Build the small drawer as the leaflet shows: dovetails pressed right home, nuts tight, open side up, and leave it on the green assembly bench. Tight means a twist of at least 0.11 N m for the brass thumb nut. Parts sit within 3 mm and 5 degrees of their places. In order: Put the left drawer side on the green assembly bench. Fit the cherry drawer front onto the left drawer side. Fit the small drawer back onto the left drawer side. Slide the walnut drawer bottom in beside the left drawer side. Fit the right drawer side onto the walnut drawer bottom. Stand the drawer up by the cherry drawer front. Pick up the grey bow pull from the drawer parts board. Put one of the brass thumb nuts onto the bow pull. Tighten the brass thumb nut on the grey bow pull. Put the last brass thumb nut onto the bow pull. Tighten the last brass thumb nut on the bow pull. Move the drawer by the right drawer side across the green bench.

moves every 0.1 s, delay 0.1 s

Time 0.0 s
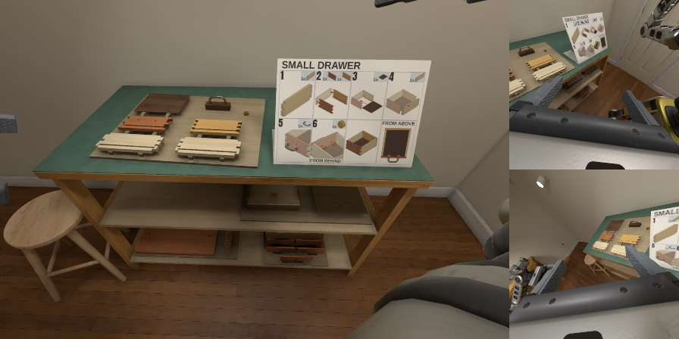C544 R528504326427531560568539562110e603548306 L438538296576542550553505415110e378545205 E471544

hold
R500495501500499500500
R501488502499498500500
R501483501
R500483499501501500500
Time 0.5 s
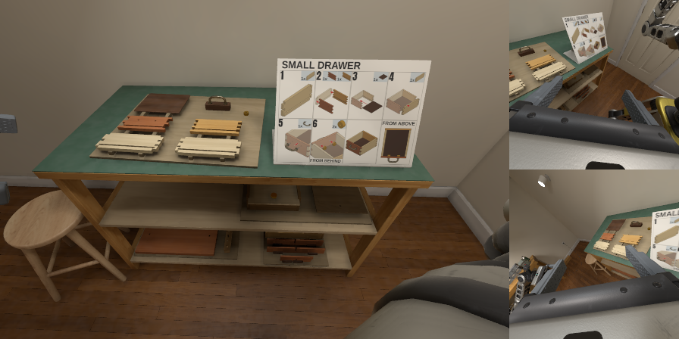C544 R528501326426532559567540563110e605546305 L438538296576542550553505415110e378545205 E471544

R499487498501502500500
hold
hold
hold
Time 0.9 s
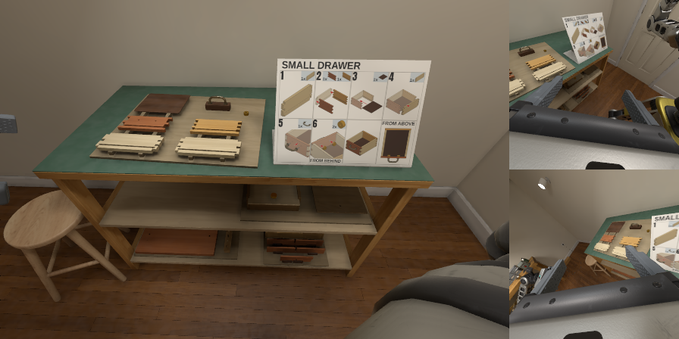C544 R528496326427532560568539562110e609538302 L438538296576542550553505415110e378545205 E471544

B500500506
B500500520
R499500500 B500500538
L499500499 B500500552
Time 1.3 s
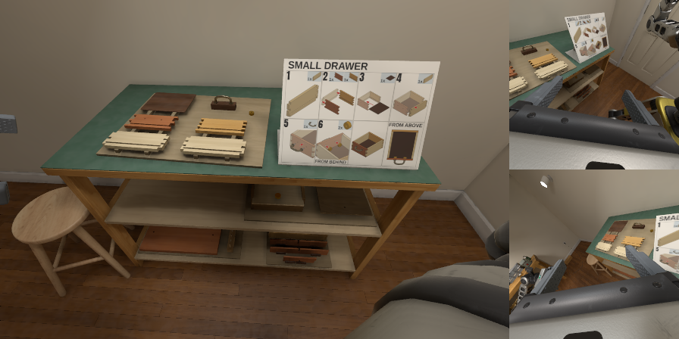C544 R528496326427531560568540562110e609538301 L438538296576542550553505415110e378545207 E471544

B500500560
R499500500 B500500560
L500500500 B500500552
B500500536
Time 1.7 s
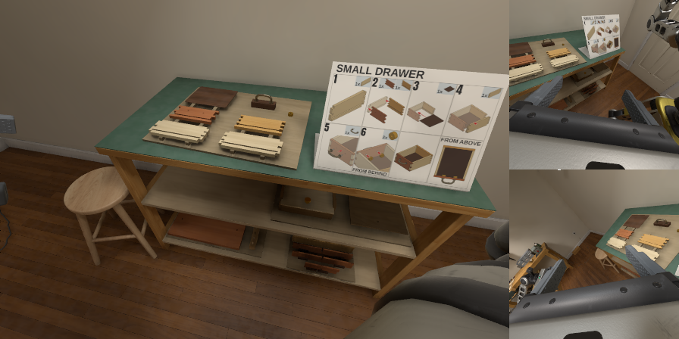C544 R528496326427532560568539562110e610538300 L438538296576542550553505415110e378545208 E471544

R501500500 B500500517
R502500500 L501500501 B504500504
B511500499
B521500499
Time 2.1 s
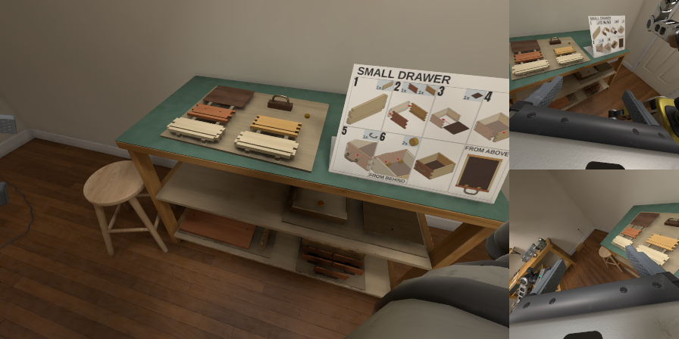C544 R528496326427531560568539562110e608538302 L438538296576542550553505415110e378545205 E471544

B530500500
B539500500
B547500500
B553500500
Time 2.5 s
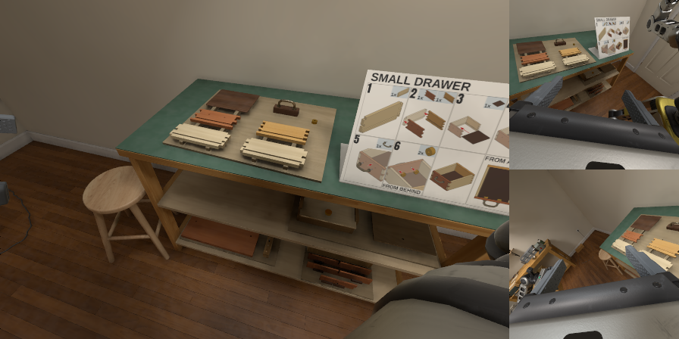C544 R528496326427531560568539562110e609538300 L438538296576542550553505415110e379545203 E471544

B559500501
B564500501
B567500500
B569500500
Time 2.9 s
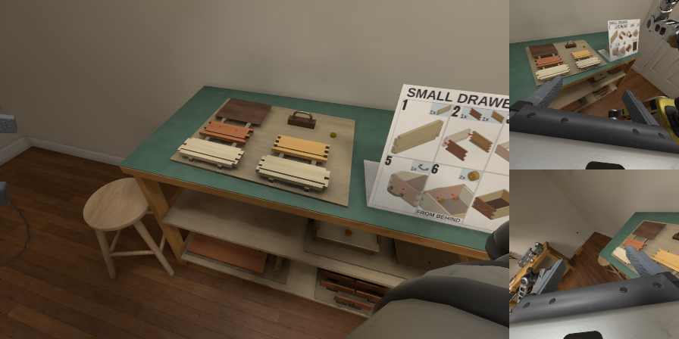C544 R528496326427532560568539562110e610538299 L438538296576542550553505415110e380545202 E471544

B570500500
B570500500
R500500500 B568500500
B565500500
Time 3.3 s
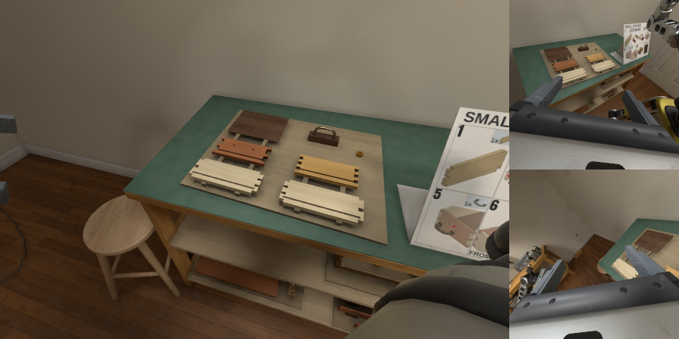C544 R528496326427532560568539562110e610538299 L438538296576542550553505415110e380545202 E471544

B560500500
B555500500
B548500501
B541500501
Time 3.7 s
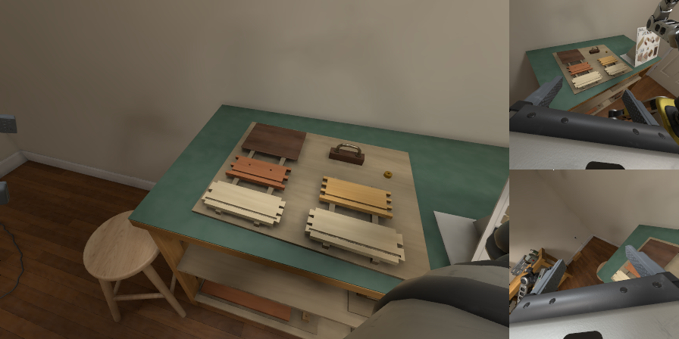C544 R528496326427532560568539562110e610538300 L438538296576542550553505415110e379545203 E471544

B533500500
B524500500
B514500500
B505500499
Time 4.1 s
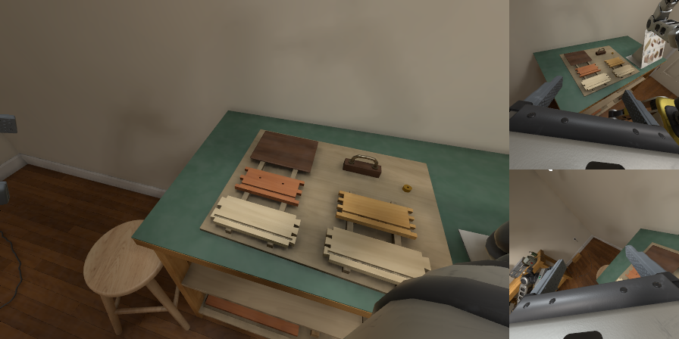C544 R528496326427532560568539562110e609538301 L438538296576542550553505415110e379545204 E471544

B501500494
B500500485
B500500475
L501500501 B500500465
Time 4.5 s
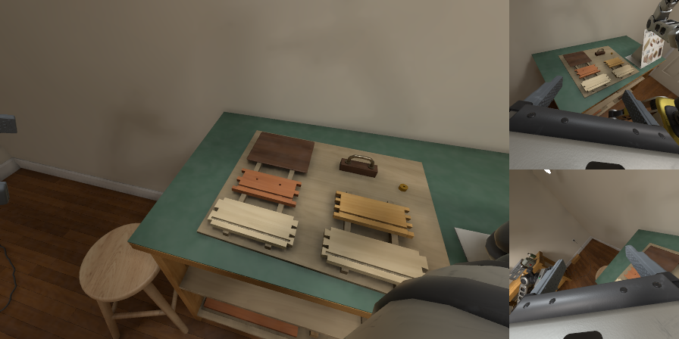C544 R528496326427532560568539562110e608538303 L438538296576542550553505415110e378545204 E471544

R501500500 B500500456
R501500500 B500500447
R501500500 B500500440
B501500434
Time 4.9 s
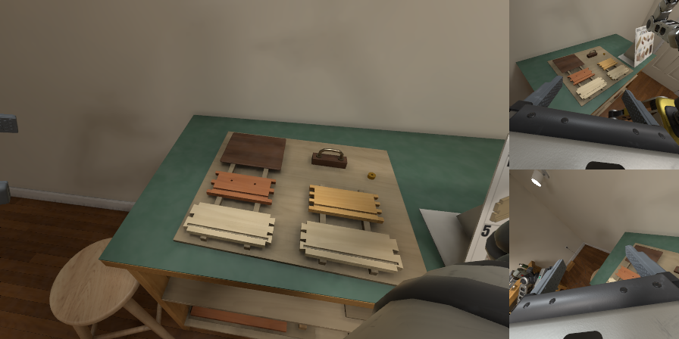C544 R528496326427532560568539562110e607538305 L438538296576542550553505415110e378545203 E471544

B501500428
L500500501 B500500423
R501500500 B500500420
L501500500 B500500419
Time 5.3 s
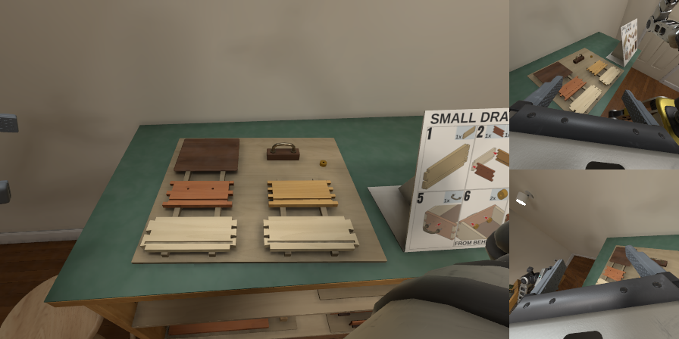C544 R528496326427532560568539562110e606538305 L438538296576542550553505415110e379545202 E471544

B500500419
R500500500500501500500 B500500419
B500500421
B500500424
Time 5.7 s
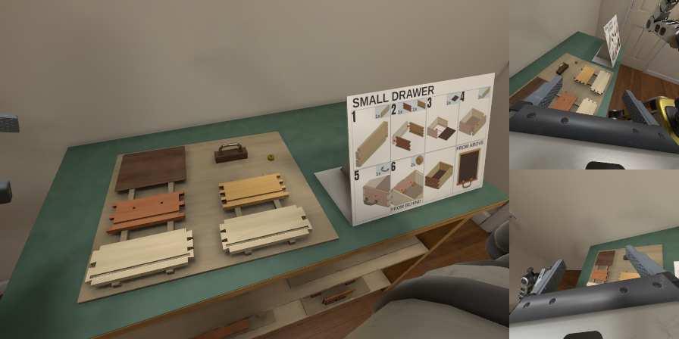C544 R529496326427531561568540561110e606538305 L439538296576542550553505415110e378545202 E471544

B500500429
B500500434
R499500500 B500500441
B500500449
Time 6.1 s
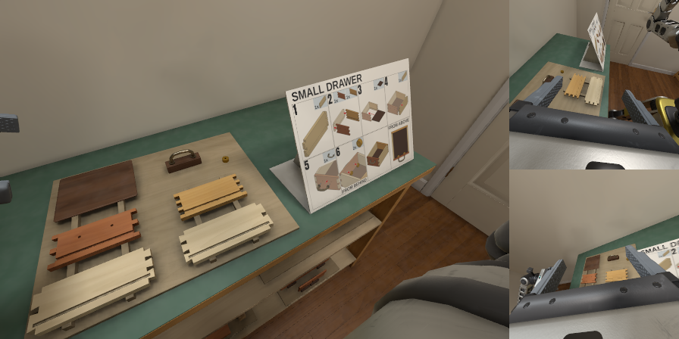C544 R529496326427531561568540561110e606538305 L439538296576542550553505415110e378545203 E471544

L499500499 B500500458
R499501500 B500500467
R499500500500499500500 B500500476
R499500500 B500500486
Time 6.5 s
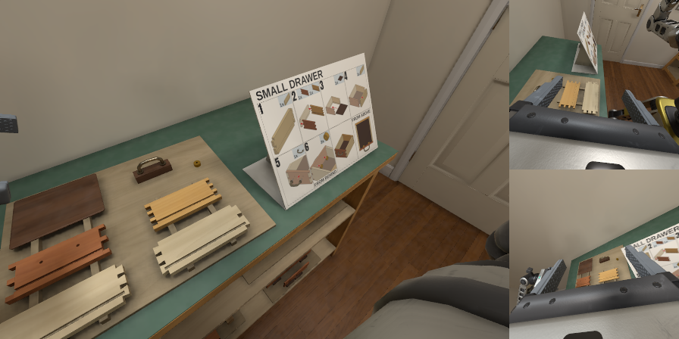C544 R528496326427531561568539561110e608538303 L438538296576542550553505415110e378545204 E471544

R499500500 L499500499
hold
hold
hold
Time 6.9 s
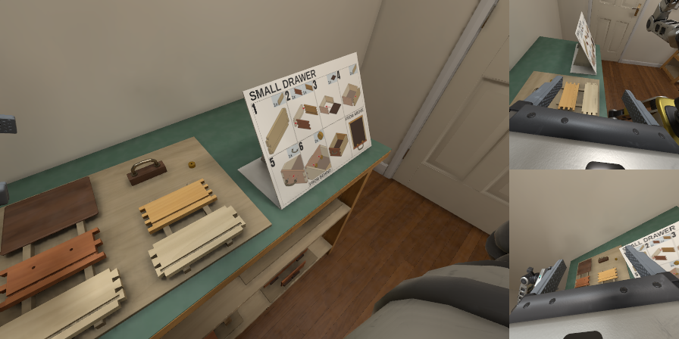C544 R528496326427531560568540562110e608538302 L438538296576542550553505415110e378545205 E471544

hold
E513499
E539497
E573495
E604493
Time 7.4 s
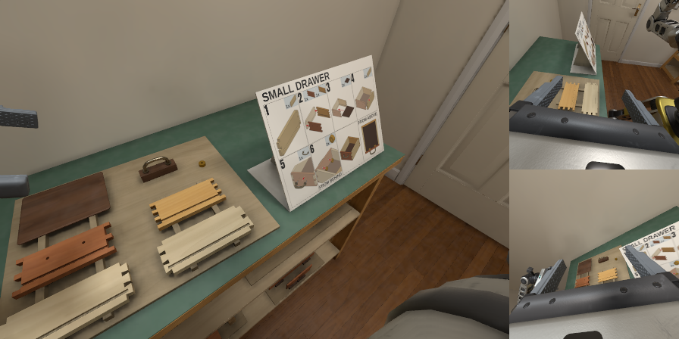C543 R536497323432531566573540556110e614538293 L444538301580542544546505411110e376545216 E476543

E626491
E635490
E629491
E608492
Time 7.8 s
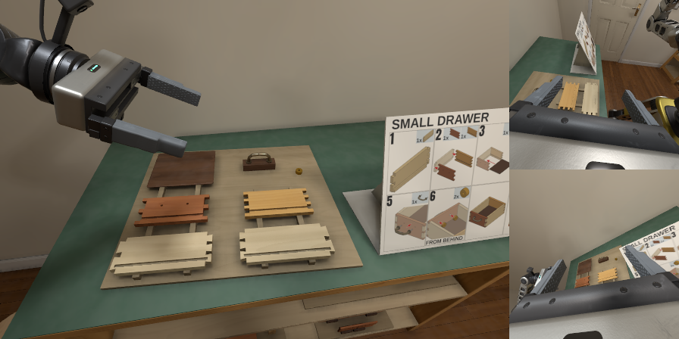C541 R578497293474531591591540512110e631539228 L487539319591542498495505400110e386546279 E506541

E575495
hold
hold
hold
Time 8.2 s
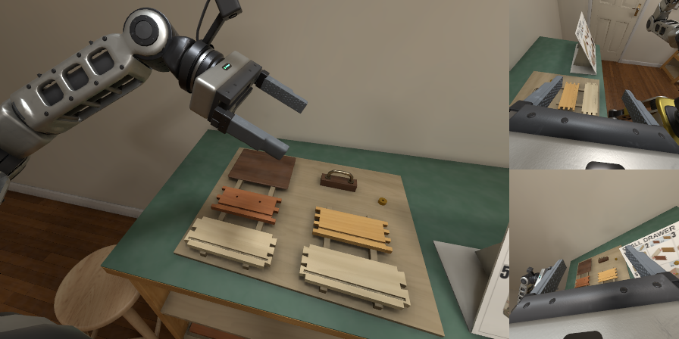C540 R594498265504531595590540483110e624540187 L517539319586542470464505407110e408546313 E524540

hold
hold
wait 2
L496508501501500503490
L491519501503500507500
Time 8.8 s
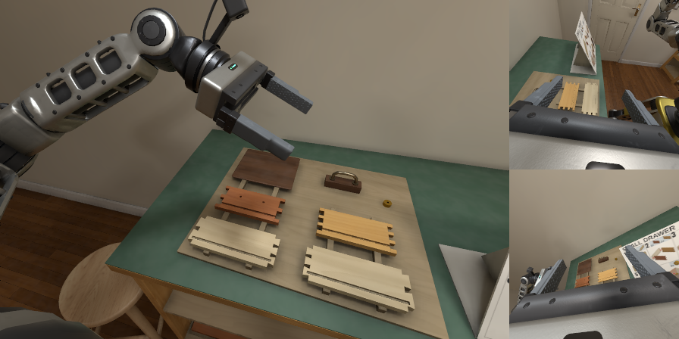C540 R595498264505531595590540482110e624540185 L518540319585542469463505407110e409546314 E525540

L483533502505500512500
L476544503507500517500
L472550504508499520500
L471551504507498522500
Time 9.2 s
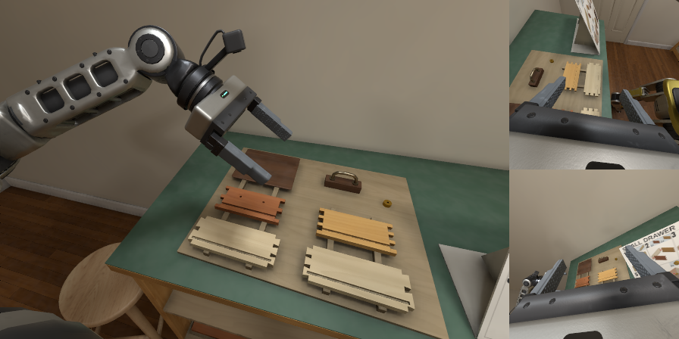C540 R595498264505531595590540482110e624540185 L509555320575561473462506408100e405545311 E525540

L471551504507498523500
L472551505507497523500
L474552504506496522500
L477552503505496522500
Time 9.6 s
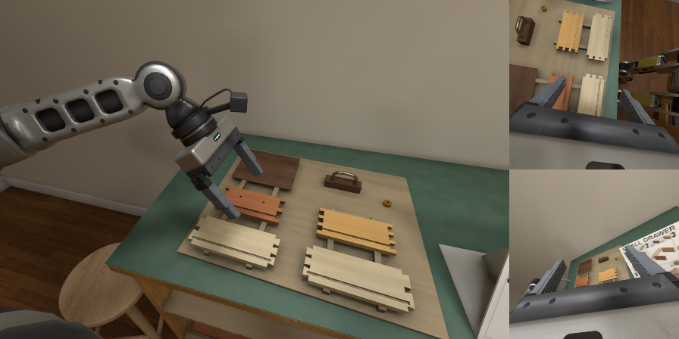C540 R595498264505531595590540482110e624540185 L497577322552584483465503406100e402544308 E525540

L484548501504497519500
L490542500503497514500
L495530500502498507500
L499518500501500503500
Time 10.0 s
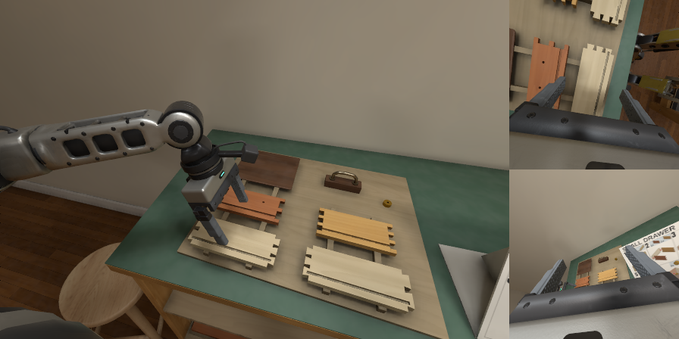C540 R595498264505531595590540482110e623540185 L491597322530595490469500405100e404548310 E525540

L501508500
hold
hold
hold
L500504500
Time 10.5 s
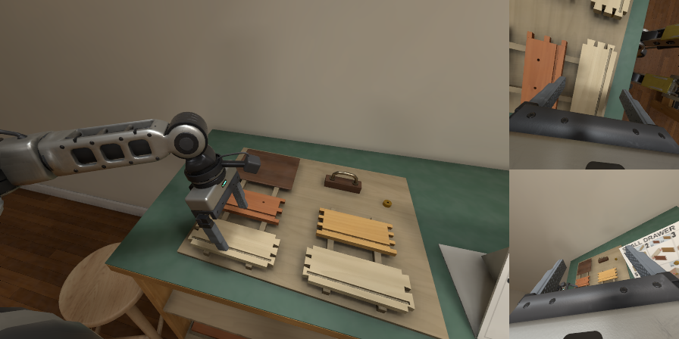C540 R595498264505531595590539482110e624540185 L491600322529595490468500405100e405550310 E525540

L501510500
L502518499
L503524499
L503526499e502506500
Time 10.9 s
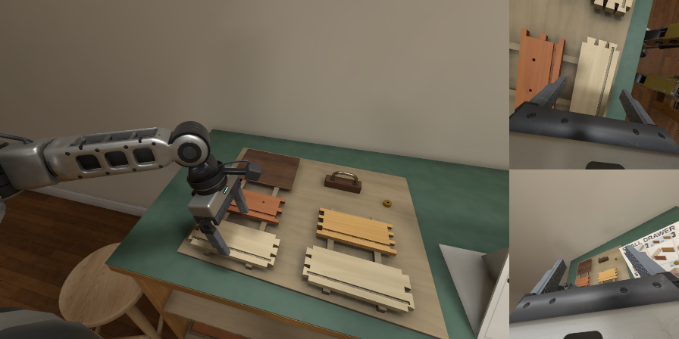C540 R595498264505531595590540482110e624540185 L492605322529595490468500405100e406551310 E525540

L502524499
L502516500
L501509500
hold
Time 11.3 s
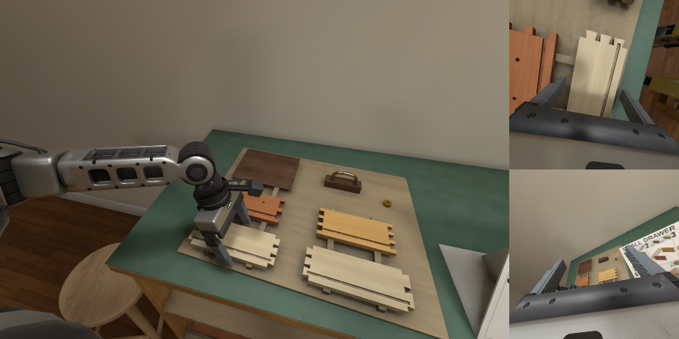C540 R595498264505531595590540482110e624540185 L493614322529595490468500405100e407554310 E525540

hold
L500500499500500500460
L500500499500500500460
L500500500500500500460
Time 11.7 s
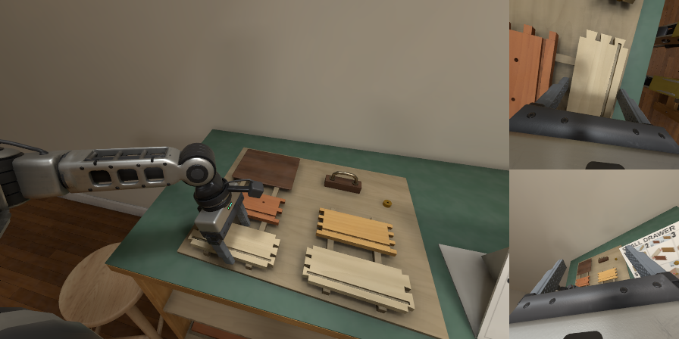C540 R595498264505531595590540482110e624540186 L493614322529595490468500405079e407555310 E525540

L500500500500500500490
L500500500500500500490
L500500500500500500490
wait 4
L500496500
L500491500
L499484501500501500500
L497479502500505499500
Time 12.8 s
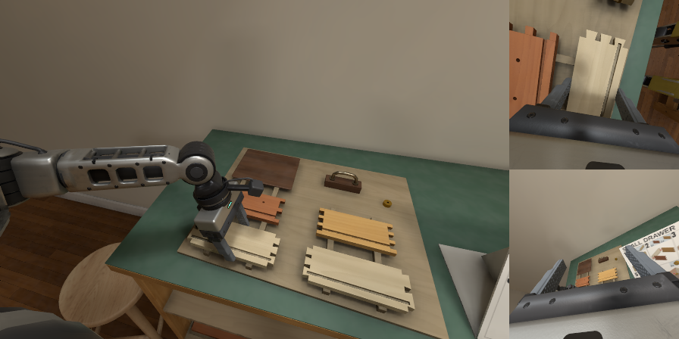C540 R595498264505531595590540482110e624540185 L493613322529595490468500405079e407554310 E525540

L491476508500516499500
L484477515500526499500
L475481523500532500500
L468486529501535500500
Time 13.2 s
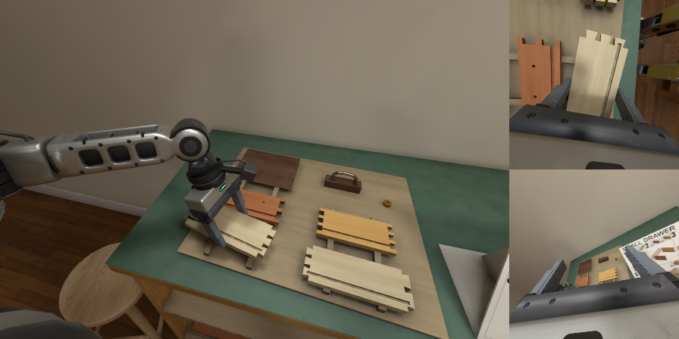C540 R595498264505531595590540482110e624540186 L489603325528595484449500414079e406550310 E525540

L462491534501536501500
L460496538501536502500
L459502540501537502500
L459507540501537502500
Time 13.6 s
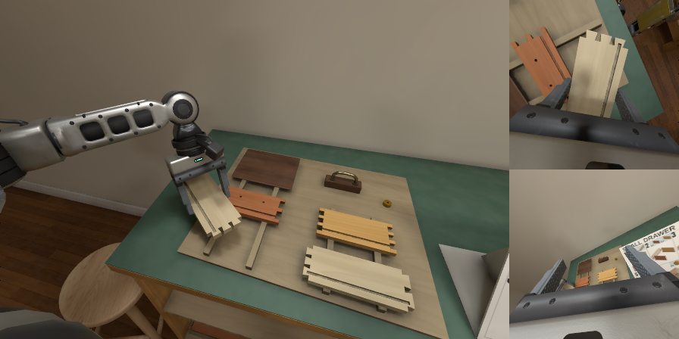C540 R595498264505531595590540482110e624540186 L474599339516595473413501451079e407548312 E525540

L460514539501537502500
L464521536500536501500
L472526528500531501500e516502510
L481528519500524500500
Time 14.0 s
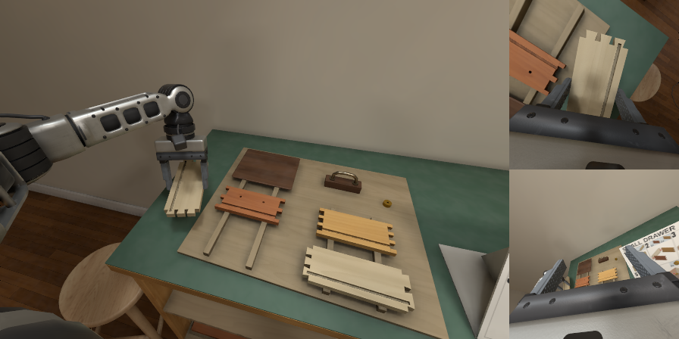C540 R595498264505531595590540482110e624540186 L457604356499595469400500502079e413549316 E525540

L490525511501515500500
L497521504
L500514501
L500509500
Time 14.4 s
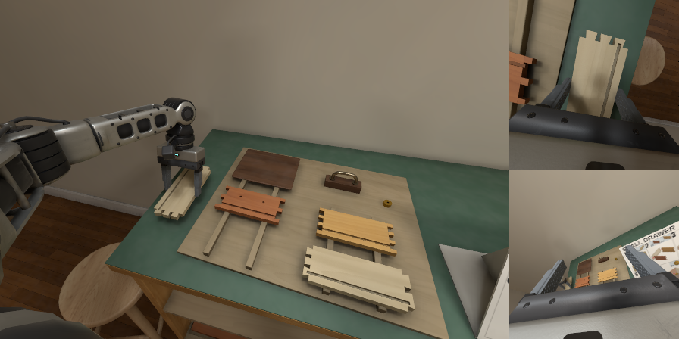C540 R595498264505531595590540482110e624540185 L452615361492595470403500526079e417551318 E525540

hold
hold
hold
L501501501
L501503501
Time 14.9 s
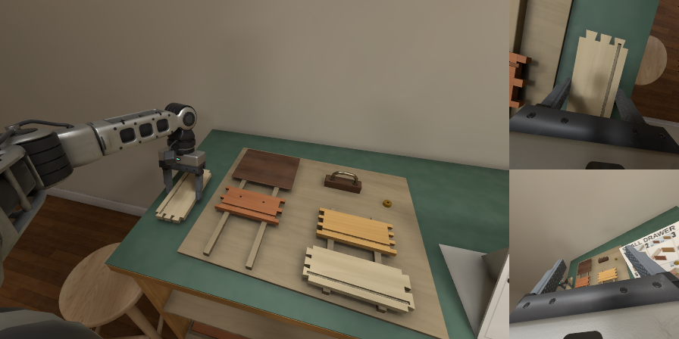C540 R595498264505531595590540482110e624540185 L452617361492595471403500526079e417552318 E525540

L501505501
L501506500
L501505500499501500500
L500504500
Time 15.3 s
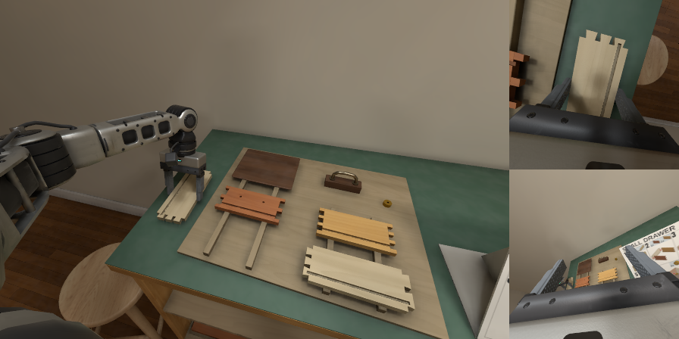C540 R595498264505531595590540482110e624540185 L452619361492595471403500526079e418553318 E525540

L500503500500500500500
L500502500500500500521
hold
L500500500500500500500
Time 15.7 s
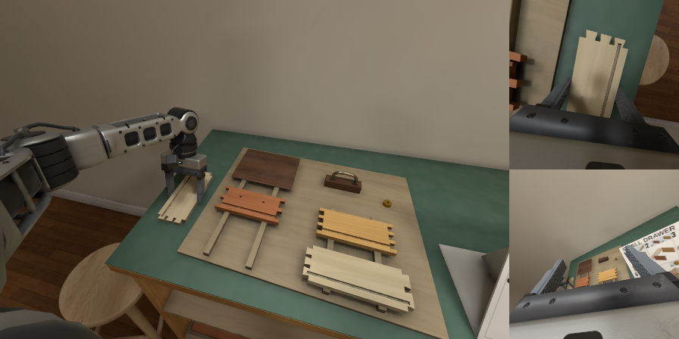C540 R595498264505531595590540482110e624540186 L453620361492595470404500526083e419553318 E525540

hold
hold
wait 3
L500495502
L501488504500499500500
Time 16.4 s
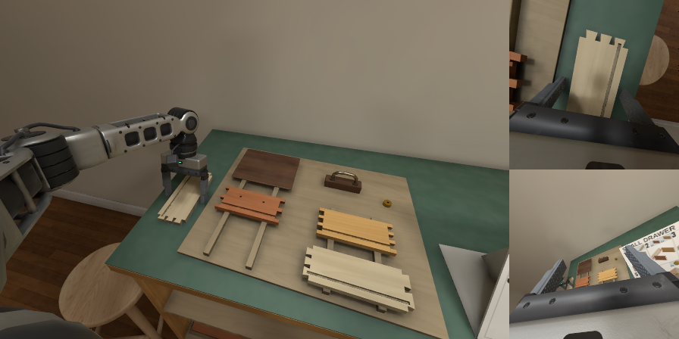C540 R595498264505531595590540482110e624540185 L453620361492595470404500526100e419553318 E525540

L503480506500497499500
L505474507500493498500
L510473505499485496500
L516476501497477495500
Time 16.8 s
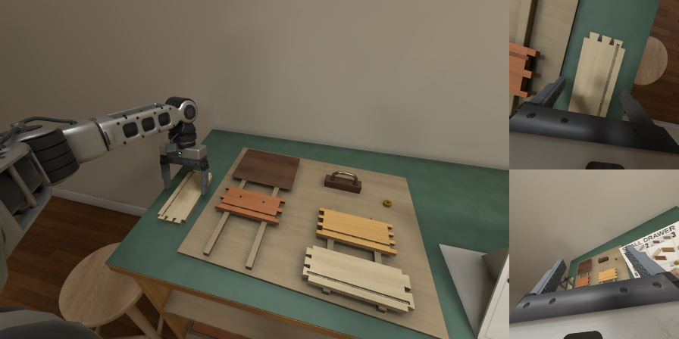C540 R595498264505531595590540482110e624540185 L454612363495595470402501521100e419551319 E525540

L523479497496472494500
L528480493495470494500
L533482490493470493500
L535485488492470493500e493501496
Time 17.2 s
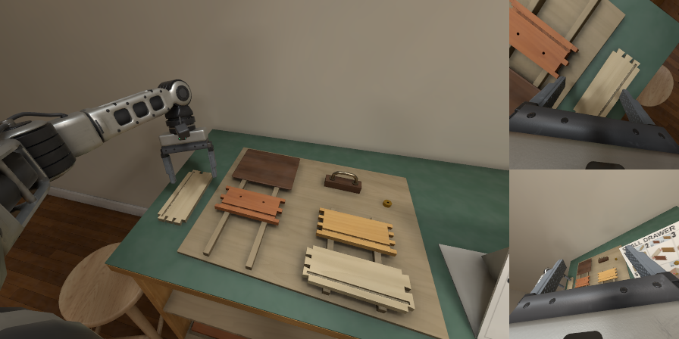C540 R595498264505531595590540482110e624540185 L463603362515593467402510483100e418550318 E525540

L536487487491470494500e492501495
L536489486489470494500e492503494
L535493487488471493500e492506493
L532496489488471492500e490506492
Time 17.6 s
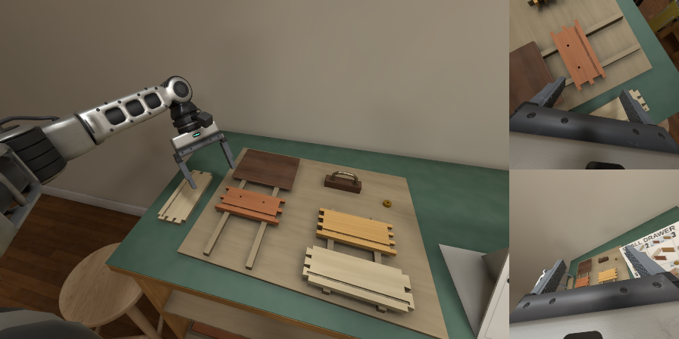C540 R595498264505531595590540482110e624540186 L478597357538586467420513441100e415551317 E525540

L528499491487472492500
L523503492487473491500
L517509495488477492500
L513513497491482494500
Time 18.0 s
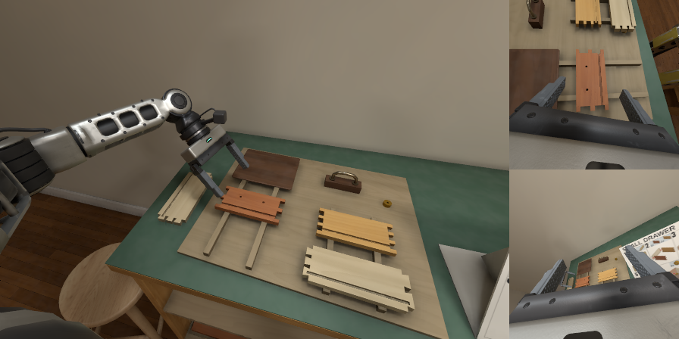C540 R595498264505531595590540482110e624540186 L490597353561575472452506412100e411554313 E525540

L508514499495490496500
L504512498498496498500
L502507499
hold
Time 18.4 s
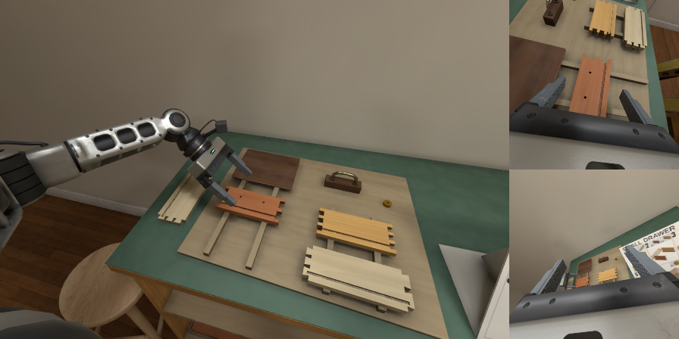C540 R595498264505531595590540482110e624540186 L494602352570568477469500405100e409557310 E525540

hold
hold
L501504500
L502510500
L504518499
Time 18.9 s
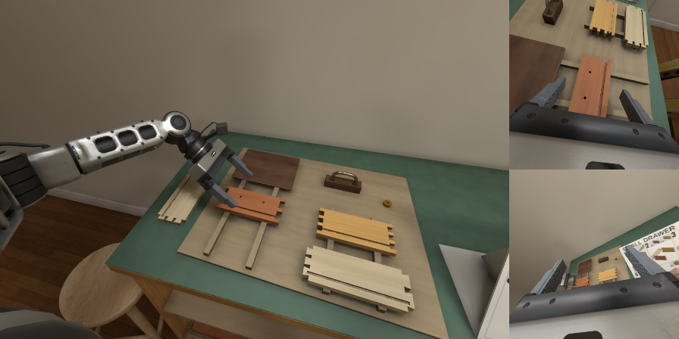C540 R595498264505531595590540482110e624540186 L495603352570568477469500405100e409557310 E525540

L506523498
L506524497
L505521498
L503515499
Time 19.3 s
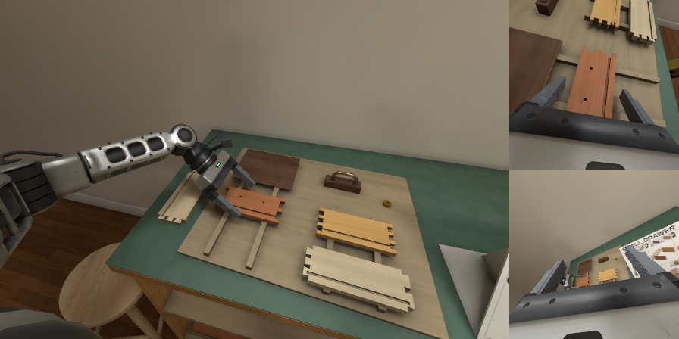C540 R595498264505531595590540482110e624540186 L497612351570568477468500405100e412561310 E525540

L502508500
hold
hold
L500500500500500500460
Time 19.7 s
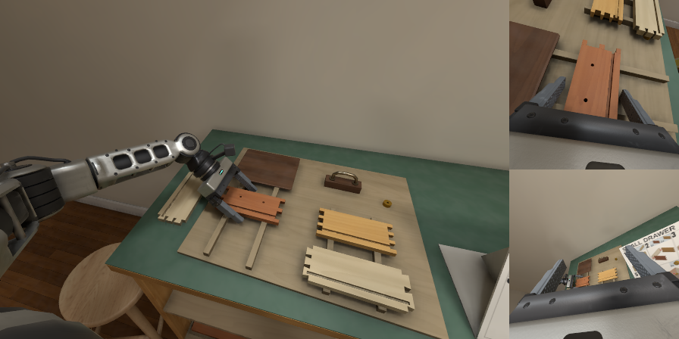C540 R595498264505531595590540482110e624540186 L498616351570568477468500405100e413563310 E525540

L500500500500500500460
L500500500500500500460
L500499500500500500490
L500499500500500500490
L500500500500500500490
L500500500
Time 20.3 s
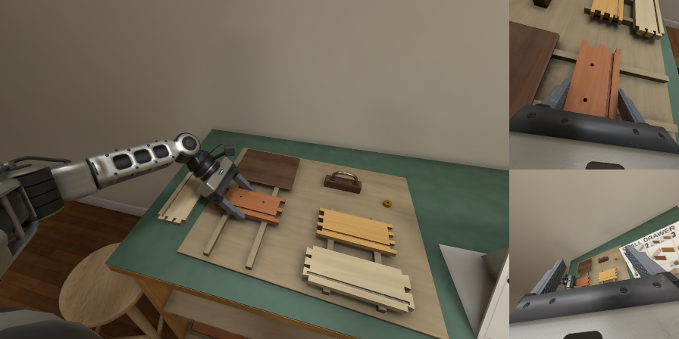C540 R595498264505531595590540482110e624540186 L498616351569568477468500405080e413563310 E525540

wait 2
L500496500
L500491500
L499484501502501500500
L499480501505503500500
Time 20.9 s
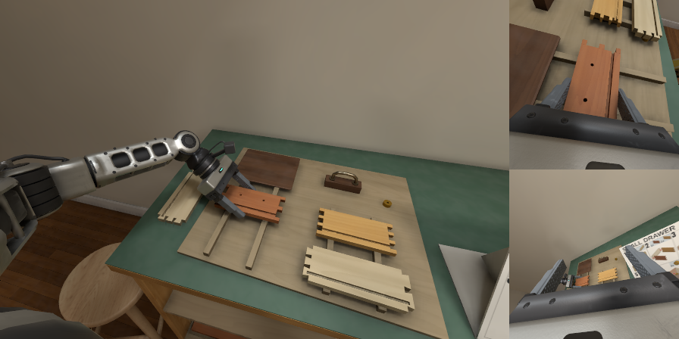C540 R595498264505531595590540482110e624540186 L498614351569568477468500405080e413562310 E525540

L496478504514506501500
L492478508522510501500
L487477514528513501500e485482496
L483477519531514502500e484481495
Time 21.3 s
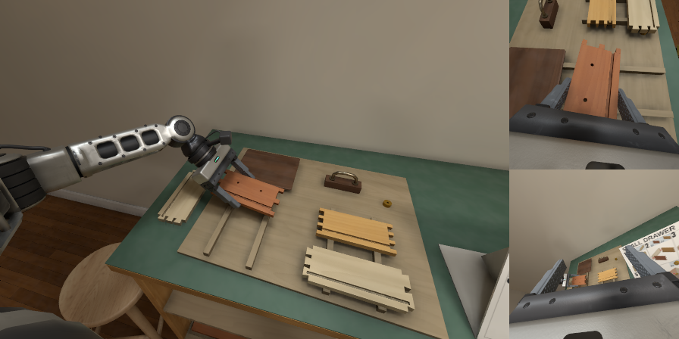C540 R595498264505531595590540482110e624540186 L495604353567573487458522412080e409558310 E525540

L478476524531514503500
L473476529531514504500
L469477533531514506500
L468479534530514509500
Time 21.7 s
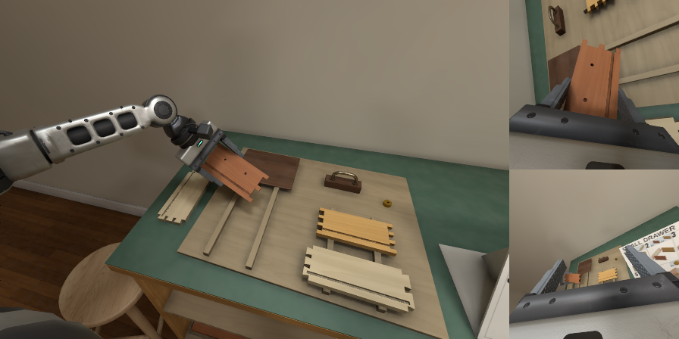C540 R595498264505531595590540482110e624540185 L485594364562578509440555442080e402550307 E525540

L468483533528514512500
L469486531527514514500
L472490528526513516500
L475493524525512518500
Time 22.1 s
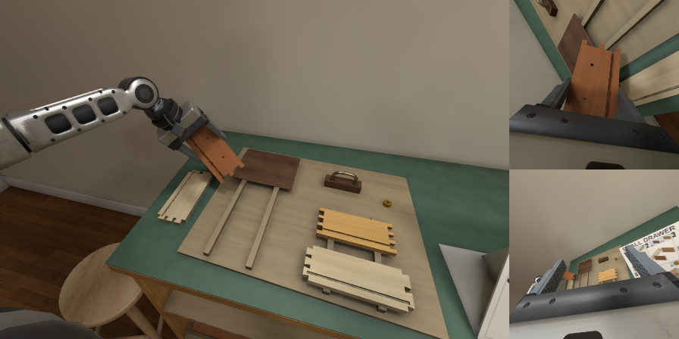C540 R595498264505531595590540482110e624540185 L472587378552580530421558481080e399546305 E525540

L479497520524511520500
L482500516522511522500
L486502512521510523500
L489503509519509523500
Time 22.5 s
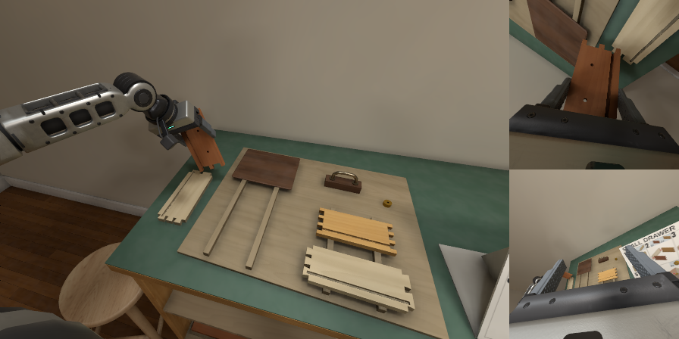C540 R595498264505531595590540482110e624540185 L463586386534579550406533512080e397544304 E525540

L492506506516507521500
L494510504512505517500
L497513502507503509500
L499515500503502503500
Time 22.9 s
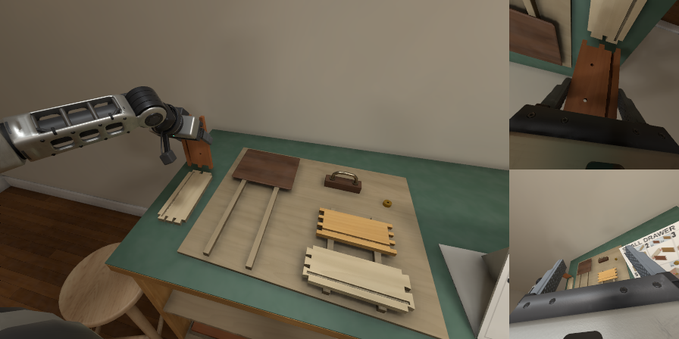C540 R595498264505531595590540482110e624540185 L460589389518574565403502526080e397545303 E525540

L500513500
L500509500
hold
hold
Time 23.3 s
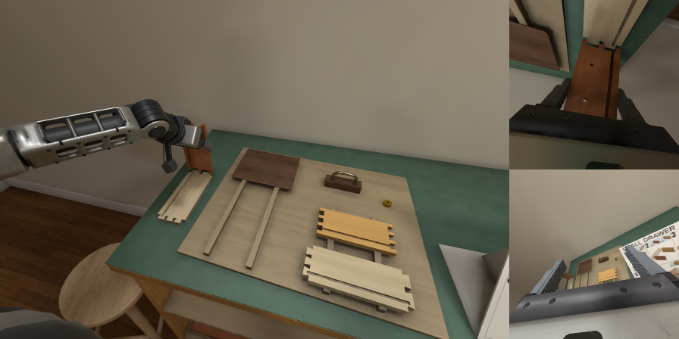C540 R595498264505531595590540482110e624540185 L460594389518573565404500527080e398547303 E525540

L500500500
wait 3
L501501500
hold
L500502500
L500502500
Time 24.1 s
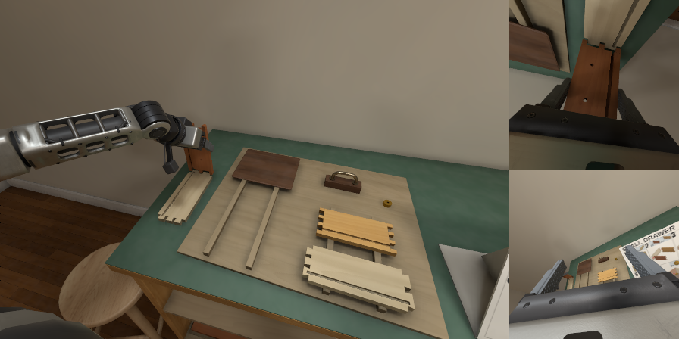C540 R595498264505531595590540482110e624540185 L460595389518573565404500527080e398547303 E525540

L500503500
L500504500
L500504500
L500504500
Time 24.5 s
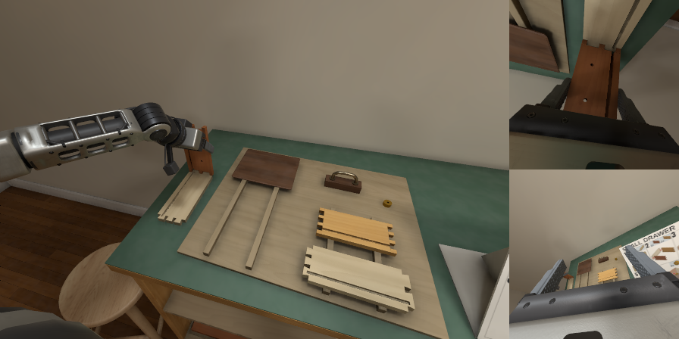C540 R595498264505531595590540482110e624540185 L460596389518573565404500527080e398547303 E525540

L500504500
hold
hold
hold
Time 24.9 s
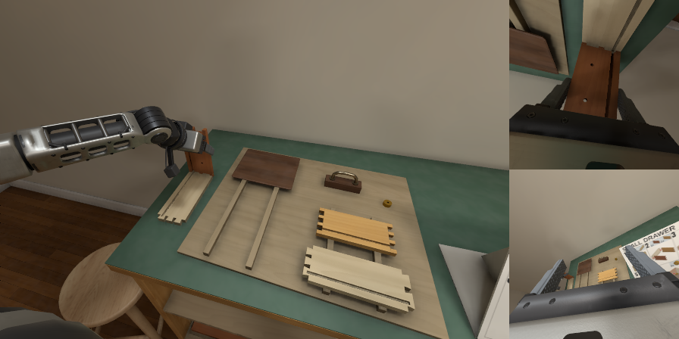C540 R595498264505531595590540482110e624540185 L460598389518573565404500527080e398548303 E525540

L500501500
L500503500
L500506500
L500508499
L500511499e501500501
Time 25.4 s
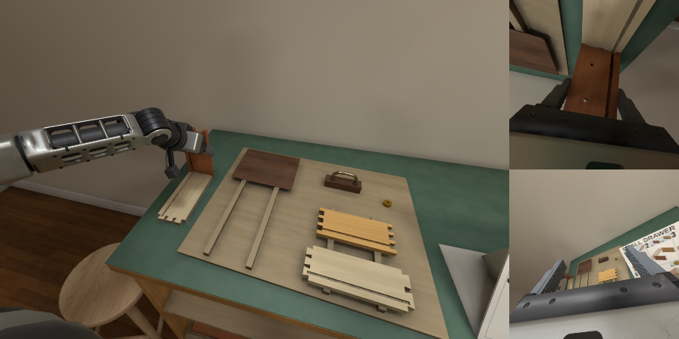C540 R595498264505531595590540482110e624540186 L460598389518573566404500527080e398548304 E525540

L500514500
hold
L500515499
hold
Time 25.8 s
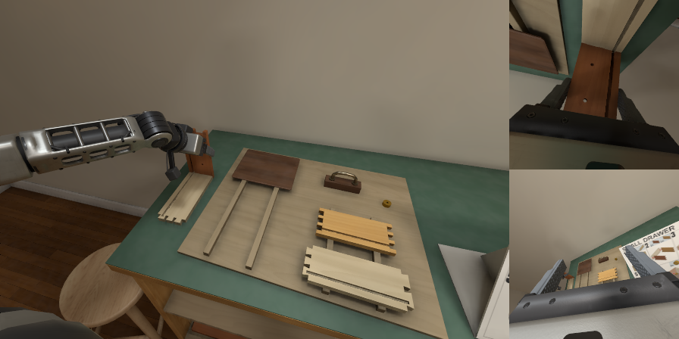C540 R595498264505531595590540482110e623540186 L460599390519572567404500527080e398548304 E525540

hold
L500512499
L500509499
L500505499
L500500498
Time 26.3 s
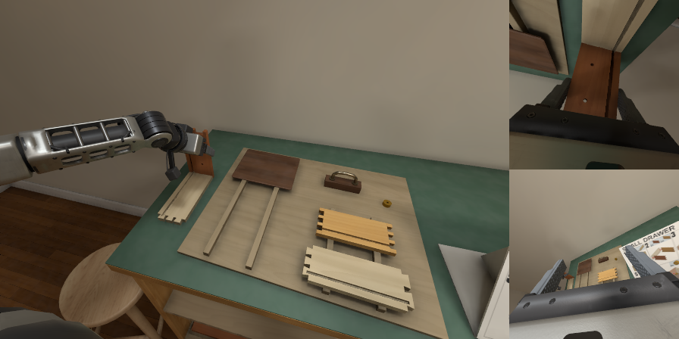C540 R595498264505531595590540482110e624540186 L460599389519572567404500527080e398548304 E525540

L500498499
L500496499
L500495500
hold
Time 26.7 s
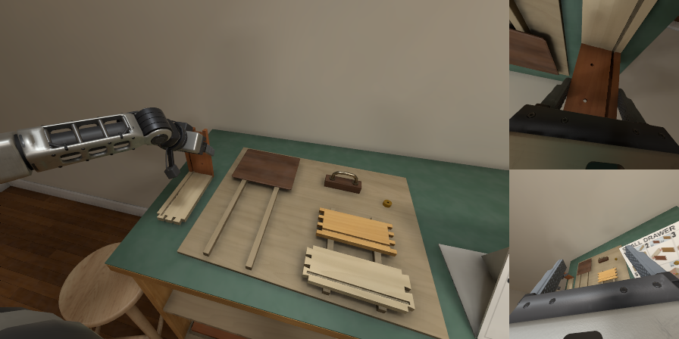C540 R595498264505531595590540482110e624540185 L460598389518573565404500527080e398547304 E525540

hold
hold
R498509506499496498490 L499501500
R496519513497491496500 L499502501
R494532523494484493500 L500503501
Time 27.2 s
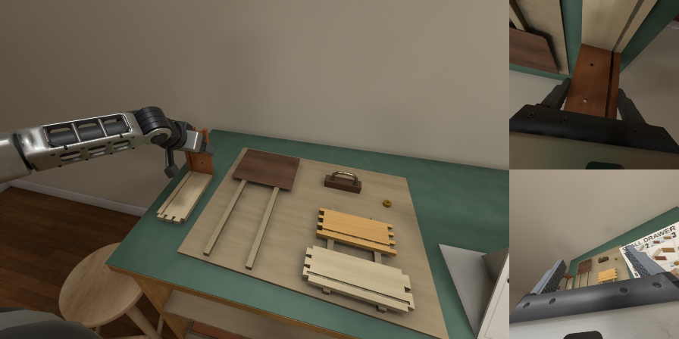C540 R594499265504532595591538484106e624541186 L460598389519573566404500527080e398547304 E525540

R491541530493479491500 L501503501
R488546533492477490500
R485546534492477489500 L500501500500500500526
R483545533492478490500 L500499499
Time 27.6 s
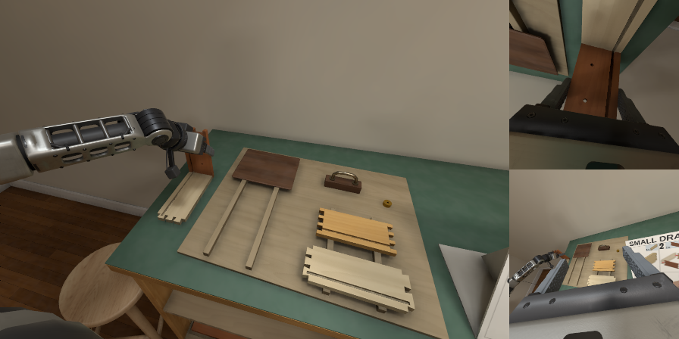C540 R591515277482542589596526507100e623550192 L460599389518573566404500527080e398548304 E525540

R483545533493478490500e503502519 L499496498
R483544534493479490500e502512535 L499487496
R482544534493479491500 L498480493500499501500
R480543533494480491500 L498479489500495503500
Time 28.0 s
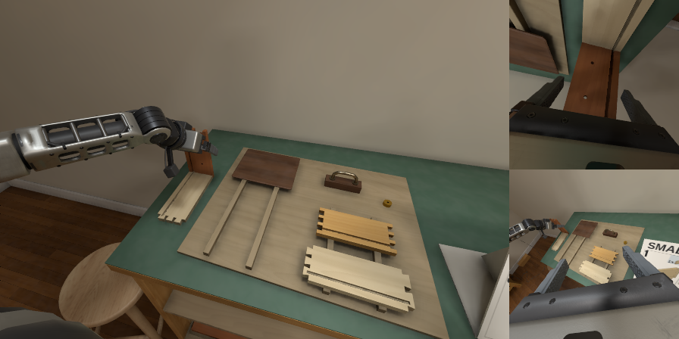C540 R583534291462555574592515536100e624552200 L460596388518573566404500527106e398547303 E525540

R480544532494480491500 L497484483499492504500
R480544532495481491500 L492491476
R479544531495481491500 L486498472499501500500
R479543530496481492500 L485502474500505498500
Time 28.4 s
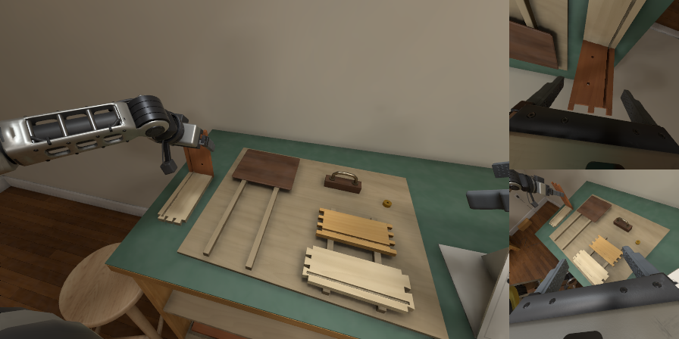C540 R575554305450567555579508561100e620560220 L458589381510574566402497519106e395543301 E525540

R480544530496482492500 L488502481501506496500
R480545529497482493500 L494501491500505497500
R480545528498482493500 L498500497500502499500
R481547527499483493500 L500500500
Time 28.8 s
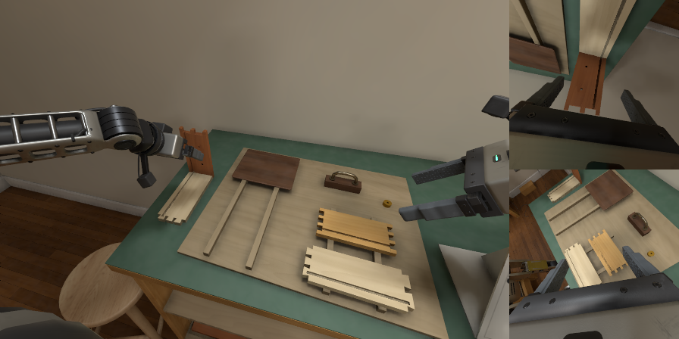C540 R566573318445576536559504580100e613565236 L453590373518573566403500526106e388535293 E525540

R482547526499484494500
R484545522500485495500
R486542518501488496500
R491532511501493497500
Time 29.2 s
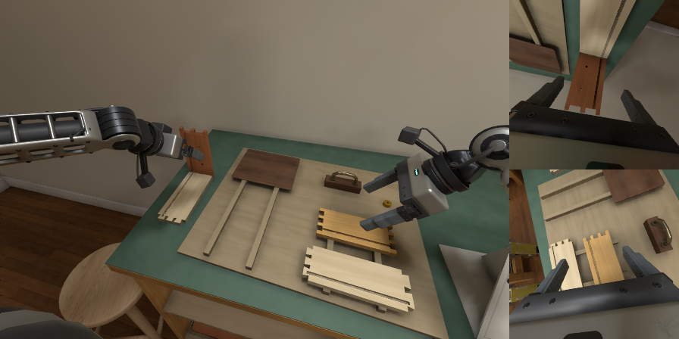C540 R558593328445581521537502593100e603568249 L453590373518573566403500526106e388535292 E525540

R496519505
R499508501
R500503500
hold
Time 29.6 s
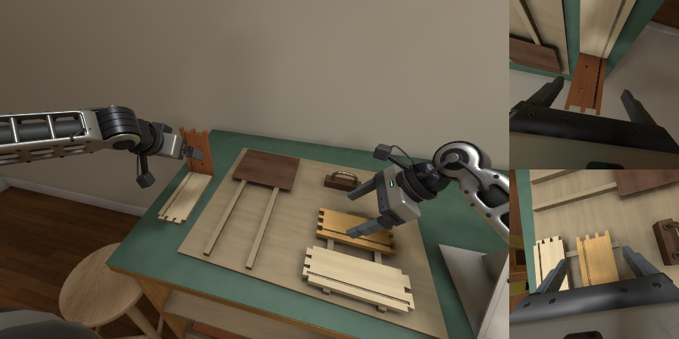C540 R555602331446582518531500595100e599569252 L453590373518573566403500526106e388535292 E525540

hold
R499504500
R498510501
R496517501
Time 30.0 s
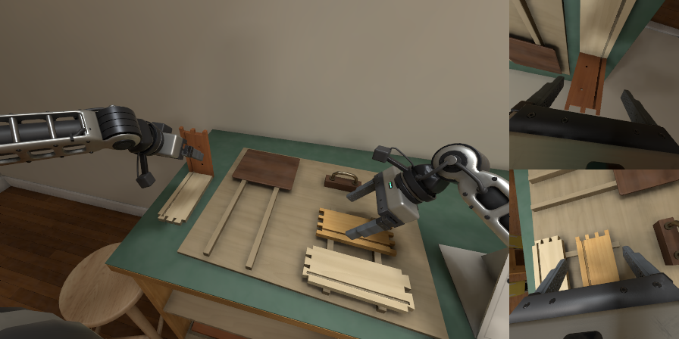C540 R555604331446582518532500595100e599570252 L453590373518573566404500526106e388535292 E525540

R495522502
R495525502
R495523502
R497515501
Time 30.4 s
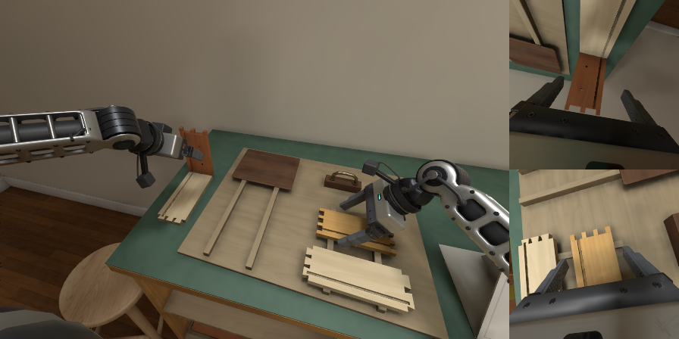C540 R553613332446582518532500595100e597573252 L453590373518573566403500526106e388535292 E525540

R499508500
hold
R500501500
R500500500500500500460
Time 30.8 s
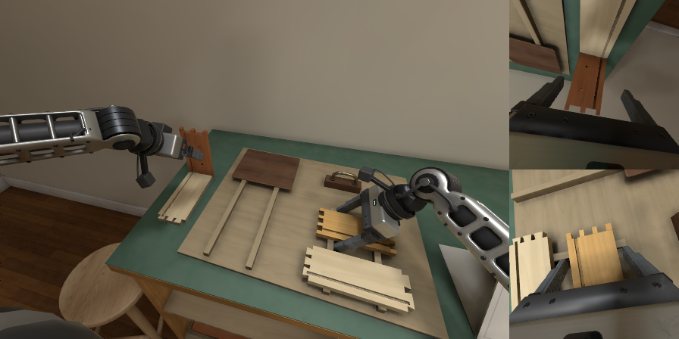C540 R552616332446582518532500595100e595574252 L453590373518573566403500526106e388535292 E525540

R500500500500500500460
R500500500500500500460
R500500500500500500490
R500500500500500500490
R500500500500500500490
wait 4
R500496500 L509498499500501502500
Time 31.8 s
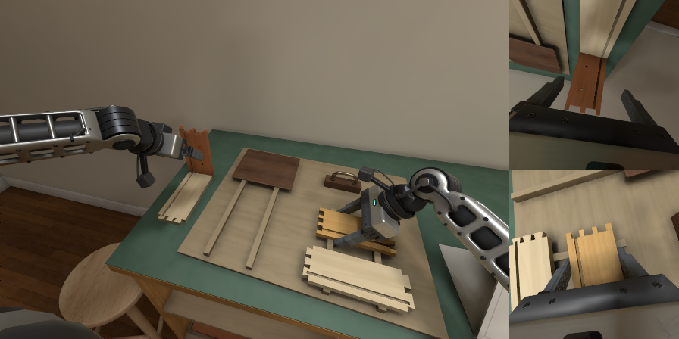C540 R552616332446582518532500595079e595574252 L453590373518573566403500526106e388535292 E525540

R500491500e500501500 L519496496501502505500
R500484500499501501500 L534491492501505508500
R499479500496504502500 L544486488501506511500
R497473500489511504500 L548482484501508511500e529520531
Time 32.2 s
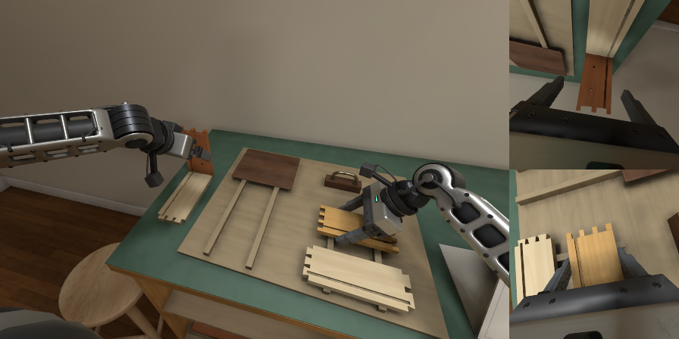C540 R552612332445582518532501595079e596574252 L461588371515574566405493530106e391540297 E525540

R495472498482517507500 L548480481501509509500
R493472498477522508500 L546477477500511508500
R493473499475525509500 L544475475499512506500
R492475499474526508500 L542473473499513505500
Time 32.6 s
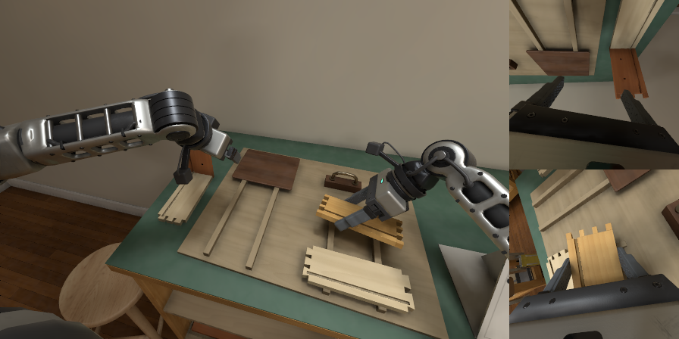C540 R550601332442580512552526582079e595570255 L481579363514575565412480542106e404548310 E525540

R492477498473526508500 L540472470498513504500
R492479499473526507500 L539472468498515503500e530494520
R492481499473526506500 L537471466498516502500e530491518
R491482499473526506500 L535471464499517501500e529490516
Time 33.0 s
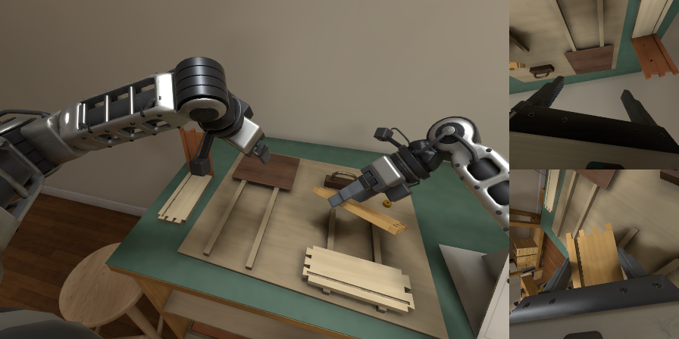C540 R547591331435576505571558541079e594566259 L498567350522577560423476559106e418548319 E525540

R491483500473526506500 L534471463499518500500e530489514
R491484500472526506500 L534473461501519499500e530488512
R490485500472527505500 L533476459503520499500
R489486500472527504500 L531483457507521499500
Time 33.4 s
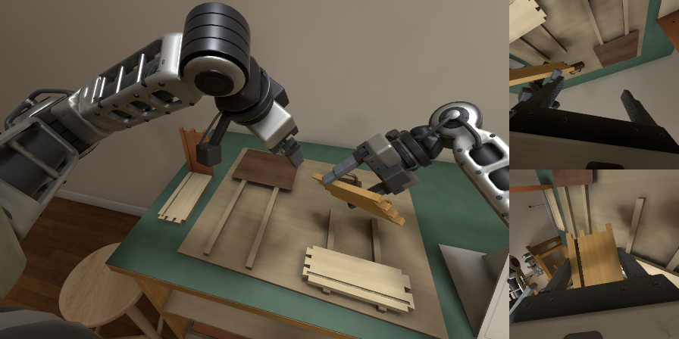C540 R543584331430571501570570486079e592564262 L513555334536578552442475577106e431543325 E525540

R489487500472526504500 L530492461511520499500
R489489500472526504500 L526504475512515500500
R489490501474525504500 L522513490510509500500
R491492501479520503500 L515515500
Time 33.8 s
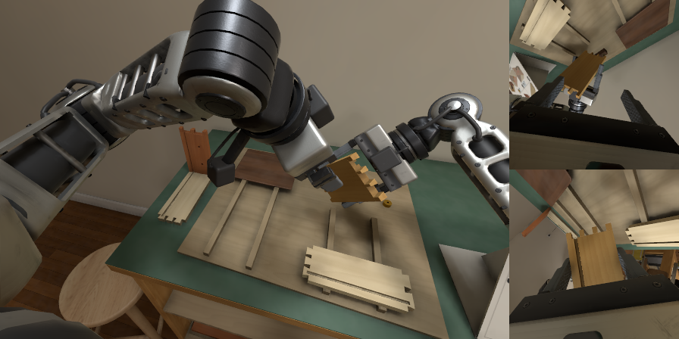C540 R539578331426567500551556435079e591563263 L526551319550570550464464586106e443541328 E525540

R494495500485513502500e496503501 L509512505501502499500
R497498500493506501500 L504506504
R499500500498502500500 L501502502500500500500
hold
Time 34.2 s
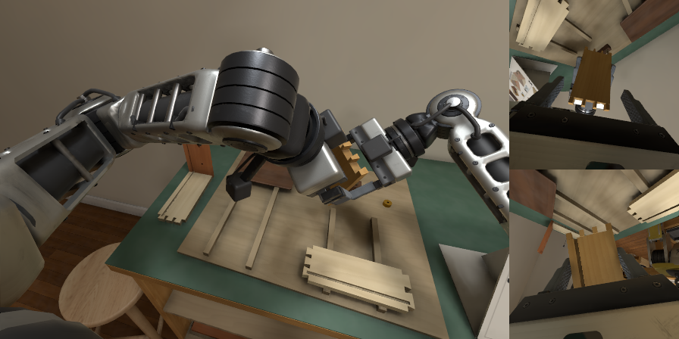C540 R536576331424565501533541415079e590564263 L530556320553568551468460586106e444544328 E525540

hold
R500500500 L502503503
L506507506
L511513510
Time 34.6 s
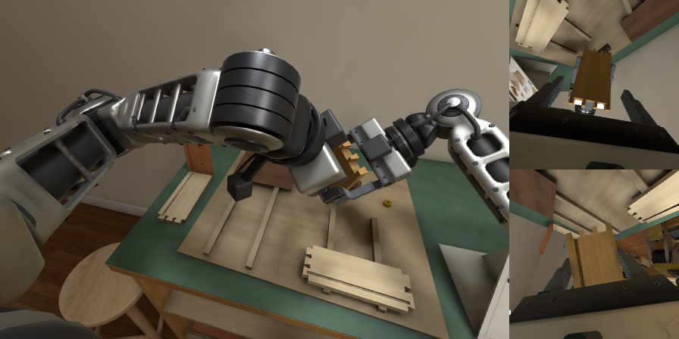C540 R536576331424565502533540415079e590564263 L531556320552568552468460586106e445544328 E525540

L514517513
L515519515501500500500
L514518514
L510513509
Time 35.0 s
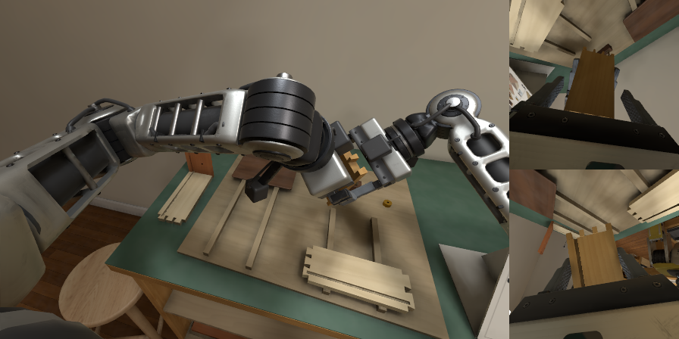C540 R536576331424565502533540415079e590564263 L536563325552568552468460585106e446548327 E525540

L505507505
hold
hold
L500500500500500500460
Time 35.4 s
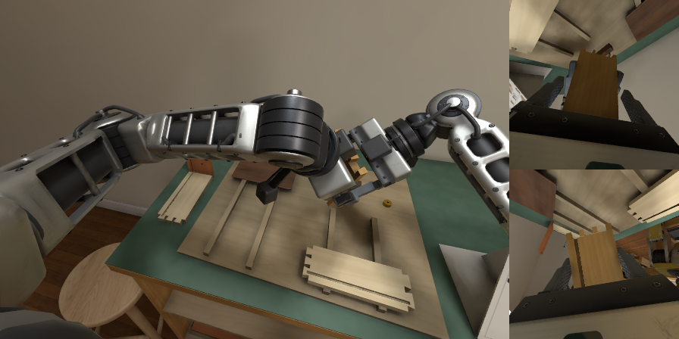C540 R536576331424565502533541415079e590564263 L539567328552568552468459585106e447550327 E525540

L500500500500500500460
L500500500500500500460
L500500500500500500460
L500500500500500500490
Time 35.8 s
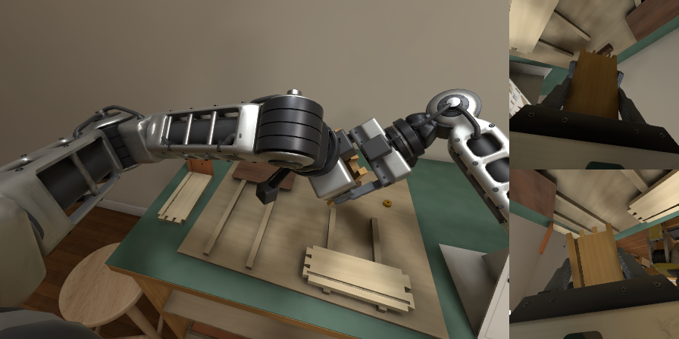C540 R536576331424565502533540415079e590564263 L539567328552568552468459585080e447550327 E525540

L500500500500500500490
L500500500500500500490
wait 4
R500500500499500500525
hold
R500500500500500500500
hold
hold
R501499500
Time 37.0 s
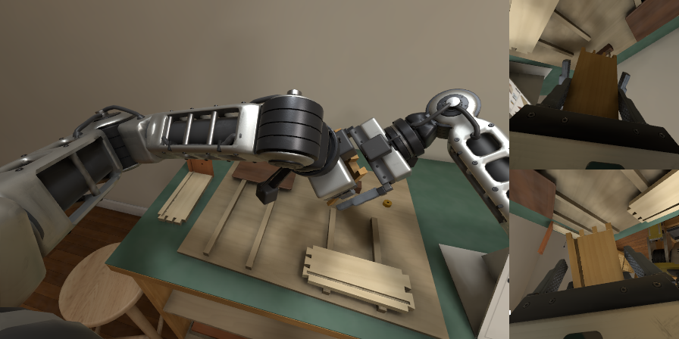C540 R536576331424565501533540414104e590564263 L539567328552568552468459585080e447550327 E525540

R506495500
R512490500
R517485499501500500500 L496502501
R520483499503498500500 L488505503499500502500
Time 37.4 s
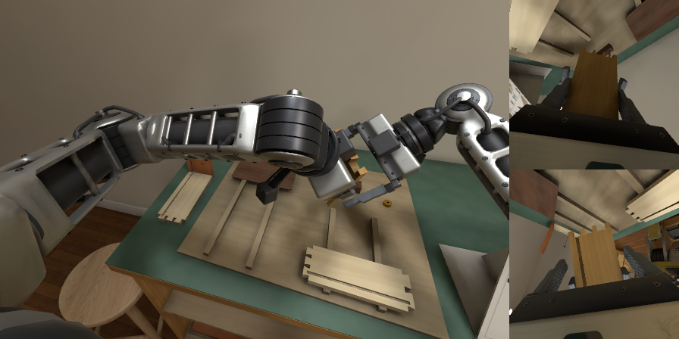C540 R539573331424565502532540414104e591563263 L539567328552568552468459585080e447550327 E525540

R517485500509494499500 L475509508498498504500
R510490502517489498500 L461513515497496508500
R500496502524484497500 L450512521496492511500e463491494
R491501504529480496500 L446507524494487513500e469486495
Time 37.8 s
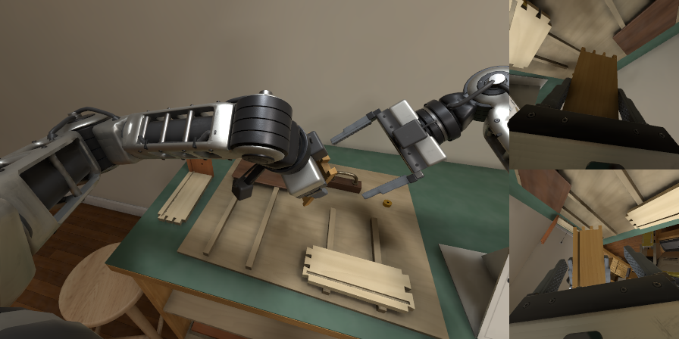C540 R545568332425566505543554427104e594559263 L526571333544573552468459585080e437550325 E525540

R482506505531479495500 L446502525493481512500e476485496
R474509507530478495500 L446498524492476510500e481488496
R467511508530478495500 L444498519492474506500
R463514509530478494500 L442501513493473502500
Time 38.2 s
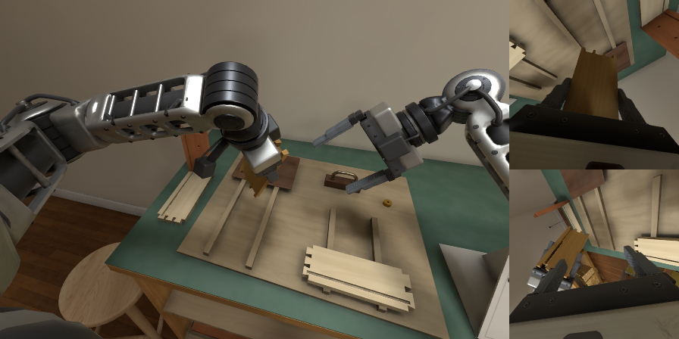C540 R536570334427568511563573474104e592561263 L503572343517584552450462578080e426544323 E525540

R463517508530479493500 L442506508494474498500
R465517507531479493500 L444511504495476493500
R468517506531479492500 L445515500497478490500
R470516506530479492500 L446517497499480488500
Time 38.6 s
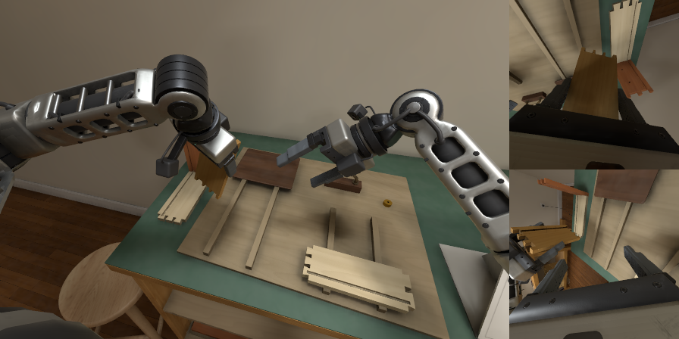C540 R521577337429568519571565528104e586566265 L479575346504588548422472557080e409543315 E525540

R473515505530480493500 L448520496500482486500
R476515504530480493500 L449521495500484485500
R479513504530480492500 L454521494501487486500
R480512504530480492500 L462520494501490488500
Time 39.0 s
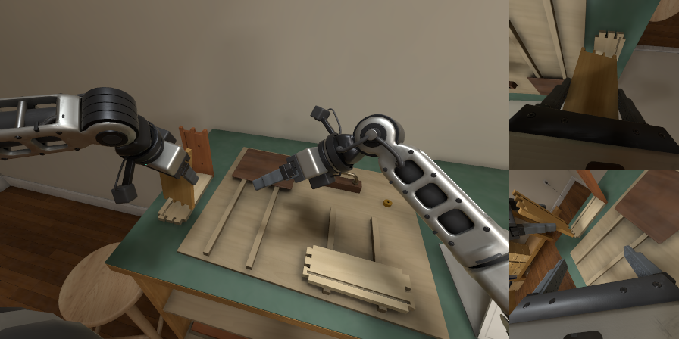C540 R510584340430566528561534571104e582570265 L456584344509587549407490534080e387533292 E525540

R484511503526482494500e492510496 L475519496501493491500
R488509502519487496500 L489518498
R493505501511493497500 L497515499
R497502500504497499500 L500511500
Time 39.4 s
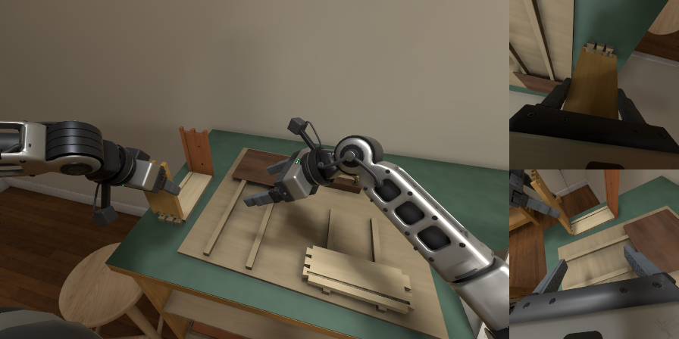C540 R503588341429562533544502590104e579574263 L448593343514585551404500526080e382523278 E525540

R500499500501499500500 L500506500
R501500500
hold
hold
L500500500
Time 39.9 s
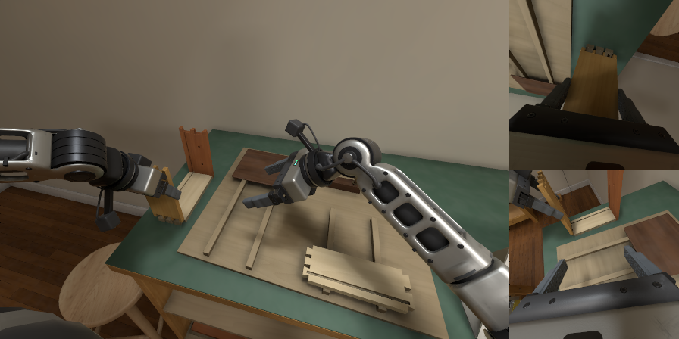C540 R503588341429562533542500591104e579574263 L447595343514585551404500527080e382524279 E525540

L500501500
L500502500
L500502501
L500502500
L500502500
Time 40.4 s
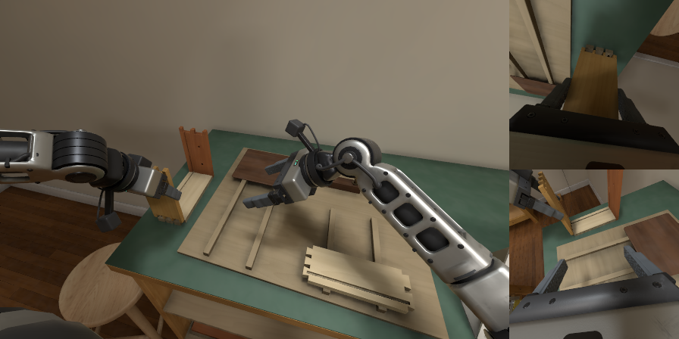C540 R503588341429562533542500591104e579574263 L447596343514585551404500527080e382524279 E525540

L500503500
L500504500
L500504500
L500504500
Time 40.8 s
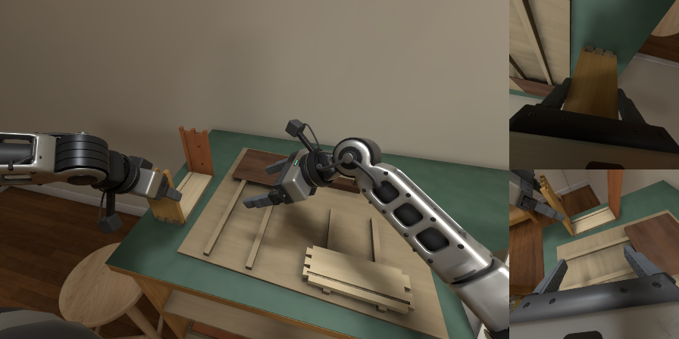C540 R503588341429562533542500591104e579574263 L447597343514585551404500527080e382524280 E525540

hold
hold
hold
L501502499
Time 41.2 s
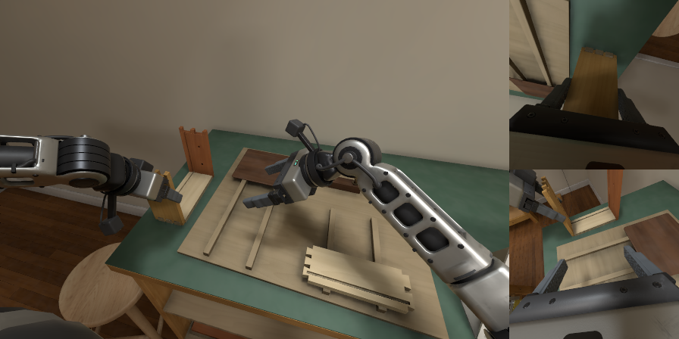C540 R503588341429562533542500591104e579574263 L447598343514585551404500527080e382525280 E525540

L501504500
L500506500
L499508500
L499511500
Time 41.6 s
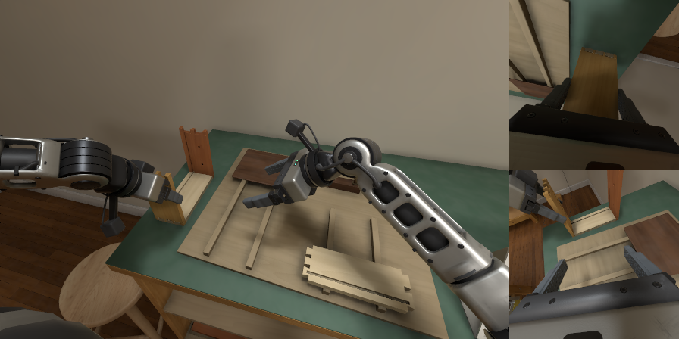C540 R503588341429562533542500591104e579574263 L448599343514585551404500527080e383525281 E525540

L499514500
L499514500
hold
hold
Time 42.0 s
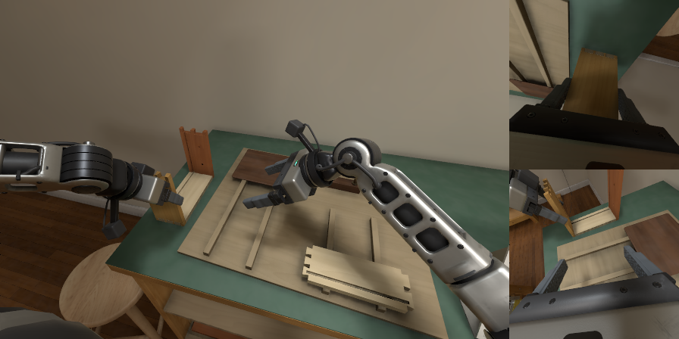C540 R503588341429562533542500591104e579574264 L448600344514584552404500527080e383525281 E525540

hold
L499508500
L499506500
L499503500
L499499500
L500497500
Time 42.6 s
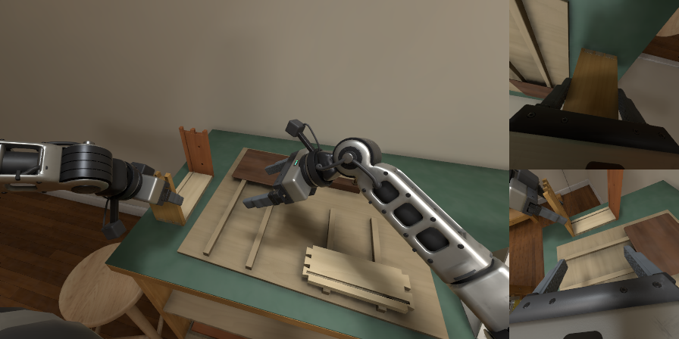C540 R503588341429562533542500591104e579574263 L448600343514584552404500527080e383525281 E525540

L500496500
L500497500
hold
hold
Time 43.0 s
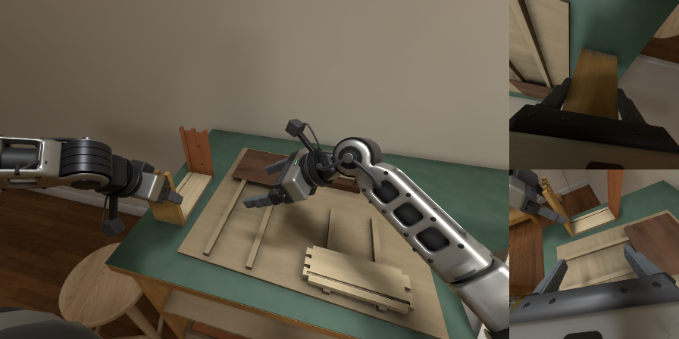C540 R503588341429562533542500591104e579574263 L448599343514585550404500527080e383525281 E525540

hold
hold
L500498500
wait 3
R503491499500503500500 L500500501
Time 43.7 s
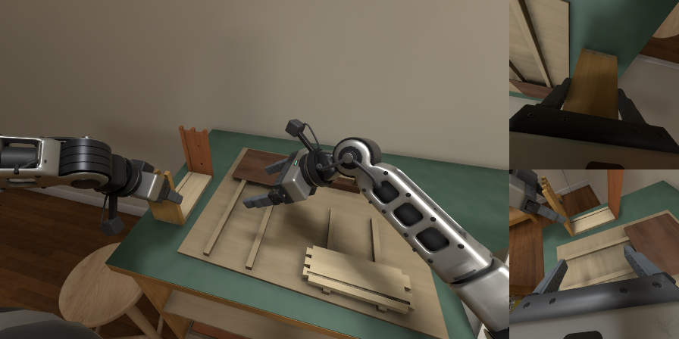C540 R503588341429562533542500591104e579574263 L447599343514585550404500527080e383525281 E525540

R506479497500506500500 L500501501
R511463496500509500500 L501502501
R515452495500512500500 L501502501
R517446496500514500500 L500502500
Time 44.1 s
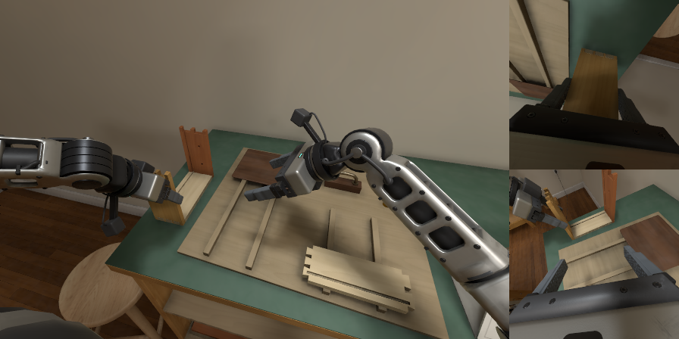C540 R506580340431562539550500587104e582572263 L448599343514585551404500527080e383525281 E525540

R517445496500515500500 L500501499500500500527
R516445497500515500500e507476509 L499498496
R516448497500515500500e504475510 L498495492
R512459497500513500500e502478509 L496487485e496492485
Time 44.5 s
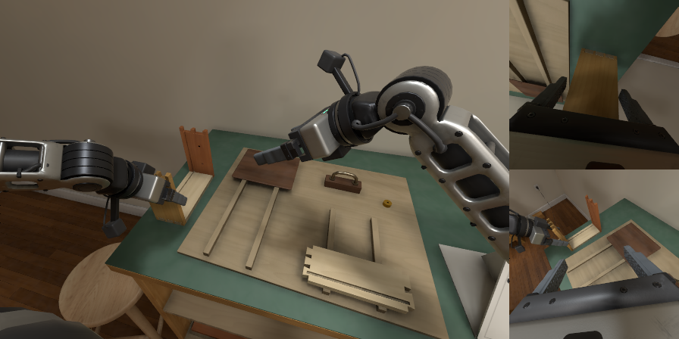C540 R513556338442561553567500574104e587562266 L448600343514585551404500527107e383525281 E525540

R508472498500509500500 L495478480499499501504
R504486499500504500500 L496465483497496502500
R502496500 L499454490494495504500
L503447497494495504500
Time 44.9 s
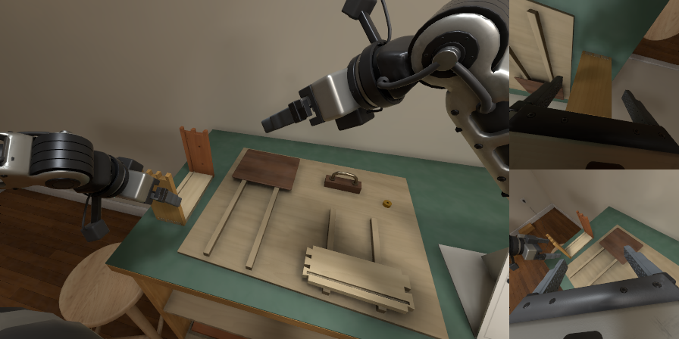C540 R517544337449561561577500564104e588555269 L446590336511586550403499524110e381520273 E525540

R500500500500500500500 L508444501494495502500
L513444506496496500500
L520447511498496498500
L529454518501496495500
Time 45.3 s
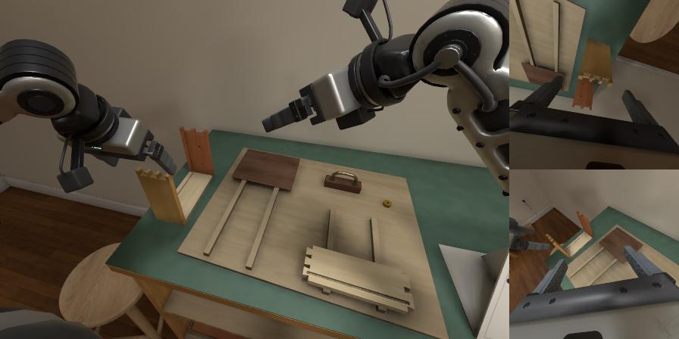C540 R517543337450562561577500564104e588555269 L449567336505590544402497518110e382524279 E525540

L538463524505497491500
L545476530510497486500
L549489534513496482500
L549502534515495480500
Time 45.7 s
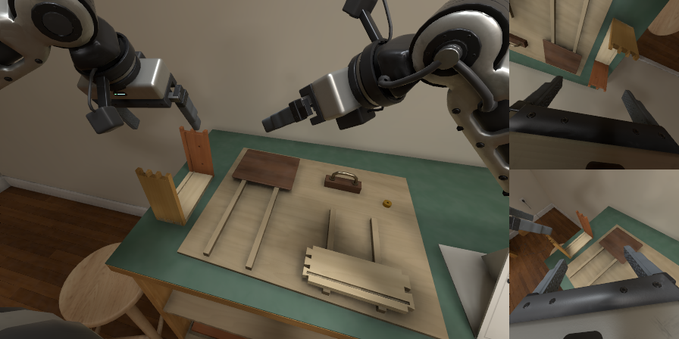C540 R517543337450562561577500564104e588555268 L463551345514585551401509513110e393535299 E525540

L546512533517494479500
L542518530518492478500e510518507
L538521526517491477500
L534524522517490477500
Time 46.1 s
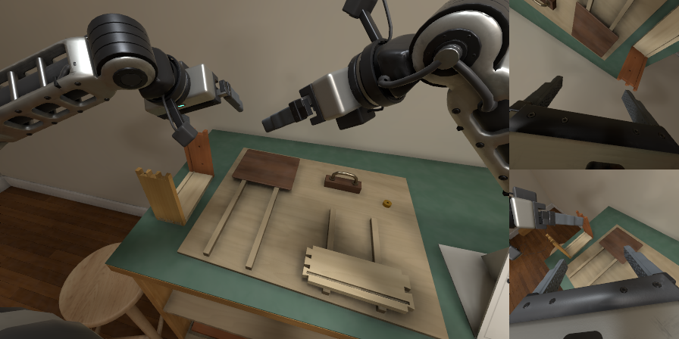C540 R517543337450562561577500564104e588555268 L483555359530564570407535509110e399542306 E525540

L529526520516488478500
L525527516515486477500
L522527513513484477500
L517528510512482477500
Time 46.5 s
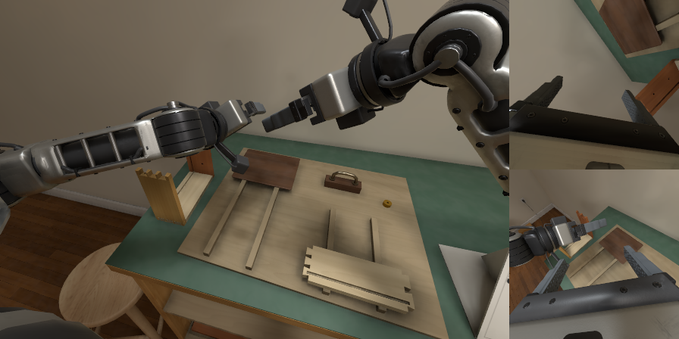C540 R517543337450562561577500564104e588555268 L495565368533535588421562504110e407557308 E525540

L513528508510480477500e538549493
L509528504508479478500e541544491
L506528500506478478500e542539488
L502527497504477479500e542534486
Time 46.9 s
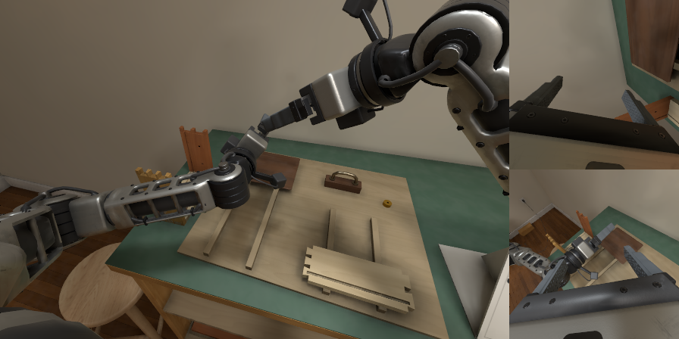C540 R517543337450562561577500564104e588555269 L501576372514514598446584496110e423578306 E525540

L499526495502477479500e541528486
L496525492499477480500e538524485
L495524491498479482500e537524478
L495524495498485487500e528521475
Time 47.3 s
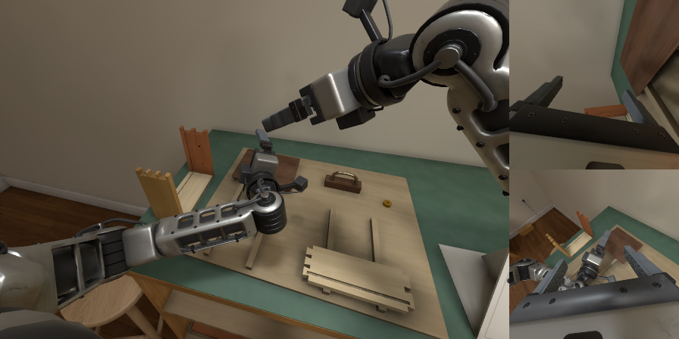C540 R517543337450562560577500564104e588555268 L501587370484511598478596485110e440590300 E525540

L495524499498491493500e517515479
L496519502e507508488
L498513503
hold
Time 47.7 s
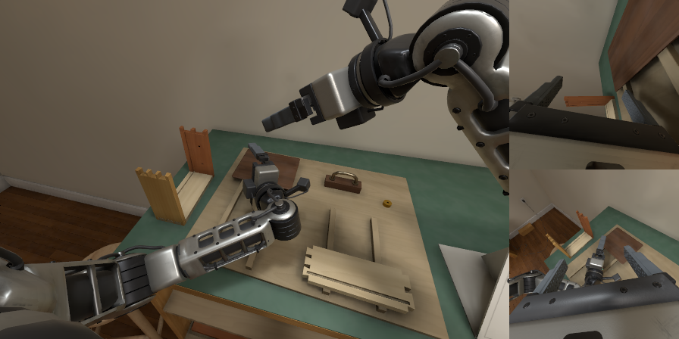C540 R517543337449562560577500564104e588555268 L499597369470517594493598480110e448597291 E525540

hold
L500500500
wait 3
L500502501
L501505503
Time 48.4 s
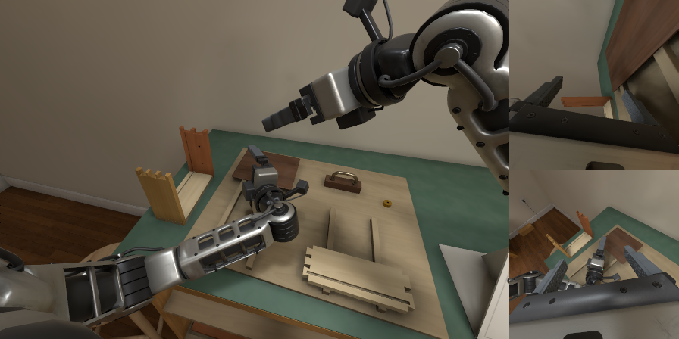C540 R517543337449562561577500564104e588555269 L499598369471517594493598480110e448597291 E525540

L502509505
L502511507
L503508510
L504503512500501499500
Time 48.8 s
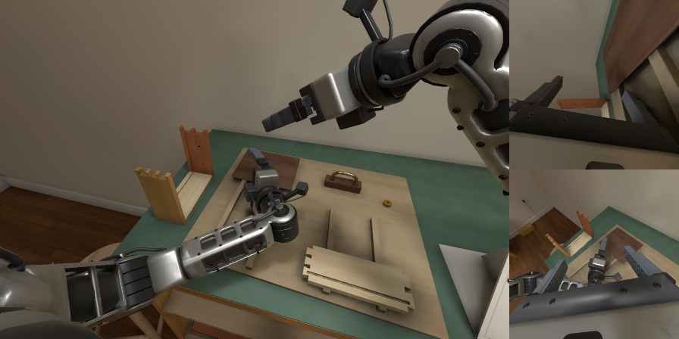C540 R517543337449562561577500564104e588555269 L499602371471517594493598481110e449597291 E525540

L505501513
L505501513
L504500511
L502500508499500500460
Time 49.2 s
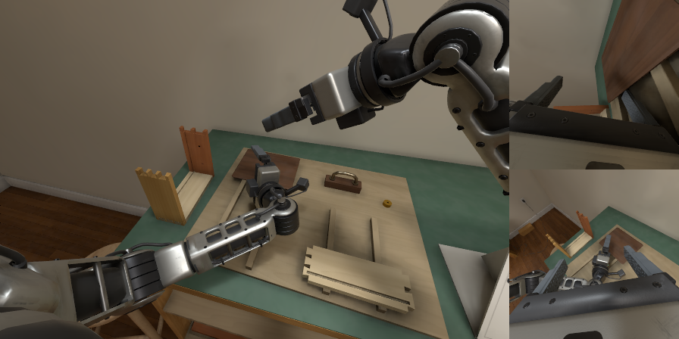C540 R517543337449562561577500564104e588555269 L501603377471517594494598481110e452596293 E525540

L501500504498500501460
L501500501496500502460
L500501499493500502460
L500501498492500502460
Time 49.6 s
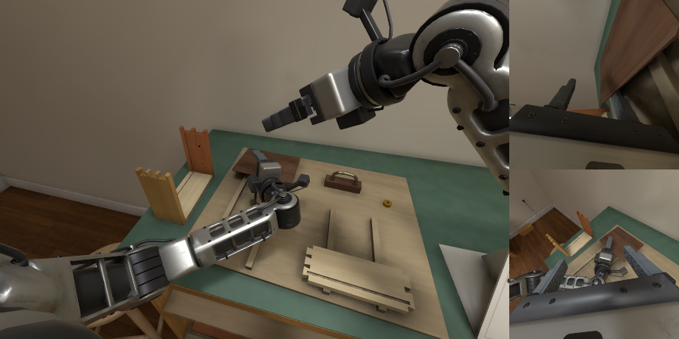C540 R517543337449562560577500564104e588555268 L502603379471519594492597477066e453595294 E525540

L500501498493500502463
L500500499496500502500
L500500500498500501500
hold
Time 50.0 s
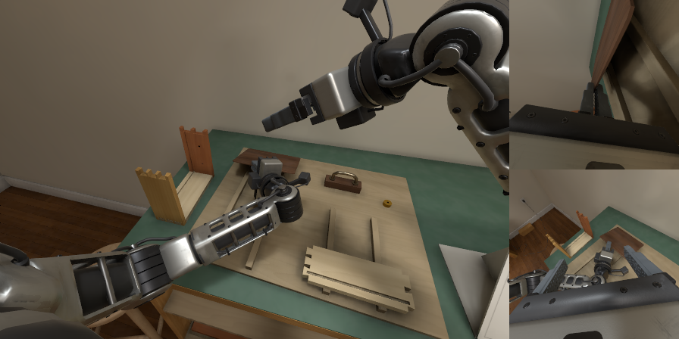C540 R517543337449562561577500564104e588555269 L502603378470527592489594469004e454595295 E525540

hold
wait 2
L499501500
hold
hold
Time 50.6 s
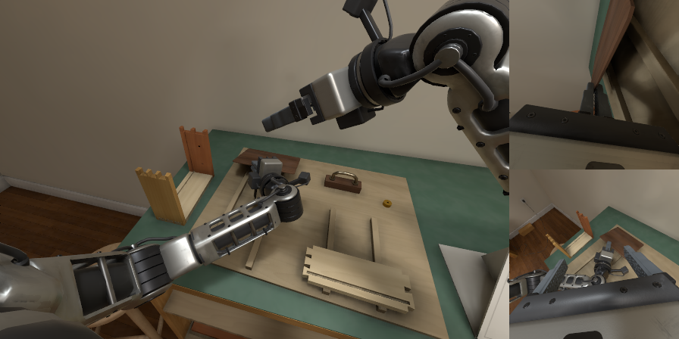C540 R517543337449562561577500564104e588555269 L501603378470528591489594468004e454595295 E525540

hold
L500498500
L499494500499500501500e498497504
L496485499499504504500e489496506
L491475497498508508500e478495507
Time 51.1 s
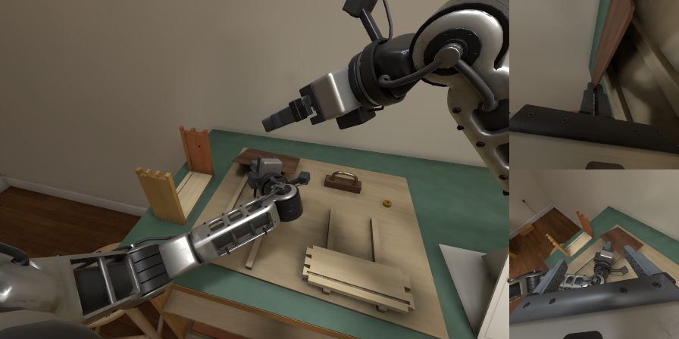C540 R517543337449562560577500564104e588555268 L501602378470528591489594467004e454595295 E525540

L484464495495514513500
L478456494493519518500
L474453494492522520500e447477514
L473452494492523520500e447469516
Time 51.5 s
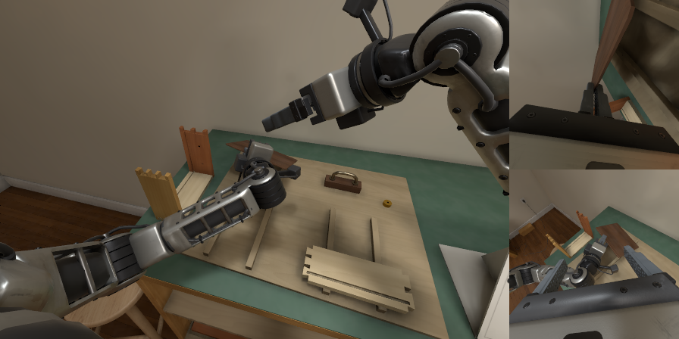C540 R517543337449561560577500564104e588555268 L495588376483531594465587465004e440591299 E525540

L473452495491522519500e450462515
L473452495491522518500e454457512
L472453496490522518500e456453509
L471454497490521517500e459451506
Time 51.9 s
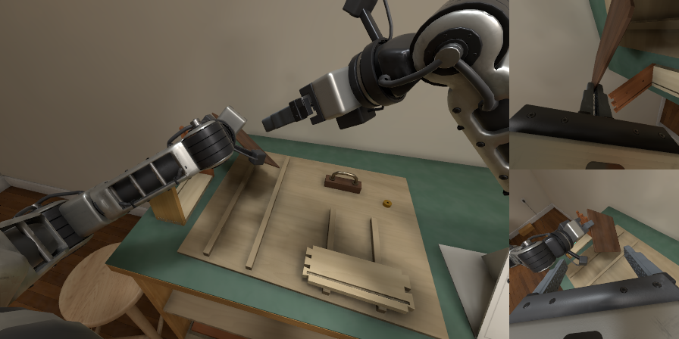C540 R517543337449561561577500564104e588555268 L484569373505541591432568472004e418576305 E525540

L469454497490521517500
L467455497489521517500
L465458498489521518500
L465462499489521519500
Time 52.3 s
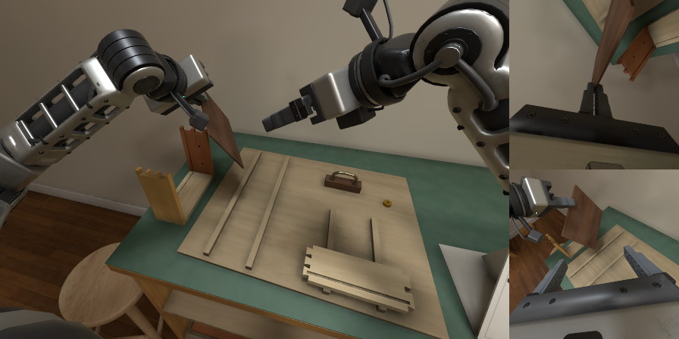C540 R517543337449562561577500564104e588555269 L471549372519558579411544489004e403555306 E525540

L464470500489522521500
L465481501490521522500
L471497502492518520500
L478509503495513517500
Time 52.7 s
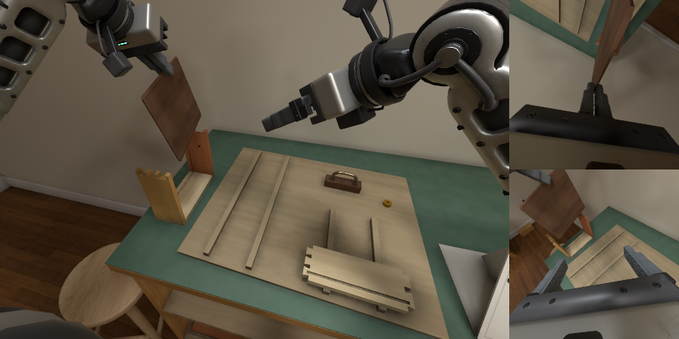C540 R517543337449561561577500564104e588555269 L455536372521576562402515514004e400543307 E525540

L488516502497507511500
L496516500
L500513500500501501500
L500508500
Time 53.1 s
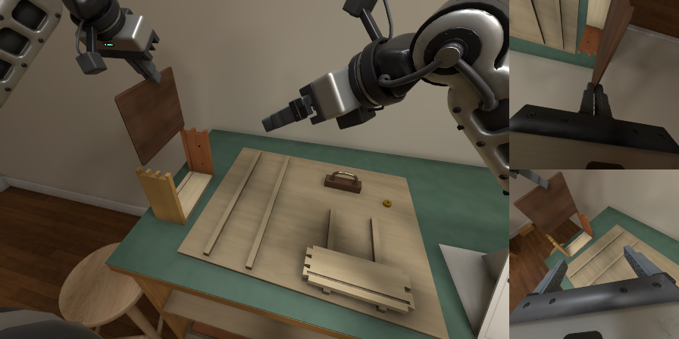C540 R517543337449562560577500564104e588555268 L449542373515582555403500526004e399542306 E525540

L500504500
hold
hold
hold
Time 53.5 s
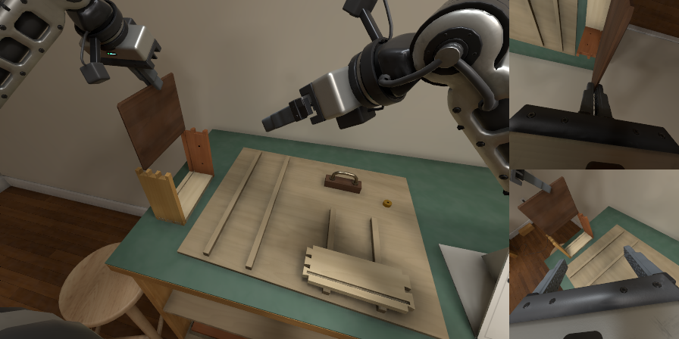C540 R517543337449562560577500564104e588555269 L449544373515582555404500527004e397542304 E525540

hold
L500500500
L500501500
L500502500
L500502500500499501500
L500502500
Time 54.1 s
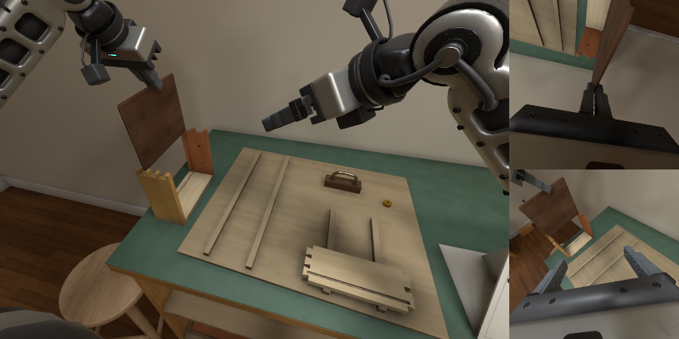C540 R517543337449562560577500564104e588555269 L449545373515582555404500526004e397542304 E525540

L500502500
L500503500
L500503500
L500505499
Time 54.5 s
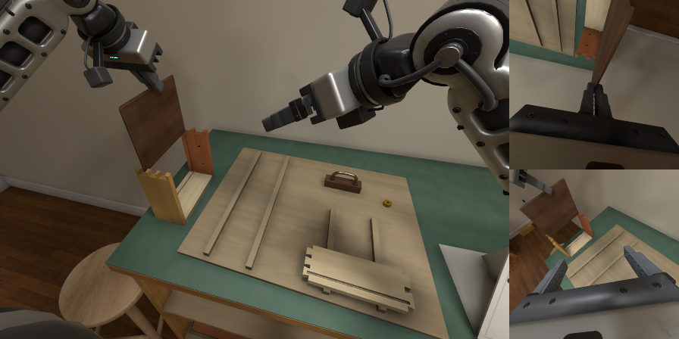C540 R517543337449562561577500564104e588555269 L449546373514582556403499526004e397542304 E525540

L500507500
L500508500
L500509501
hold
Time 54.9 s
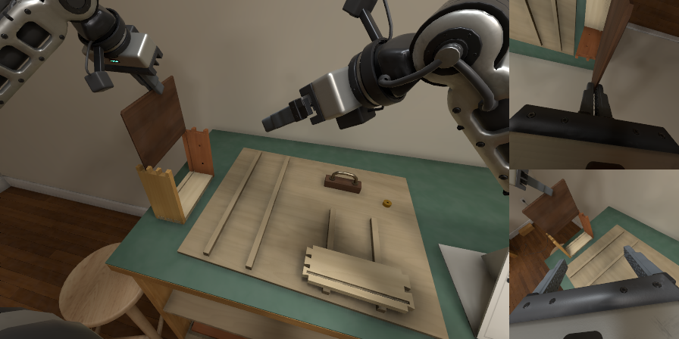C540 R517543337449561561577500564104e588555269 L449547373514581557403499526005e396542303 E525540

hold
hold
L500502501
L500501501
L500497501
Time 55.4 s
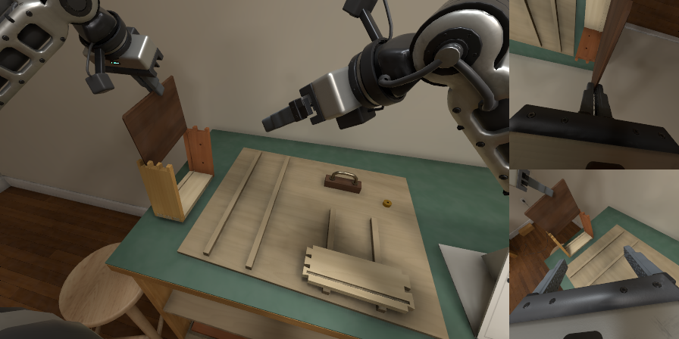C540 R517543337449561561577500564104e588555269 L449547373514581556403499526004e396542302 E525540

L500495500
L500494500
R500500500 L500495500
hold
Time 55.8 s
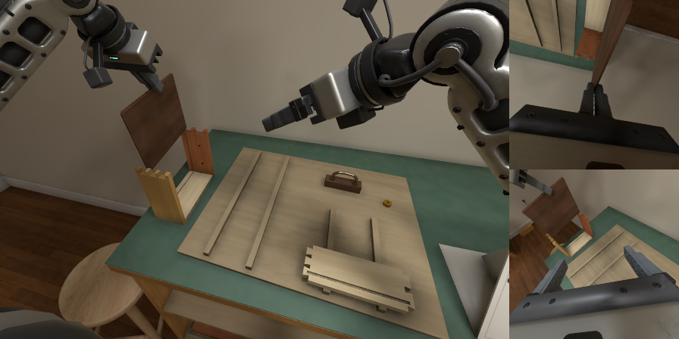C540 R517543337449562560577500564104e588555269 L449545372514582555403499526004e397542304 E525540

hold
L500499500
hold
hold
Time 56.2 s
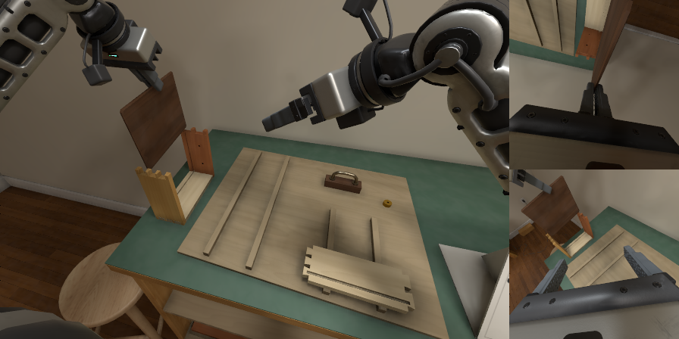C540 R517543337449562561577500564104e588555269 L449545373514582555403499526004e397542304 E525540

L500498500
L500496500
L500495500498500500500
L501497500497501501500
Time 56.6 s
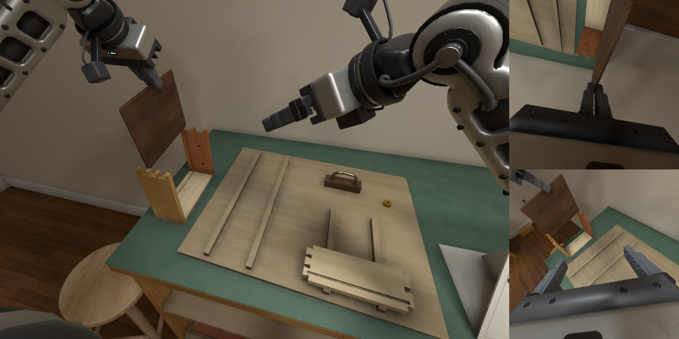C540 R517543337449562560577500564104e588555269 L449544373514582555403499526004e398542305 E525540

L501500500496501501500
L500502500495500501500
L500502500496500501500
L500502500
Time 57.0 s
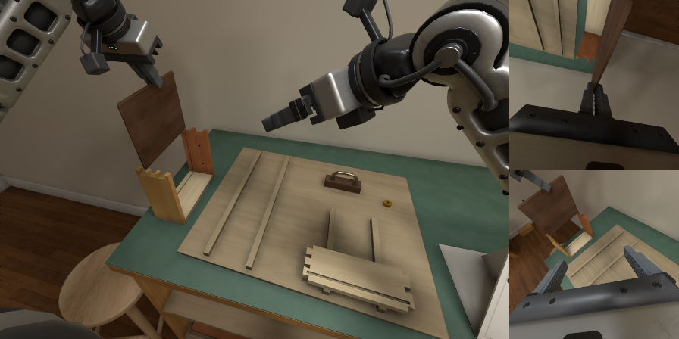C540 R517543337449562561577500564104e588555269 L450544373514586550404500527004e401543308 E525540

L500502500
hold
L500501500
hold
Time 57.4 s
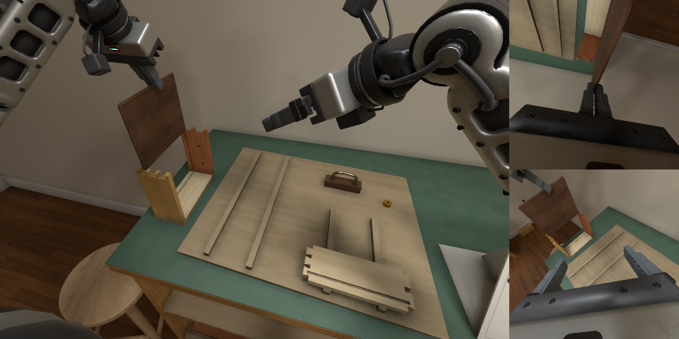C540 R517543337449562560577500564104e588555269 L450544373513586549404499527004e401543308 E525540

L500500500499500500500
hold
hold
hold
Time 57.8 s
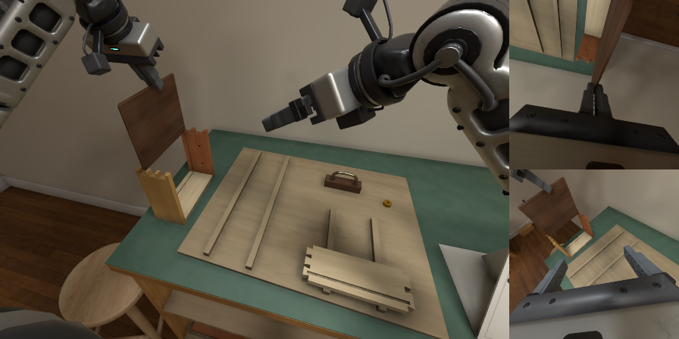C540 R517543337449562560577500564104e588555269 L449545373513587548404500527004e402543308 E525540

L500501500
L500503500
L500504500
L500505500
L500505500
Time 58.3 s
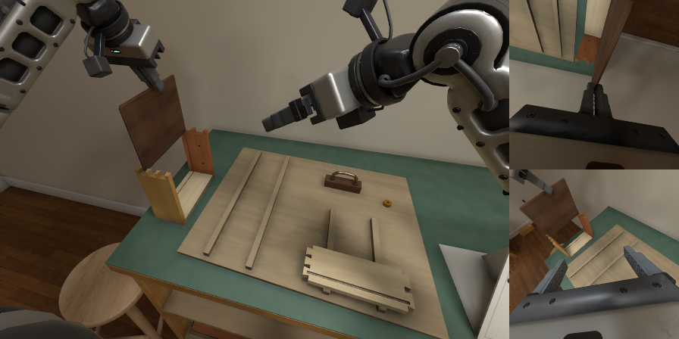C540 R517543337449562560577500564104e588555269 L450546373513586548404500527004e401543308 E525540

L500505500
L500504500
L500503499
hold
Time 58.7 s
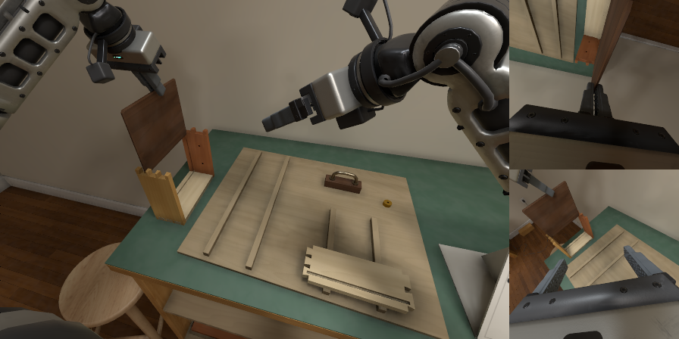C540 R517543337449562560577500564104e588555269 L450548373513586548404500527004e400544307 E525540

hold
hold
L500504500
L500511500
L500520500
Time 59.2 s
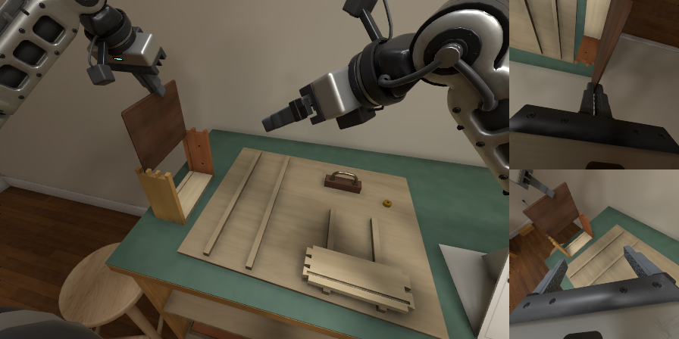C540 R517543337449562560577500564104e588555269 L450549373513587548404500527004e400544306 E525540

L499527500
L499530500
L500531500
L500531500
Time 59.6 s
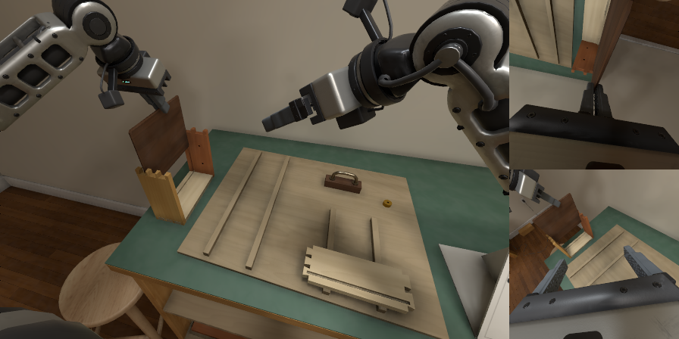C540 R517543337449562560577500564104e588555269 L449559373513586548404500527004e396544302 E525540

L500531500
L500531499
L500530499
L500525500
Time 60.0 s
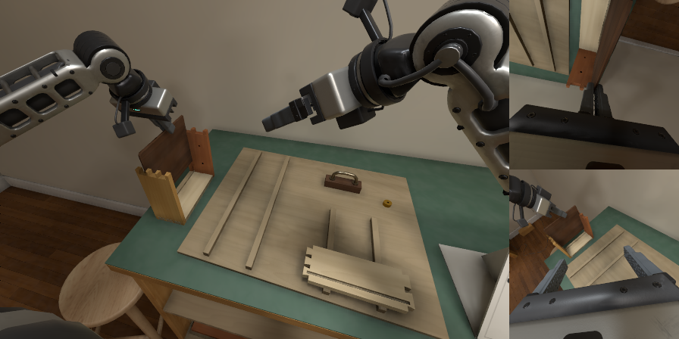C540 R517543337449562560577500564104e588555269 L450573373513586548404500527004e392544298 E525540

L500519500
L500513500
L500509500
L500506500
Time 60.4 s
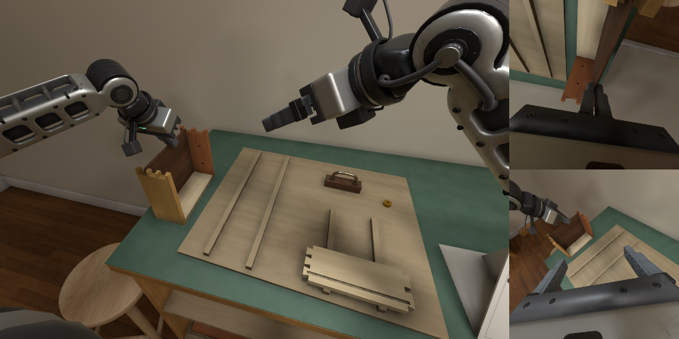C540 R517543337449562560577500564104e588555269 L450582373513587548404500527004e391545296 E525540

L500504499
hold
hold
R503507496499497499496 L500502500500500500532
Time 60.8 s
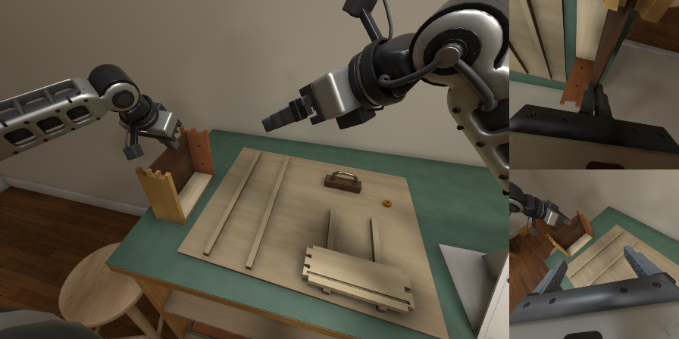C540 R517543337449562561577500564104e588555269 L449583373513586549404500527004e391545296 E525540

R508516491499494499500
R515528484498490498500 L500498500
R520537477498487497500 L501491500
R524540473498487497500 L502480500500499500500
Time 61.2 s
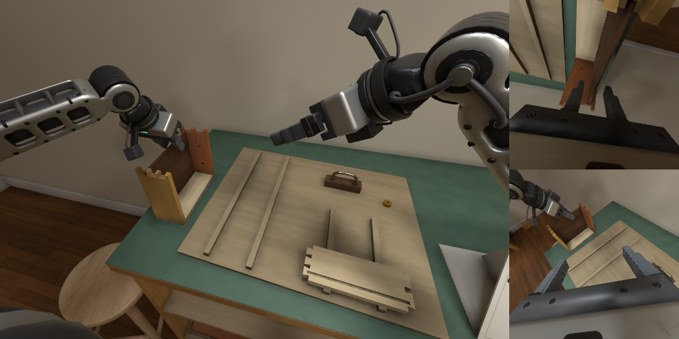C540 R520550333446563555571500570100e592559264 L449584373513587548404500527036e391545296 E525540

R526540473498488498500 L504471501500498499500
R527539472499488498500 L510463508499494495500
R527540472499489499500 L517460516497490490500
R527539472499490499500 L518461519496488482500
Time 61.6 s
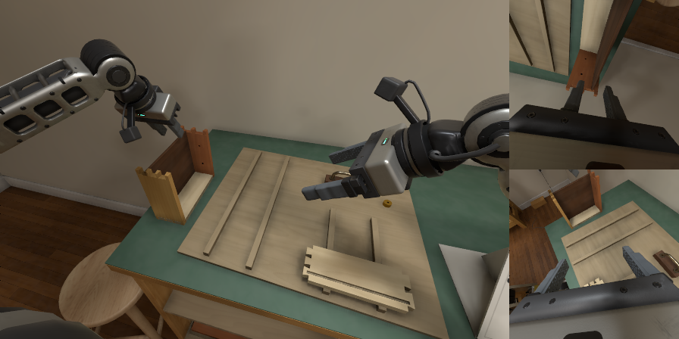C540 R531567322439566543557499582100e602569250 L452572374514586549403503523036e395547300 E525540

R527539473500491499500 L513465516496487476500
R525541473500490499500 L502472505498489475500
R521541476499490499500 L493479494499493479500
R513531484499492500500 L490490488500498490500e478488479
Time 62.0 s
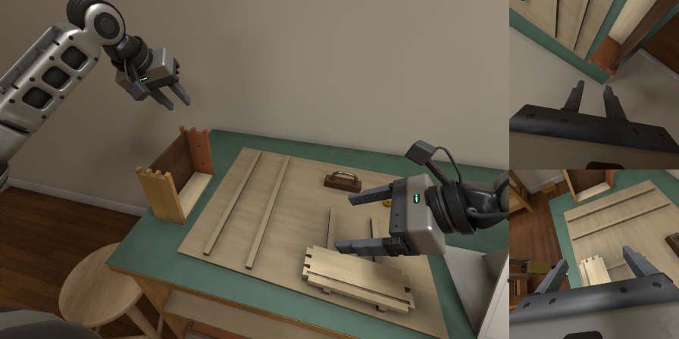C540 R542584310434567534545498590100e609575232 L457557380532582548406534505036e401550306 E525540

R506519493499495500500e498507491 L490499487501502501500
R503514497499496500500 L492503487502504506500
R502514497499497499500 L491504487501504506500e483479482
R501513497500497499500 L491504487501504506500e481463479
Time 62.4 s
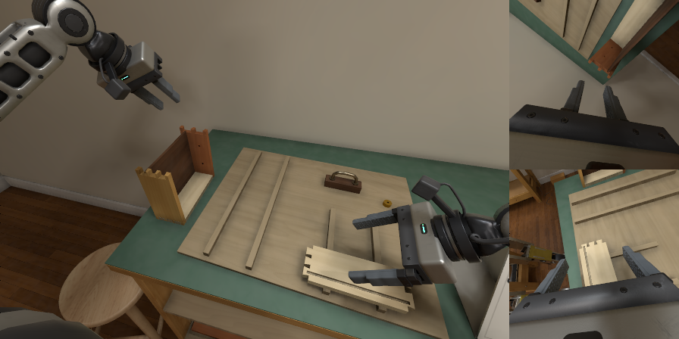C540 R546594305431567527536500593100e609577226 L453555374536580548408538506036e393545298 E525540

R501513497500497500500 L491503486501504506500e482439473
R501513498499498500500 L489507480502507512500e488431471
R499513499 L485512472503511521500e495439472
R498510500500499500500 L483514472503511523500e498461477
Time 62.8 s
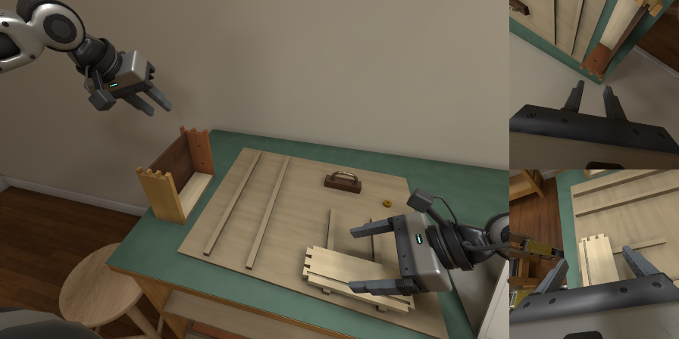C540 R547600304431568524532500595100e608579225 L448557368530583548404527513036e386523287 E525540

L487511479503509518500e500477485
L493506489501505510500e501488493
R500500500 L497502496500502504500e501495498
hold
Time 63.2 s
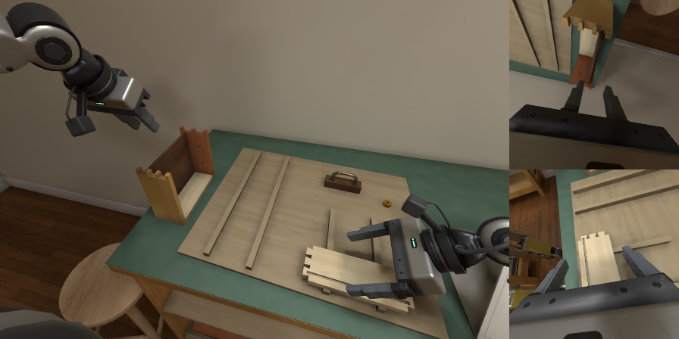C540 R546602304430568523531500595100e607580224 L443562359514586549403501526036e386510280 E525540

hold
R499504500
R498510501
R495517502
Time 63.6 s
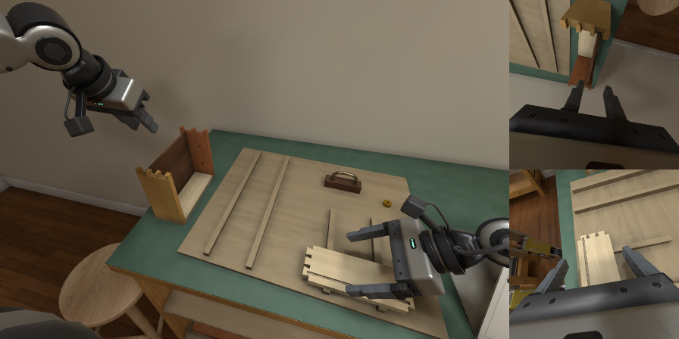C540 R546604304430568523531500595100e607580224 L443562359513586548404500527036e386510280 E525540

R494522502
R494524502
R495522502
R496514501
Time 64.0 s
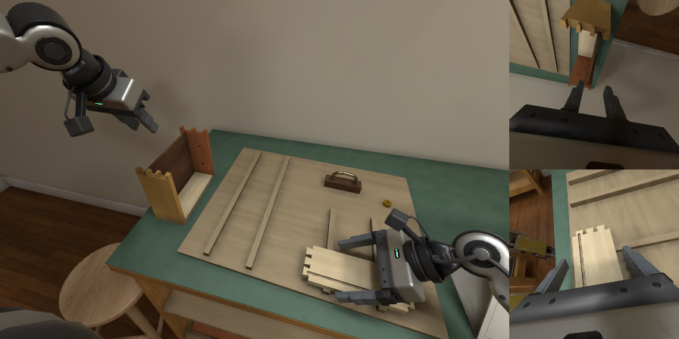C540 R543613305430568523531500595100e605583224 L443562359513586548404500527036e386510280 E525540

R498507501
R499503500
hold
hold
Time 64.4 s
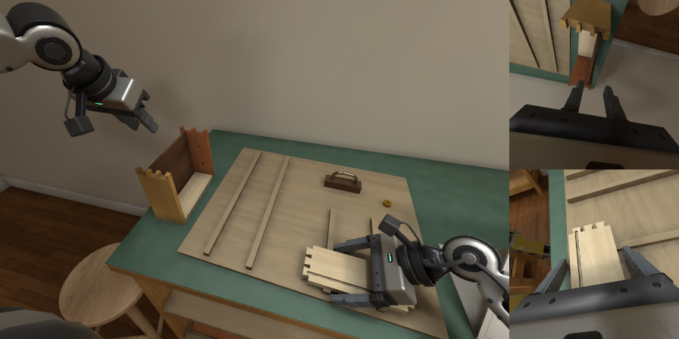C540 R543616305430568523531500595100e603584224 L443562359513586548404500527036e386510280 E525540

R500500500500500500460
R500500500500500500460
R500500500500500500460
R500500500500500500490
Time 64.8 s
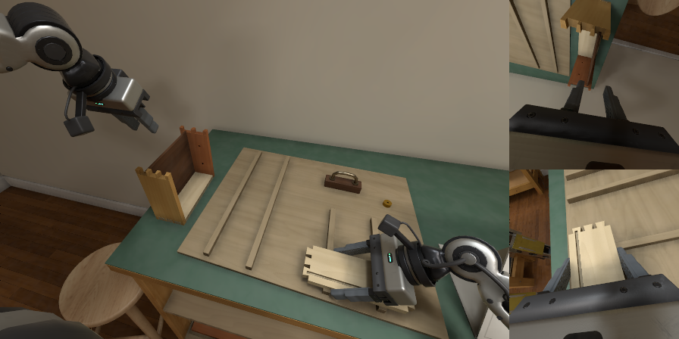C540 R543616305430568523531500595080e603584224 L443562359513586548404500527036e386510280 E525540

R500500500500500500490
R500500500500500500490
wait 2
R500496500 L502501500504502499540
R500491500 L505502502509505497540
R500483500501500501500 L509503503515509494540
R498477499503499503500 L512504503519512492532
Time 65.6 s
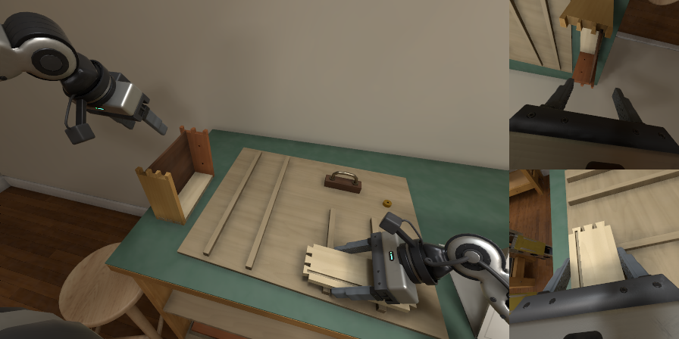C540 R543613305430568523531500595080e604584224 L444562359518581555405500531081e385509278 E525540

R493470497508498509500 L514503501521514492500
R485466494513496514500 L515502499521515492500
R476463490516495518500 L516501496521516491500
R469461487517495520500 L516500494520517491500
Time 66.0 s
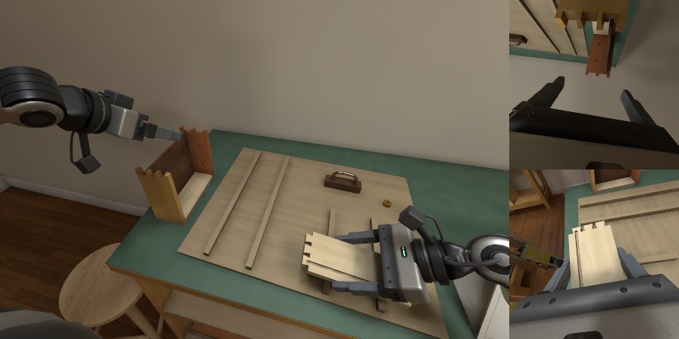C540 R538600303420553529528491596080e605584221 L450564360540558571414499550104e383508270 E525540

R466463486517495519500 L517500491519517492500
R465466486516496518500 L516500489517516493500
R465468486516496518500 L519500485517517494500
R466468487517496519500 L521500480517519494500
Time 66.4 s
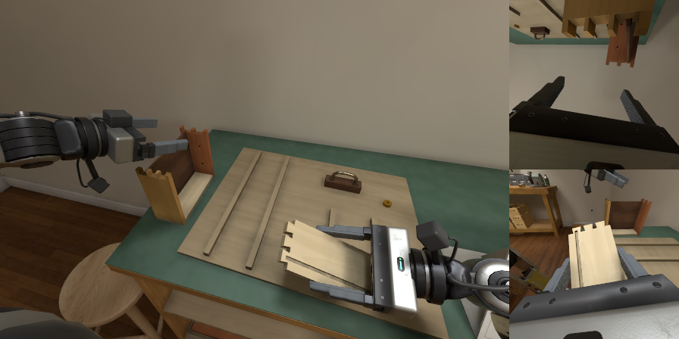C540 R524585297408522532527475593080e599590214 L457563355563533570428492569104e379521265 E525540

R473473490515497517500 L524499473516521494500
R482481494510498513500 L526499468515522495500
R490490496506498508500 L530500462513524496500
Re494503501 L533502456511525498500e501504509
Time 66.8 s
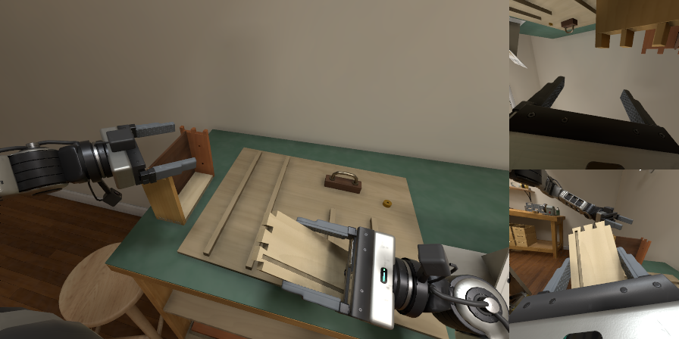C540 R514575294405495530530464588080e588597211 L468563343585512552451478585104e378532262 E525540

Re496502499 L535506451509525499500
L537509449507525500500
L538514450505525501500
L537519452503525501500
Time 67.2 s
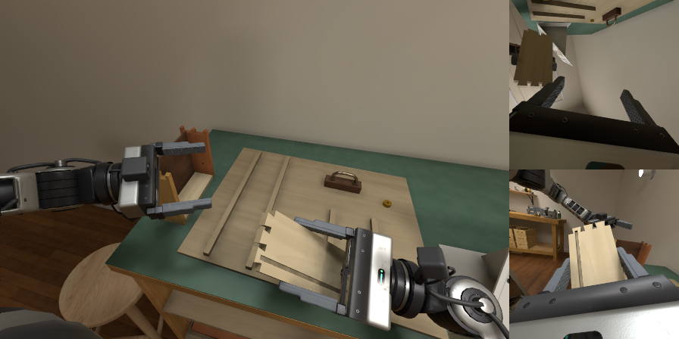C540 R513575293405493529530463588080e586599211 L483566323598506519484467593104e379533268 E525540

L537524455502526500500
L536528459502526500500
L535526466502522500500
L534520473501516500500
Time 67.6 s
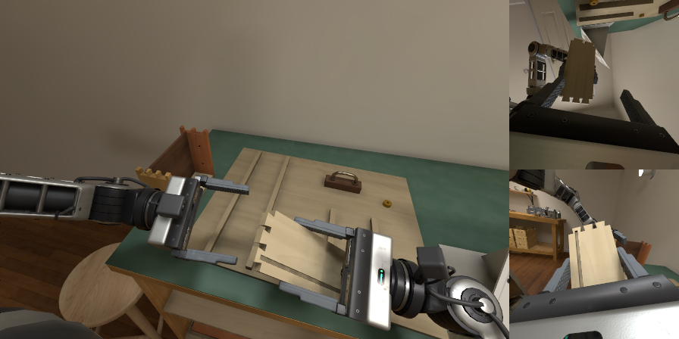C540 R513575293405493529530463588080e586599211 L499576304598506482519464591104e386535288 E525540

L528513482501509500500
L520506491
L511502496
L504500499500500501500
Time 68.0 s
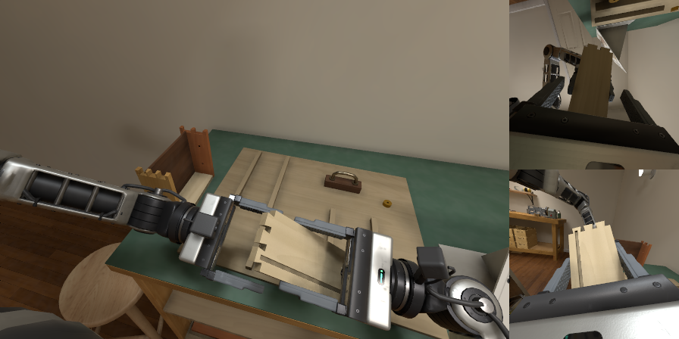C540 R513575293405493529530463588080e586599211 L510581297595506471530463588104e396539303 E525540

L501500500
hold
hold
L503500499
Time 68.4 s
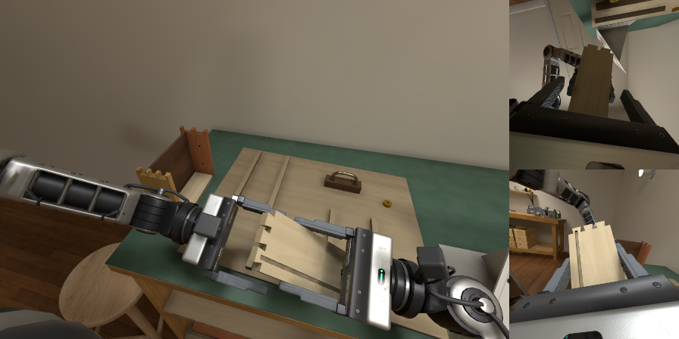C540 R513575293405493529530463588080e586599211 L510581297595507470530463588104e397540304 E525540

L507500498
L515501495e513504512
L523502493
L527502492
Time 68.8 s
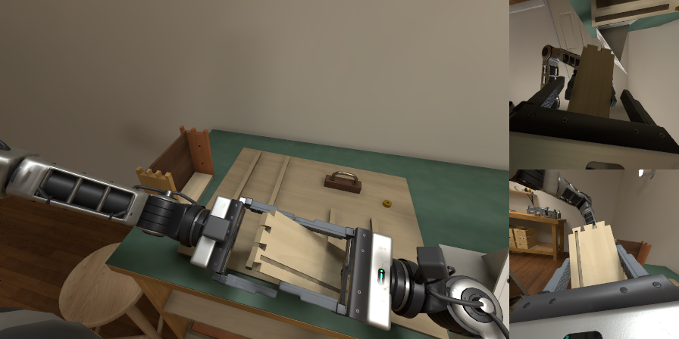C540 R513575293405493529530463588080e586599211 L515581295595507470530463588104e399541307 E525540

L526501492
L521501494
L513501496
L505501498
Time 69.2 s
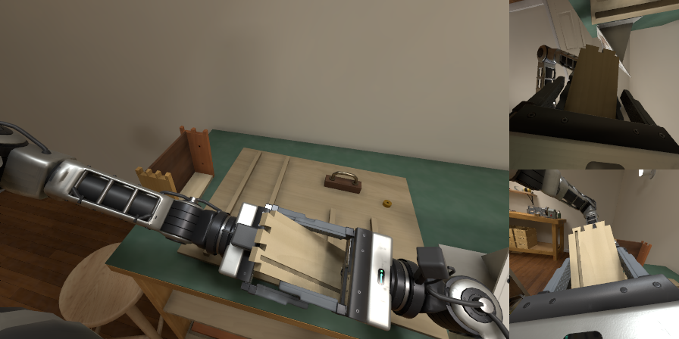C540 R513575293405493529530463588080e586599211 L525582292595507470530463588104e407546313 E525540

L501500500
hold
L500500500499500500460
L500500500499500500460
L500500500500500500460
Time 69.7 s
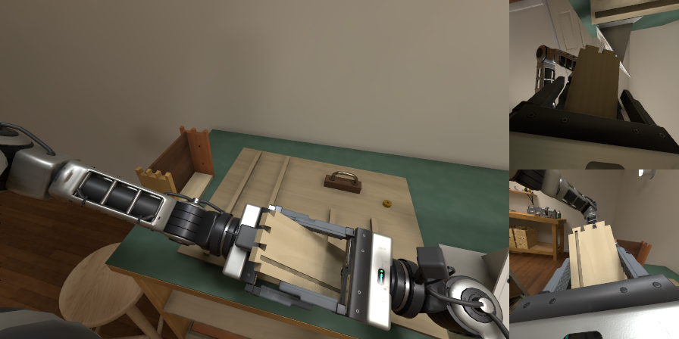C540 R513575293405493529530463588080e586599211 L526582292595507471530463588102e408547313 E525540

L500500500500500500460
L500500500500500500490
L500500500500500500490
L500500500500500500490
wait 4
R500499500500500500524
hold
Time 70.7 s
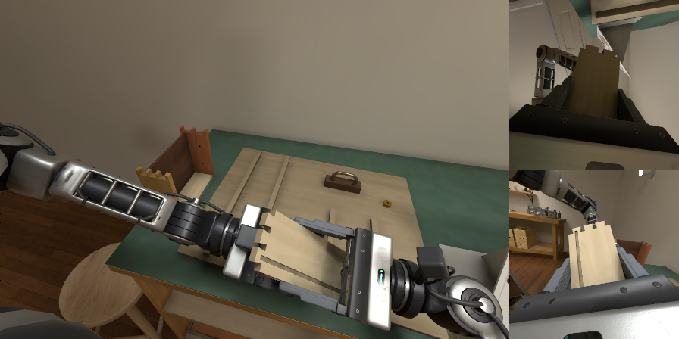C540 R513575293405493529530463588080e586599211 L526582292595507470530464588080e408547313 E525540

R500500500
hold
hold
R502500499
R505501498
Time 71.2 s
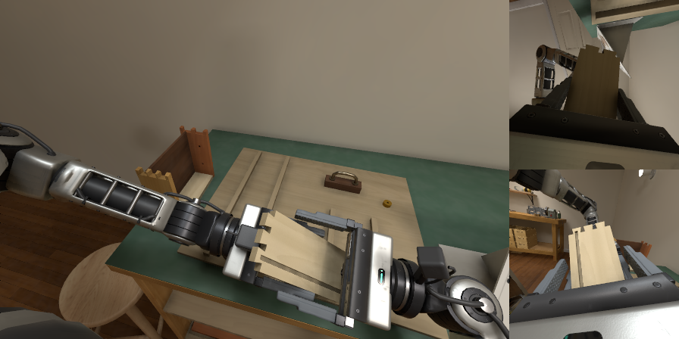C540 R513575293405493529530463588104e586599211 L526582292595507471530464588080e408547313 E525540

R514501496
R522501494 L498499500501500500500
R527500497499500500500 L491497502505499499500
R523498505497499501500 L480495506511499499500
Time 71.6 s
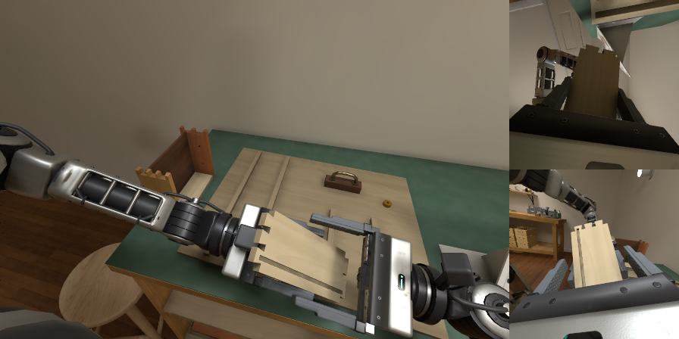C540 R520575292405493529530463588104e588598208 L525582292595507471530462588080e408547313 E525540

R509495524493499500500 L465491512519498500500
R492493540489500498500 L454487516525498501500
R479492547488501495500 L451484519528498502500
R472493548487503493500 L452483521530498504500
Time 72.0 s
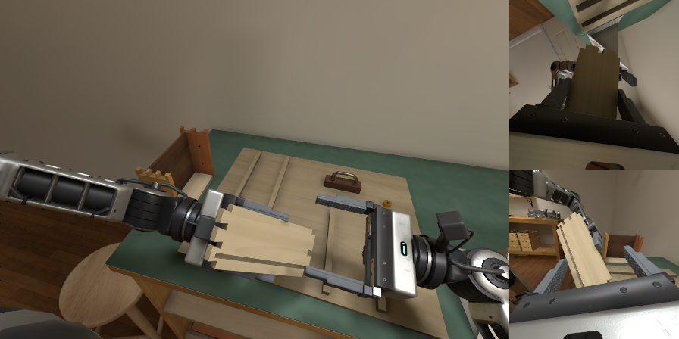C540 R522573303404498529529474592104e591595217 L509578298596515477527438573080e395538302 E525540

R469495549487504492500 L453484524531498506500
R466496549487505491500 L453484528531498509500e476502439
R465498549487506490500 L454485531530497511500e484502448
R465499548487507489500 L456485533530497512500e490501458
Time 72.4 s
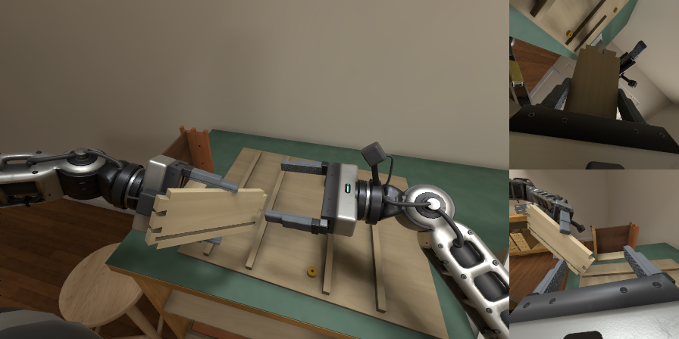C540 R508570324407515533531488594104e589588241 L489570309594533491533415540080e381535276 E525540

R465501547488507488500 L458486534529497514500
R465503545488508487500 L461486536528497515500
R472505535490507488500 L463488537526497516500
R481504524494506491500 L466489538525497517500
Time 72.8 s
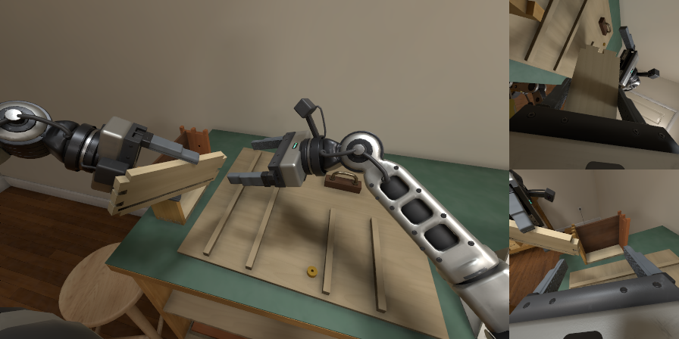C540 R494571343415537537539499592104e579574263 L472565323585551513550414505080e378534262 E525540

R491503512497504495500 L470492540524497518500e501499503
L473494541523497519500e501499509
L477497541522497520500e501496513
L481501540520496521500e502494518
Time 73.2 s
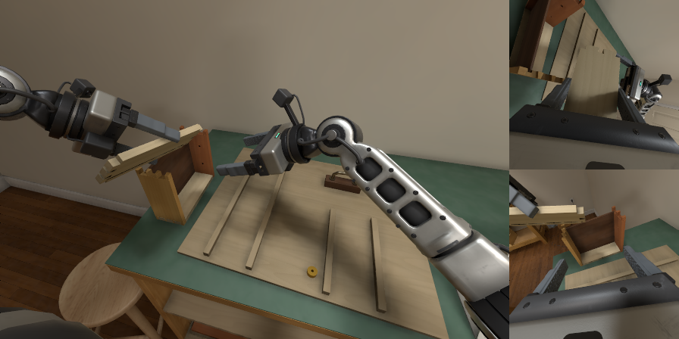C540 R490572348419544538543500590104e574568269 L459561340569563536572434480080e378533263 E525540

L486505540519496522500e504495523
L491509540518496523500
L496514539516495524500
L500517536514495524500
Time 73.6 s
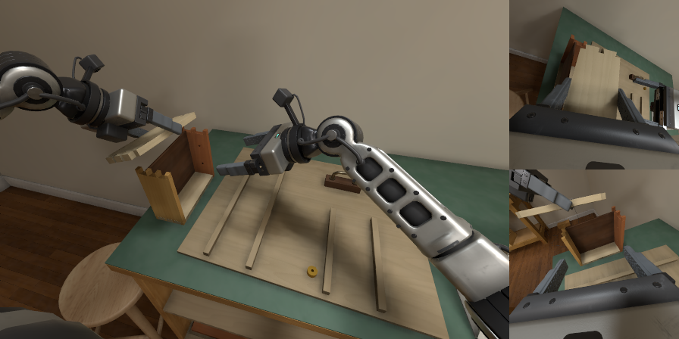C540 R490572348419544539543500590104e574568269 L453564358544569557590468470080e380531272 E525540

L503518530512496520500
L504519522509497516500
L503520512505498510500
L502519504
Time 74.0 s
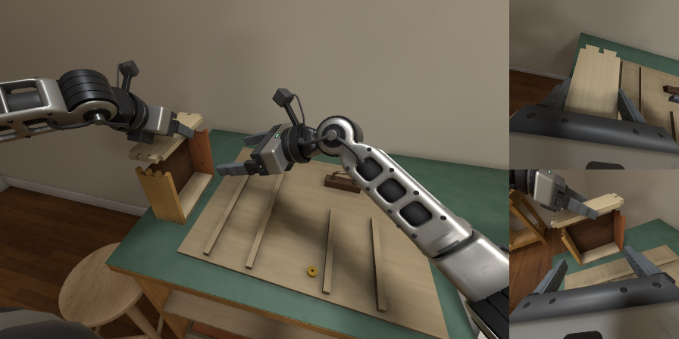C540 R490572348419544539543500590104e574568269 L454572369521568570596499473080e385532286 E525540

L501514500
L501509499
hold
L500502500
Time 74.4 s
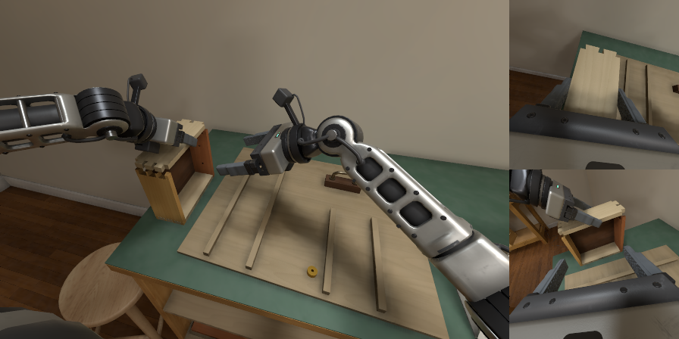C540 R490572348419544539543500590104e574568269 L455577370520568571596500473080e386532289 E525540

hold
hold
L500500499
L500501499
L500502500500499500500
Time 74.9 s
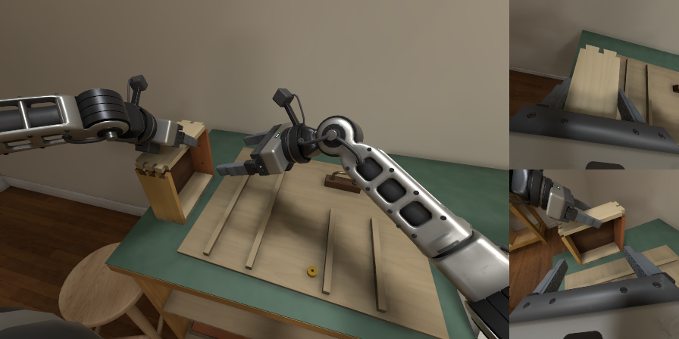C540 R490572348419544539543500590104e574568269 L455577370520568571596500473080e386532289 E525540

L500502500
L501502500
L501502499
L500503500
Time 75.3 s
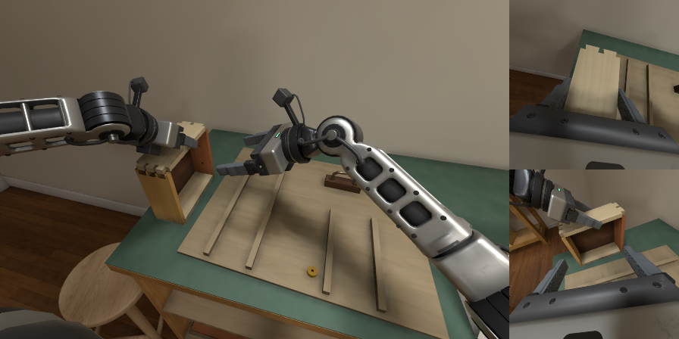C540 R490572348419544539543500590104e574568269 L455578370519568571597500474080e386532289 E525540

L500504500
L500505500
L500504500
hold
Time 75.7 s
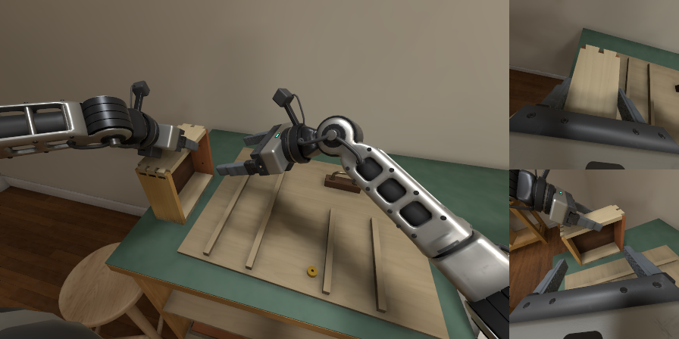C540 R490572348419544539543500590104e574568269 L455580370519568571597500474080e386533289 E525540

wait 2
L500501500
L500503500
L500507500
L500509500
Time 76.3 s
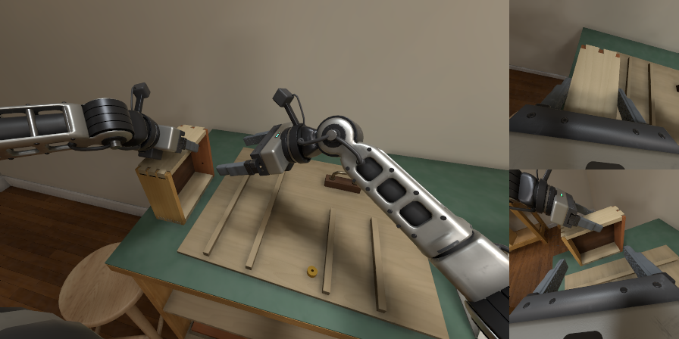C540 R490572348419544539543500590104e574568269 L455581370519568571597500474080e386533289 E525540

L499511500
L499513499
L499514499
hold
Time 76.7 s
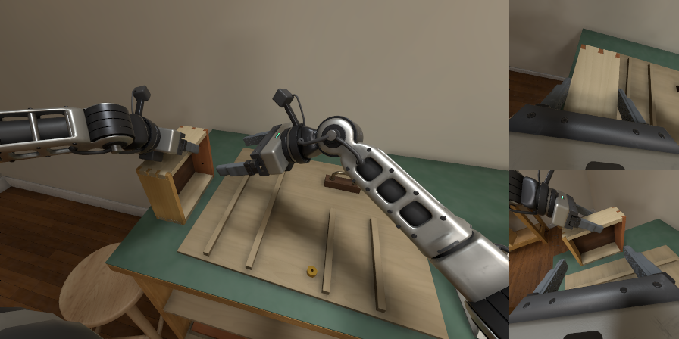C540 R490572348419544539543500590104e573568269 L455582370520566572596500474080e386533290 E525540

hold
L499511499
L499509499
L500504499
R500500501 L500500499
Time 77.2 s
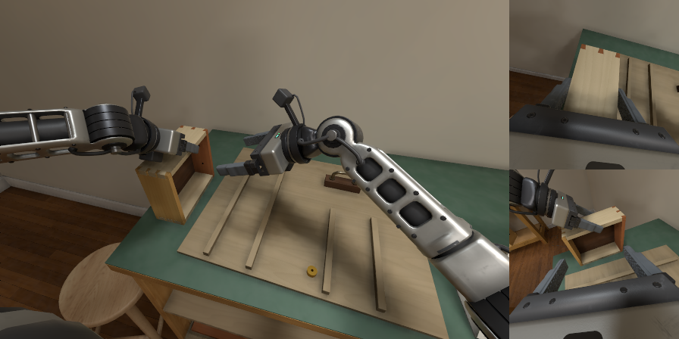C540 R490572348419544539543500590104e574568269 L455582370520566572596500474080e386533289 E525540

L500497499
L500495500
L500495500
hold
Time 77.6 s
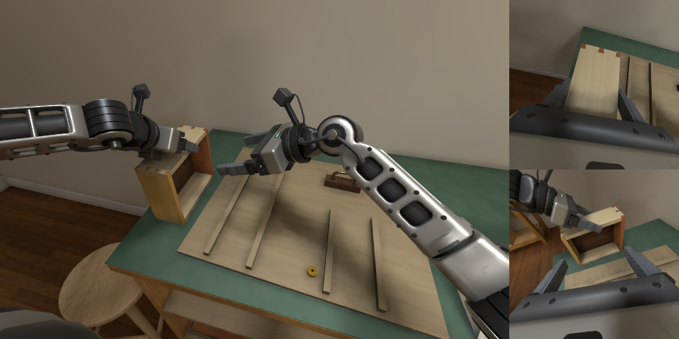C540 R490572348419544539543500590104e574568269 L455581370519568570597500474080e386533289 E525540

hold
hold
R508500502497504498493 L500500500
R517501505494508496500 L500501501
R531501507491515494500e515493498
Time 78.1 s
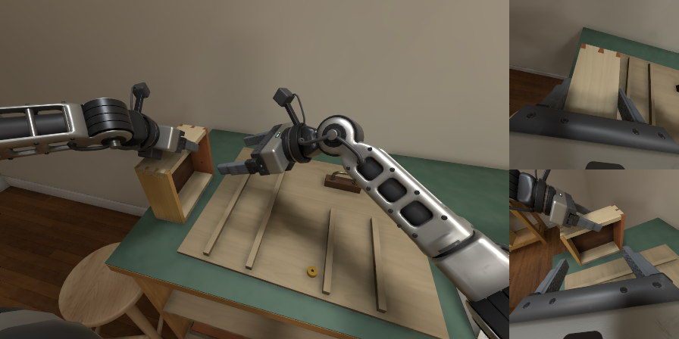C540 R492572348420545540545501589097e574568269 L455581370519568571597500474080e386533289 E525540

R543503509488521493500 L500501500500500500527
R551504509488525493500 L500501500
R554507509489526494500 L500501499
R555509508490527494500 L500496498
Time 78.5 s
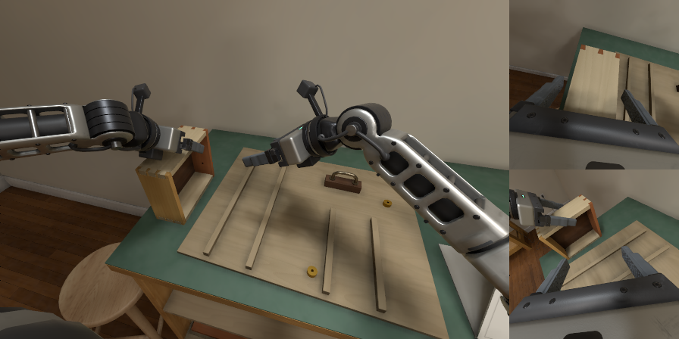C540 R508573352438559552568508573097e582564268 L455581370519568571596500474107e386533290 E525540

R556510507490528495500 L500490496500500501500
R556511507491528495500 L502482495500501503500
R555513507493528496500 L508477497499503507460
R553515508494528496500 L523479506498505514460
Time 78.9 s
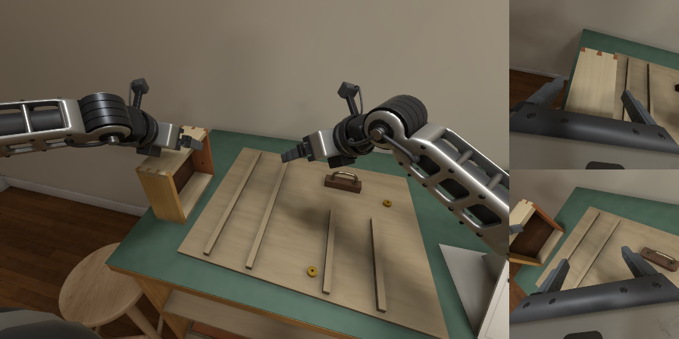C540 R532577355466571562592510538097e590561265 L455577369518568571596502473107e386532289 E525540

R551518508495529495500 L537486514497508522460e537502555
R547520510496529495500 L546492520496510527466e553500563
R540522510498528495500e496501502 L549495521496512530500e562495559
R530524511499523495500e487506506 L549500520496514531500
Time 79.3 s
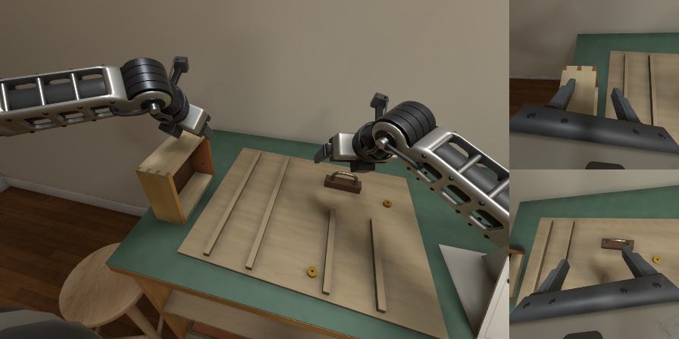C540 R554585358498577564600505496097e592561264 L469571374505574567589527462059e400533308 E525540

R521524513500518496500e486503507 L546503519496516531500
R511520511500510498500e490498506 L540509516494518531500
R506513508e496496504 L533514514493519530500
R502507504e499498502 L524519510491518529500
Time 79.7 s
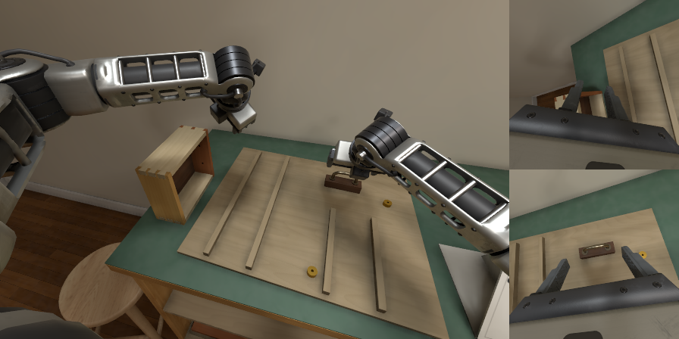C540 R564594363519577561595500470097e587561266 L488572381485577562557558442040e428530325 E525540

R500503501500500500500 L514521506489517529500
L504521503486516529500
L497519501485514528500
L491517499484511527500
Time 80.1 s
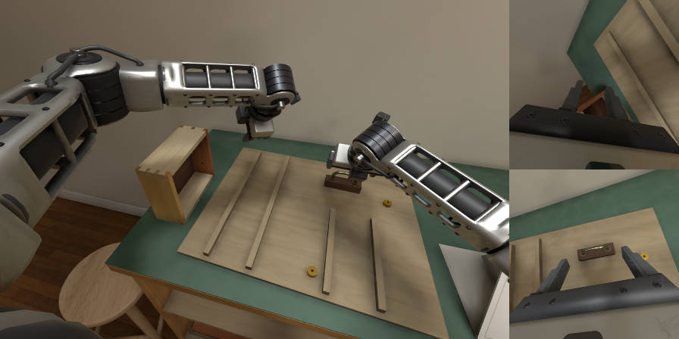C540 R564596364520577561595500469097e587561267 L495580385466576556512562423040e446530329 E525540

L487515498483508526500
L484511497482505525500
L482508496482503525500
L482505496483501525500
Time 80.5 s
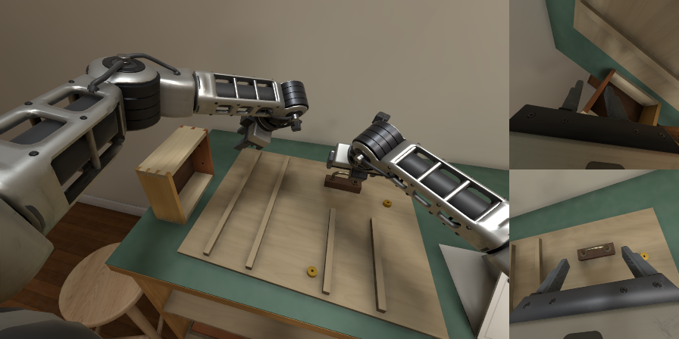C540 R564596364520577561595500469097e587561267 L489587384443571542481539410040e458532329 E525540

L481503496484500524500
L480503498486499520500
L480504500489498516500
L483506501493499509500
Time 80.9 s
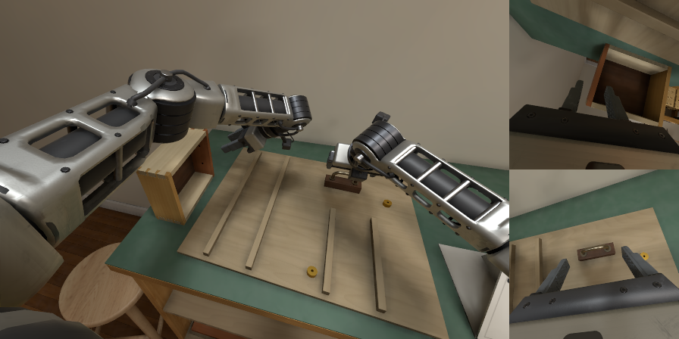C540 R564596364520577561595500469097e587561267 L481588383421555527473508404040e469536327 E525540

L487506502
L492504501500500501500
hold
hold
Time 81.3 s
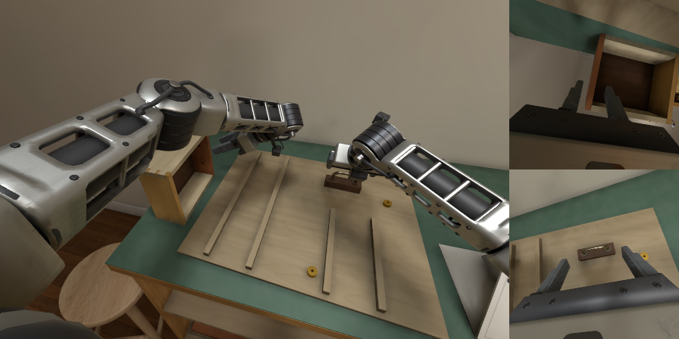C540 R564596364520577561595500469097e587561267 L476591383417550523473500404040e469539327 E525540

hold
R501503502 L496502502
R501507505 L491505503
R502513508 L484510505
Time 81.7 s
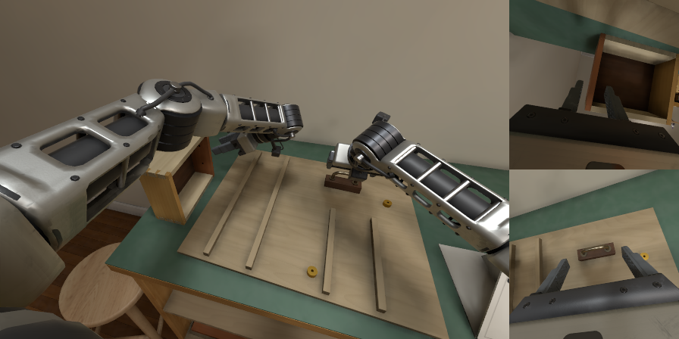C540 R565596364520577561595500469097e587561267 L475591383416550523473500404040e469539327 E525540

R502518511e492499505 L479512506
R504521512e492496506 L478513507
R504520513e489497506 L479512506
R503518511 L485509504
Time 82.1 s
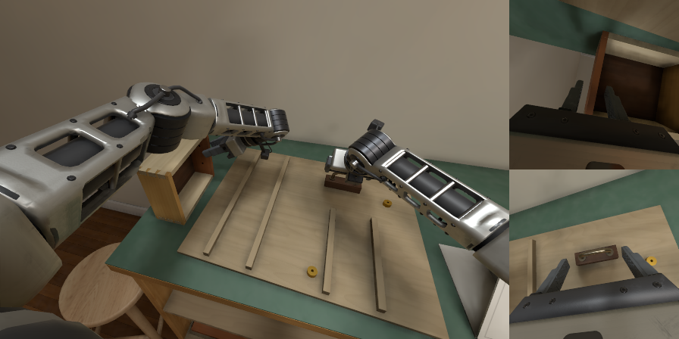C540 R566603369520577561595500469097e583561269 L467596386416550523473500404040e464540328 E525540

R502516509 L492505502500500500460
R502510506
hold
L500500500
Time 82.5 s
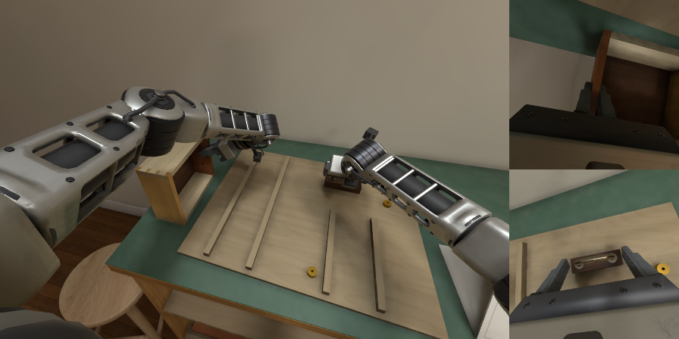C540 R567610373520577561595500469097e578561271 L463598387416550523473500404011e462542328 E525540

R501500500500500500460
R501500500500500500460
R500500500500500500460
R500500500500500500490
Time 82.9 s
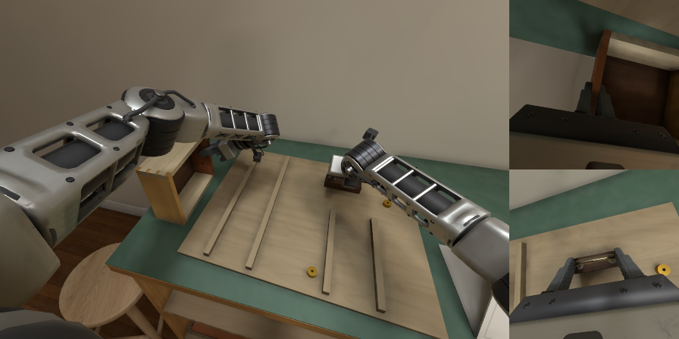C540 R567610373520577561595500469072e578561271 L463598387416550523473500404011e462542328 E525540

R500500500500500500490
R500500500500500500490
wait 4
R500498500 L500498500
R500495500 L500495500499500500500
R500491500 L500490501496502498500
R500489500 L501487500491505497500
R500487500 L503488498484509494500
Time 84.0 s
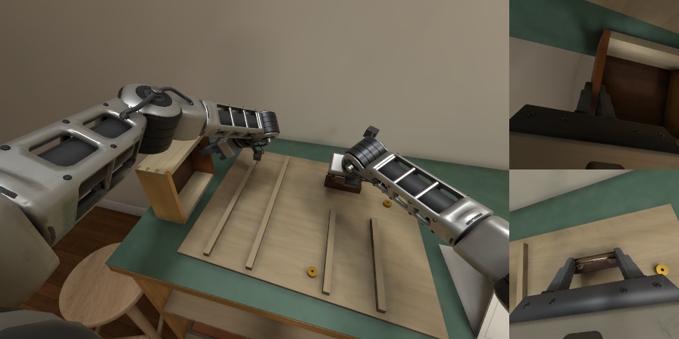C540 R567609373520577561595500469072e579560271 L463597387418552523472499404012e460540328 E525540

R500486499 L506489497479512493500
R500483499500502502500 L509490494477514492500
R500481498499504505500 L512491490477515491500
R501482492496508512500 L514492487478516490500
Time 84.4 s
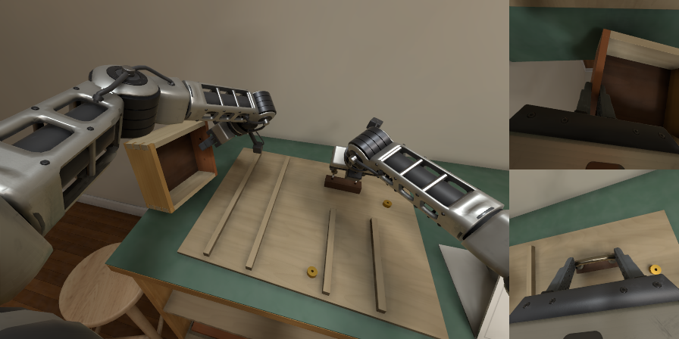C540 R567603373519577561595501468072e581558271 L465593386428566521455478413012e454534329 E525540

R501486485493512519500 L516493484478516490500
R501494480490515523500 L520493480479517491500
R500502476488516524500 L523493478479517491500
R500509473487516523500 L526495476479517490500
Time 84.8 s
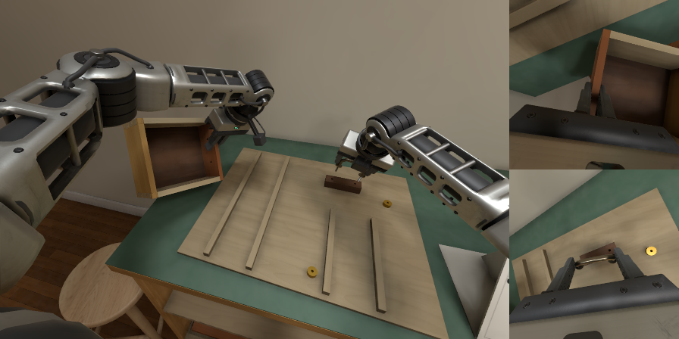C540 R567597367508586551586520453072e584556270 L472590379444582513431463437012e447529329 E525540

R499511472487516522500 L528496474480517490500
R499512472486517521500 L531497471480517490500
R499511473485516520500 L533498470480517489500
R499509479488513516500 L536500470480517489500
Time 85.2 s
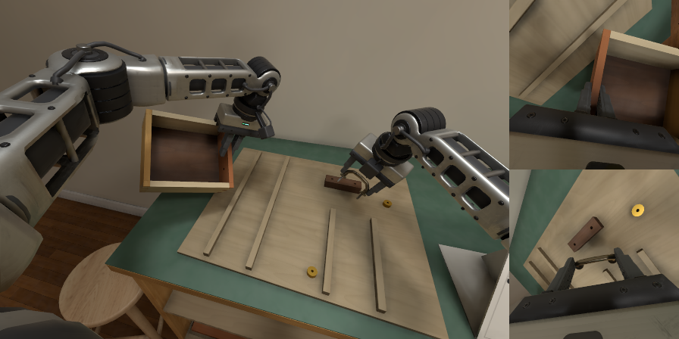C540 R567601355489593534562533429072e588560267 L484588369461592500413462469012e447529329 E525540

R500506487492509510500 L538500470481517489500
R500503494496504505500 L540501471481516489500
L541503473481515489500
L543505477481513489500
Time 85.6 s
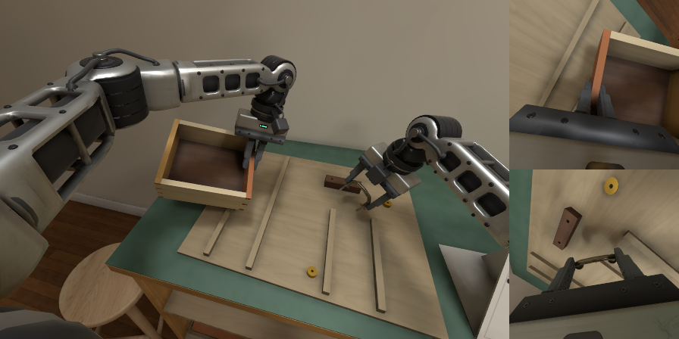C540 R567604349477594524545532417072e589562265 L501589356476595481403476502012e452532329 E525540

L543507481481511490500
L537509488483509492500
L529511493487506494500
L516513497492503498500
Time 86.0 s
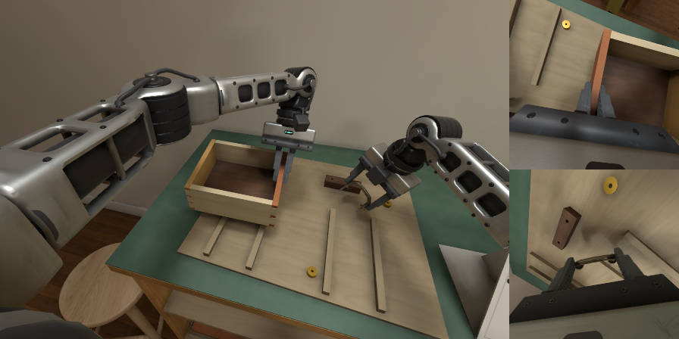C540 R567604349476594524545532417072e589562265 L518592348486589458403496523012e469538327 E525540

L505515499
L500512501
L499508500501500501500
hold
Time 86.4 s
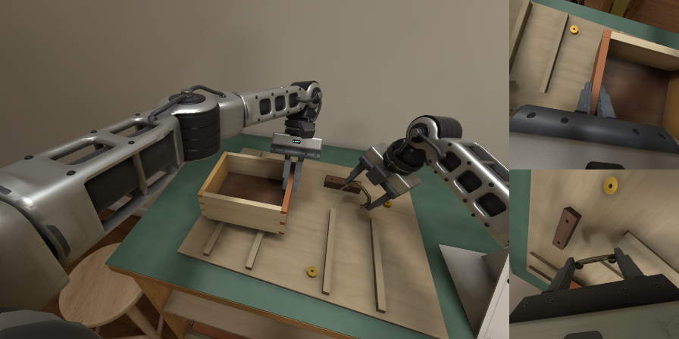C540 R567604349476594524545532417072e589562265 L523598347487586451403501526011e478542324 E525540

hold
hold
L500498500500500502500
hold
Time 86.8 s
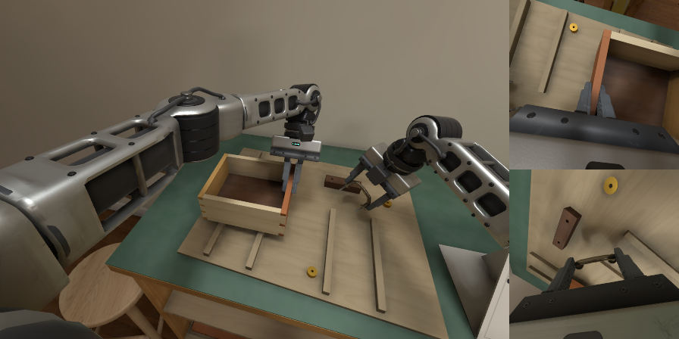C540 R567604349476594524545532417072e589562265 L523599347488587452403501526011e478542324 E525540

L500500500
L499501500
L499503499
L499504499
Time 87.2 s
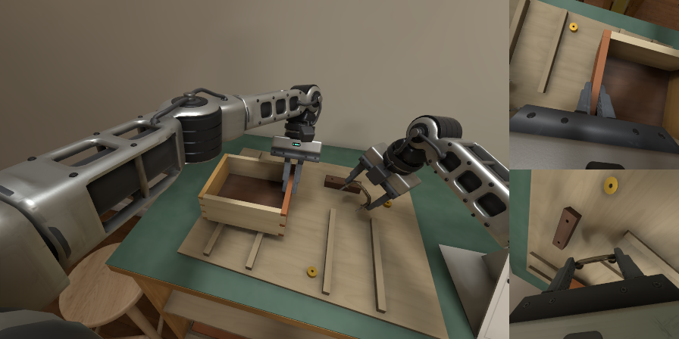C540 R567604349476594524545532417072e589562265 L523600347487587452404500526011e479542323 E525540

L500505500500499502500
L500504500
L500503499
R500499499
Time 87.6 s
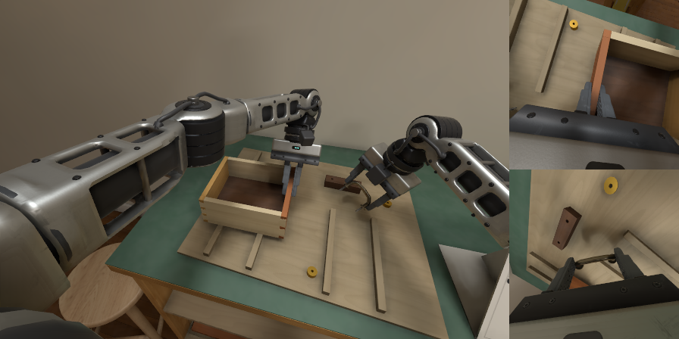C540 R567604349476594524545532417072e589562265 L523602347487587452403500525011e480544323 E525540

L499501499500500500529
hold
hold
hold
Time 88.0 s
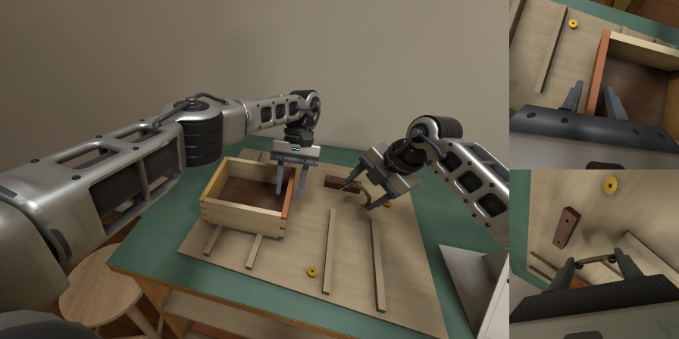C540 R567604349476594524545532417072e589562265 L523603347487587452403500525040e479544323 E525540

hold
hold
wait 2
R498494493500502502500 L500493500
R495486485500503506500 L500486501
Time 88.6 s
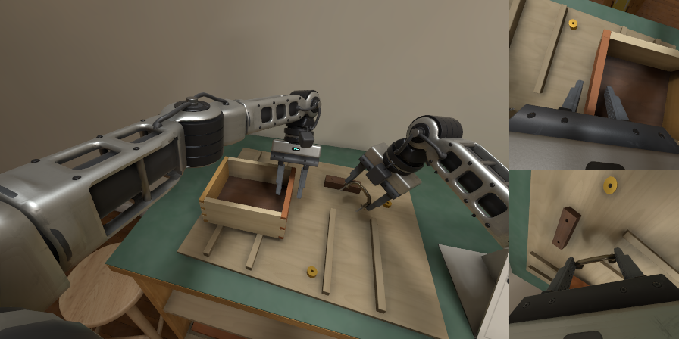C540 R567604349476594524545533417072e589562265 L523603347487587452403499525040e479544323 E525540

R491475474501503511500 L501478501501497499500
R488467465501503514500 L503475501502493498494
R486462461500503514500 L505478500503485497500
R486461460499502514500 L508484499503478495500
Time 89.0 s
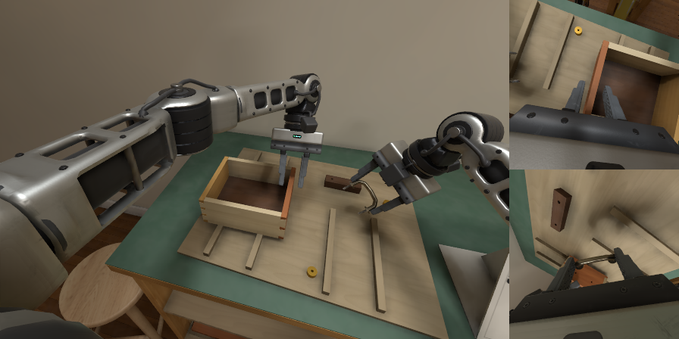C540 R563592337463589527535540415072e596567257 L523593347492588453402501518035e475540325 E525540

R486460461497502512500 L509488499503473493500
R486459462494504511500e508501491 L511490498503472491500
R486457464489508509500e509491498 L513492497503472491500
R488458468486511507500e515476501 L514493498502472490500
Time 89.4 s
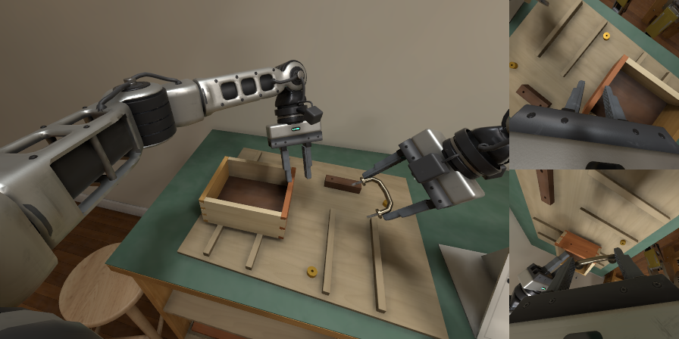C540 R557575320450583525523540411072e602568249 L528588346519589459403511480034e459539328 E525540

R491466475486510504500e516470502 L516495498501472489500
R494477484489508503500e512475501 L519496498500472489500
R497488493494505502500e506486501 L524498498499473489500
L528501498498473488500
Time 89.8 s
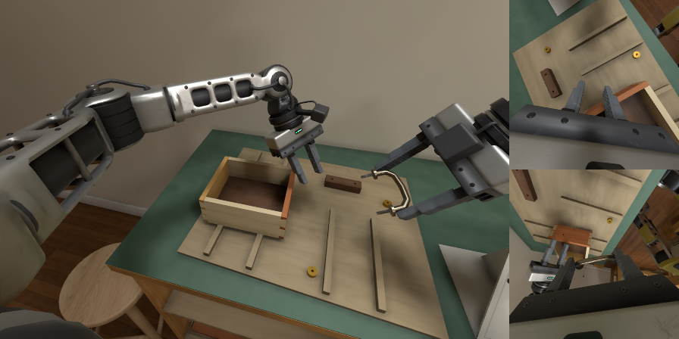C540 R553562311449584518508525404072e608559249 L536586345546585474422526443034e446541328 E525540

R500500500499500500500 L535505499497473488500
L541508501495473488500
L548512502493472487500e518510500
L551515504491472487500
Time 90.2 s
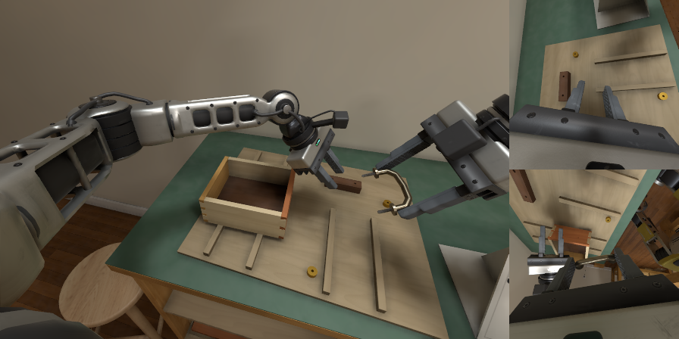C540 R553562311449584517508524403072e609557249 L551588345567574493455532417034e445545328 E525540

L553516507490472488500
R500499500 L553518510488471489500
L550518510487471488500
L546517511487471489500
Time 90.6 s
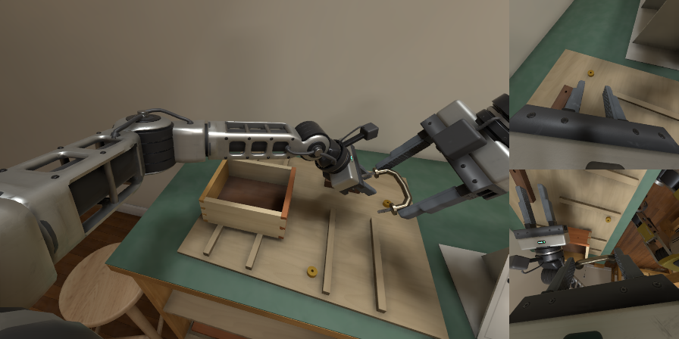C540 R553562311449584517508524403072e609557249 L573595348578562512499521402034e459551326 E525540

L540517511487474490500
L533518510489478492500
L520517508493486495500
L510513505497493498500
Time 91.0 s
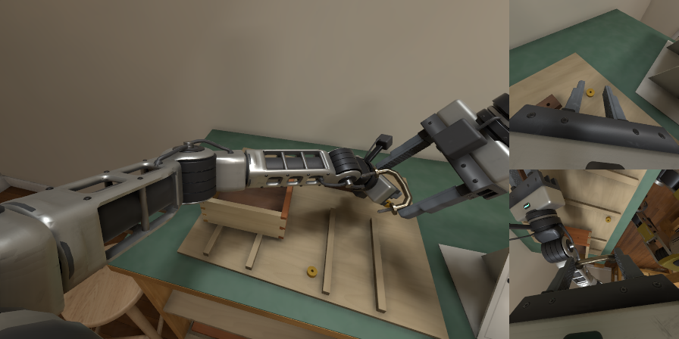C540 R553562311449584517508524403072e609557249 L589602352579555528533501406034e475561319 E525540

L503508503500497500500
hold
hold
hold
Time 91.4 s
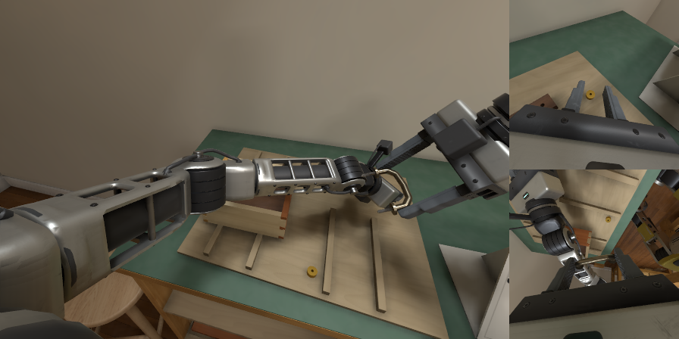C540 R553562311449584517508524403072e609557249 L591605353578554531537500407034e479563317 E525540

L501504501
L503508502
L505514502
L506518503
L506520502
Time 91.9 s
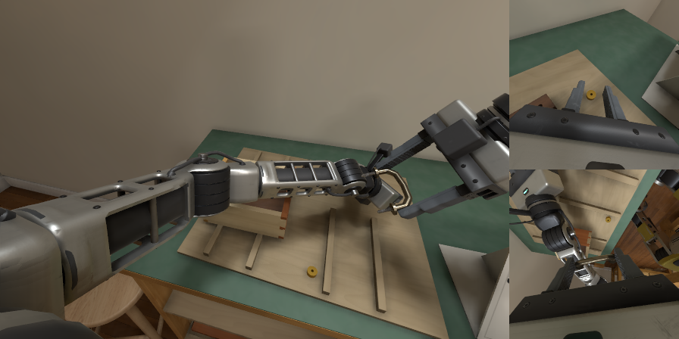C540 R553562311449584517508524403072e609557249 L592608353578554531537500407034e481564315 E525540

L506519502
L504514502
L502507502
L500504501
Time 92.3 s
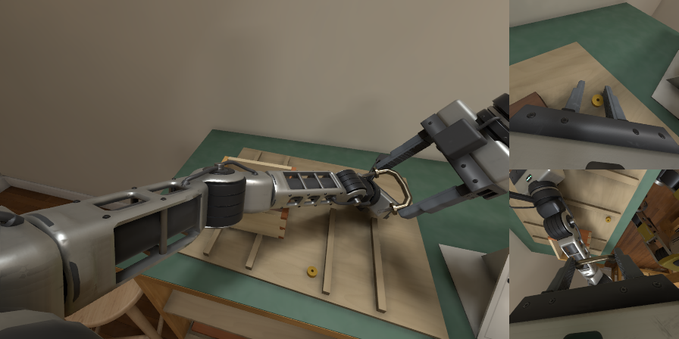C540 R553562311449584517508524403072e609557249 L594616354578554531537500407035e487565311 E525540

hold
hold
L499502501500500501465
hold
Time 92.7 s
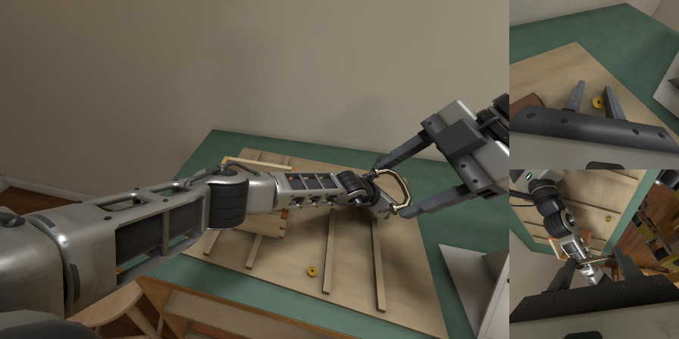C540 R553562311449584517508524403072e609557250 L595616354578554531537500407035e488565311 E525540

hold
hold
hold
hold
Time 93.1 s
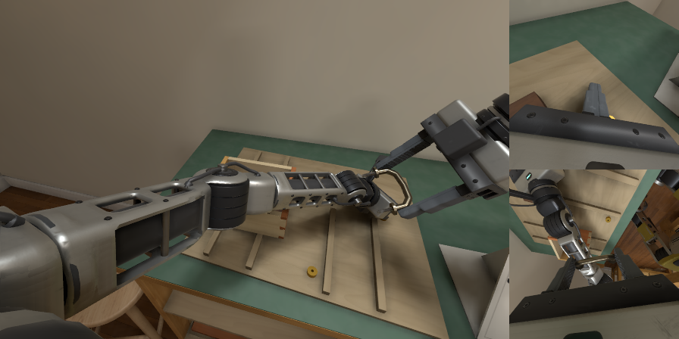C540 R553562311449584517508524403072e609557249 L595617354578555531537500407000e488565311 E525540

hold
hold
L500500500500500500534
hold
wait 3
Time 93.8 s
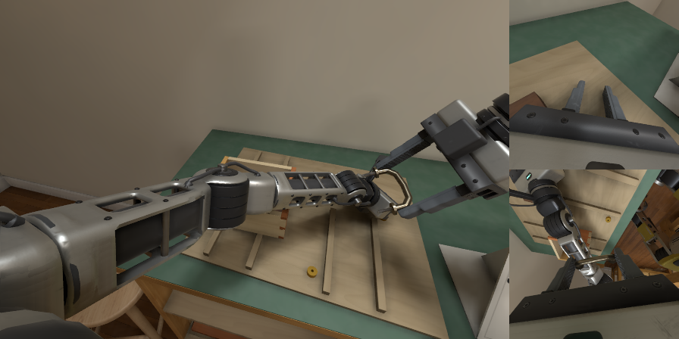C540 R553562311449584517508524403072e609557249 L594617354578555531537500407034e488565311 E525540

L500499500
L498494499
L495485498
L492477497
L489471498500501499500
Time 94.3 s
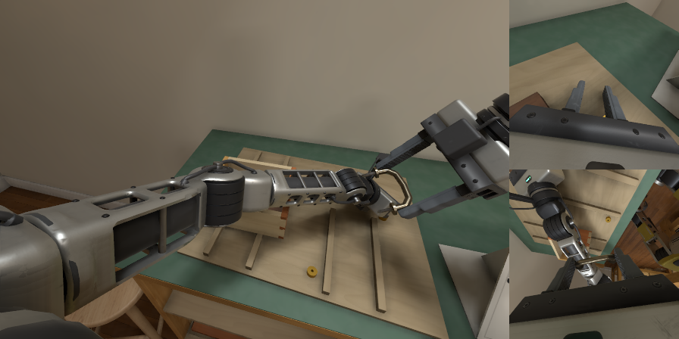C540 R553562311449584517508524403072e609557249 L594614354578555531537500407034e485565313 E525540

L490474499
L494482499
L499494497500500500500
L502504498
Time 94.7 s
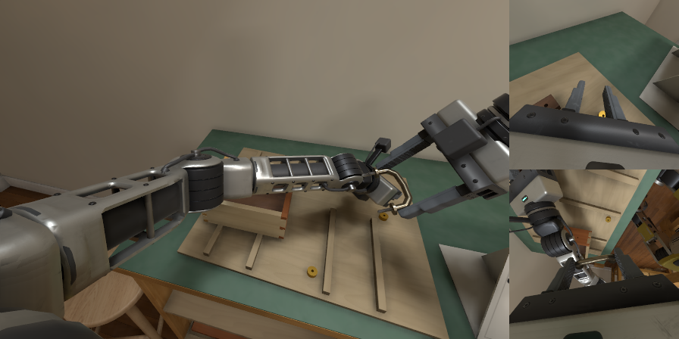C540 R553562311449584517508524403072e609557249 L590604353579554530536500407034e478563317 E525540

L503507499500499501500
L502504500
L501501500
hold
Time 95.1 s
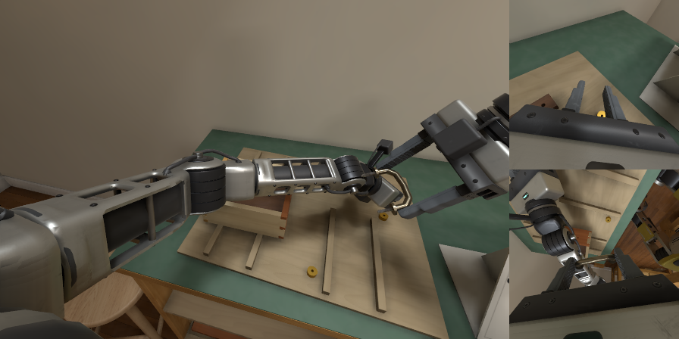C540 R553562311449584517508524403072e609557249 L591605353578555531537500407034e479564317 E525540

hold
L492496493498504498500
L484492485497509497500e473494513
L479493478499512498500
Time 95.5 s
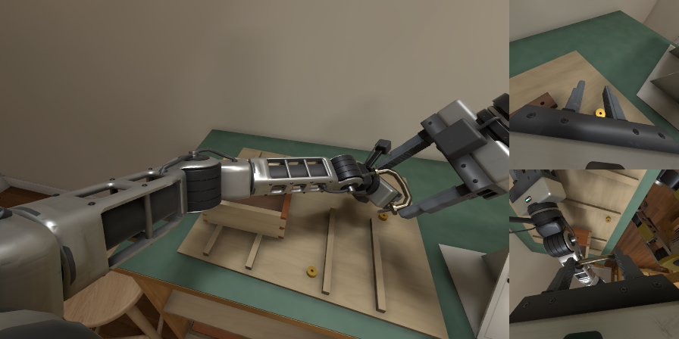C540 R553562311449584517508524403072e608557250 L588604351580554527533498406034e477564317 E525540

L481496473501512500500
L490504480501508502500
L499509491501503502500
L503508497501501501500
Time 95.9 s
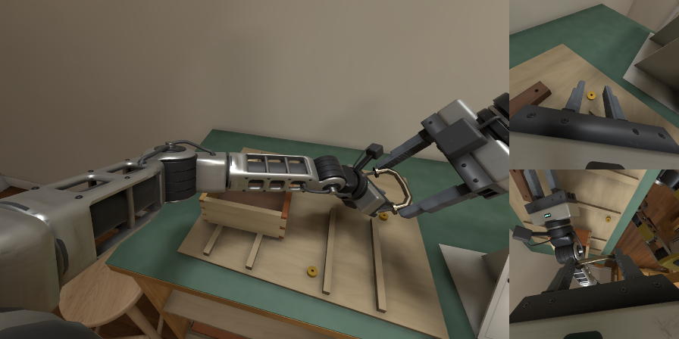C540 R553562311449584517508524403072e609557250 L583604342582554517520499402034e467562321 E525540

hold
hold
L500500500
L500501500
L501504501
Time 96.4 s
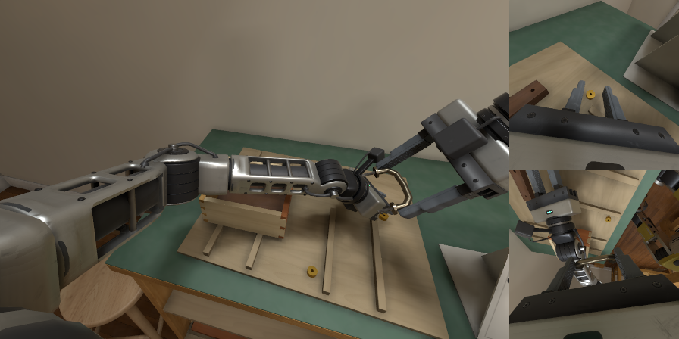C540 R553562311449584517508524403072e609557250 L583605342582554517520500402034e468563321 E525540

L503508501
L505513501
L506518501
L506520501
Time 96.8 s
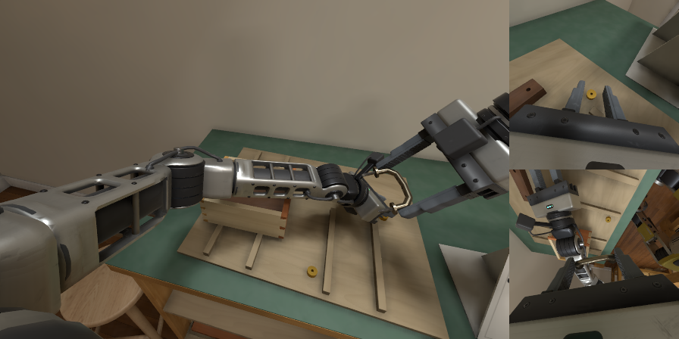C540 R553562311449584517508524403072e609557250 L585609342582554517520500402034e470564320 E525540

L506518501
L505513501
L503508501
hold
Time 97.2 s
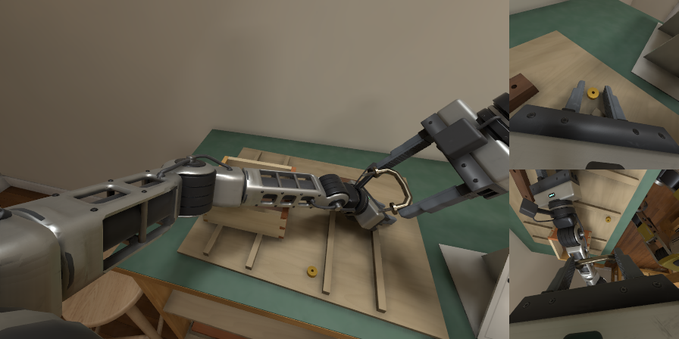C540 R553562311449584517508524403072e609557250 L587616343582554517520500402034e474566317 E525540

hold
hold
L500500500500500500466
hold
hold
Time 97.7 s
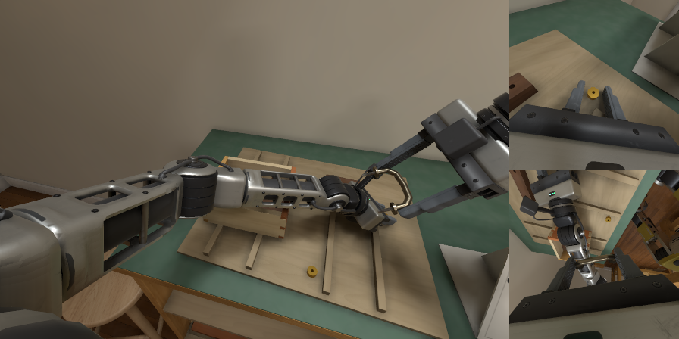C540 R553562311449584517508524403072e609557250 L587617343582554517520500402023e475566317 E525540

hold
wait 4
L500496500
L500491501
L499485502498498500500
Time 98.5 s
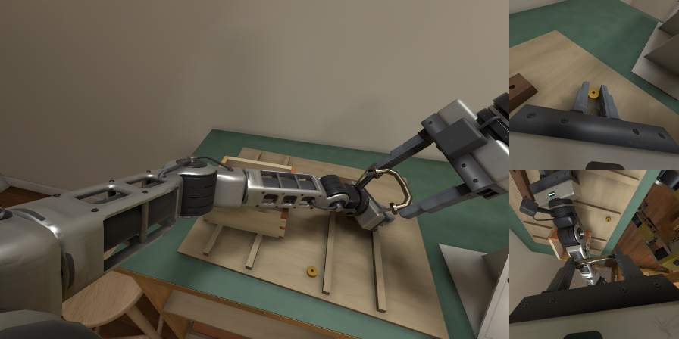C540 R553562311449584517508524403072e609557250 L587616343582554517520500402020e475566317 E525540

L497480503496496500500
L491477508489489499500e487496505
L485477513482482497500e484499505
L479478514477477497500
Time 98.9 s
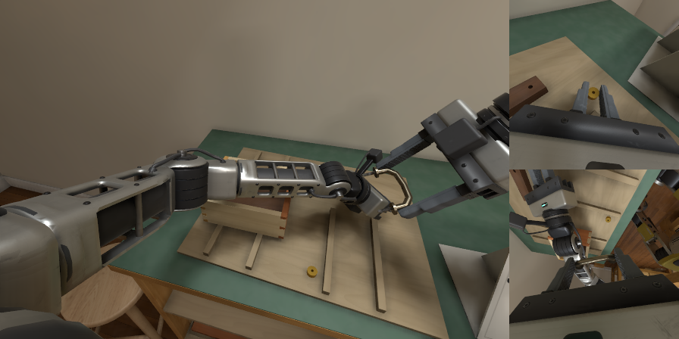C540 R553562311449584517508524403072e609557250 L584607345581556520531489406020e471564319 E525540

L475478514474475497500
R499502500500501500500 L472478514473474498500
R497507500499502501500 L469479512472475499500
R493520500497505504500 L467481509472475499500
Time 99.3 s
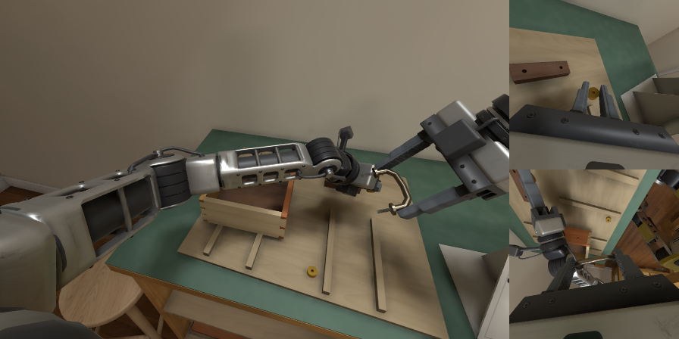C540 R553562311449584517507524403072e609558249 L573597351574562526560456434020e463565320 E525540

R489533501495508506500 L466482507472475500500
R488544506494509508500 L465483504472476501500
R488548512493509510500 L463483503472477501500
R491547521493507512500 L462486501472477501500
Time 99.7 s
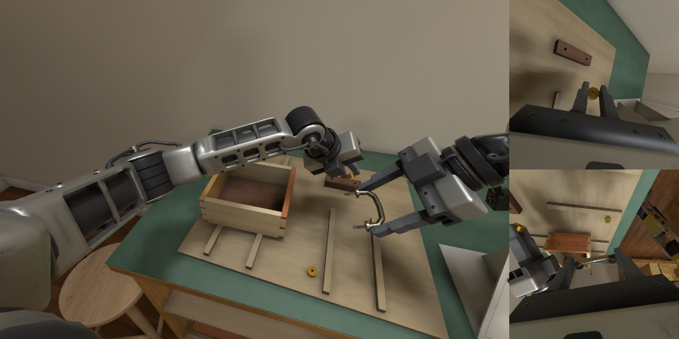C540 R549578313442580517494516402072e607565246 L558590354565572524576438482020e455564322 E525540

R494543528494506512500 L461487500471477501500e479491503
R495539535495505512500 L460489498471477501500
R493534540496505511500 L460490496472477502500
R487528542497506509500 L460494494471477502500
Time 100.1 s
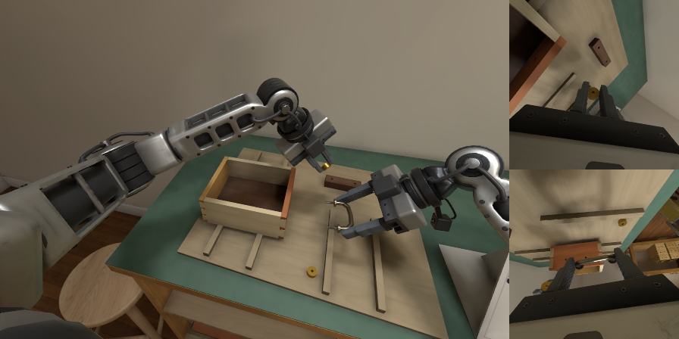C540 R546596326430570515484505401072e599574247 L541584354557581513574442534020e446561323 E525540

R482521541499507506500 L461497494471476502500
R480513531500506503500 L462501493472476502500
R481506520501504501500 L464505491472476502500
R484502511501503500500 L467512490473476502500
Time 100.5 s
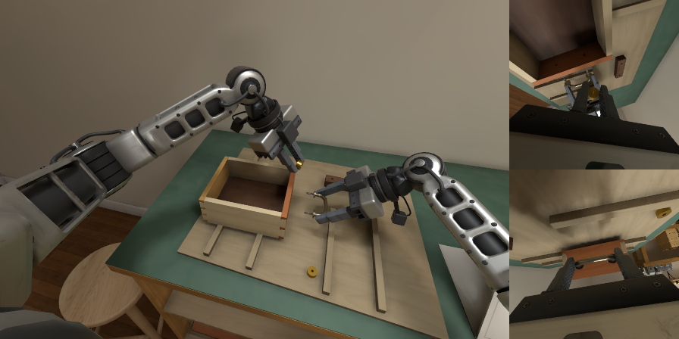C540 R538604340426564519476501403072e588574257 L525584351553585498555468577020e437561322 E525540

R486500506500501500500 L472517491475476502500
R489499503 L481522493481481502500
R493499502 L491525495488488502500
L499527497
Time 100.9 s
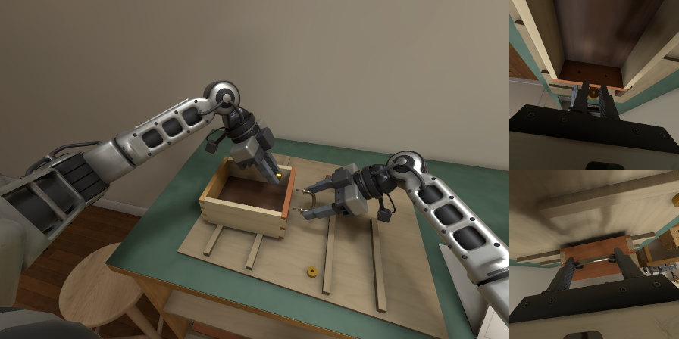C540 R533605343426564520474501403072e584574260 L514591348553584487529497596020e427563318 E525540

L503526499
L505521499500500500500
L506515499
L506509499
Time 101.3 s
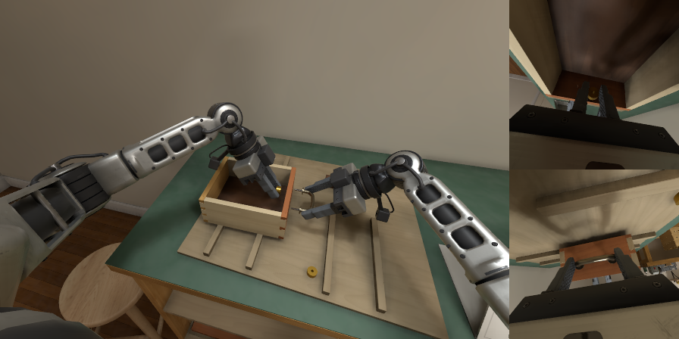C540 R532605343426564520474501403072e584574260 L516601347552584486526500597020e427567316 E525540

L505504499
hold
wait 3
L501499499
R499499500 L503499499
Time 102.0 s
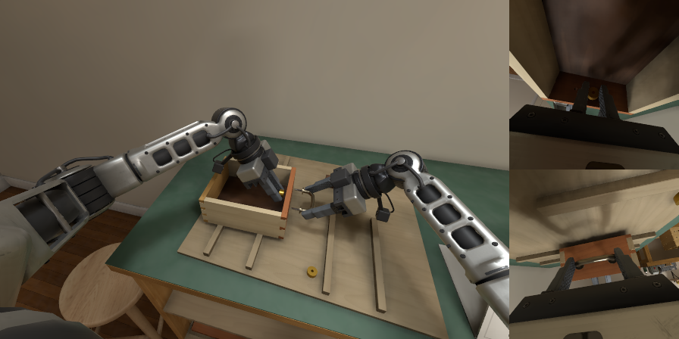C540 R532604343426564520474501403072e584574260 L517603347552584486526500597020e429568315 E525540

L504500498
R498500500 L503500499
R498500500
R498500500 L501500500
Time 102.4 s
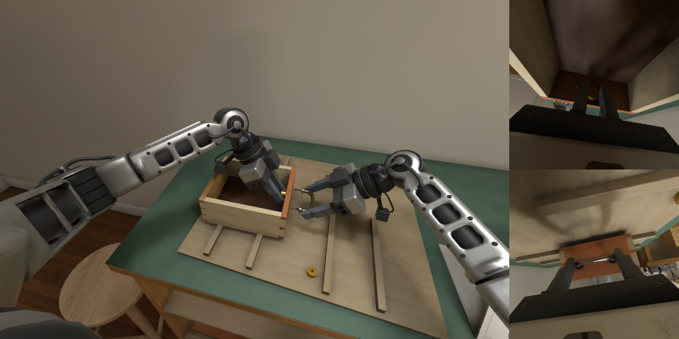C540 R532604343426564520474501403072e584574260 L518603346552584486526500597020e430569316 E525540

R498499500
R498500501
R497500501
R496500501
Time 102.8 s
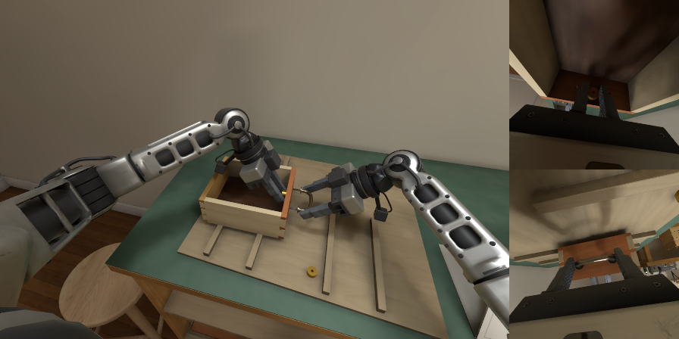C540 R531604343426564520474501403072e583574261 L519603346552584486526500597020e430569316 E525540

R495500501500501500500
R496500501
R497500501
hold
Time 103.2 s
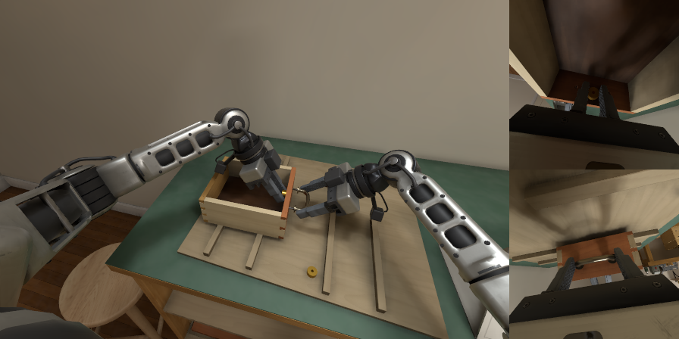C540 R529604343426564521473501404072e582574261 L519603346552584486526500597020e430569316 E525540

hold
hold
R499500500
R497500501
R495500501
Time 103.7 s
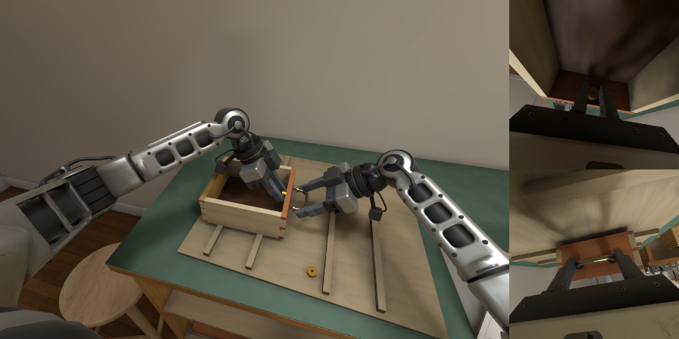C540 R529604344426564521474501404072e582574261 L519603346552584486526500597020e430569316 E525540

R494499502
R494499501
R496500501
hold
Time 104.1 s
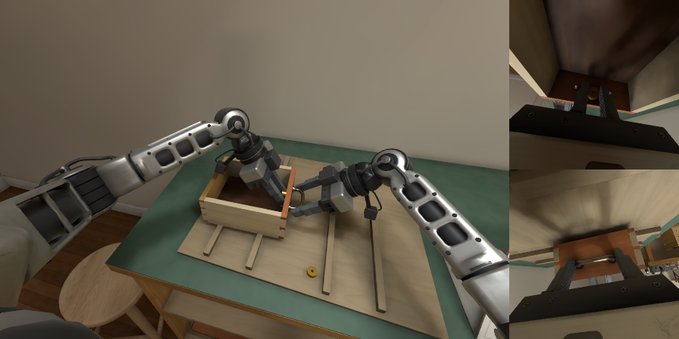C540 R526604344426564521474501404072e581574262 L519603346552584486526500597020e430569316 E525540

hold
hold
L497499501
L494500501499500500500
L491501499497500501500
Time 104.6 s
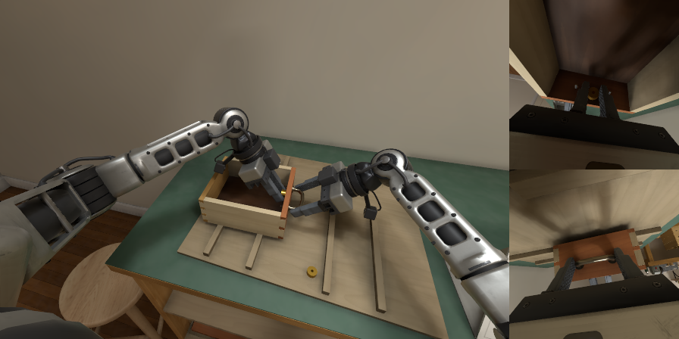C540 R526604344426564521474501404072e581574262 L518602347552584486526500597020e429568316 E525540

L491501497495500502500
L492502491489500503500
L494504485483500504500
L496505483482500505500
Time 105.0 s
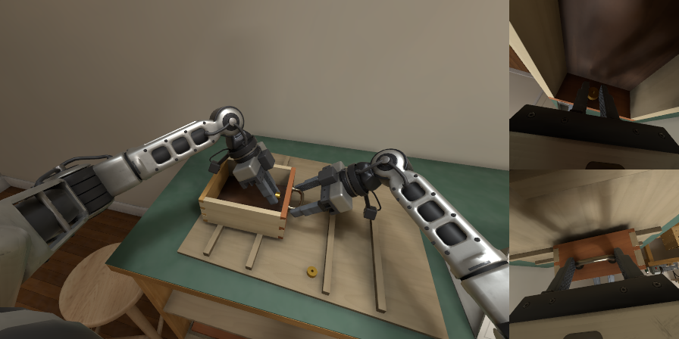C540 R526604344426564521474501404072e581574262 L514603344549583476526512596020e429568316 E525540

L498503485485501505500
L500502490491501503500
L502501495
L502500499
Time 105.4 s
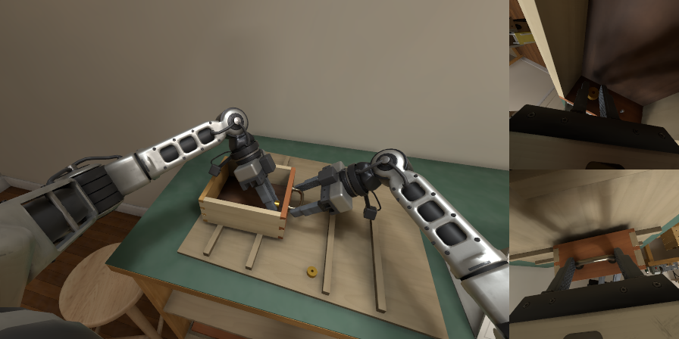C540 R526604344426564521474501404072e581574262 L514605338545580461525531592020e432569316 E525540

L503500500
L504500499
L504500499
L503500499
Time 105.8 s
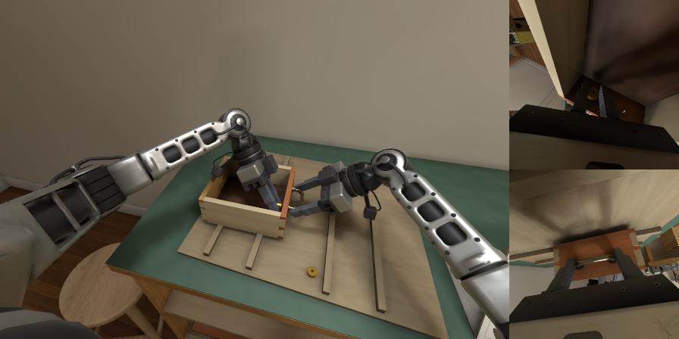C540 R526604344426564521474501404072e581574262 L515605338545580461525531592020e433569317 E525540

L503500499
hold
hold
hold
L502500500506500497500
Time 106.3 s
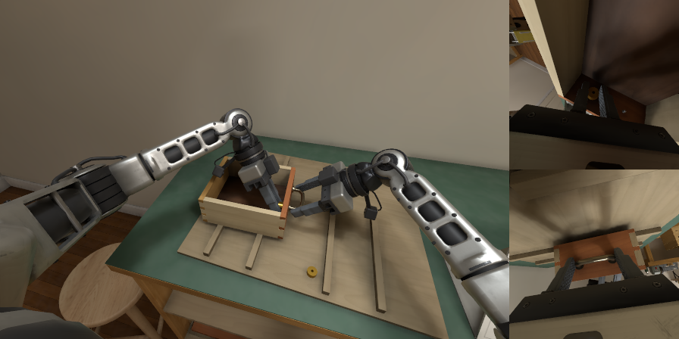C540 R526604344426564521474501404072e581574262 L516605338544581461525531592020e434569317 E525540

L502500501513500496500
L502500501516500495500
R498499500 L502500501517500495500
L502500501517500495500
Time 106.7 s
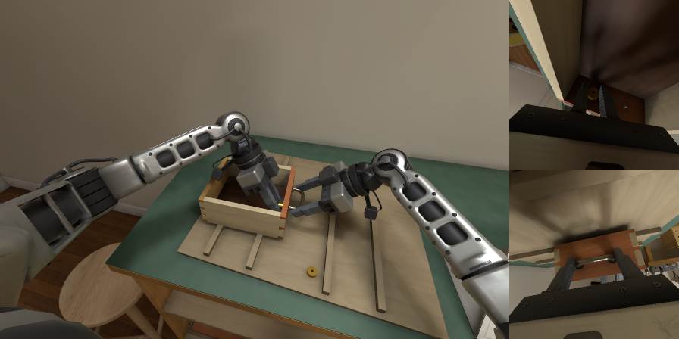C540 R527604344426564521474501404072e581574262 L516605338548584473526516595020e429569315 E525540

L501499501516500495500
L501500501516500495500
L502500501517500495500
L502500501516500495500
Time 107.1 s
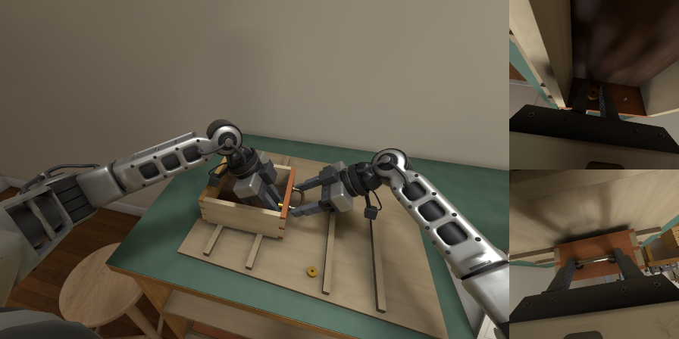C540 R527604344426564521474501403072e581574262 L516605339554584494526490596020e422569312 E525540

L501499501515500495500
L501499500510500497500
L501500500504500499510
L502500499500500499506
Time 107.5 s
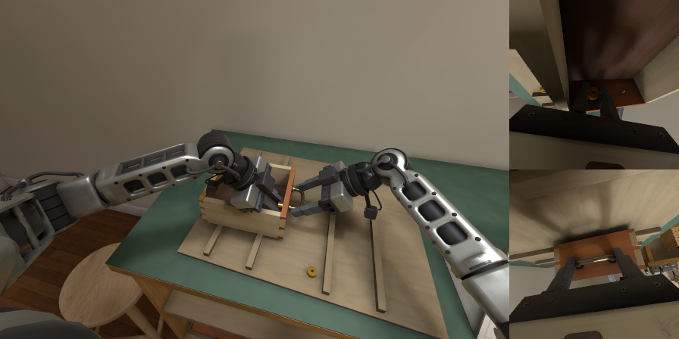C540 R526604344426564521474501403072e581574262 L516605339558580511525470592020e417570308 E525540

hold
L500500500500500500500
L499500501500500501500
L499500500499500504500
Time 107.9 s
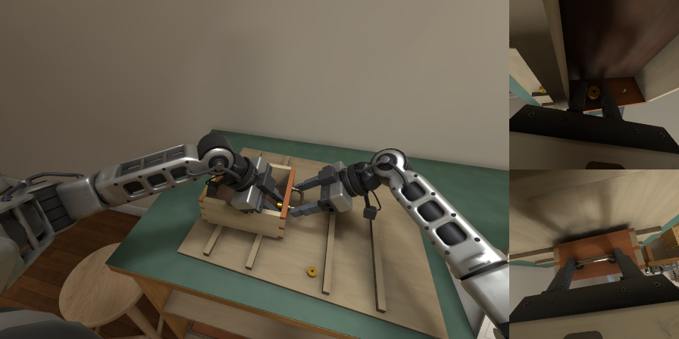C540 R526604344426564521474501404072e581574262 L517605339559580511525469592026e417570308 E525540

L500500500498499508500
L500499500496498513500
L499498499495497517500
L499498500495497520500
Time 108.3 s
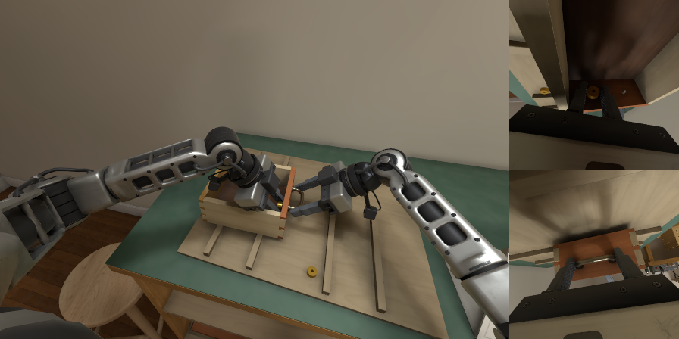C540 R526604344426564521474501404072e581574262 L516605339550586509527475593026e422569312 E525540

L499498500494497521500
L499497499494497521500
L498496499495498519500
L499497499496498515500
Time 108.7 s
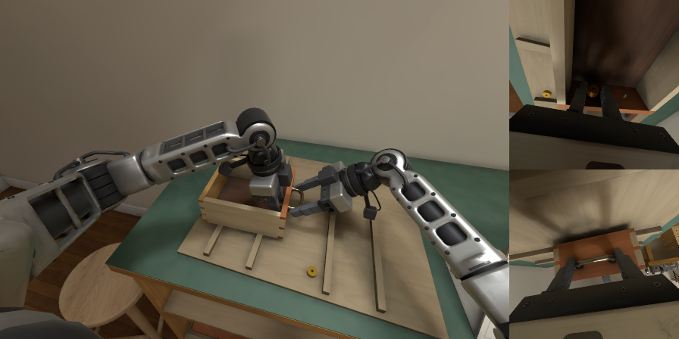C540 R526604344426564521474501404072e581574262 L516604339522598503528491596026e436566319 E525540

L499498500497498511500
hold
L500500500
hold
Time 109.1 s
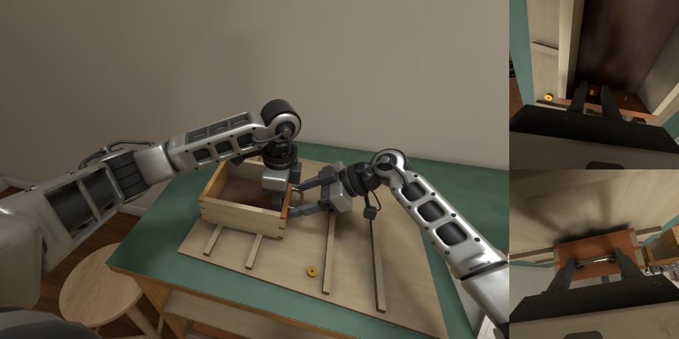C540 R526604344426564521474501404072e581574262 L516603339505600499526500596026e445564322 E525540

hold
L501498503
L501500506
L501515505
L500529502
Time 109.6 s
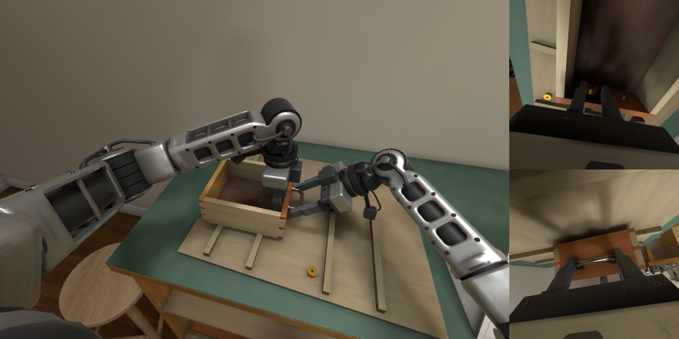C540 R526604344426564521473501404072e581574262 L516602340505600499526500596027e445564322 E525540

L498525496
L497508491
L498483492
L499468497
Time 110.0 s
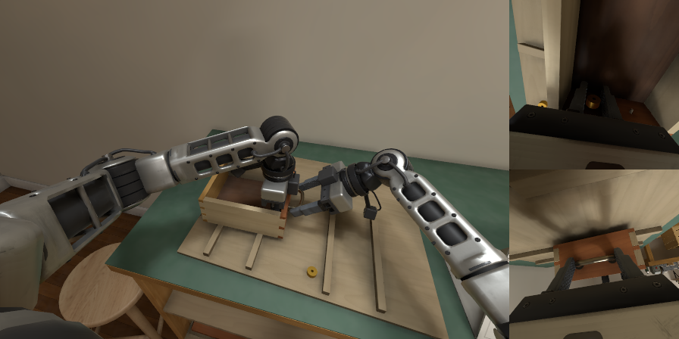C540 R526604344426564521474501404072e581574262 L515610338505600499526500596026e444567320 E525540

L502474504
L503492510
L502516509
L500533502
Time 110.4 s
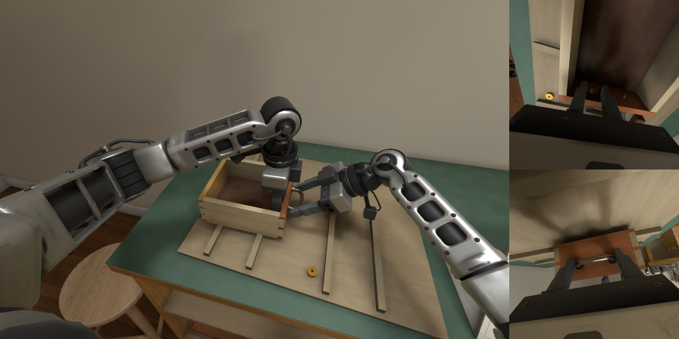C540 R526604344426564521474501404072e581574262 L516601340505600499526500596026e445563322 E525540

L498527496
L497509491
L498483492
L499468497
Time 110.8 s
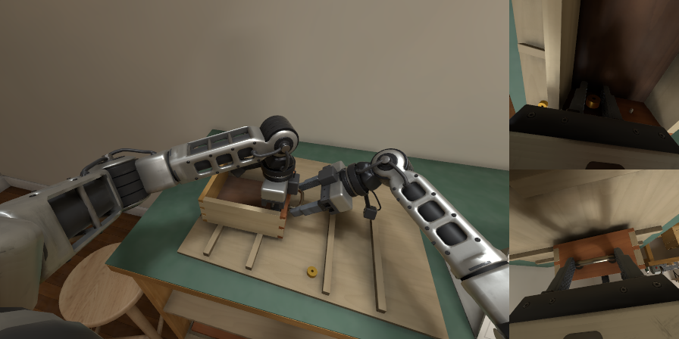C540 R526604344426564521473501404072e581574262 L515610338505600499526500596026e444567320 E525540

L502474505
L503492510
L502516508
L501532502
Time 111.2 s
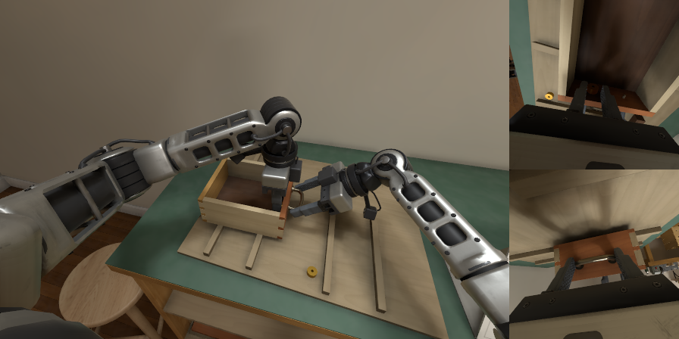C540 R526604344426564521474501404072e581574262 L516602340505600499526500596026e445563322 E525540

L499527496
L497509491
L497484492500500500500
L499468497
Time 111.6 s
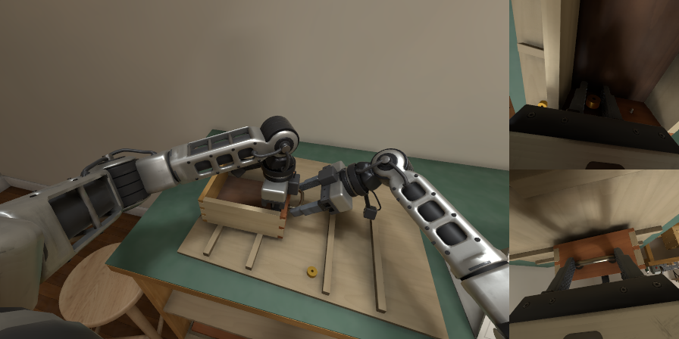C540 R526604344426564521473501404072e581574262 L515610338505600499526500596026e444567320 E525540

L502473505
L503491510
L502517509
L501533502
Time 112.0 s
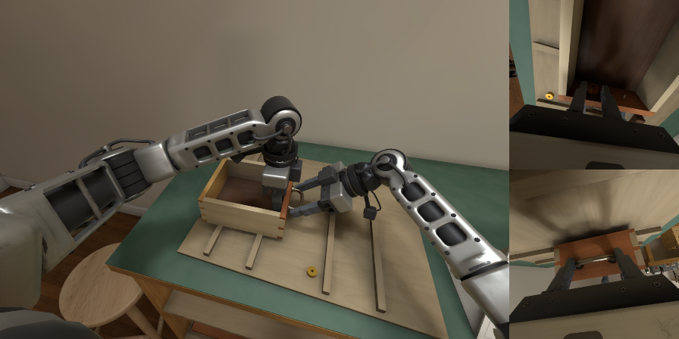C540 R526604344426564521474501404072e581574262 L516601340505600499526500596026e445563322 E525540

L498528496
L497509491
L498483492
L499468497
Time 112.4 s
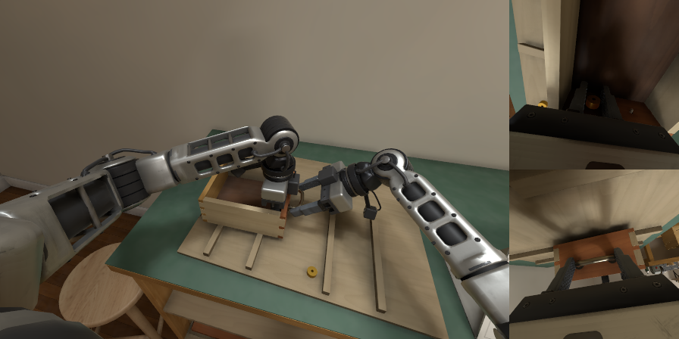C540 R526604344426564521473501404072e581574262 L515610338505600499526500596026e444567320 E525540

L501474505
L503492510
L502517509
L501533502
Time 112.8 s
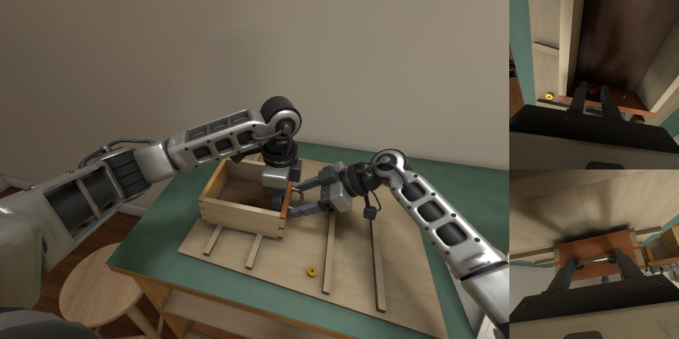C540 R526604344426564521473501404072e581574262 L516601340505600499526500596026e445563322 E525540

L498528496
L497510491
L498484492
L499468497
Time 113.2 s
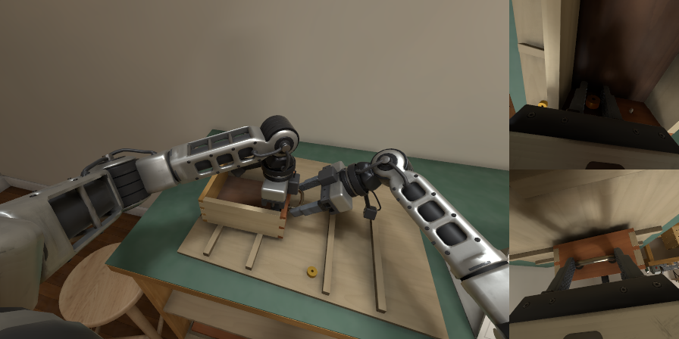C540 R526604344426564521473501404072e581574262 L515610338505600499526500596026e444567320 E525540

L501473505
L503491510
L502517509
L501533502
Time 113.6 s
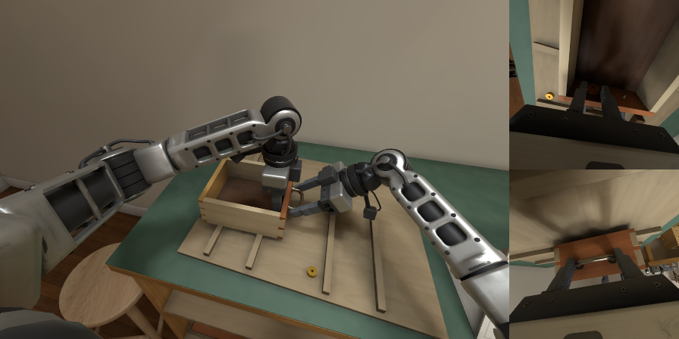C540 R526604344426564521474501404072e581574262 L516601340505600499526500596026e445563322 E525540

L498528496
L497509491
L498485493
L500471499
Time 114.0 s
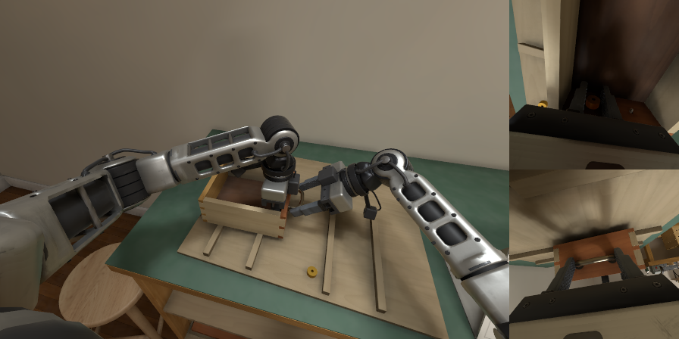C540 R526604344426564521473501404072e581574262 L515610338505600499526500596026e444567320 E525540

L501476501
hold
hold
hold
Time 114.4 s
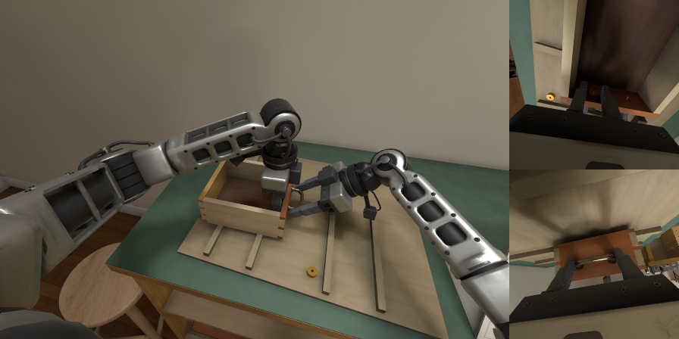C540 R526604344426564521474501404072e581574262 L515602338505600499526500596026e445564322 E525540

L500500505
L501503509
L501516507
L501529502
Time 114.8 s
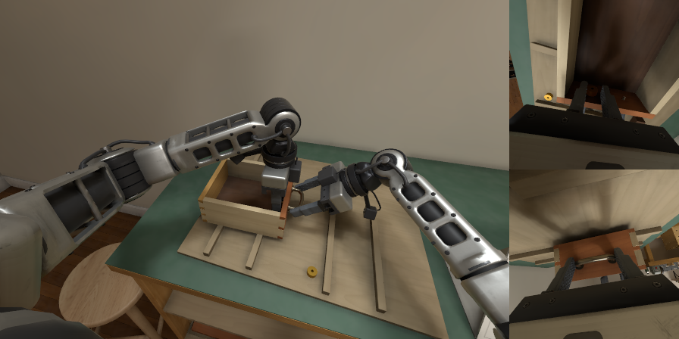C540 R526604344426564521473501404072e581574262 L516602340505600498526500596027e445564322 E525540

L498524496
L497509491
L498484492
L499468497
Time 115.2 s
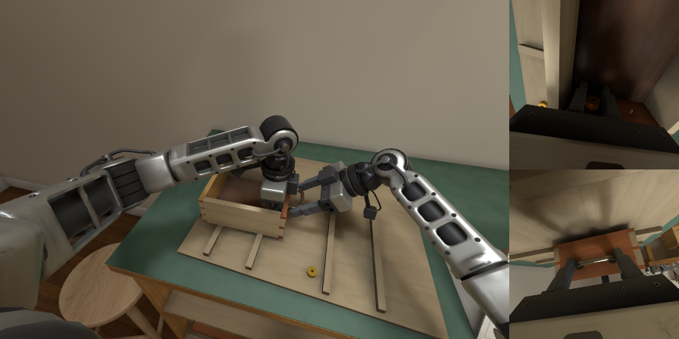C540 R526604344426564521473501404072e581574262 L515610338505600499526500596026e444567320 E525540

L502473505
L503491510
L502517509
L501532503
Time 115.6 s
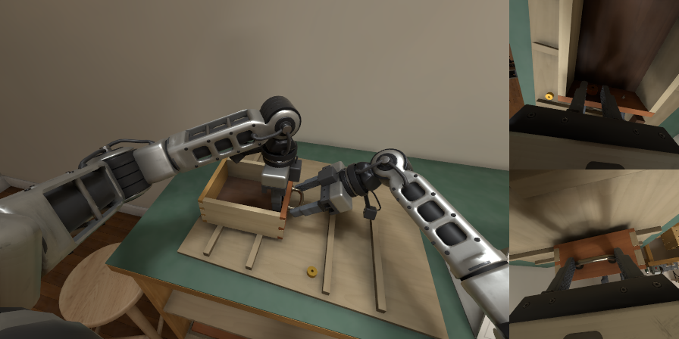C540 R526604344426564521474501404072e581574262 L516601340505600499526500596026e445563322 E525540

L499525498
L498505495
L498483496
L499472498
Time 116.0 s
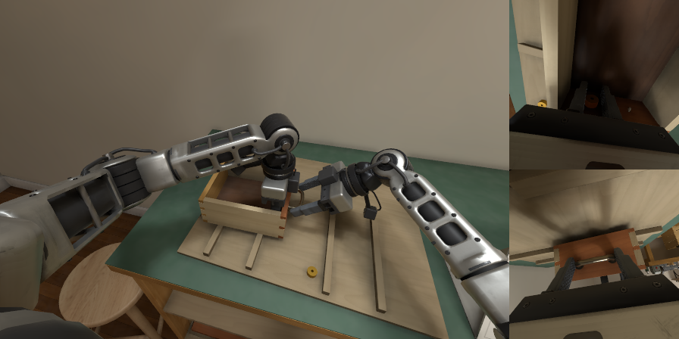C540 R526604344426564521473501404072e581574262 L515609339505600499526500596026e444566320 E525540

L501478504
L502494507
L502517505
L500533501
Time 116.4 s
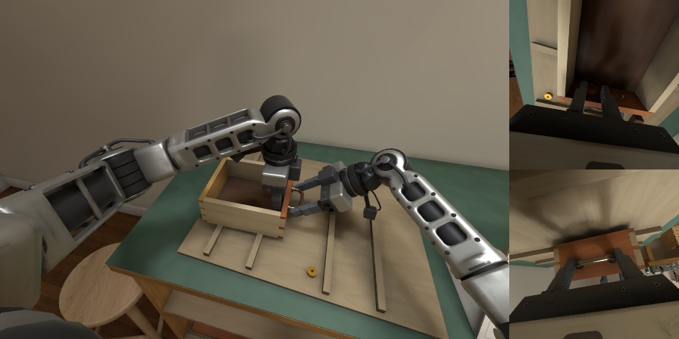C540 R526604344426564521473501404072e581574262 L516601340505600499526500596027e445563322 E525540

L498530499
L498506496
L499483495
L500472498
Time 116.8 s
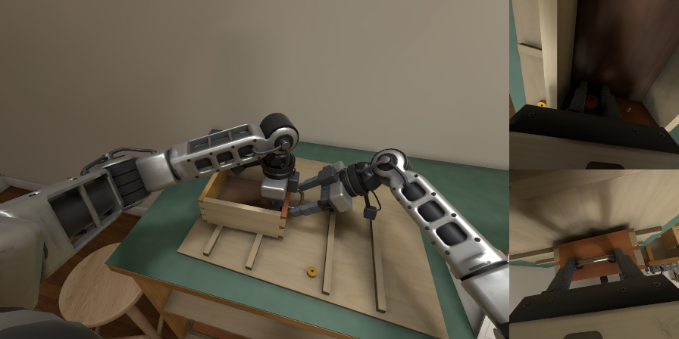C540 R526604344426564521473501404072e581574262 L515609339505600499526500596026e444566320 E525540

L501478504
L502494507
L501517505
L500532501
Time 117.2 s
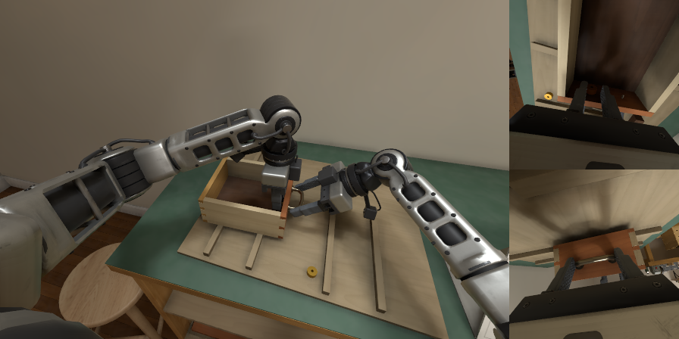C540 R526604344426564521473501404072e581574262 L516601340505600499526500596026e445563322 E525540

L498527499
L498507496
L499484495
L500472498
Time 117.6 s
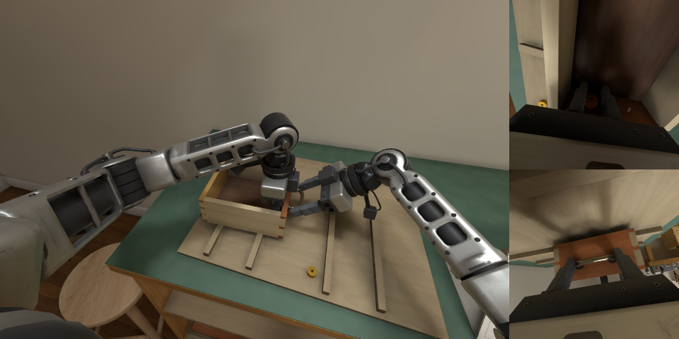C540 R526604344426564521473501404072e581574262 L515609339505600499526500596026e444566320 E525540

L501478504
L502494507
L501517505
L500532502
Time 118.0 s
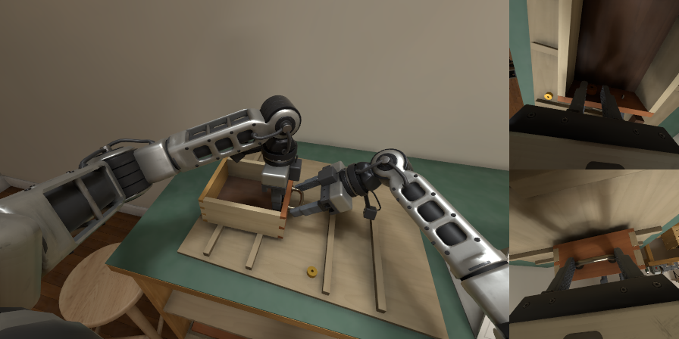C540 R526604344426564521473501404072e581574262 L516601340505600499526500596027e445563322 E525540

L498532498
L493524496
L495504497
L500475498
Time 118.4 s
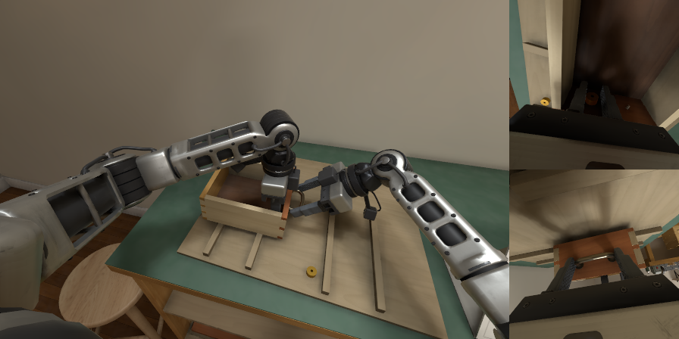C540 R526604344426564521473500404072e580574262 L515609339505600497526501596026e444566320 E525540

L501479499
hold
hold
hold
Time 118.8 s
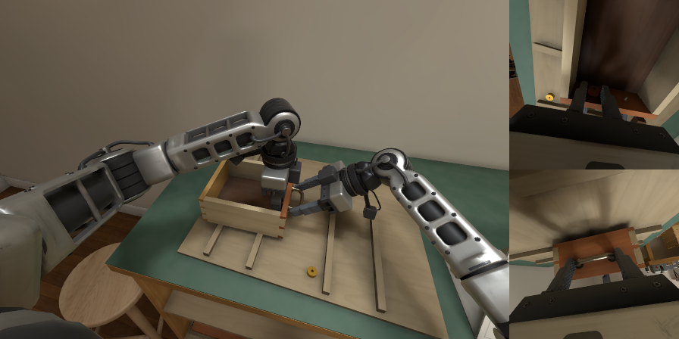C540 R526604344426564521473501404072e581574262 L515602339505600499526500596026e444564322 E525540

L500501500496500501500
L500503500491500503500
L501505499484500504500e515495504
L501506499480500505500e518489506
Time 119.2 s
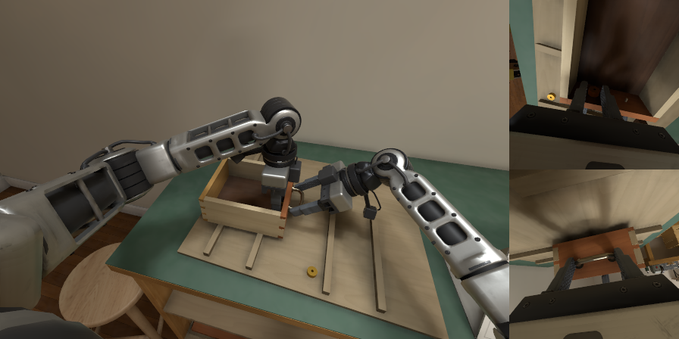C540 R526604344426564521473501404072e581574262 L515603339503600493526506596026e446564322 E525540

L500505500482500505500e516487506
L500503500487500504474e513488505
L500502499493500502500
hold
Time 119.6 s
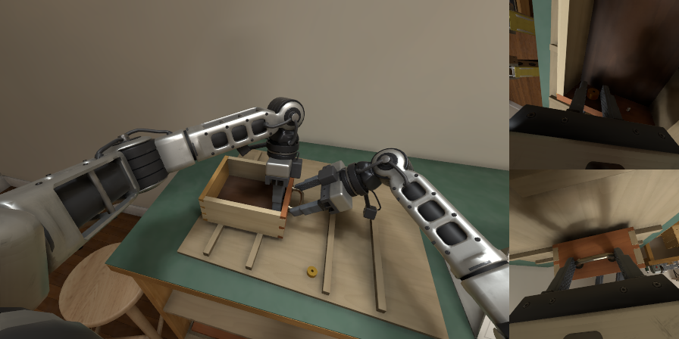C540 R526604344426564521473501404072e581574262 L515604338496595468525532591026e453559324 E525540

hold
hold
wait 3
L500501501512500497500
L500501502523500494500
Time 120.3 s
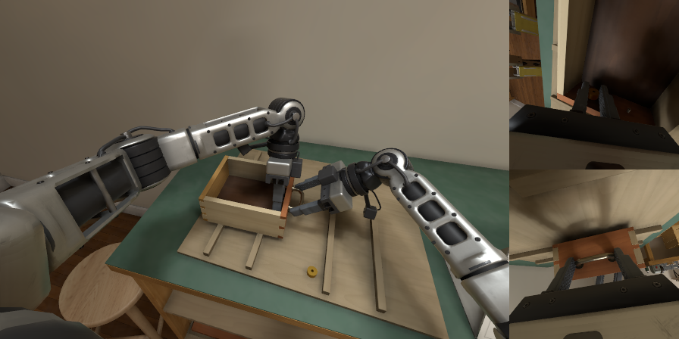C540 R526604344426564521473501404072e581574262 L515604338496594466525534591020e453559324 E525540

L500500502518500495500
hold
hold
hold
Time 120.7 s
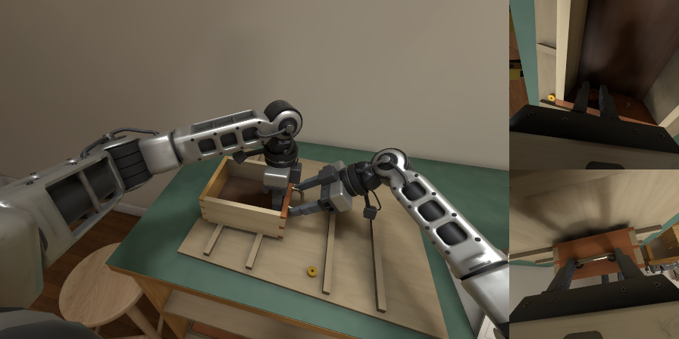C540 R526604344426564521473501404072e581574262 L515605339502599488526511596019e446559324 E525540

L500500502513500497500
L501500503523501494500
L500500502518501495500
L500500501507500498500
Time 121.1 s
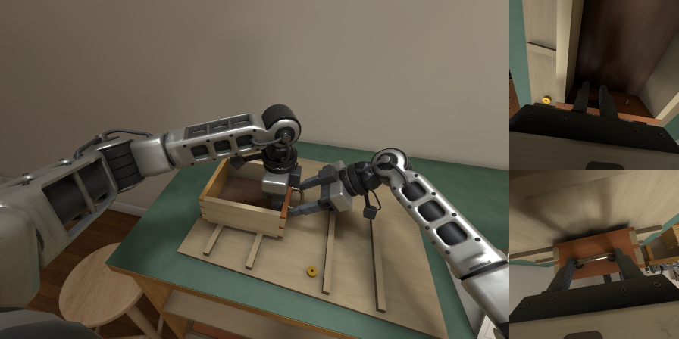C540 R526604344426564521473501404072e581574262 L516605339506600505527494596019e442559323 E525540

hold
hold
L500501502513500496500
L500500503524500493500
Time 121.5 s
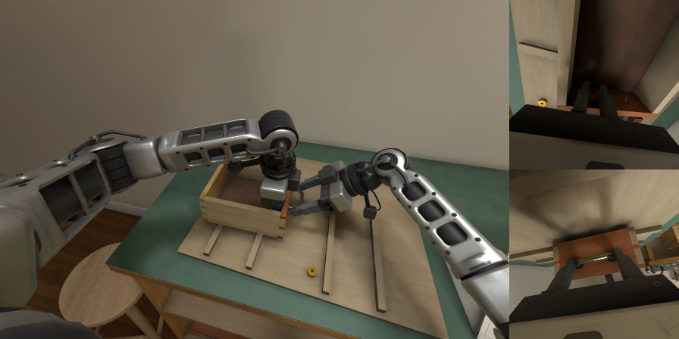C540 R526604344426564521473501404072e581574262 L516605339508599510527488596019e441560323 E525540

L500500502518500495500
L500500501507500498500
hold
hold
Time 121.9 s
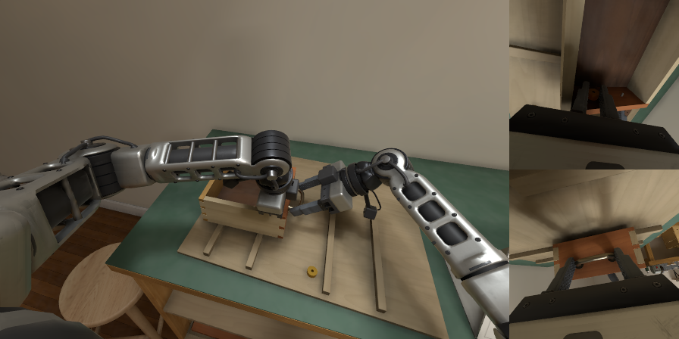C540 R526604344426564521473501404072e581574262 L516605340514594532525466590020e436561322 E525540

L500500501500500500510
hold
L500499499
L499496499
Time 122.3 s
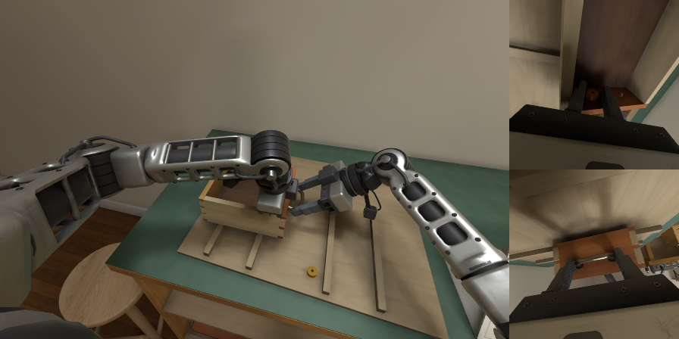C540 R526604344426564521473501404072e581574262 L516605340514594532525466590030e436561322 E525540

L498491499
L495482498
L493474497500501500504
L494473496501508500500
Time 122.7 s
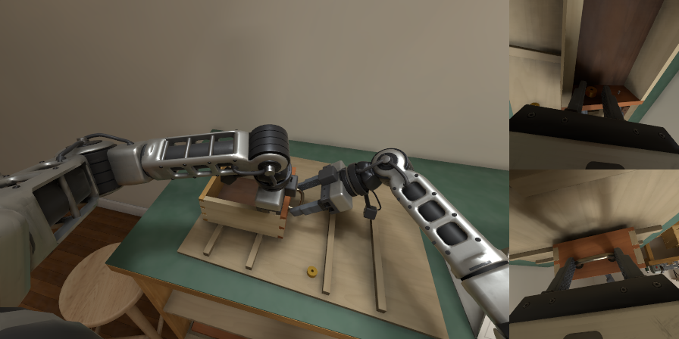C540 R526604344426564521473501404072e581574262 L515601340514594532525465590030e435559322 E525540

L496477496501516499500
L499484496502525498500
L501489495503532497500e477488496
L502491494504535497500
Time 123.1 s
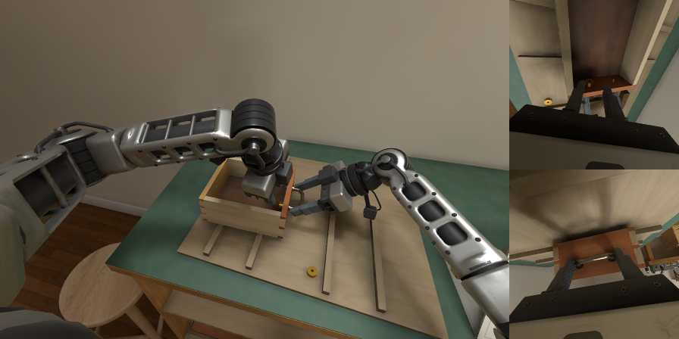C540 R526604344426564521473501404072e581574262 L513591338523593530544463582034e430555322 E525540

L502492493506536497500
L503493491508536496500
L503493490509535496500
L504494489511535495500
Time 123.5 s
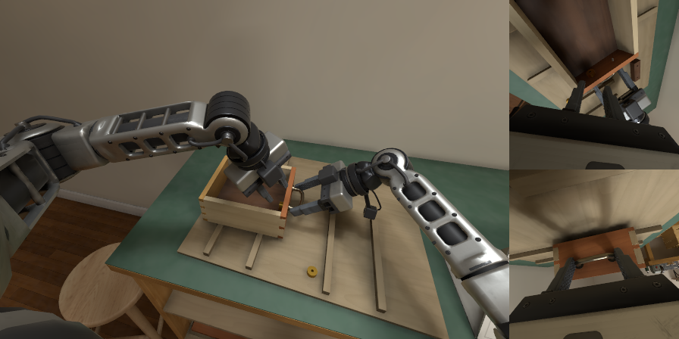C540 R526604344426564521473501404072e581574262 L514587335541589521576454546034e420551319 E525540

L505495488513535495500
L505496487515534495500
L505497486516533494500
L506498484517532493500
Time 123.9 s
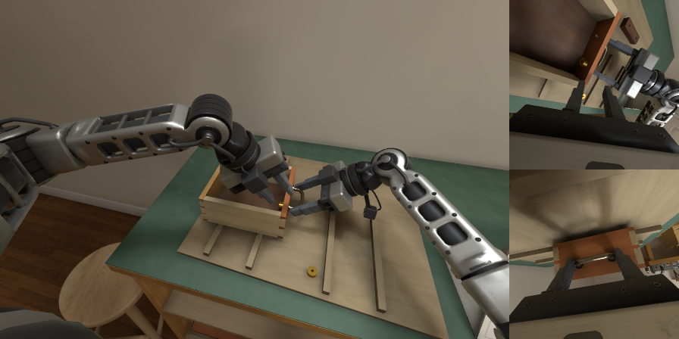C540 R526604344426564521473501404072e581574262 L516585330555582512583445494034e414550316 E525540

L507500483519531492500
L508502481520531492500e489500493
L508505481522530491500e491500493
L510508479523528491500
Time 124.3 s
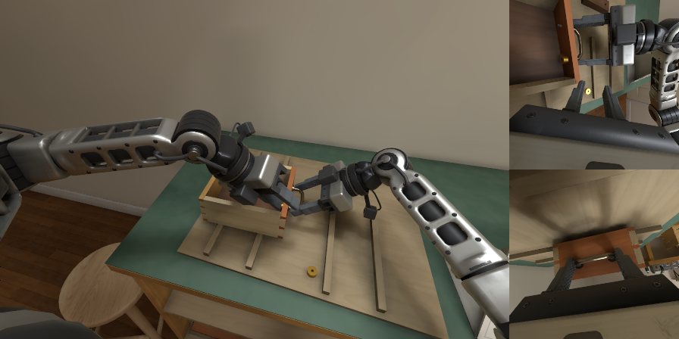C540 R526604344426564521473501404072e581574262 L518585322568573505563445444034e409551313 E525540

L511512478525526491500
L513517478527525490500
L514523479528523491500
L515531481527519493500
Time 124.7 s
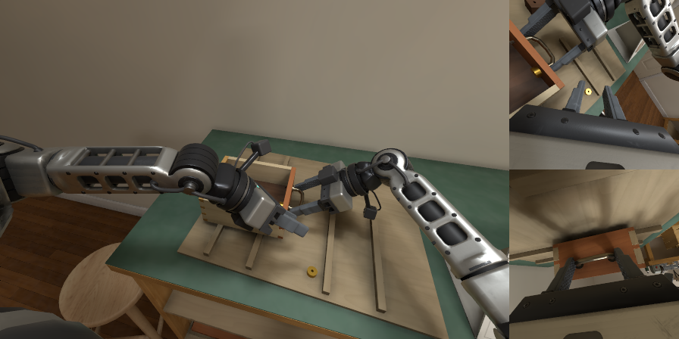C540 R526604344426564521473501404072e581574262 L523590313578562501527467409034e408554310 E525540

L515535484524515495500
L511529490515509497500
L507519497507503498500
L503510500
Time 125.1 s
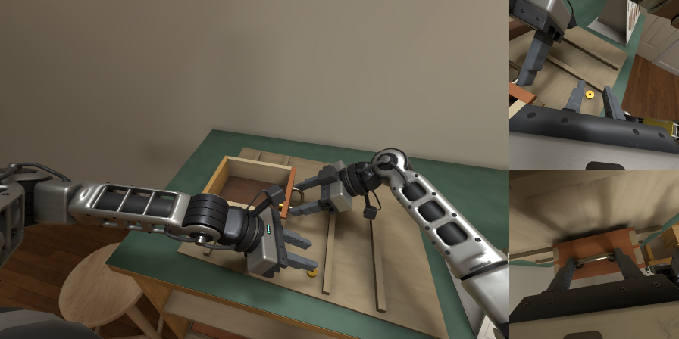C540 R526604344426564521473501404072e581574262 L529603306583555502503498400034e412564309 E525540

hold
L500500500500500501500
hold
hold
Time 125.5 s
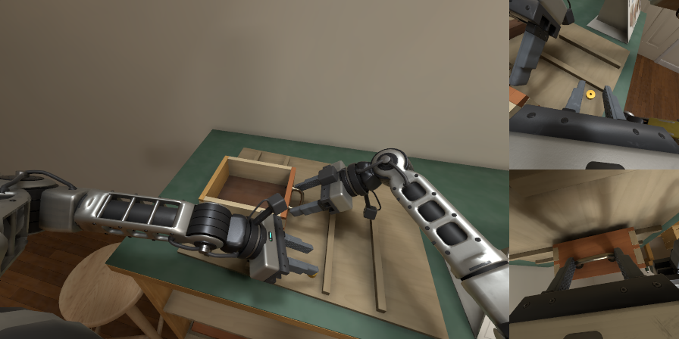C540 R526604344426564521473501404072e581574262 L530605306584555502503500400034e412566308 E525540

L501504501
L503508501
L505514500
L506518500e507508500
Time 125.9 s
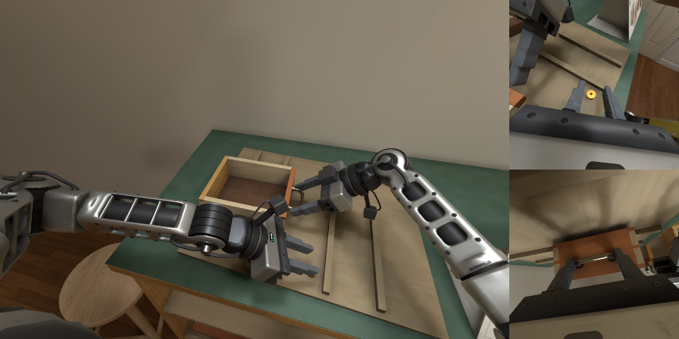C540 R526604344426564521473501404072e581574262 L531607306584555502503500400034e413567308 E525540

L507520500
L506518501
L504514500
L503508500
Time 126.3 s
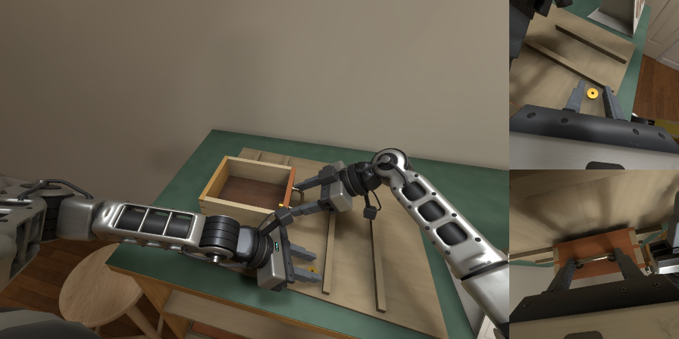C540 R526604344426564521473501404072e581574262 L533615306584555502503500400034e416571307 E525540

hold
hold
hold
L500500501500500500466
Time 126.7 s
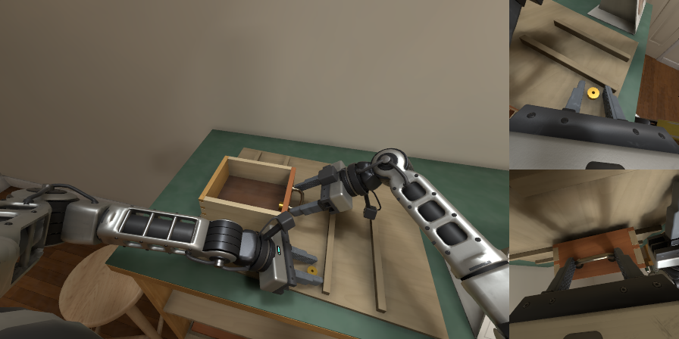C540 R526604344426564521473501404072e581574262 L534617306584555502503500400034e417572307 E525540

hold
hold
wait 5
L500496500
L500492500
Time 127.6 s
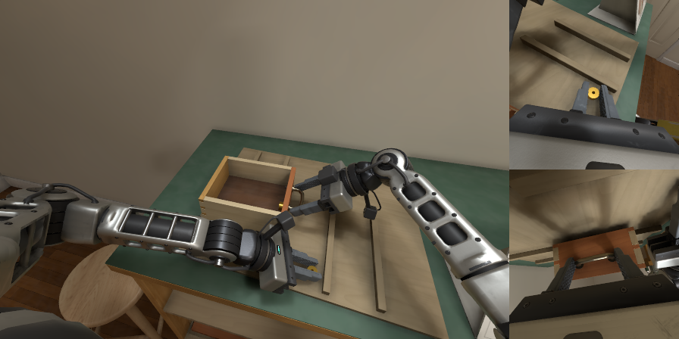C540 R526604344426564521473501404072e581574262 L534617307584555502503500400020e417572307 E525540

L499485500499498500500
L498478500496496500500
L496470502489490502500
L494466505483483504500e498494503
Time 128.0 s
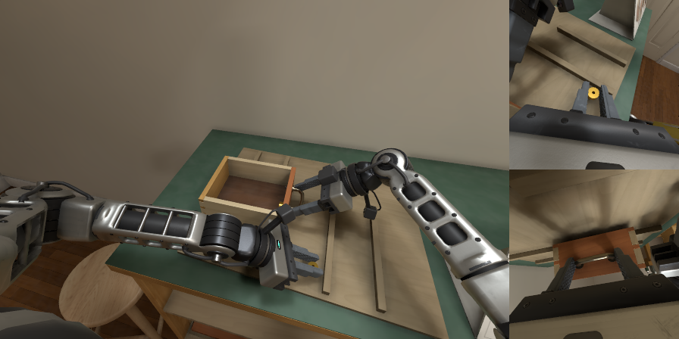C540 R526604344426564521473501404072e581574262 L534611307583555503506498400020e416571307 E525540

L492465510477478505500e499492505
L490465515474475504500e500490507
L489469520473475504500
L488473524473476505500
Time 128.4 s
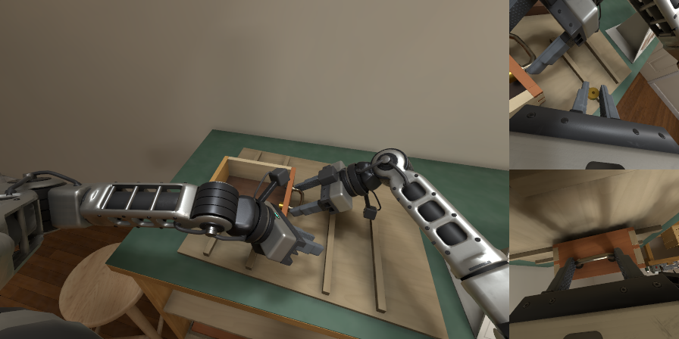C540 R526604344426564521473501404072e581574262 L530596311578562509536469412020e415567309 E525540

L488477527472476505500
L488481528472476505500
L489485529472476505500
L489487530472476505500
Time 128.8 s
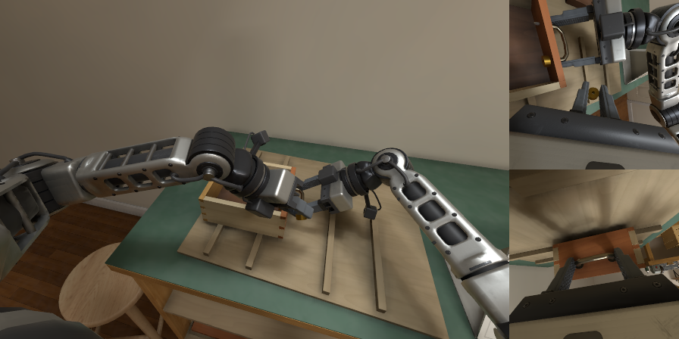C540 R526604344426564521473501404072e581574262 L525585321570571508565443449020e416562313 E525540

L490490530472476504500
L490493529473476505500
L491496527473476505500
L492497527473475505500
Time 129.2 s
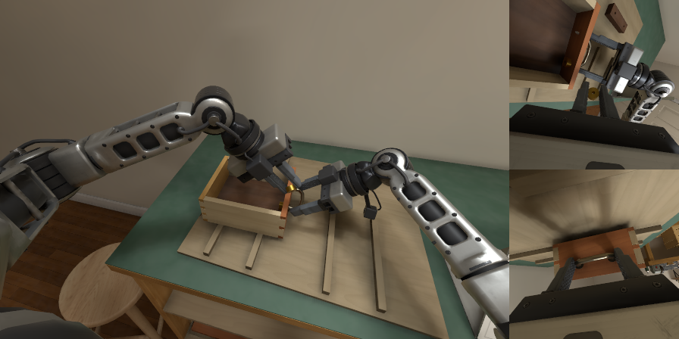C540 R526604344426564521473501404072e581574262 L520581334562578500578438501020e419559316 E525540

L492499526473475506500
L492501525473476507500
L493504523473476507500
L494506521474475507500
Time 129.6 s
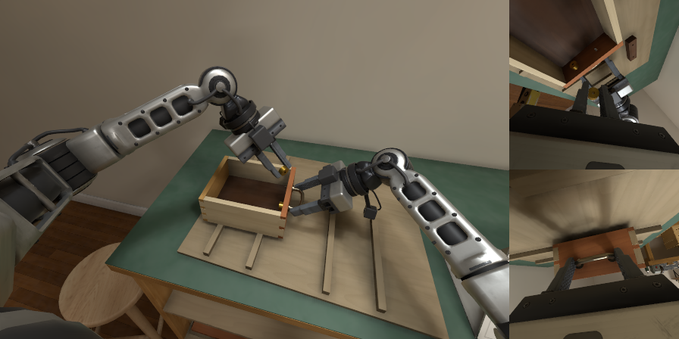C540 R526604344426564521473501404072e581574262 L517580345557581489573456552020e425558319 E525540

L495508519474475508500
L495510517475476510500
L496514513476477511500
L498517508477478512500
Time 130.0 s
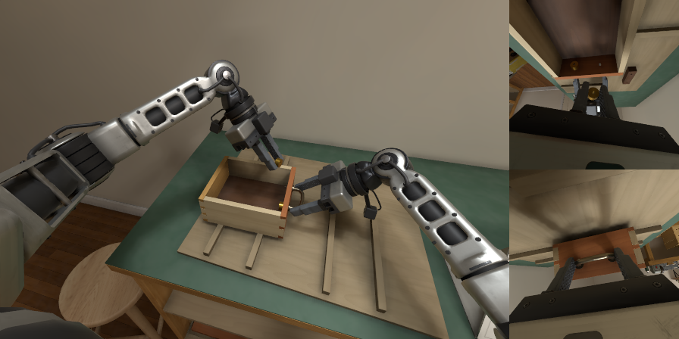C540 R526604344426564521473501404072e581574262 L514584353553582477551491586020e431557322 E525540

L501521504483483510500
L504522501490490506500
L505524499496496503500
L506523498
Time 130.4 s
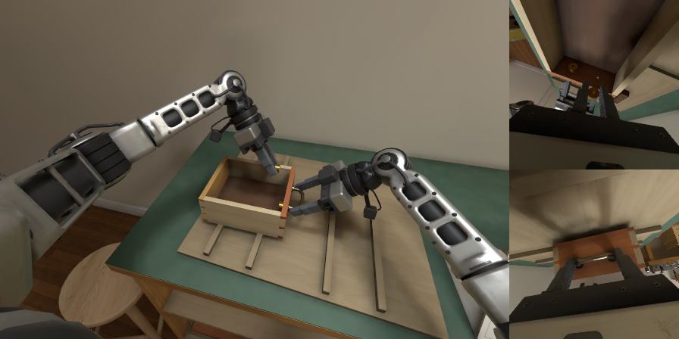C540 R526604344426564521473501404072e581574262 L515592355548582469527520594020e437558323 E525540

L505518499
L503512499
L502505500
L501502500
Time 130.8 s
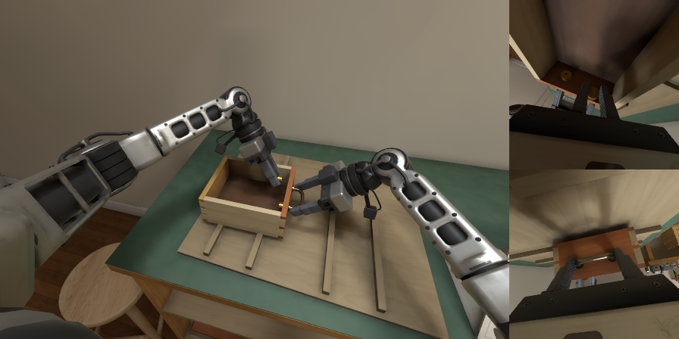C540 R526604344426564521473501404072e581574262 L517599355548582468526521594020e439561322 E525540

hold
hold
L500504499497500501500
L501509498494500501500
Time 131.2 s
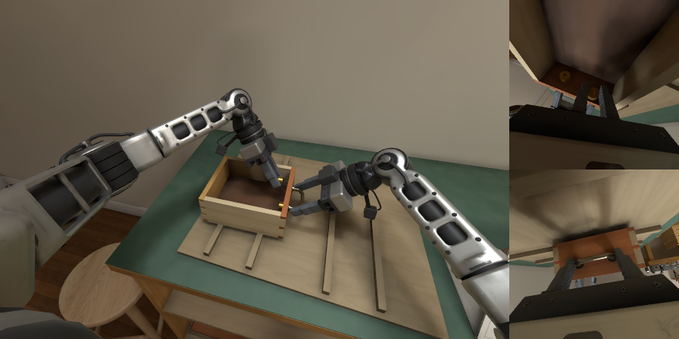C540 R526604344426564521473501404072e581574262 L517600355548582468526521594020e439561322 E525540

L502511499493500501500
L502510499494499502500
L502506499
L503502499499500501500
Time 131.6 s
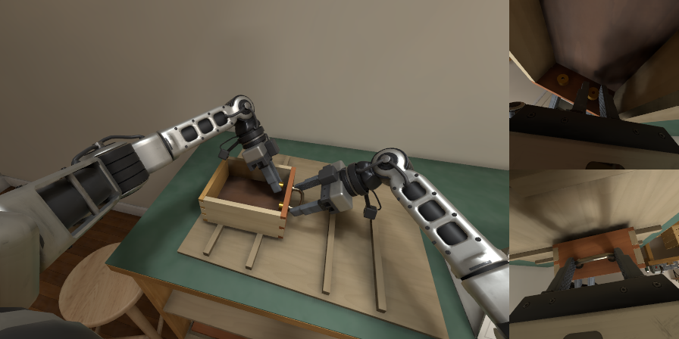C540 R526604344426564521473501404072e581574262 L518604354546580461525531592020e443562322 E525540

L503500499
L504500500
L504500500
L504500499
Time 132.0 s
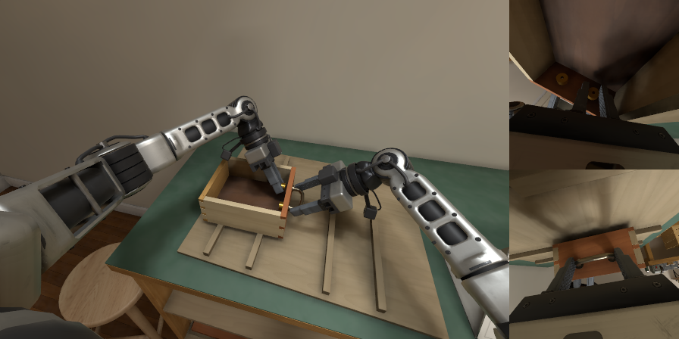C540 R526604344426564521473501404072e581574262 L519605354545580461525531592020e445562323 E525540

L504500499
hold
L502500500
hold
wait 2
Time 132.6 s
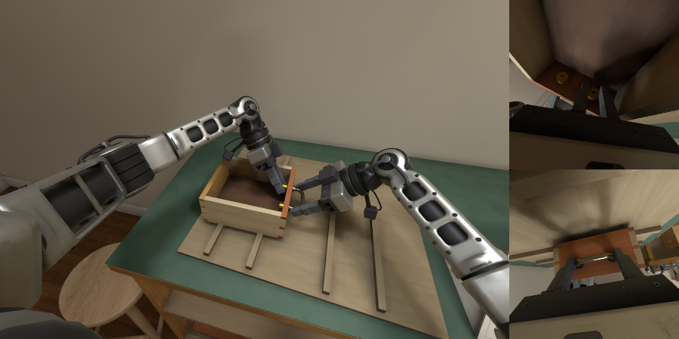C540 R526604344426564521473501404072e581574262 L520605354545580461525531592020e446562323 E525540

L502500501507500497500
L502500501513500495500
L501500502516500495500
L502500501516500495500
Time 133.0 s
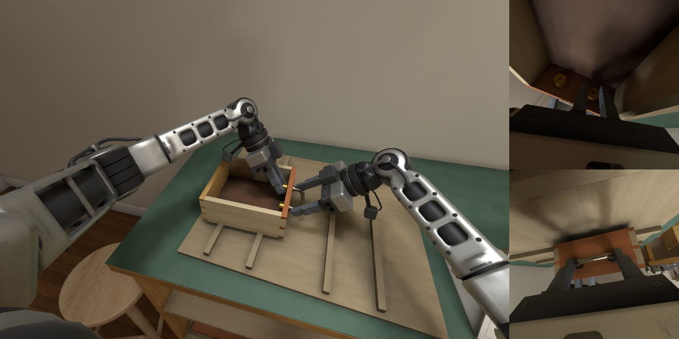C540 R526604344426564521473501404072e581574262 L520605354548583471526518595020e441563322 E525540

L502500501516500495500
L501500501516500495500
L501500502516501495500
L501500502516501495500
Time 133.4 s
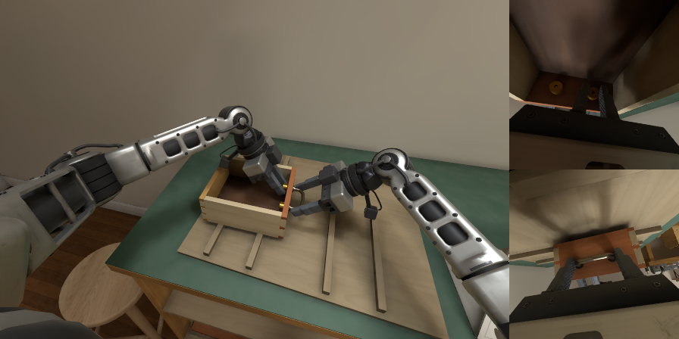C540 R526604344426564521473501404072e581574262 L520605354554584491526493596020e432564319 E525540

L501500501516500495500
L501500501515500496500
L501500501510501497500
L501500500504501499510
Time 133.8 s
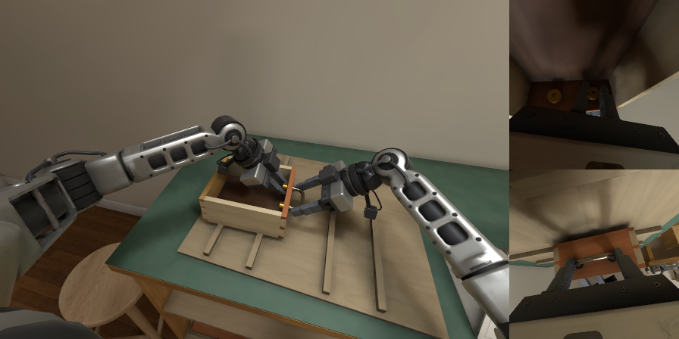C540 R526604344426564521473501404072e581574262 L520605355559580509526470592020e425565316 E525540

L501500500500500500506
R499501500
hold
hold
L500500500499500504500
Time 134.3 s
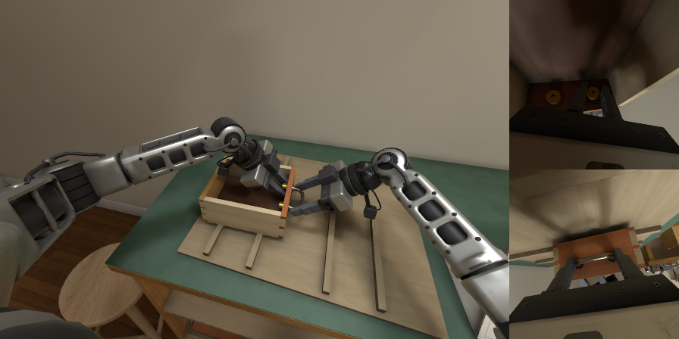C540 R526604344426564521473501404072e581574262 L521605355559580510526469592026e425565315 E525540

L500500500498499508500
L500499500497498514500
L499499500495497518500
L499498500494497520500
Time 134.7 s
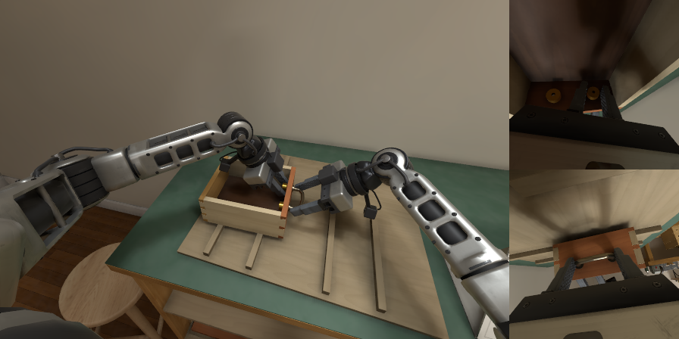C540 R526604344426564521473501404072e581574262 L521604355550586509528475593026e429564318 E525540

L499498499495497521500
L499497499495497522500
L499497499495497521500
L499498499496497516500
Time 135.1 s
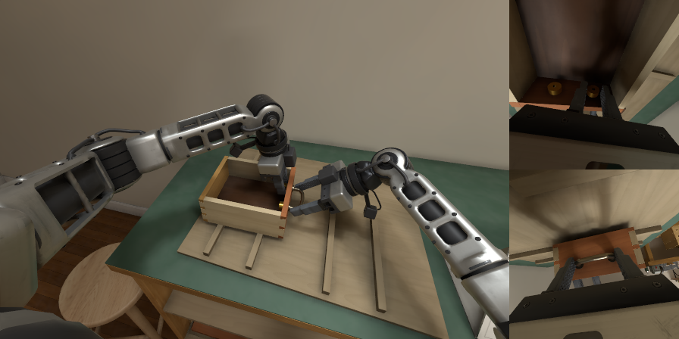C540 R526604344426564521473501404072e581574262 L520603355521598503529491595026e443558324 E525540

L499499499497498511500
L500499500
hold
L500500500500500500500
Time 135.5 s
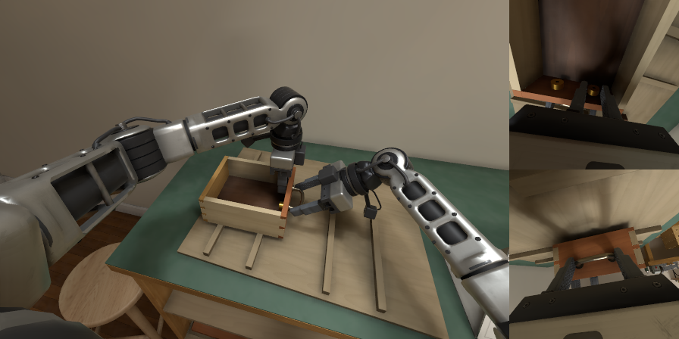C540 R526604344426564521474501404072e581574262 L520603354504600499527500596026e452555326 E525540

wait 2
L500499503
L501500506500500499500
L501514505
L500529503
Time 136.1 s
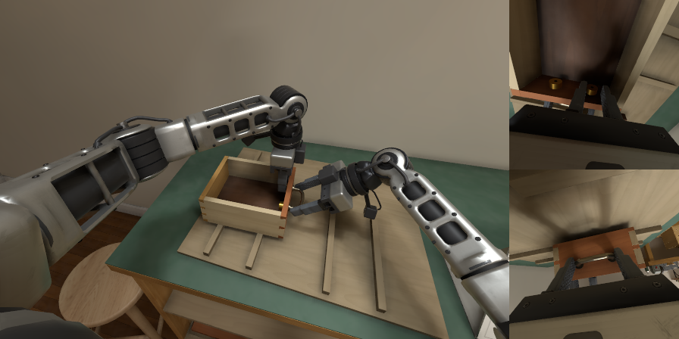C540 R526604345426564521473501404072e581574262 L520603355504600498527500596027e453555326 E525540

L498525497
L497508492
L497484492
L499468497
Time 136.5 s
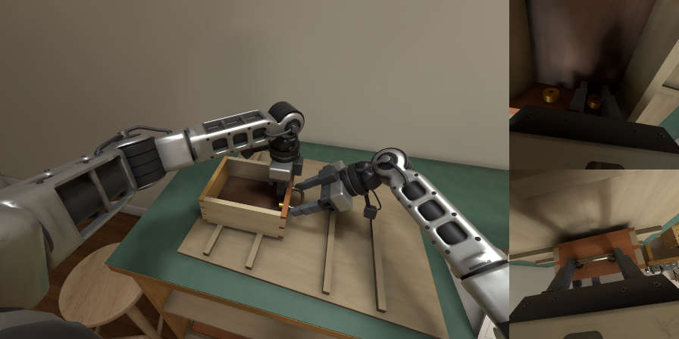C540 R526604344426564521474501403072e581574262 L520609353504600499527500596027e452558324 E525540

L502473505
L503491510
L502517509
L501533503
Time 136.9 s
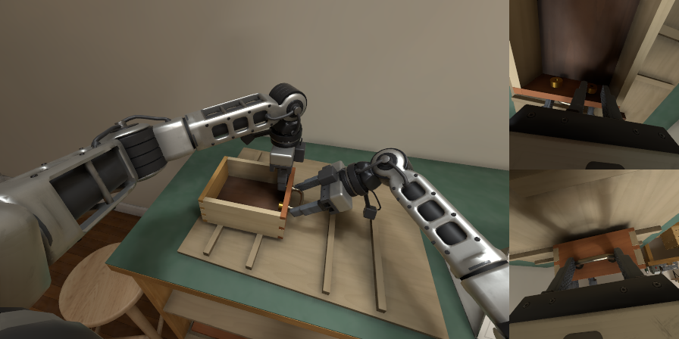C540 R526604345426564521473501404072e581574262 L520602356505600498527500596027e453554326 E525540

L498527496
L497509492
L498484492
L499468497
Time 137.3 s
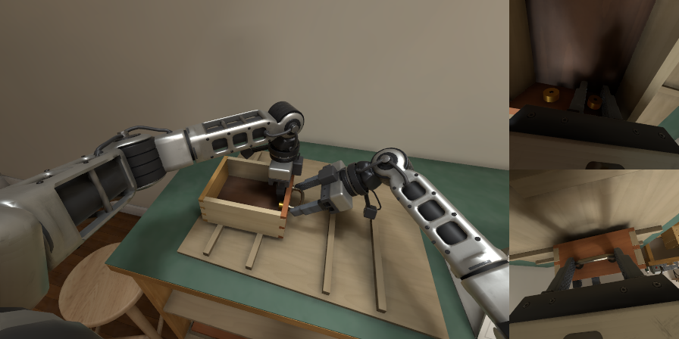C540 R526604344426564521474501404072e581574262 L519609353504600499527500596027e452558324 E525540

L502473505
L503492510
L502518508
L501534503
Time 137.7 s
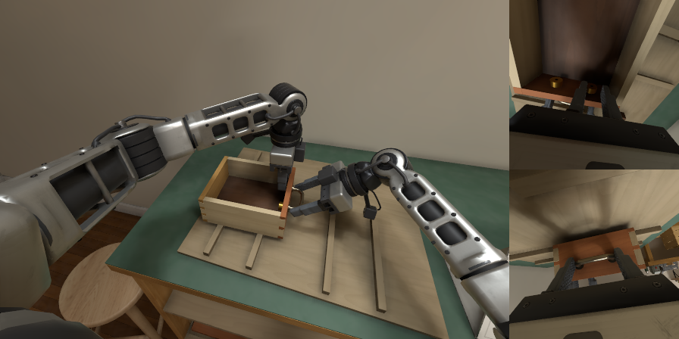C540 R526604345426564521473501404072e581574262 L520602356505600498527500596027e453554326 E525540

L498528497
L496509492501499500500
L497483492
L500468497
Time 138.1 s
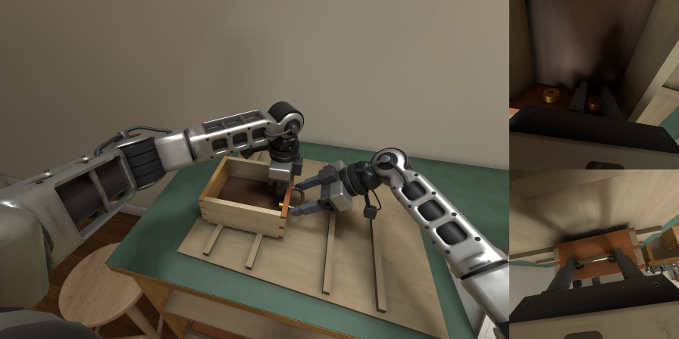C540 R526604344426564521474501404072e581574262 L519609353504600499526500597027e452558324 E525540

L503473505
L503492510
L502517508
L501534503
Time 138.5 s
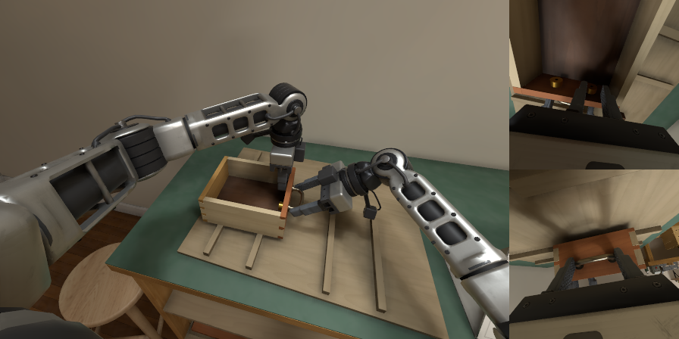C540 R526604345426564521473501404072e581574262 L520602356505600498526500597027e453554326 E525540

L498528496
L496510492
L497484492
L500468497
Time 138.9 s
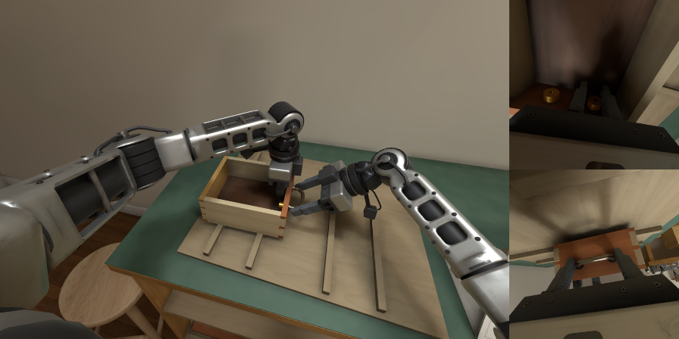C540 R526604344426564521474501403072e581574262 L519610353504600499526500597027e452558324 E525540

L503472505
L503491510
L502518509
L501534503
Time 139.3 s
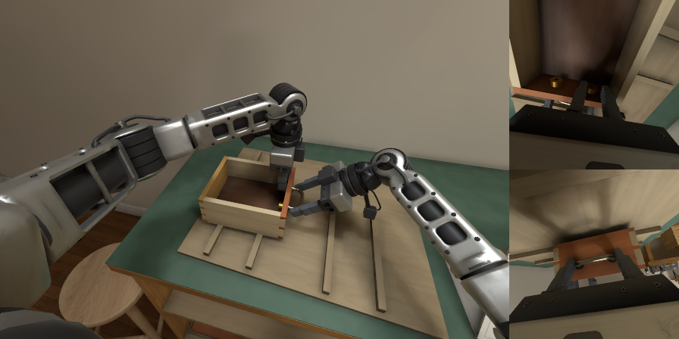C540 R526604344426564521473500404072e581574262 L520602356505600498526500596028e453554326 E525540

L497529497
L496509492
L498484492
L500468497
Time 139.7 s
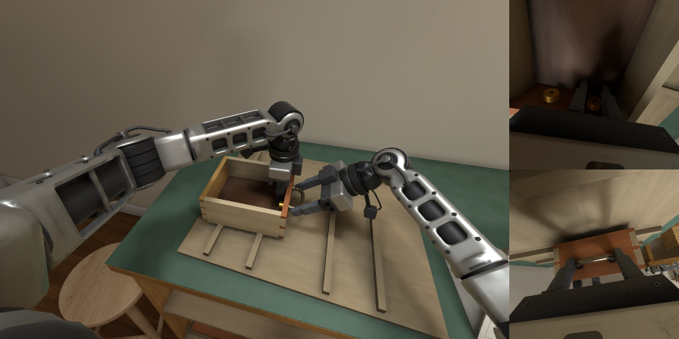C540 R526604344426564521474501403072e581574262 L519609353504600499526500597027e452558324 E525540

L502473504
L503492510
L502518509
L501533503
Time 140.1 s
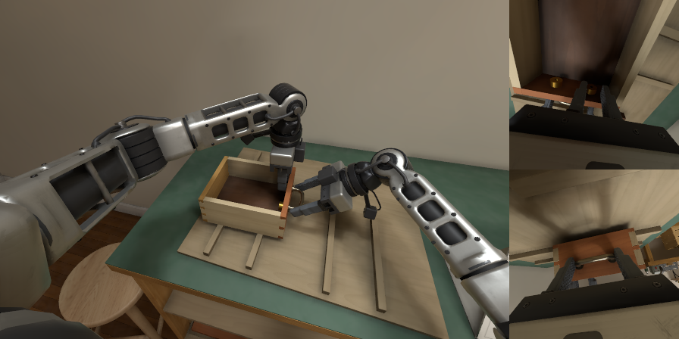C540 R526604345426564521473501404072e581574262 L520602356505600498526500596028e452555326 E525540

L497528496
L496510492
L498485494
L500470499
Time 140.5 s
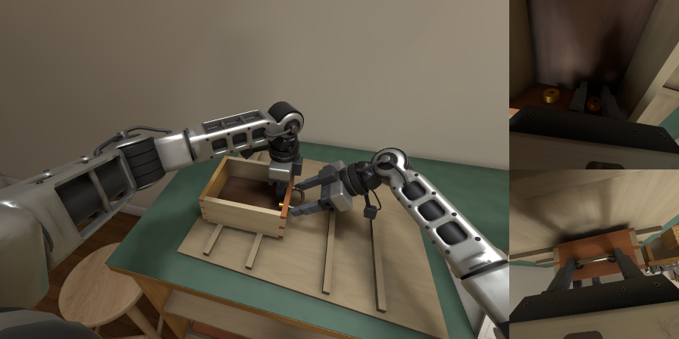C540 R526604344426564521474501404072e581574262 L519610353504600499526500597027e452558324 E525540

L501475501
hold
hold
hold
L502501504
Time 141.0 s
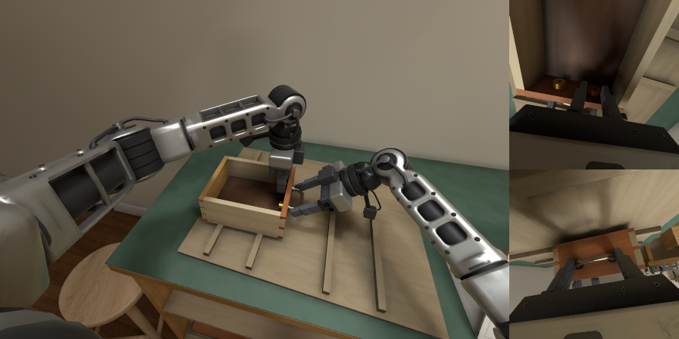C540 R526604344426564521474501404072e581574262 L519602354505600499526500597026e451555326 E525540

L503503508
L502517506
L500530502
L498525496
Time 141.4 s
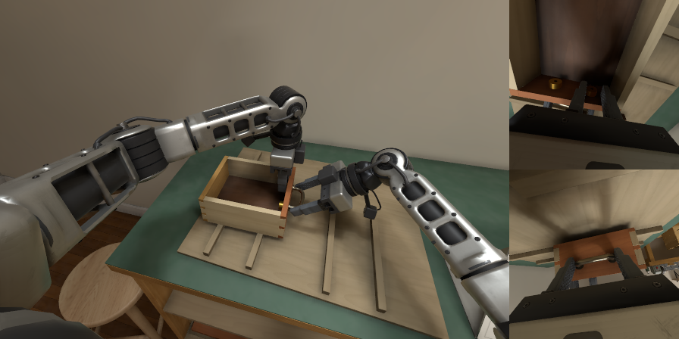C540 R526604345426564521473501404072e581574262 L520604355505600498526500596027e453556325 E525540

L497507491
L498483492
L499468498
L502473505
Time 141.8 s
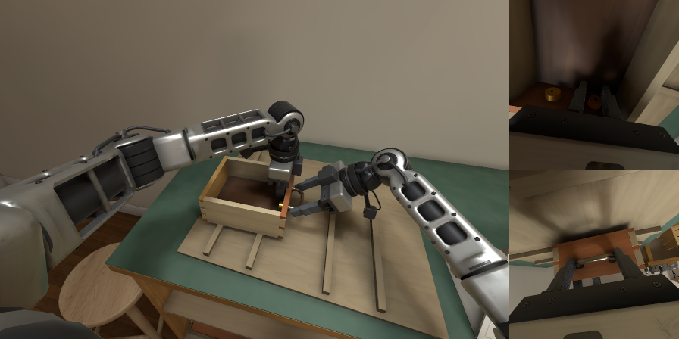C540 R526604344426564520474501403072e581574262 L519608353504600499526500597027e451558325 E525540

L503492510
L503517508
L501532503
L498525499500500500500
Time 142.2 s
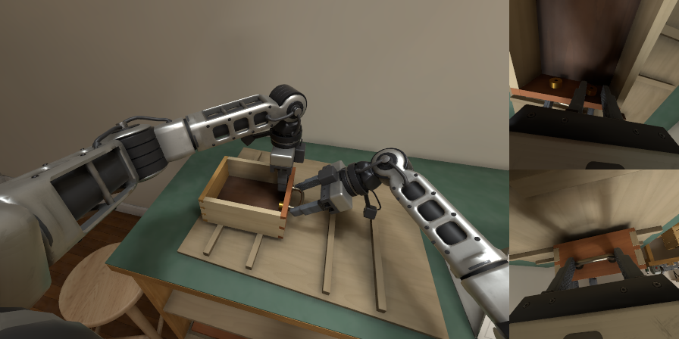C540 R526604345426564521473501404072e581574262 L520604356505600498526500596027e453555325 E525540

L497505495
L498483495
L500472498
L502478504
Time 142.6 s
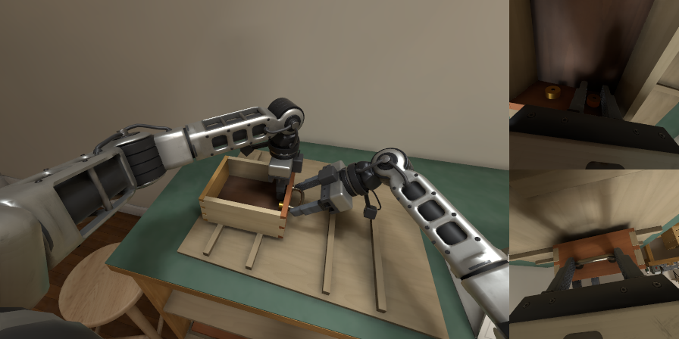C540 R526604344426564521473501404072e581574262 L520607354505600498526500596026e452557325 E525540

L502494507
L501517506
L500533502
L499525498
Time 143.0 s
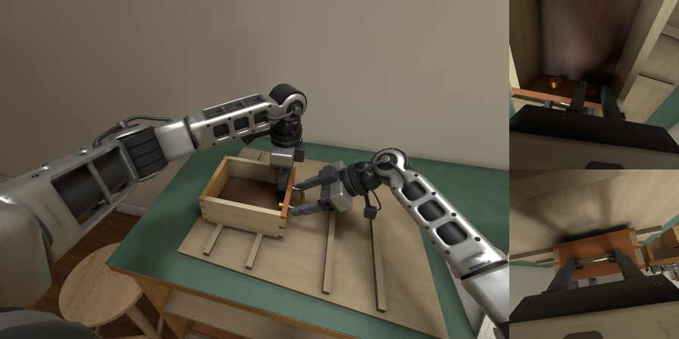C540 R526604345426564521473501404072e581574262 L520603356505600498527501596027e453555326 E525540

L498505496
L498484496
L500472498
L501478503
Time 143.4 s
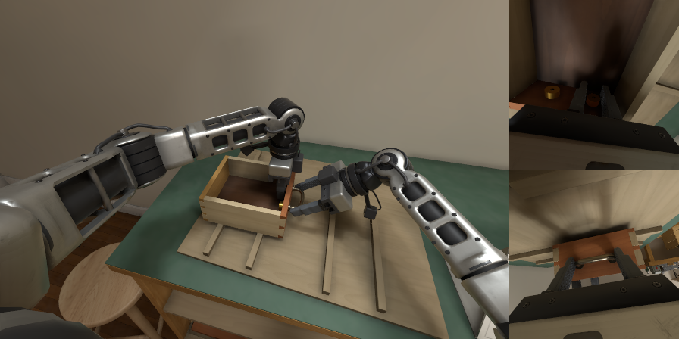C540 R526604344426564521473501404072e581574262 L520607354505600498526500596026e452557325 E525540

L502494507
L501517506
L501532502
L498532498
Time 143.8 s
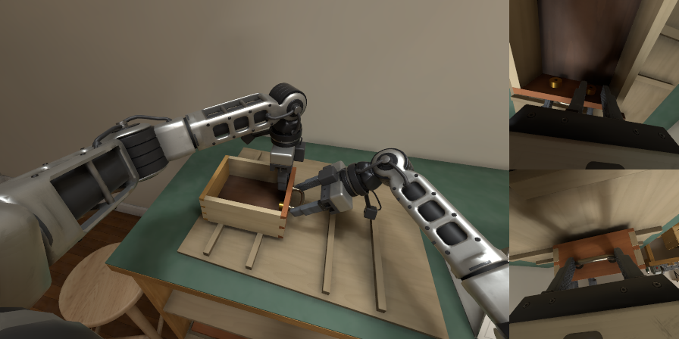C540 R527604345427565521473501404072e581574262 L521602356505600498527500596028e453555326 E525540

L494525495
L498486496
L500470498
L501477504
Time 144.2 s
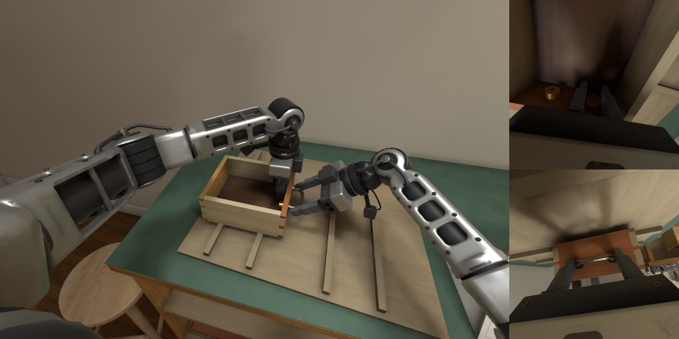C540 R526604344426564521473501404072e581574262 L520607354505600498526501596026e452557325 E525540

L502494507
L502518505
L501532502
L497532498
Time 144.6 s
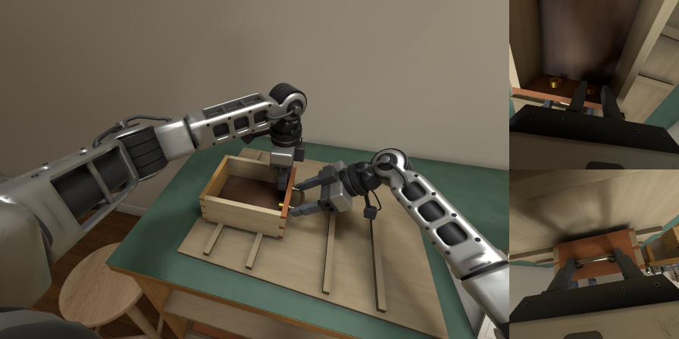C540 R527605345427565521473501404072e581574262 L521602356505600498527500596028e453555326 E525540

L493525495
L495505496
L501472499
L502476504
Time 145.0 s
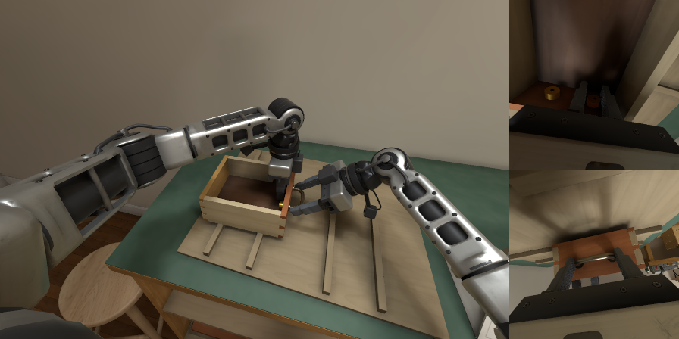C540 R526604344426564521473501404072e581574262 L520607354505600498526501596026e452557325 E525540

L501494508
L501517505
L501532501
L497531498
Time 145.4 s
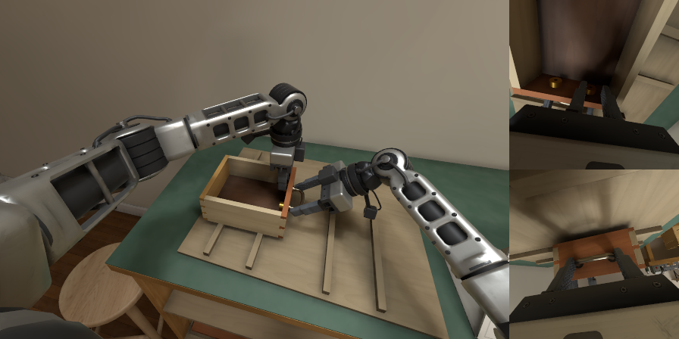C540 R527604345427564521473501404072e581574262 L521602356506600498527500596028e453555326 E525540

L495518496
L499484496
L500473498
L500480500
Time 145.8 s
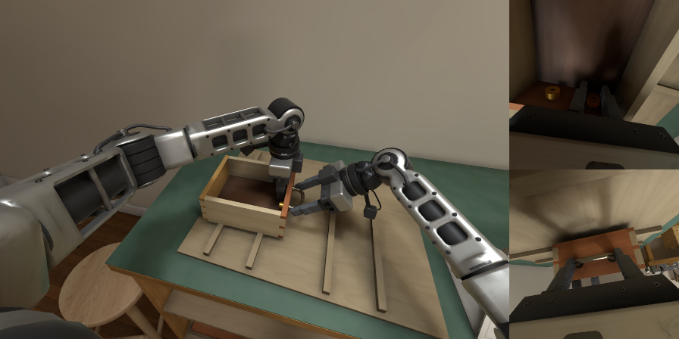C540 R526604344426564521473501404072e581574262 L520607354505600498526500596026e452557325 E525540

hold
hold
hold
L500502500496500501500
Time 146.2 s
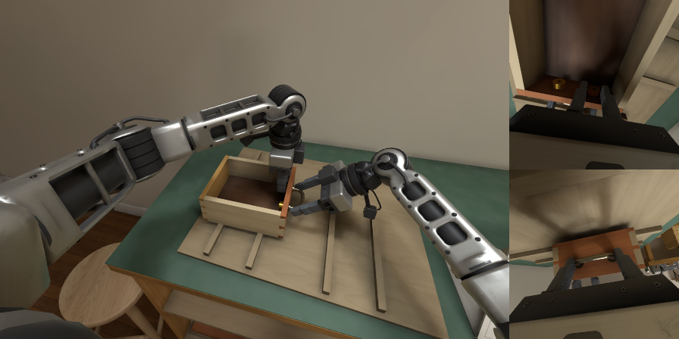C540 R526604344426564521473501404072e581574262 L520602354505600498526500596026e452555326 E525540

L500504499491500502500
L501505500485501504500
L501506499480501506500
L501505499482500505500
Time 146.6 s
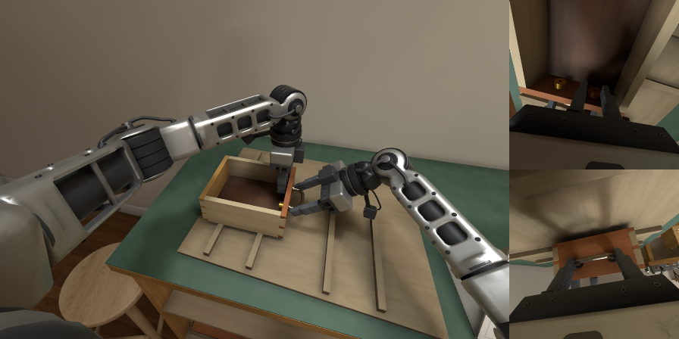C540 R526604344426564521473501404072e581574262 L520603354501599486527513596026e457554326 E525540

L500504499487500504474
L499502500493500502500
hold
hold
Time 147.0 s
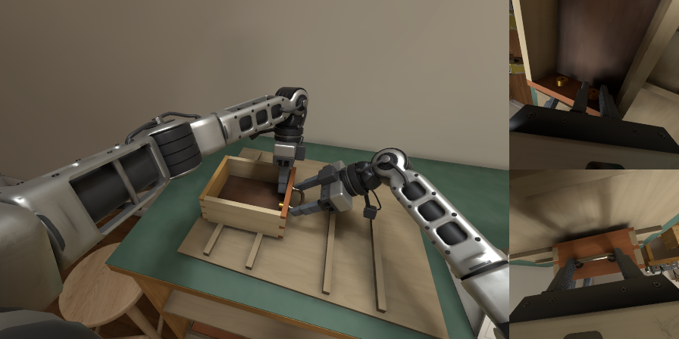C540 R526604344426564521473501404072e581574262 L520605354496594466526534591020e468552325 E525540

hold
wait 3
L500501501509500498500
L500501502519500495500
L500501502519500494500
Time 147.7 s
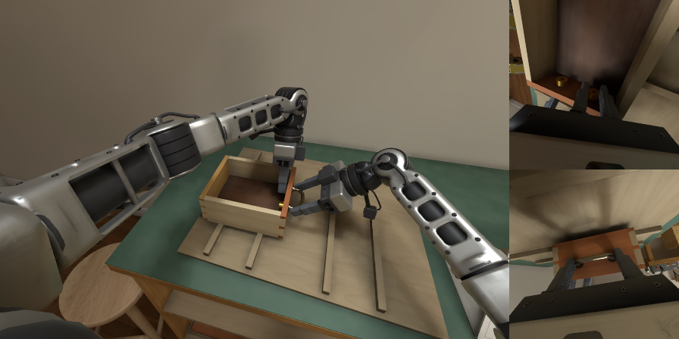C540 R526604344426564521473501404072e581574262 L520605354497595470526530592020e465553325 E525540

L500500501510500497500
hold
L500500500500500500500
hold
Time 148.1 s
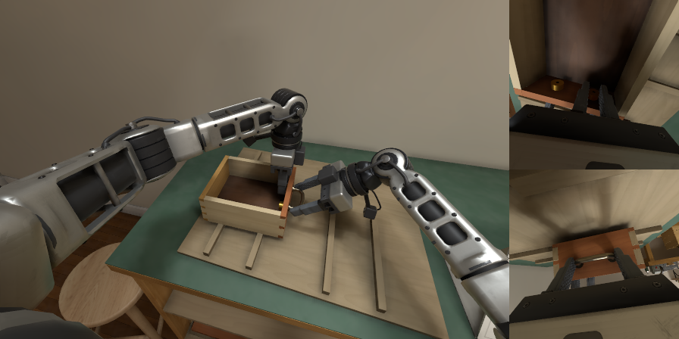C540 R526604344426564521473501404072e581574262 L520605354502599488527511596019e456555325 E525540

hold
L500500502513500497500
L501500502523500494500
L500500501518500494500
hold
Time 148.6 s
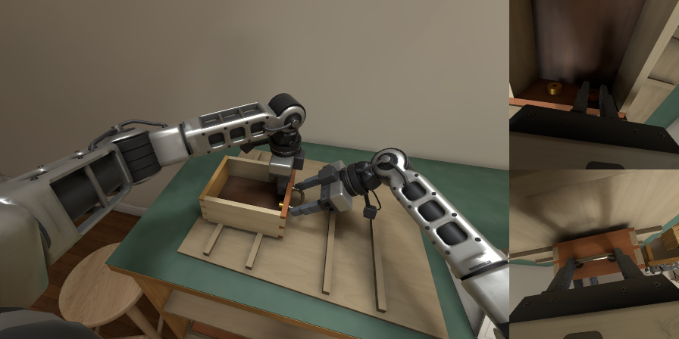C540 R526604344426564521473502404072e581574262 L520605355507599508527491596020e450556325 E525540

hold
hold
L500500502513500497500
L501500502524500494500
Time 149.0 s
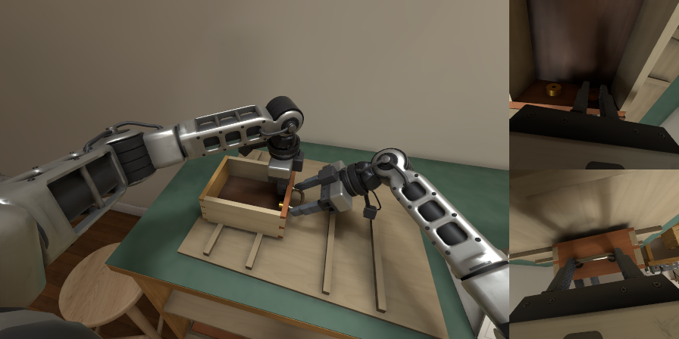C540 R526604344426564521473501404072e581574262 L520605355508599511527487595019e448557325 E525540

L501499501519500495500
hold
hold
hold
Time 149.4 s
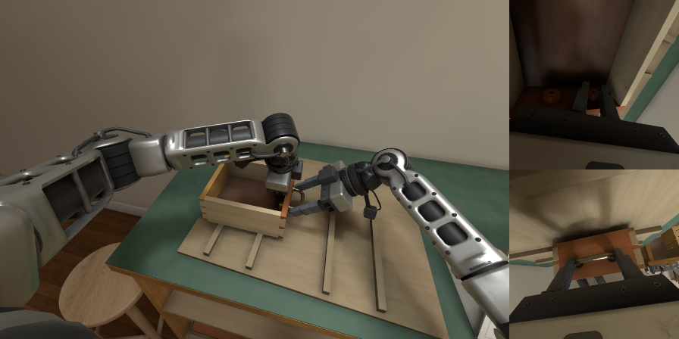C540 R526604344426564521473501404072e581574262 L520605355514594532525465590020e442558324 E525540

hold
hold
L501499500
hold
hold
L501499500500500499510
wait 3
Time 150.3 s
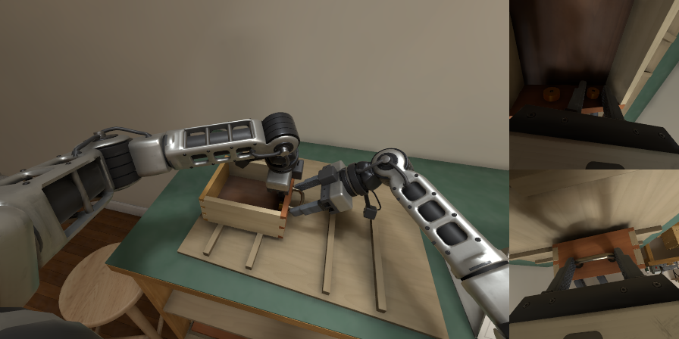C540 R526604344426564521473501404072e581574262 L521604355514594532525465590030e442558324 E525540

L499499500
L498496500
R501501500500500500529 L497489499
R501500500 L494480498
R504495499 L492471496500501500500
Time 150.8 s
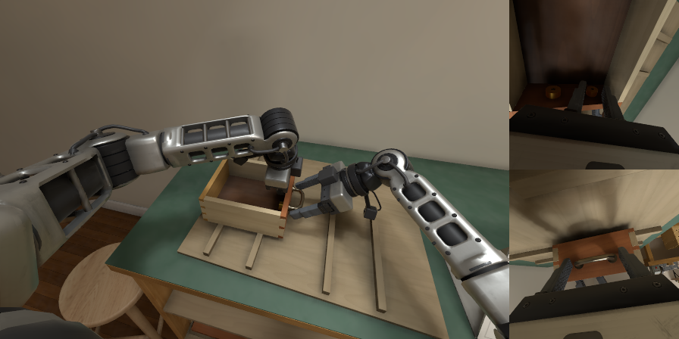C540 R526604344426564521473501404099e581574262 L520601355514594532525465590030e441557324 E525540

R510487497 L491465493500502501500
R514481493 L489462486500503501500
R513477487500499499500 L487461478499503500500
R505479477e515505486 L488467476499501500500
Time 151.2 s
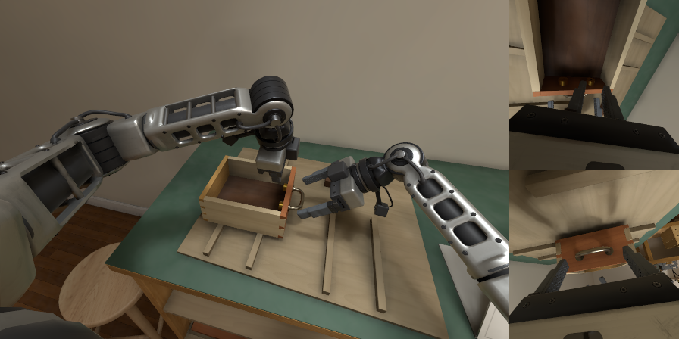C540 R530598342426564521473501404101e584573261 L515586350515594532528465589030e438552325 E525540

R494485465499499500500 L491477479500497500500
R485495458 L495489486500496500500
R478503457 L498496494
R477508464
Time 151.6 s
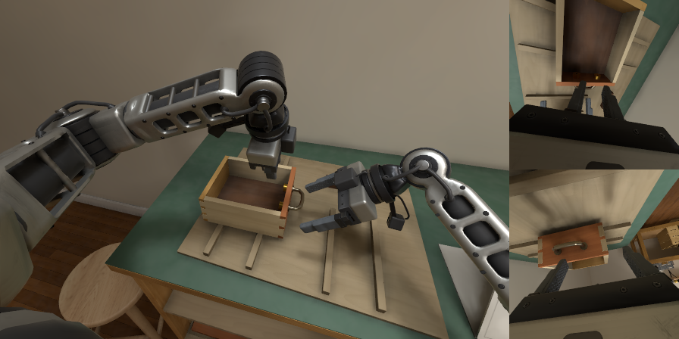C540 R527593327426565520474501403101e591578252 L512578343515593532526465590030e435548325 E525540

R482509475500500501500 L500500500
R490507486
R496503495
R499501499500500500500
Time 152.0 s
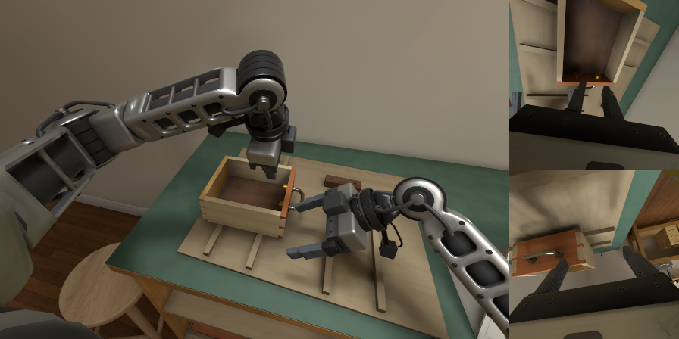C540 R521596318426564521474501403101e592583245 L512577342514594532526465590030e435548325 E525540

hold
hold
B500500498
B500500491
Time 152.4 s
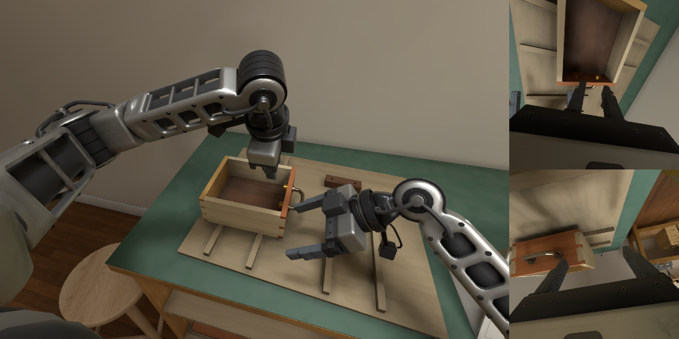C540 R521597318426564521474501404101e592583245 L512577342514594532526465590030e435548325 E525540

B500500480
R501500500 B500500468
L501500500 B500500458
B500500449
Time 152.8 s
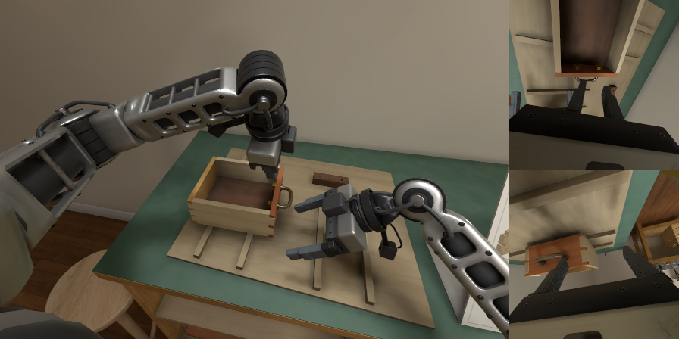C540 R521597318426564521474501404101e592583246 L512578342514594532526465590030e434548324 E525540

R501500500 B500500441
L501500499 B500500434
B500500428
B500500424
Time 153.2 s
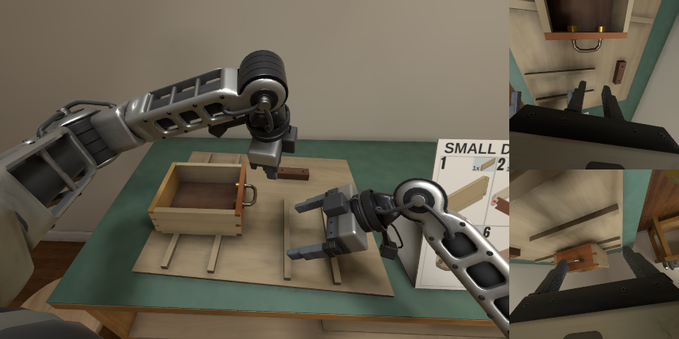C540 R521597318426564521474501404101e591583247 L512578342514594532526465590030e433548324 E525540

B500500421
B500500420
B500500420
B500500421
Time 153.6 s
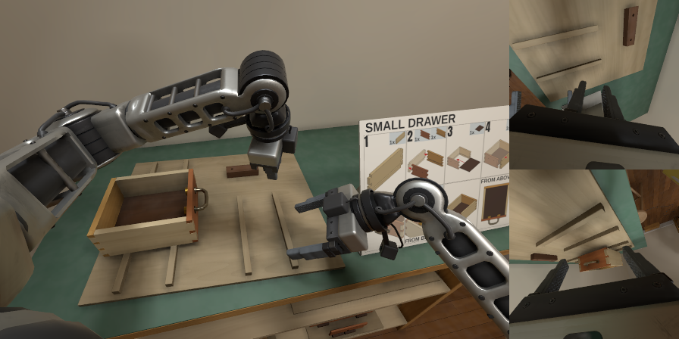C540 R521597318426564521474501404101e591583247 L512578342514594532526465590030e433548324 E525540

B500500424
B500500429
B500500435
B500500443
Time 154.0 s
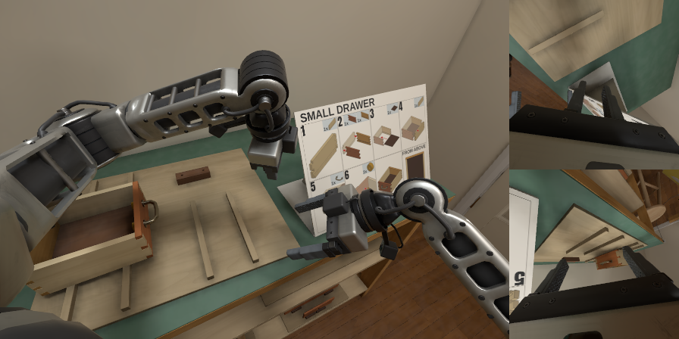C540 R521597318426564521474501404101e591583247 L512578342514594532526465590030e433548324 E525540

B500500451
B500500460
L499500501 B500500470
R499500500 B500500481
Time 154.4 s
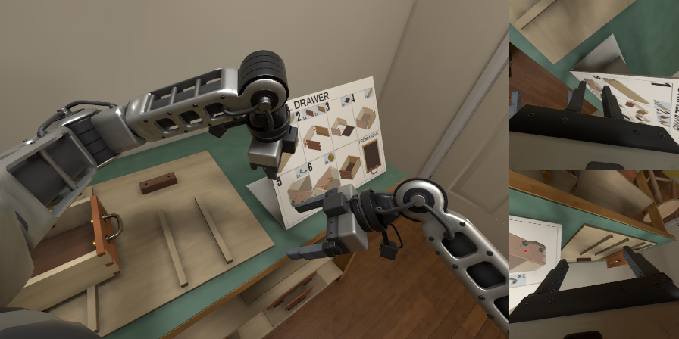C540 R521597318426564521474501404101e592583246 L512578342514594532526465590030e434548325 E525540

L499500500 B500500492
L499500500
L499500500
hold
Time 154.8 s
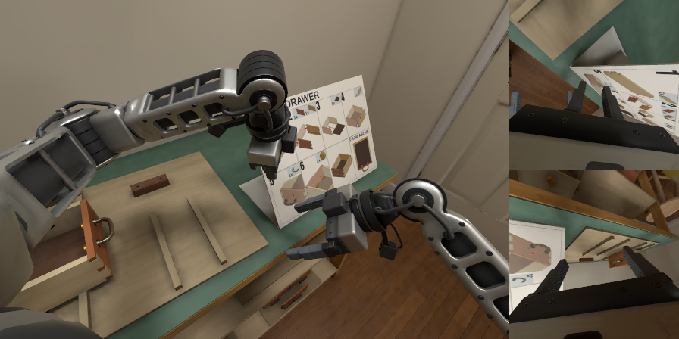C540 R521597318426564521474501404101e592583245 L512578342514594532525465590030e435548325 E525540

hold
L492495499501505503510
L482490498502512506500
L469483496504519509500
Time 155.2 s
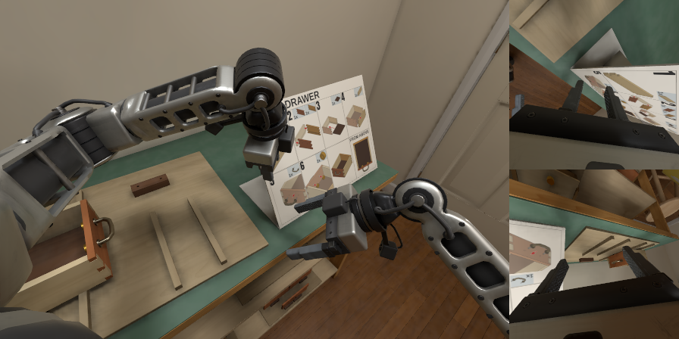C540 R521597318426564521474501404101e592583245 L509576342513594532531465588040e434548325 E525540

L458478494505525511500
L452476493506527511500
L450478493505525510500
L449480493504523509500
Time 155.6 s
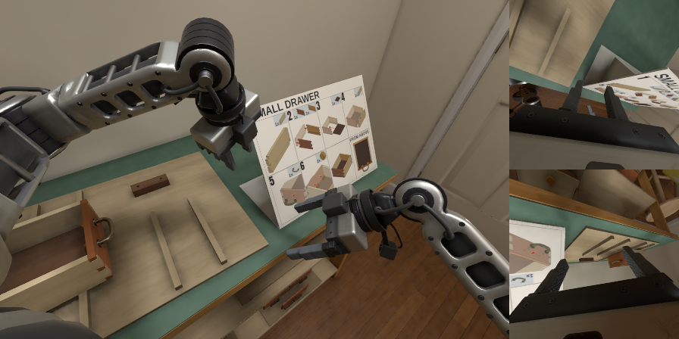C540 R521597318426564521474501403101e592583245 L492567340512593535565466568040e420542321 E525540

L448482492504522507500
L448484491503520506500
L448486491503519505500
L448488491503518505500
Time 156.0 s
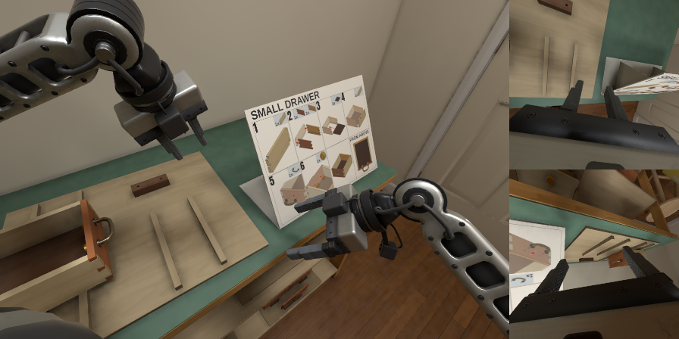C540 R521597318426564521474501403101e592583245 L470560336514592537585470543040e398535306 E525540

L447490491502518504500
L446492490502517503500e469483425
L446494490502517503500e479486426
L447496490502517502500e488492432
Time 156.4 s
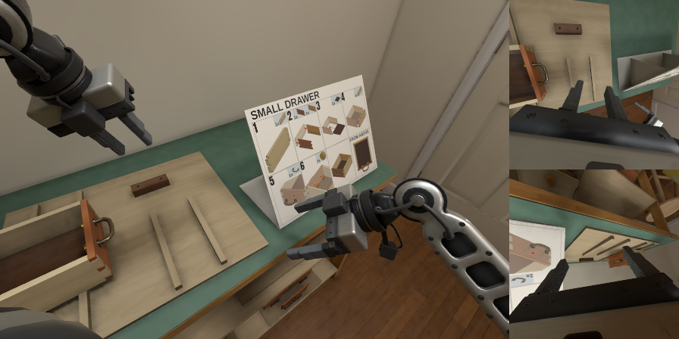C540 R521597318426564521474501403101e592583245 L447556332519591536595474518040e381527277 E525540

L446499490502517502500e495500441
L446502490502517502500
L447505489502518502500
L448508489503518502500
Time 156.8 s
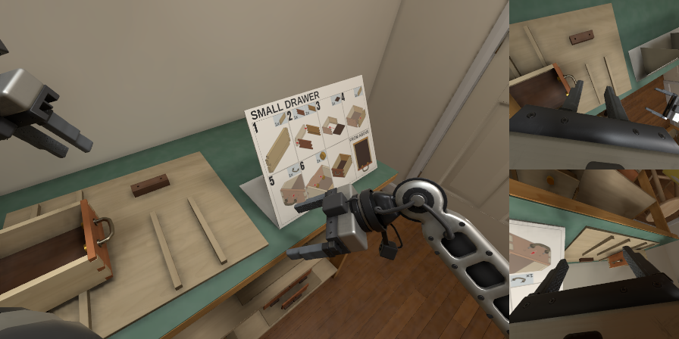C540 R521597318426564521474501403101e592583245 L424556328525591533597476493040e378526251 E525540

L448511489504519502500
L449516490504521503500e503514480
L451520490505522503500e502515487
L454526490506523503500e503516490
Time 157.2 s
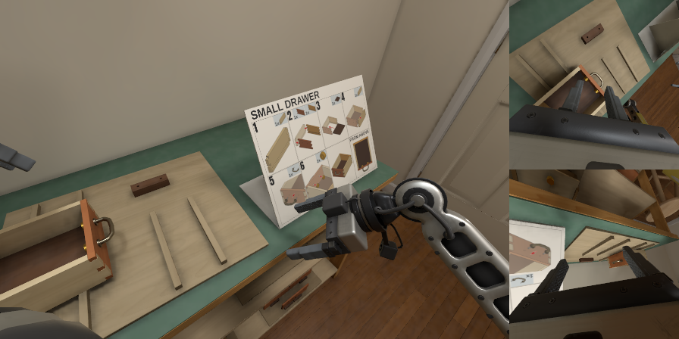C540 R521596318426564521474501404101e592583245 L402561323532590530591479464040e379530238 E525540

L458532490507524504500e502515494
L464538492509526505500e502517496
L470542494511526505500e502521499
L480543497510523504500
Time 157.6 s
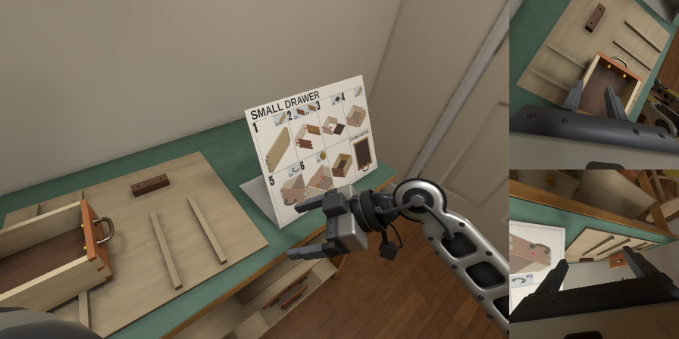C540 R521597318426564521474501404101e592583245 L385576320539588528573489432040e380538235 E525540

L490540499508518504500
L499528502505510503500
L503516503502504501500
L503507502
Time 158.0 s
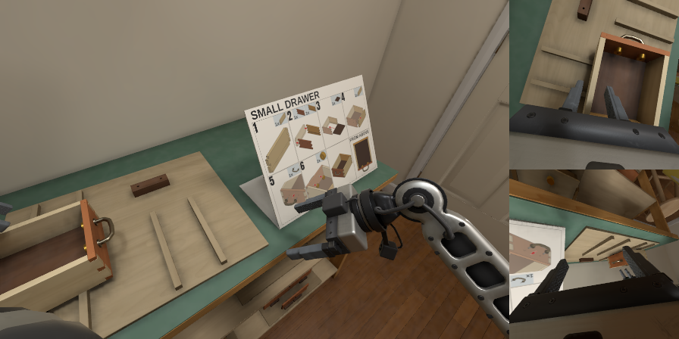C540 R521597318426564521474501404101e592583245 L382590320542587528557499418040e381544235 E525540

L501502501
hold
hold
L502504501
L504510503
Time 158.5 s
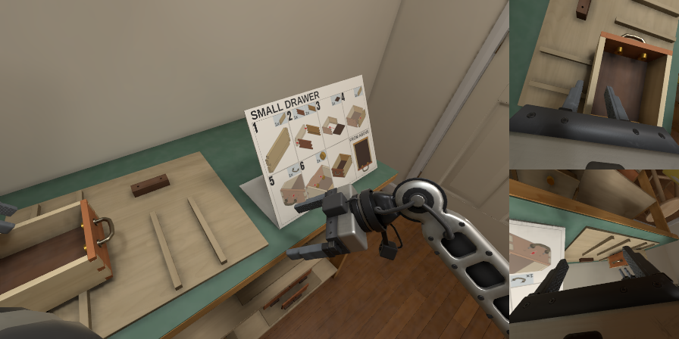C540 R521597318426564521474501404101e592583245 L382591320542587528556499417040e381544236 E525540

L507516506
L510521507e501509503
L511523507501500500500
L510521507
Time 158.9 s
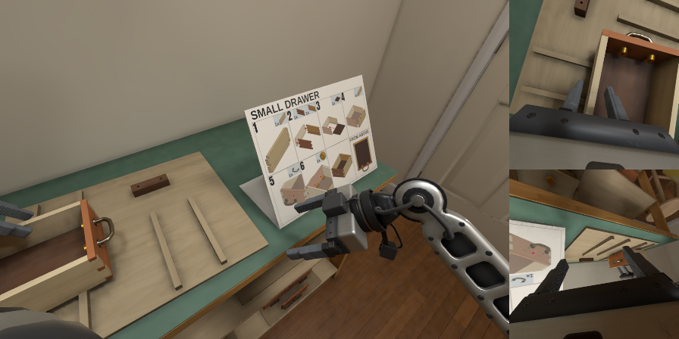C540 R521597318426564521474501404101e592583245 L386599322542587528556499417040e381546237 E525540

L507515505
L504508503
L502503501
hold
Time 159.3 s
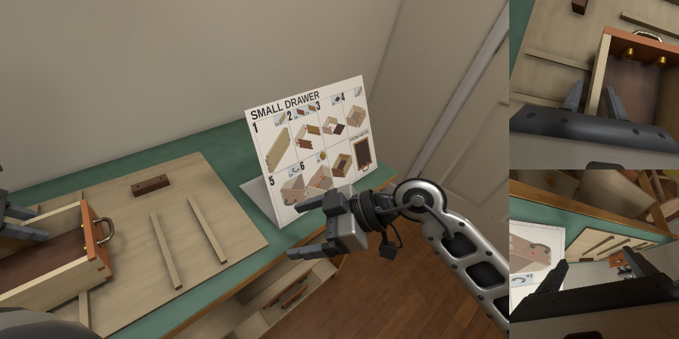C540 R521597318426564521474501404101e592583245 L388605324542586528556500417040e381548239 E525540

L500500500
L500500500500500501460
hold
L500500500500500500500
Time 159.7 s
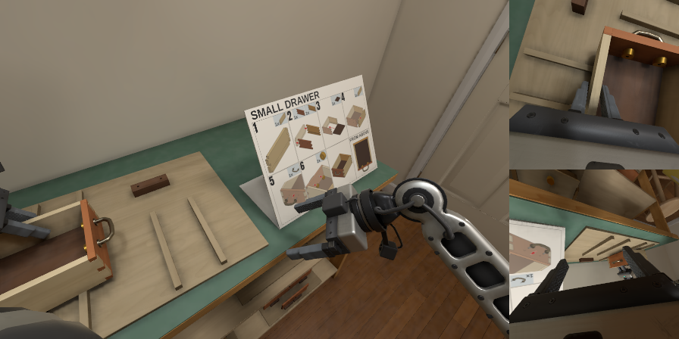C540 R521597318426564521474501404101e592583245 L389605324541587528556500417011e381548239 E525540

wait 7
L499500500
hold
hold
L499498500
L500494500500499500500
L502484503500496499500
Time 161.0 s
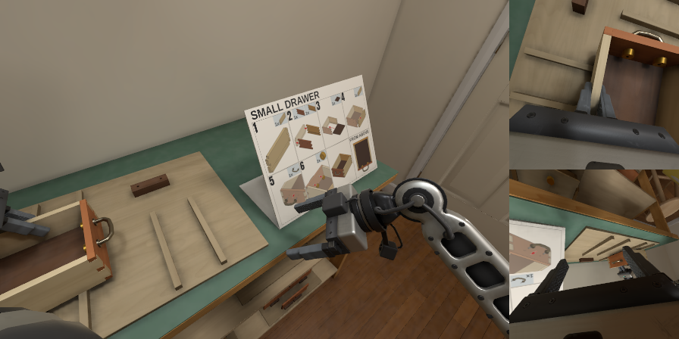C540 R521597318426564521474501404101e592583244 L388604324541587528557500418012e381548239 E525540

L507474508500491499500e499494499
L514464518499484499500e498493502
L520461529500479501500e496490509
L526465537500478503500e493484522
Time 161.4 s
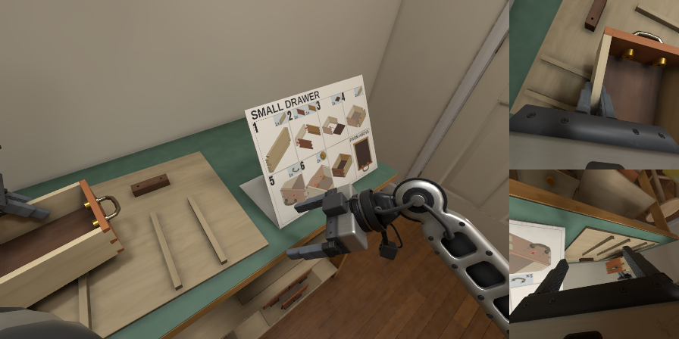C540 R521597318426564521474501404101e592583245 L392593330534587536571502429012e381546238 E525540

L529472540500478504500e493484532
L530477542501479505500e494485541
L531480543501479505500e497487550
L533485543501480504500e501490556
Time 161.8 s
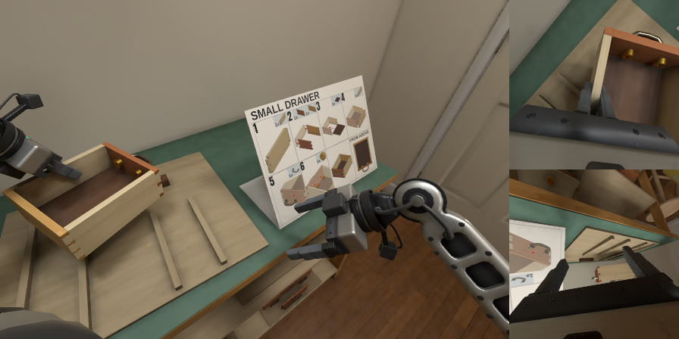C540 R521597318426564521474501404101e592583245 L404582347512589545589511455012e378539251 E525540

L533488544502480503500
L533493544501481502500
L534495544501482501500
L535499543501482500500
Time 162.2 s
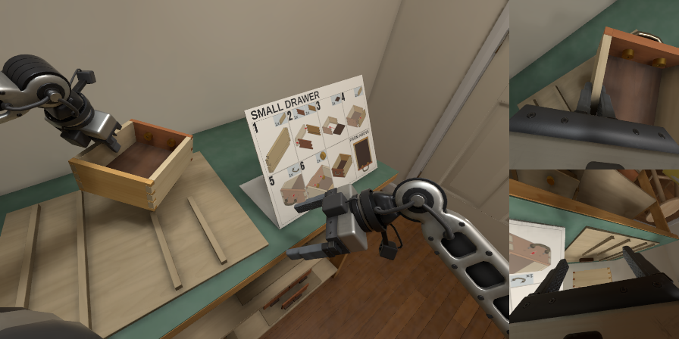C540 R521597318426564521474501404101e592583244 L418578366492588547597518483012e381534277 E525540

L535502543502483500500
L535506542502484499500
L535509542502485498500
L535512541503486496500e544499542
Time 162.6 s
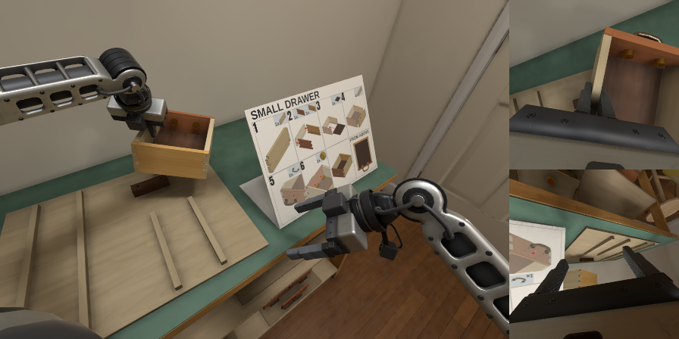C540 R521597318426564521474501404101e592583244 L433581385479587545598519508012e395531303 E525540

L535514540503487495500e546501538
L535517539503488494500e548504532
L535521539504488493500e551510528
L534524538504489492500e553513524
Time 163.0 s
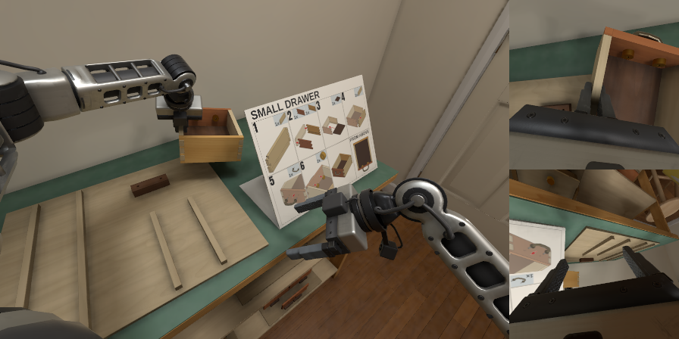C540 R521597318426564521474501404101e592583244 L449588402475587543595514528012e416532320 E525540

L533526536504491492500
L528525531505493492500
L521523524504495493500
L510519515503497496500
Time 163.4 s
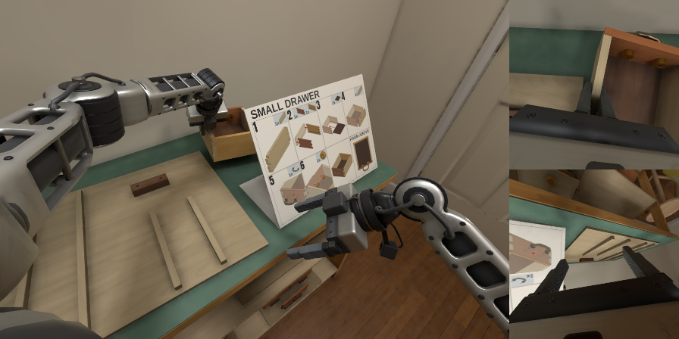C540 R521596317426564521474501404101e592583244 L462600415478587544592503540012e440539328 E525540

L502516507
L498511503
L498506501
L500501501
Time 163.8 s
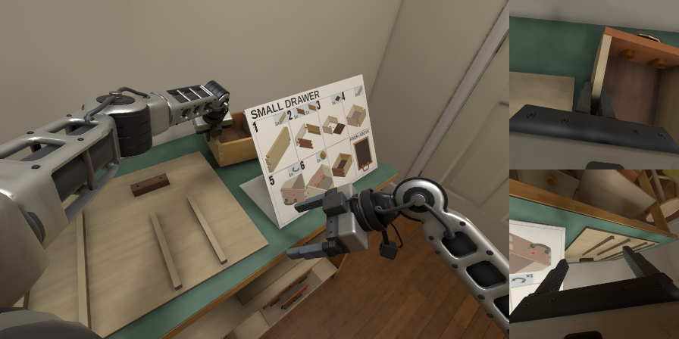C540 R521596318426564521474501404101e592583245 L464607418478587544591501542012e450544328 E525540

hold
L500498500502500498500
hold
L499498501
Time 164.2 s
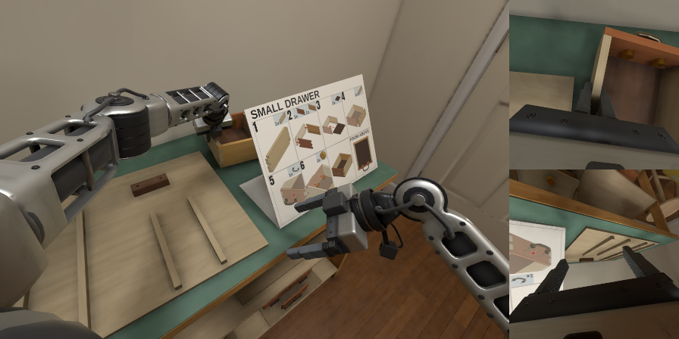C540 R521596318426564521474501404101e592583245 L464607418479587545591500542012e449544328 E525540

hold
hold
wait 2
L501498501
hold
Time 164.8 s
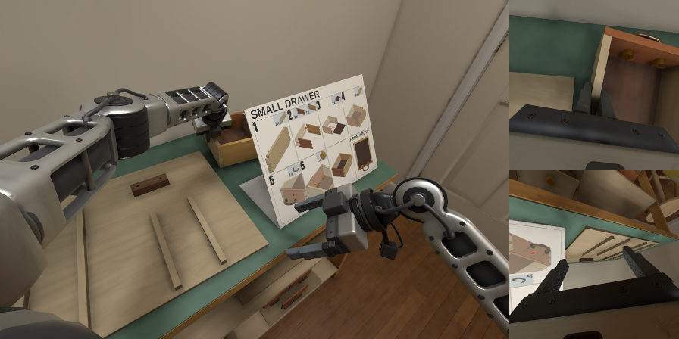C540 R521596318426564521474501404101e592583245 L464607418479587545591500542012e449544328 E525540

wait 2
L501499501
L501500501502499499500
L501502501
L501504501
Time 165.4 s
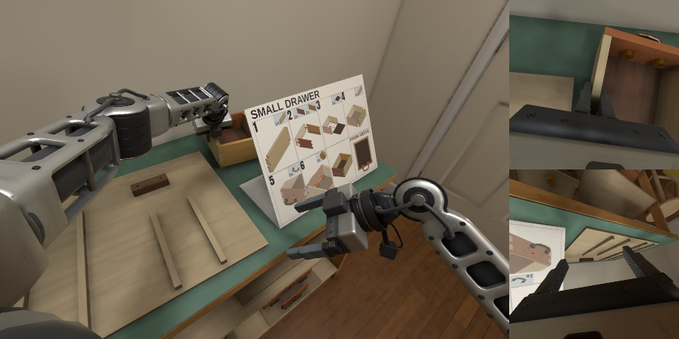C540 R521596318426564521474501404101e592583245 L464608418479587545591500542012e449544328 E525540

L501504501
L501502501
L500500501
L500501501500500499528
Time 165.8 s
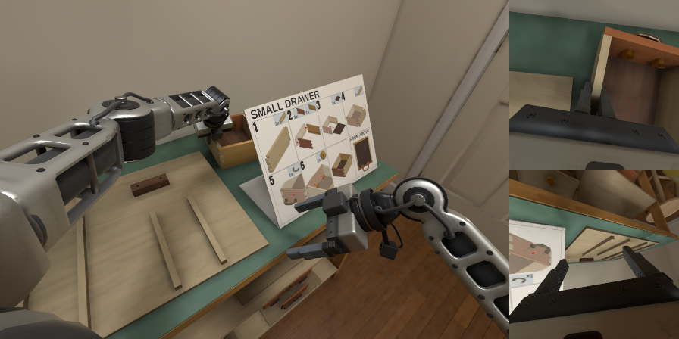C540 R521596318426564521474501404101e592583245 L464610419479586546591500542012e451546328 E525540

hold
hold
L500501499
hold
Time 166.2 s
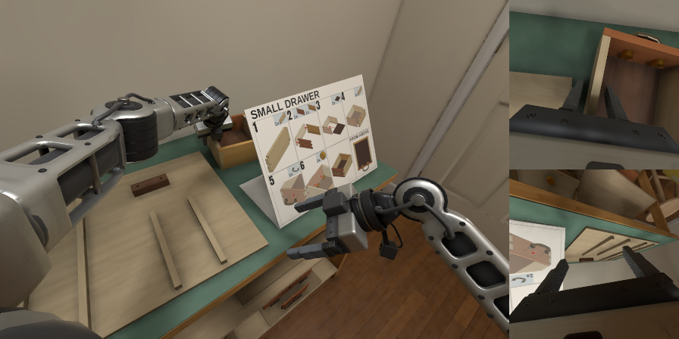C540 R521596318426564521474501404101e592583245 L464610419480587546591499542040e452546328 E525540

L500500500
hold
hold
hold
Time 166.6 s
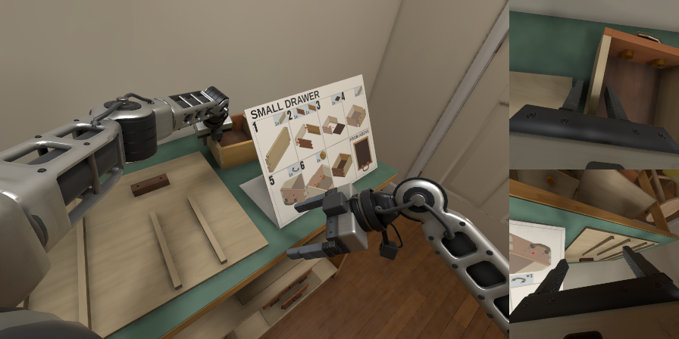C540 R521596318426564521474501404101e592583245 L464610419480587546591499542040e451546328 E525540

hold
hold
L500501499
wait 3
L500494500
L500486499
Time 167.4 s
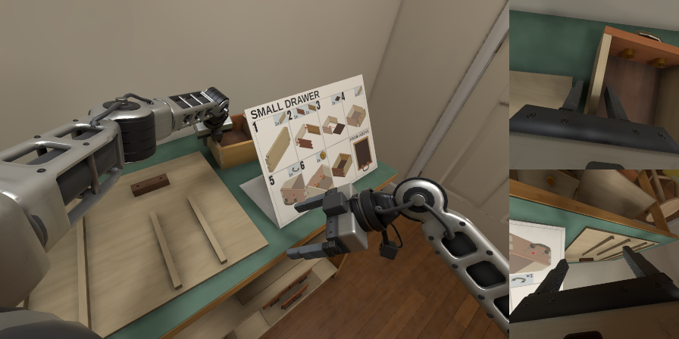C540 R521596318426564521474501404101e592583245 L464610419480587546591499542040e451546328 E525540

L500475498
L500466497
L501456497
L501451495500500500500
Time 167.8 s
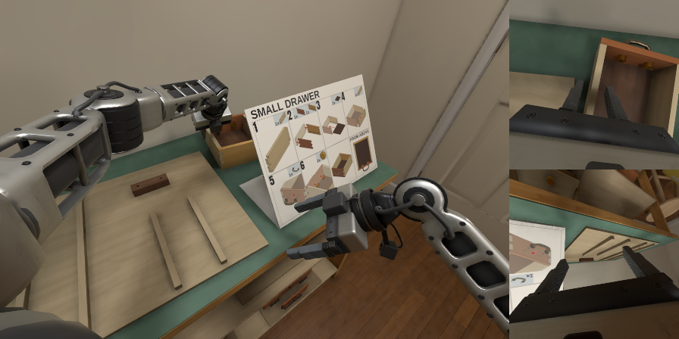C540 R521596318426564521474501403101e592583245 L464600418480586546591499542040e446541328 E525540

L501449494
L501451494500500500540
L501460496500500500540
L501470497500500500540
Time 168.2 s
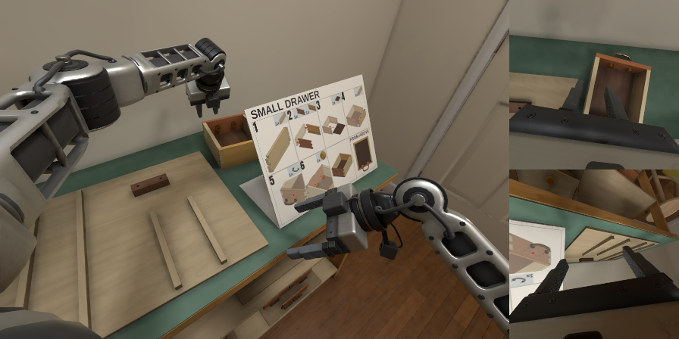C540 R521596318426564521474501403101e592583245 L465579416480586546591499542041e440531328 E525540

L500481499500500500528
L500489500
L500495500
hold
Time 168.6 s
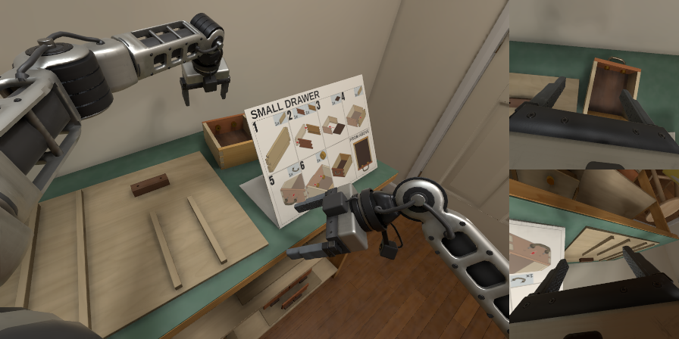C540 R521596318426564521474501404101e592583245 L465570415480586546591499542100e439527328 E525540

hold
hold
hold
hold
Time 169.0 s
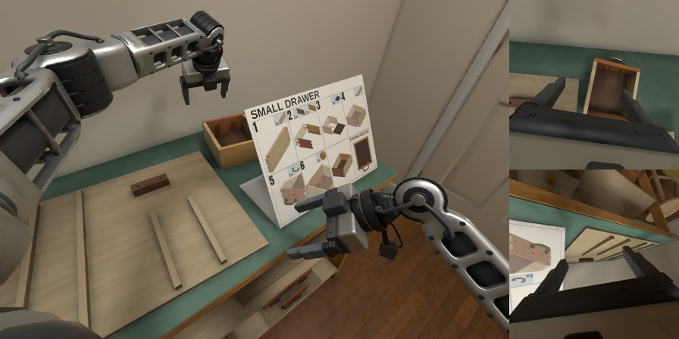C540 R521596318426564521474501404101e592583245 L465569415480586546591499542100e439526328 E525540

hold
hold
hold
hold
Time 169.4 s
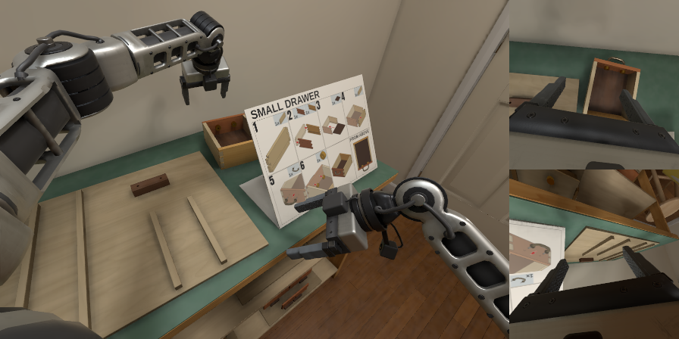C540 R521596318426564521474501404101e592583245 L465569415480586546591499542100e439526328 E525540

done
